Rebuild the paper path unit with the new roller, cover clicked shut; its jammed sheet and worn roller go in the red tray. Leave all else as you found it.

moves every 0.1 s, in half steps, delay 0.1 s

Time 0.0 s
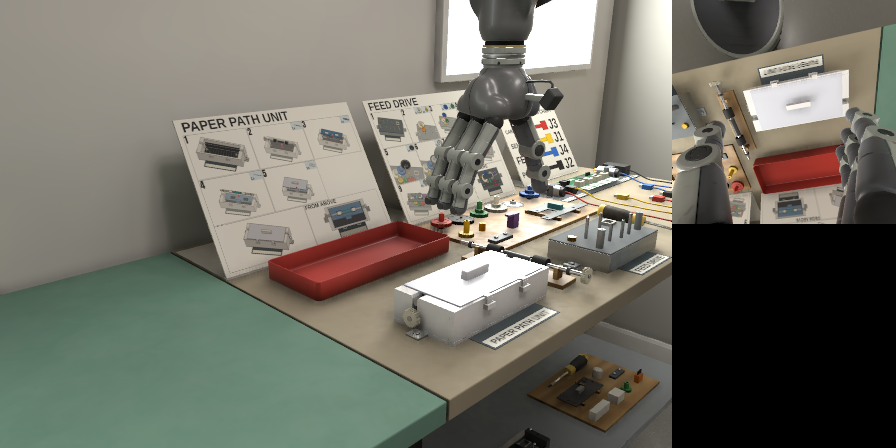C517 R559558467500600500411500454152t500408676i530590678m500590678r470590678e648459437

hold
R500496500
R500486500e500486500
R500472500e500470500
R501460502e500460500
R501452502e502458499
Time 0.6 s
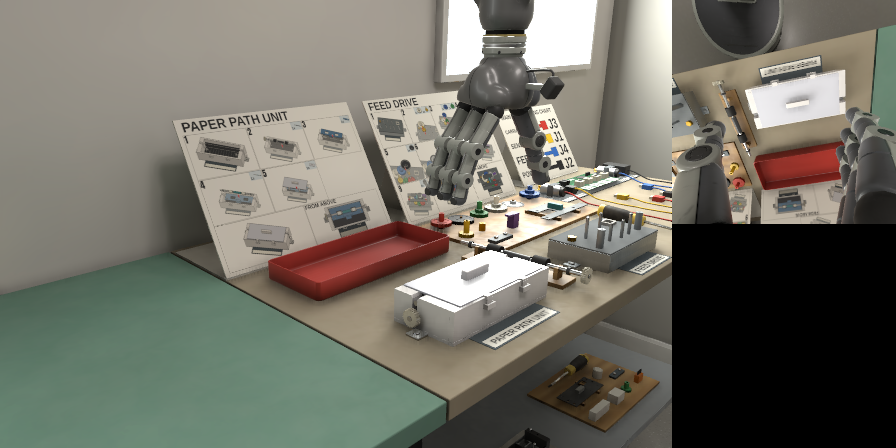C517 R559553467500600500411500454152t500408676i530590678m500590678r470590678e648456437

R500450500e502458499
R500454500e502460499
R500460500e500460500
R500460500e500460500
R500460500e500460500
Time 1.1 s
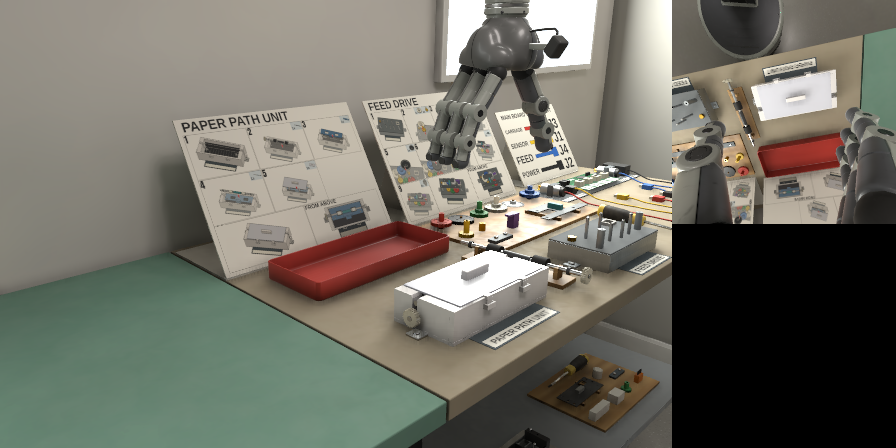C517 R559540467500600500411500454152t500408676i530590678m500590678r470590678e649444436

R500460500e500460500
R500460500e500460500
R500460500e500460500
R502460499e500460500
R502462499e500460500
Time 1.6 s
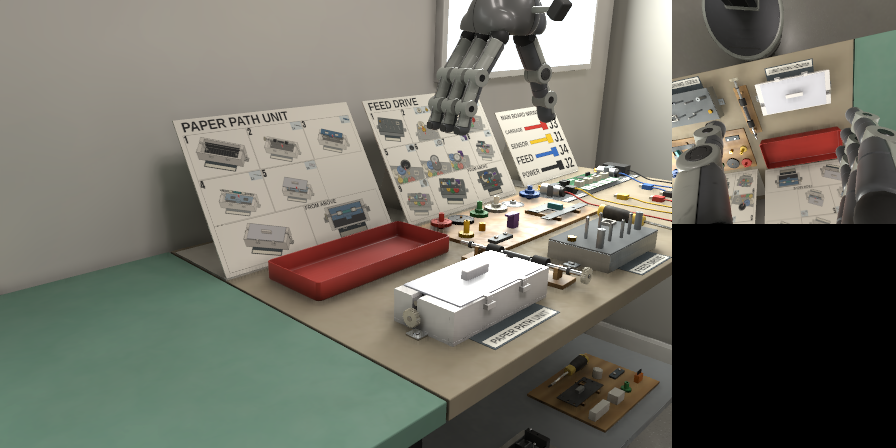C517 R559529467500600500411500454152t500408676i530590678m500590678r470590678e649433436

R501468502e498462501
R500478500e497466503
R500490500e497480503
hold
hold
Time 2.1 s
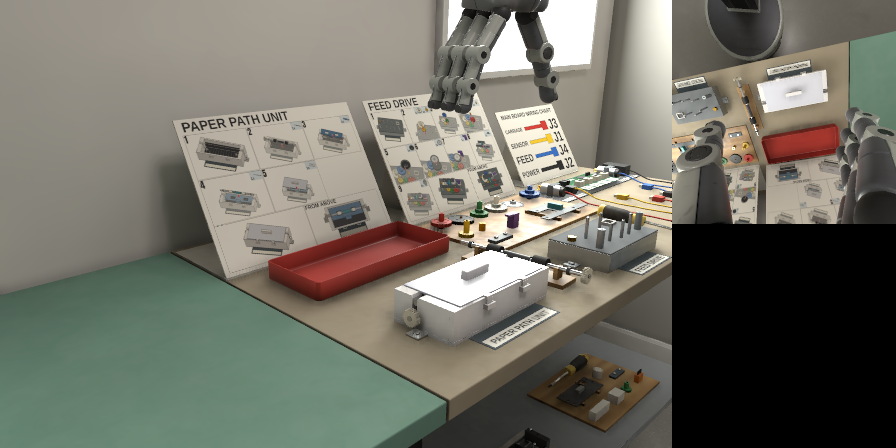C517 R559523467500600500411500454152t500408676i530590678m500590678r470590678e648424437

hold
hold
B500500501
B506500509
B516500526
B527501543
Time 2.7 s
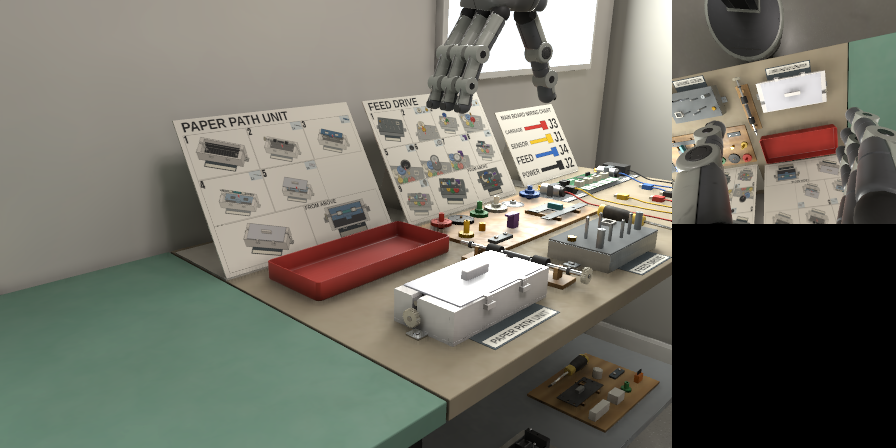C517 R557522466500600500412500452152t500408676i530590678m500590678r470590678e648424437

R496502501 B533502553
B534502553
R501498497 B529501546
B521501533
B510500516
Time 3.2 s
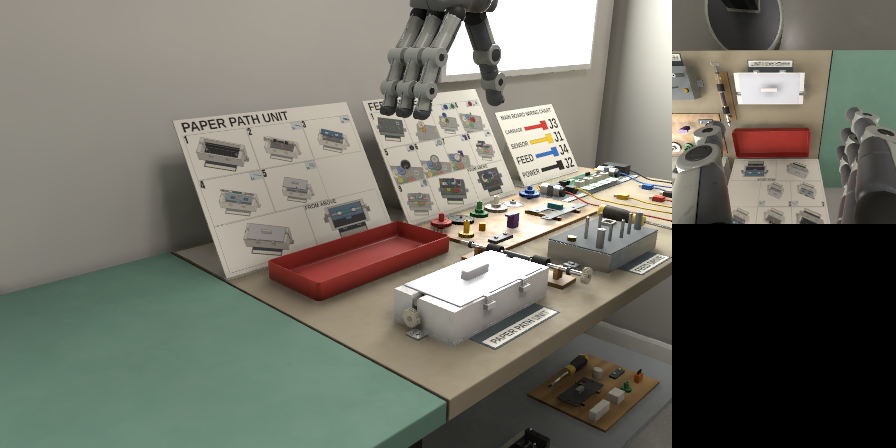C517 R539523456500600500422500437152t500408676i530590678m500590678r470590678e634424445

R503498501
hold
hold
hold
hold
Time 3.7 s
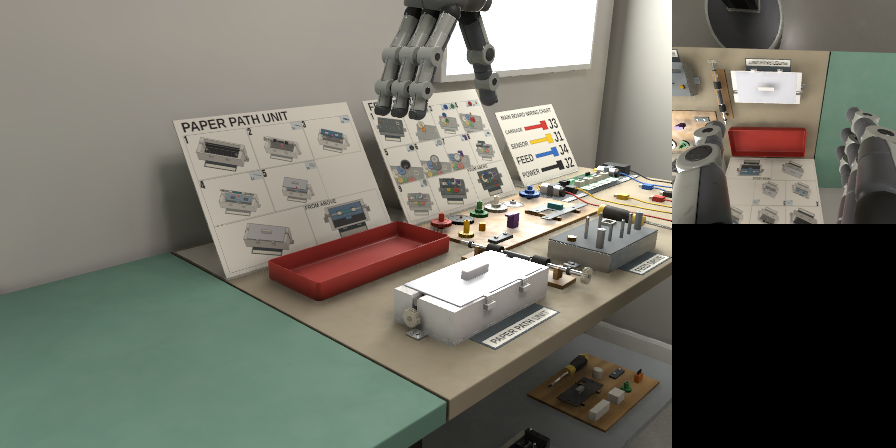C517 R538523455500600500423500436152t500408676i530590678m500590678r470590678e631424445

hold
Ri500502499r500502499
Ri500510495r500510495
Ri500520490r500520490
Ri500523487r500523487
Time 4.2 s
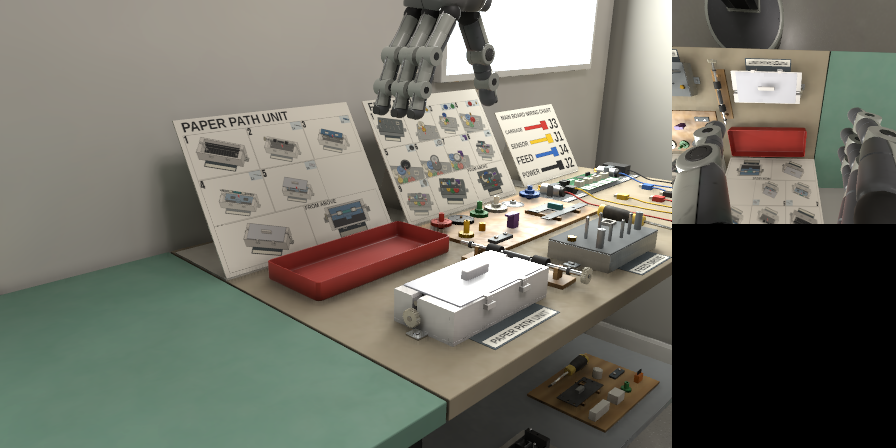C517 R538523455500600500423500436152t500408676i530595676m500590678r470595676e631424445

Ri500525484r500525484
Ri500516489r500516489
Ri500511491r500511491
Ri500504496r500504496
hold
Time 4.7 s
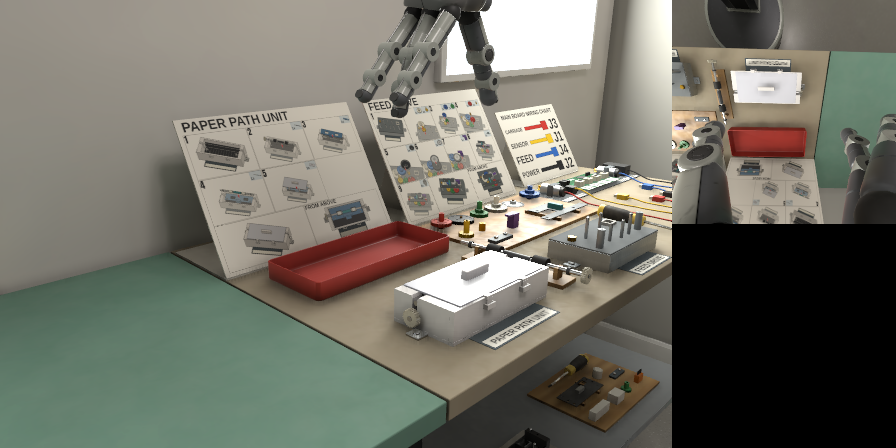C517 R538522455500600500423500436152t500407676i530623658m500590678r470623658e631424445

R501504502500494500500t500508500m500493500
R504514503500484500500t500512500m500488500
R509524504500472500500t500511500m500489500
R512532505500460500500t500509499m500490499
R514540506498452501500t500508499m500489499
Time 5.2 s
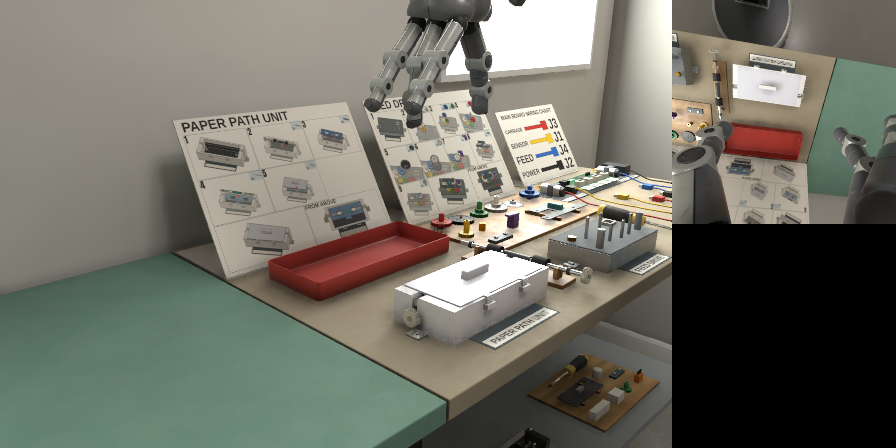C517 R539526456500600500435500424137t500419676i530625657m500578679r470625657e631424446

R515548508498444501500t500507500m500489500
R516550509500440500500t500507500m500488500
R515550508500440500500t500507500m500487500
R515550508498438501500t500507500m500488500
R516550509498440501500t500508499m500488500
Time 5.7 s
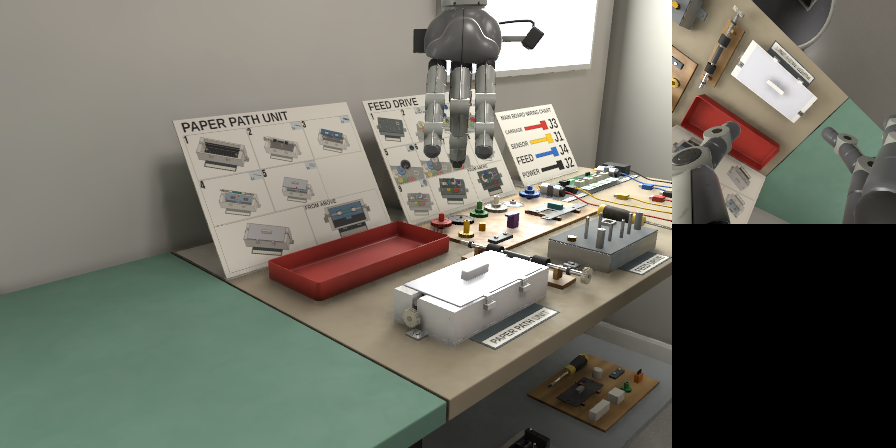C517 R543540458500600499486499401108t500429676i530625657m500561678r470625657e630425449

R518550508498440501500t500508499m500488500
R517550507500440500500t500509500m500488500
R517554507500440500500t500509500m500488500
R515560508498440501500t500510500m500488500
R514564509498448501500t500510500m500488500
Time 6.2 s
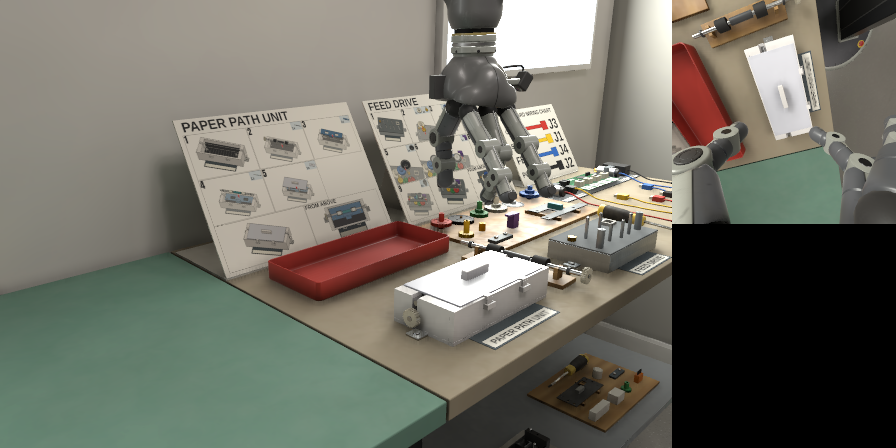C517 R548555460501600498544498410080t500440676i530625657m500543678r470625657e627427455

R512564505500462500500t500510500m500488500
R506556503500478500500t500511500m500488500
R503540501500490500500t500512500m500495500
R500524500t500512500m500495500
R500510500t500512500m500497500
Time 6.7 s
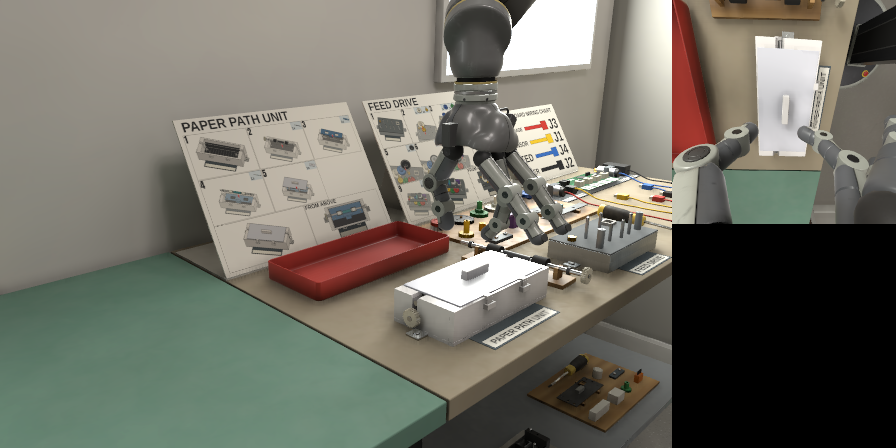C517 R550570461502600498566497425051t500455676i530625657m500529678r470625657e620432462

R501504502t500512500
Rt500512500
Rt500506498i500498502m500490497r500498502
Rt500502500i500501500m500499500r500501500
Rt500504499i500500501m500495499r500500501
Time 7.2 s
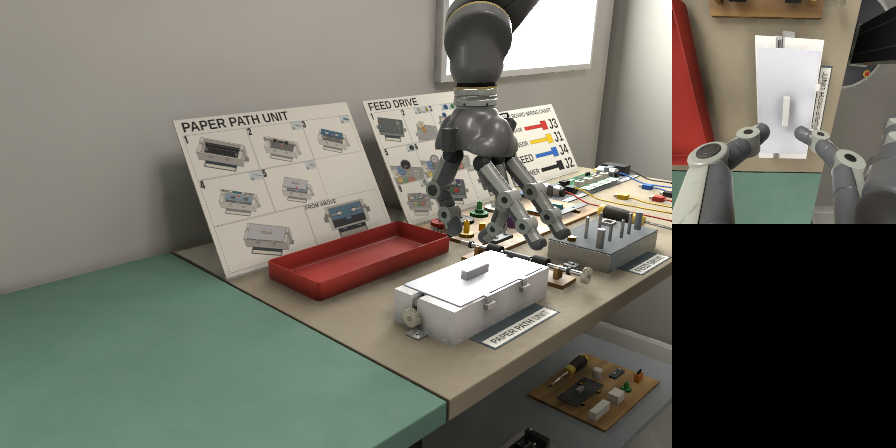C517 R550571461502600498566497425030t500469675i530624657m500522677r470624657e619433462

R503506501t500501501m500505502
R507518501t500504499m500496499
R510532501t500502501i500501499m500504501r500501499
R511540503
R509538504
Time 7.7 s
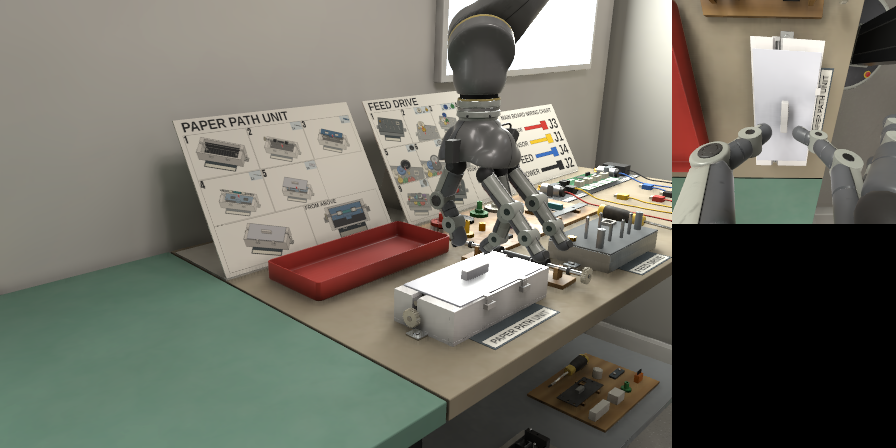C517 R551576462502600498566497425028t500472675i530624657m500522677r470624657e618434464

R505530502
R502524499
R502522499
R502518499
hold
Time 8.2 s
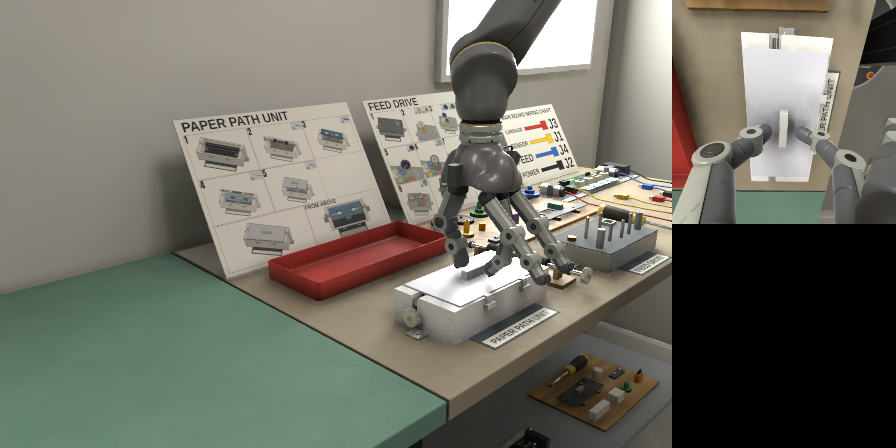C517 R553584462502600498566497425030t500472676i530625657m500525678r470625657e613437466

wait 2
Rt500504500m500496500
Rt500506500m500495500
Rm500495500
Rt500506500m500495500
Rt500506500m500495500
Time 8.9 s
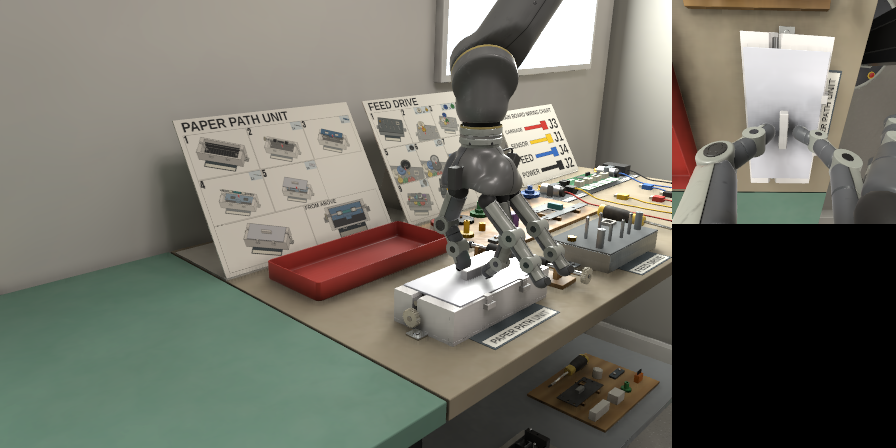C517 R552584462502600498566497425022t500477676i530625657m500521678r470625657e612438466

Rt500506500m500495500
Rt500506500m500495500
Rt500506500m500495500
Rt500500499m500495500
Rt500506498i500499501m500492497r500499501
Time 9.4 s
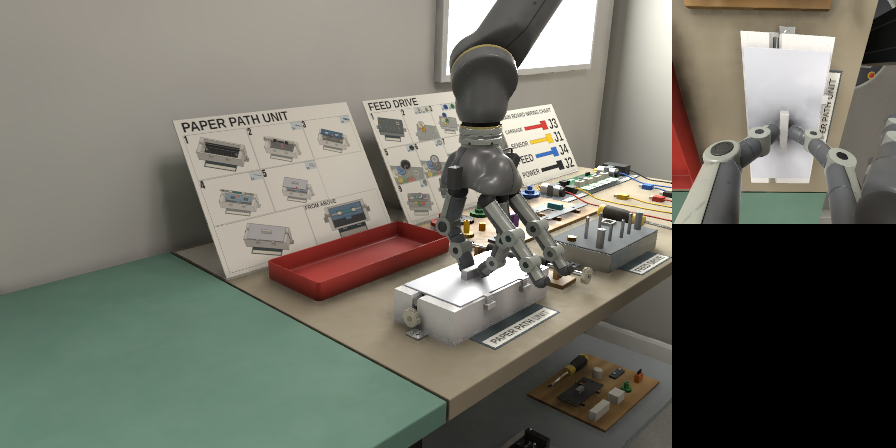C517 R552584462502600498566497425009t500483677i530625657m500515679r470625657e612438466

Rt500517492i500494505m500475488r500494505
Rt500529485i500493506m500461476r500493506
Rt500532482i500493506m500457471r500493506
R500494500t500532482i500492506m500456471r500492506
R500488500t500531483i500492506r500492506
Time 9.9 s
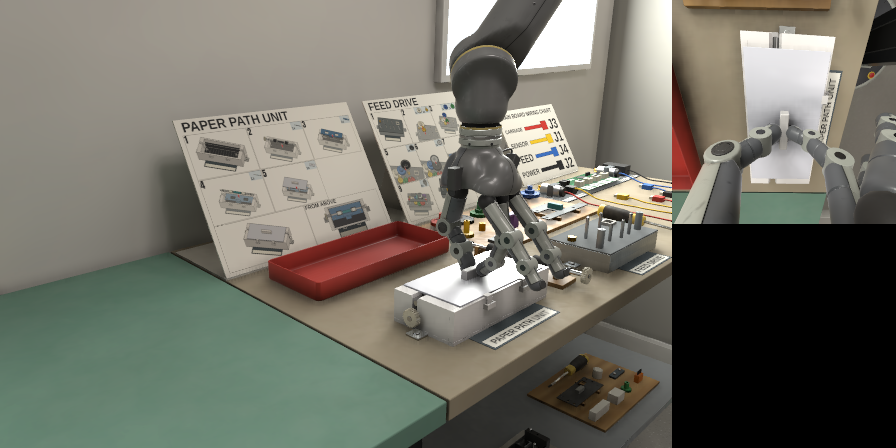C517 R552585462502600498566497425005t500485676i530618663m500513678r470618663e612438466

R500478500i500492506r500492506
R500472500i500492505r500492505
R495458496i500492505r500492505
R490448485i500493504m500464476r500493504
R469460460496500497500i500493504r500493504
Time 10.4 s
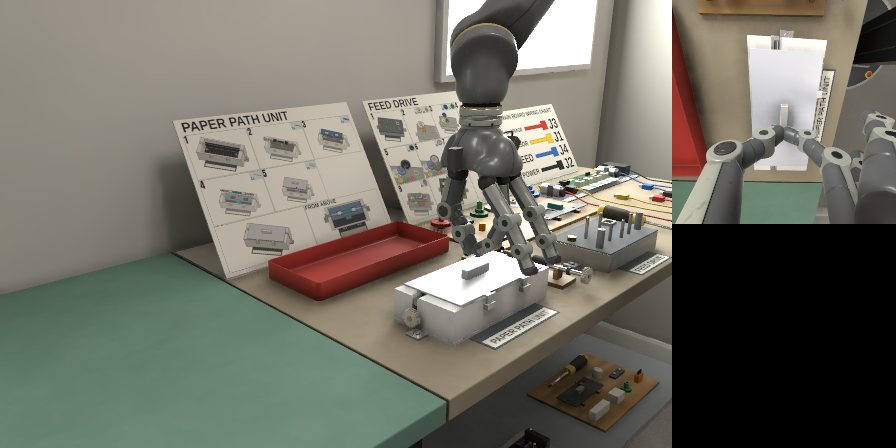C517 R552576461502600498566498425000t500490674i530606671m500506675r470606671e617435464

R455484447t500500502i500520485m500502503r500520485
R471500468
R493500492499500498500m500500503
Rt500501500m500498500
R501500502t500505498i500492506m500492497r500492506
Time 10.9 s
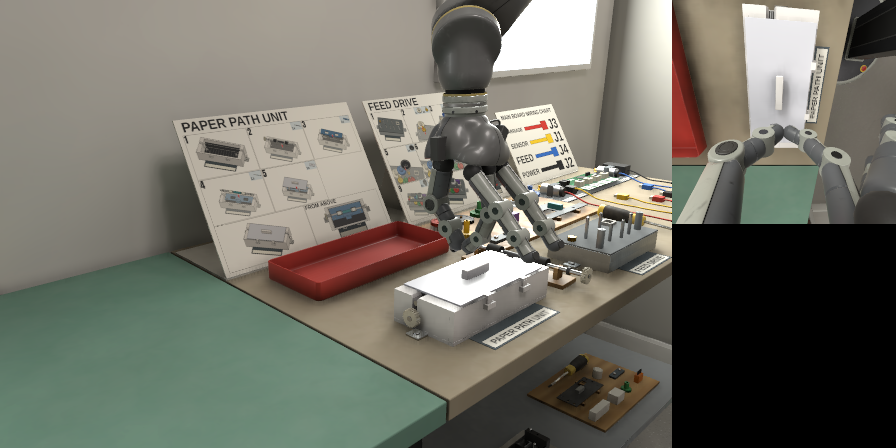C517 R546572453504600496566495425000t500488676i530623658m500509678r470623658e614435462

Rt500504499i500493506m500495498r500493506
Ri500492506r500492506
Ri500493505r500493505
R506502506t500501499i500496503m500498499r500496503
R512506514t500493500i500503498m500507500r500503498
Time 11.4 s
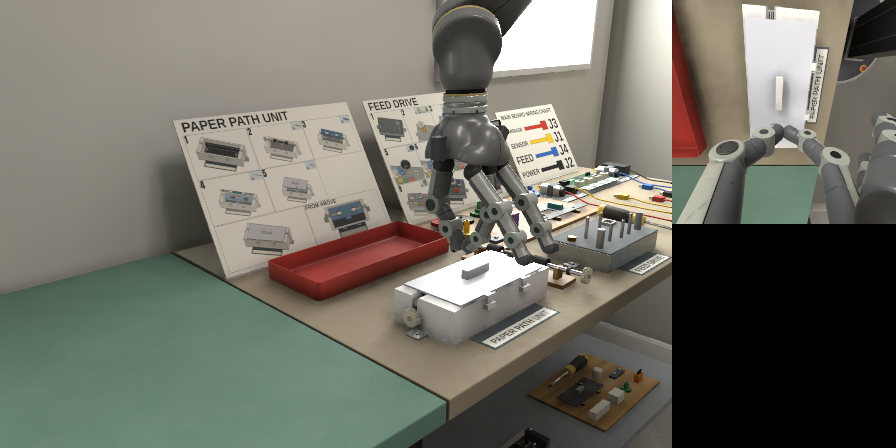C517 R546573453503600496566495425000t500488676i530614665m500508678r470614665e614435462

R520510524501500502500t500486500i500510492m500515500r500510492
R525512530502500504500t500485500i500511492m500517500r500511491
R524518528r500508494
R520524525503500501500
R514528517m500502500
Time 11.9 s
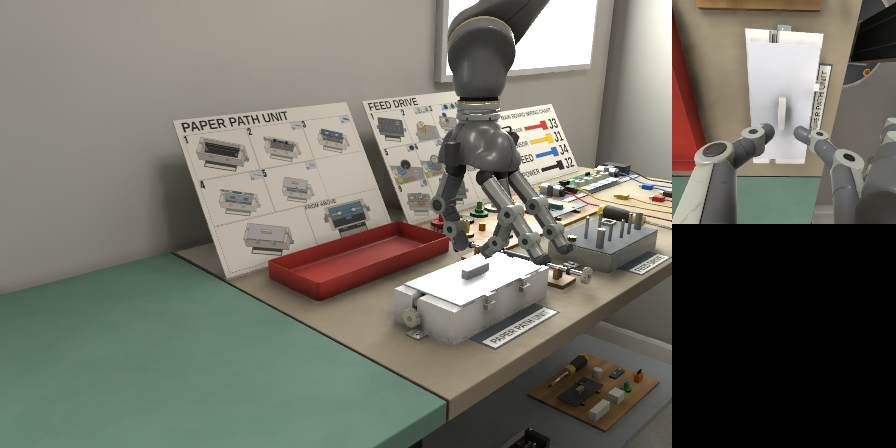C517 R551576460502600497566497425027t500474676i530624658m500524678r470625657e617435464

R506528506
R503524501
R500520500
R500514500
R500506500
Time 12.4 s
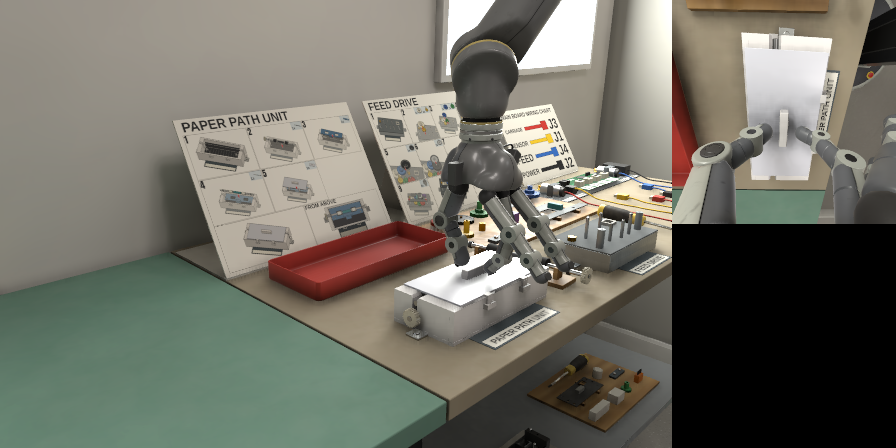C517 R553583462502600498566497425030t500473676i530624657m500525678r470625657e614437466

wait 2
Rt500501500
Rt500505500m500495500
hold
Rt500505500
Rt500505500m500495500
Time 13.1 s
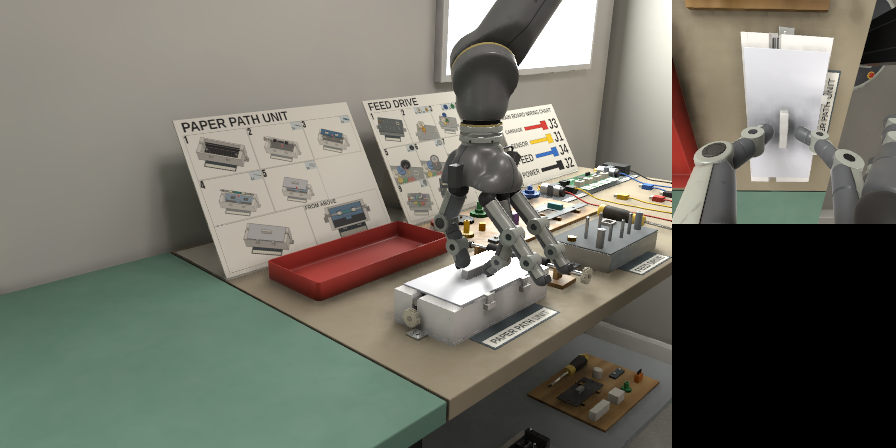C517 R552584462502600498566497425024t500475676i530624657m500522678r470625657e613438466

Rt500505500m500495500
Rt500505500m500495500
Rt500505500m500495500
Rt500505500m500495500
Rt500502500m500495500
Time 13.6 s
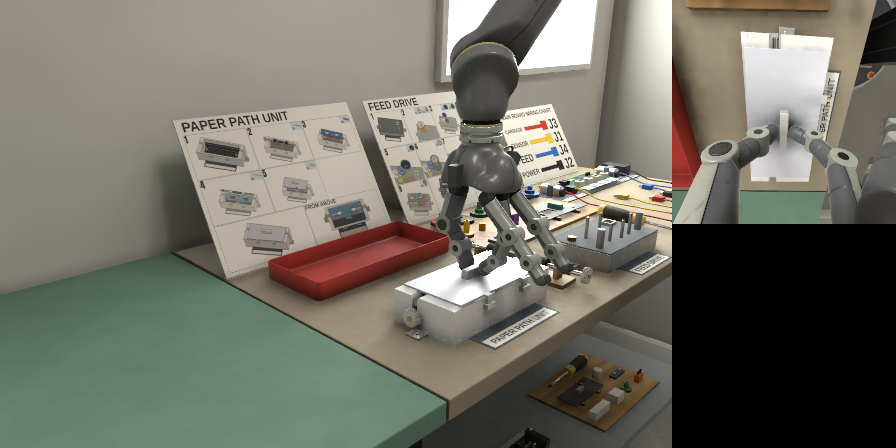C517 R552584462502600498566497425011t500482676i530624657m500516678r470625657e613438466

Rt500507497i500499501m500490496r500499501
Rt500518491i500494505m500473486r500495504
Rt500528484i500493506m500459474r500493506
R500496500t500530483i500492506m500457471r500493506
R500490500t500530484i500492506m500457472r500492506
R500484500i500492506r500492506
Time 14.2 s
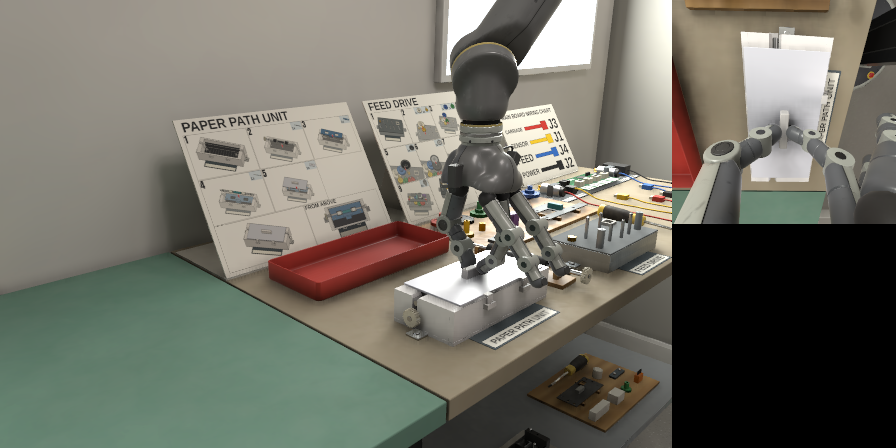C517 R552583462502600498566497425005t500485675i530618662m500513677r470619662e613437466

R500478500i500492505r500492506
R497466495i500492505r500492505
R491452487i500492505r500492505
R472458465496500497500i500492505r500493504
R450480441495500496500i500492505r500493504
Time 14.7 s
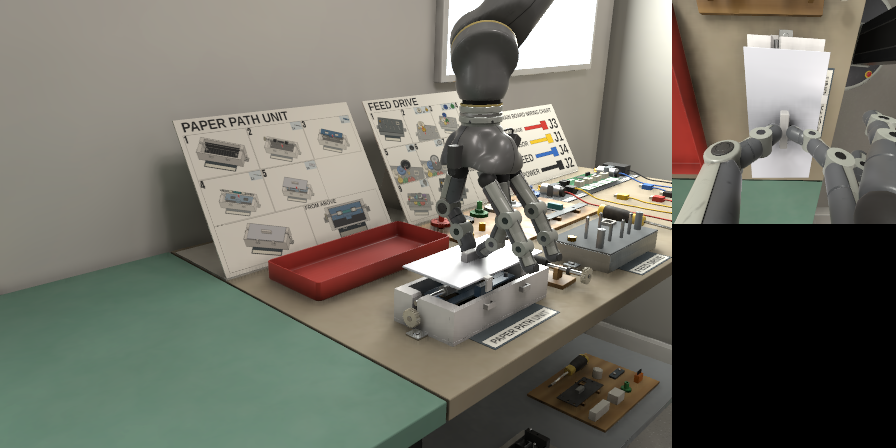C517 R551575460502600498566498425004t500485675i530606670m500513677r470607670e618434464

R434496424495500496500i500492504r500494503
R433500418495500496500
R435500417495500496500r500496502
R433500418494500497500i500497501r500496502
R433500418494500497500
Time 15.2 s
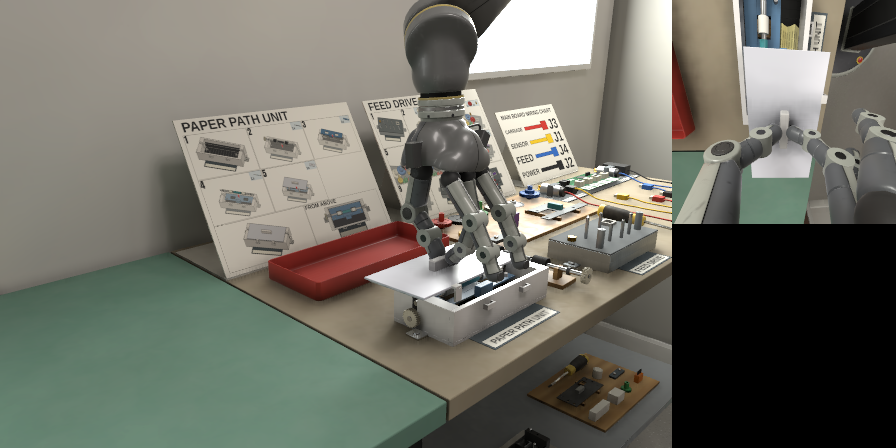C517 R535572440506600494566491425004t500485675i530596676m500513677r470599674e605441460

R433500418495500496500
R434504420496500497500
R435514422495500498500e443548462
R450540436495500498500
R468570458
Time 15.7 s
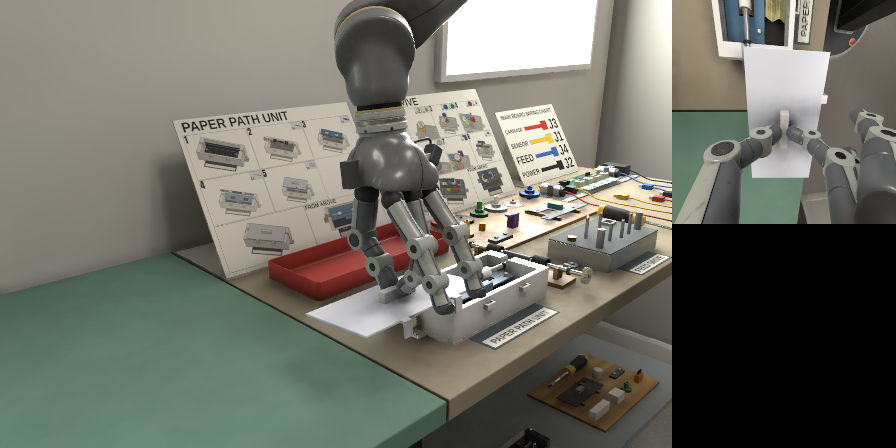C517 R516574417510599489565485426004t500485675i530594676m500513677r470596676e588453452

R483580482
R495572496
R501554502
R502536504
R501520502
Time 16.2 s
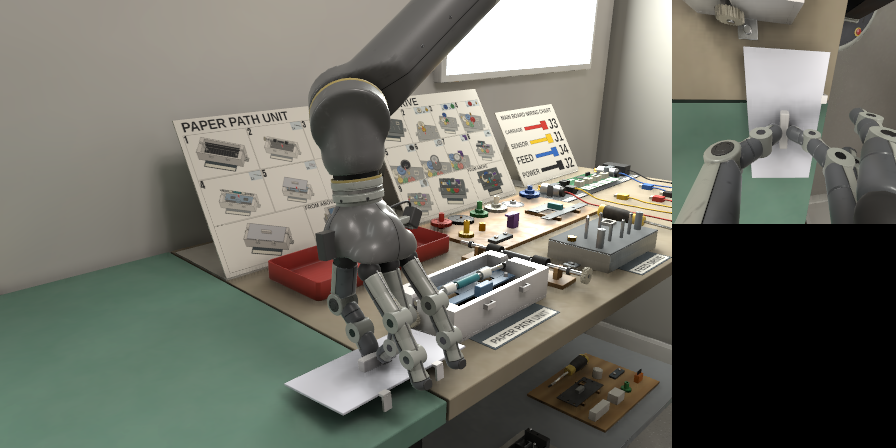C517 R511593411511599488565484426004t500485675i530594676m500513677r470596676e578467449

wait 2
R503504501t500521490m500467482r500499500
Rt500506498m500490496
Rt500499500m500501500r500501500
Rt500498500m500502500r500501500
Rt500497500m500503500
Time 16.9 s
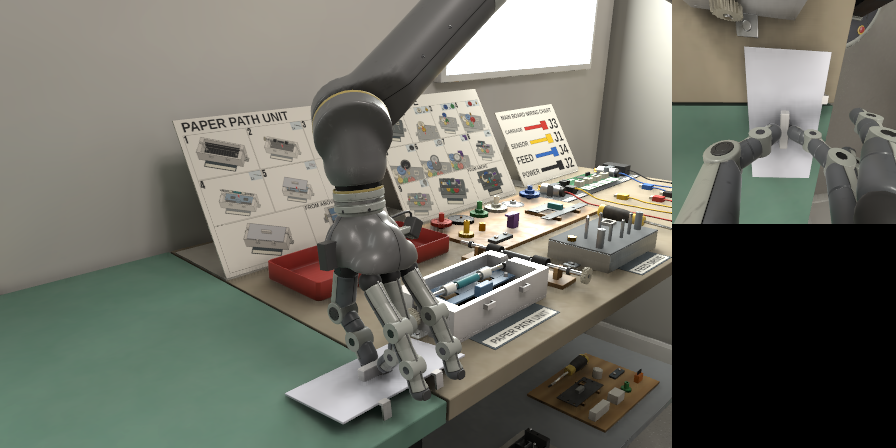C517 R511595411510599488565484426008t500484675i530594676m500515678r470596676e578467450

Rt500496500i500502499m500504500r500501499
Rt500487500i500515492m500512500r500514492
Rt500484500i500517491r500520487
Rt500484500i500517490m500508500r500522486
Rt500487500i500516489r500515489
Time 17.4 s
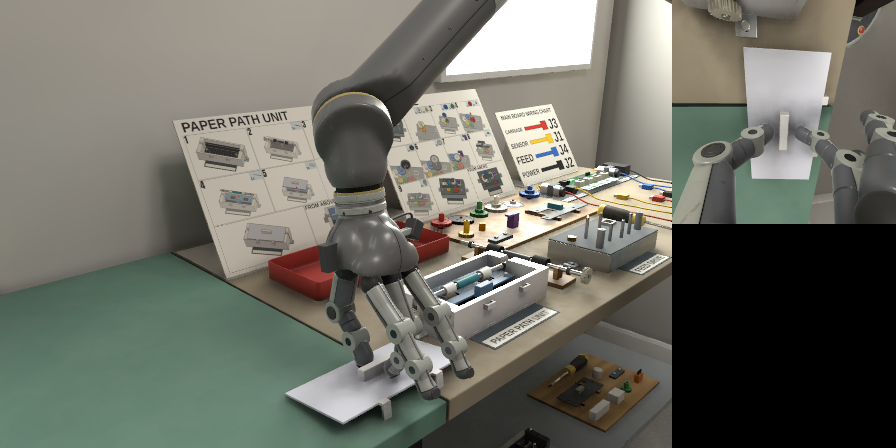C517 R512595411510599488565484426030t500472675i530608669m500526678r470610668e578468450

Ri500514490r500510492
Rt500495501i500511492r500504496
R500496500t500498501r500503497
R500486500t500501501r500503497
R500476500t500505500i500501499
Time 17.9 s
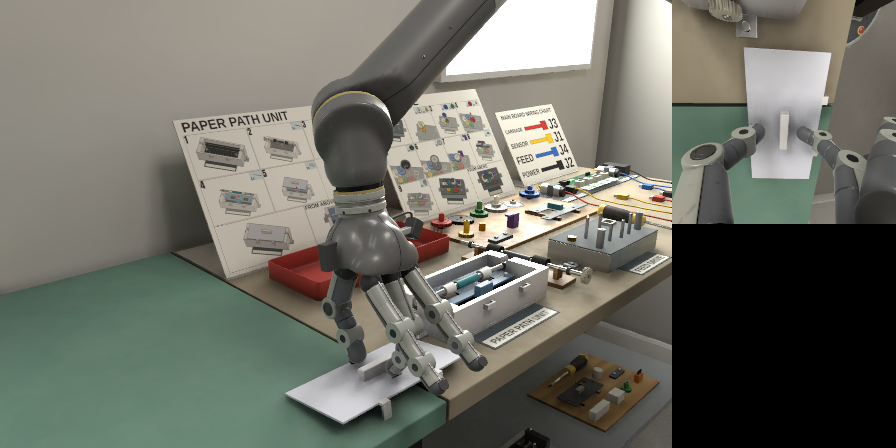C517 R512595411510599488565484426042t500463676i530623658m500527678r470619662e578467450

R500470500t500507500i500502498r500503497
R500472500t500506500r500503497
R500484500r500503497
Ri500503497r500504496
hold
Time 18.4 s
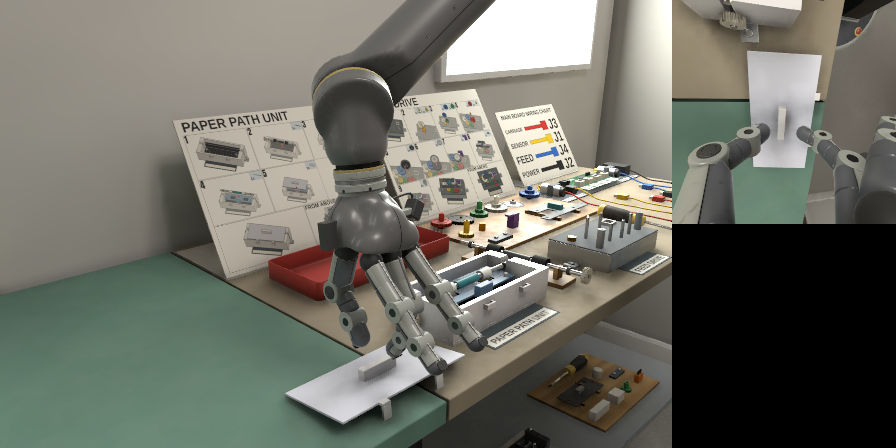C517 R512589411510599488565484426035t500469676i530622659m500527678r470615665e580464450

Rt500501500r500506495
Rt500498500i500499501m500513500r500503498
Ri500491508m500519503r500494505
Ri500488509m500519502r500495504
Ri500485511m500519501r500482511
Rt500499500i500482511m500519500r500482511
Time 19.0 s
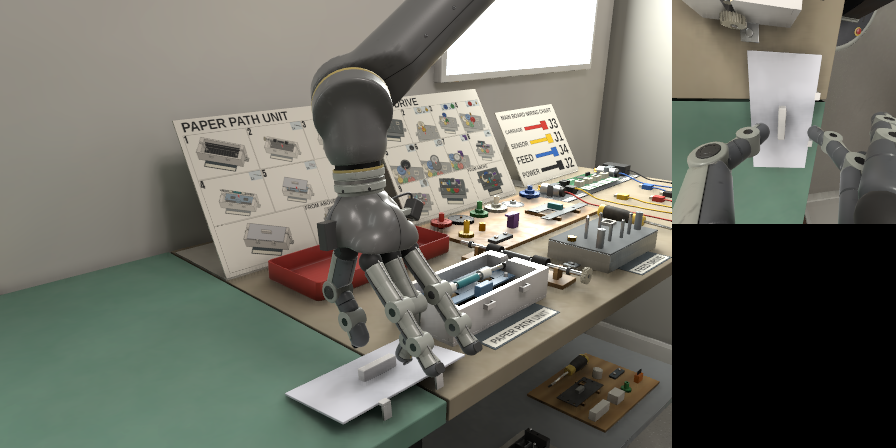C517 R512589411510599488565484426054t500468676i530613666m500545680r470612668e580464450

Ri500482510m500519499r500482510
Ri500481510m500519498r500481509
Ri500481508m500519497r500481508
Ri500480507m500519496r500480507
Ri500480506m500519495r500480506
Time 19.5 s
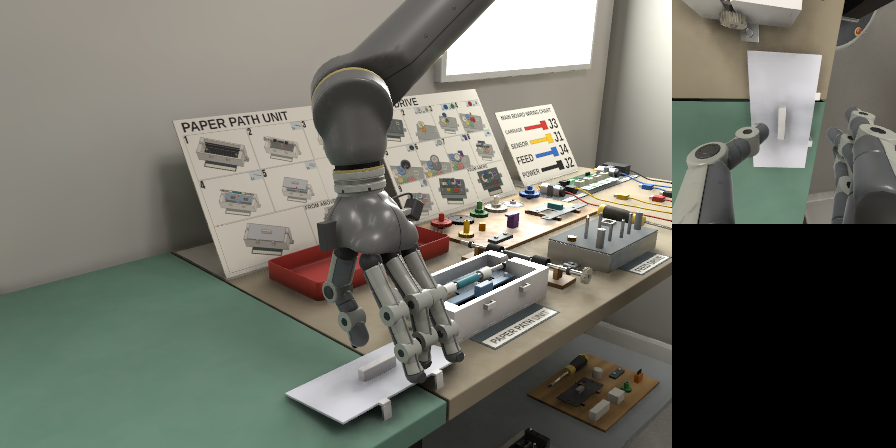C517 R512589411510599488565484426083t500468676i530586681m500573678r470584683e580464450

Ri500480505m500519494r500480505
Ri500480504m500518493r500480504
Ri500480503m500515494r500479503
R500494500i500480502m500511496r500479502
R501476502i500480501m500508497r500479501
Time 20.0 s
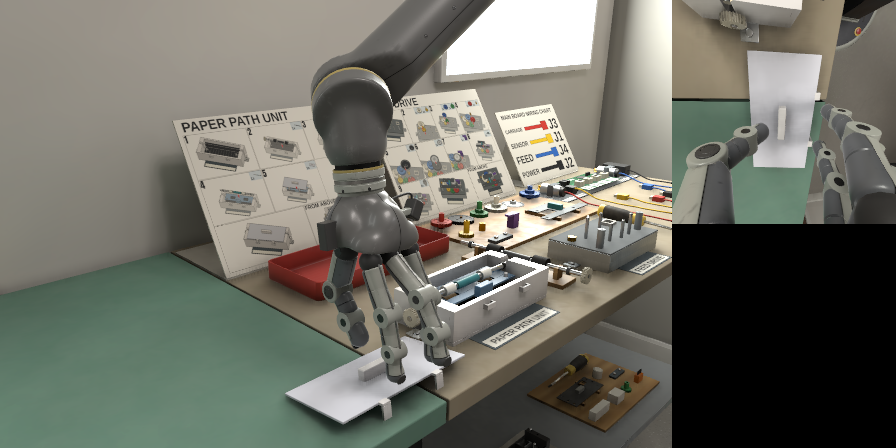C517 R512589411510599488565484426109t500467676i530557688m500600670r470554689e580464450

R505456504i500480500m500507498r500482500
R517440518504500503500i500480499m500506498r500487499
R532438537507500505500i500481498m500506497r500492499
R551456561509500509500i500486497m500507497r500494498
R564482577513500511500i500490497m500507497r500494498
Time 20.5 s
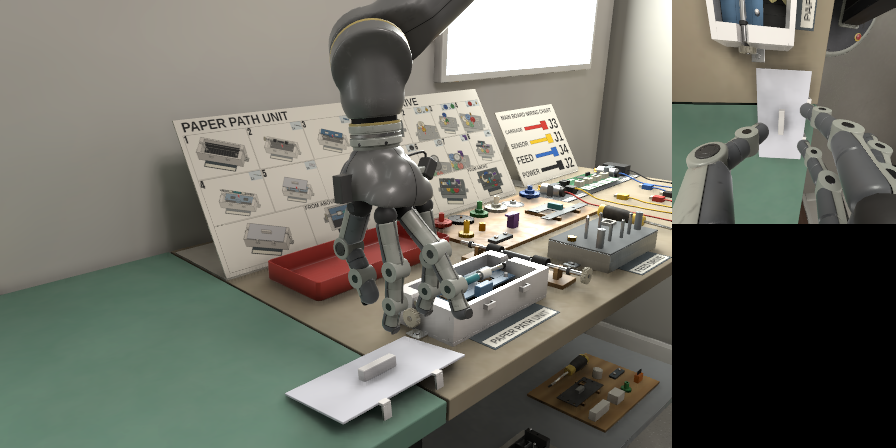C517 R516575417507599492566489426120t500467676i530528687m500610666r470532689e587454451

R570496583515500510500i500493497m500506497r500494498
R570498583515500510500i500493497m500507495r500494498
R570500583516500512500i500493497m500508494r500494498
R570500583516500512500i500494497r500494497
R570500583516502512500i500495497m500505496r500495497
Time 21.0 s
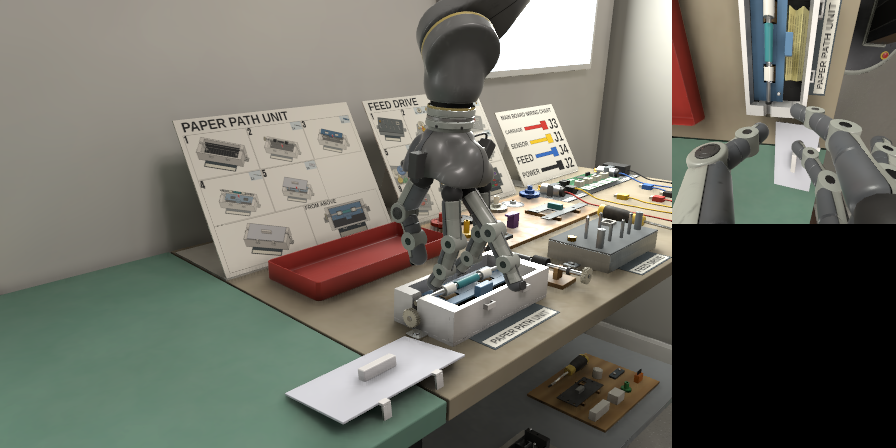C517 R536574441494600505566508425131t500467676i530516682m500622659r470523686e606438453

R566500580516500512500i500495497m500503497r500495497
R560504572514500509500i500495496r500494497
R549510558511500508500i500495496r500494497
R531518536507500505500i500496496r500494496
R513520516r500495496
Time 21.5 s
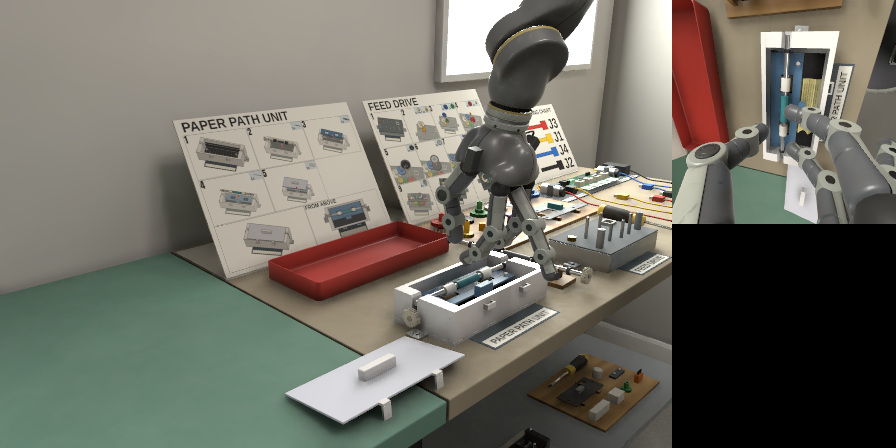C517 R551576461484597517564523427135t500467676i530508677m500626655r470514681e620429451

R503516505i500499499r500495496
R502508504r500495496
hold
hold
hold
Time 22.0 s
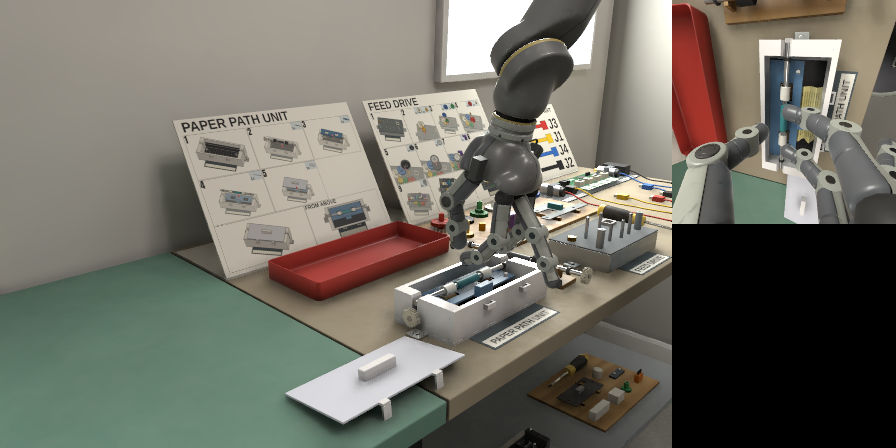C517 R552579462484597518564524427136t500467676i530506675m500626655r470506675e619430451

R502518499
R503536501501500502500
R502542499
R502538499
R502530499
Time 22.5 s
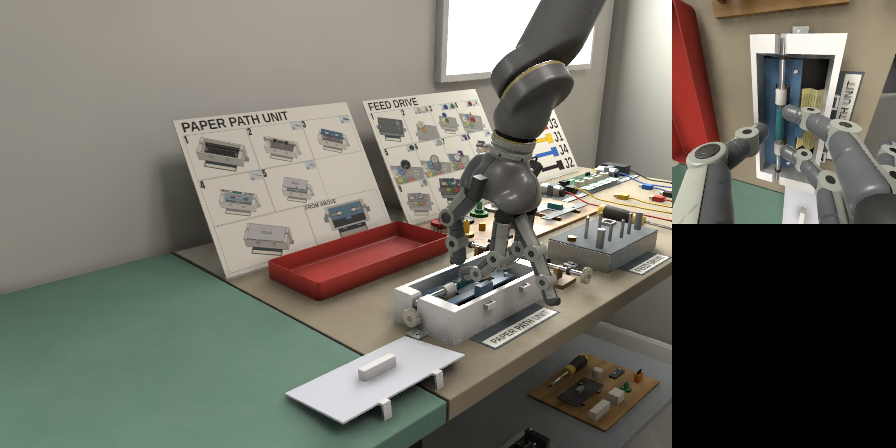C517 R553586462484597518564524427136t500467676i530506675m500626655r470506675e613433450

R500522500
R500518500
R502516499
R503510501
Rr500502501
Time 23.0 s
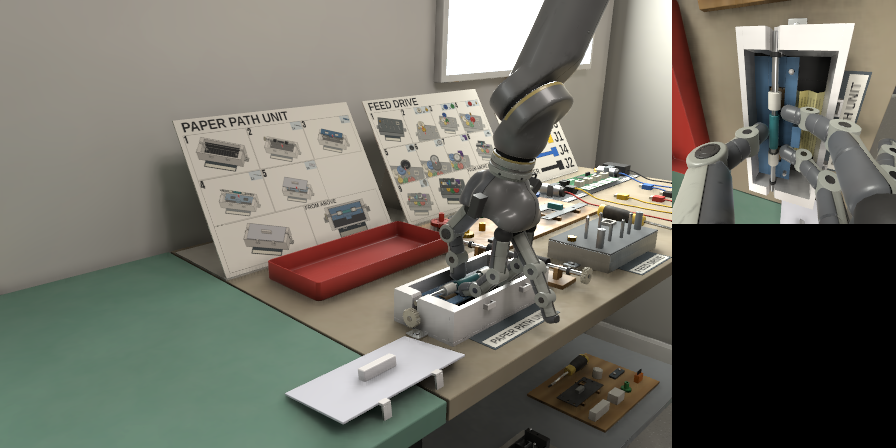C517 R553592462484597518564524427136t500467676i530504674m500626655r470505674e607436448

Ri500504503r500503502
Ri500506504r500505503
Ri500507504r500506504
Rt500511500i500506503r500505503
Rt500512501i500497497r500496496
R500506500t500512501i500496496r500495496
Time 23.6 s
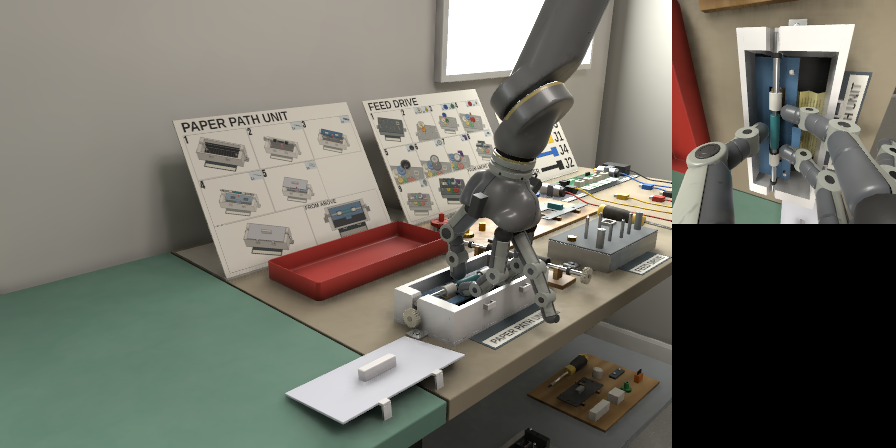C517 R553592462483597518564525427134t500468676i530505675m500626655r470505675e608436448

Rt500511501i500495496r500494496
Rt500512501i500493495r500494495
Rt500513500i500490494r500493495
Rt500515498i500488493r500492494
Ri500488493r500491494
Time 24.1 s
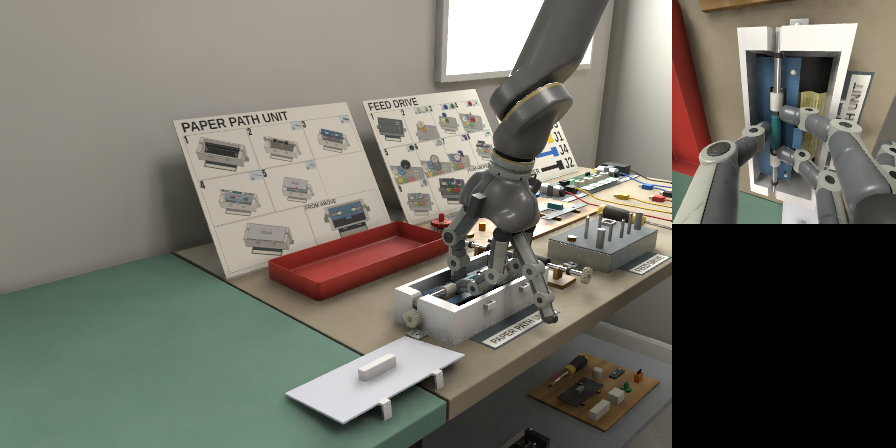C517 R553592462483597518564525427130t500473680i530502671m500626655r470502671e607436448

Rr500489494
Rt500515497i500489494r500490495
hold
hold
hold
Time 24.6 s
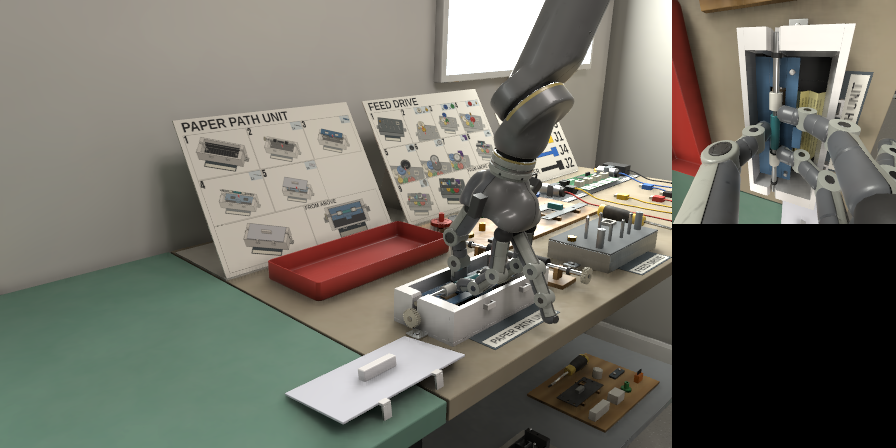C517 R553592462483597519564525427131t500471681i530500670m500626655r470500670e607436447

R500496500
R500486500
R501472502
R500460500
R494446497
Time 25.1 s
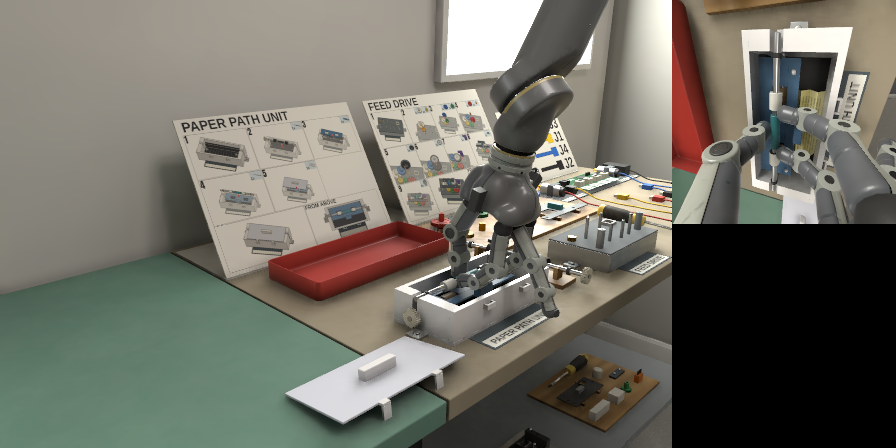C517 R553589462484597518564525427131t500471682i530500670m500626655r470501671e610434449

R478440494499500498500
R449460485498500496500e501500506
R416484475496500497500e461522507
R400498470495500496500e442536511
R400500470495500496500e440540512
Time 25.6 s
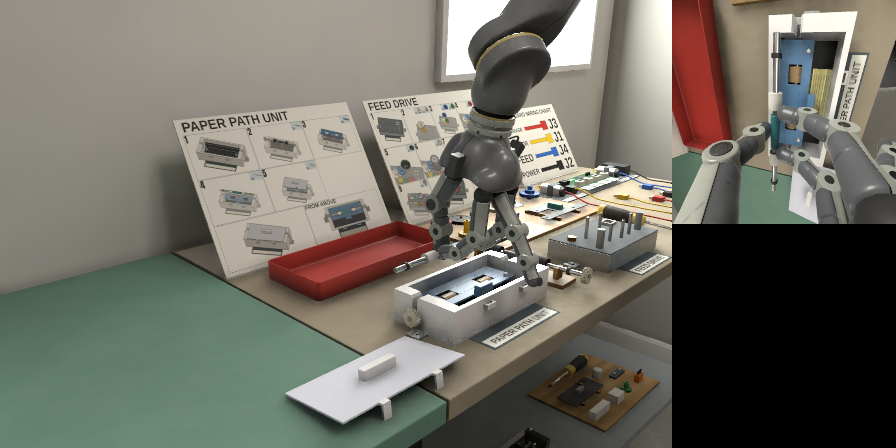C517 R542577458485597517565522427131t500472682i530500670m500626655r470501671e613433452

R404498470496500497500
R402498471497500499500
R402500471497500499500
R401500469497500499500
R402500471497500499500
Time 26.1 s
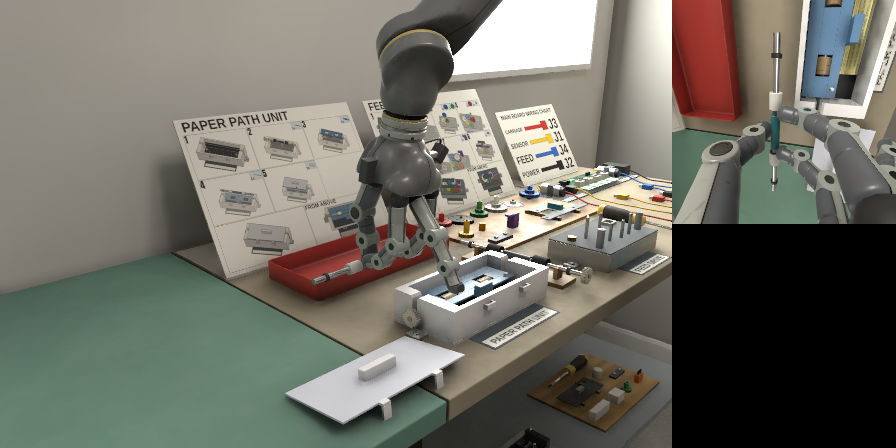C517 R514577450489599513565517426131t500472682i530500670m500626655r470501671e596446453

R404500470495500498500
R404498470
R403500473497500499500
R411504473497500499500
R417508477497500499500
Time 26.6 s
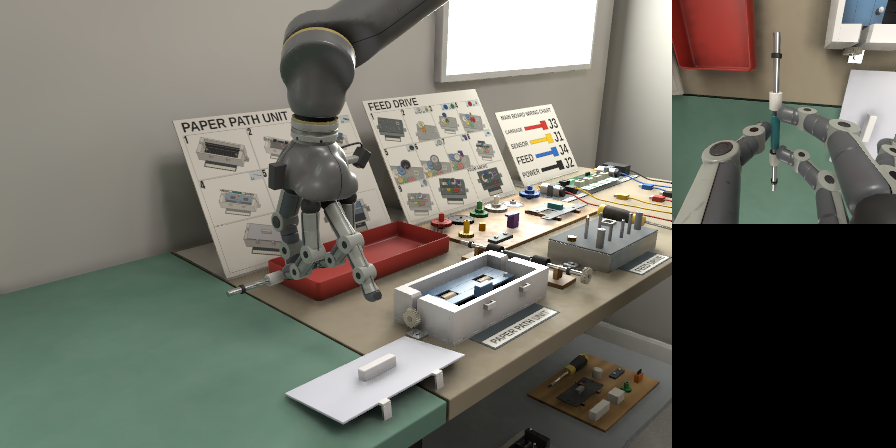C517 R487577441493599510565512425131t500472682i530500670m500626655r470501671e579465450

R439530483
R466564491499500503500
R485576497
R496566500
R500548500
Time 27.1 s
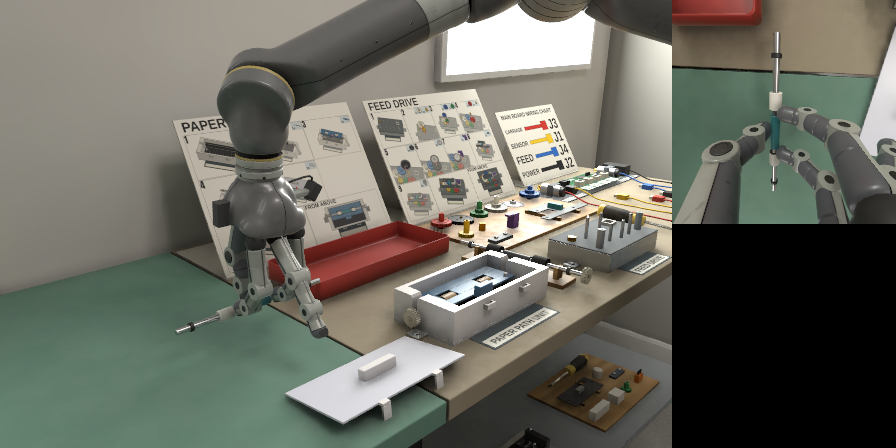C517 R473590437494600508565510425131t500472682i530500670m500626655r470501671e569486445

R501532502
R501518502
hold
hold
R500500500t500490499i500505504r500505504
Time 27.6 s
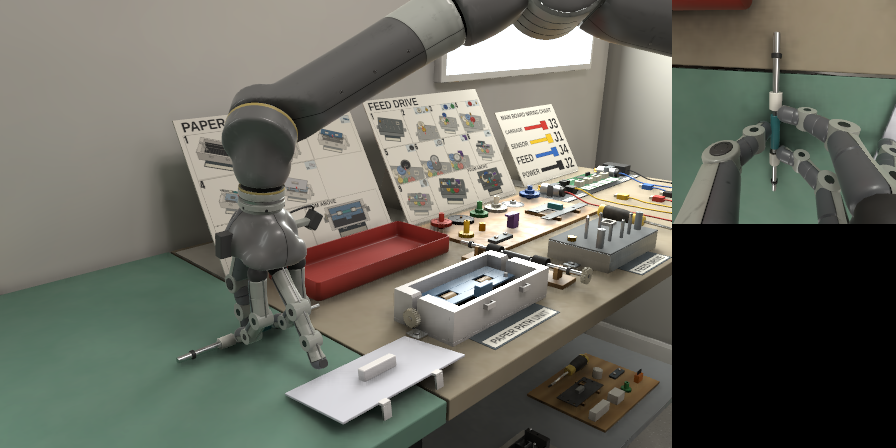C517 R473598437493599508566511425131t500472682i530500670m500626655r470501671e567490445

Rt500490497i500507504r500507504
Rt500492496i500508505r500508505
Rt500491497i500505503r500505503
Rt500501498i500501501r500501501
Rt500505498i500499500r500498500
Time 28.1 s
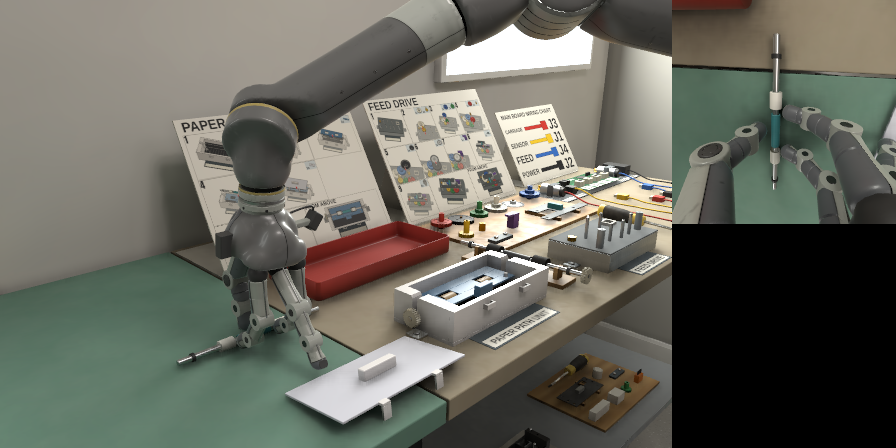C517 R473598437493599508565511425140t500463679i530507675m500626655r470508676e567490445

Rt500508498
Rt500507498
hold
hold
R500488500t500495500i500580504m500456523r500581504
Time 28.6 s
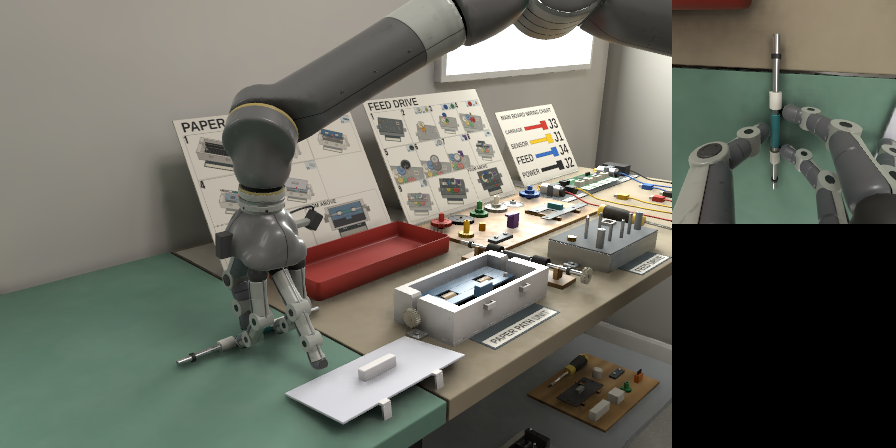C517 R473598437493599508565511425133t500469676i530507675m500626655r470506676e567490445

R500470500i500618482m500453523r500619481
R503448501m500459518
R504436500m500477505
R511416503500506500500m500485501
R527412508497516499500m500487500
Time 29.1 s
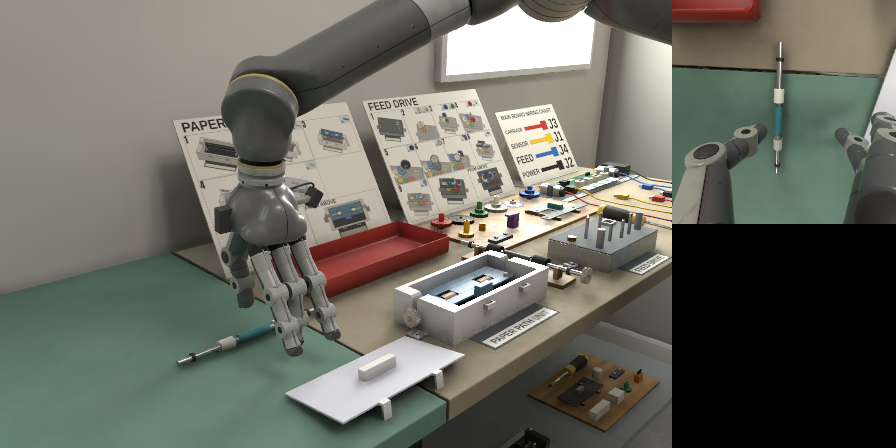C517 R473588437493599508566511425091t500465676i530620661m500579678r470620661e570483445

R561434517496532497500t500499500m500488500
R588466523495548498500i500501499m500488500
R600488525496554500500m500487500
R606496527495556498500m500488500
R606500527495556498500m500488500
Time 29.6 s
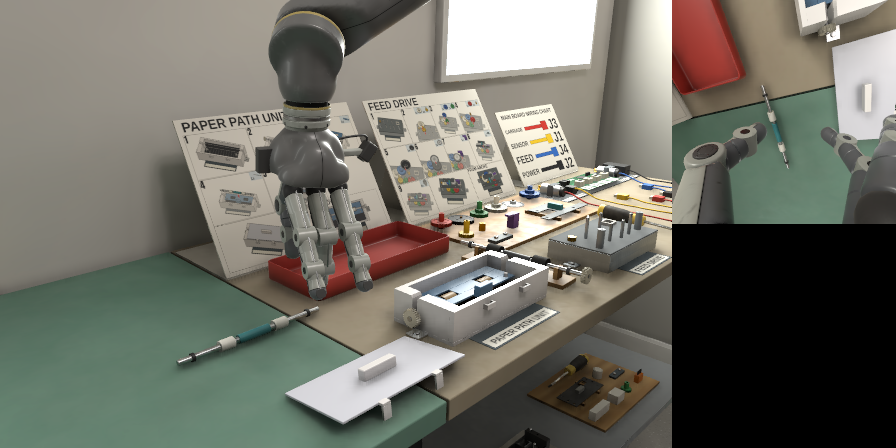C517 R491573442494600507536508407072t500464676i530624657m500560678r470625657e582460450

R604500528495556498500m500488500
R604498528494556497500m500488500
R604498528494556497500m500488500
R605500525493556499500m500488500
R606500527495556498500t500503499i500499501m500496499r500499501
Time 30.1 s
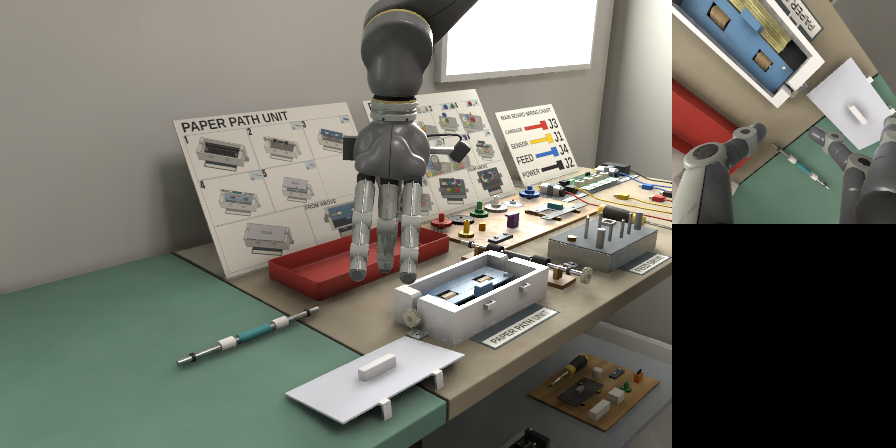C517 R520573449497600504482503402055t500464676i530625657m500542678r470625657e599443452

R604500528495556498500t500511497i500495504m500486497r500494505
R600500525495554498500t500501500i500499500m500498500r500500501
R590504524495548498500t500507499i500497502m500487498r500497503
R577508520495540498500t500494502i500503497m500503502r500503497
R551516514496526497500t500495501i500503498
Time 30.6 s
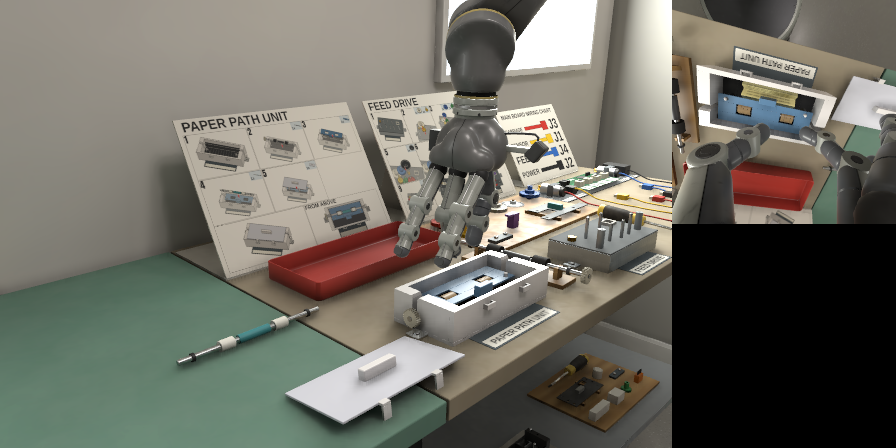C517 R548574456497600500435498424038t500469675i530622659m500531677r470623659e616431451

R526520506499514498500
R510514501r500505496
Rr500505496
R500500500
Rr500503497
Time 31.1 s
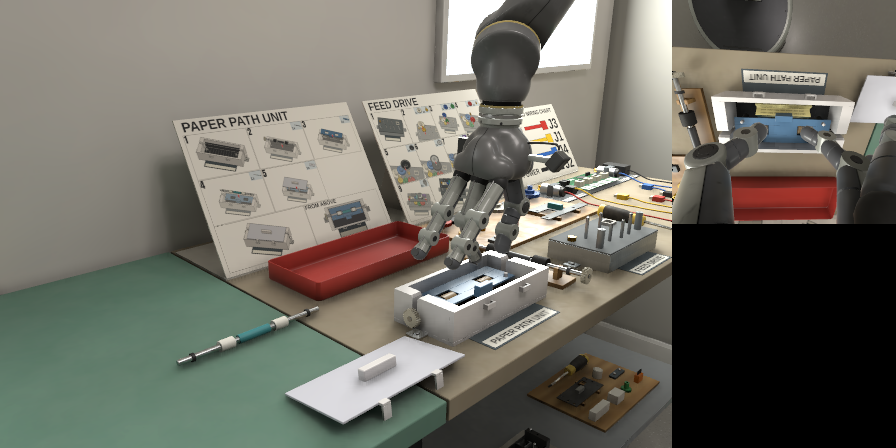C517 R556577458498600498425497434045t500465676i530625657m500533678r470622660e618430452

R500504500
R500516500
R500528500
R500536500
R500540500500500500500
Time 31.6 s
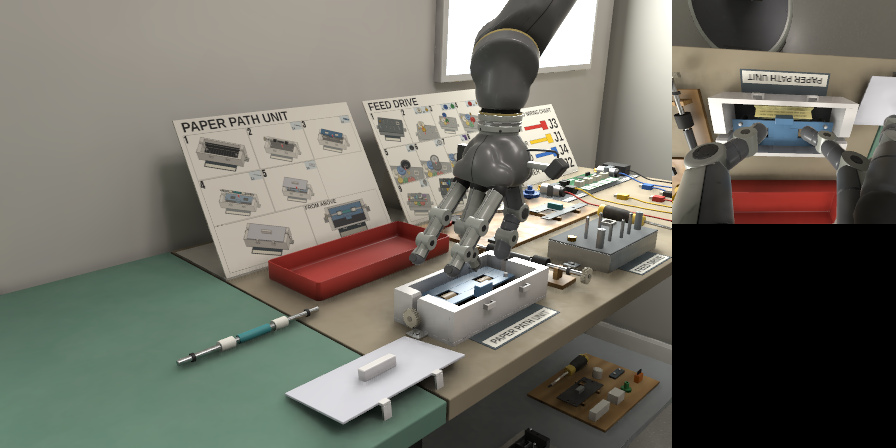C517 R556580458498600498425497434046t500465676i530625657m500533678r470625657e616432453

R503536501
R501528502
R500522500
R500518500
R500510500
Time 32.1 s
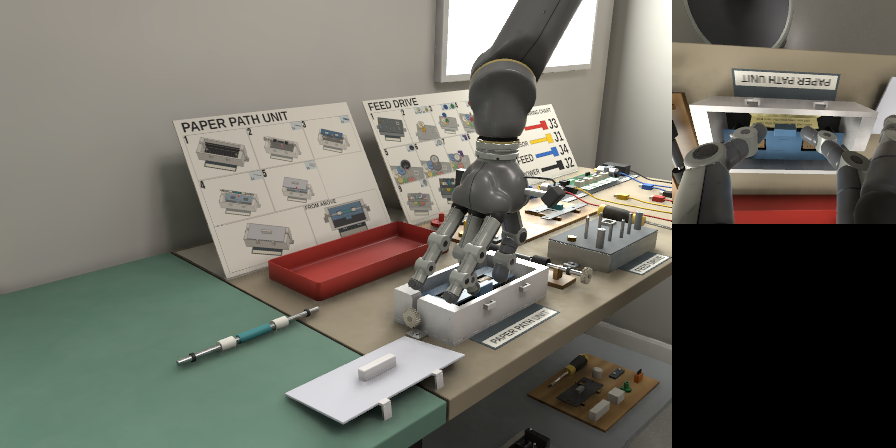C517 R556590458498600498425498434046t500465676i530625657m500533678r470625657e609436455

hold
hold
hold
Rt500504500m500495500
Rt500505500
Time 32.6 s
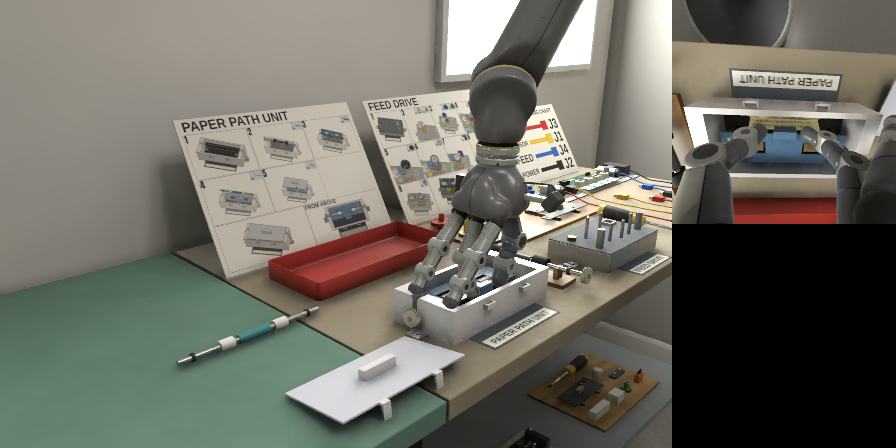C517 R556591458498600498425497434045t500465676i530625657m500533678r470625657e608437455

Rt500505500m500495500
Rt500505500m500495500
Rt500505500m500495500
Rt500505500m500495500
Rt500505500m500499500
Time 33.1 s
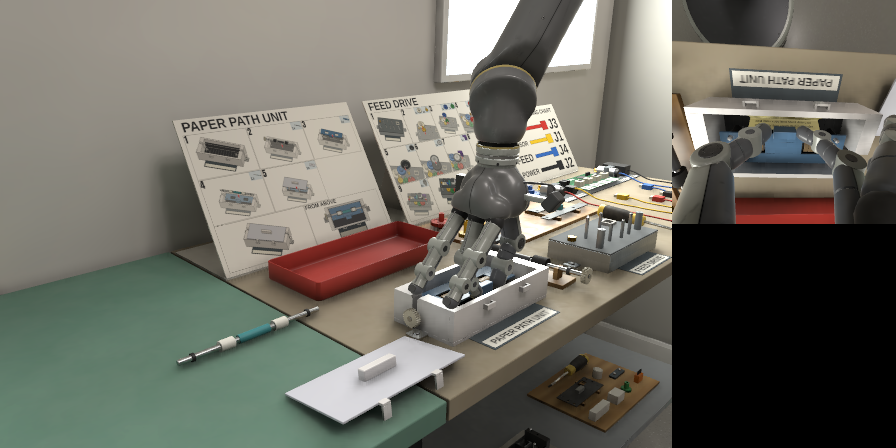C517 R556591458498600498425497434032t500472676i530625657m500527678r470625657e608437455

Rt500505500
Rt500503499m500494498r500499501
Rt500507497i500496503m500484495r500494505
Rt500512495i500493506m500475491r500493506
Rt500514494i500493506m500474490r500493506
R500498500t500515495i500492506r500492506
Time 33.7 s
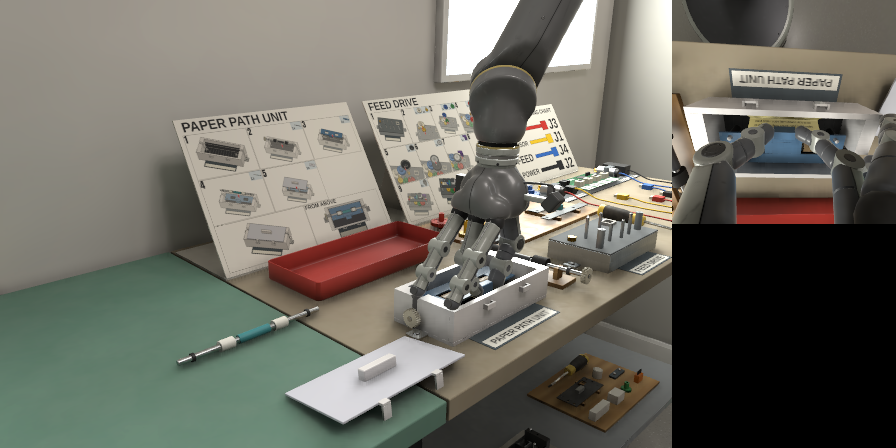C517 R556591458498600498425497434026t500475675i530620661m500524678r470620661e608437455

R500490500i500492506r500492506
R501478502t500514495i500492506m500476491r500492506
R503466501i500492505r500492505
R499456498i500492505r500492505
R483448489i500492505r500492505
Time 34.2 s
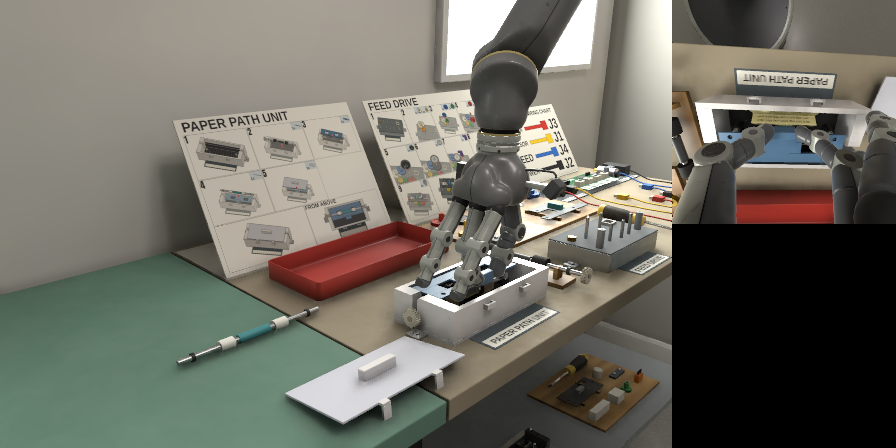C517 R556585458498600498425497434026t500475675i530609669m500524678r470608669e612435454

R462448480i500492505r500492505
R436468466i500493504r500493504
R419490455e455522479
R409502449
R408502447
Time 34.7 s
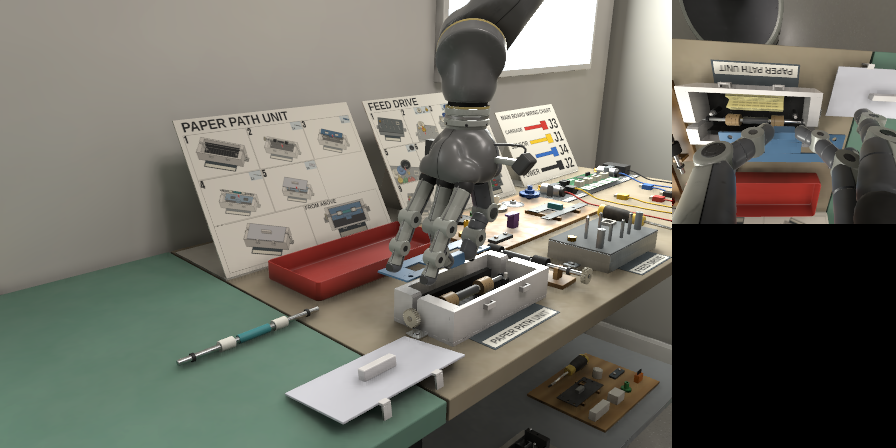C517 R540576450498600498425498434026t500475675i530599675m500524678r470599675e611434450

R410500451i500498501r500499500
R410498451
R411500448
R411500448r500497501
R410506451
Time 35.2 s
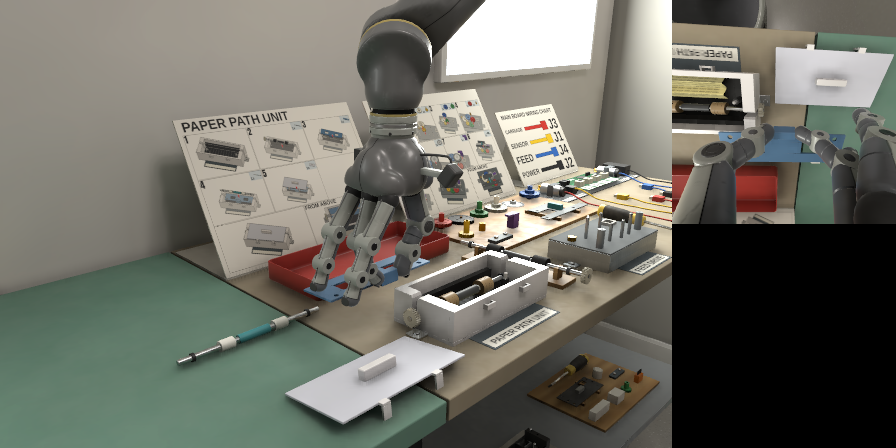C517 R515577435499600498425498434026t500475675i530598676m500524678r470597675e595445444

R417516456
R445548470
R477576487
R495578498
R498562501
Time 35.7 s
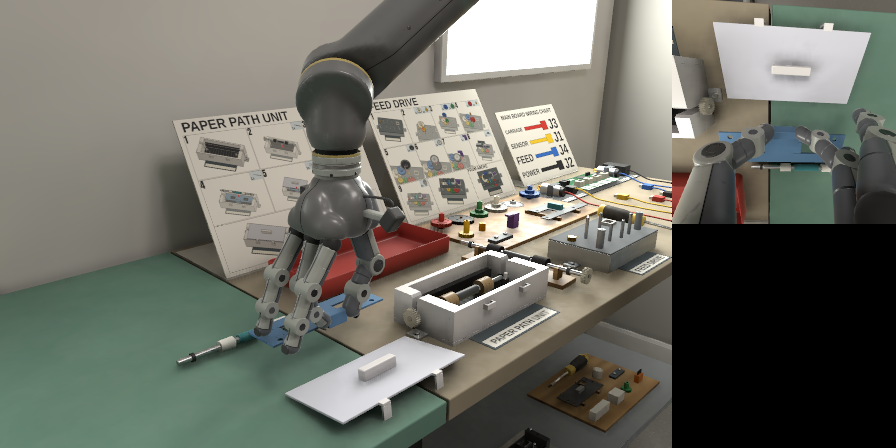C517 R500589427499600499425498434026t500475675i530598676m500524678r470595676e581461439

R503544501
R503530501
R501514502
R501504502
hold
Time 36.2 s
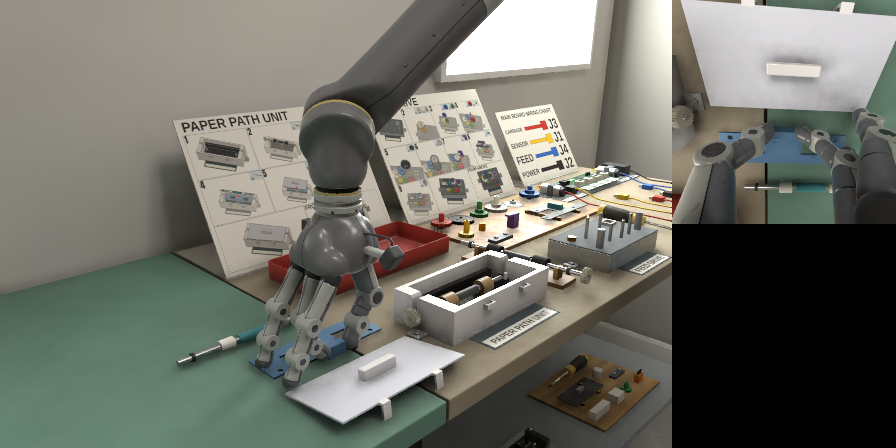C517 R499598427498600498425498434026t500475675i530597676m500524678r470595676e577467439

hold
Rt500511497m500481494
Rt500504499m500494498
Rt500499500m500501500
Rt500498500m500502500
Rt500497500m500503500
Rt500496500m500504500
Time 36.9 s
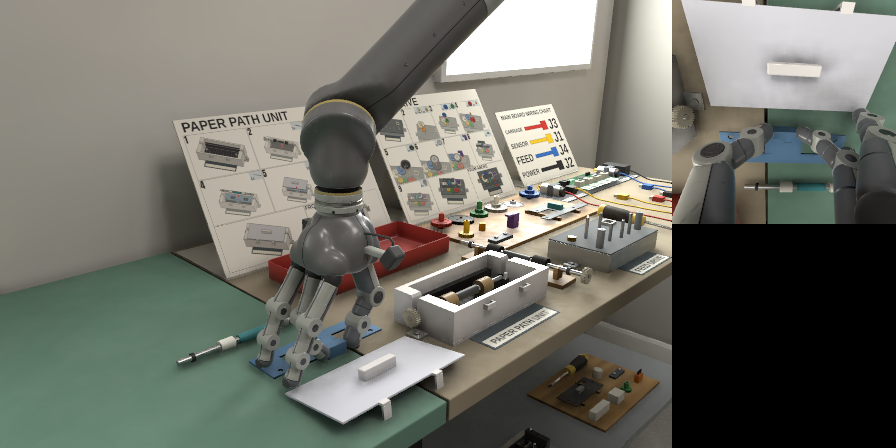C517 R500598427498600498425497434031t500473676i530597676m500527678r470595676e577467439

Rt500487500i500513492m500512500r500515492
Ri500520488r500517491
Ri500520487m500508500r500520488
Ri500514489r500516489
Ri500506495r500513490
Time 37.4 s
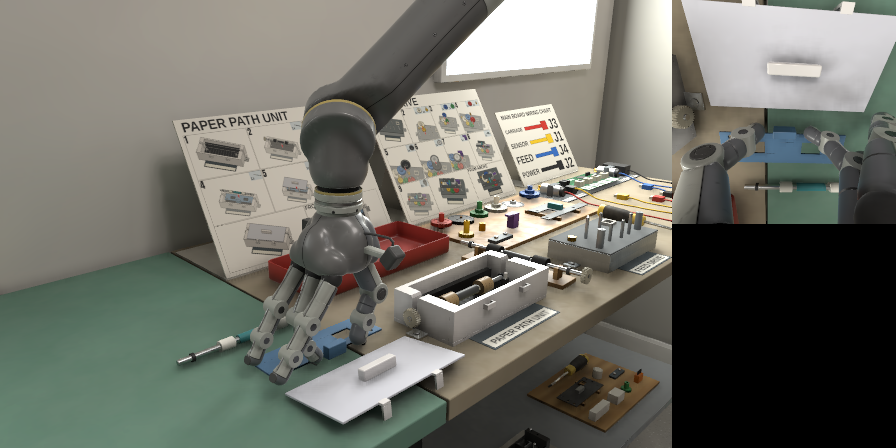C517 R500598427498600498425497434054t500461676i530617664m500538678r470613666e577467439

Ri500509492r500509493
Rt500499500
Ri500505496r500502498
R500496500i500505496r500501499
R500484500
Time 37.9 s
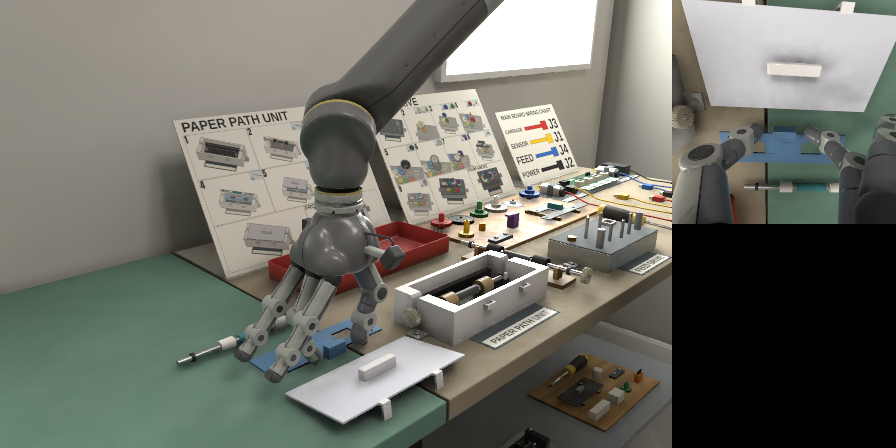C517 R500598427498600498425497434056t500460676i530622659m500538678r470624658e577467439

R500468500i500502498
R503448501
R505434502
R520426507499500498500
R539428518498500496500
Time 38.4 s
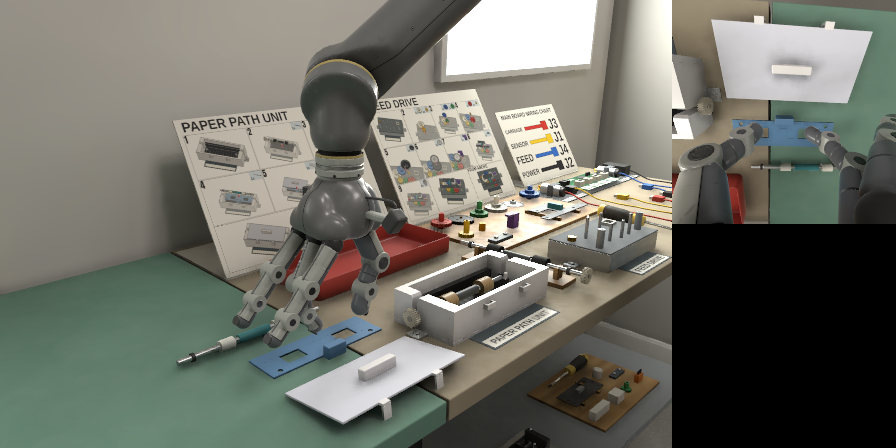C517 R500585427498600498425497434056t500459676i530623659m500538678r470625657e581460440

R562452530495500496500
R581480540494500494500
R590496545496500493500
R591500542496500493500
R591500542494500494500e545466521
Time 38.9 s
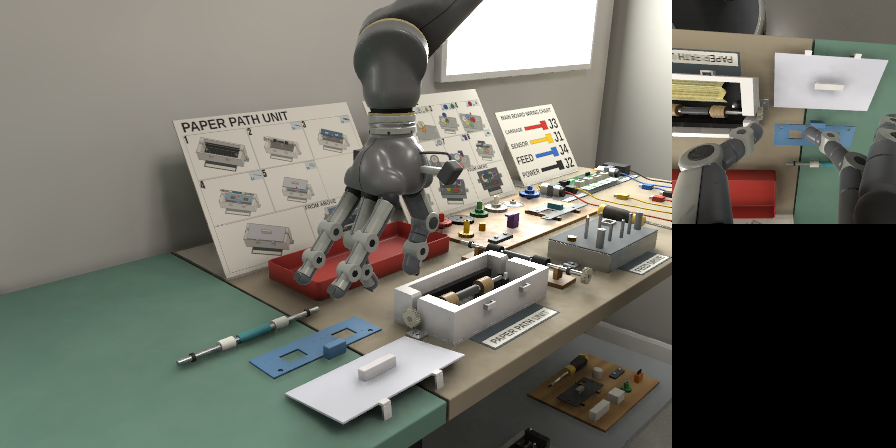C517 R521576437501600495425498434056t500459676i530623659m500539678r470625657e594446446

R590500545493500492500
R590500545495500491500
R586502542496502493500
R575506534497502495500
R560510527497500495500
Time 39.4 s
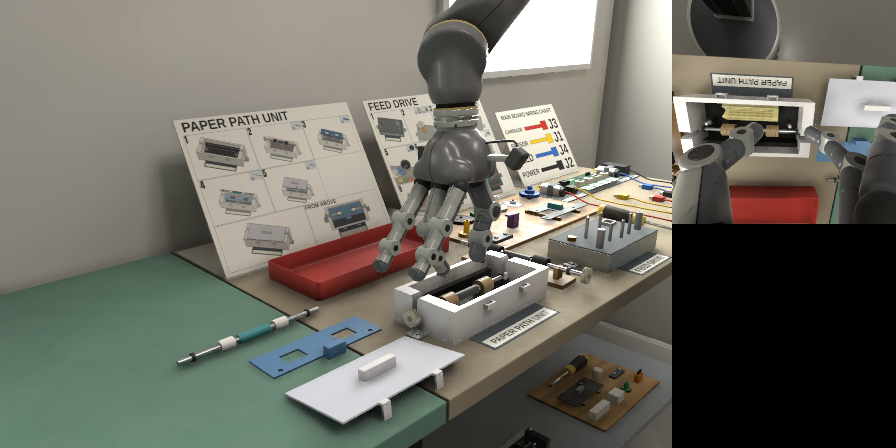C517 R545577448506599490425498434056t500459676i530623659m500538678r470625657e608437452

R537516519
R518520508498500496500
R505516502
R503508501
hold
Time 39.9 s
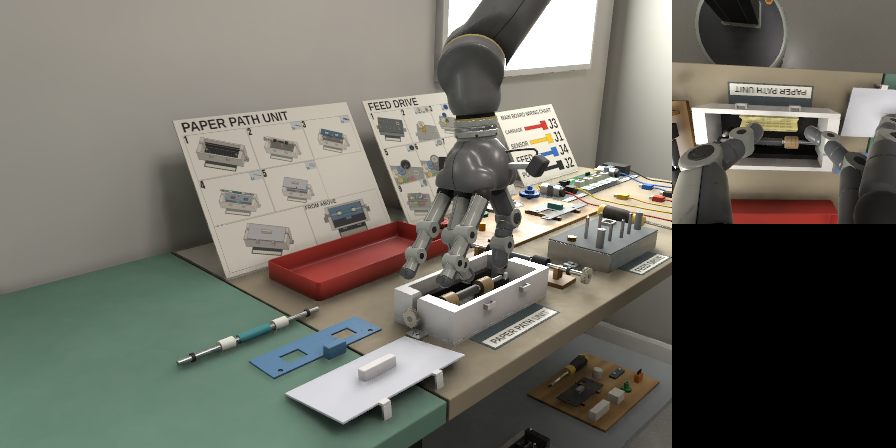C517 R552581452509599488425499434056t500459676i530623659m500539678r470625657e610436456

R500500500
hold
hold
R500518500
R497538499
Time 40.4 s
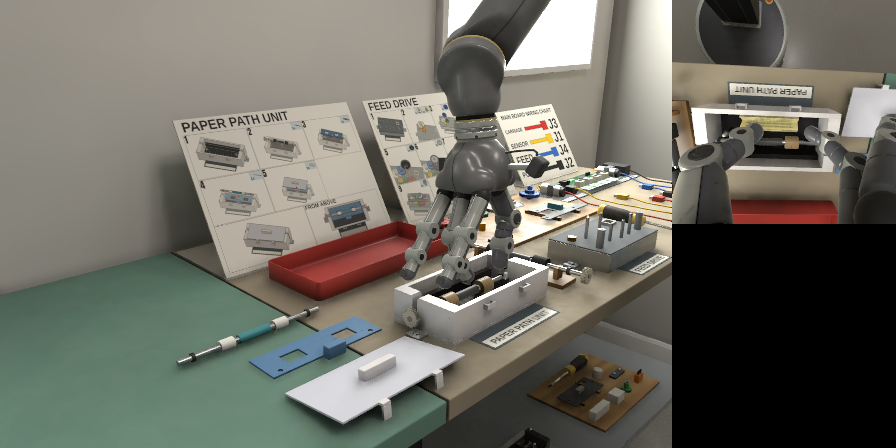C517 R552581452508599489425499434056t500459676i530623659m500539678r470625657e609436456

R495550498
R496550500
R500540500
R502530499
R500524500
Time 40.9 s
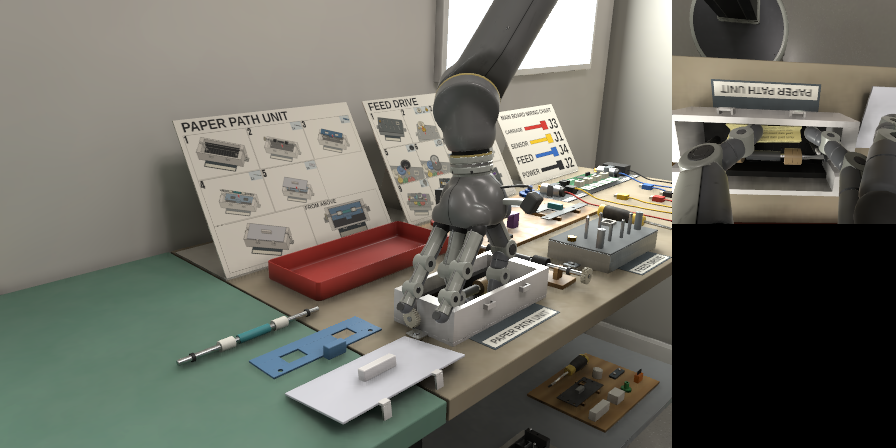C517 R552594451509599489425499434056t500459676i530623659m500539678r470625657e601443458

R500520500
R500512500
hold
hold
Rt500505501m500495500
Rt500505500
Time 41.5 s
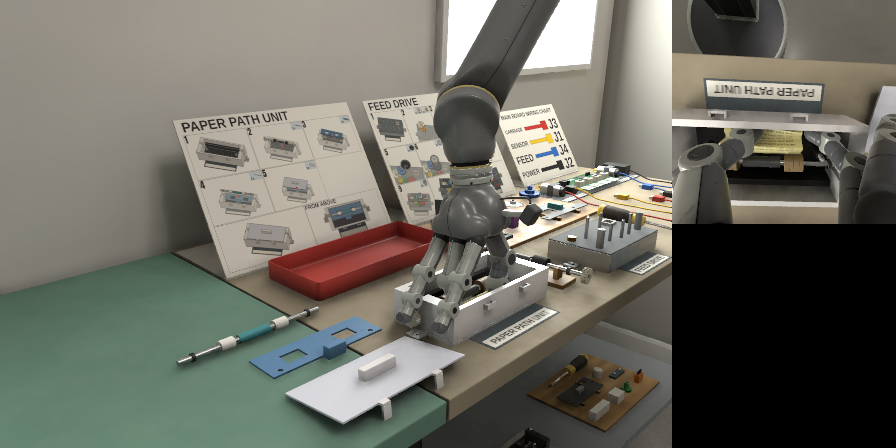C517 R552597451509599489425499434056t500459676i530623659m500538678r470625657e599445459

Rm500495500
Rt500505500i500502498m500495500
Rt500505500m500494500
Rt500505500
Rt500505500m500494500
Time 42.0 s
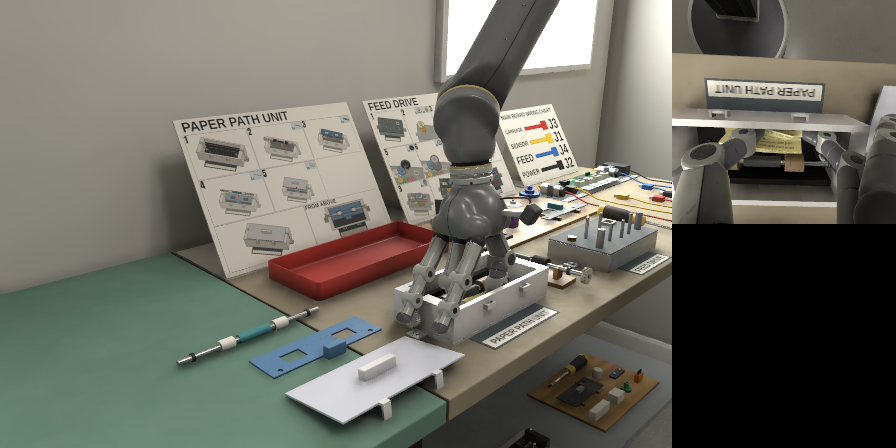C517 R552597452509599489425500434047t500462676i530622659m500532678r470625657e599445458

Rt500505500m500494500
Rt500505500m500494500
Rt500506500m500494500
Rm500494500
Rt500506500m500494500
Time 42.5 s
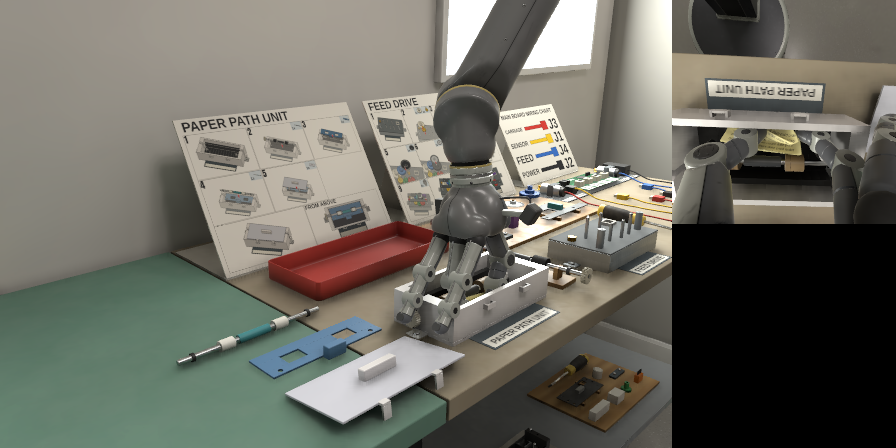C517 R552597452509599489425500434036t500465676i530622660m500525678r470625657e599445458

Rt500506500m500494500
Rt500506500m500494500
Rt500506499m500494499
Rt500506499m500493499
Rt500506499m500494499
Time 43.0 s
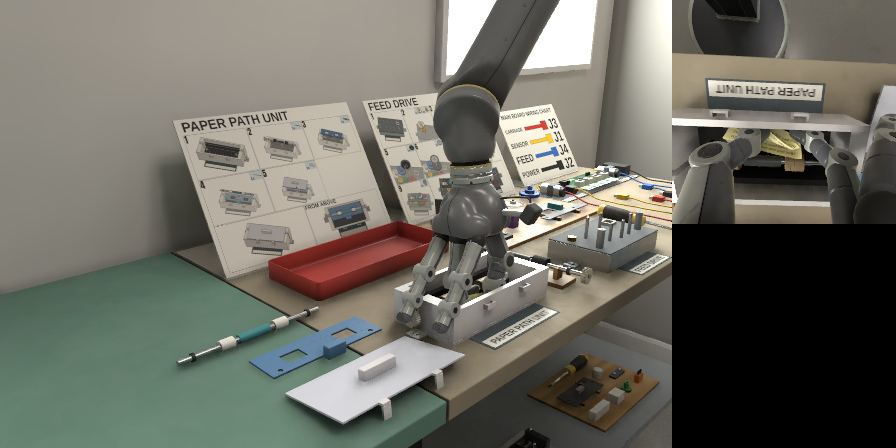C517 R552597452509599489425500434024t500470676i530622660m500517679r470625657e599445458

Rm500494500
Rt500505500m500495500
Rt500505500m500495500
Rt500505500m500494500
Rt500505500m500494500
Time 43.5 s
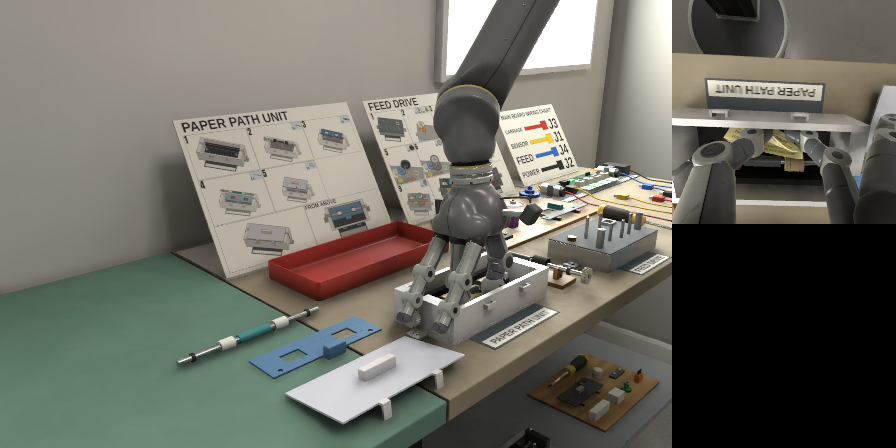C517 R552597452509599489425500434013t500474676i530622660m500510678r470625657e599445458

Rt500505500m500494500
Rt500505500
Rt500506500
hold
Rt500506499
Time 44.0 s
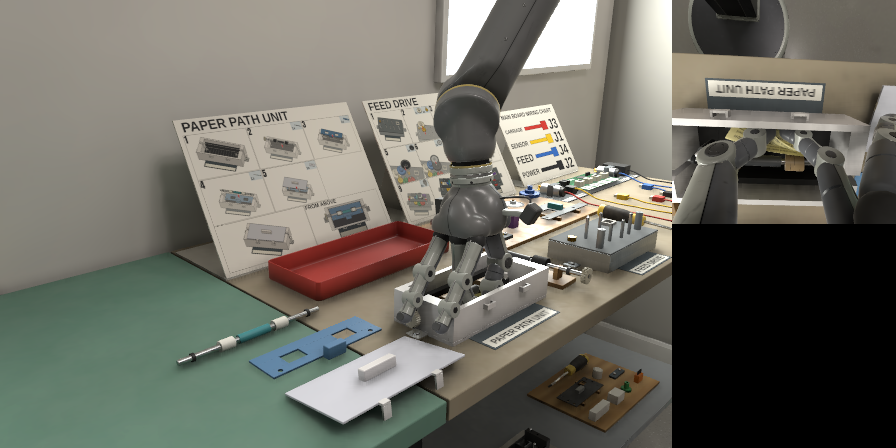C517 R552597452509599489425500434003t500477676i530622660m500504679r470625657e599445458

Rt500506499
Rt500506500
Rt500505500
Rt500505500
Rt500506500
R501506497
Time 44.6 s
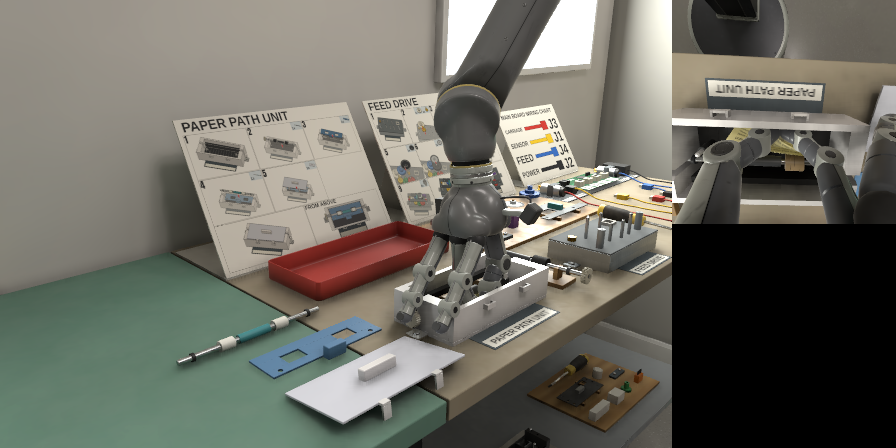C517 R552597452509599489425500434000t500484676i530622660m500504679r470625657e599445458

Rt500506499
Rt500507499
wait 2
Rt500507499
Rt500507499
Rt500507499
Rt500505498m500493497
Rt500510496i500500499m500485493r500496503
Rt500514493i500496503m500478488r500493506
Rt500516492i500493506m500475487r500493506
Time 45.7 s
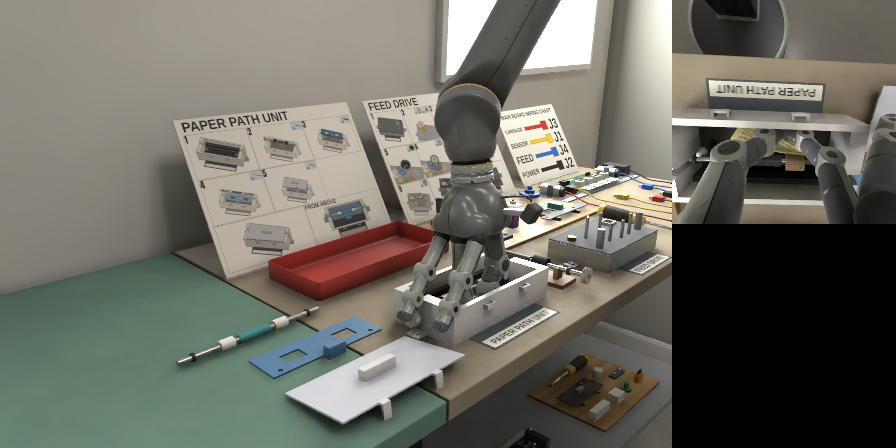C517 R552596452509599489425500434000t500488677i530621660m500507680r470624658e599445458

R499504498i500493505r500492506
R502496499i500493505r500492506
R502486499r500492506
R502474499i500493505r500492505
R501464502501500502500i500493504r500492505
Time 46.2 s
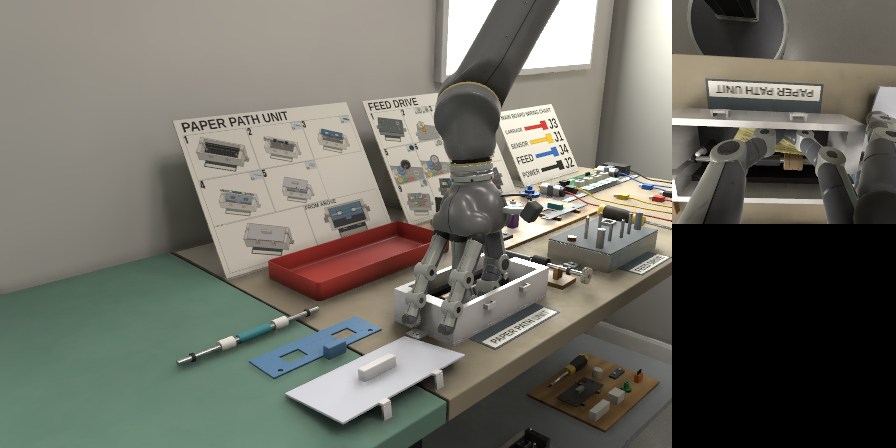C517 R552595451509599489425499434000t500489676i530611668m500506679r470614666e600444458

R499456503i500495503r500492505
R497452504504500503500i500499500r500492505
R496450505507500505500i500497501r500492505
R496452505509500509500i500496502r500494503
R494460506509500509500i500495503r500496502
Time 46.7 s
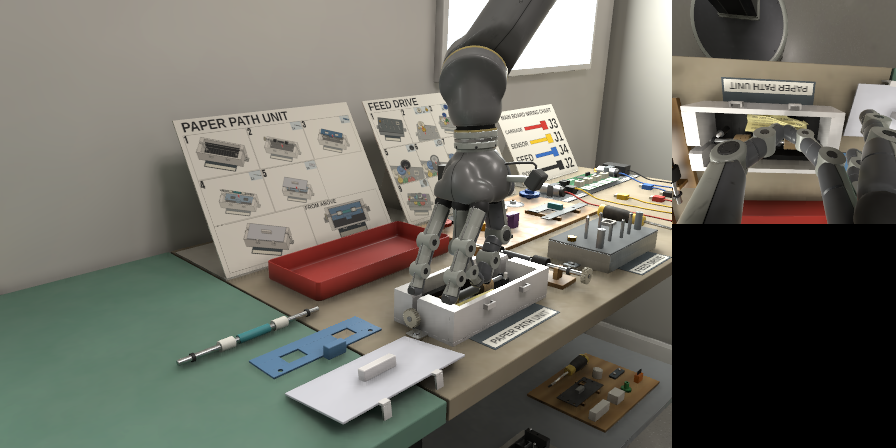C517 R551583452505600492425499434000t500489676i530604672m500506679r470602673e609437455

R496468505508500507500t500502500i500501499m500500499r500503498
R497476504507500505500t500501500i500511493m500501499r500514492
R497484504t500501499i500517489r500519488
Ri500517488r500518488
Rt500502499i500511491m500496498r500512491
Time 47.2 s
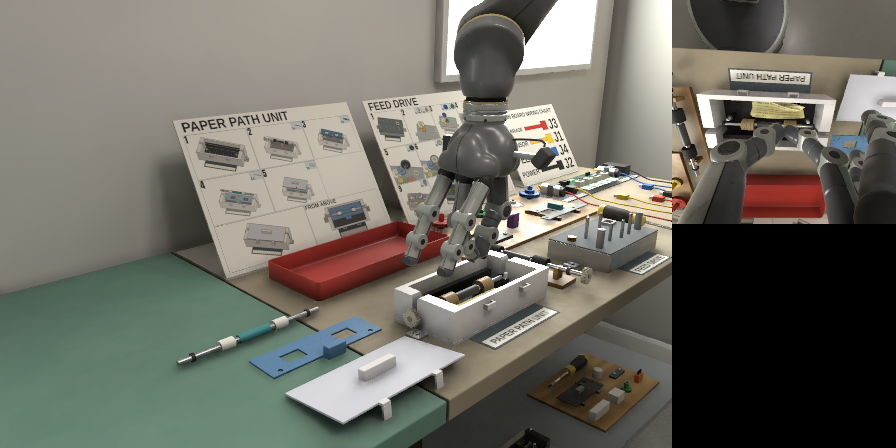C517 R550575453499600499425498434000t500489677i530610668m500509680r470610669e616431450

Rt500503498i500505496m500495497r500505496
Rt500504498i500500501m500494497
Ri500497503r500499501
R500504500t500500499m500498498r500502498
R502510499499500498500t500487501i500501499m500512500r500505496
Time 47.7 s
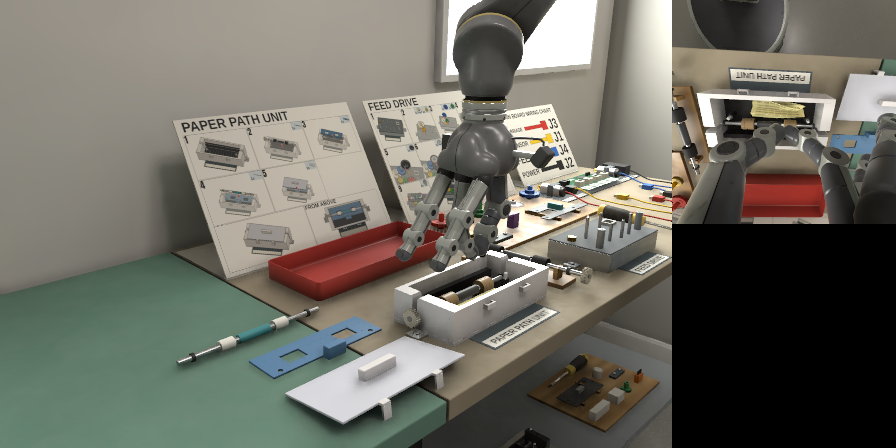C517 R550575454499600499425499434000t500489676i530619662m500509679r470618663e616431450

R504514498498500496500t500476500i500506495m500527500
R502516499496500497500t500470500i500507494m500530500
R502516499496500497500r500505496
R502514499496500497500r500504496
R504514498496500497500r500503497
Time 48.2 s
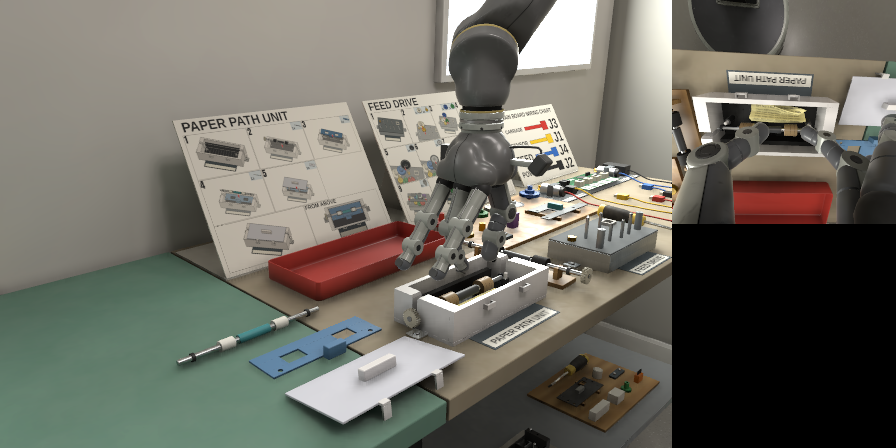C517 R550578453502600497425499434049t500464676i530624658m500536678r470622660e612434452

R504516498496500497500t500498500m500501500
R502516499496500497500
R502516499496500497500
R502516499496500497500
R503514501496500497500
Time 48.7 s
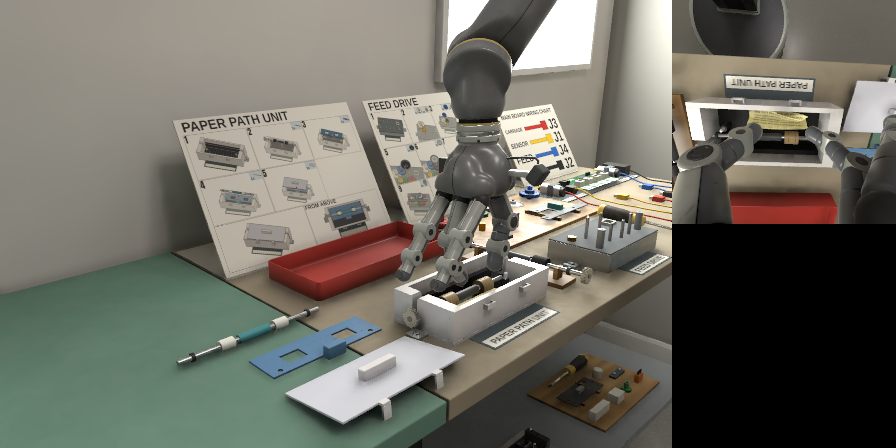C517 R551583453504600493425499434058t500458676i530624657m500540678r470625657e609436454

R503514501496500497500
R502516499496500497500
R502516499
R504518498498500496500
R504518498
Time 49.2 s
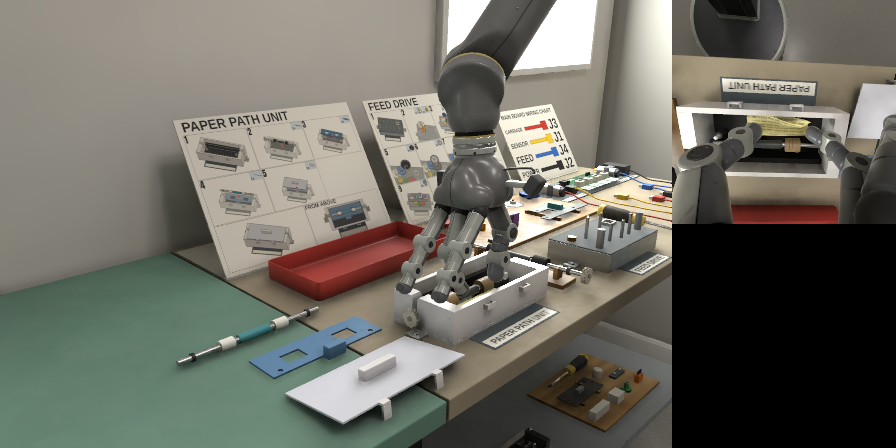C517 R551587453507599490425499434059t500458676i530624657m500540678r470625657e606439457

R500518500497500499500
R500518500
R500520500
R500518500
R500518500
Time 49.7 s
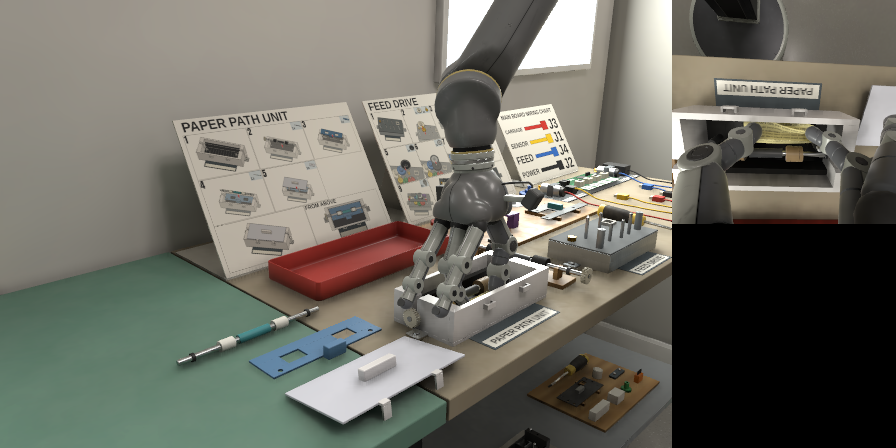C517 R552593452508599488425499434059t500458676i530624657m500540678r470625657e602443459

R500518500
R500518500
R500514500e490506494
hold
hold
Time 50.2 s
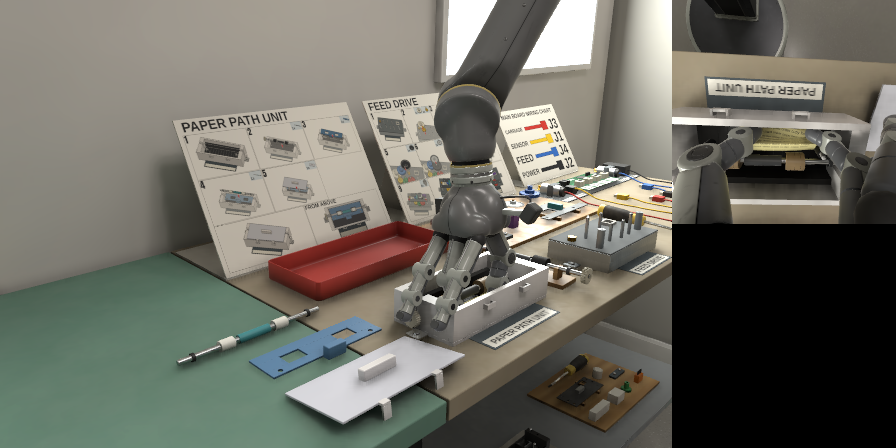C517 R552597452508599488425498434058t500458676i530624657m500539678r470625657e599445459

Rt500504500m500496500
Rt500505500
hold
Rt500505500m500496500
Rt500505500m500496500
Rm500496500
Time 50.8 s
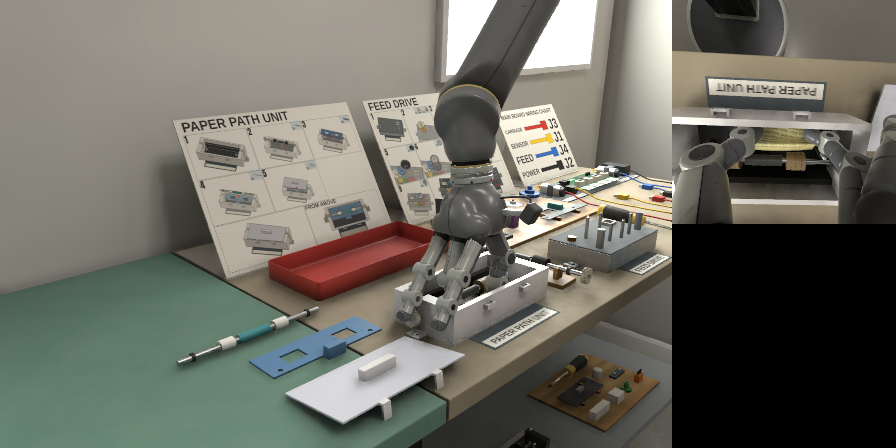C517 R552597452508599489425499434052t500461676i530624657m500536678r470625657e599445459

Rt500505500m500496500
Rt500505500m500496500
Rm500496500
Rt500505500m500496500
Rt500505500m500496500
Rt500505500m500496500
Rt500505500m500496501
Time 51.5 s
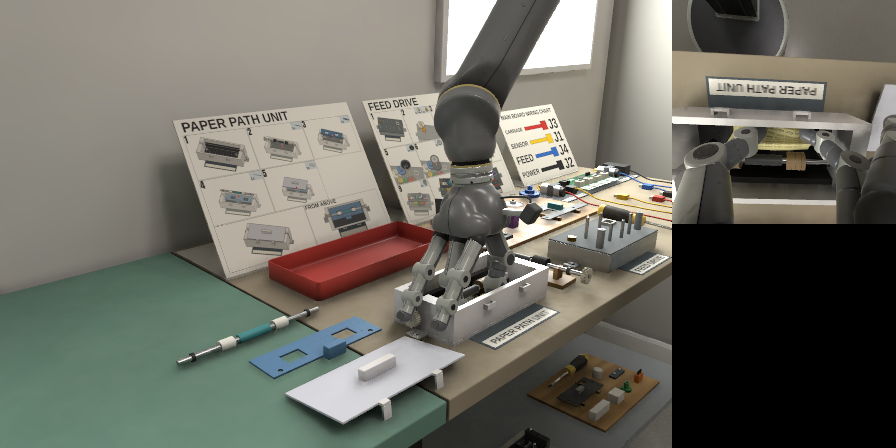C517 R552597452508599489425499434042t500465676i530624657m500531678r470625657e599445458

Rt500505500m500496501
Rt500505500m500495500
Rt500505500m500494500
Rt500506500m500494500
R502506499m500495500
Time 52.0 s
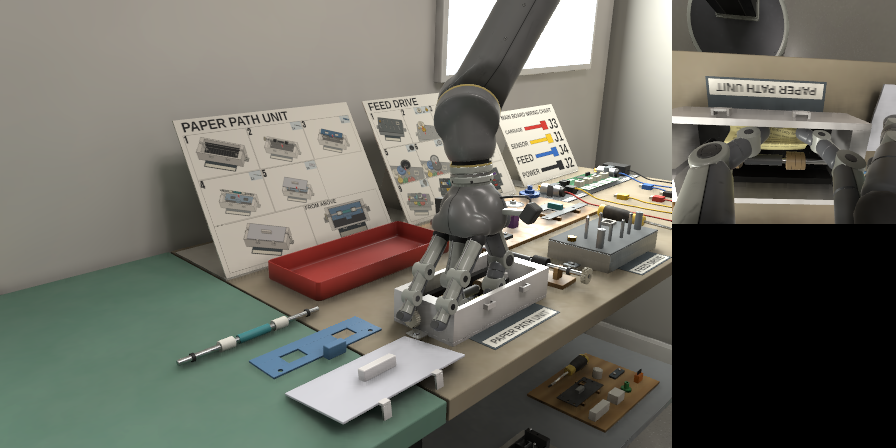C517 R552597452508599489425499434033t500469676i530624657m500525678r470625657e599445459

Rt500506500m500494500
Rt500506499m500493499
Rt500506499
Rt500506499m500493499
hold
Rm500498499
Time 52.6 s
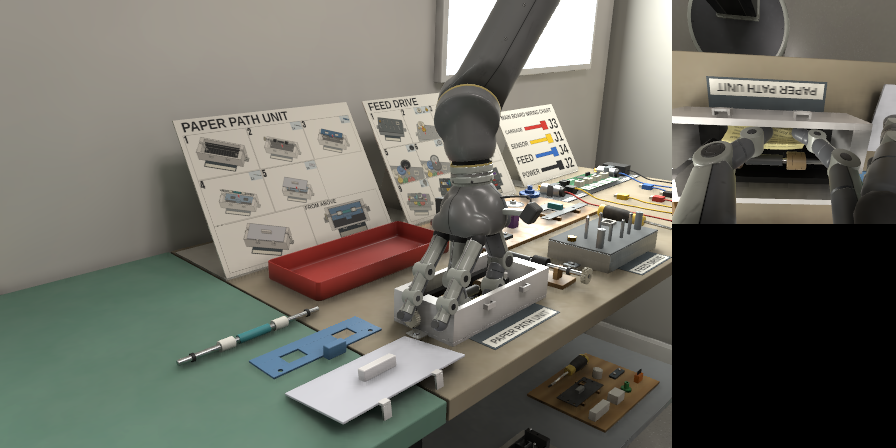C517 R552597452508599489425499434024t500473676i530624657m500520679r470625657e599445458

Rt500504499m500493498r500499501
Rt500509497i500495504m500486494r500494505
Rt500514495i500493506m500479491r500493506
Rt500514495i500493506m500479491r500493506
Ri500492506r500492506
Rt500508498i500492506m500489496r500492506
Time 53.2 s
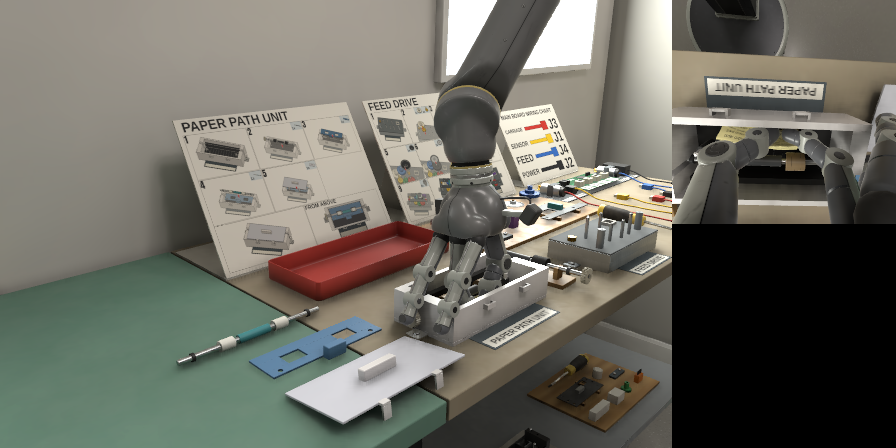C517 R552597452508599489425499434000t500483673i530618663m500505673r470620661e599445459

Rt500508498i500492506
Ri500492505m500492497r500492506
Rt500507498i500492505m500492497
Rt500507498i500492505m500491497r500492506
Ri500492505
Rt500508497i500492505m500490496r500492505
R503504501t500509497i500492505m500489495r500492505
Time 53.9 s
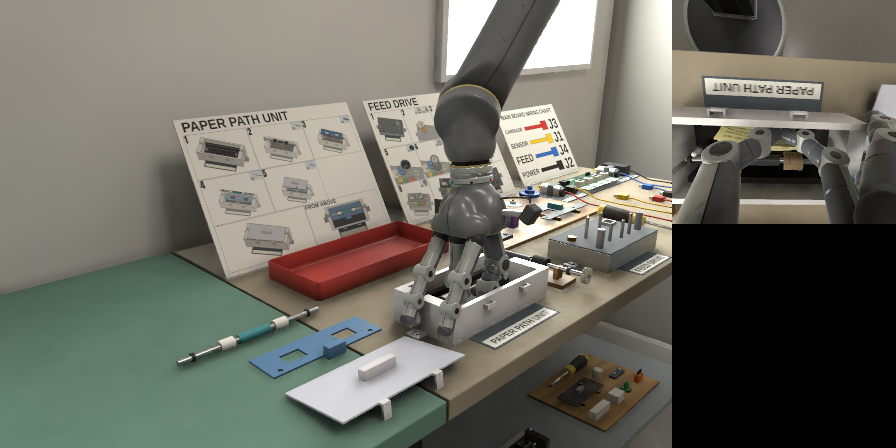C517 R551597452507599488425498434000t500485674i530609669m500503674r470616664e599445459

R499504498i500492505r500492505
R496504497t500509497i500492505m500489495r500492505
R495502496i500492504r500492505
R498492496m500488495r500492505
R503480501t500509497r500492505
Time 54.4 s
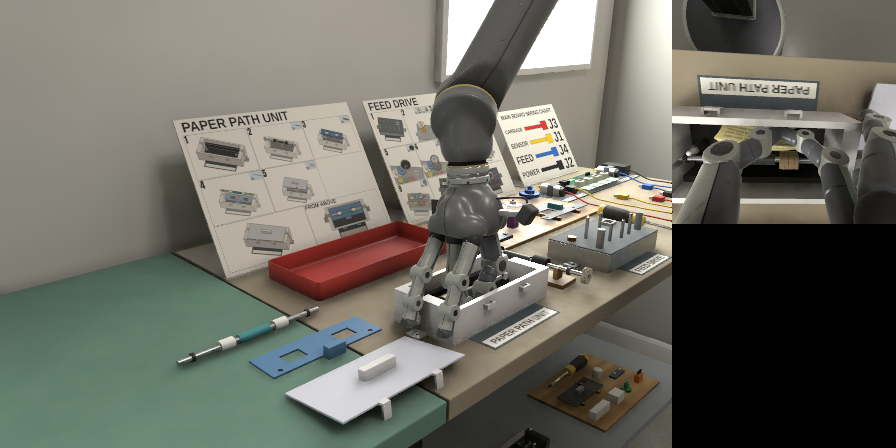C517 R550597451507599488425498434000t500486674i530602673m500504674r470607670e598445459

R506464506505500502500t500510496i500494503r500492505
R507456510510500506500i500495502m500487494r500492504
R506468506508500507500
R502488504
Rr500496502
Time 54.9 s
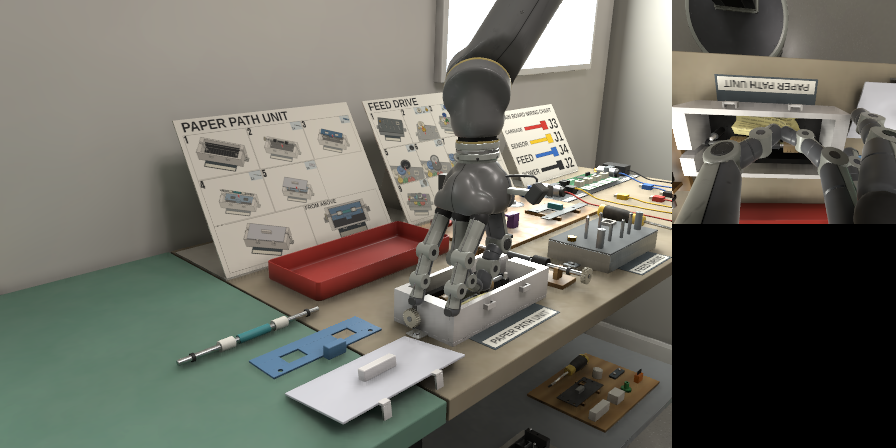C517 R551588452504600493425498434000t500485674i530596676m500503675r470598675e605439454

R500500500500500500500
R501494502501500502500t500507498i500494503m500492497r500492503
R503488505504500503500t500501500i500491504m500501501r500491504
R501490506t500499500i500501500m500503501r500498501
Ri500510495r500507497
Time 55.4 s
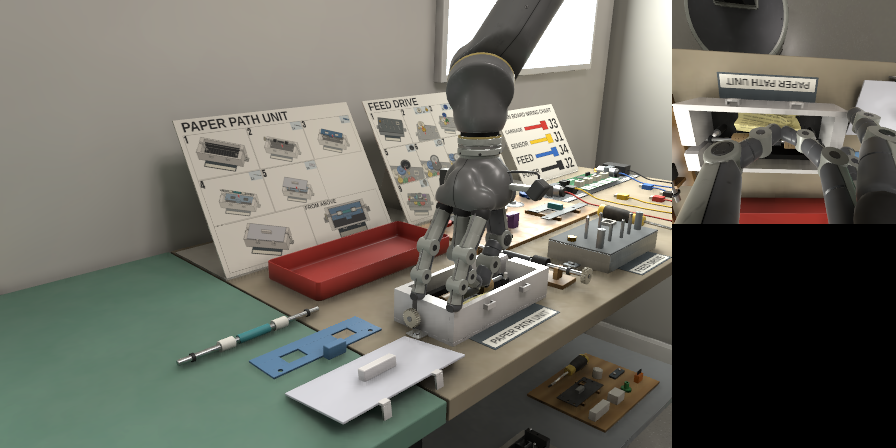C517 R551586453502600495425498434000t500485675i530590678m500505676r470593677e607438453

Ri500515493r500513494
R500500500t500504498i500514492m500496498r500514493
Rt500499499i500503499m500501500r500503498
Rt500490501i500508495m500505500r500508495
Rt500487503i500508495m500505500r500508495
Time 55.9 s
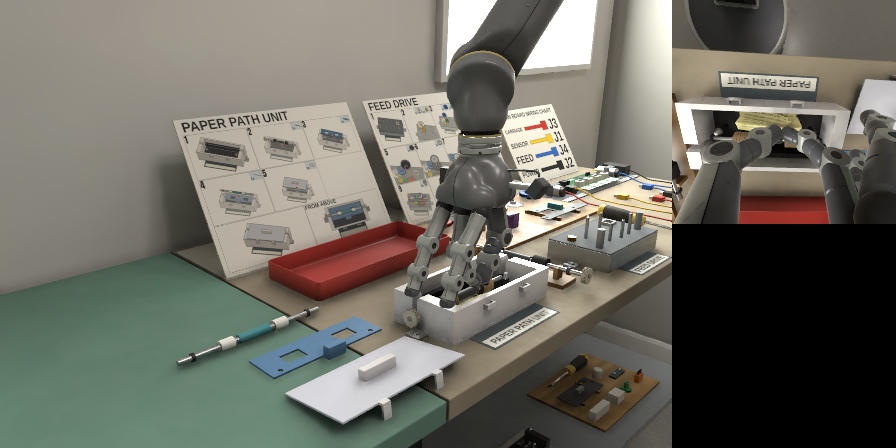C517 R551586453502600495425498434000t500484674i530605671m500506676r470605672e607437453

Rt500487503m500505500r500508495
Rt500487503i500508494m500506501r500508494
Rt500487502i500508494m500506501r500508494
Rt500487502i500508494m500506502r500508494
Rt500487501i500506495m500506501r500508494
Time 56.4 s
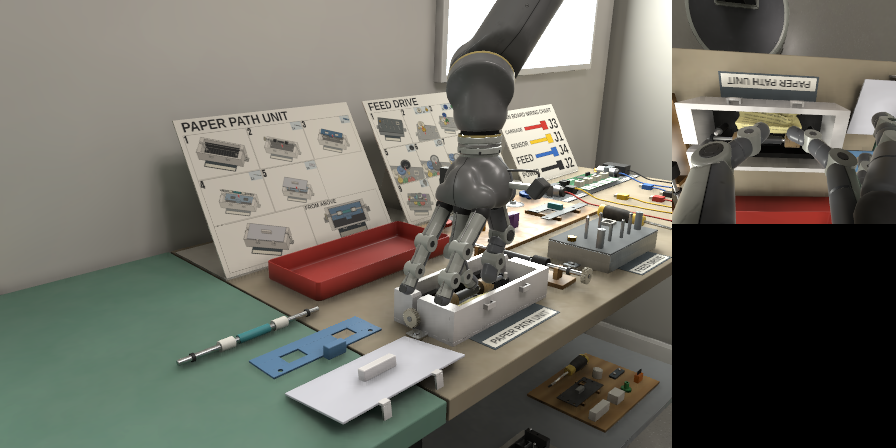C517 R551586453502600495425498434025t500466678i530617663m500515676r470618663e607437453

Rt500487501i500505496m500506501
Rt500487501i500504497m500506501
Rt500487500i500502498m500506501r500503497
Rt500488500i500502498m500506501r500503497
Rt500490500i500503498m500506501
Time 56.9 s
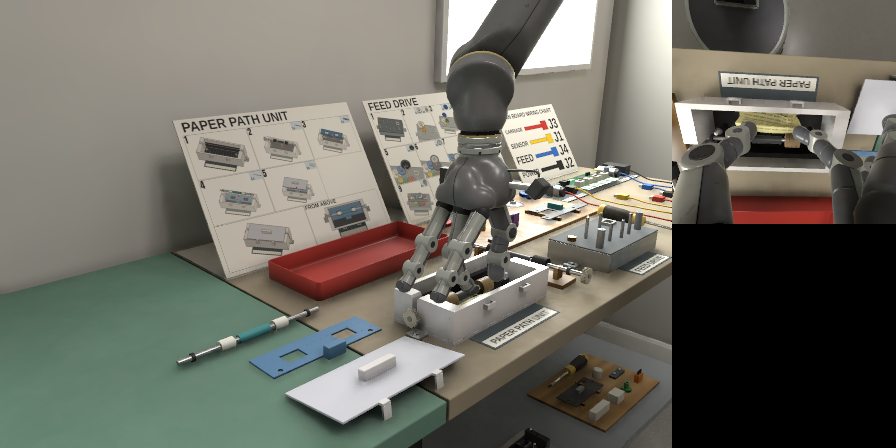C517 R551586453502600495425498434051t500449679i530623658m500523678r470623659e607437453

Rt500492500i500501500m500506500
Rt500494500i500501500m500506500
Rt500495500i500500499m500505500
Rt500496500i500502498m500506500
Rt500496500m500506500
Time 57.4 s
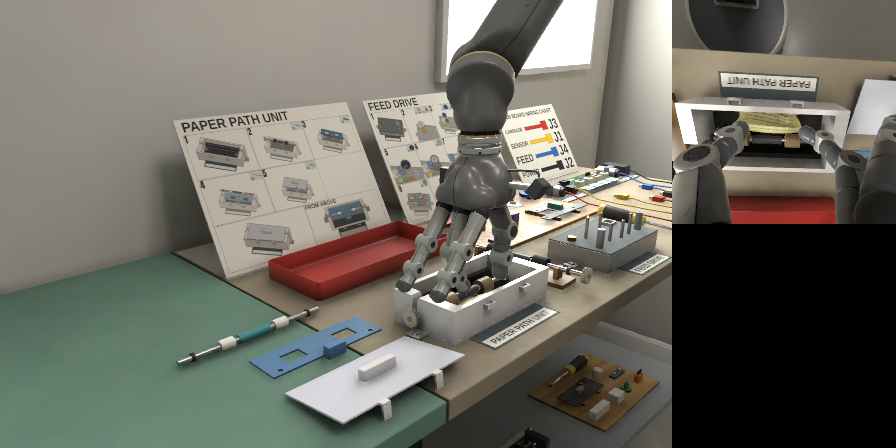C517 R551586453502600495425498434069t500439679i530624658m500531679r470622659e607437453

Rt500496500i500503497m500506500
Ri500503497m500506500
Rt500497501i500503497m500506500
Rt500497501i500503497m500506500
Rt500497501m500506500
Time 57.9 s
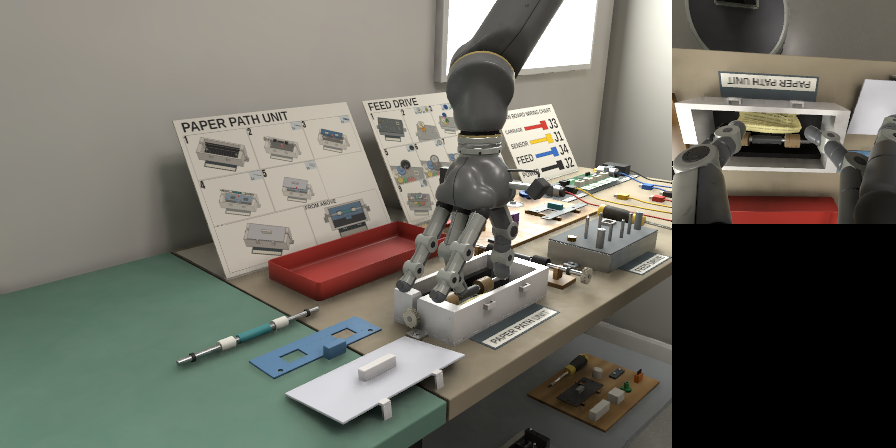C517 R551586453502600495425498434083t500434680i530625657m500540679r470622659e607437453

Rt500496500i500503497m500506500
Rt500495500m500506500
Rt500495500
Rt500495500i500503497
Rt500495499
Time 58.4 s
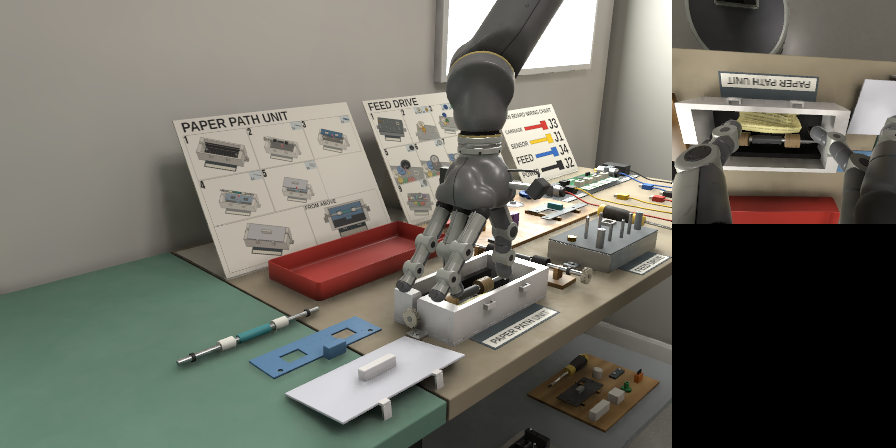C517 R551586453502600495425498434096t500428680i530626655m500547679r470622659e607437453

Rt500495499
Rt500495499
hold
Rt500496500
Rt500496500
Rt500496499
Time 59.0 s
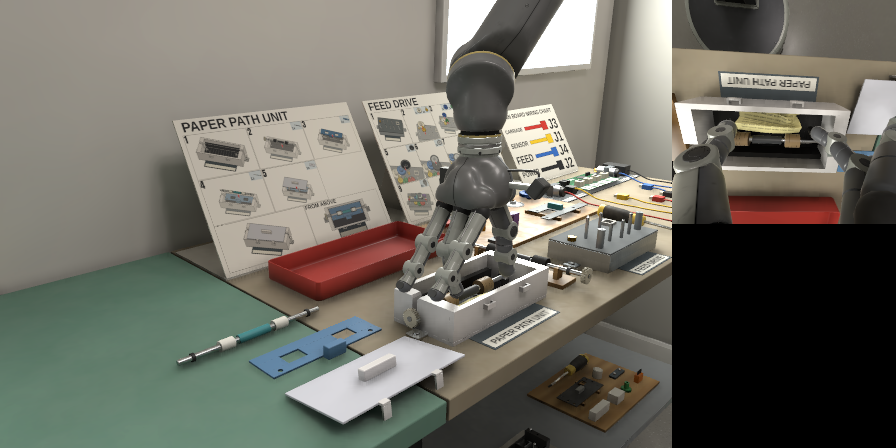C517 R551586453502600495425498434103t500421679i530628654m500548679r470622659e607437453

Rt500495499
Rt500495499
Rt500496499
Rt500495499
Rt500495498
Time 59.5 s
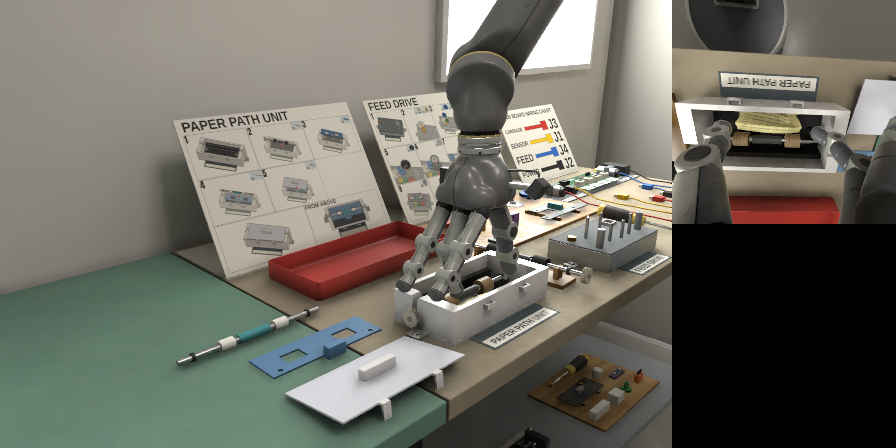C517 R551586453502600495425498434110t500414678i530628654m500548679r470622659e607437453

R500502500t500492497i500499501r500505495
R500510500504500503500t500491496
R501516502507500505500t500493497
R502520499t500494497r500505495
R500522500504502503500t500496498
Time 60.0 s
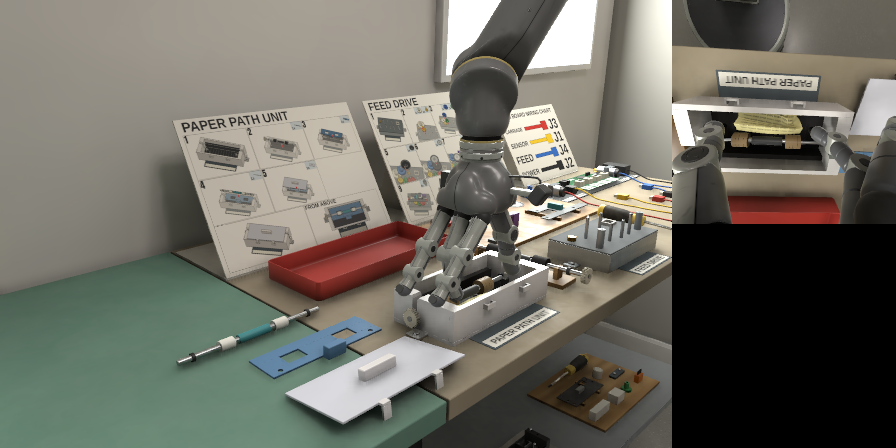C517 R551588453501600497425499433119t500405675i530627655m500548679r470623658e606438452

R499522503
R500518500501500502500
R500516500
R500516500m500501499
R500516500t500500501m500502499
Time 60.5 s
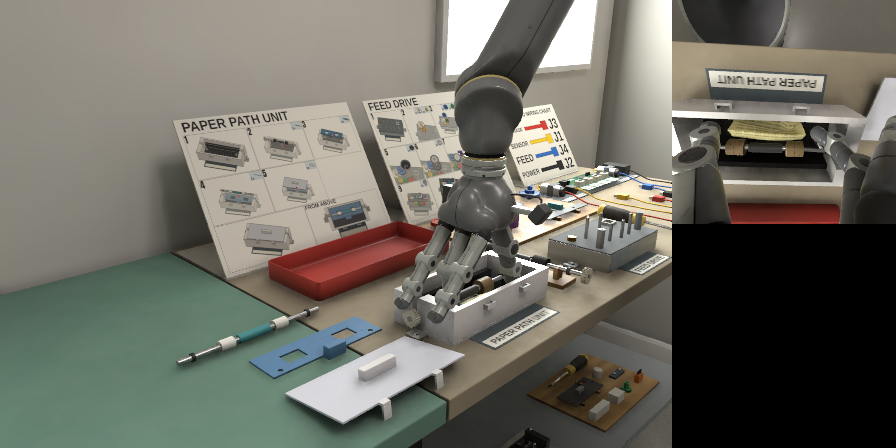C517 R551594453499600499425499434122t500402673i530627655m500547679r470625657e602440452

R500514500m500504499
Rm500507499
Rt500501500m500509500
Rm500510500
Rm500510501
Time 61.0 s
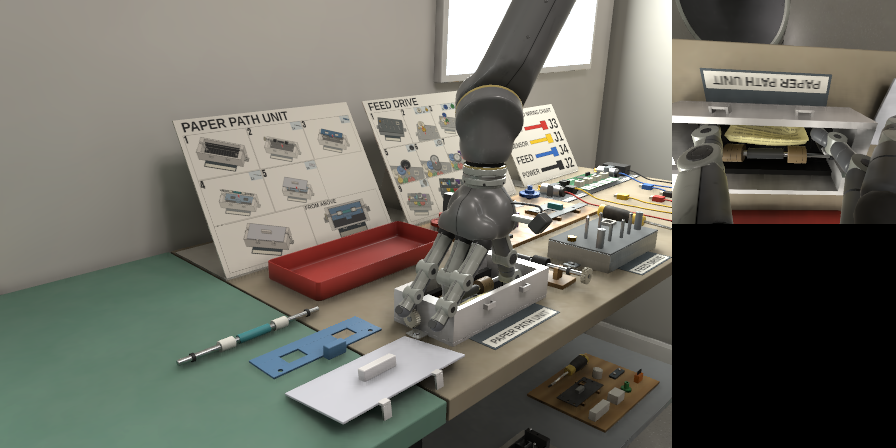C517 R551597454499600499425498434122t500402674i530627655m500547677r470625657e601442452

Rt500502499m500505500
Rt500504501m500501500
Rt500513505m500487500
Rt500517506m500486499
R499500498t500516506m500485499
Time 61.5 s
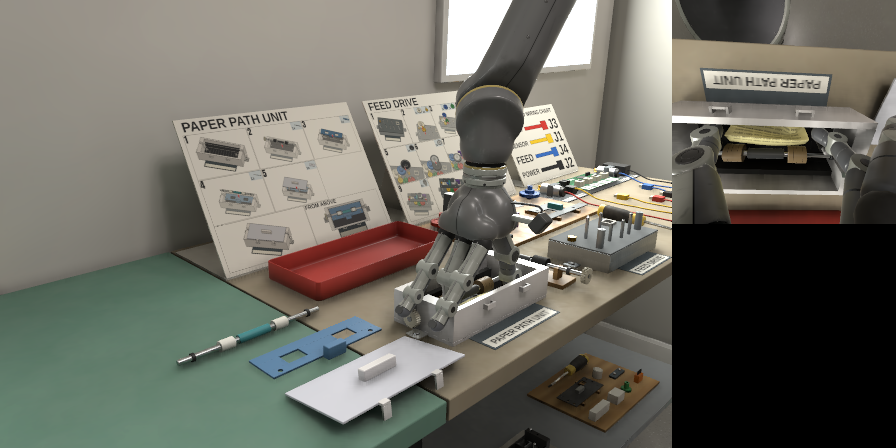C517 R551597454499600499425498434117t500406674i530627655m500547678r470625657e601442452

Rt500512503m500487499
Rt500512502m500492500
Rt500513502m500496500
Rt500515502
Rt500518502
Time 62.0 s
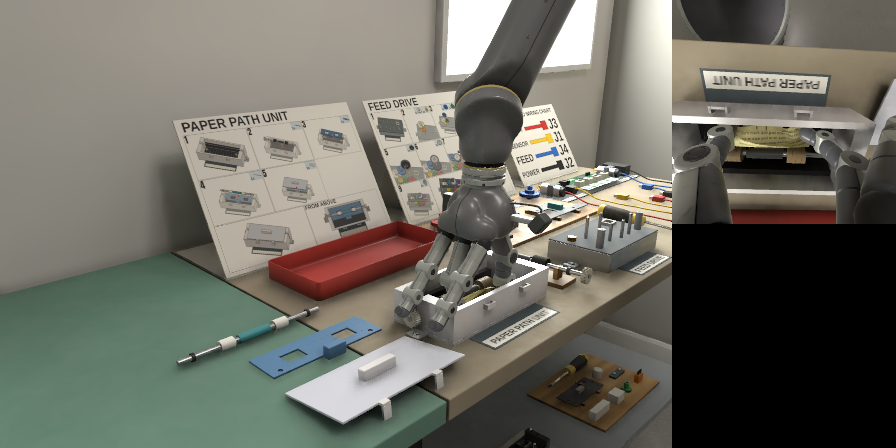C517 R551597453499600499425499434083t500424680i530627655m500530678r470625657e600442452

Rt500519501
Rt500517500
Rt500515499
Rt500512498
Rt500509497
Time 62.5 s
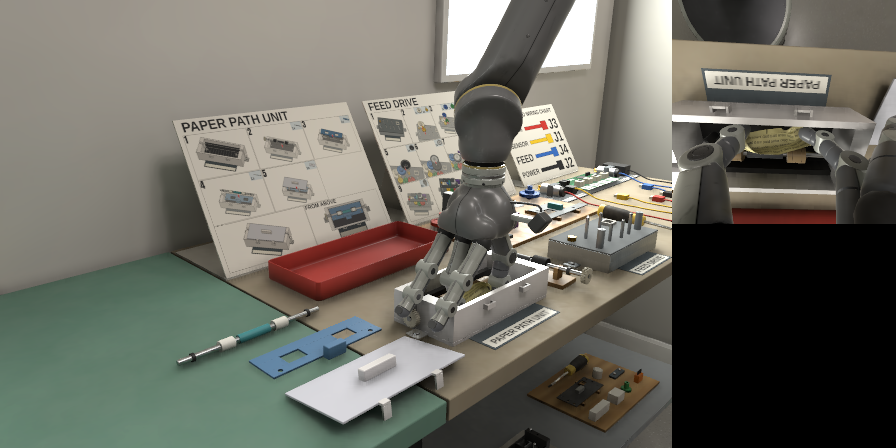C517 R551596454500600500425500434065t500442681i530627655m500530678r470625657e600442451

Rt500506496
Rt500504496
Rt500504495
Rt500506497
Rt500504500m500500501
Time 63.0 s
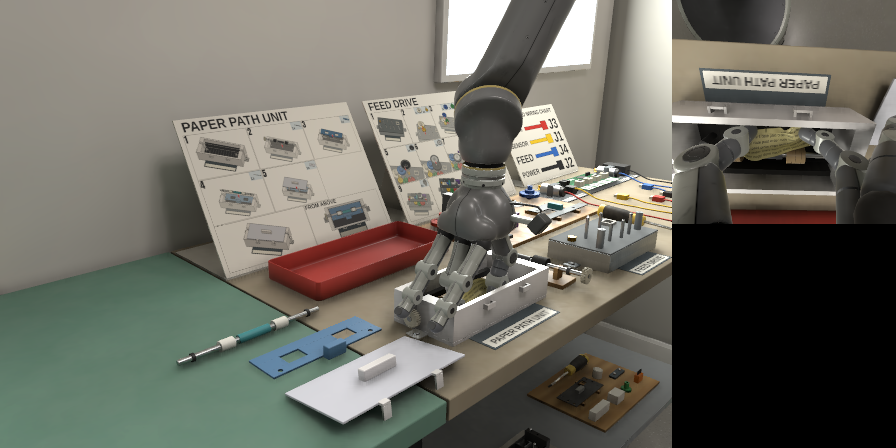C517 R551597453499600499425499434055t500452676i530627655m500530678r470625657e600442452

Rt500502501
hold
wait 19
R499500503
R499500507
R500500509
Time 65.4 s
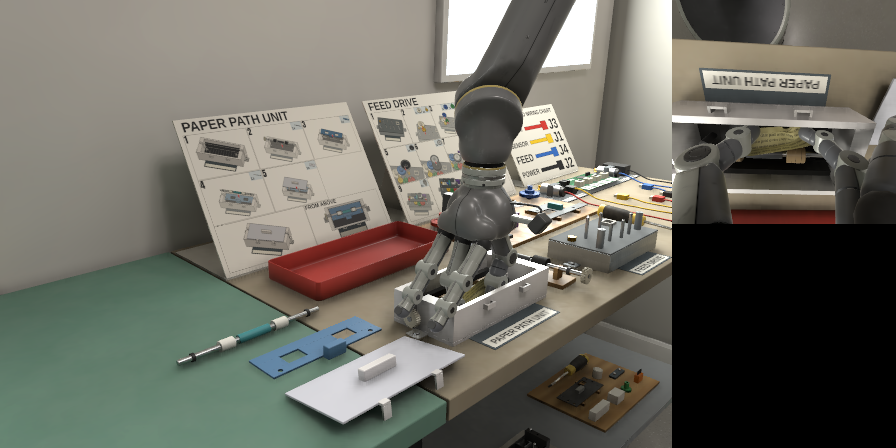C517 R551597454499600499425499434052t500456675i530627655m500530679r470625657e600442452

R500498509
R499498507
R499500507
Rm500500499
R500500504
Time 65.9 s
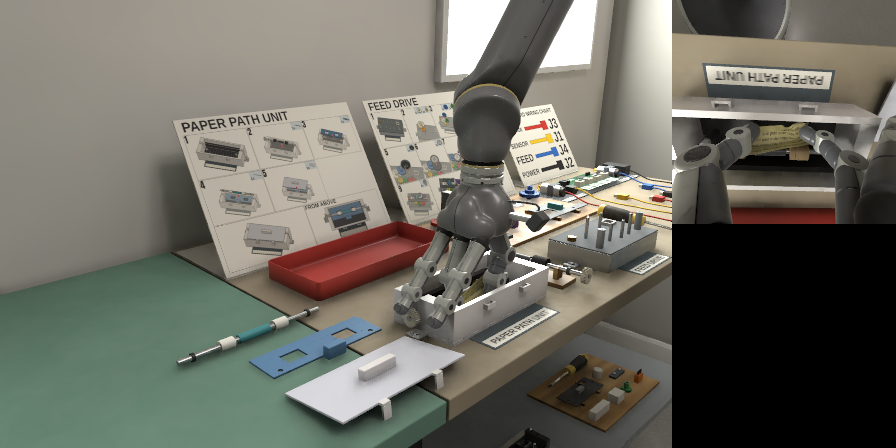C517 R551597455499600499425499434052t500456675i530627655m500531679r470625657e601442453

hold
hold
R502492499t500504501i500498502m500495500r500499500
R504480498t500512501
R503466496m500495500
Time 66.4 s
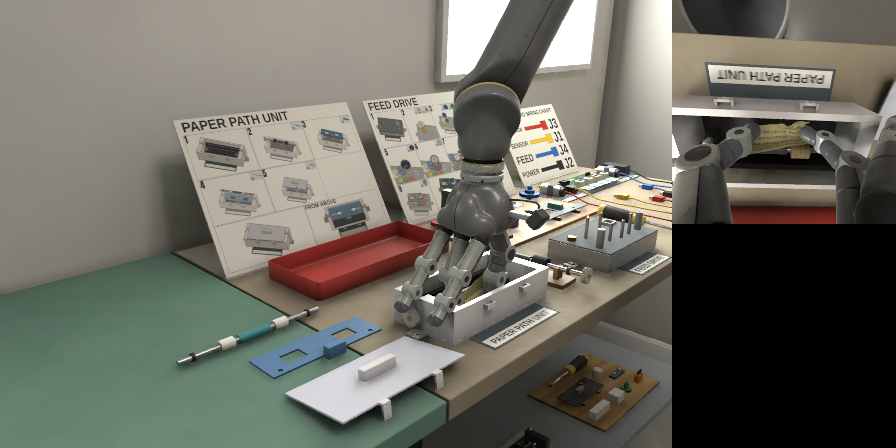C517 R551595456499600499425499434050t500457676i530626656m500530678r470623659e601441453

R502454499500498500500t500512500m500495500r500503497
R501438502500492500500t500501500m500498500
R503432501502484499500t500505498i500498501m500490497r500504497
R503454505504464498500t500504500i500500499m500498500r500505495
R504484507504444498500t500505500i500501499
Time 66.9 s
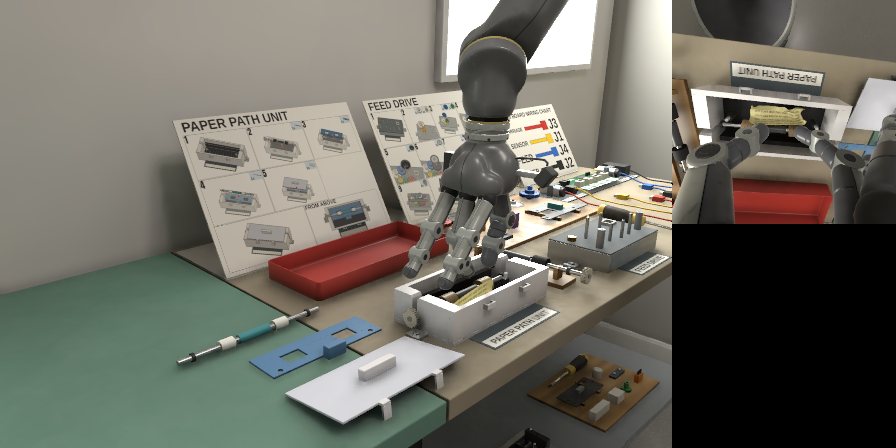C517 R551580456499600500432499426031t500468676i530623658m500522677r470621661e612434451

R503500510504438500500t500504500r500503497
R503500510504436500500t500501500m500499500
R505498509506436499500t500506498i500495505m500490497r500496503
R506498511506438499500t500501500i500499501m500498500r500500501
R503498510504438500500t500502501m500503501
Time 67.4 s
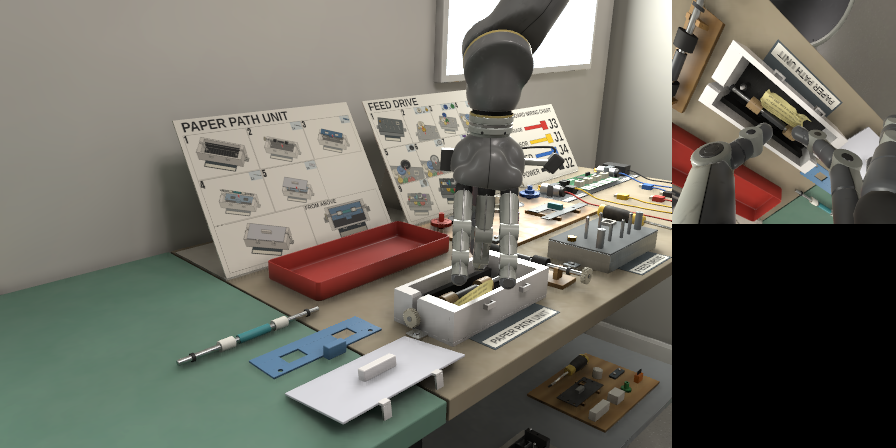C517 R553579459498600504487504401021t500474675i530623658m500518677r470623658e615433454

R505498509504436500500t500500501i500502498r500503498
R506500511506436499500
R506500511507440501500
R505498509504446500500
R504498507503454501500
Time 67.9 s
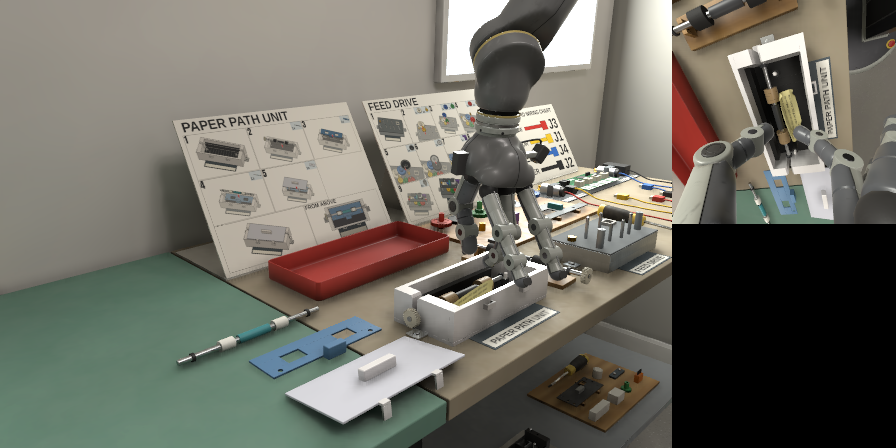C517 R554579461495600508546509412026t500474676i530625657m500523678r470625656e618432458

R503500505503468501500
R501500502502480499500
R501500502500490500500
R501500502500496500500
hold
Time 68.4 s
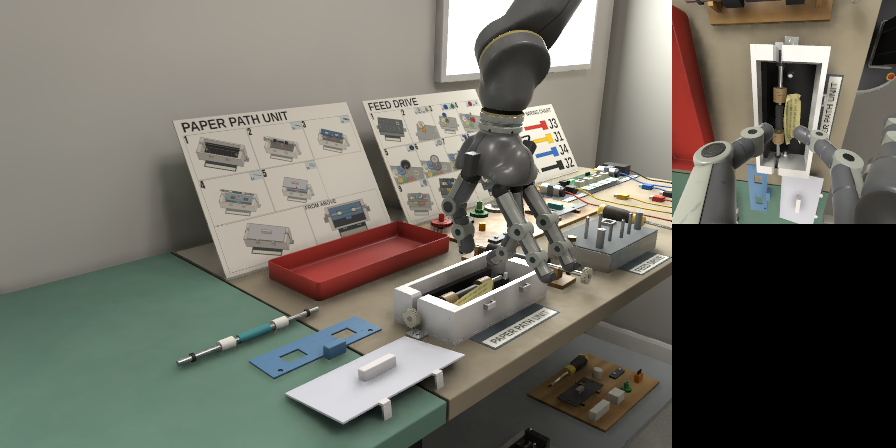C517 R554579463493599507566510425026t500474676i530625657m500523678r470625657e619432460

hold
R498500496498514501500t500496500m500504500
R497500495498526501500t500488500m500512500
R496500493497538499500e489500483
R496500493496548500500
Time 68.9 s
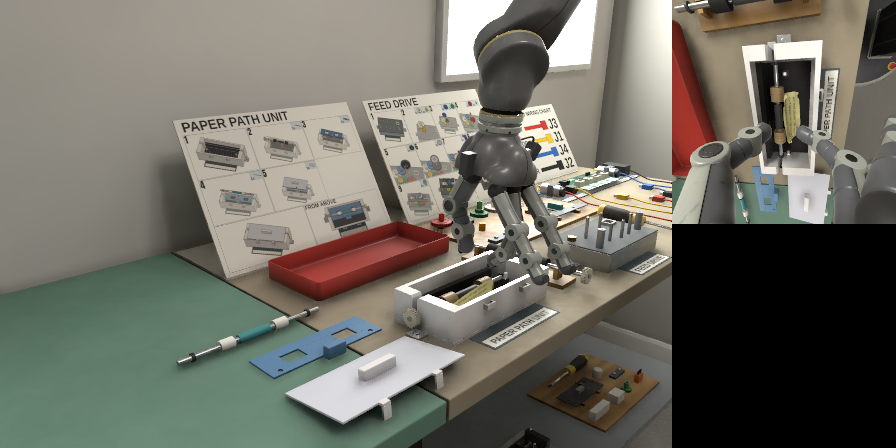C517 R554579462494600507555510417038t500469676i530625657m500529678r470625657e619432459

R493502490496556500500
R494502489495562498500
R494502489493564499500
R494500489494562501500
R494500489496562500500
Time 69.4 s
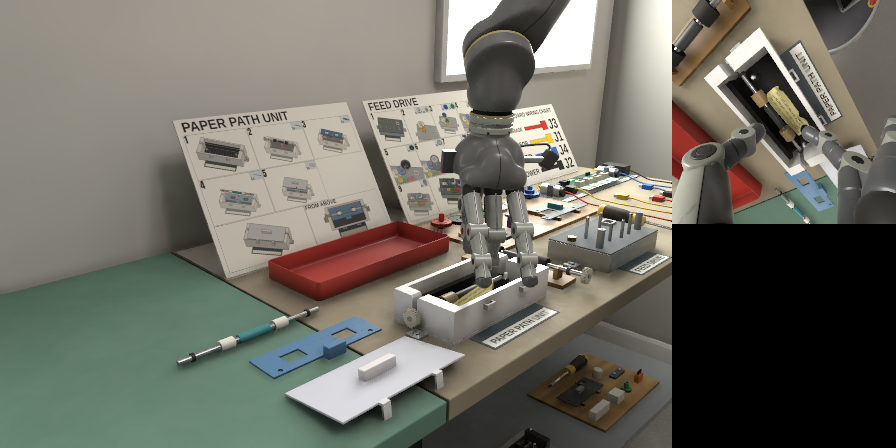C517 R552579459498600504500504400050t500462676i530625657m500535678r470625657e615433456

R494500489496562500500
R493502490496562500500
R494502489493560499500
R497508490493554499500
R496514493496544500500
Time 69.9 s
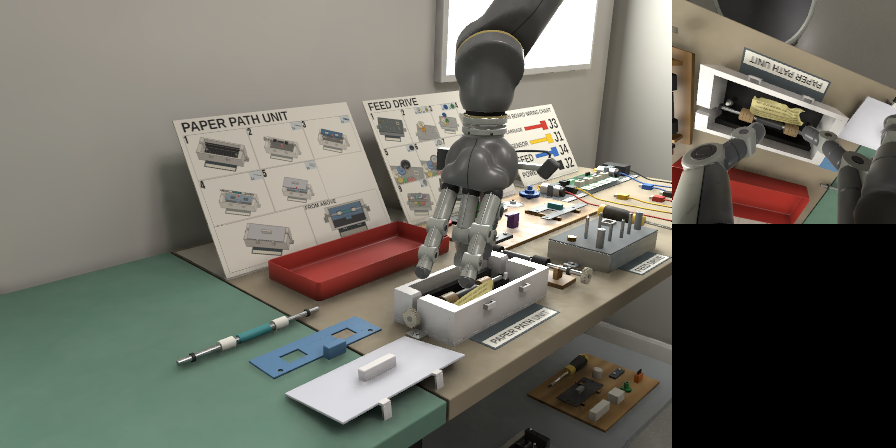C517 R551580456499600500444500417050t500462676i530625657m500535678r470625657e613433453

R497520495498524501500
R498522496500508500500
R499516498
R499508498
hold
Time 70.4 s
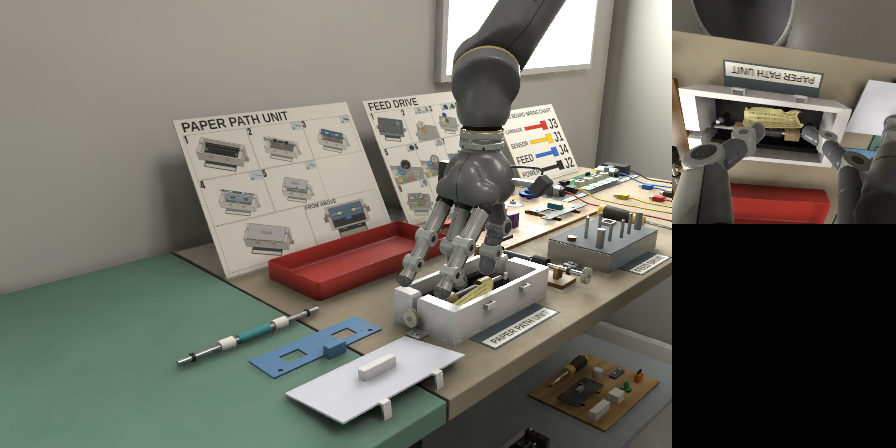C517 R550585455500600499431499428050t500462676i530625657m500535678r470625657e609436452

hold
R501504502497502499500t500504500m500495500
R500508504495504496500t500512500m500488500
R501512506495506496500t500508498i500498502m500488497r500498501
R500514504494506494500t500503500i500500499m500497500r500499500
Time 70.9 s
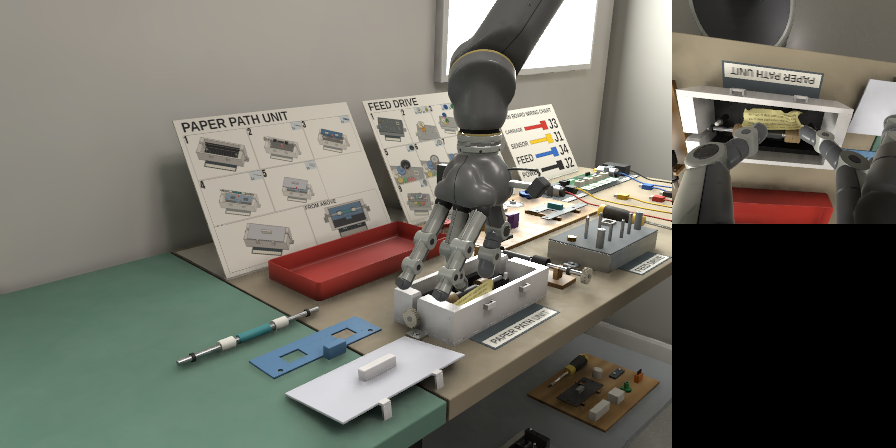C517 R550586455501600497429499429038t500468676i530625657m500529678r470625657e608437454

R500512504494506494500t500503500i500500499m500498500
R500512504495506496500t500512497i500497503m500483495r500498502
R502518504495506496500t500502500i500501499m500498500r500501499
R500520504496504497500t500506499i500499501m500491498r500500501
R499520503497502499500t500498502i500501499m500508503r500502499
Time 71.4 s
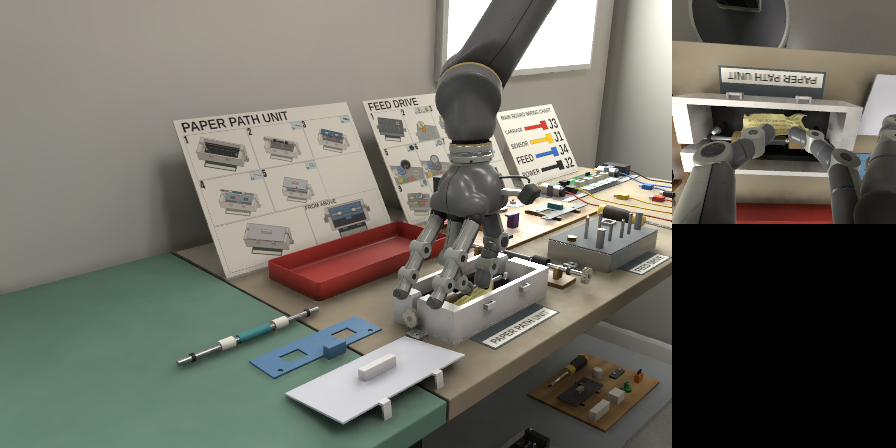C517 R550591456506600492425499434018t500476674i530624658m500517676r470623658e604441458

R500518500t500499501
R502516499i500503497
R502516499i500504496
R500516500
R500516500
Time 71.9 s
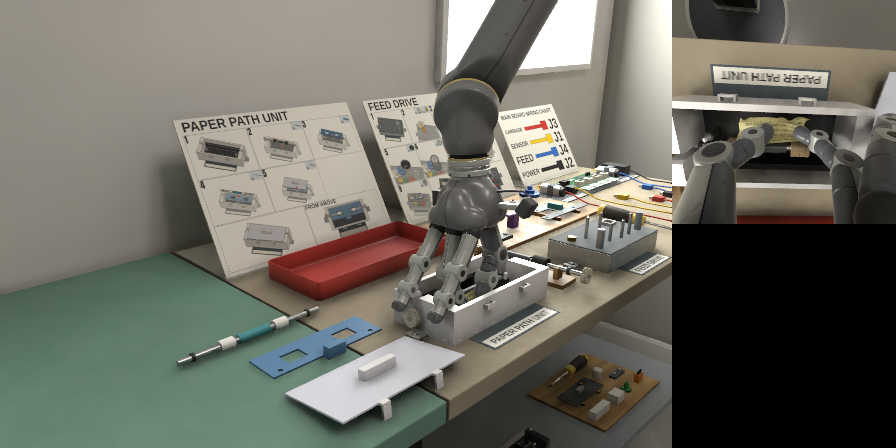C517 R550595456506599491425499434025t500475676i530620661m500523678r470625657e600444460

R503510496
R506504494i500503498r500501499
R510504493i500503497
R509504491i500504496r500499500
R509504491t500499501i500502498r500499500
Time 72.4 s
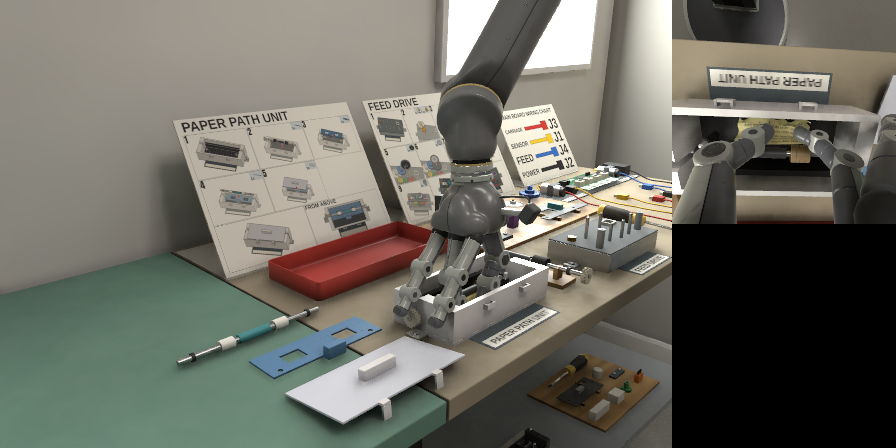C517 R551597455506599491425498434025t500475675i530623658m500523678r470625656e600445459

R509504491m500501501
R510502493t500498501
R508504493r500501500
R504504495r500500501
Rm500501500r500500501
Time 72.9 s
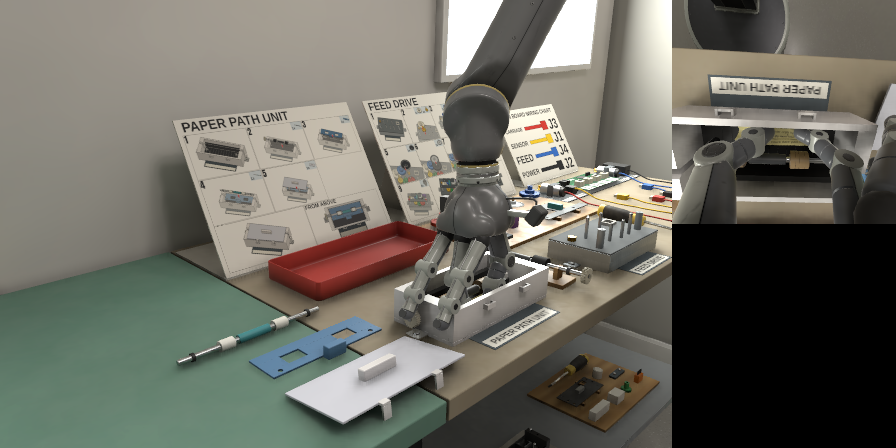C517 R553597453506599492425499434025t500475675i530625656m500523678r470626656e600444458

hold
Rt500497501
R504502498r500498501
R504488498
R503472501t500498501r500498502
R500454504500504500500t500501500r500497503
R494442506499510503500m500499500r500503497
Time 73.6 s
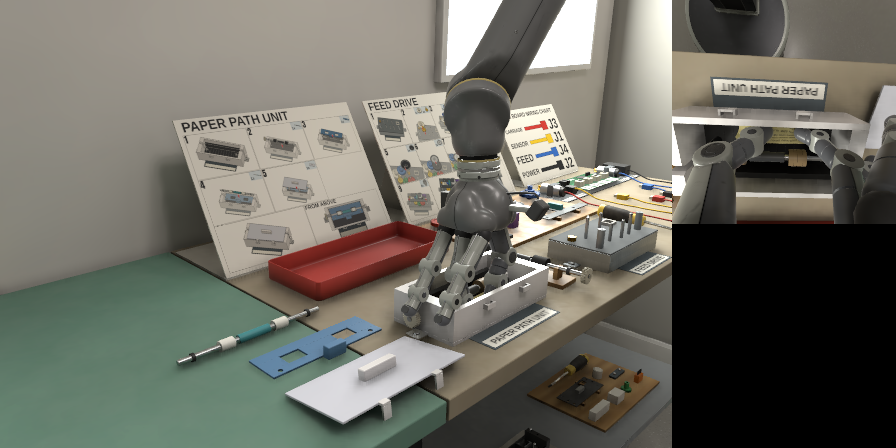C517 R553594453506599491425499434028t500473676i530625656m500524678r470621660e602442458

R487456505501520506500r500504496
R481478506500530509500
R476488506501532511500
R477486508502534512500
R479484507500534513500
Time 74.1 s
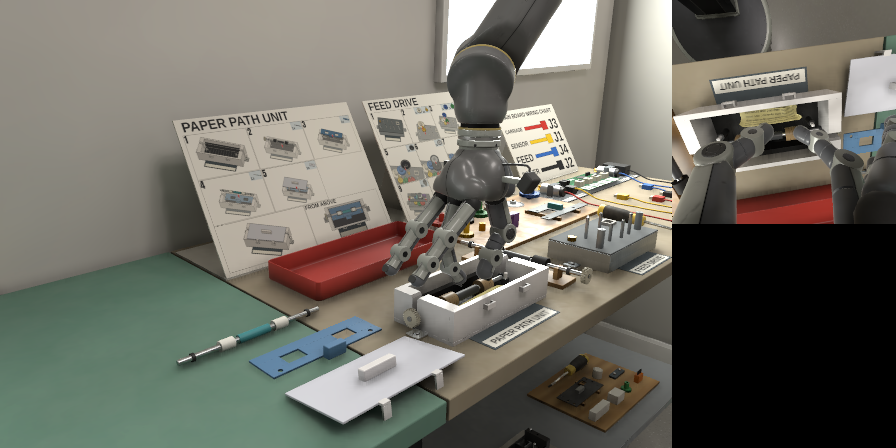C517 R548584455497600492413493451026t500474676i530625656m500523678r470624657e609436455

R481486506500532513500
R481490506501528511500
R484490504502524508500
R488492502501518506500
R494496501500510504500
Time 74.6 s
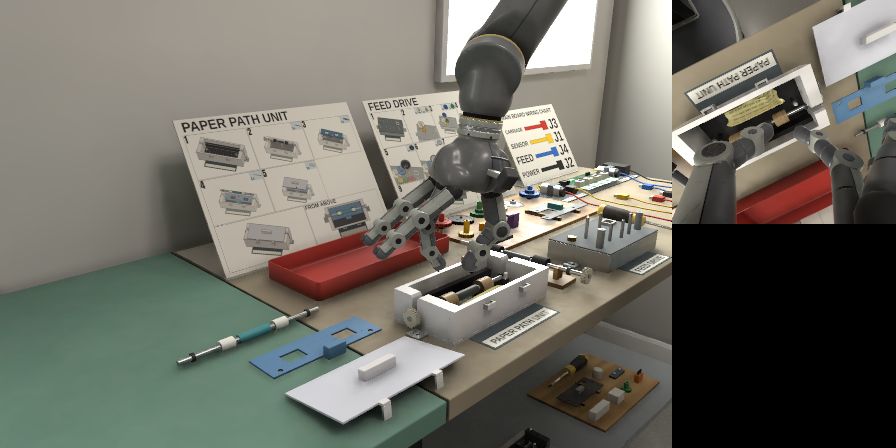C517 R543581456485599496404484479026t500474676i530625656m500523678r470625657e612433451

R496498502500506504500
hold
hold
R500500500
hold
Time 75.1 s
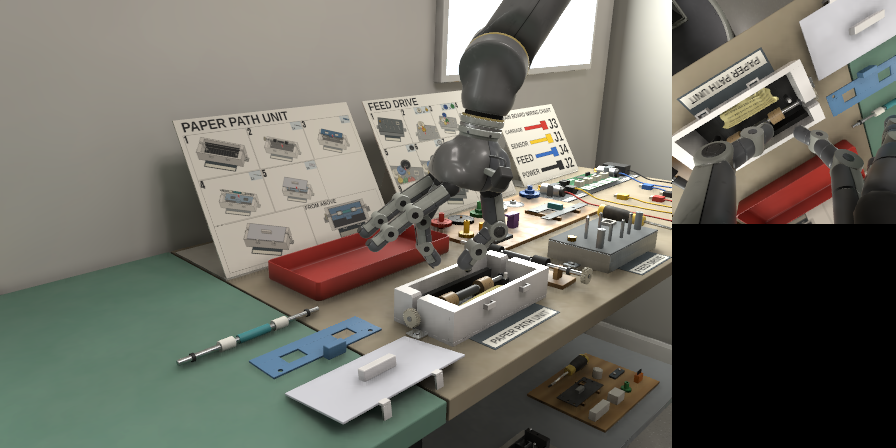C517 R542580456481598497403481484026t500474676i530625656m500523678r470625657e613433450

hold
R500518500t500495500m500506500
R502536499
R500540500
R500534500
R502528499
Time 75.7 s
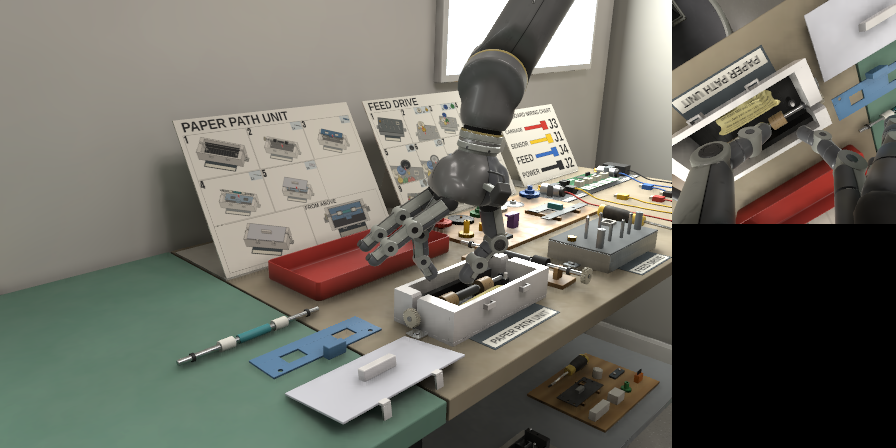C517 R541586456482598497403481484035t500470676i530625656m500528678r470625657e609436452

R502524499
R500522500
R500522500
R500522500
R500520500
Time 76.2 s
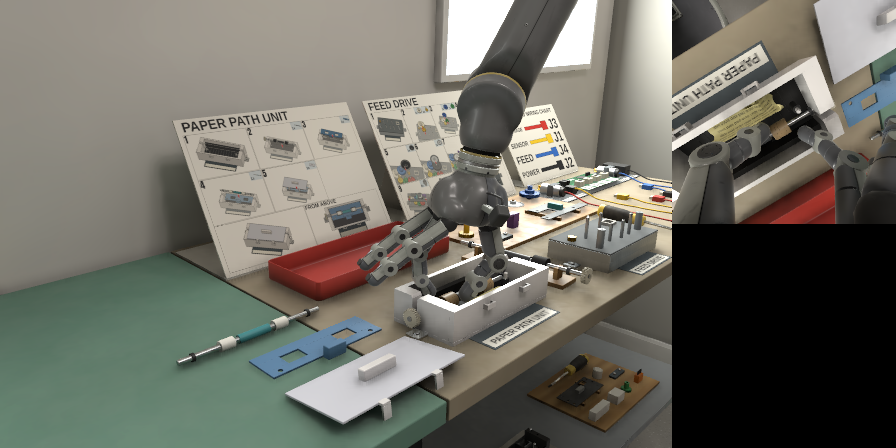C517 R542593456482598497403481484037t500469676i530625656m500529678r470625657e603440453

R501512502
hold
Rt500499500
hold
R499504503500500500500t500499500m500496500
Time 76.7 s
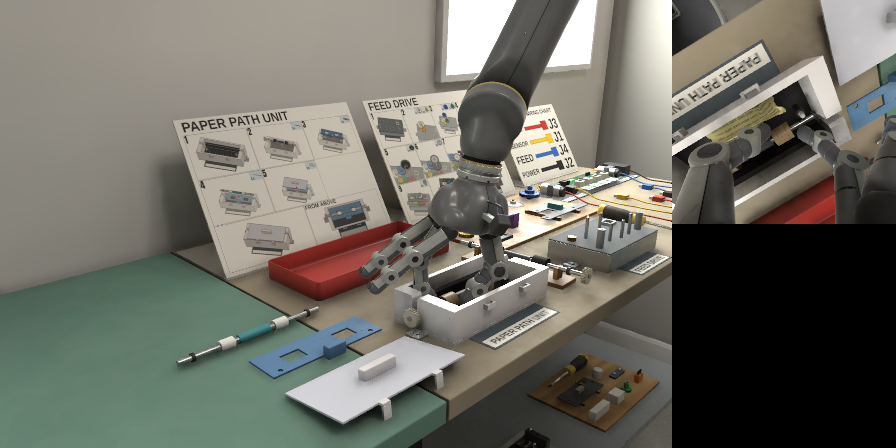C517 R542596456482598497403482484035t500470676i530625656m500528678r470625657e602441453

Rm500495500
hold
Rt500502500i500499501m500497499
Rt500507499i500495504m500490497r500495504
Rt500513497i500493506m500482494r500493506
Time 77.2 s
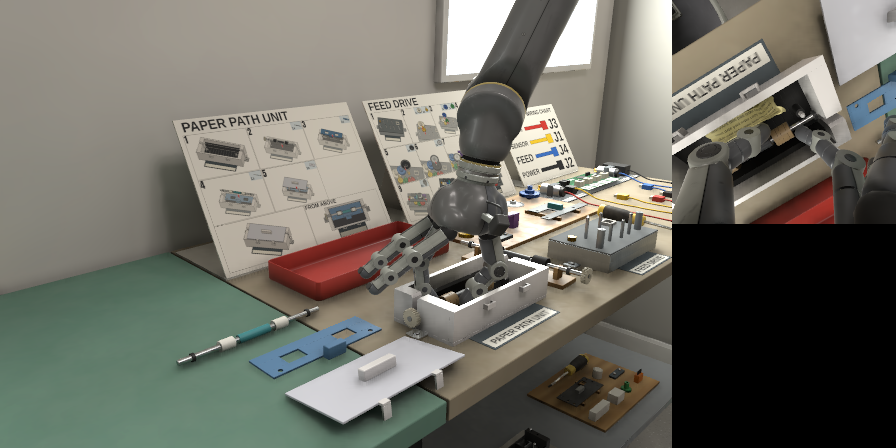C517 R542596456482598497403482484032t500470675i530625657m500525678r470625657e602441453

R498500501t500514496i500493506m500480493r500493506
R498492501t500514496i500492506m500480493r500492506
R500480500i500492506r500492506
R500472500i500492506r500492506
R500468500i500492505r500492505
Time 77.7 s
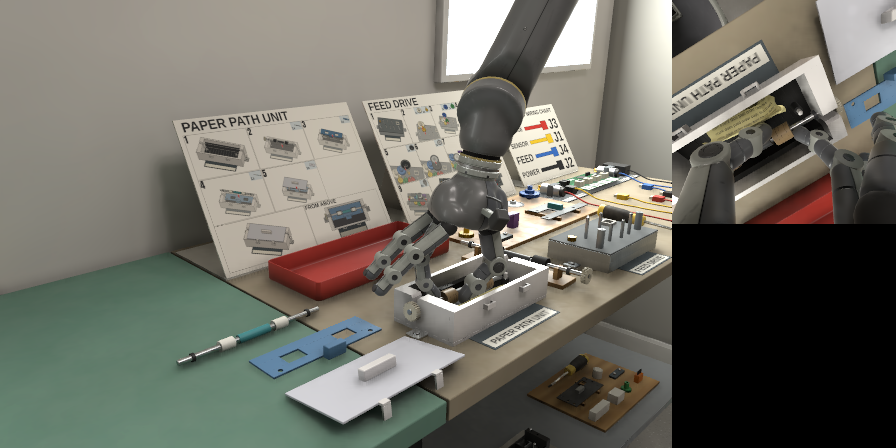C517 R542593456482598497403481484027t500472676i530613666m500522677r470614666e603440453

R500468500i500492505r500492505
R500466500i500492505r500492505e521482484
R501456502i500492505r500492505
R497446504t500514496i500492504r500492504
R484444525
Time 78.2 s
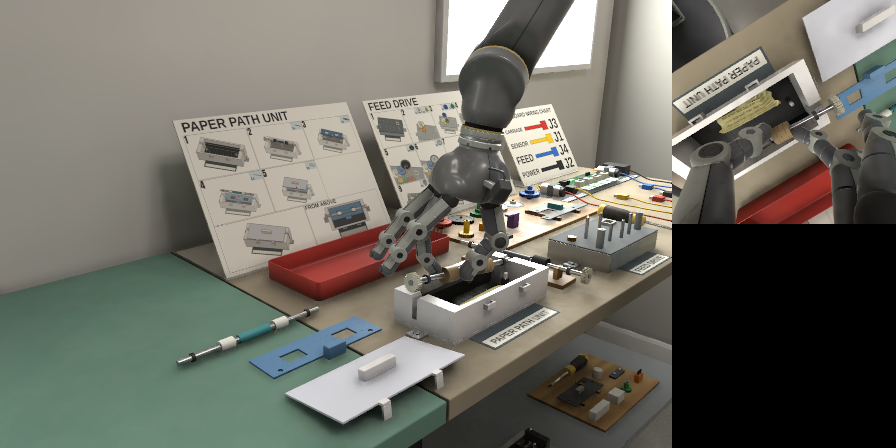C517 R542583456481598497403481484027t500472676i530602673m500522677r470602673e610435450

R466450546m500481493r500495502
R449472566i500496501r500496502
R440494578
R434500584
R434500584
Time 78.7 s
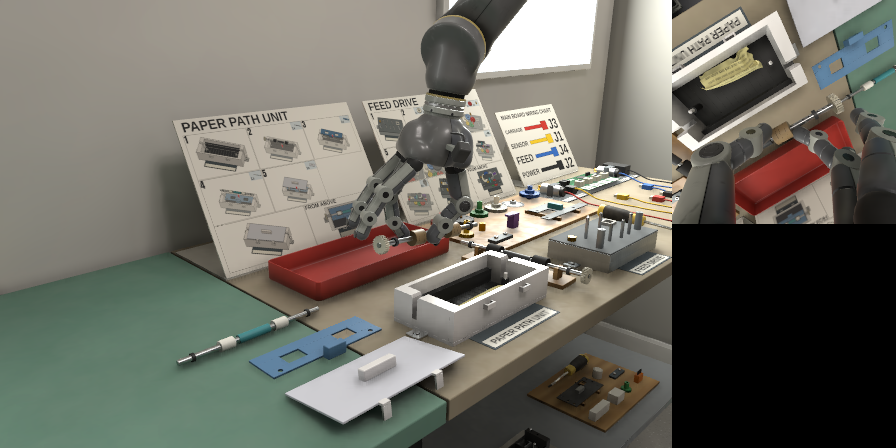C517 R529574472482598496403482484027t500472676i530594676m500522677r470595676e610435455

R436500584
R436500584
R435500583501498502500
R439504581
R442524574
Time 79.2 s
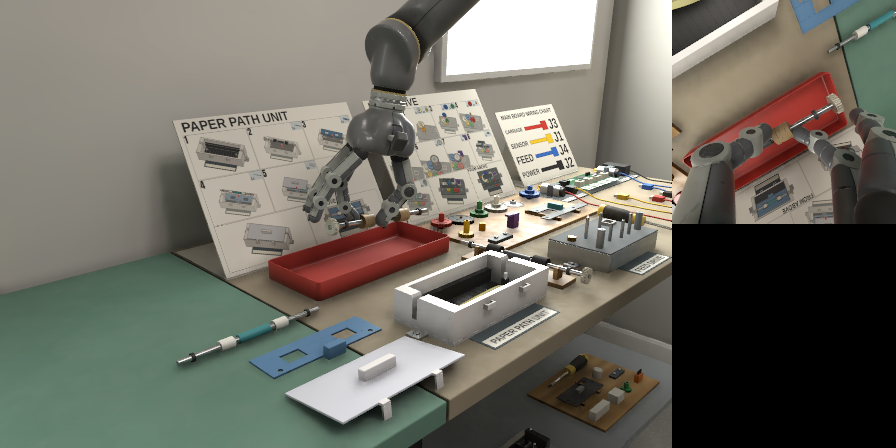C517 R511575496482598496403482483027t500472676i530594676m500522677r470594677e599448467

R451546565
R469566539
R488574516
R498564501
R499546498
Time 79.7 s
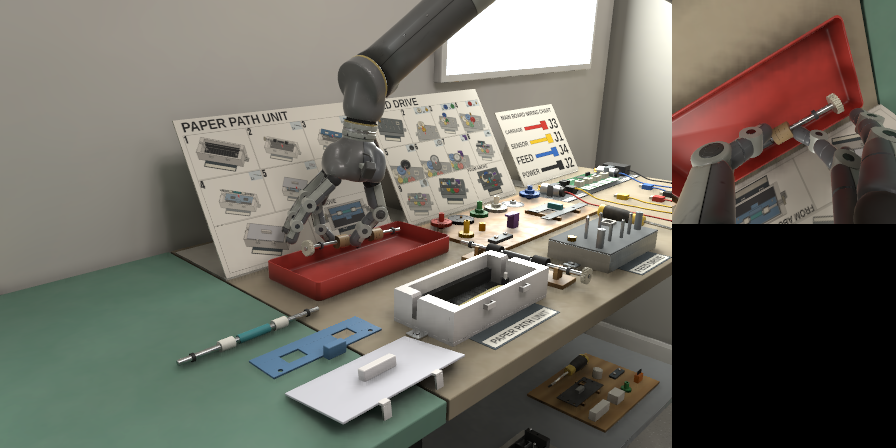C517 R502590507483598496403482483027t500472676i530594676m500522677r470594677e589466477

R502532499
R502520499
R502510499
hold
hold
R500500500
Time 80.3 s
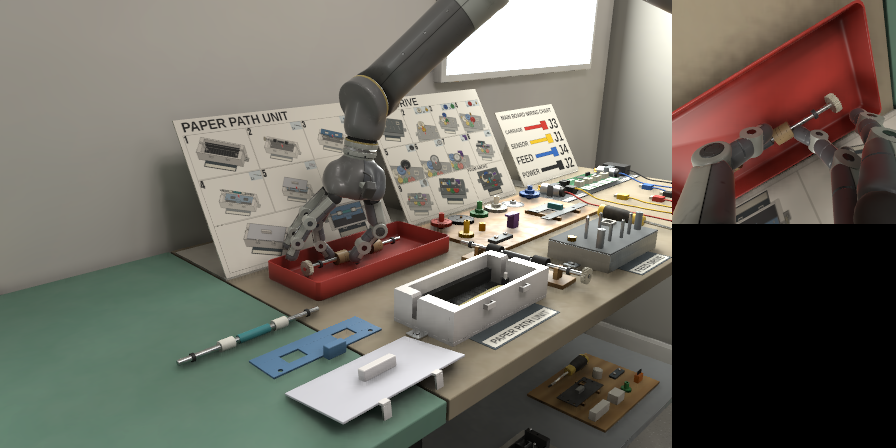C517 R502596507482598497403482483027t500473675i530594676m500523678r470594677e587470478

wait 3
R500498500500500500500
hold
R500500500
hold
Rt500509497m500485495
R500502500t500503500m500496499
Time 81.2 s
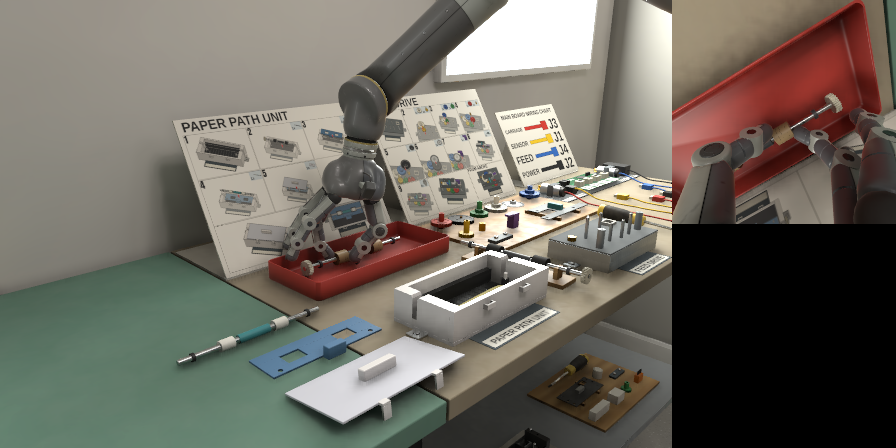C517 R502596507482598497403482483027t500473676i530594676m500523678r470594677e587470478

R502504499t500499500m500501500
Rt500497500m500502500
Rt500496500m500502499
R500504500t500495500m500502499
Rt500495501i500504498m500503500r500504498
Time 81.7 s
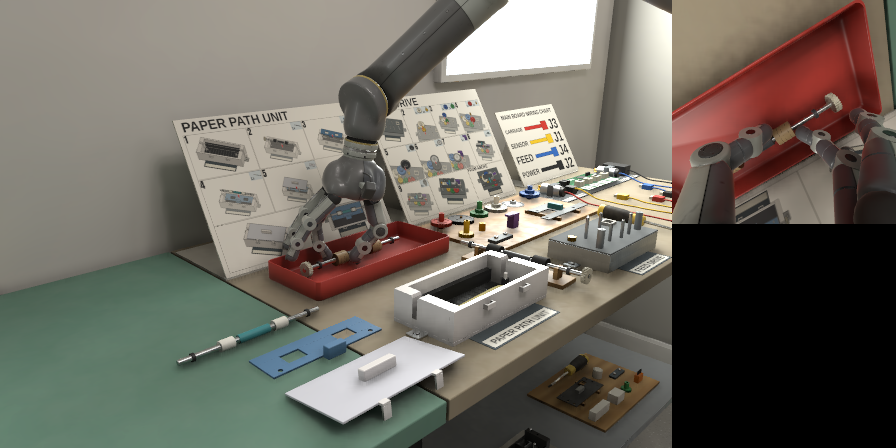C517 R502596507482598497403482483031t500472675i530594676m500526678r470594677e587470478

Rt500494501m500503500
Rt500494501m500502500
Rt500493501
R503500501
R503486501t500494501
R503466501t500495501
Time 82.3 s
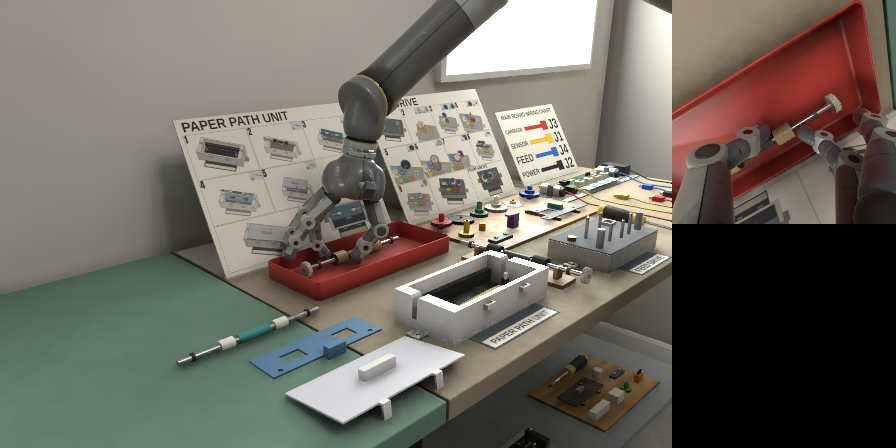C517 R502596507482598497403482483038t500468675i530597674m500529678r470598675e587470478

R500440500t500501500i500510495r500511494
R504424495t500503500i500518490r500519489
R520422478499494498500t500504500r500519488
R538432457500486496500i500517489r500515489
R557460437501482493500i500511492r500510492
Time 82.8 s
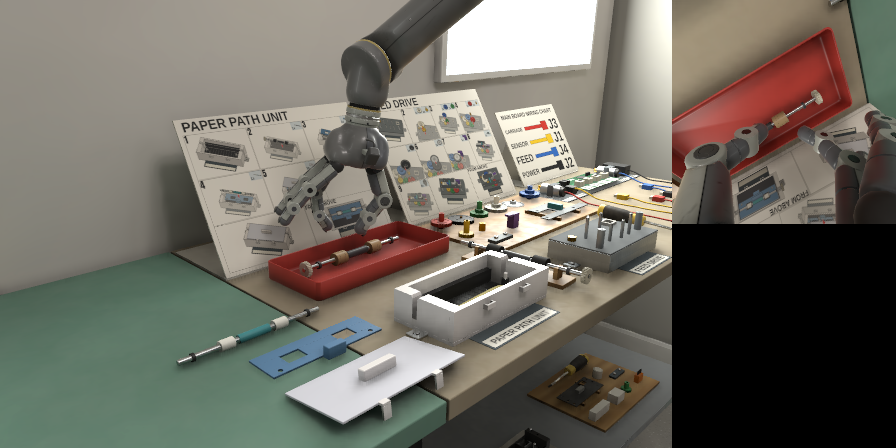C517 R504580505482598496404482481039t500467676i530612667m500529678r470614666e593459474

R568488424501478493500i500508493r500507494
R572500423500478491500
R572500423500478491500i500501499r500501499
R573500420500476491500i500505496r500503497
R573502420500476491500i500505496
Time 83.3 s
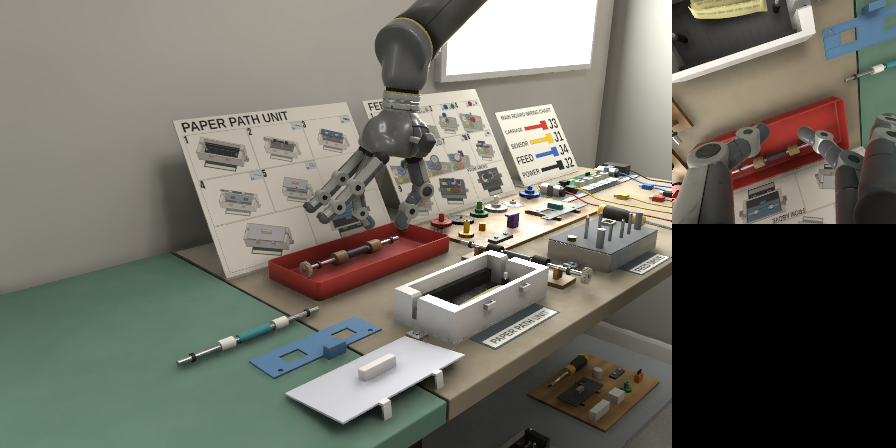C517 R522575486489599495408487462038t500468676i530620661m500529678r470622660e603444466

R573502420500476491500
R573500420500476491500
R572500423500478491500
R568504424500478491500
R557520437501482493500i500502498
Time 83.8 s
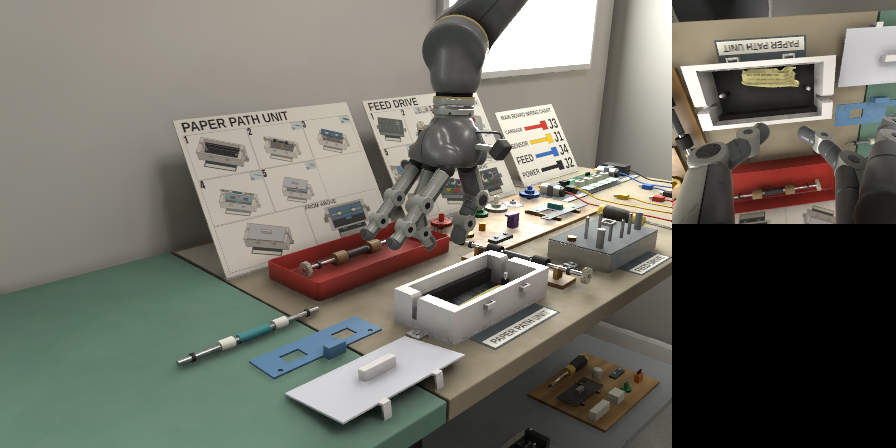C517 R543575464497600494419494442038t500468676i530623658m500529678r470622659e613435457

R540534456500488496500
R520536478500494496500
R508528493
R502518499
R500508500
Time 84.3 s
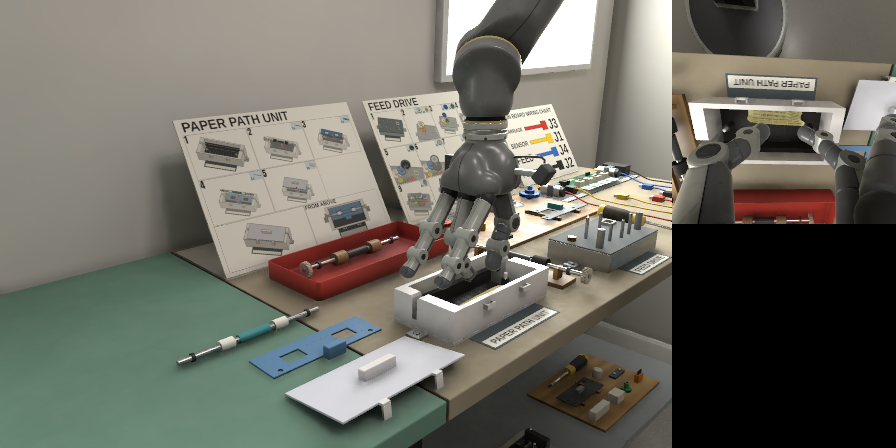C517 R552582453501600494425497434038t500468676i530623659m500529678r470622659e611435454

hold
hold
R501512497t500505500i500502498m500496500r500503498
R501524497497500499500
R502530499m500496500
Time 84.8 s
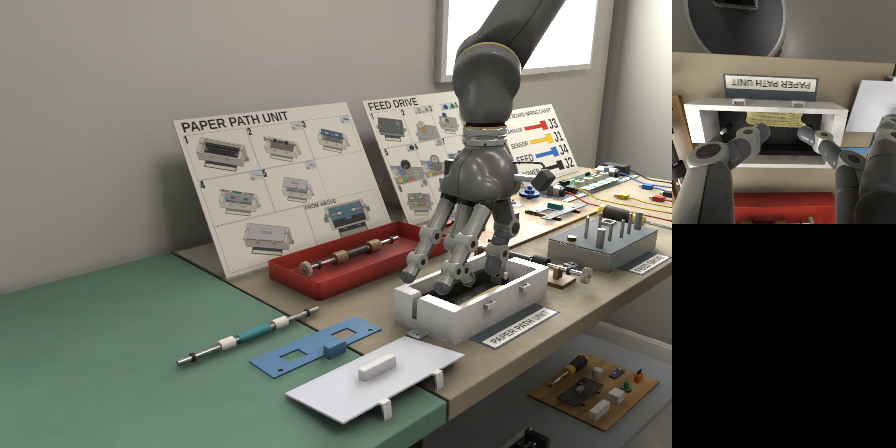C517 R552584453501600494425497434037t500469676i530623659m500529678r470623659e610436455

R502528499t500505500m500496500
R504526498t500504500m500496500
R500522500t500504500m500496500
R500520500499500498500t500503499i500502498m500496499r500499501
R500518500t500502500m500498500r500501500
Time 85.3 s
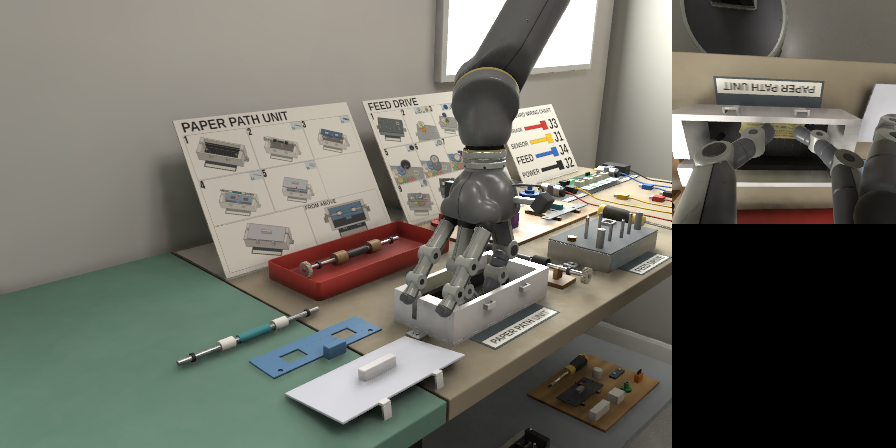C517 R553592453502600493425497434023t500476676i530622659m500522678r470625657e604440457

R500518500t500504499m500494498r500499501
R500516500t500500501i500503497m500500501r500500499
R499512503t500504499i500502498m500494498r500498502
R498508505t500499501i500505496m500502502r500502498
R498506508500500500500m500502501
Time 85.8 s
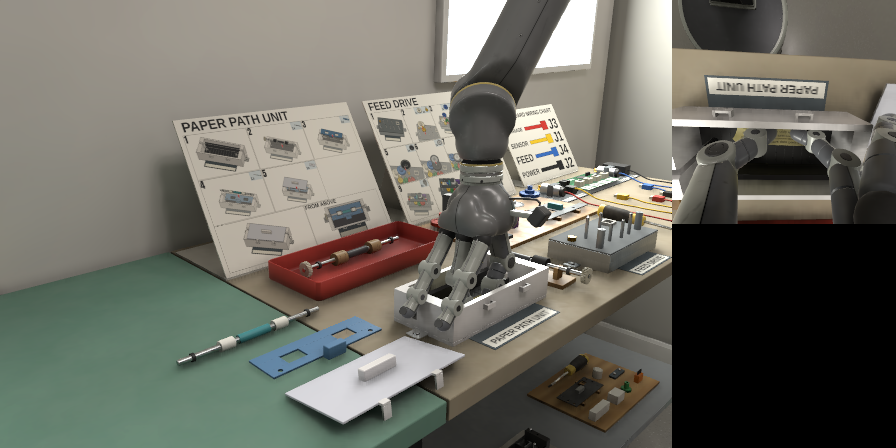C517 R552596453503600492425497434017t500478675i530621660m500518677r470623659e601443458

R495502507i500504496r500502498
R493502508t500498501i500501499r500505495
R494504510t500497500e494504497
R494504510t500497501r500503497
R493502508m500501500r500501499
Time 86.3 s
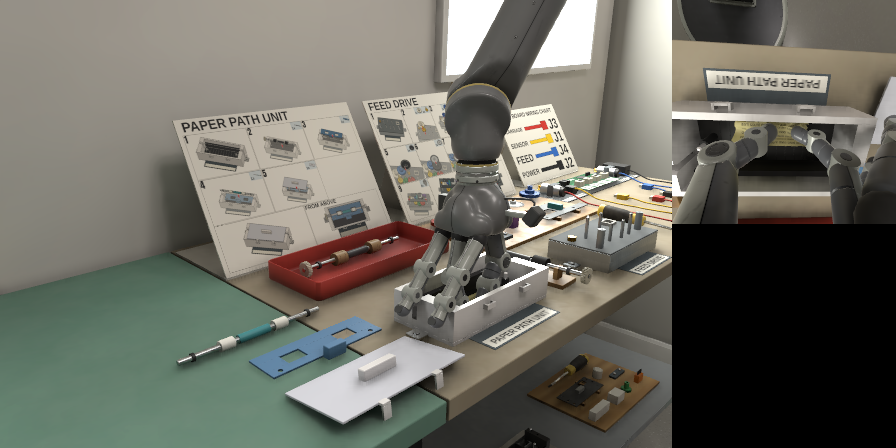C517 R551597455503600493425497434017t500479675i530625657m500520678r470625657e600444459

R495502507t500497501
Rt500497501m500502500r500499501
Rr500499501
Rt500497501r500498501
hold
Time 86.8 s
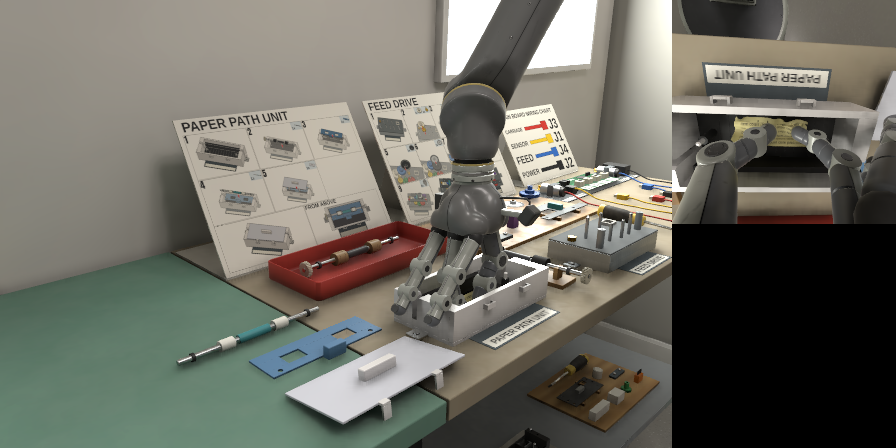C517 R550597456503600493425497434019t500478675i530625657m500520678r470624658e600444459

R501500502m500501501r500501498
R500490500t500496502
R502474499r500503498
R503452501501496502500t500500501r500501500
R504442503501488502500t500502499m500499499
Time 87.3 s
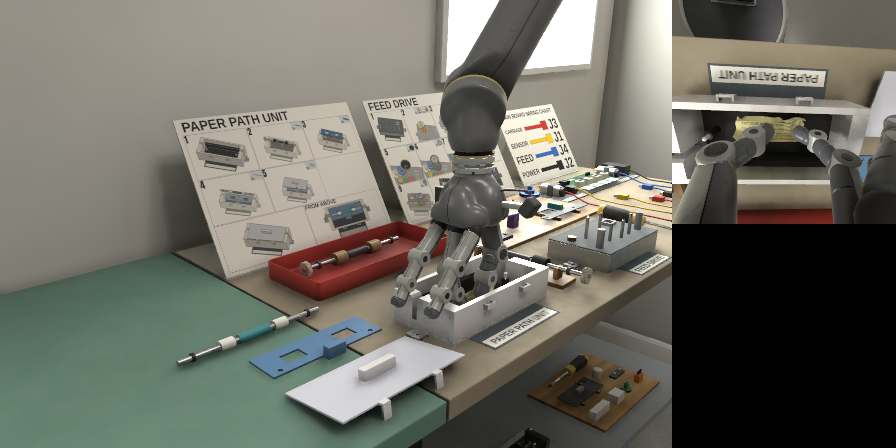C517 R550593456502600493425497434024t500475677i530625657m500522679r470625656e602442458

R507462510501466502500r500499501
R510488519500446504500
R511500521500438504500
R511500521502438504500
R511500517503446505500
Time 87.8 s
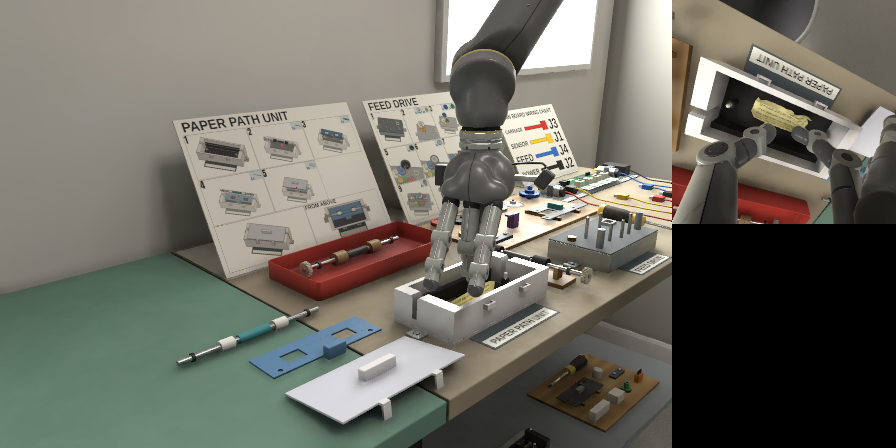C517 R553586460501600494460495409020t500477676i530625657m500521678r470624657e610437461

R509500516500456504500
R507500512499468503500
R504500507501480502500
R502500504501490502500
R501500502500496500500
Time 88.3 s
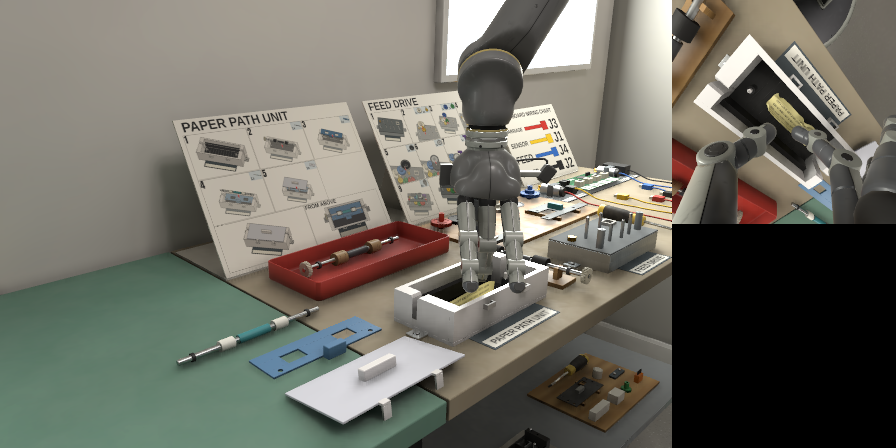C517 R554586463500600495493495400020t500477676i530625657m500521678r470624657e613437466

R501500502500498500500
hold
hold
R505510504497498499500t500502500m500498500
R510520510496496500500t500506498i500496503m500493498r500497503
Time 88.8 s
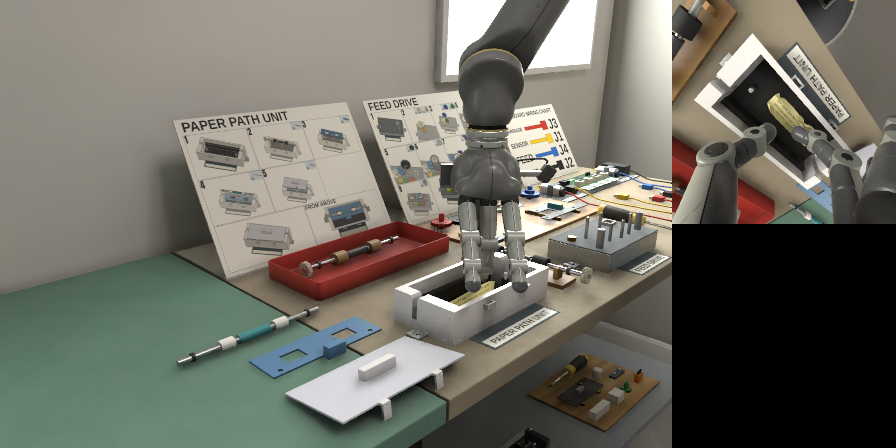C517 R554586463500600495494495400020t500477676i530625657m500521678r470624657e613437466

R508526511496498500500t500502499i500499500m500498499r500499500
R506526506496498500500t500499500i500501499m500501501r500501499
R504522503t500498501r500502498
R503518501
R500514500
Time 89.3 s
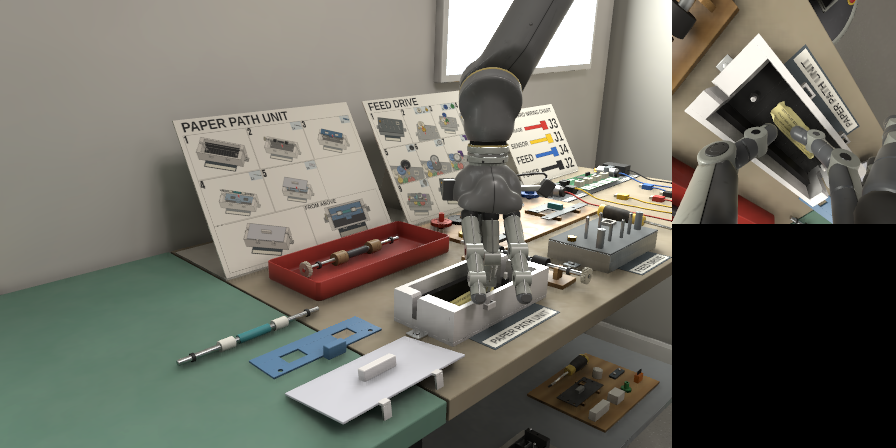C517 R556593465500600492496492400017t500479675i530625657m500519678r470625657e611441471

R499514498
R500514500
R501514502
hold
R500502500
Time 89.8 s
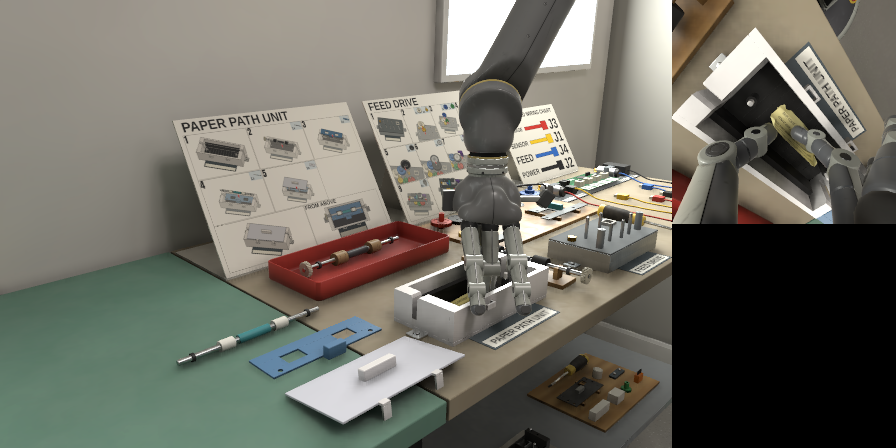C517 R556597465500600492496492400017t500479676i530625657m500520678r470625657e608444472

hold
Rt500499500
Rt500504500m500495500
hold
Rm500494500
Rt500504500m500494500
Rt500504500m500494500
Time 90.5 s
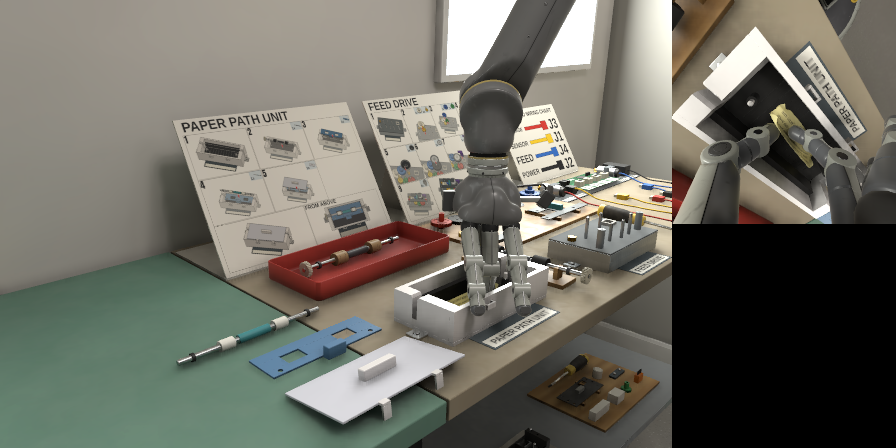C517 R556597465500600492496492400010t500482676i530625657m500515678r470625657e608444472

Rt500504500m500494499
Rt500504500m500494499
Rt500504500m500494499
Rt500505500m500495500
Rt500505500m500494500
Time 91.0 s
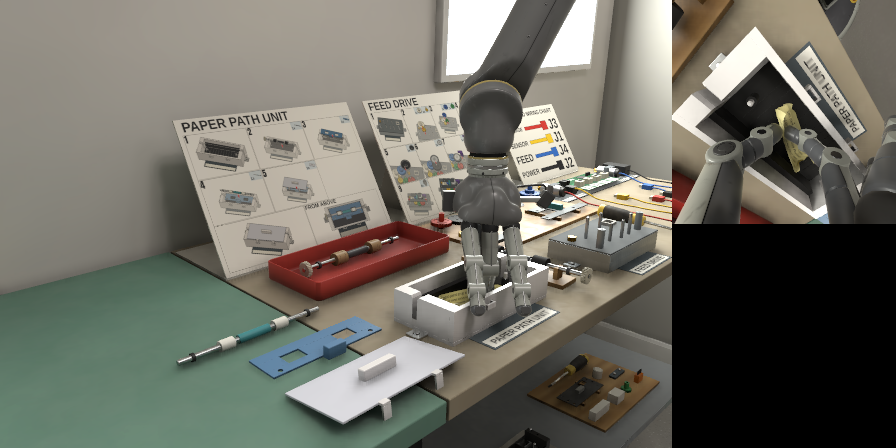C517 R556597465500600492496492400000t500486676i530625657m500509678r470625657e608444472

Rt500502499m500497499
Rt500508496i500496503m500487494r500497503
Rt500515494i500493506m500478489r500493506
Rt500518492i500493506m500473486
Ri500492506r500493506
Rt500518492i500492506r500492506
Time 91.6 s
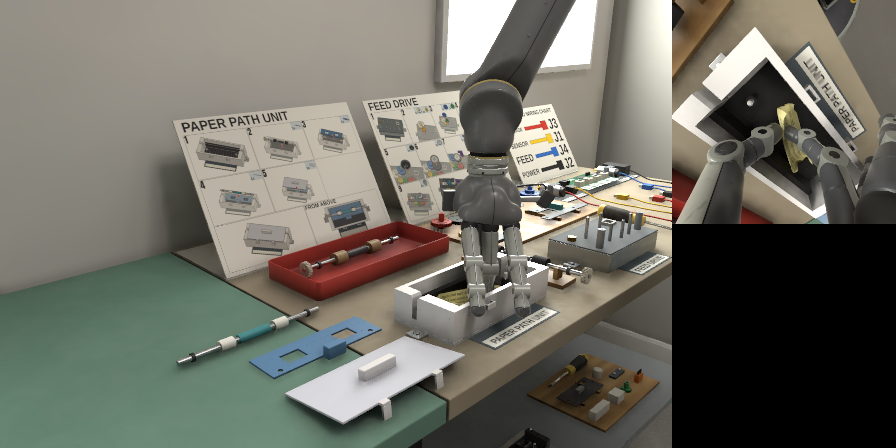C517 R556596465500600492497492400000t500487677i530620661m500508679r470622660e608444472

Ri500492506
Ri500492505r500492506
Ri500492505r500492506
Ri500492505
R500494504i500492505
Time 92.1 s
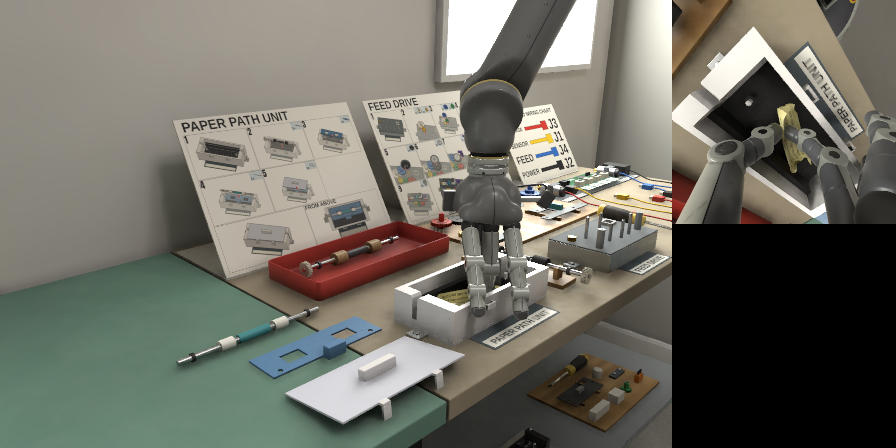C517 R556596465500600491497491400000t500487677i530608669m500508679r470620661e608444473

R500486504i500492504r500492506
R499476503i500493503r500492506
R497468504i500495502r500492506
R497460504i500496502r500492505
R497452504502500499500r500492505
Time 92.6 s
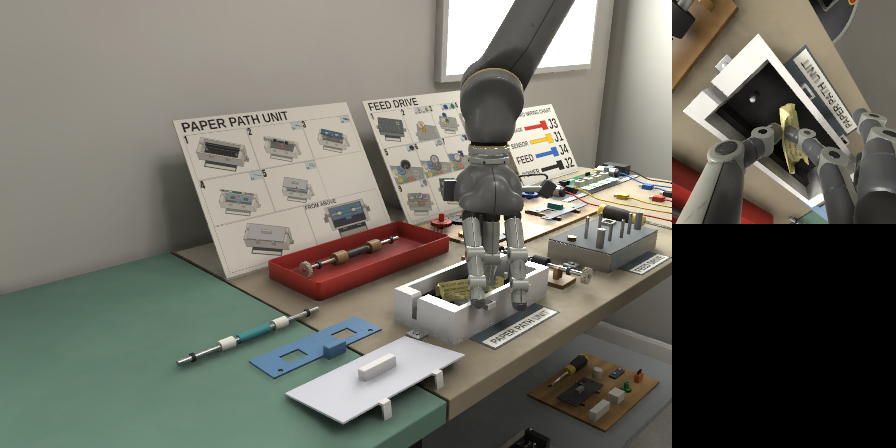C517 R556592465500600492497492400000t500487677i530597675m500508679r470612667e612441471

R496450505503496501500t500516493m500477488r500492505
R495450507503494501500t500517492m500474487r500492505
R494456510504496498500t500518492m500473486r500493504
R494462510504496498500r500496502
R495472507504496498500
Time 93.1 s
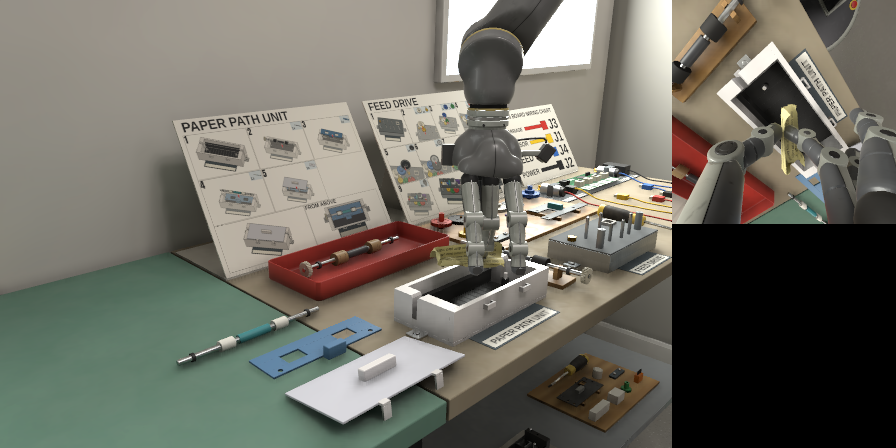C517 R555578467500600495500495400000t500487677i530594676m500508679r470601674e619434467

R495480507503496501500r500499500
R497490504r500498500
Rr500498501
Rr500497501
hold
R499500503
R494500514500498500500
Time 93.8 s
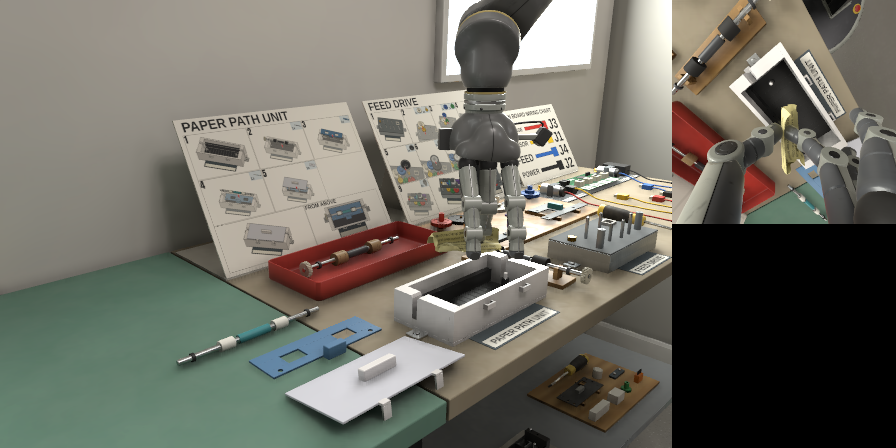C517 R554573468500600496503496400000t500487677i530594677m500508679r470595676e622433465

R487500530499494498500
R480502547497492499500
R474502562497490499500
R468502576497488499500e482528539
R462504586498486501500
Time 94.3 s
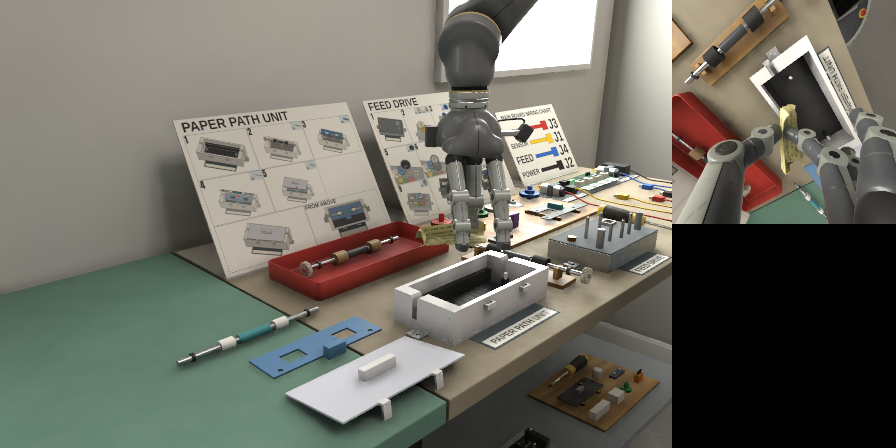C517 R550574478501600495509495401000t500487677i530594677m500508679r470595676e620436472

R459504593498484501500
R460502594497484499500
R459504597497484499500
R459508593496484500500
R462526586498486501500
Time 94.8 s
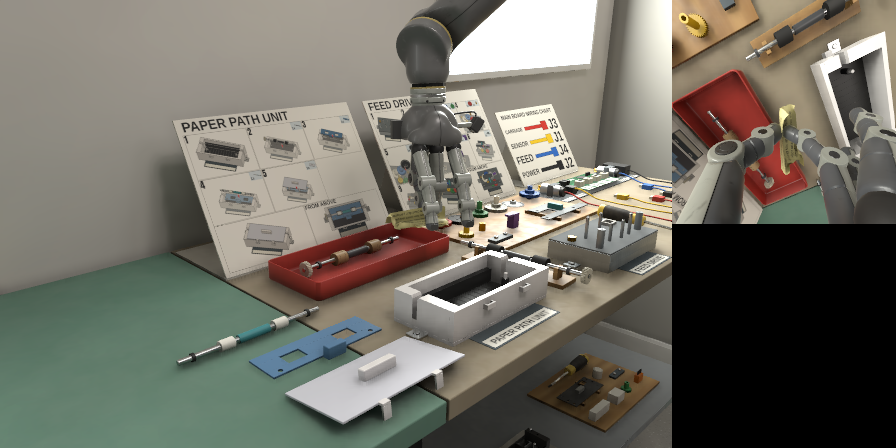C517 R539574504503600492524491403000t500487677i530594677m500508679r470595676e613448486

R466546575498488501500
R474560553500492500500
R484568529
R492560511
R496546502
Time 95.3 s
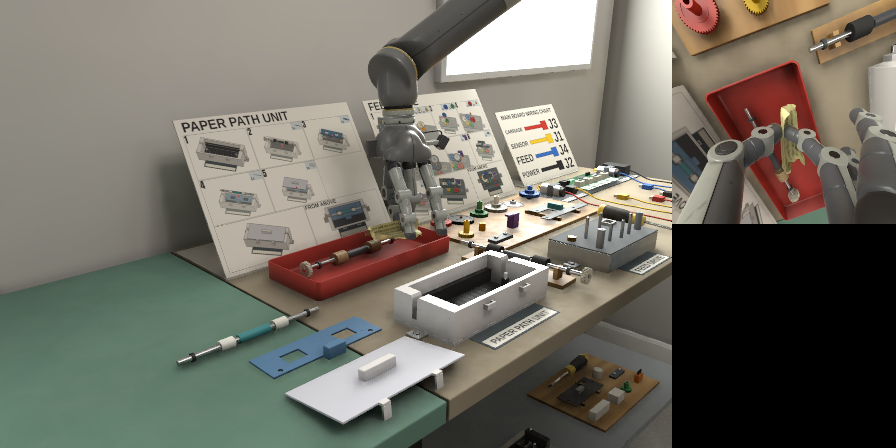C517 R530587521505599489533488406000t500487677i530594677m500508679r470595676e605467497

R498534501501500502500
R500524500
R502514499
hold
hold
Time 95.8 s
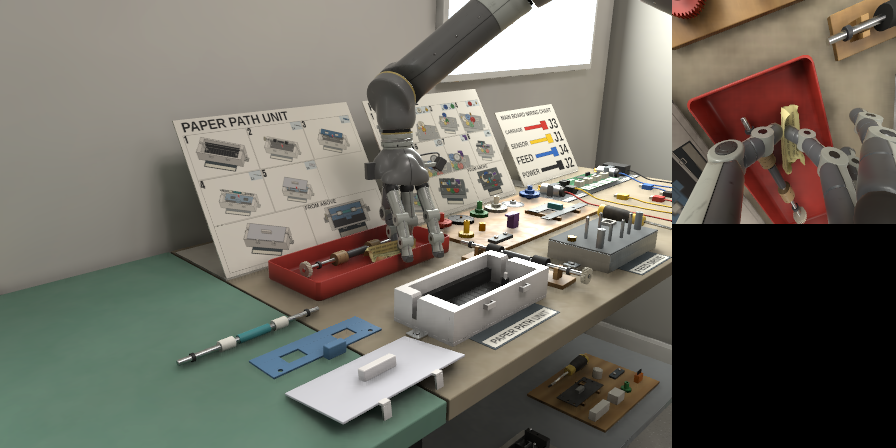C517 R530596522504599490533489406000t500487677i530594677m500508679r470595676e603472499

hold
Rt500515493i500503498m500477488r500503499
Rt500502497i500515492m500494495r500514493
Rt500488499i500517491m500513499r500521487
Rt500483499i500522486m500520499r500524484
Rt500481500i500518487m500523500r500516489
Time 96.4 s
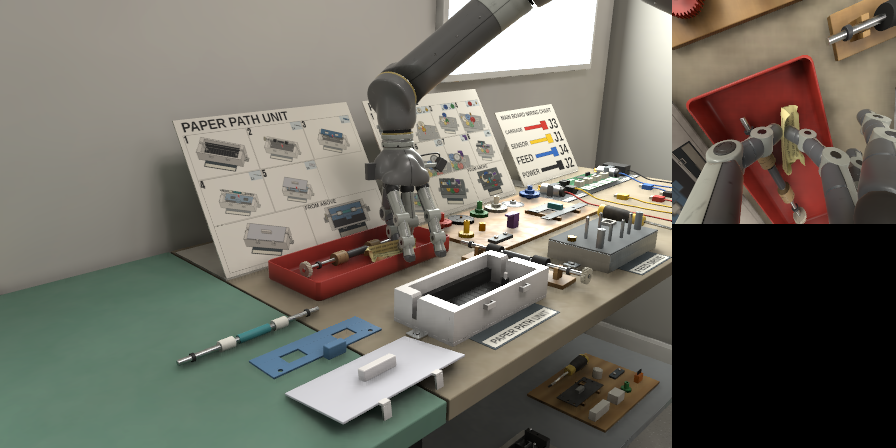C517 R530596522504599490533489406000t500486675i530606671m500509677r470606671e603471499

Rt500489501i500514489m500513501r500510492
Rr500505496
hold
Rr500505496
Rr500502498
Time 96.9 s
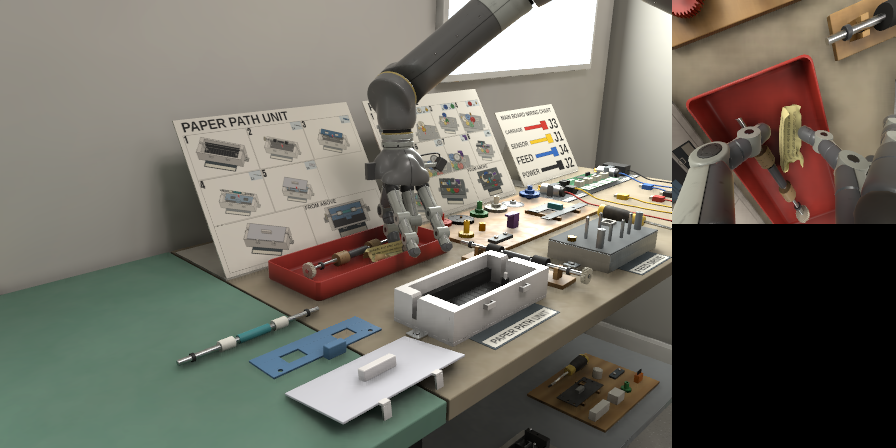C517 R530596522504599490533489406036t500470676i530624657m500529678r470622659e603471499

R501498502
Rt500498500r500501499
R500490500
R499476498t500499500r500503497
R500454500t500501500
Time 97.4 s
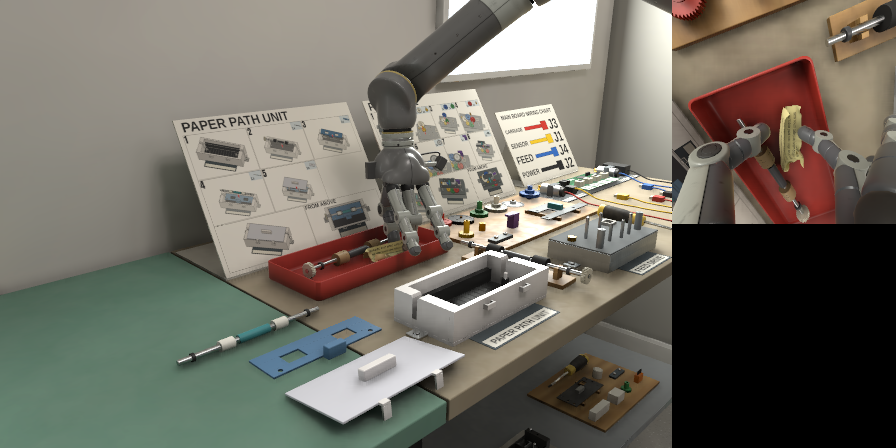C517 R530595522504599490533489406037t500469676i530625657m500529678r470623659e603471499

R500434500
R511420494
R530418484497502499500
R554436473495504498500
R579468464492504498500r500504496
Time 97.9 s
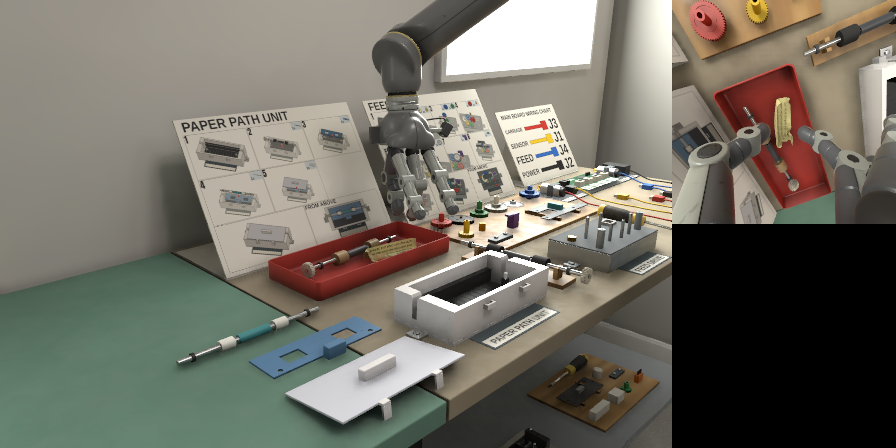C517 R533577520503599490532489406037t500469676i530625657m500529678r470622659e610459495

R594492456489504497500
R597500452489506497500
R597500452489506497500
R600500453488506495500
R598500454488506495500
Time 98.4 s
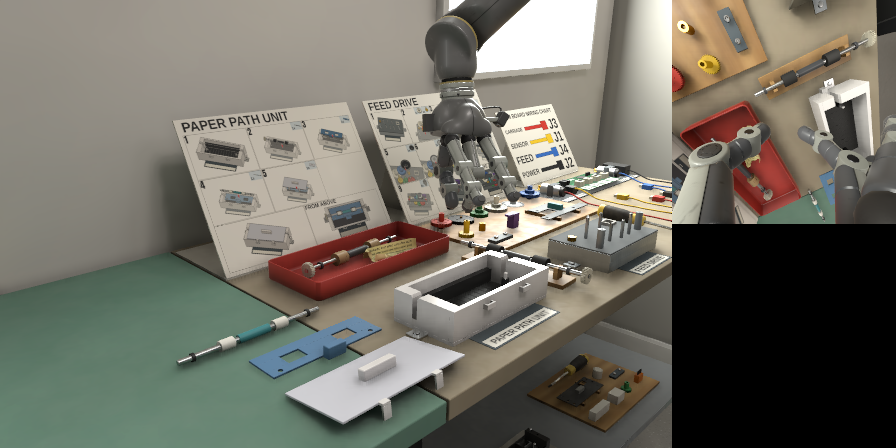C517 R558573508504598482528482406036t500469676i530625657m500529678r470622659e626444490

R595500453489506497500
R590502456491506496500e542468473
R581502461491504496500e534474475
R560506472492502498500
R533516485495502498500
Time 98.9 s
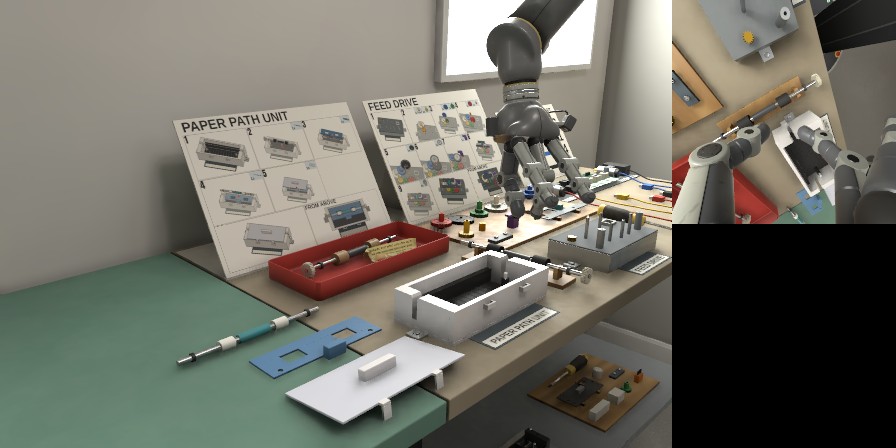C517 R583573496506596474522473406036t500469676i530625657m500529678r470622659e640435483

R514518492
R505512497
hold
hold
hold
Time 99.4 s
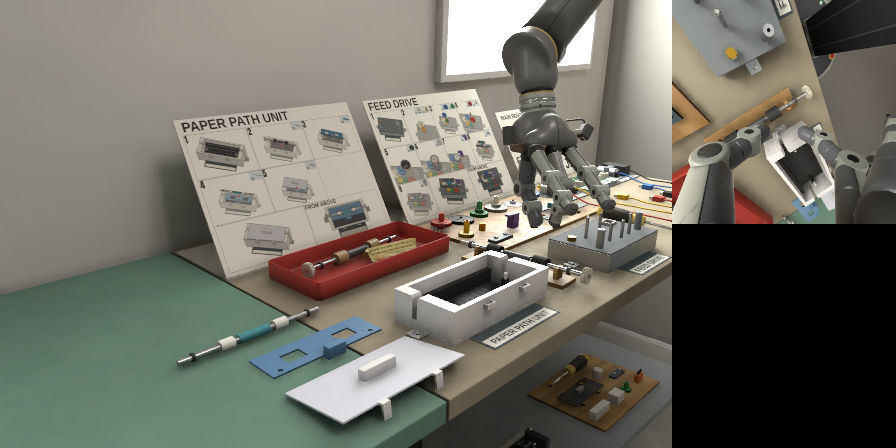C517 R588576493506596471521471407036t500469676i530625657m500529678r470622659e641435484

R502520499
R504540500
R503546501
R500542500
R499534498
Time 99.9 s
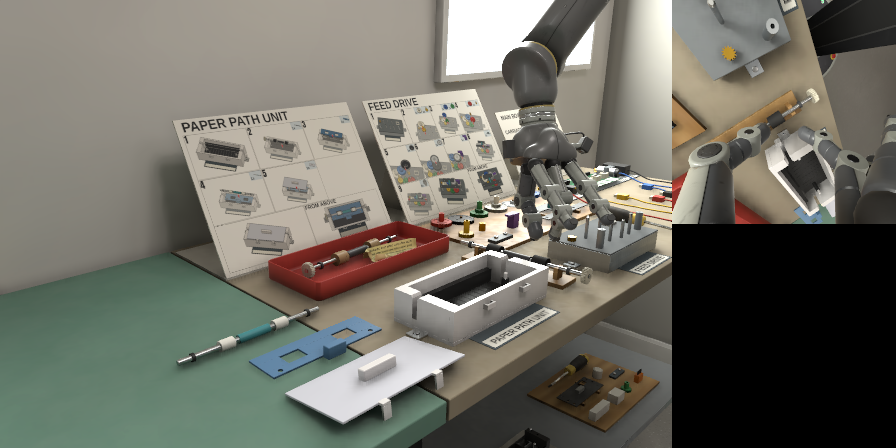C517 R589583494506595471520470407036t500469676i530625657m500529678r470622659e639439489

R500526500
R501524502
R500524500
R499522498
R502520499
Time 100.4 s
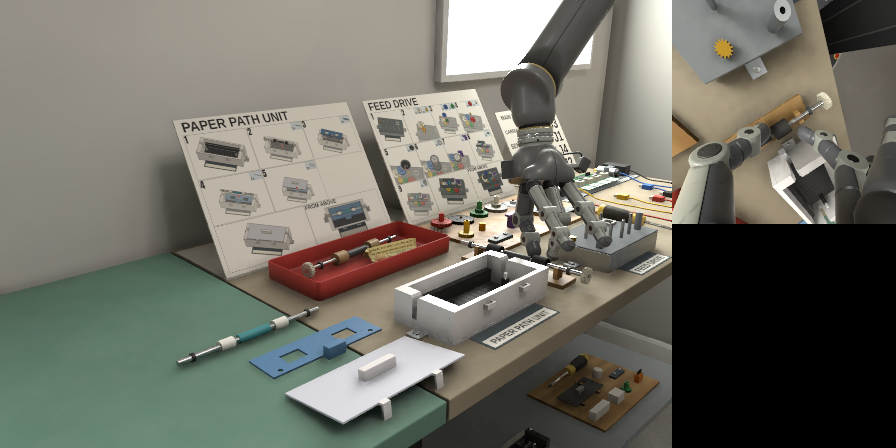C517 R589592494506596471521470407036t500469676i530625657m500529678r470622659e636443494

R502512499
Rm500499500
hold
hold
Rt500505500m500496500r500503498
hold
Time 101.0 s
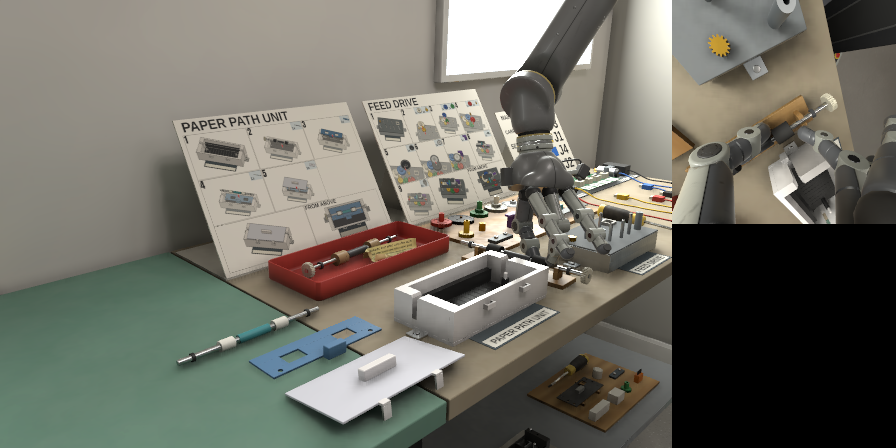C517 R589594493506595471521470407036t500469676i530625657m500529678r470622659e635445495

Rt500506500
R501504502t500506499m500496500
Rt500500499m500495500
Rt500501500m500499500
Rt500504499i500498501m500494499r500499501
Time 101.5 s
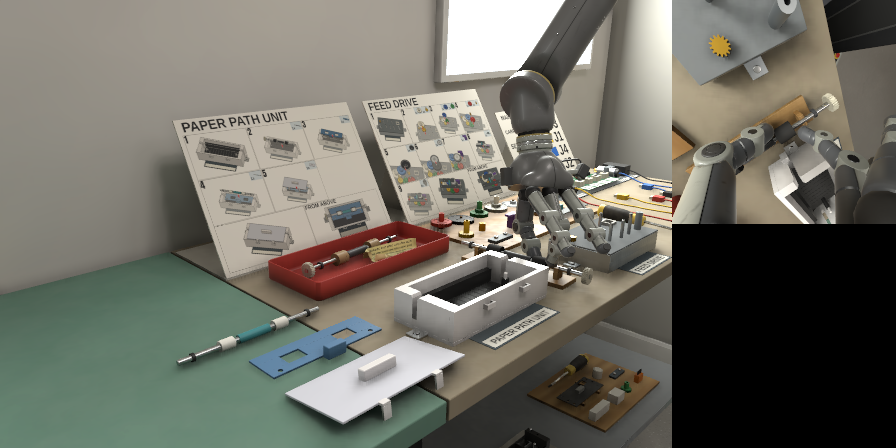C517 R589594493506595471520470407032t500474676i530625657m500529678r470625657e635445495

Rt500510497i500493506m500487496r500494506
Rt500514495i500493506m500479493r500493506
Rt500514495i500492506m500478493r500493506
Ri500492506r500492506
Ri500492506r500492506
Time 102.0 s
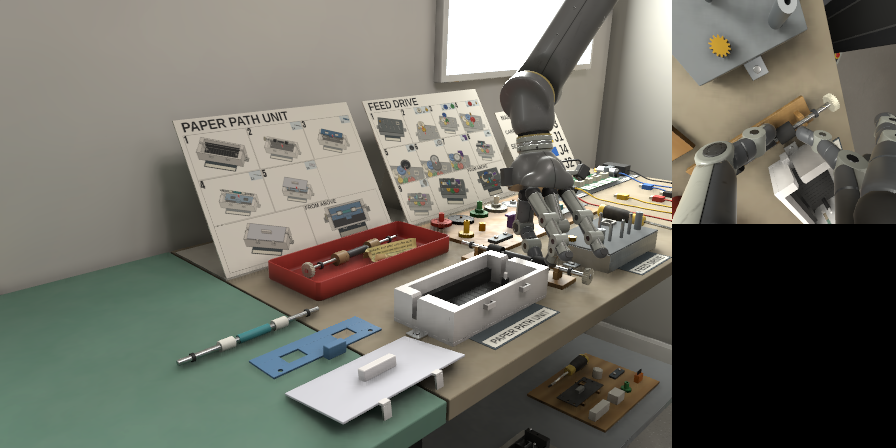C517 R589594494506595471520470407026t500477675i530616664m500527677r470618663e635445495

R502496499i500492505r500492506
R502486499i500492505r500492505
R500476500i500492505r500492505
R500468500i500492505
R500454500i500492505r500493504
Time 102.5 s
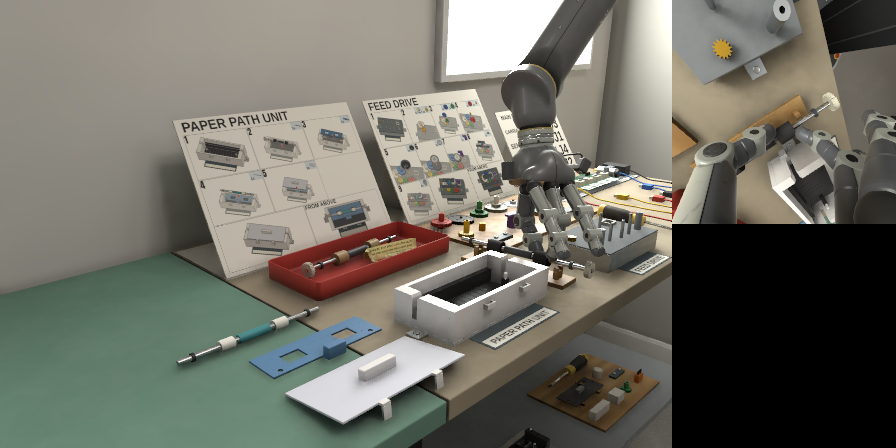C517 R589590494506596471521471407026t500477675i530605671m500526677r470606671e636443493

R500440500
R489434492500512500500
R469436476499530498500
R452454462499548498500i500499500r500498501
R442480452500558500500
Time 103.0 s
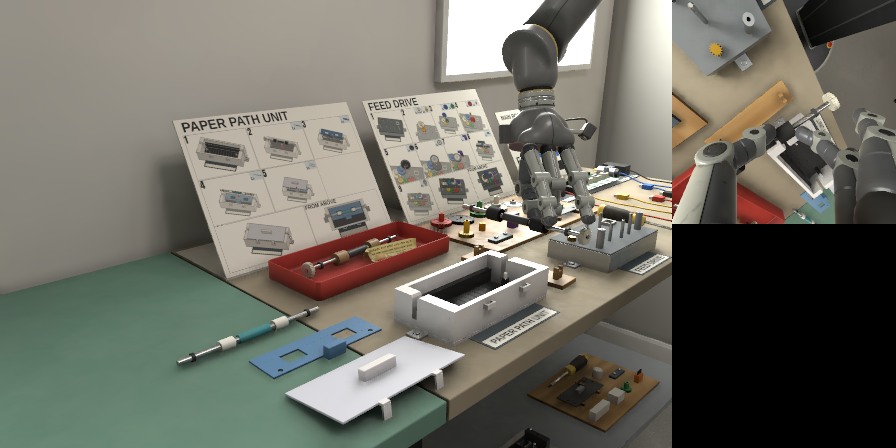C517 R584574490502596471505471404026t500477675i530598675m500526677r470600674e641434483

R437496447498564501500
R436500448498568501500i500498501r500498500
R435500447500568500500
R436500444501566502500i500497501r500498501
R437500446501566502500r500497501
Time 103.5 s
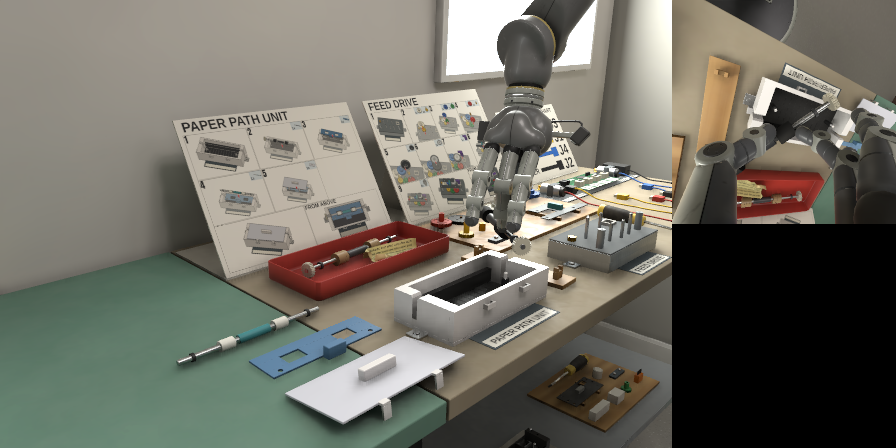C517 R566573476485596476447471420025t500477675i530596676m500526677r470597675e636430473

R437500447499564503500
R440500453499560503500
R449500457501554502500
R453500459501548502500
R457508462500544500500
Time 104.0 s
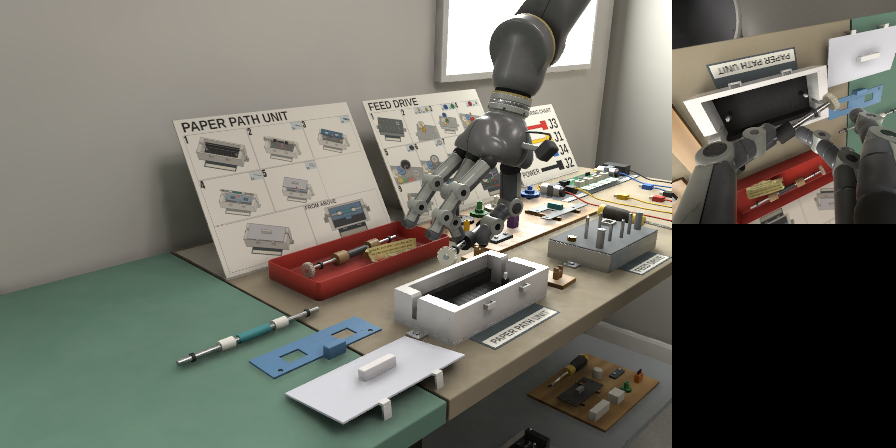C517 R550573462474596488412471462025t500477675i530594677m500526677r470594676e628428460

R459520466500540500500
R468530474503530501500e457514475
R485530490503514501500e468514495
R497522499
R503512501
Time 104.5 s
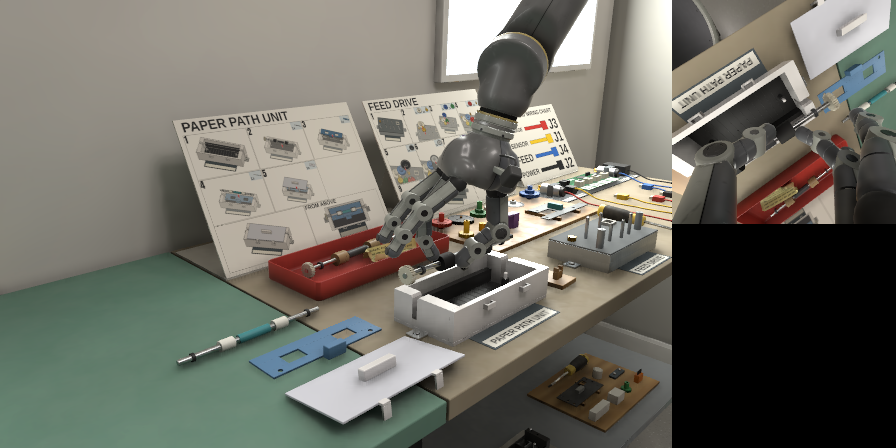C517 R542579456472596496405471487025t500477675i530594677m500526677r470594676e617431452

R502506499
hold
hold
hold
hold
R503500501498500501500
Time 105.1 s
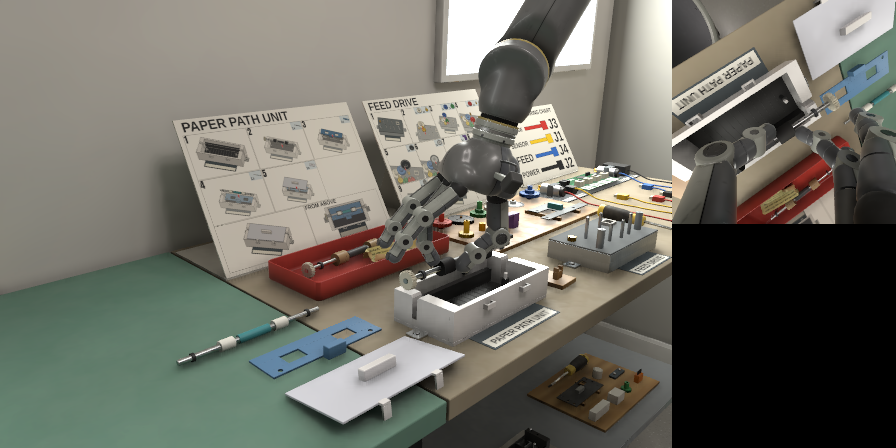C517 R542581456471596496405471486025t500477675i530594677m500526677r470594676e616432453

R504500500497500504500
R504502500497500504500
R504502500497500504500
R504502500496500502500
R504500503496500502500
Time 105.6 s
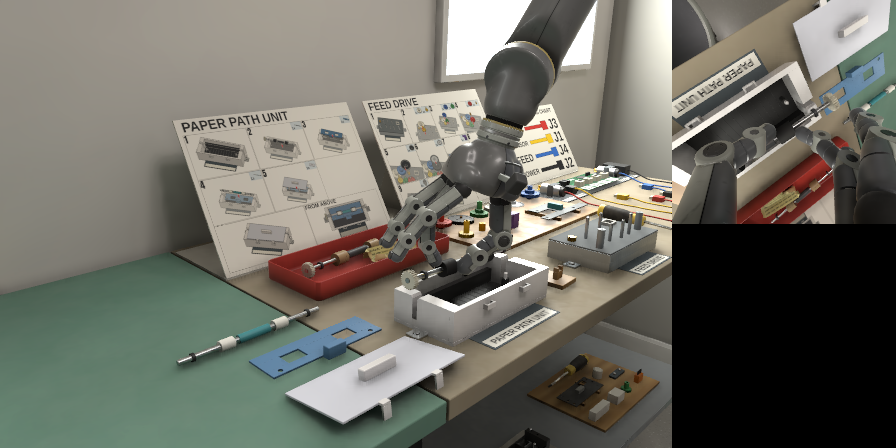C517 R543581456469595494406468487025t500477675i530594677m500526677r470594676e617432456

R503502501497500504500
R504504498
R502506499498500501500
R503510501
R501510502
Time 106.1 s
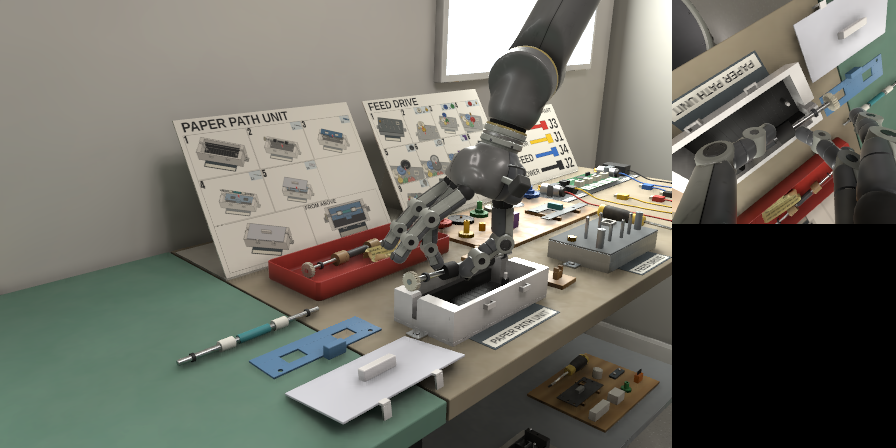C517 R543582456467594492407466487025t500477675i530594677m500526677r470594676e618433461

R500510500
R500510500
R503510501
R505508504
R506506503
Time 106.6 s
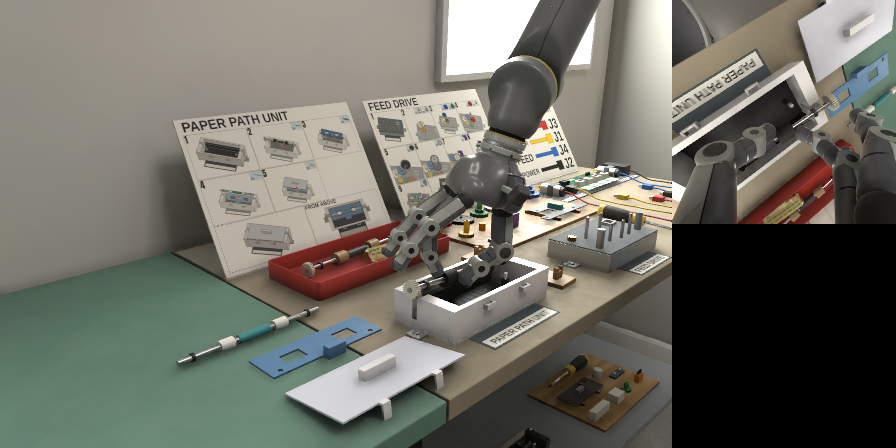C517 R543586456467594491407466487025t500477675i530594677m500526677r470594676e616435462

R504508503502500499500
R503510501
R503510501502500499500
R501510502502500499500
R500510500
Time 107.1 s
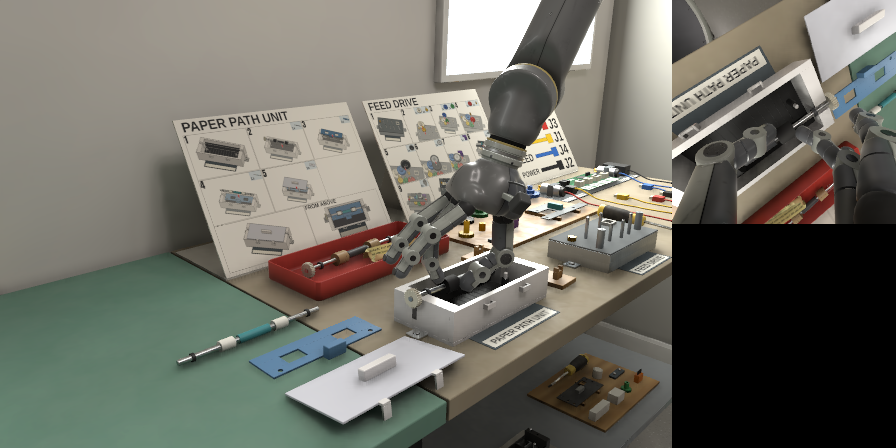C517 R544588457468594492407467487025t500478675i530594677m500526677r470594676e614436463

R500510500501502497500
R500510500
R500510500502500499500
R500510500502500499500
R499508498502500499500
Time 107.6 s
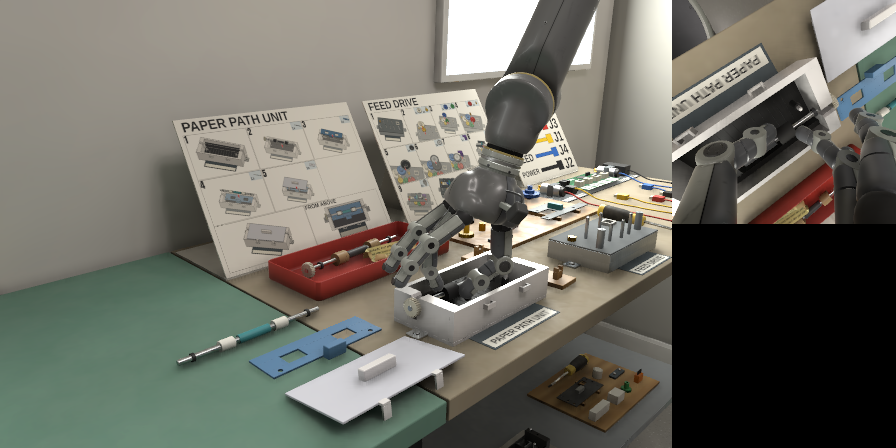C517 R544591457469595494406469487025t500478675i530594677m500526677r470594676e610438461

R499508498504500498500
R499510498
R499510498501500497500
R500508500
hold
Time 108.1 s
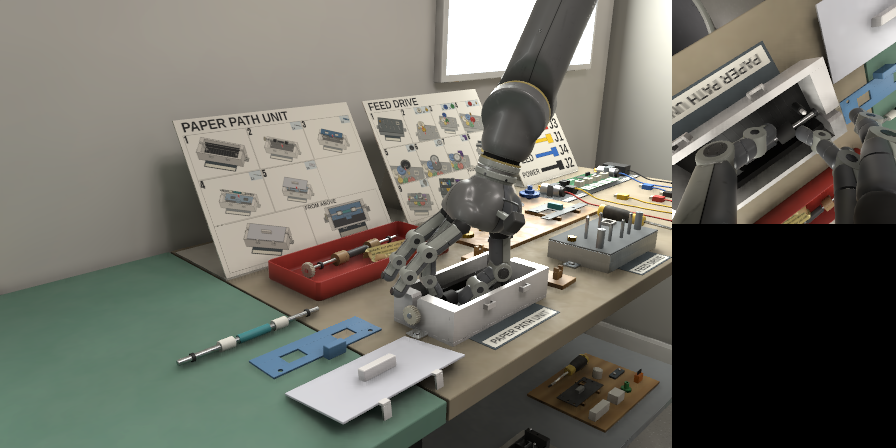C517 R543594456471596495405471486025t500478675i530594677m500526677r470594676e607439459

hold
hold
Rt500506498m500490497
Rt500501500m500499500
Rt500498500m500501500
Rt500497500m500503500
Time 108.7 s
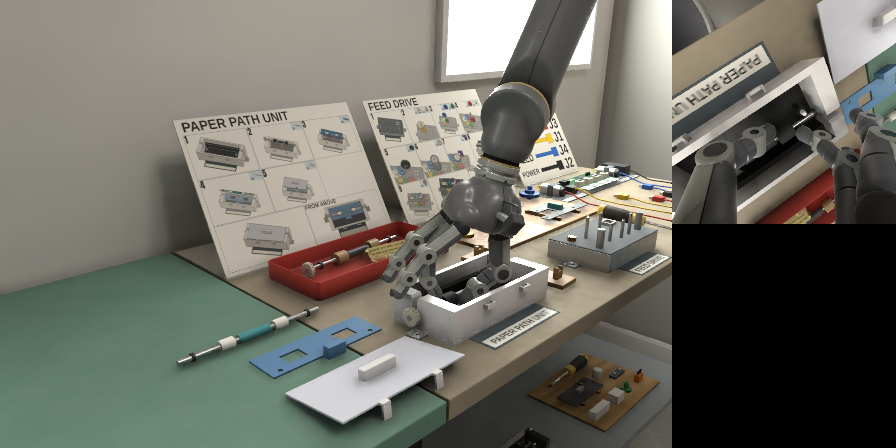C517 R543595456471596495405471486027t500477675i530594677m500527678r470594676e606439459

Rt500496500m500504500
Rt500490500i500509496m500507500r500509496
Ri500517491m500505500r500519490
Rt500492500i500517491m500502500r500520489
Ri500516490r500518488
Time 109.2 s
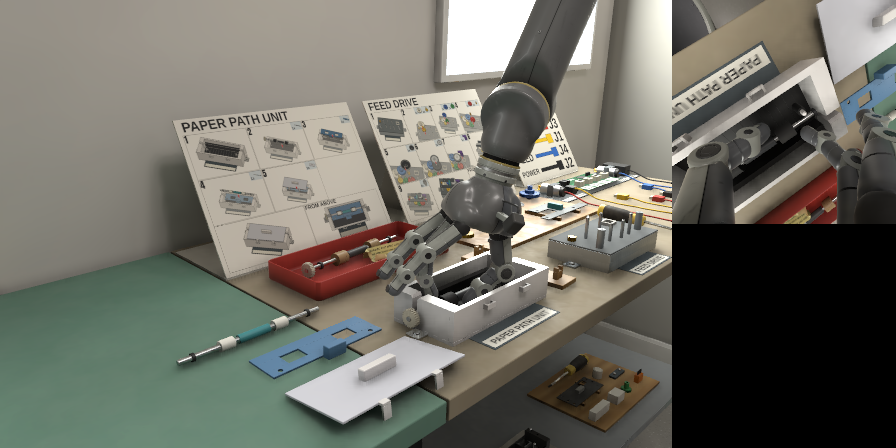C517 R543594456471596495405471486042t500468675i530605671m500533678r470606671e606439459

Ri500515489r500514490
Ri500512490r500510492
Ri500508493
R500490500i500504496r500503497
R500474500m500501500
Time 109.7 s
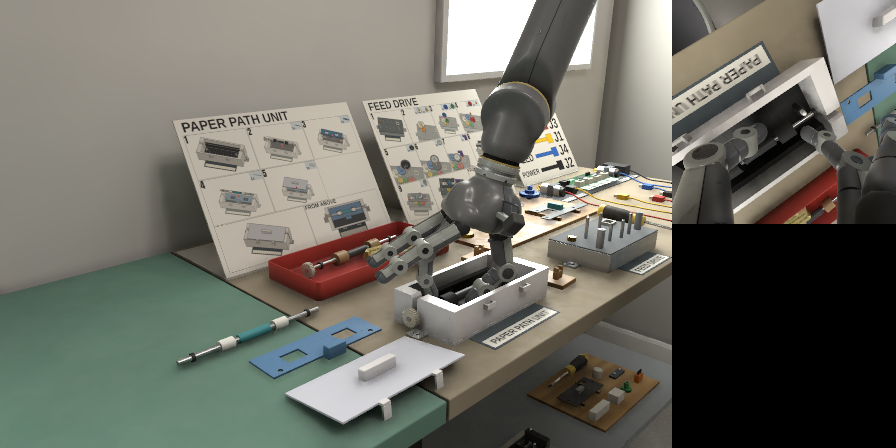C517 R543594456471596495405471486045t500465675i530623658m500533678r470623658e606439459

R502454499i500501499
R502434499
R485430490503494496500
R455440472505484493500
R429462457505476488500
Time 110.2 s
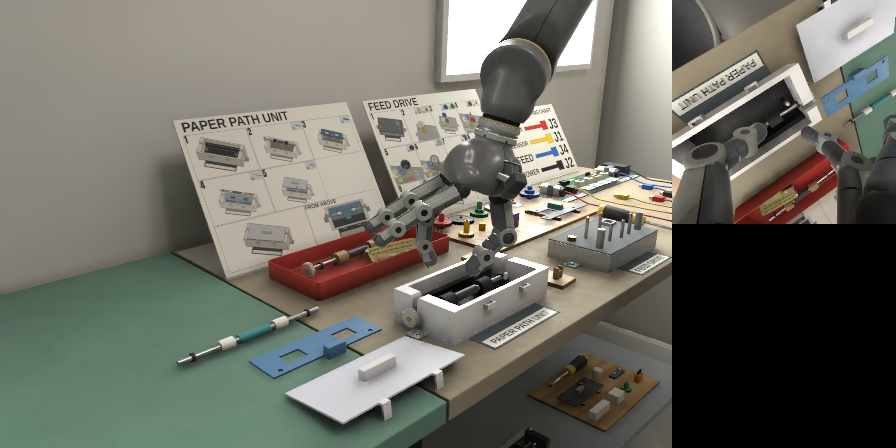C517 R541579454472596495406472482046t500465675i530624657m500534678r470624657e616432452

R415486448506470485500
R411500444506468485500
R411502441507468487500
R411502441507468487500
R412502443507468487500
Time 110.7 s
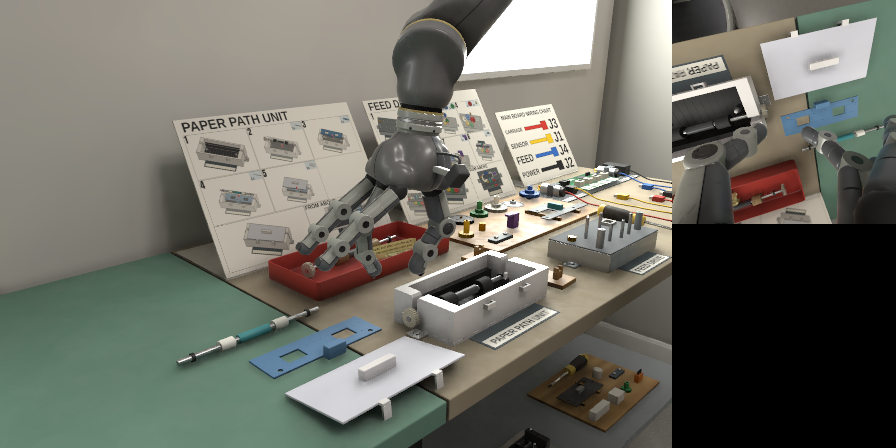C517 R518576439487599495412486454046t500465675i530624657m500534678r470624657e602439444

R420510448505470488500e433562468
R432520455504474491500e438564470
R453526468503482494500e454552482
R476526486e473532492
R491520496501498502500e487516498
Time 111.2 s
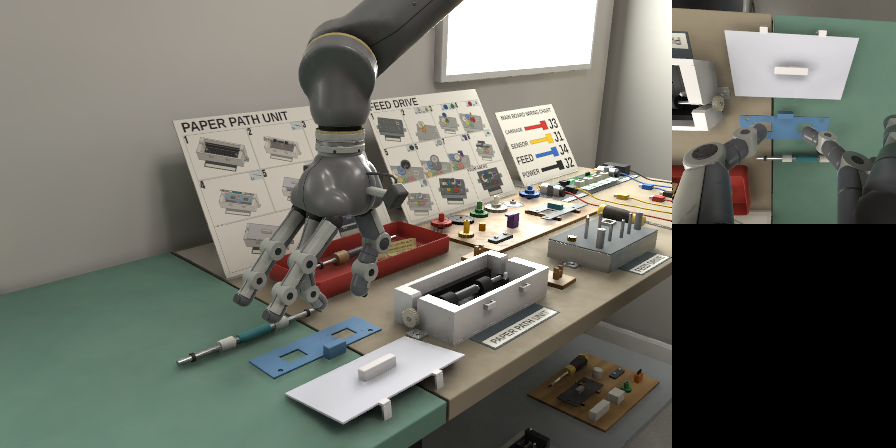C517 R500581427499600498425498434046t500465675i530624657m500534678r470624657e584456437

R497512499
hold
hold
R501500502500500500500
hold
hold
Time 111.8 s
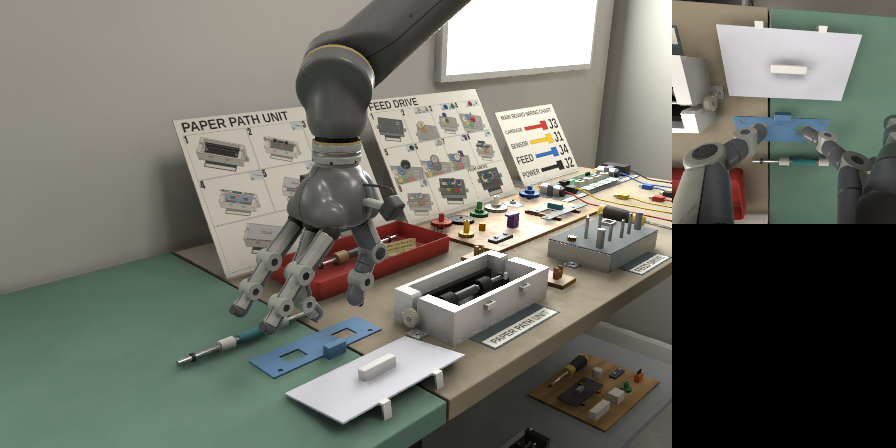C517 R499583427498600498425497434046t500465675i530624657m500534678r470624657e582459436

R501514502
R501530502
R499542503
R498544501
R500538500
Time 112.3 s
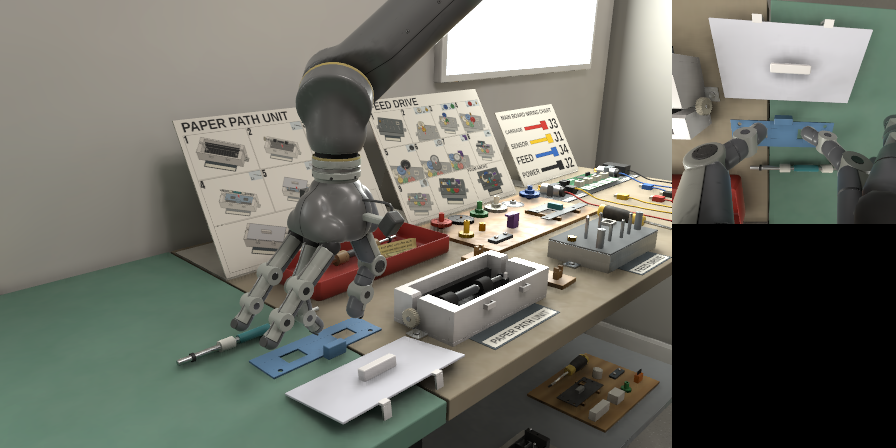C517 R499589427498600498425498434046t500465675i530624657m500534678r470624657e580462437

R500530500
R501524502
R500520500
R500512500
hold
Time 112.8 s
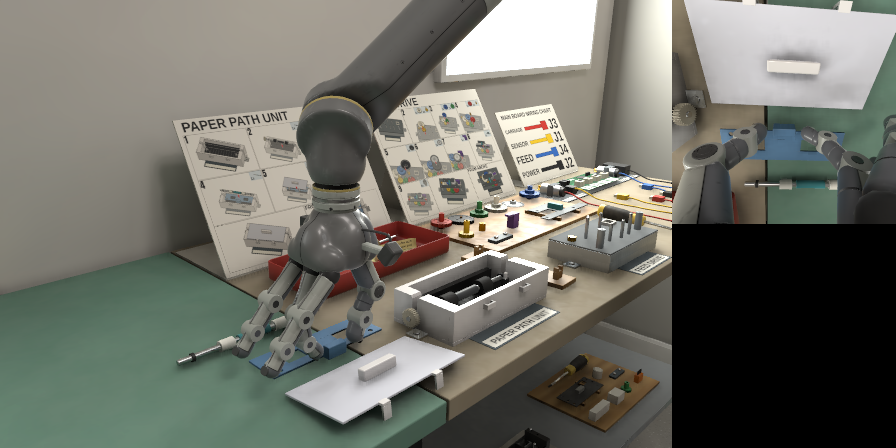C517 R499598427498600498425498434046t500465675i530624657m500534678r470624657e577467437

Rt500499501
hold
Rt500503501m500496500
Rt500504500
Rt500505500m500496500
Rt500505500m500496500
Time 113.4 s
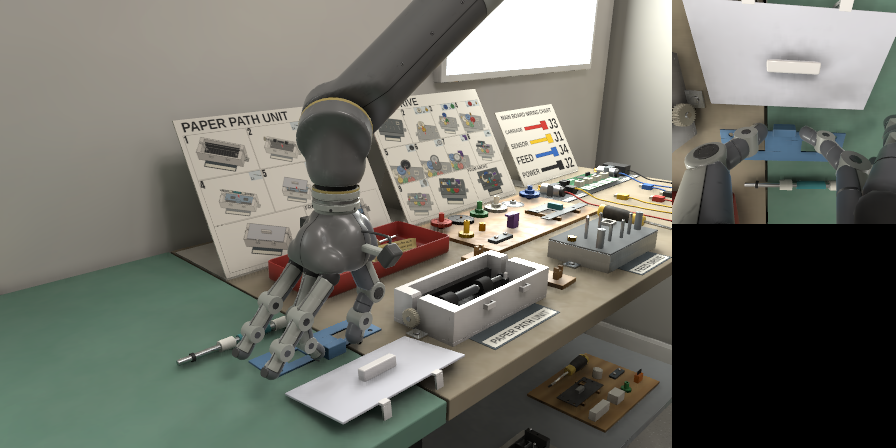C517 R499598427498600499425498434042t500466676i530624657m500531678r470624657e577467436

Rt500505500m500496500
Rt500505500m500496500
Rt500505500m500501500
Rt500505500m500501500
Rt500505500
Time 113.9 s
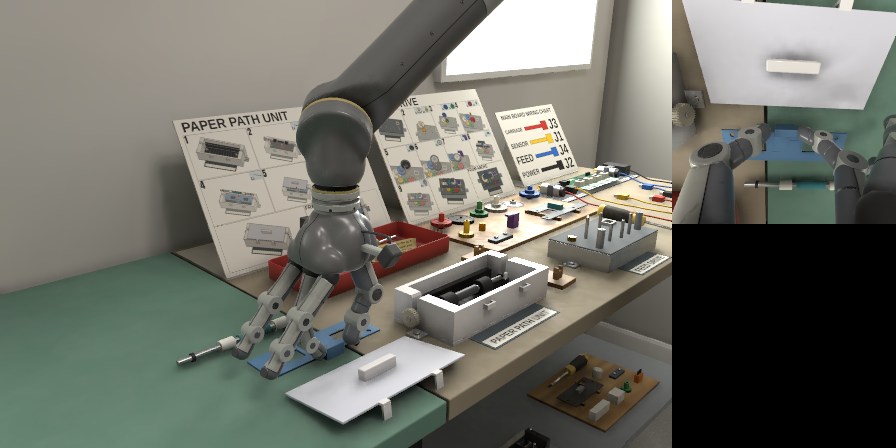C517 R499598427498600499425498434035t500471676i530624657m500529678r470624657e577467436

Rt500505500
Rt500504500
Rt500504500
Rt500504500
Rt500499500m500498500
Rt500504498i500497503m500489497r500497503
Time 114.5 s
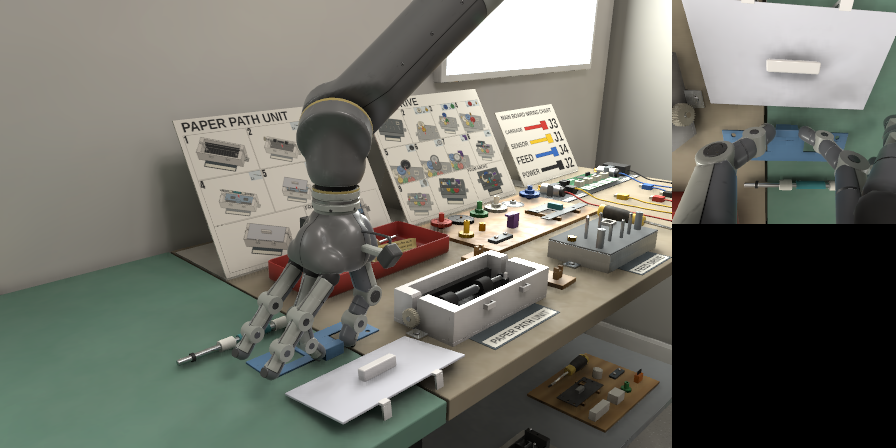C517 R499598427498600499425498434030t500477676i530624657m500530678r470624657e577467437

Rt500509497i500494505m500480494r500493506
Rt500514495i500493506m500476492r500493506
Ri500492506r500492506
Rt500514495i500492506m500477492r500492506
Ri500492506r500492506
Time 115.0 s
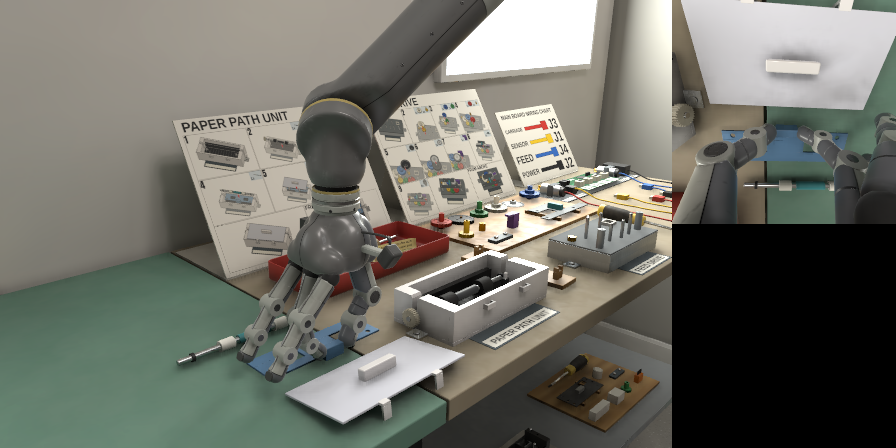C517 R499598427498600499425498434026t500478675i530617663m500528678r470616664e577467437

Ri500492505r500492505
Ri500507495r500508494
Rr500509494
Ri500509494
Ri500508493r500508493
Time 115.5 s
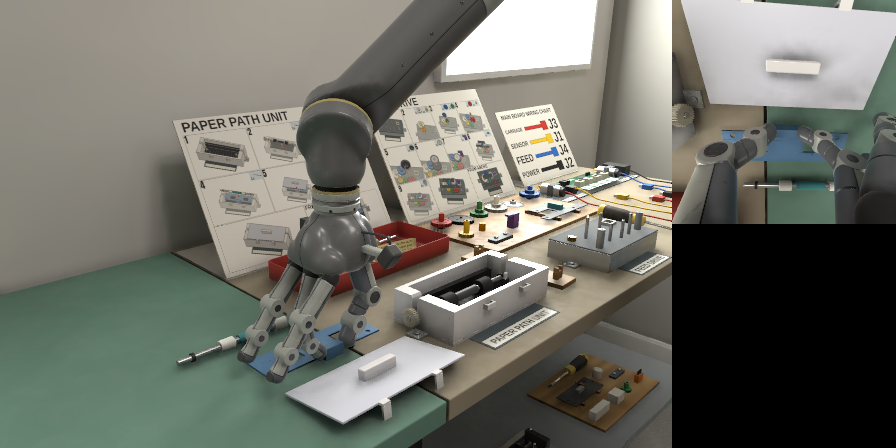C517 R499598427498600498425498434026t500478675i530618663m500528678r470618662e577467437

Ri500507494r500504496
Rr500504496
Ri500504497r500504496
hold
hold
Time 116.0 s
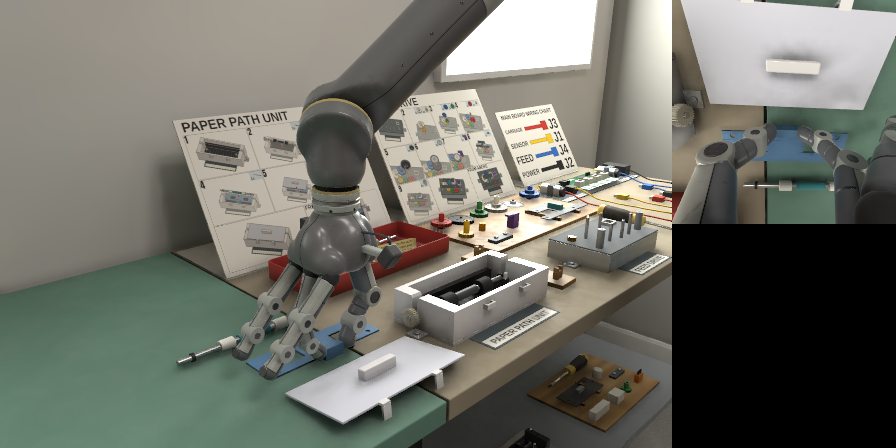C517 R499598427498600498425498434026t500478675i530626656m500528678r470625657e577467437

hold
R503488501
R503472501
R500450500
R503432501
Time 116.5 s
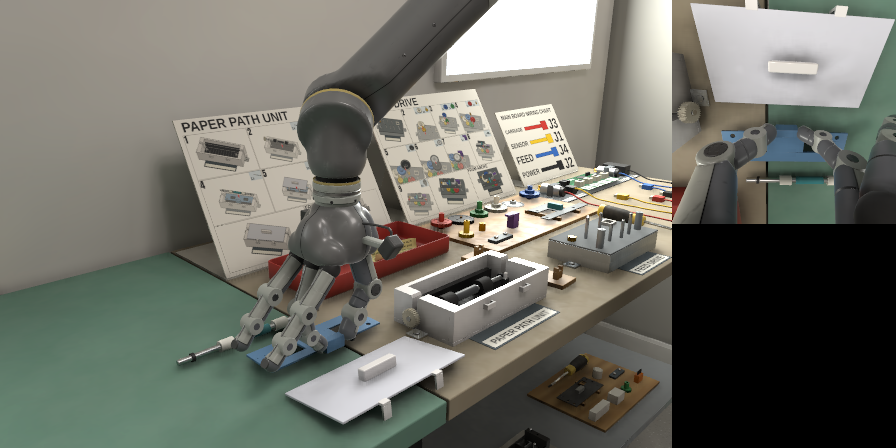C517 R499594427498600498425497434026t500478675i530625657m500527678r470626655e578465437

R514418509
R533420519
R561450533
R585484547
R595500553
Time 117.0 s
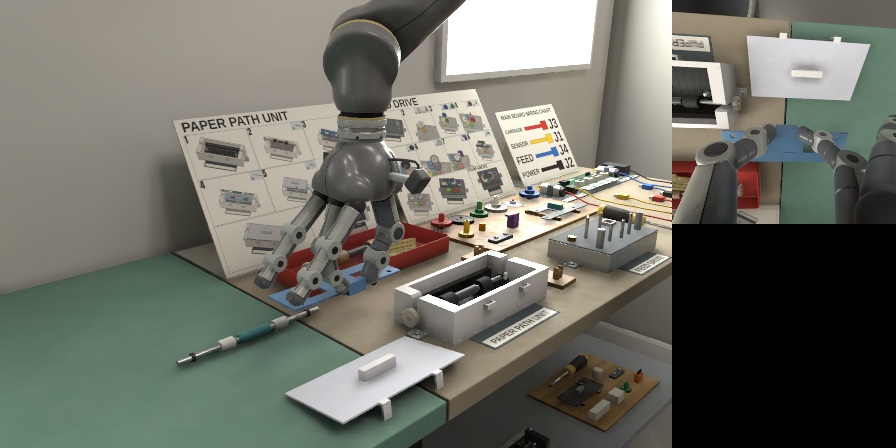C517 R509577433497600498425497434026t500478675i530625657m500527678r470626655e589450439

R597500552
R596498551
R594500552
R594500552
R591500551
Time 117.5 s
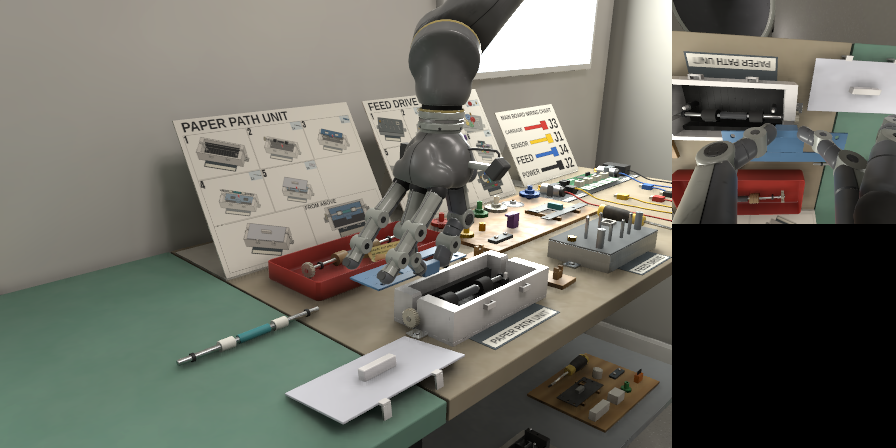C517 R536577448497600498425497434026t500478675i530625657m500527678r470626655e605437446

R584500546
R571504539e534482504
R546512527
R525518514
R510514506
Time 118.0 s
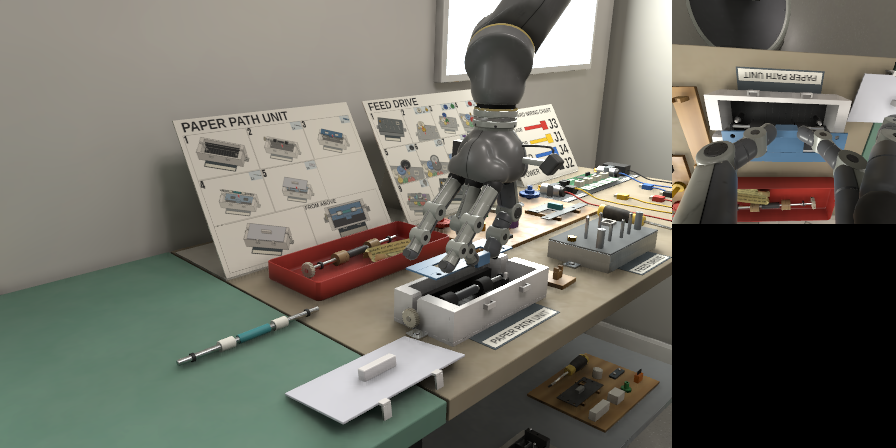C517 R554578458497600498425497434026t500478675i530624657m500527678r470626655e616431450

hold
hold
R501514502499502498500
R503530505499504498500
R503534505
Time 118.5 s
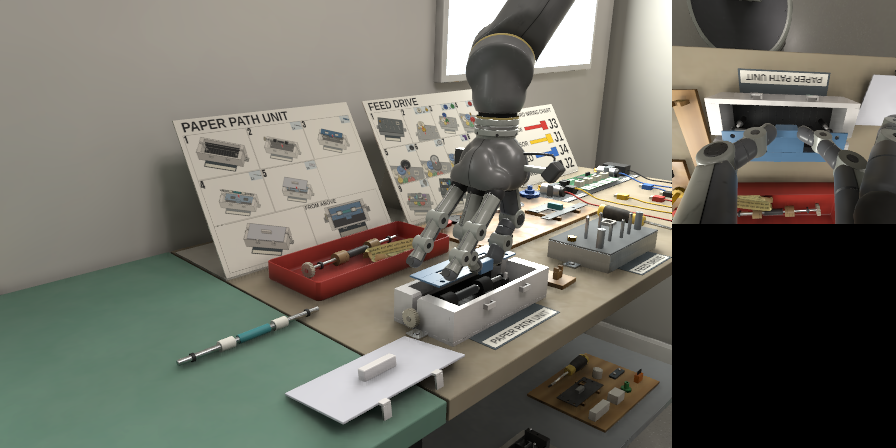C517 R556582459499600498424498435026t500478675i530624657m500527678r470626655e614432451

R503528501
R502524499
R500520500
R500516500
R500512500
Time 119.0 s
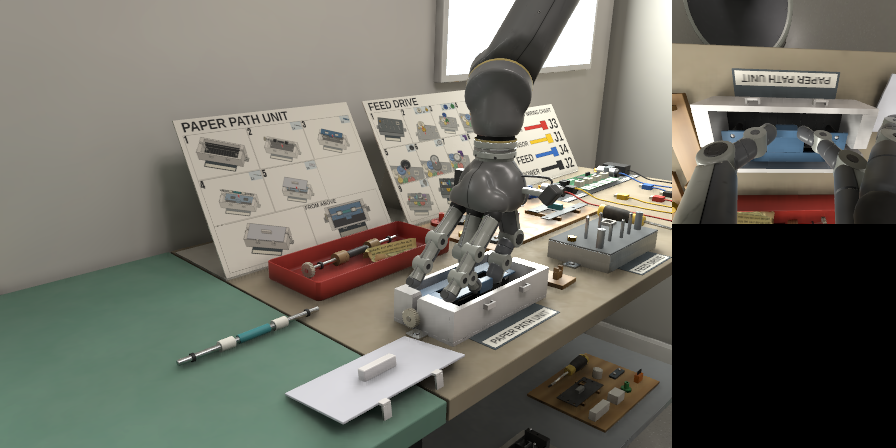C517 R556589459499600498424498435026t500478675i530624657m500527678r470626655e608436453

R500508500
hold
hold
Rt500510496i500502498m500483494
Rt500504499i500501499m500494499
Rt500499500i500501500m500501500
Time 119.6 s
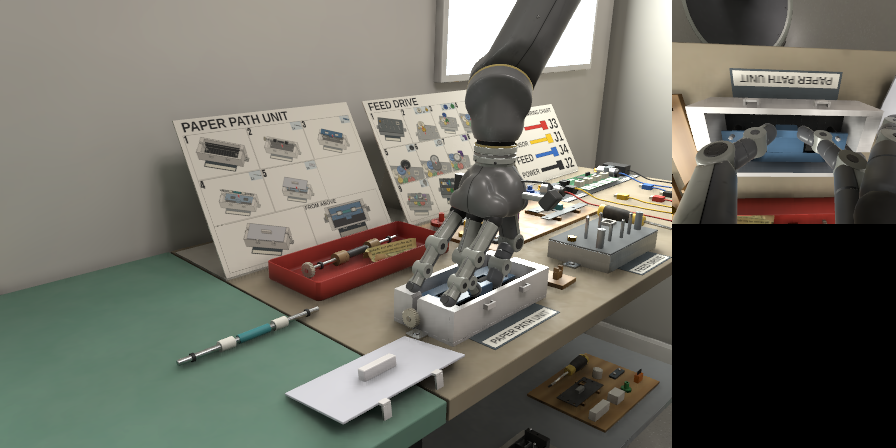C517 R556591459499600498424498435026t500478675i530625657m500527678r470626655e607437453

Rt500498500m500502500
R500500500t500497500m500503500
Rt500496500m500504500
Rt500488500m500506500r500499501
Rm500504500
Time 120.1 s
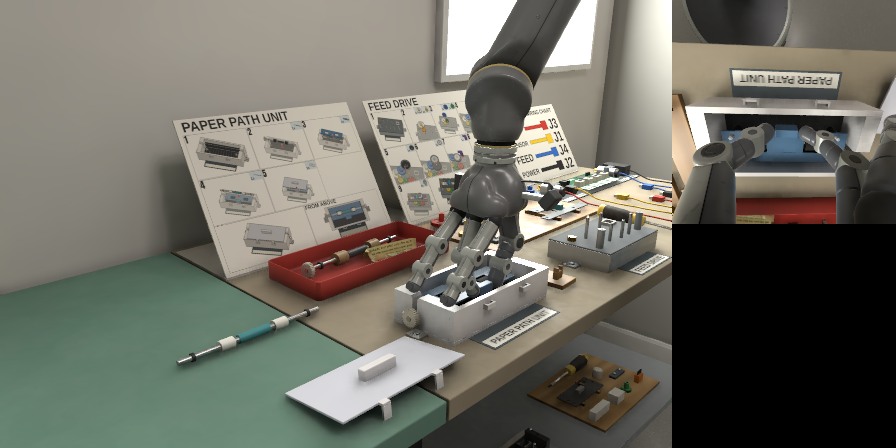C517 R556591459499600498424498435035t500474675i530625657m500532678r470626655e607437453

Rm500501500
Rt500496500r500499501
hold
hold
R500496500
R500486500
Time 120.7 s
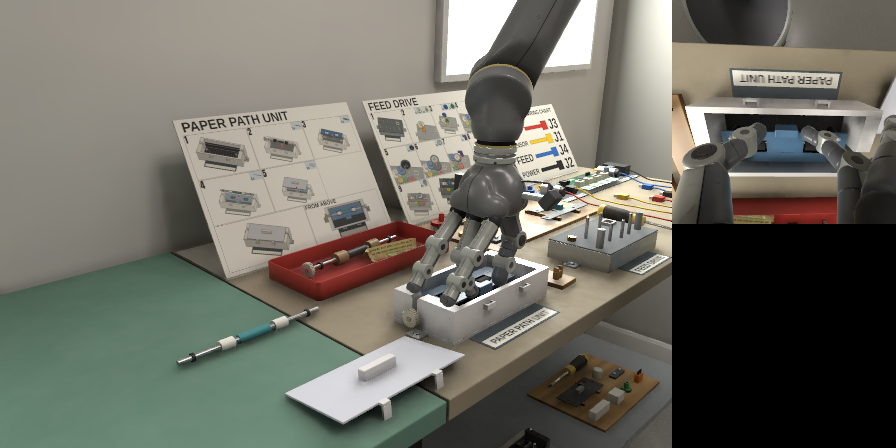C517 R556591459499600498424498435046t500464675i530625657m500534678r470625657e607437453

R500474500
R500460500
R500452500
R500456500
R500466500
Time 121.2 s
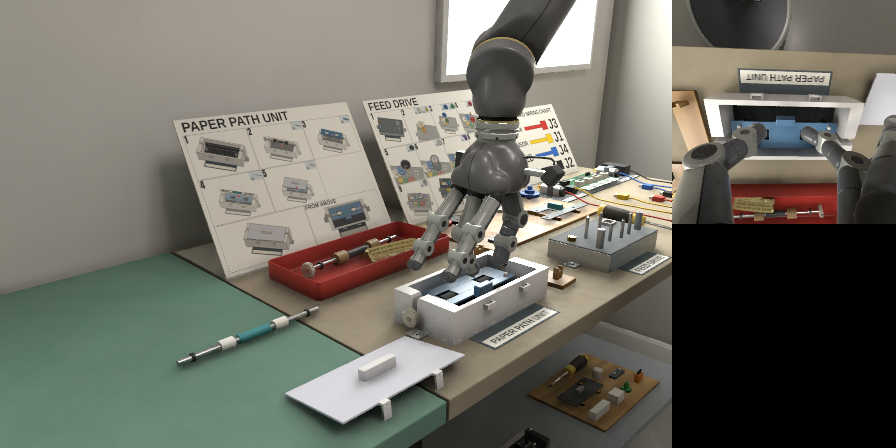C517 R556581459498600498424497435046t500464675i530625657m500534678r470625657e614433451

R500482500
hold
hold
Rt500495501i500495504m500508501r500494505
Ri500492507m500510501r500492507
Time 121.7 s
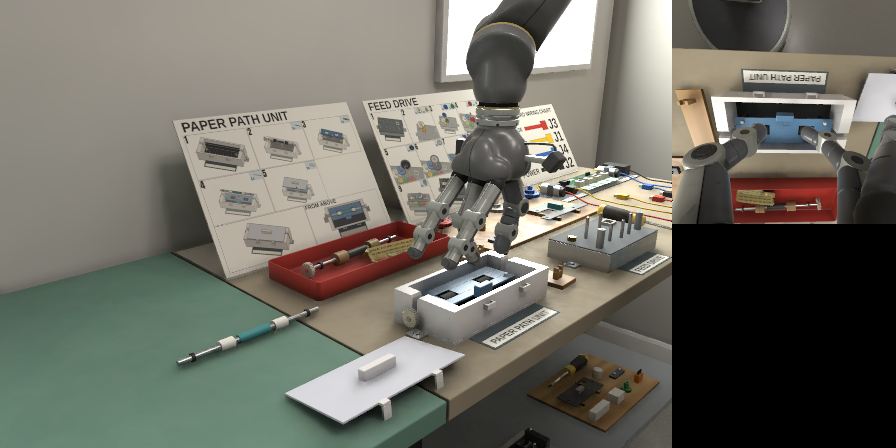C517 R556578459499600498424498435046t500464675i530625657m500534678r470625657e617431450

Ri500492507m500510501r500492507
Ri500491507m500510501r500491507
Rt500499500i500491506m500510501r500491506
Ri500491506m500510501r500491506
Ri500491506m500510500r500491506
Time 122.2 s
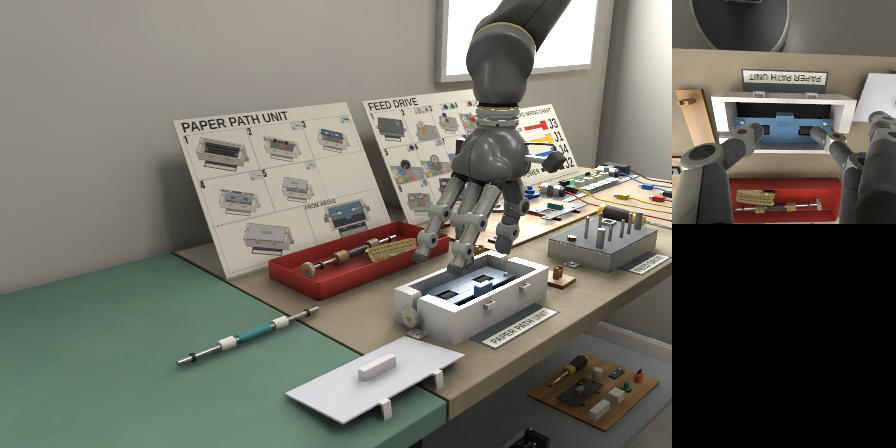C517 R556578459499600498424498435066t500460676i530611667m500549680r470611667e617431450

Ri500491506m500510500r500491506
Ri500491505m500510500r500491505
Ri500490505m500510499r500490505
Ri500490505m500510499r500490505
Ri500490505m500510499r500490505
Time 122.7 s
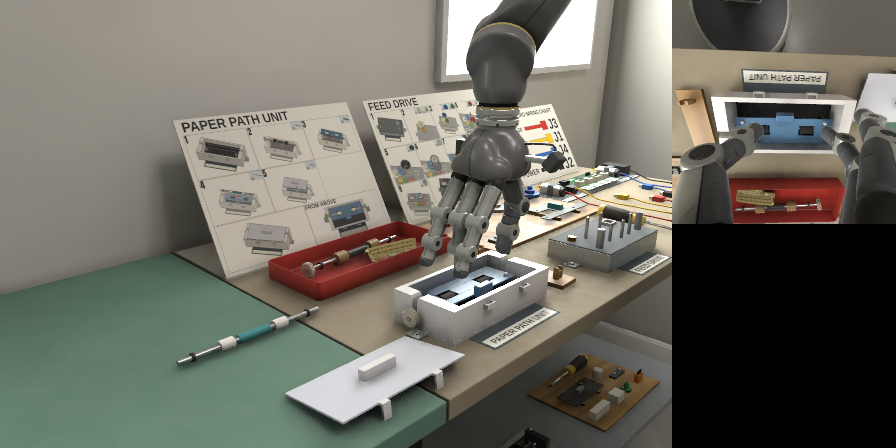C517 R556578459499600498424498435081t500460676i530598675m500563680r470598675e617431450

R497500499500498500500i500490504m500510499r500490504
R479500495502488499500i500490504m500510498r500490504
R458500489502478499500i500490504m500510498r500490504
R436500482503466501500t500500499i500490503m500510497r500490503
R420498477504456500500t500502498i500490503m500510497r500490503
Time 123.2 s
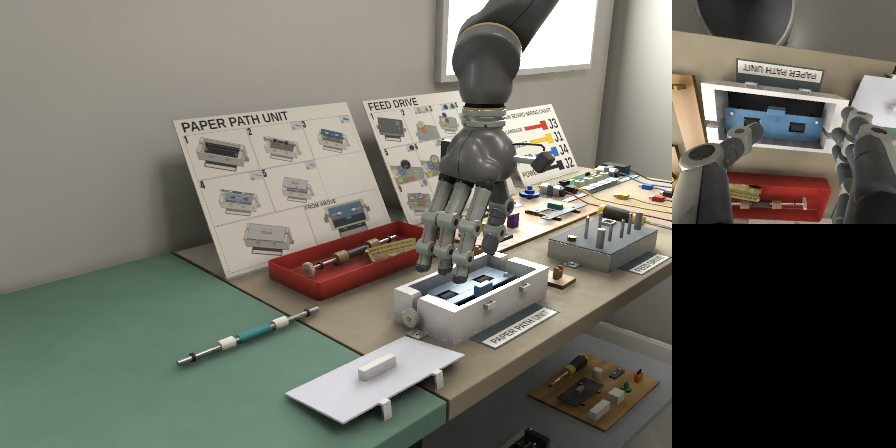C517 R549578457499600499432499426095t500460676i530584681m500578678r470584681e614432450

R406498473506448499500t500503498i500490503m500510497r500490503
R399500473505444502500i500490503m500510497r500490503
R394500473505444502500i500490502m500510496r500490502
R396498472505444502500i500489502m500510496r500489502
R396498472505444502500i500489502m500510496r500489502e446548488
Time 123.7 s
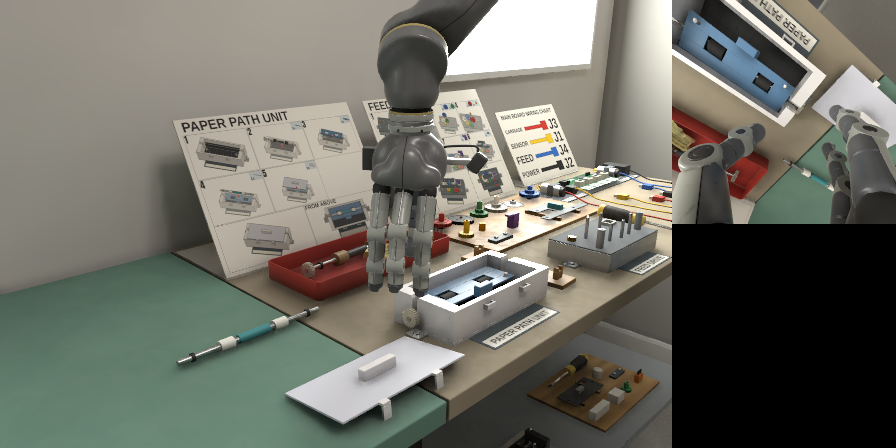C517 R522577450500600503478503402106t500463674i530569685m500593673r470569685e599443451

R397498474506444503500t500499501i500489501m500508497r500489501
R396498472506442503500i500489501m500507497r500489501
R396500472505442502500i500489501m500506497r500489501
R397500474505444502500t500499501i500489501m500505498r500489500
R400500475506446503500i500489500m500504498r500489500
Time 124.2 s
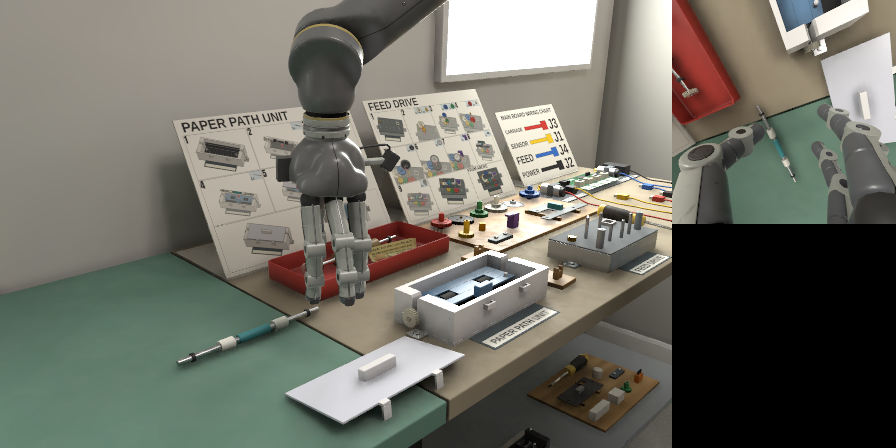C517 R493577442497600507534508406119t500462675i530553687m500604668r470553687e583459448

R412506477505452504500i500489500m500503499r500489500
R428514480504460503500t500499500i500489500m500503498r500490500
R453522489504474503500t500499500i500490499m500503499r500490499
R478524494502488504500i500490499m500503499r500490499
R493514499t500499500i500490499r500490499
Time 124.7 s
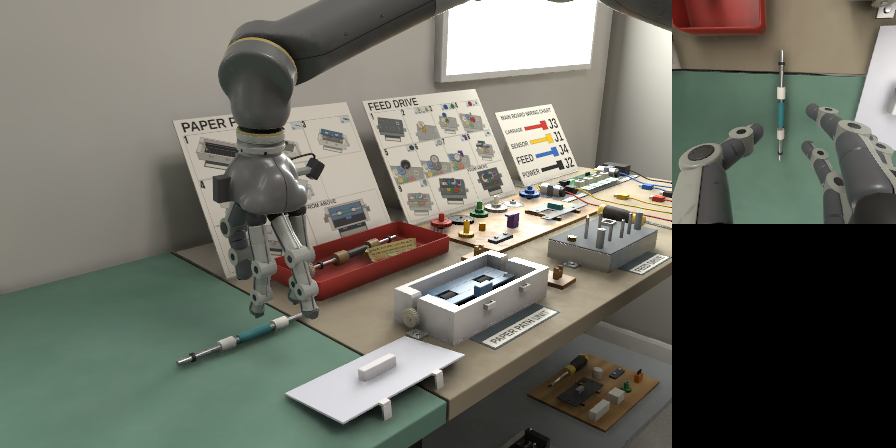C517 R473581437493599509565511425126t500460675i530537687m500609666r470537686e571479444

R498506501i500490498m500503499r500490498
R498502501i500490498m500503498r500490498
R500500500500498500500i500490498m500504498r500490498
Ri500490498m500504498r500490498
Ri500492498r500490497
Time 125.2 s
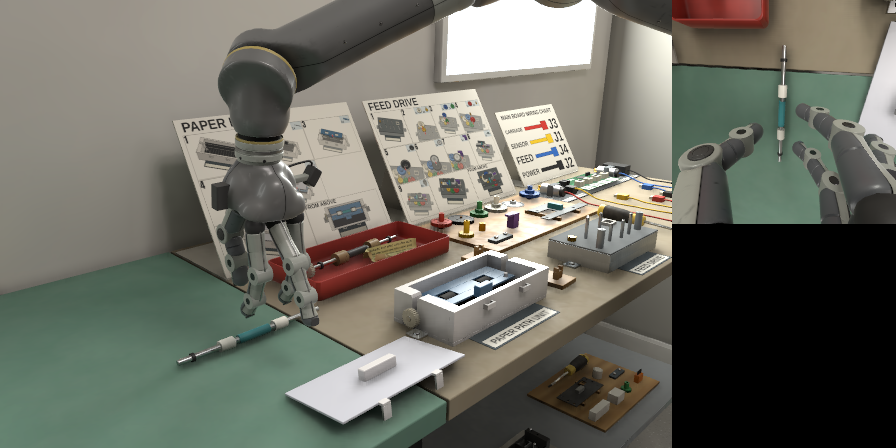C517 R473582437492599509566512426131t500460676i530523685m500614664r470523684e570480443

R500502500i500493497m500505497r500492497
R500516500m500505496r500494497
R502532499i500496497m500505496r500495497
R501544497500498500500i500496497m500505496r500495497
R503550496i500496497m500503498r500495497
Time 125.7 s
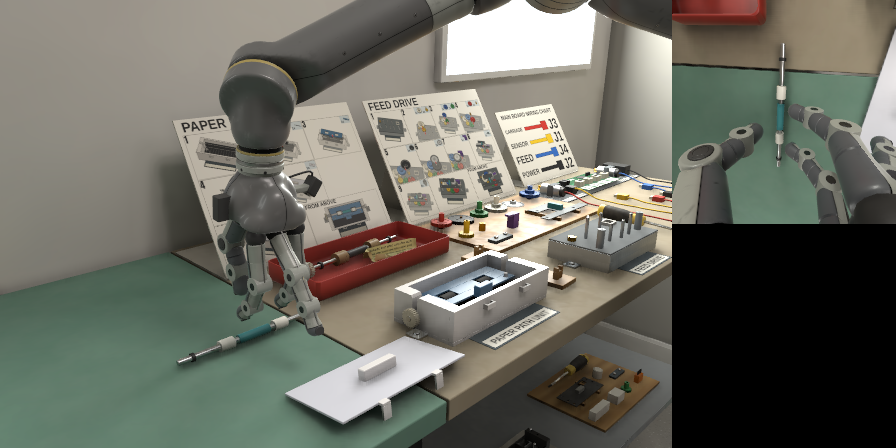C517 R473587437492599509566512426138t500460676i530513681m500621659r470512680e570482443

R501542497i500496497m500502498r500495497
R500532500i500496497m500503498r500496497
R500526500i500496497
R500522500
R499518503
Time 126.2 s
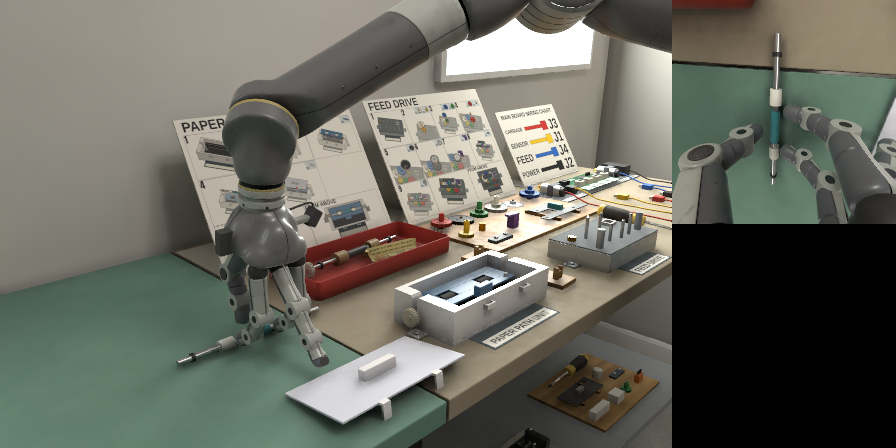C517 R473597436492599509567512426144t500460676i530507676m500627655r470506676e568488443

R497512506
hold
R499502503
R500502500
Rr500501500
Rt500511500
Rt500511503i500494496r500495496
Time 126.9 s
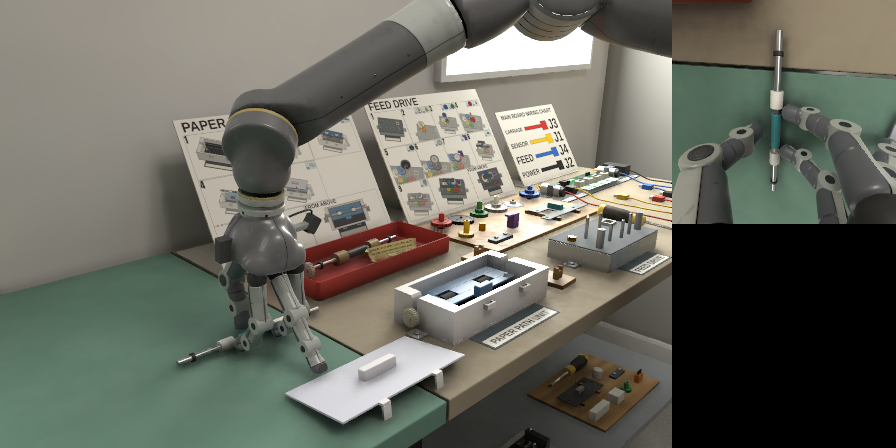C517 R472599437492599509567512426144t500460676i530506675m500626655r470506675e567490443

Rt500511503i500492495r500493495
Rt500512502
Rt500513501i500496497
Rt500515499i500499498r500499499
Rt500516498
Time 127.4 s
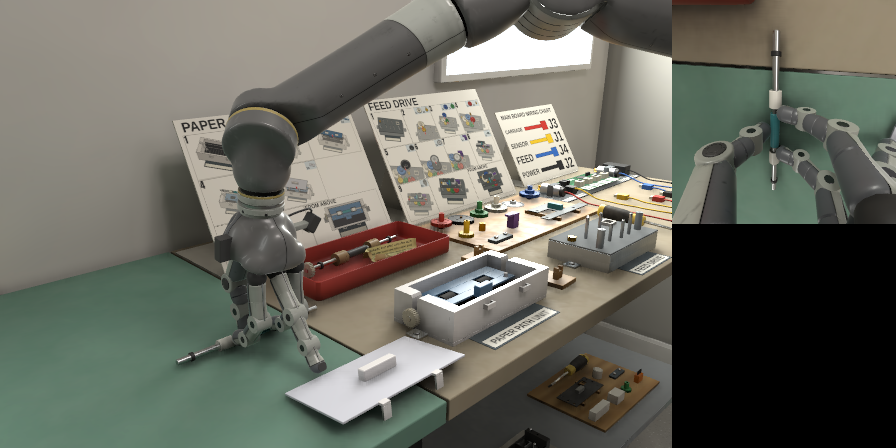C517 R472599437491599509567513426133t500471679i530500671m500626655r470500671e567490443

Ri500498497r500497498
Ri500495496r500494497
Ri500491495r500491496
Ri500489495r500489495
Ri500490496
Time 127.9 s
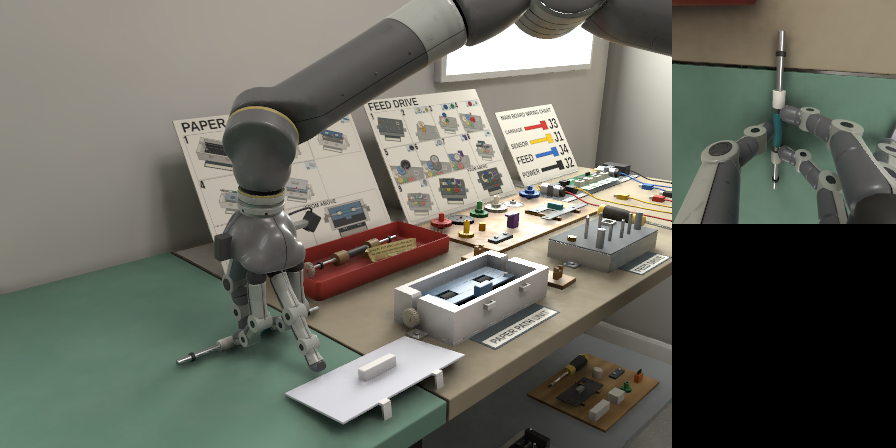C517 R472599437491599510567513427129t500475680i530503671m500626655r470503672e567490443

hold
R504506498
R504496498
R502480499
R500454500
R503432501
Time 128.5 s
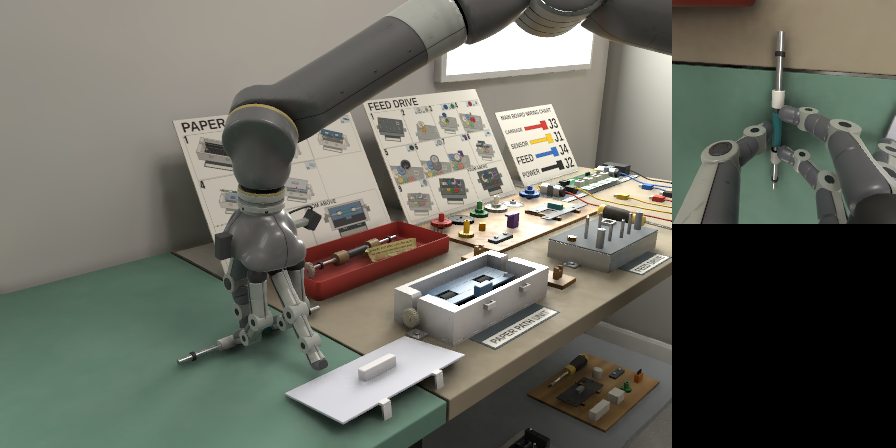C517 R472597437492599509567512427129t500474680i530502672m500626655r470502672e568489443

R513418502
R524414507
R551442515501500502500
R576478523504500503500
R590496528
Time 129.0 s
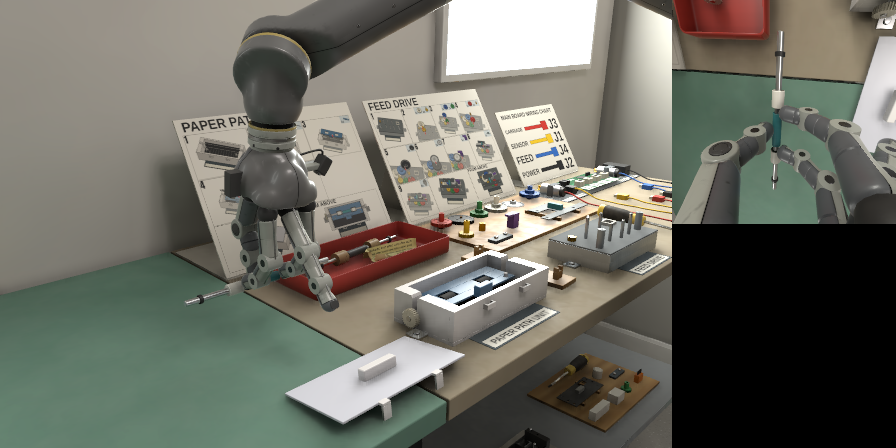C517 R478578439491599509567513427129t500474680i530502672m500626655r470502672e575471446

R598496529503500501500
R601498532503500501500
R601498532503502501500
R600500530503502501500
R600500530503500501500
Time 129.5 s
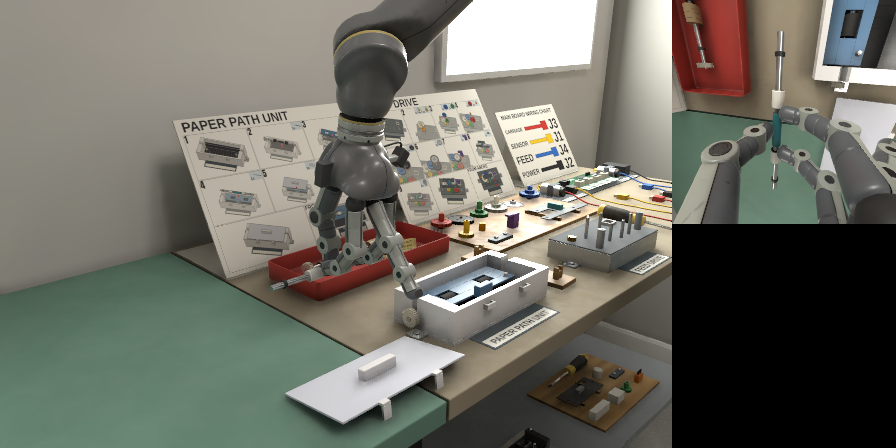C517 R505577448488598512566517427129t500474680i530502672m500626655r470502672e591450451

R600498530503500501500
R601498532504502503500
R599500531
R599500531504500500500
R590500528504500500500
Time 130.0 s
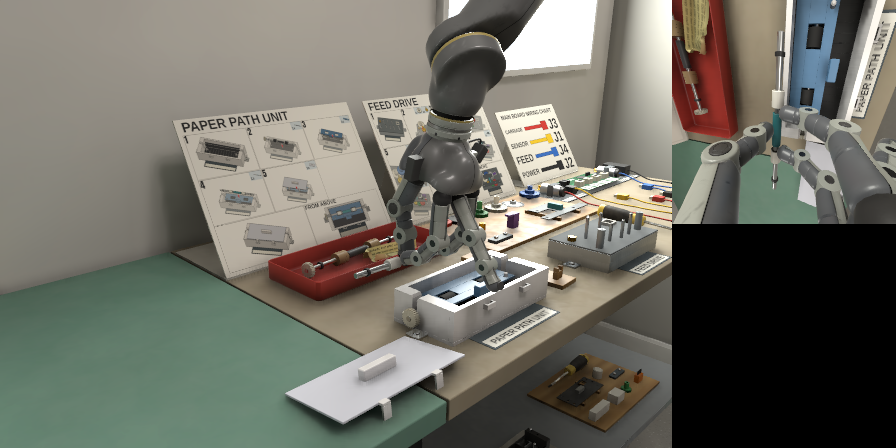C517 R533577456485598515565521427129t500474680i530502672m500626655r470502672e609436452

R579502523503502501500
R557508517
R533514510502500499500
R516514505
hold
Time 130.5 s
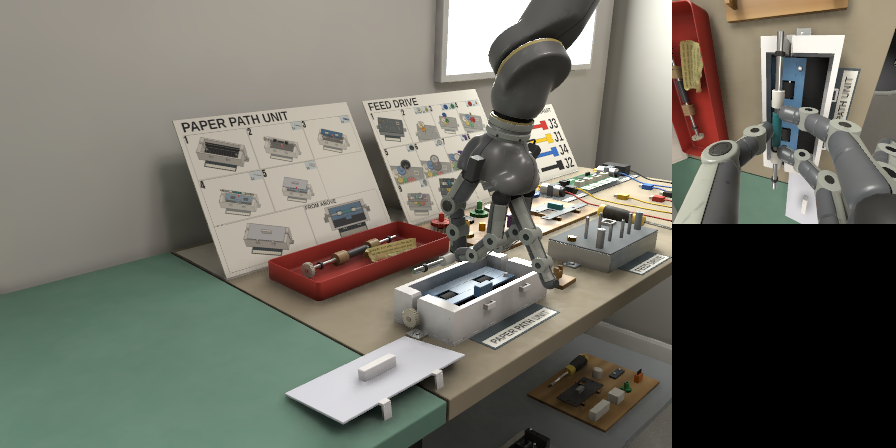C517 R552579462484597518564524427129t500474680i530502672m500626655r470502672e618430449

hold
R500514500501500497500
R500530500
R498530501502500499500
R500522500
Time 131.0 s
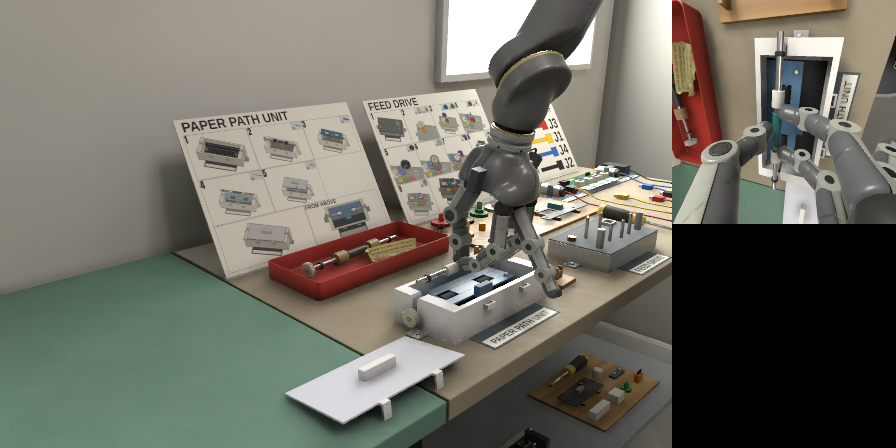C517 R553584462485597518564523427129t500474680i530502672m500626655r470502672e614432449

R502518499
R500518500
R500518500
R502516499
R500510500i500498499r500499499
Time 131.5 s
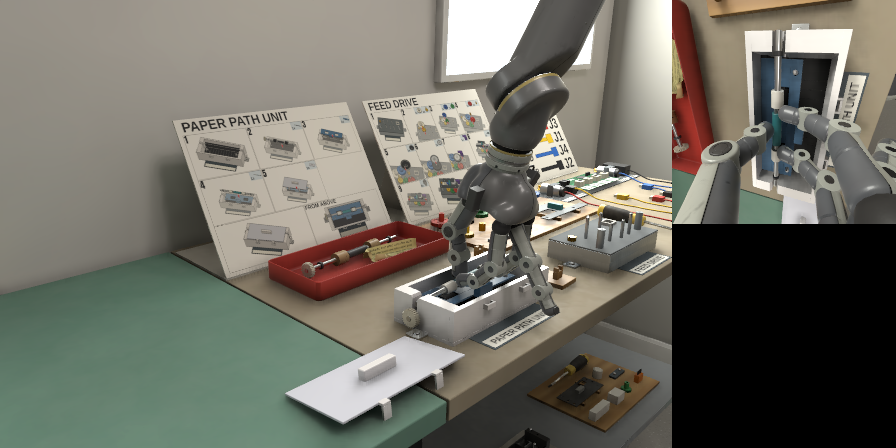C517 R552589462485597519564524427129t500474680i530501671m500626655r470500671e609435448

Ri500497498
Ri500496497
Ri500493496
Rt500491499i500503503r500505504
Rt500488499i500504504r500507504
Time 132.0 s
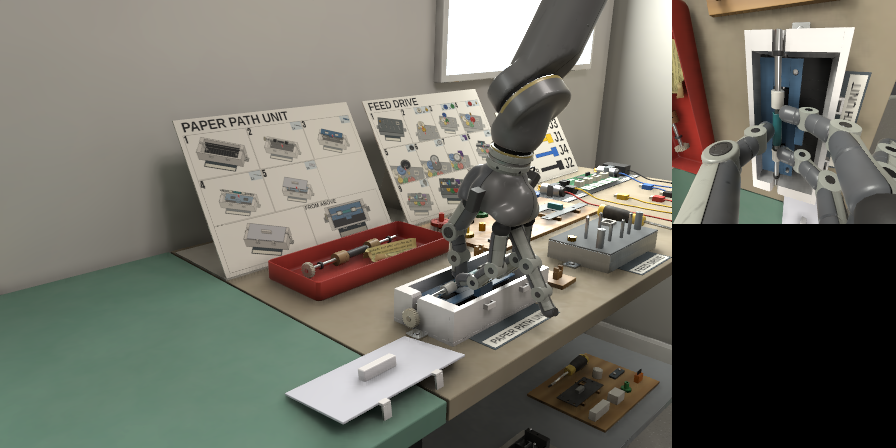C517 R552589462484597519564525428128t500475680i530502671m500626655r470501670e609435447

Rt500489498i500506504r500509505
Rt500488498i500509504r500506504
Rt500492500i500505502r500501502
Rt500493502i500502501r500499500
Rt500495504i500498500r500497499
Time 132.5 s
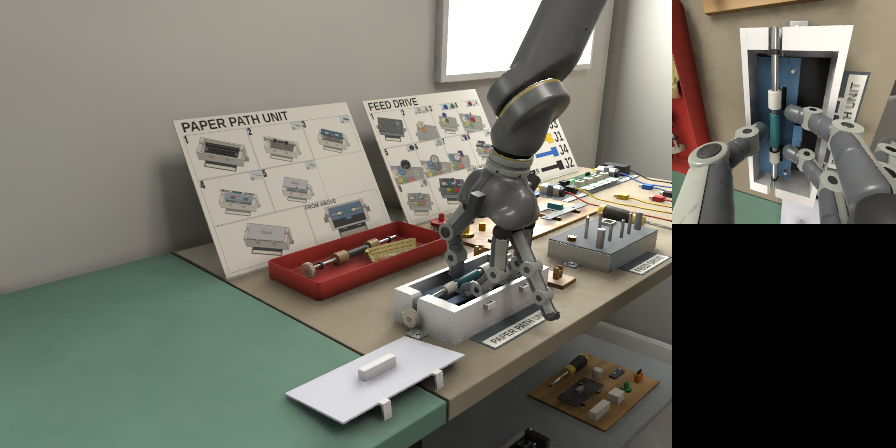C517 R553591462485597519565524428138t500466677i530510676m500626655r470510676e608436447

Rt500500504
Rt500502504
hold
Rt500501501
Rt500499499
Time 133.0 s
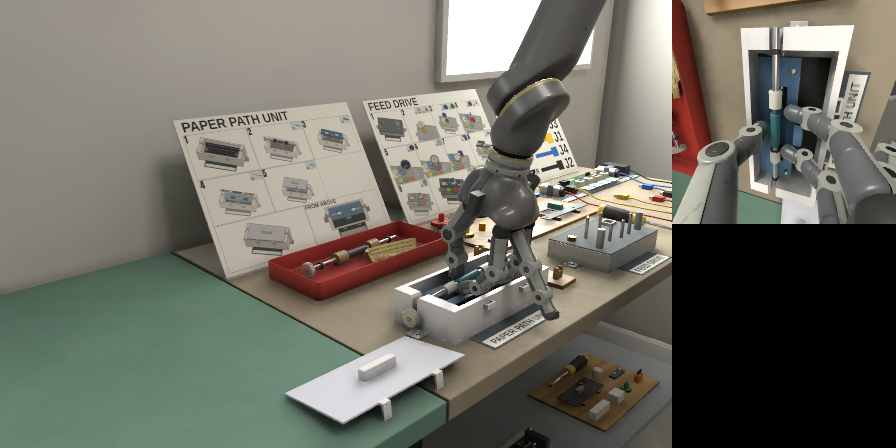C517 R552591462485597519564524428135t500468682i530508676m500626655r470507675e608436447

Rt500496497
R500498500t500502494i500540509m500466521r500540510
R500486500i500616480m500452523r500618482
R500470500i500613479
R507464496m500477506
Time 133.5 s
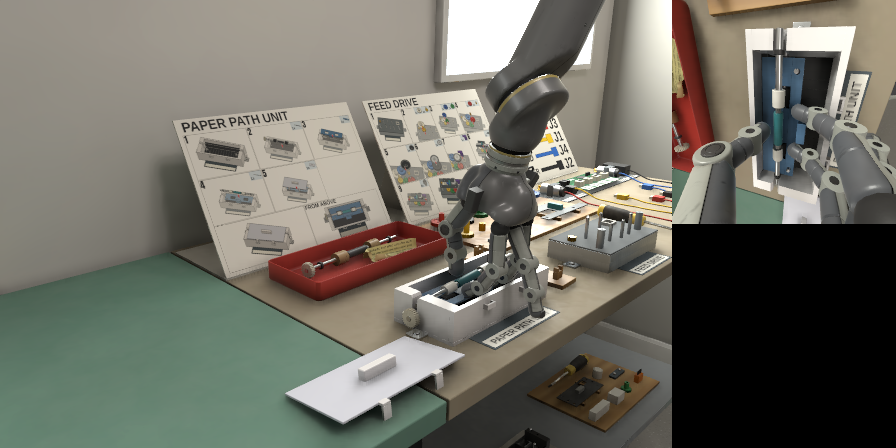C517 R551588462484597519564525428108t500470677i530532685m500601672r470532685e610434448

R521456468497498495500t500502499m500495502
R508442432493496490500t500508498i500553473m500478508r500551473
R485456406482498484500t500510497i500545477m500476507r500545477e503498510
R443480419481500485500i500510493m500481505r500515489e469518514
R430498424482500483500t500505498i500496503m500485502r500501499e448532521
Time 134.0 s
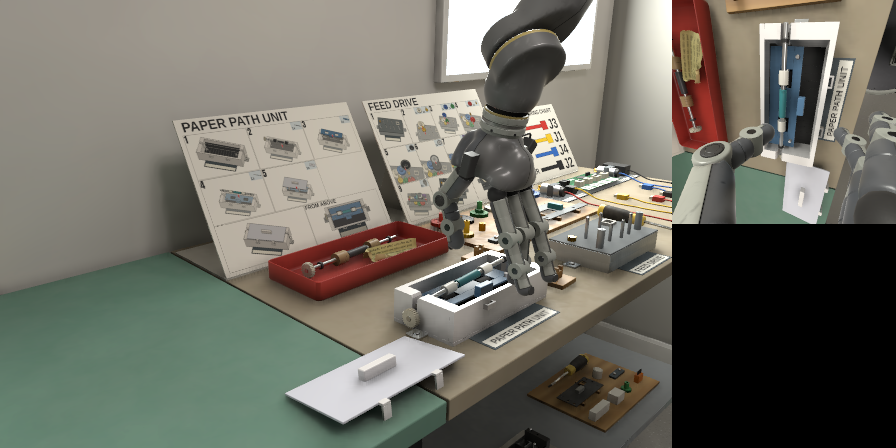C517 R547575455487598517565521427077t500477674i530616664m500577680r470616664e617431448

R434498424483502486500t500492502i500508494m500503497r500507493
R436496419483502489500m500501496r500507494
R433498418483500489500m500500497
R432500421484500488500m500493498
R435500421484500488500t500498501m500490500
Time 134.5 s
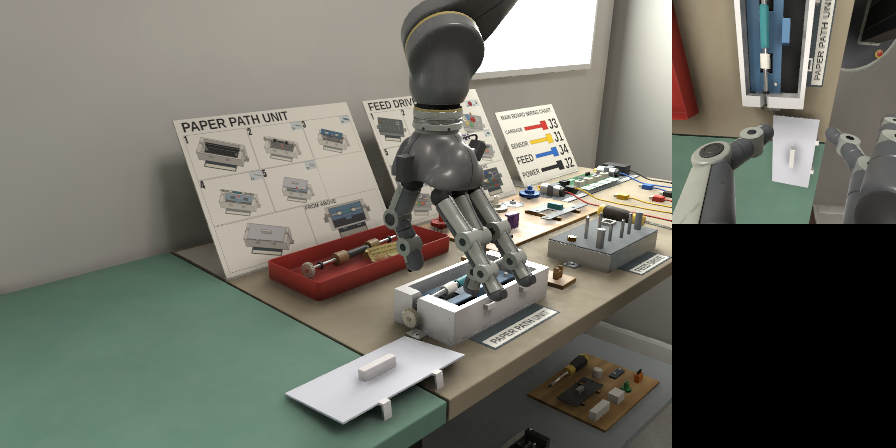C517 R529575433500600501566501425071t500473675i530624658m500567679r470624657e601441452

R438500422485500490500m500489500
R444510435487500493500m500488500
R456520449490500494500m500489500
R477524469494500497500m500488500
R491524487m500488500
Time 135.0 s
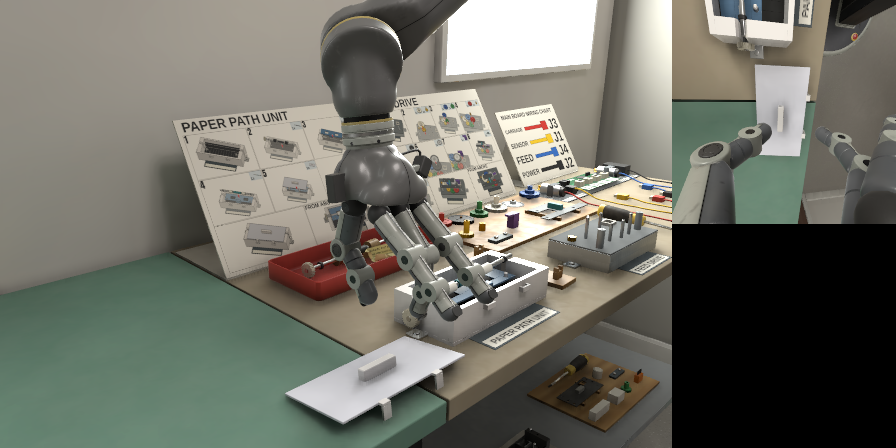C517 R513577413510599489565485426058t500471676i530624657m500552678r470625657e585457449

R496516497498500501500m500488500
R500506500m500488500
R500502500m500488500
Rm500488500
Rt500510497i500498501m500486496r500497503
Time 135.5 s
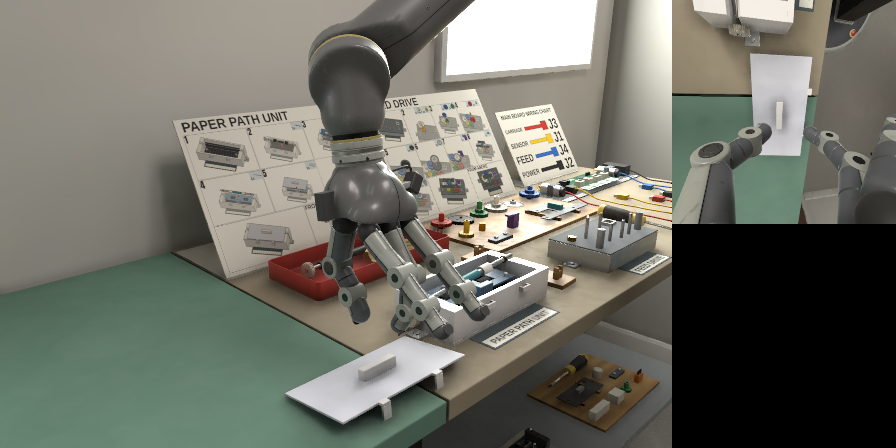C517 R511580411511599488565484426041t500471676i530624657m500535678r470625657e582460449

Rt500501500i500500499m500497500r500500499
R500504500t500499500i500501499m500499500
R502516499r500501499
R500530500r500505496
R499540498498500501500r500505496
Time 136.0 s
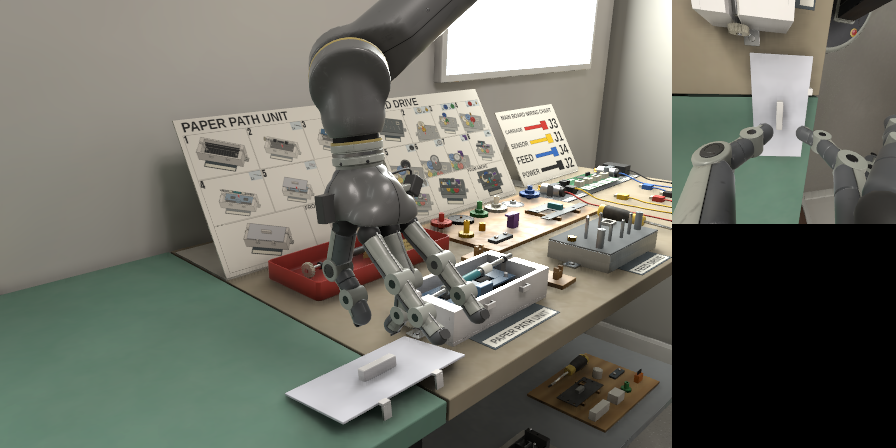C517 R511582411511599488565484426031t500473675i530625656m500527678r470621660e582461449

R499542498r500503497
R500536500
R500528500
R503524501501500502500
R501520502r500503497
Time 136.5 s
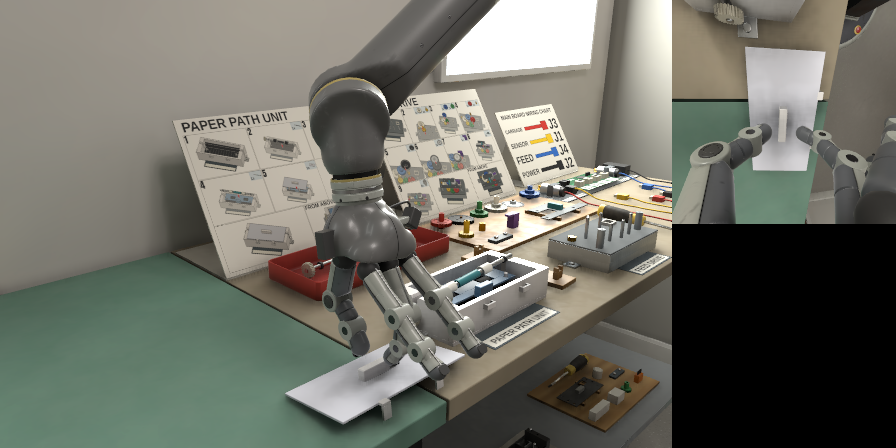C517 R511592411511599487565483426032t500472676i530625657m500527678r470622659e578466450

R500512500
hold
Rr500504496
hold
Rt500504500m500497500r500503497
Rm500496500
Rt500504500
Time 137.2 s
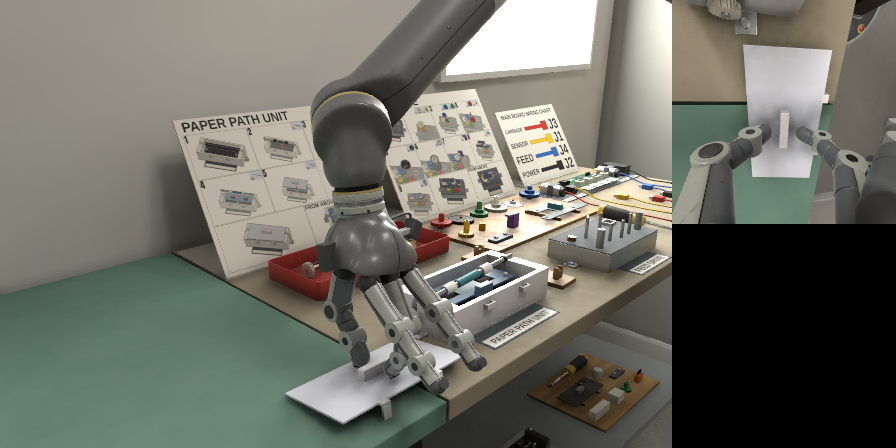C517 R511595411510599488565484426031t500472676i530625657m500526678r470622659e577468449

Rt500504500m500496500r500503497
Rt500504500m500496500
Rt500504500m500496500
Rt500504500m500496500
Rt500504500m500496500
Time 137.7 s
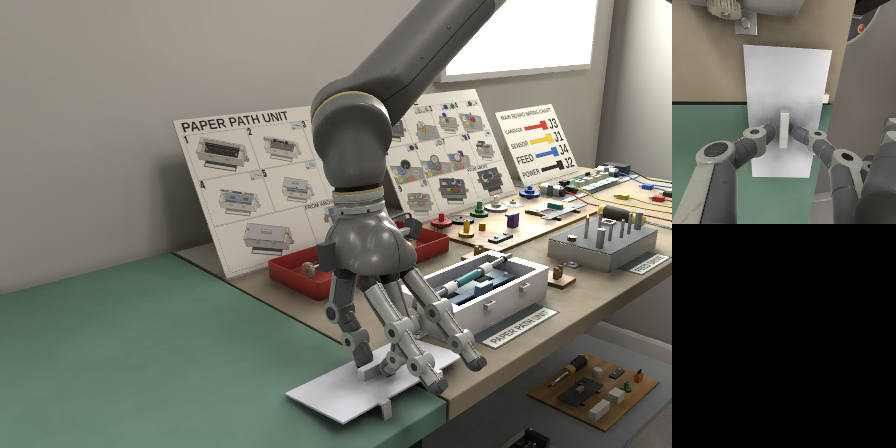C517 R511595411510599487565484426019t500478676i530625657m500520678r470621660e577468449

Rt500504500m500496500
Rt500504500m500496500
Rt500504500m500496500
Rt500504500m500496500
Rt500505498i500498501m500491497r500503497
Rt500516492i500494505m500474487r500500499
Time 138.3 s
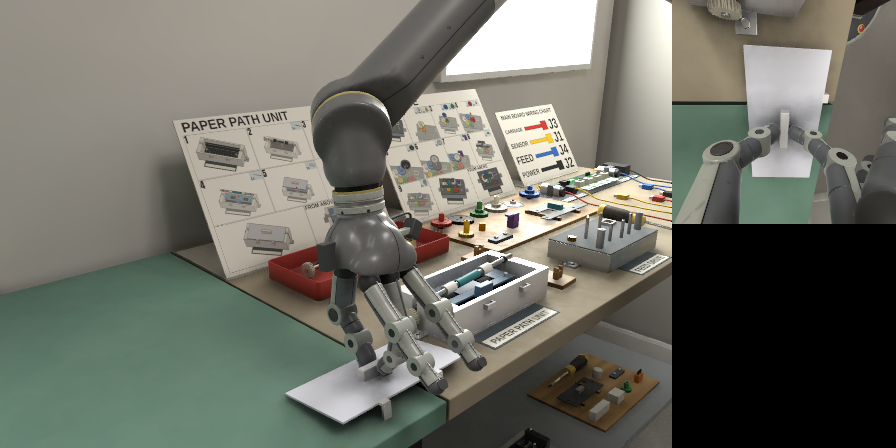C517 R511595411510599487565484426009t500483676i530625657m500515678r470621660e577468449

Rt500526486i500493506m500460475r500497503
Rt500529484i500492506m500457472r500494505
R501496502i500492506m500457472r500494505
R500478500i500492506r500493505
R500458500i500492505r500494504
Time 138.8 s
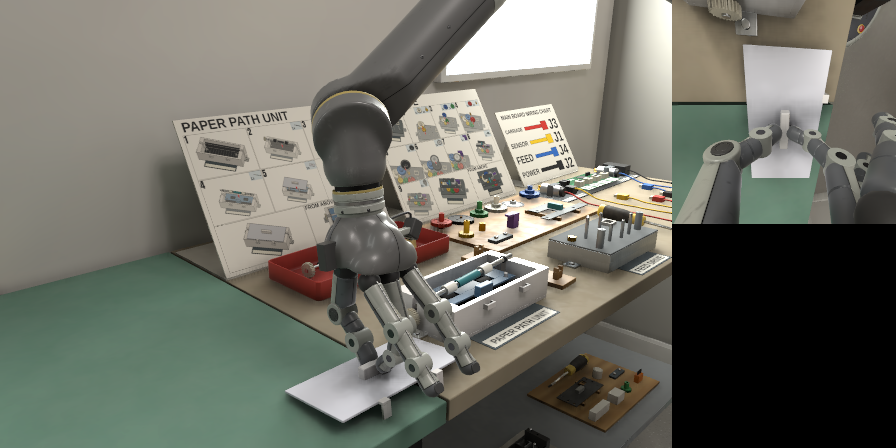C517 R511594411510599488565484426005t500485675i530615665m500513677r470613666e578467450

R501436502i500492505r500496503
R507424508i500492505r500495503
R521426527501500502500i500492505
R541438551504500503500i500492505r500498501e554438516
R556464570504500503500i500491504r500498501e556442520
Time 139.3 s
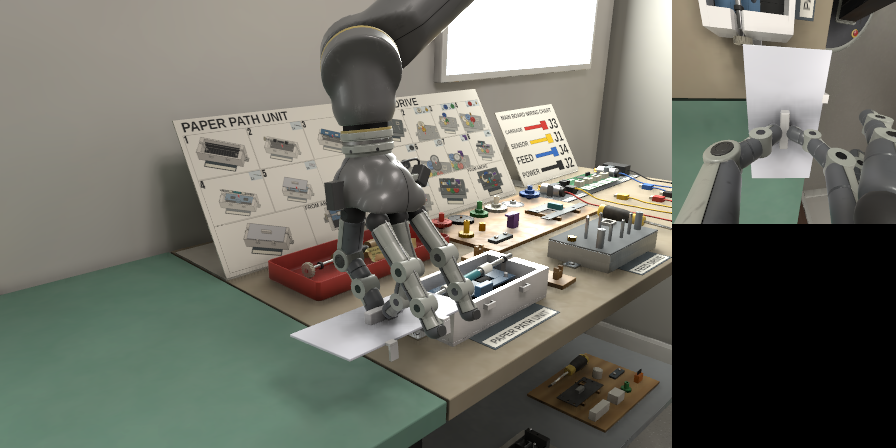C517 R515577415509599488565486426005t500485675i530603672m500513677r470605672e585457451

R564488577504500503500i500494503r500497502
R566500580505500502500
R563500579505500502500
R563498579505500502500
R565498578505500502500i500498500r500501499
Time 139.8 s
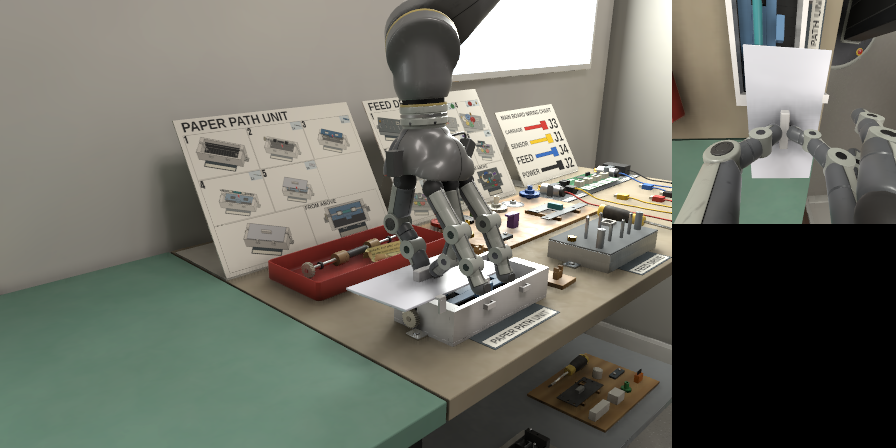C517 R532574437505600493566491425005t500485675i530596676m500513677r470603673e601443458

R566500580505500502500
R562500578504500503500
R555502568504500503500r500498501
R547506557505500502500
R532512537
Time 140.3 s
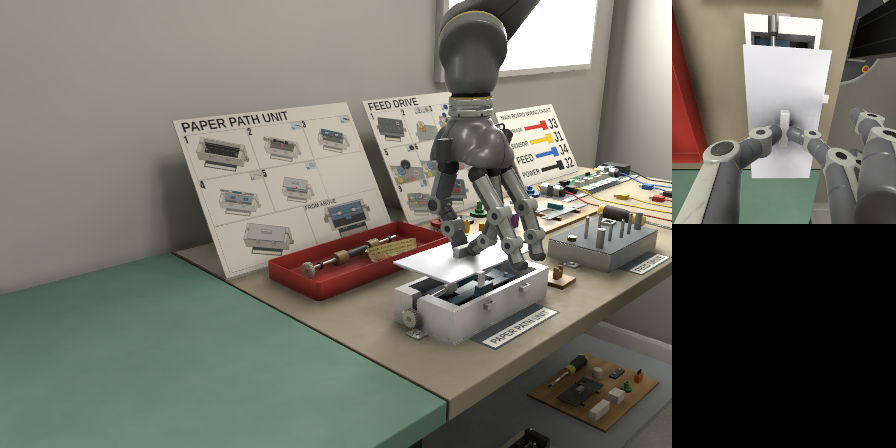C517 R549574458502600497566496425005t500485675i530594676m500513677r470603673e615435463

R518516520r500497501
R507512508
R502504504
Rr500496501
hold
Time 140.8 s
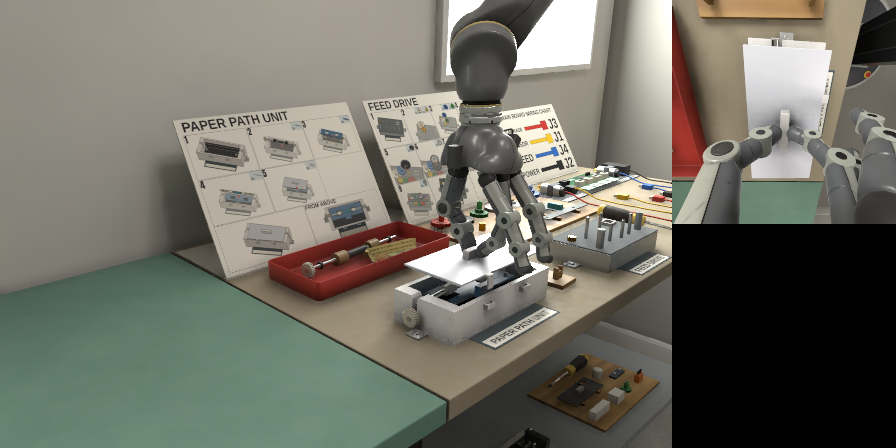C517 R552577462502600498566497425005t500485675i530594676m500513677r470599674e617435464

R498498496
R489494488
R476488477
R461486462
R450490445497500499500
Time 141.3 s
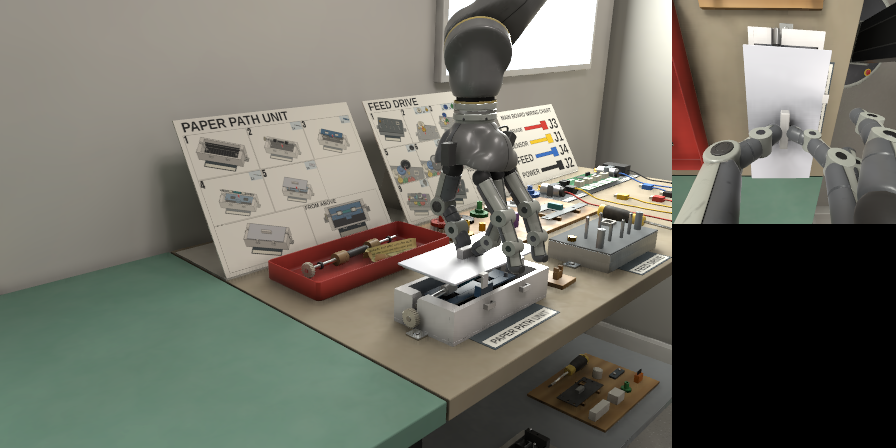C517 R548575458502600498566497425005t500485675i530594676m500513677r470595676e616435463

R441494429495500496500
R437498421495500496500e447528478
R435500417494500497500e446530477
R437500416494500497500
R437500416494500497500
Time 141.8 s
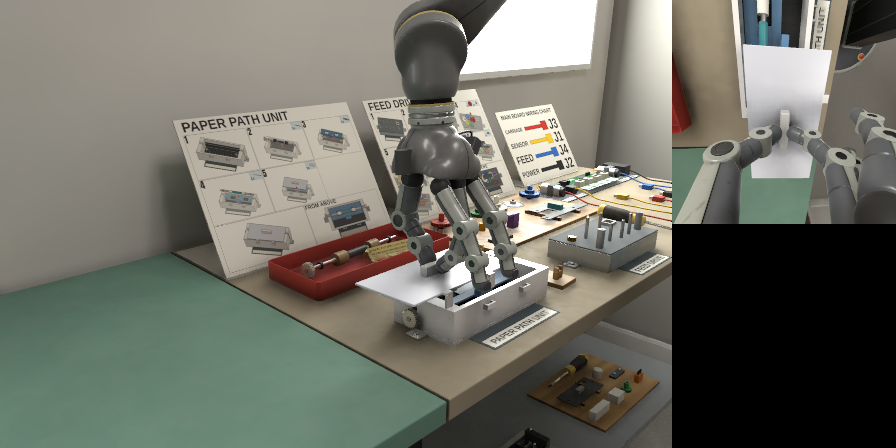C517 R531574437506600493566491425005t500485675i530594676m500513677r470595676e603441459

R435500417494500497500
R435504417495500498500
R439514421495500498500
R454542441495500498500
R470570462
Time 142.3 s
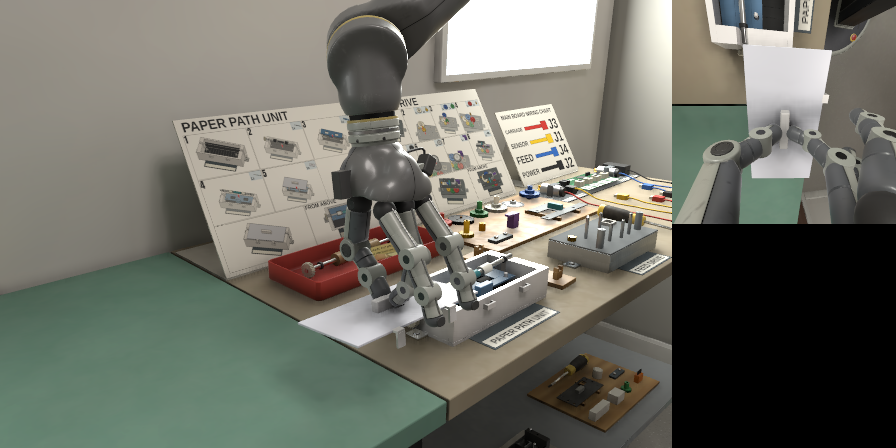C517 R514577415510599488565485426005t500485675i530594676m500513677r470595676e587454451

R483576482498500501500
R495564496
R501546502
R504530503
R502514504
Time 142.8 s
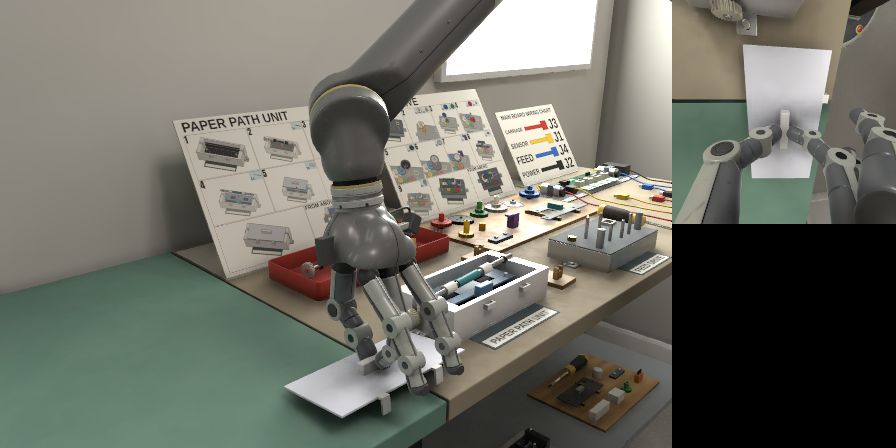C517 R511594411511599487565484426005t500485675i530594676m500513677r470595676e578467449

R501504502
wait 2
Rt500515494m500476489
Rt500501500m500499500
Rt500498500m500501500
Rt500497500m500502500
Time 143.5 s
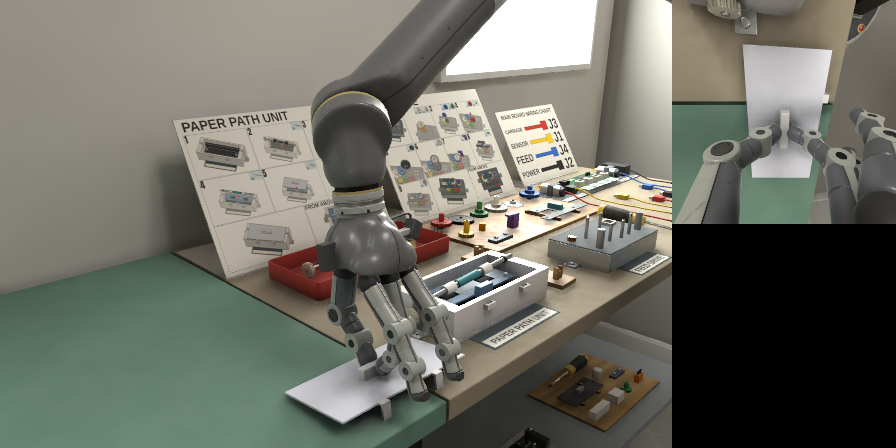C517 R511595411510599487565484426006t500485675i530594676m500514678r470595676e577468449

Rt500497499m500503499
Rt500492500i500509496m500508500r500508496
Rt500489500i500519490m500511500r500516492
Rr500522487
Rt500494501i500519488r500519488
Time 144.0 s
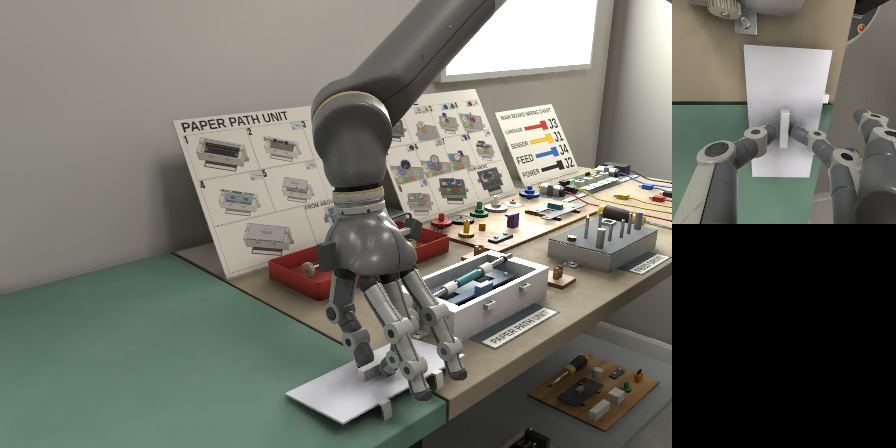C517 R511595411510599487565484426022t500477675i530602673m500522678r470602672e578467449

Ri500514490m500502500r500514490
Ri500511492r500508493
Ri500506495r500504496
R501490502r500503497
R501474502t500499500r500503497
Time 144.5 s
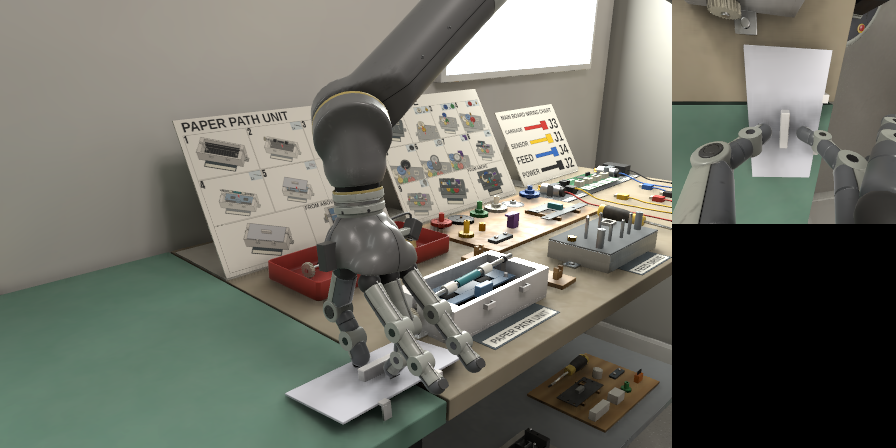C517 R511595411510599487565484426033t500471676i530624658m500527678r470621661e578467449

R500454500i500501499r500503497
R501434502r500503497
R513428516r500503497
R531432540503500501500i500502498r500503497
R548454563
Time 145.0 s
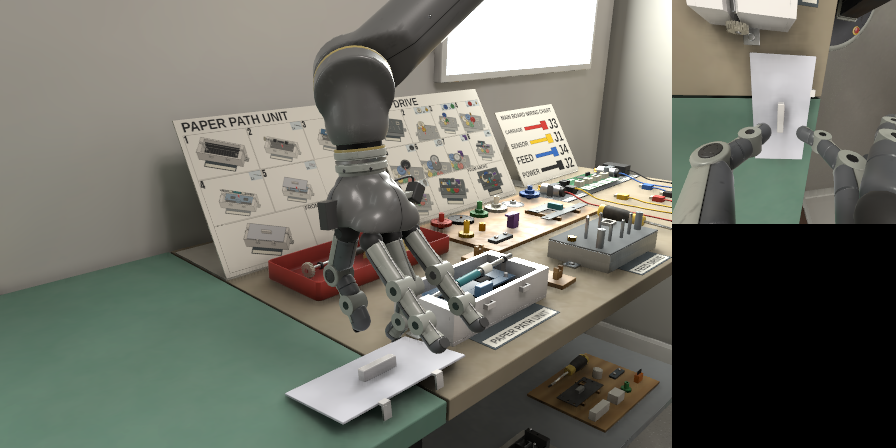C517 R512581412510599487565484426033t500471676i530623659m500527678r470619662e583459451

R557480576503500501500r500506494
R561496583504500503500e551456527
R562500585504500503500e552460524
R563500584504500503500i500503497
R563500584504500500500
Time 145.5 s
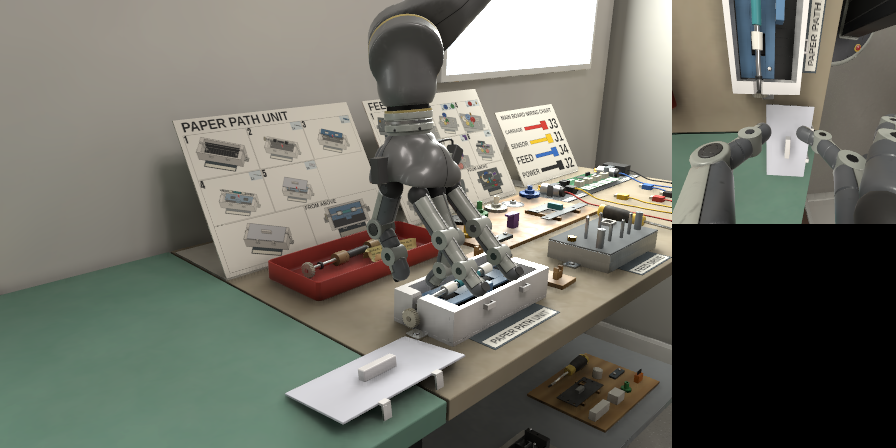C517 R528575433506599491566489425034t500471676i530623659m500527678r470619662e598445458

R563500584504500500500
R562500585504500503500
R562500585504500503500
R563498584505500502500
R563500584505500502500
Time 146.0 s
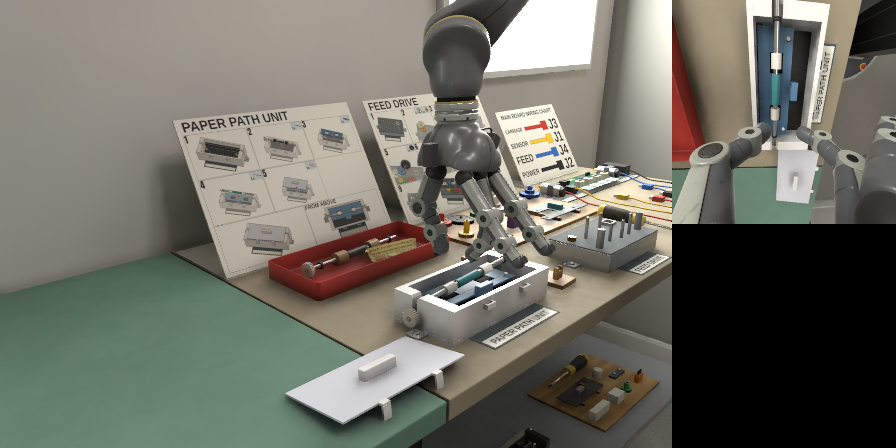C517 R545575457504600494566493425034t500470676i530622659m500527678r470619662e613437465

R563500584504500503500
R562500585504500503500
R561500583505500502500
R557502576
R550506566503500501500
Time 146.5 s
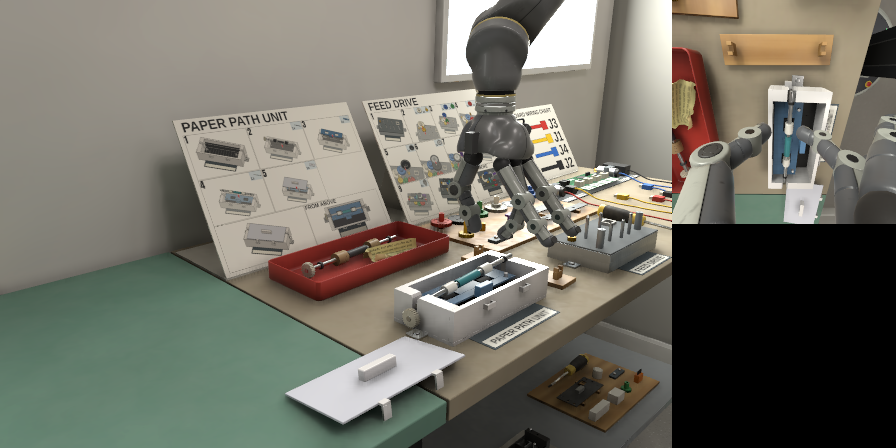C517 R563575481501600498566498425034t500470676i530622659m500527678r470619662e626432470

R536512551503500501500
R520520525
R507518510e489504501
R502510504e491502496
R501504502e496500497
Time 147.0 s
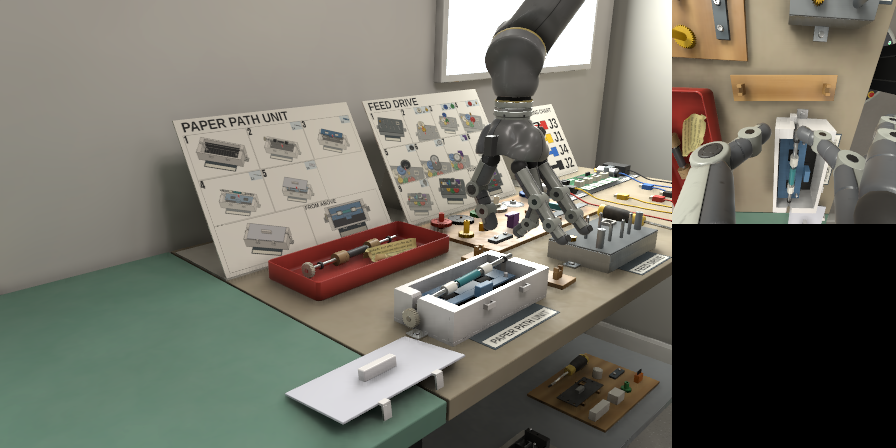C517 R571579492500600499566499425034t500470676i530622659m500527678r470619662e629433473

hold
hold
hold
R499510498
R500522500
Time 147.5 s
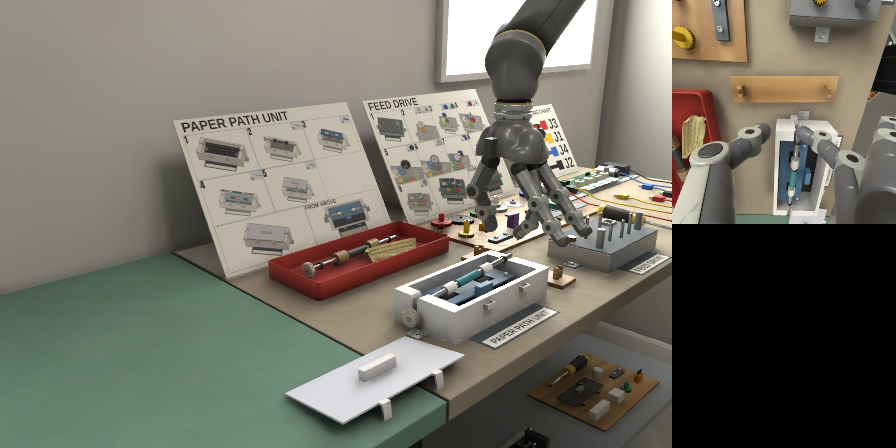C517 R571580492500600499566499425034t500470676i530622659m500527678r470619662e629433473

R498526501
R498526501
R497526499501500502500
R496524497
R495514496
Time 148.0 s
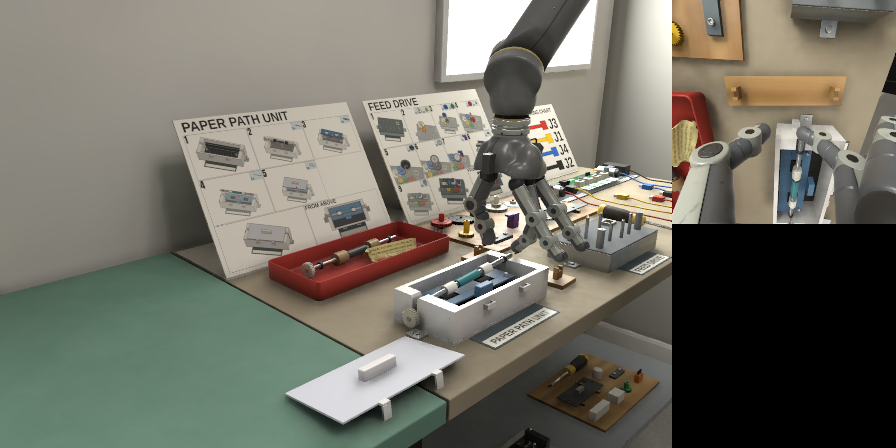C517 R571587492500600499566499425034t500470676i530622659m500527678r470619662e625436476

R494504494
R495500496
R496500497
R496500497
hold
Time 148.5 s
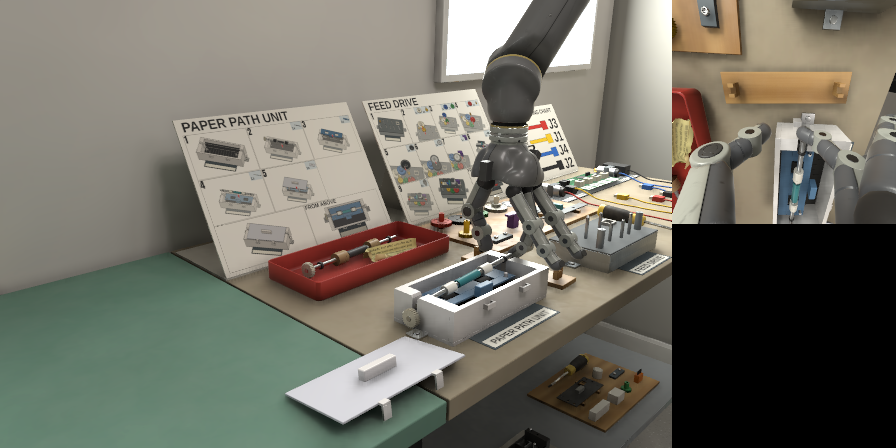C517 R569589491500600500566500425034t500470676i530622659m500527678r470619662e623437477

hold
hold
hold
R501502502
R505502504
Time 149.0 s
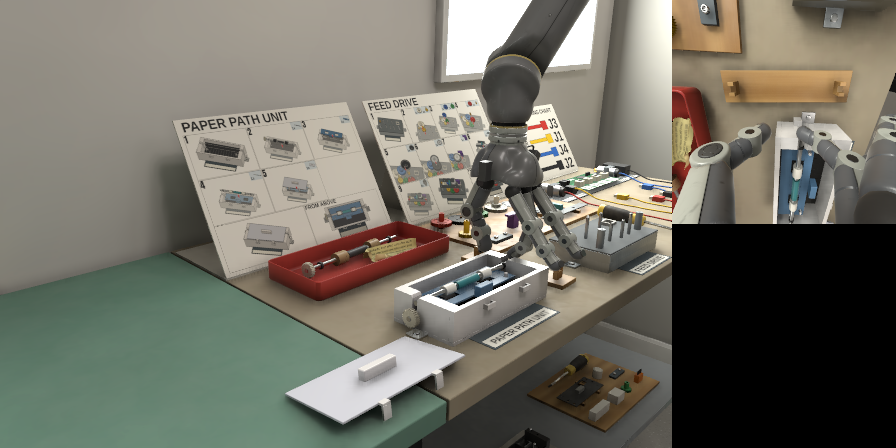C517 R569589491500600500566500425034t500470676i530622659m500527678r470619662e623437477

R508502507
R508500507
R505500504
hold
R501500502
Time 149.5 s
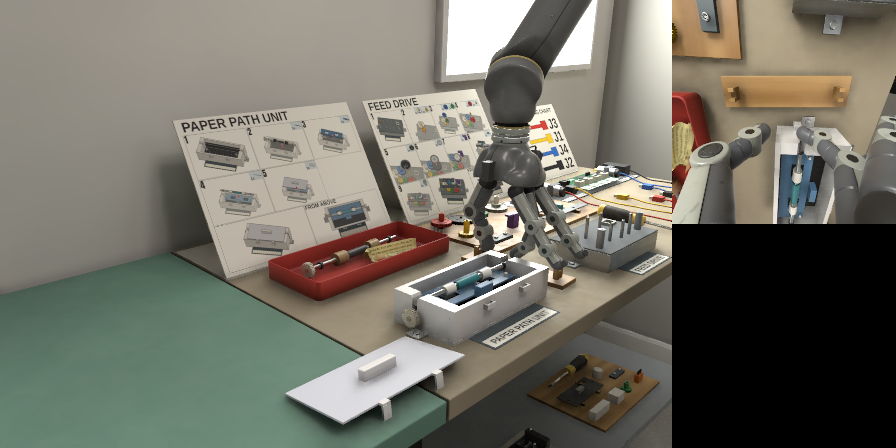C517 R571589492500600500566500425034t500470676i530622659m500527678r470619662e623437477

hold
hold
hold
R500484500t500502499i500502498m500498499
R499464498t500505498i500499500m500493498r500503497
R500446496t500502500i500502498m500498500r500506495
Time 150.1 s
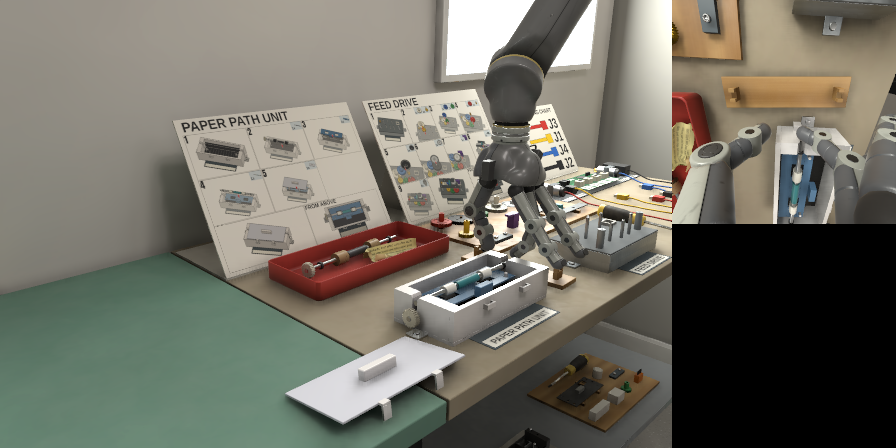C517 R571588493500600500566500425033t500471676i530622659m500527678r470619662e624437477

R494436489t500504499i500501499m500495499r500504497
R474450464498502496500t500498501i500505496m500503502r500505496
R451470435496500497500m500503501r500504497
R439490421495500496500i500505496
R439498417495500496500i500504496
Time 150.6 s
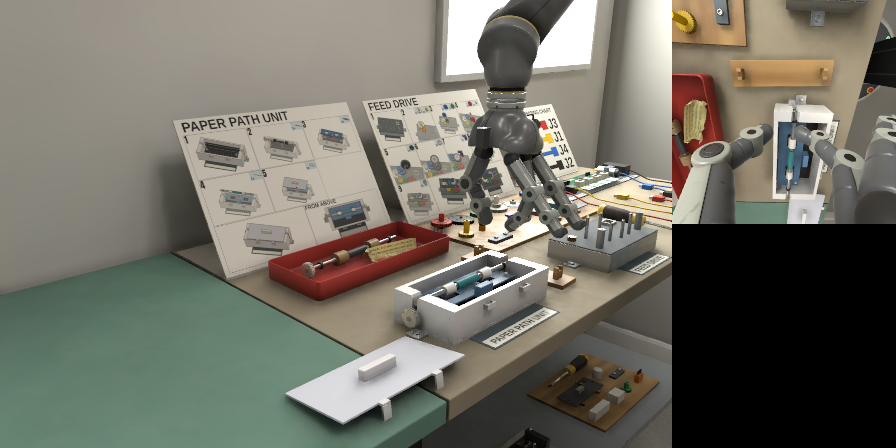C517 R565574485501600499566499425028t500473675i530621660m500525678r470623659e628431469

R439502417496500497500
R437500418496500497500
R439500417496500497500i500501499
R439500417495500498500
R439500417495500498500
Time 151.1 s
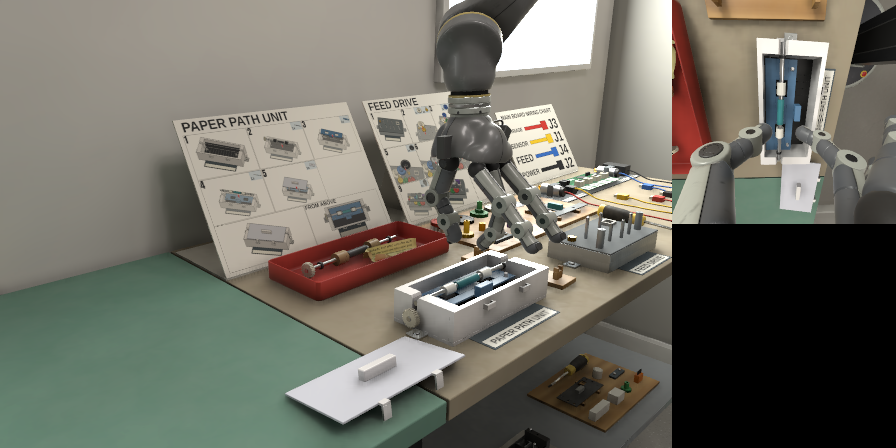C517 R548574461504600496566494425031t500472676i530625657m500526678r470625657e616436466

R440502419496500497500
R439502417496498497500
R439500417495498498500e449528473
R440500419495500498500
R440500419
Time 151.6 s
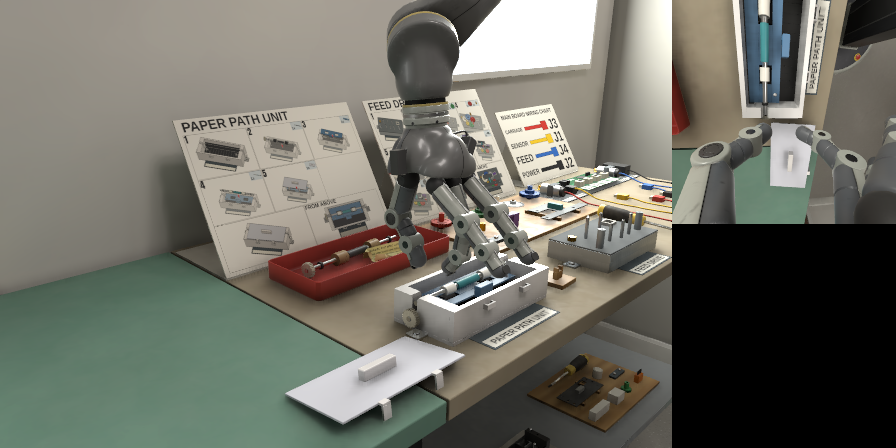C517 R531574438508599491566489426031t500472676i530625656m500526678r470625657e601444460

R440500419497500499500
R441502420495500498500
R450510432
R460518447497500499500
R475522466
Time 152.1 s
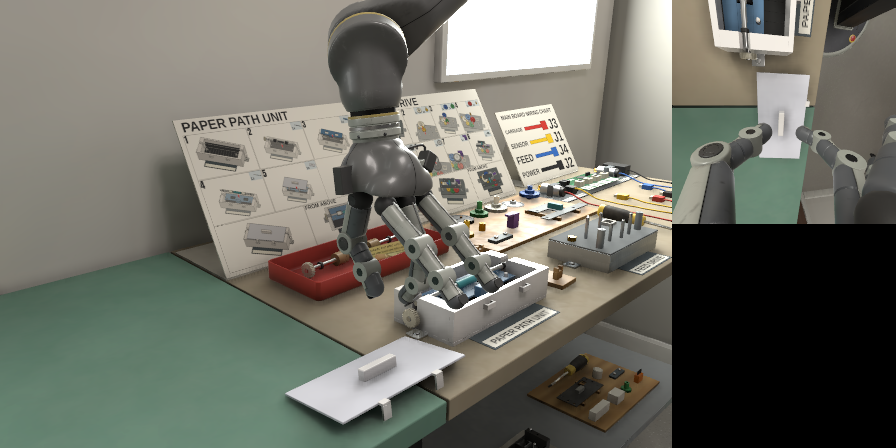C517 R515575416510599488565485426031t500472676i530625656m500526678r470625657e587455452

R490524485
R498516496
R500506500
hold
hold
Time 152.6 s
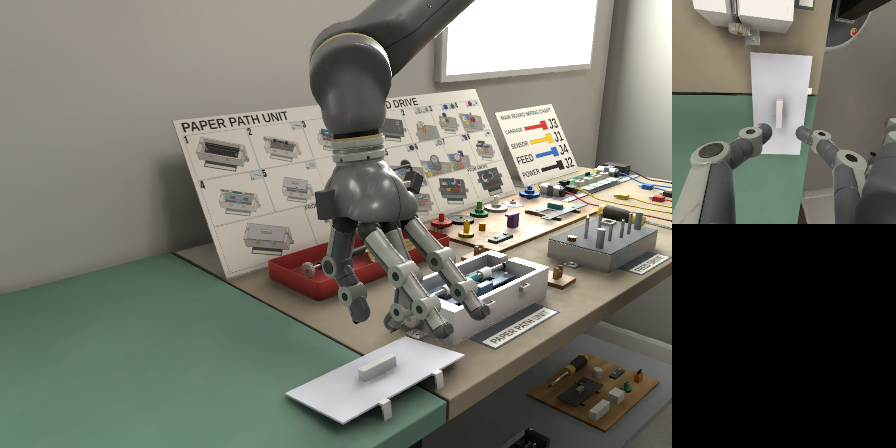C517 R511580411510599488565484426031t500472676i530625656m500526678r470625657e583460449

hold
R502516499
R502532499
R500542500
R500544500
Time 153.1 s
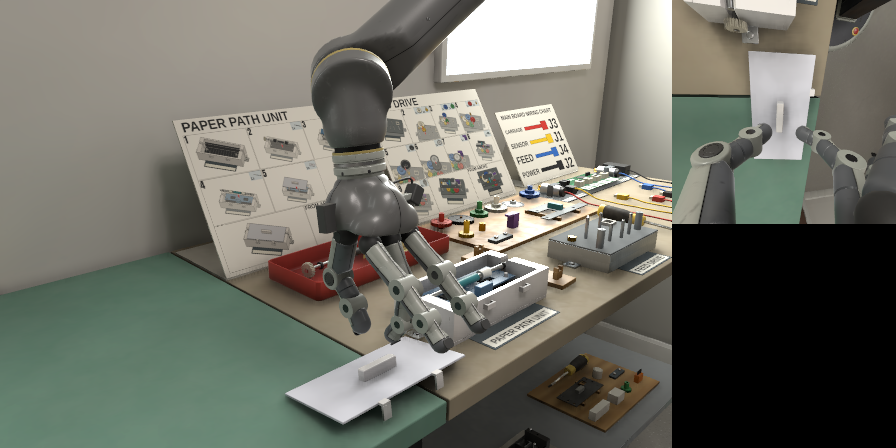C517 R511585411510599488565484426031t500472676i530625656m500526678r470625657e581461449

R500540500
R500530500
R501524502
R501520502
R500512500
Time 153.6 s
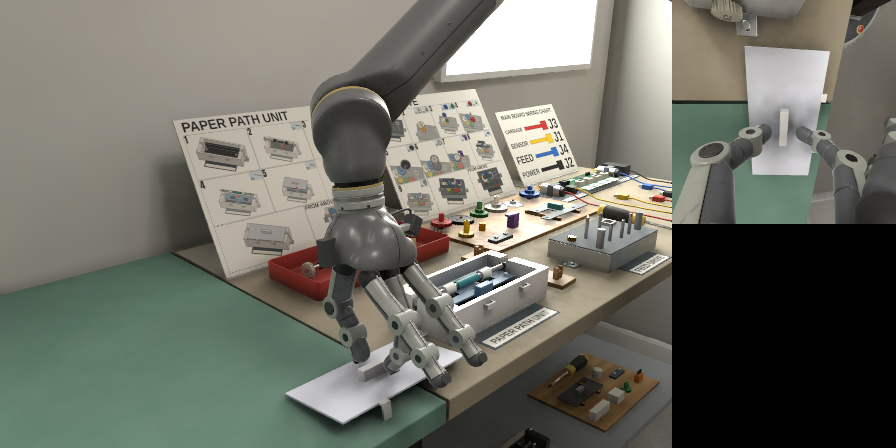C517 R511594411510599488565484426031t500472676i530625656m500526678r470625657e578467450

hold
hold
Rt500504500m500496500
Rm500495500
Rt500505500
Rt500505500m500495500
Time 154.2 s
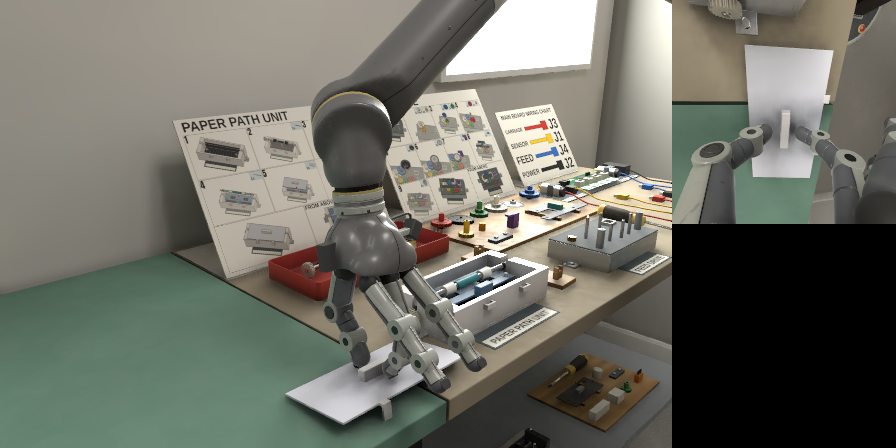C517 R511595411510599488565484426027t500474676i530625656m500524678r470625657e577468449

Rt500504500m500495500
Rt500504500m500495500
Rt500504500m500495500
Rt500504500m500499500
Rt500504500
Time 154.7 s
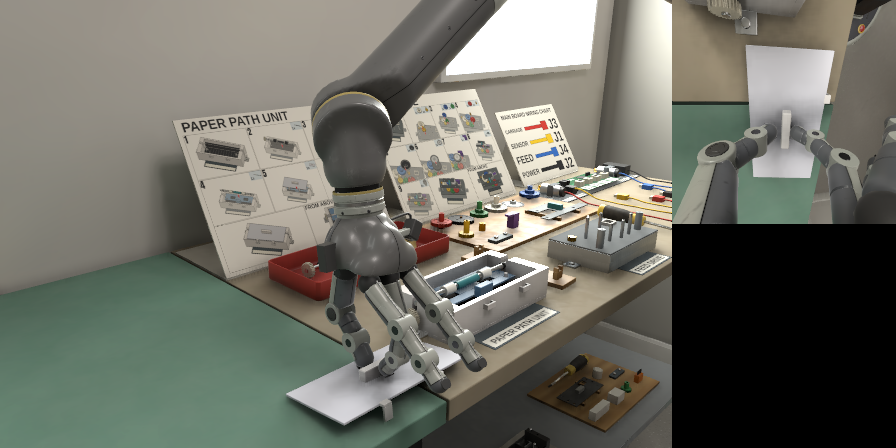C517 R511595411510599488565484426016t500479676i530625656m500518678r470625657e577468449

Rt500504500m500501500
Rt500504500
Rt500504500
Rt500504500
Rt500505500
Rt500504498i500499501m500491497r500499501
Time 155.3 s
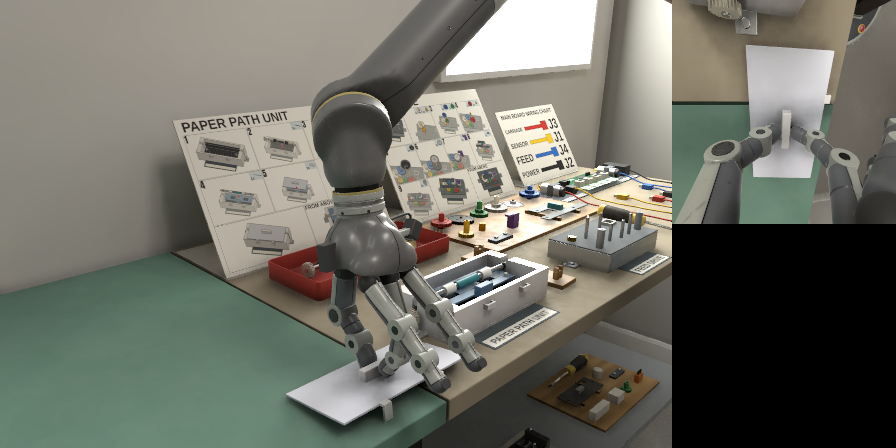C517 R511595411510599488565484426011t500485676i530625656m500519678r470625657e578468449

Rt500515493i500494505m500473488r500494505
Rt500525486i500493506m500458476r500493506
Rt500528483i500493506m500455472r500492506
R500496500t500529483i500492506r500492506
R500478500t500528484i500492506r500492506
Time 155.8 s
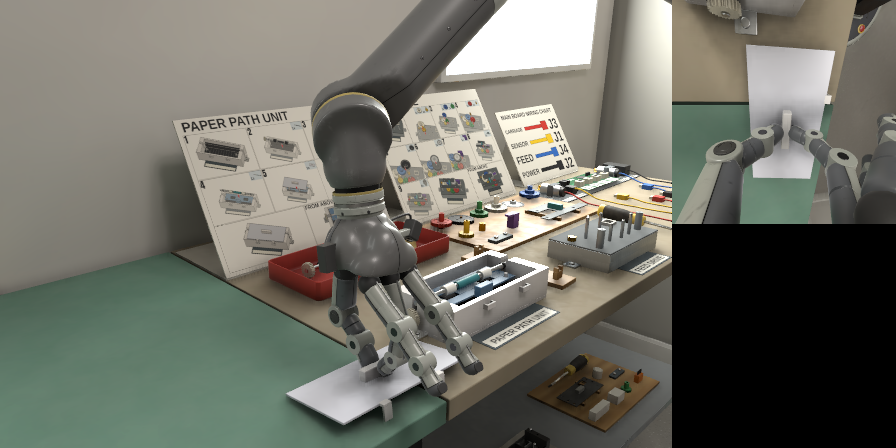C517 R511595411510599488565484426005t500488675i530619662m500516677r470618662e577468449

R501458502i500492506r500492505
R502436504i500492505r500492505
R506422506i500492505r500492505
R520424525501500502500i500492505r500492505
R541438551503500501500i500492505r500492505
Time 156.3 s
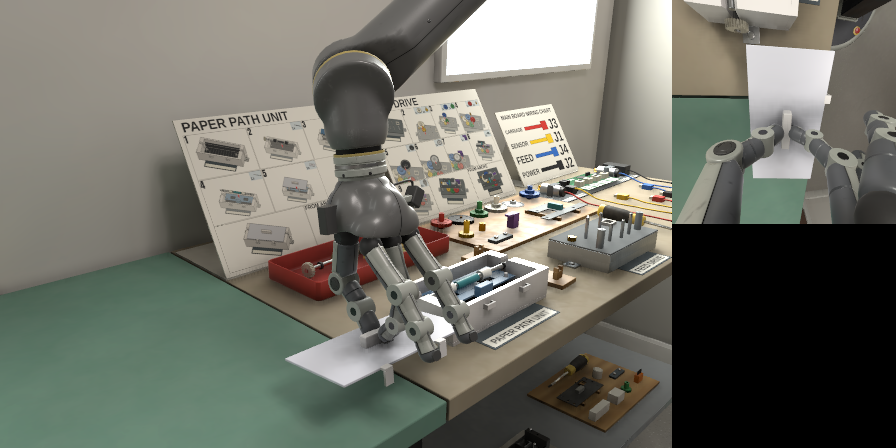C517 R512582412510599487565484426005t500488675i530607670m500516677r470607670e583460450

R556464570504500503500i500492504r500492504
R562488578504500503500
R565498578505500502500e553458522
R565500578505500502500i500497501r500497501e552460517
R565500578505500502500e551464518
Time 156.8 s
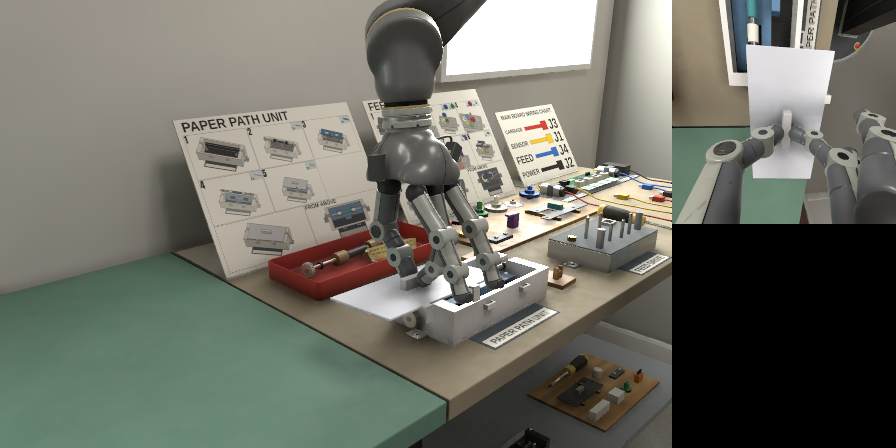C517 R527574430506599491566489425005t500488675i530597675m500516677r470597675e598445457

R564500581505500502500
R564500581505500502500
R564500577504500503500
R557500567504500503500
R547504557505500502500
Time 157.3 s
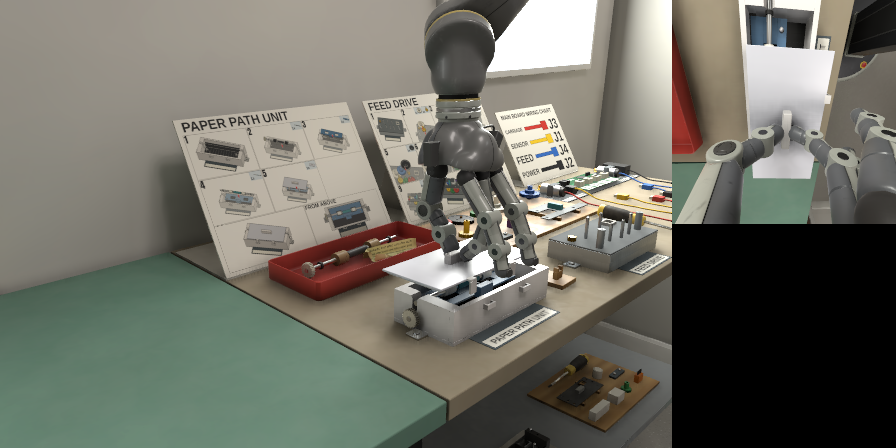C517 R545574452503600495566494425005t500488675i530595676m500516677r470595676e613436462

R530512538
R516518521
R506512511
hold
R502500499
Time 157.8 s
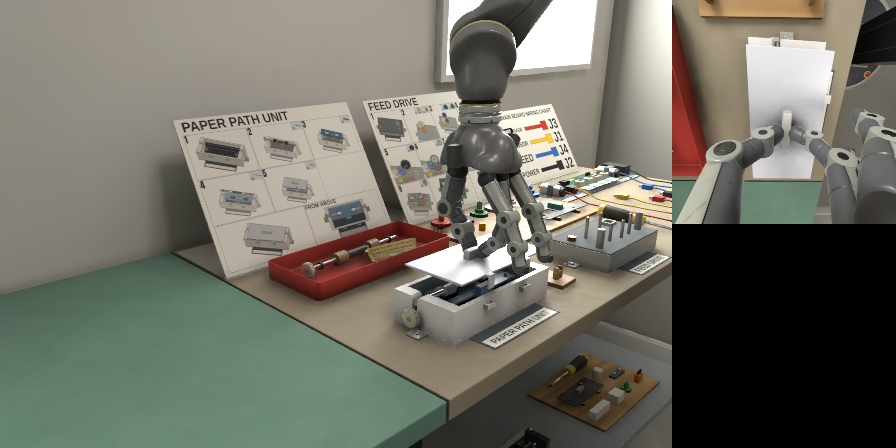C517 R552577462502600497566497425005t500488675i530595676m500516677r470595676e617435465

hold
R500502500
R496512502
R495524503
R496526502502498499500
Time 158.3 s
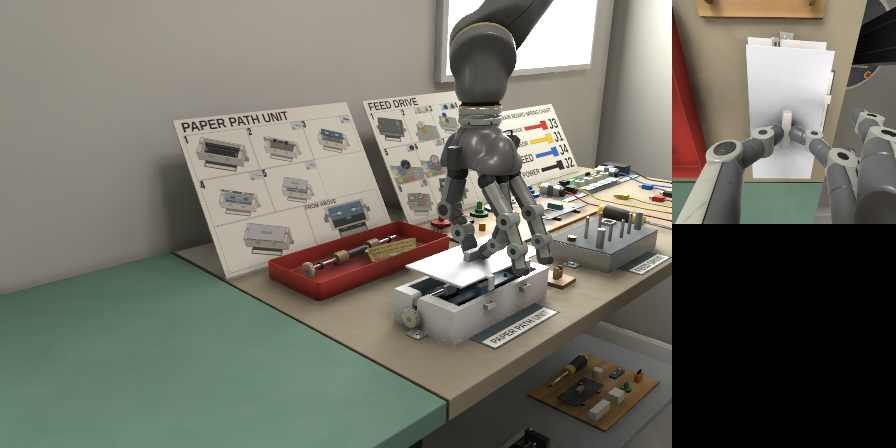C517 R552578462502600498566497425005t500488675i530595676m500516677r470595676e616435465

R498522501
R499520498500500500500
R500520500
R501516502
R500512500
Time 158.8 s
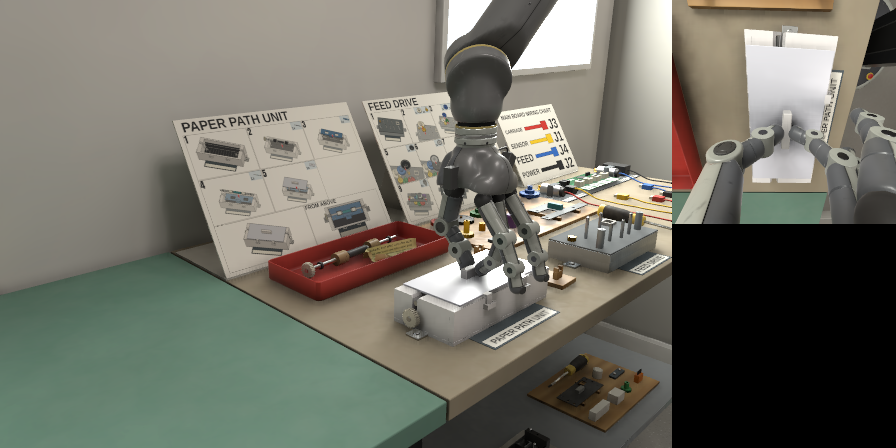C517 R551585462503600498567497425005t500488674i530595676m500516677r470595676e611439467

R500518500
R500520500
R500520500
hold
hold
R500506500
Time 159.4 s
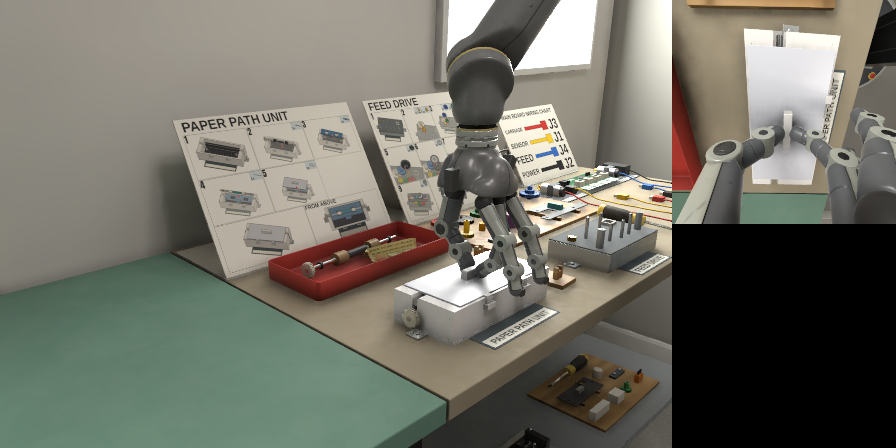C517 R551585462502600498567497425005t500489674i530595676m500517677r470595676e611439467

R500494500
R500494500
R500494500
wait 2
R500496500t500515493m500475489
Rt500499500m500499500
R500484500t500498500m500501500
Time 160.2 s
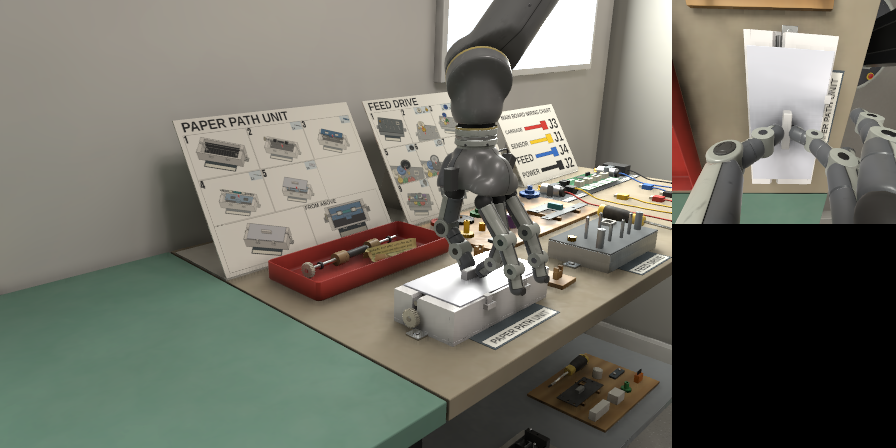C517 R551585462503600498567496425006t500488675i530595676m500517678r470595676e611439467

R500468500t500497500m500502500
R502446499t500497500m500503499
R504430495t500488501i500511494m500510500r500511494
R513416486t500479501i500519489m500517500r500520489
R523410479t500472501i500520488m500524501r500520489
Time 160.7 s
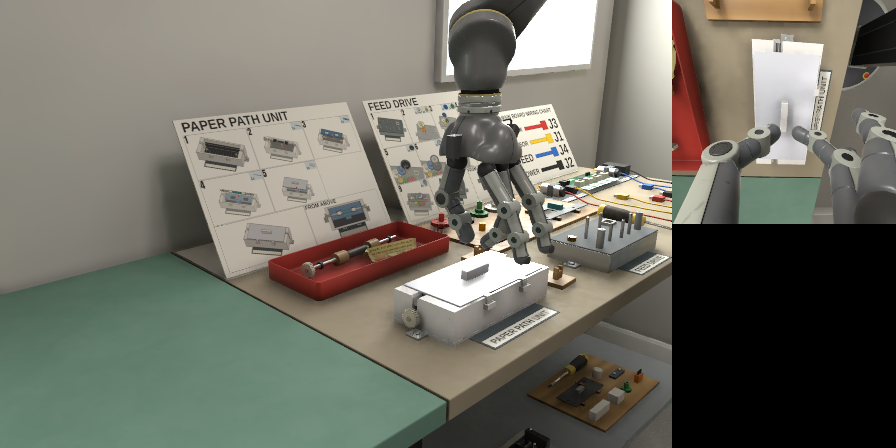C517 R552571461503600498567497425019t500481675i530600674m500523678r470599674e619433464

R527418474t500475500i500518488m500520500r500515490
R524432473t500483500i500513491r500512491
R518452479i500509493r500509493
R515468485r500507494
R508484493
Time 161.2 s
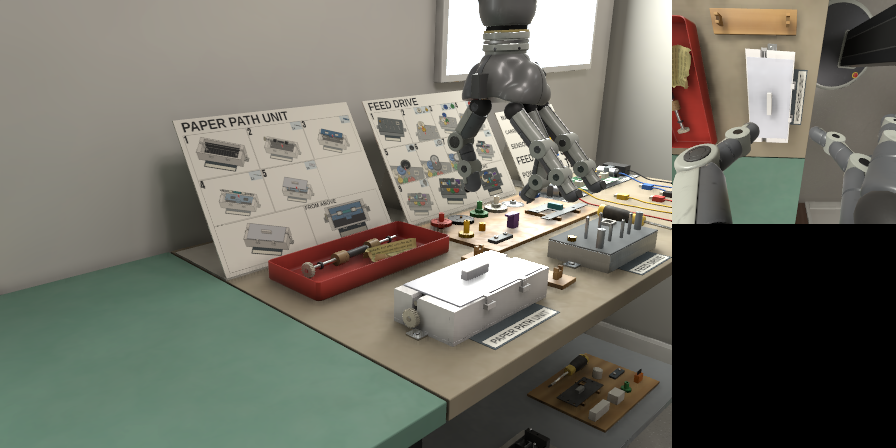C517 R558552455502600498567497425068t500454676i530623658m500545678r470623658e635424452

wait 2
R500502500r500503497
Rr500503497
hold
Rr500503497
Rr500503497
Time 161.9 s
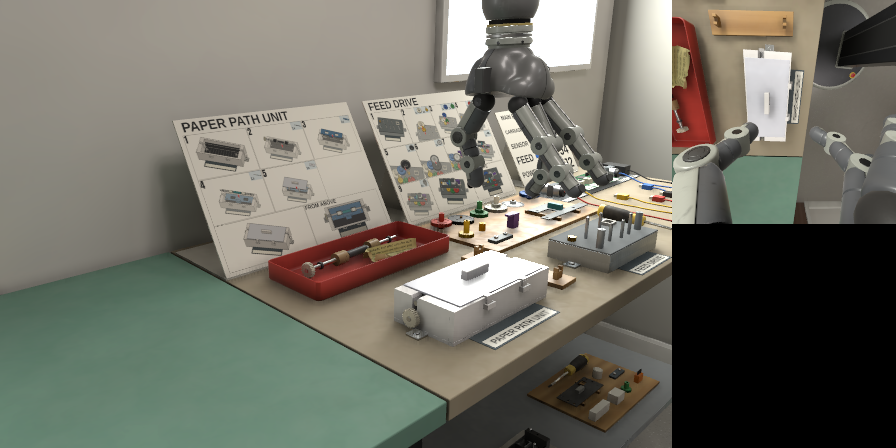C517 R559551455503600498567497425070t500453676i530624657m500546678r470619662e636423451

Rr500503497
Rr500507494
hold
Rr500507494
hold
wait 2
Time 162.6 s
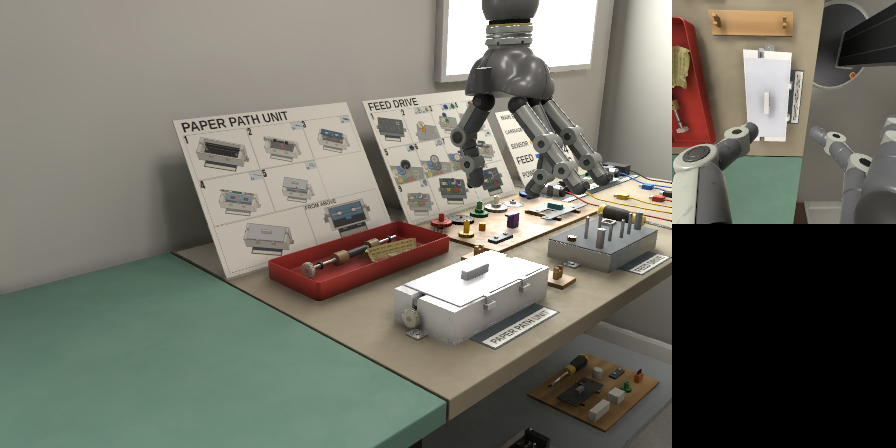C517 R559551455503600498567497425070t500453676i530624657m500546678r470624657e636423451

hold
hold
hold
hold
hold
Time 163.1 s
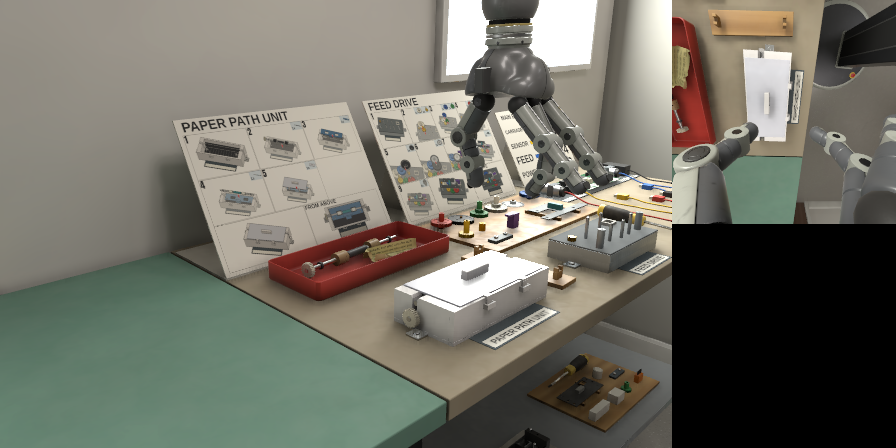C517 R559551455503600498567497425070t500453676i530624657m500546678r470625657e636423451

done
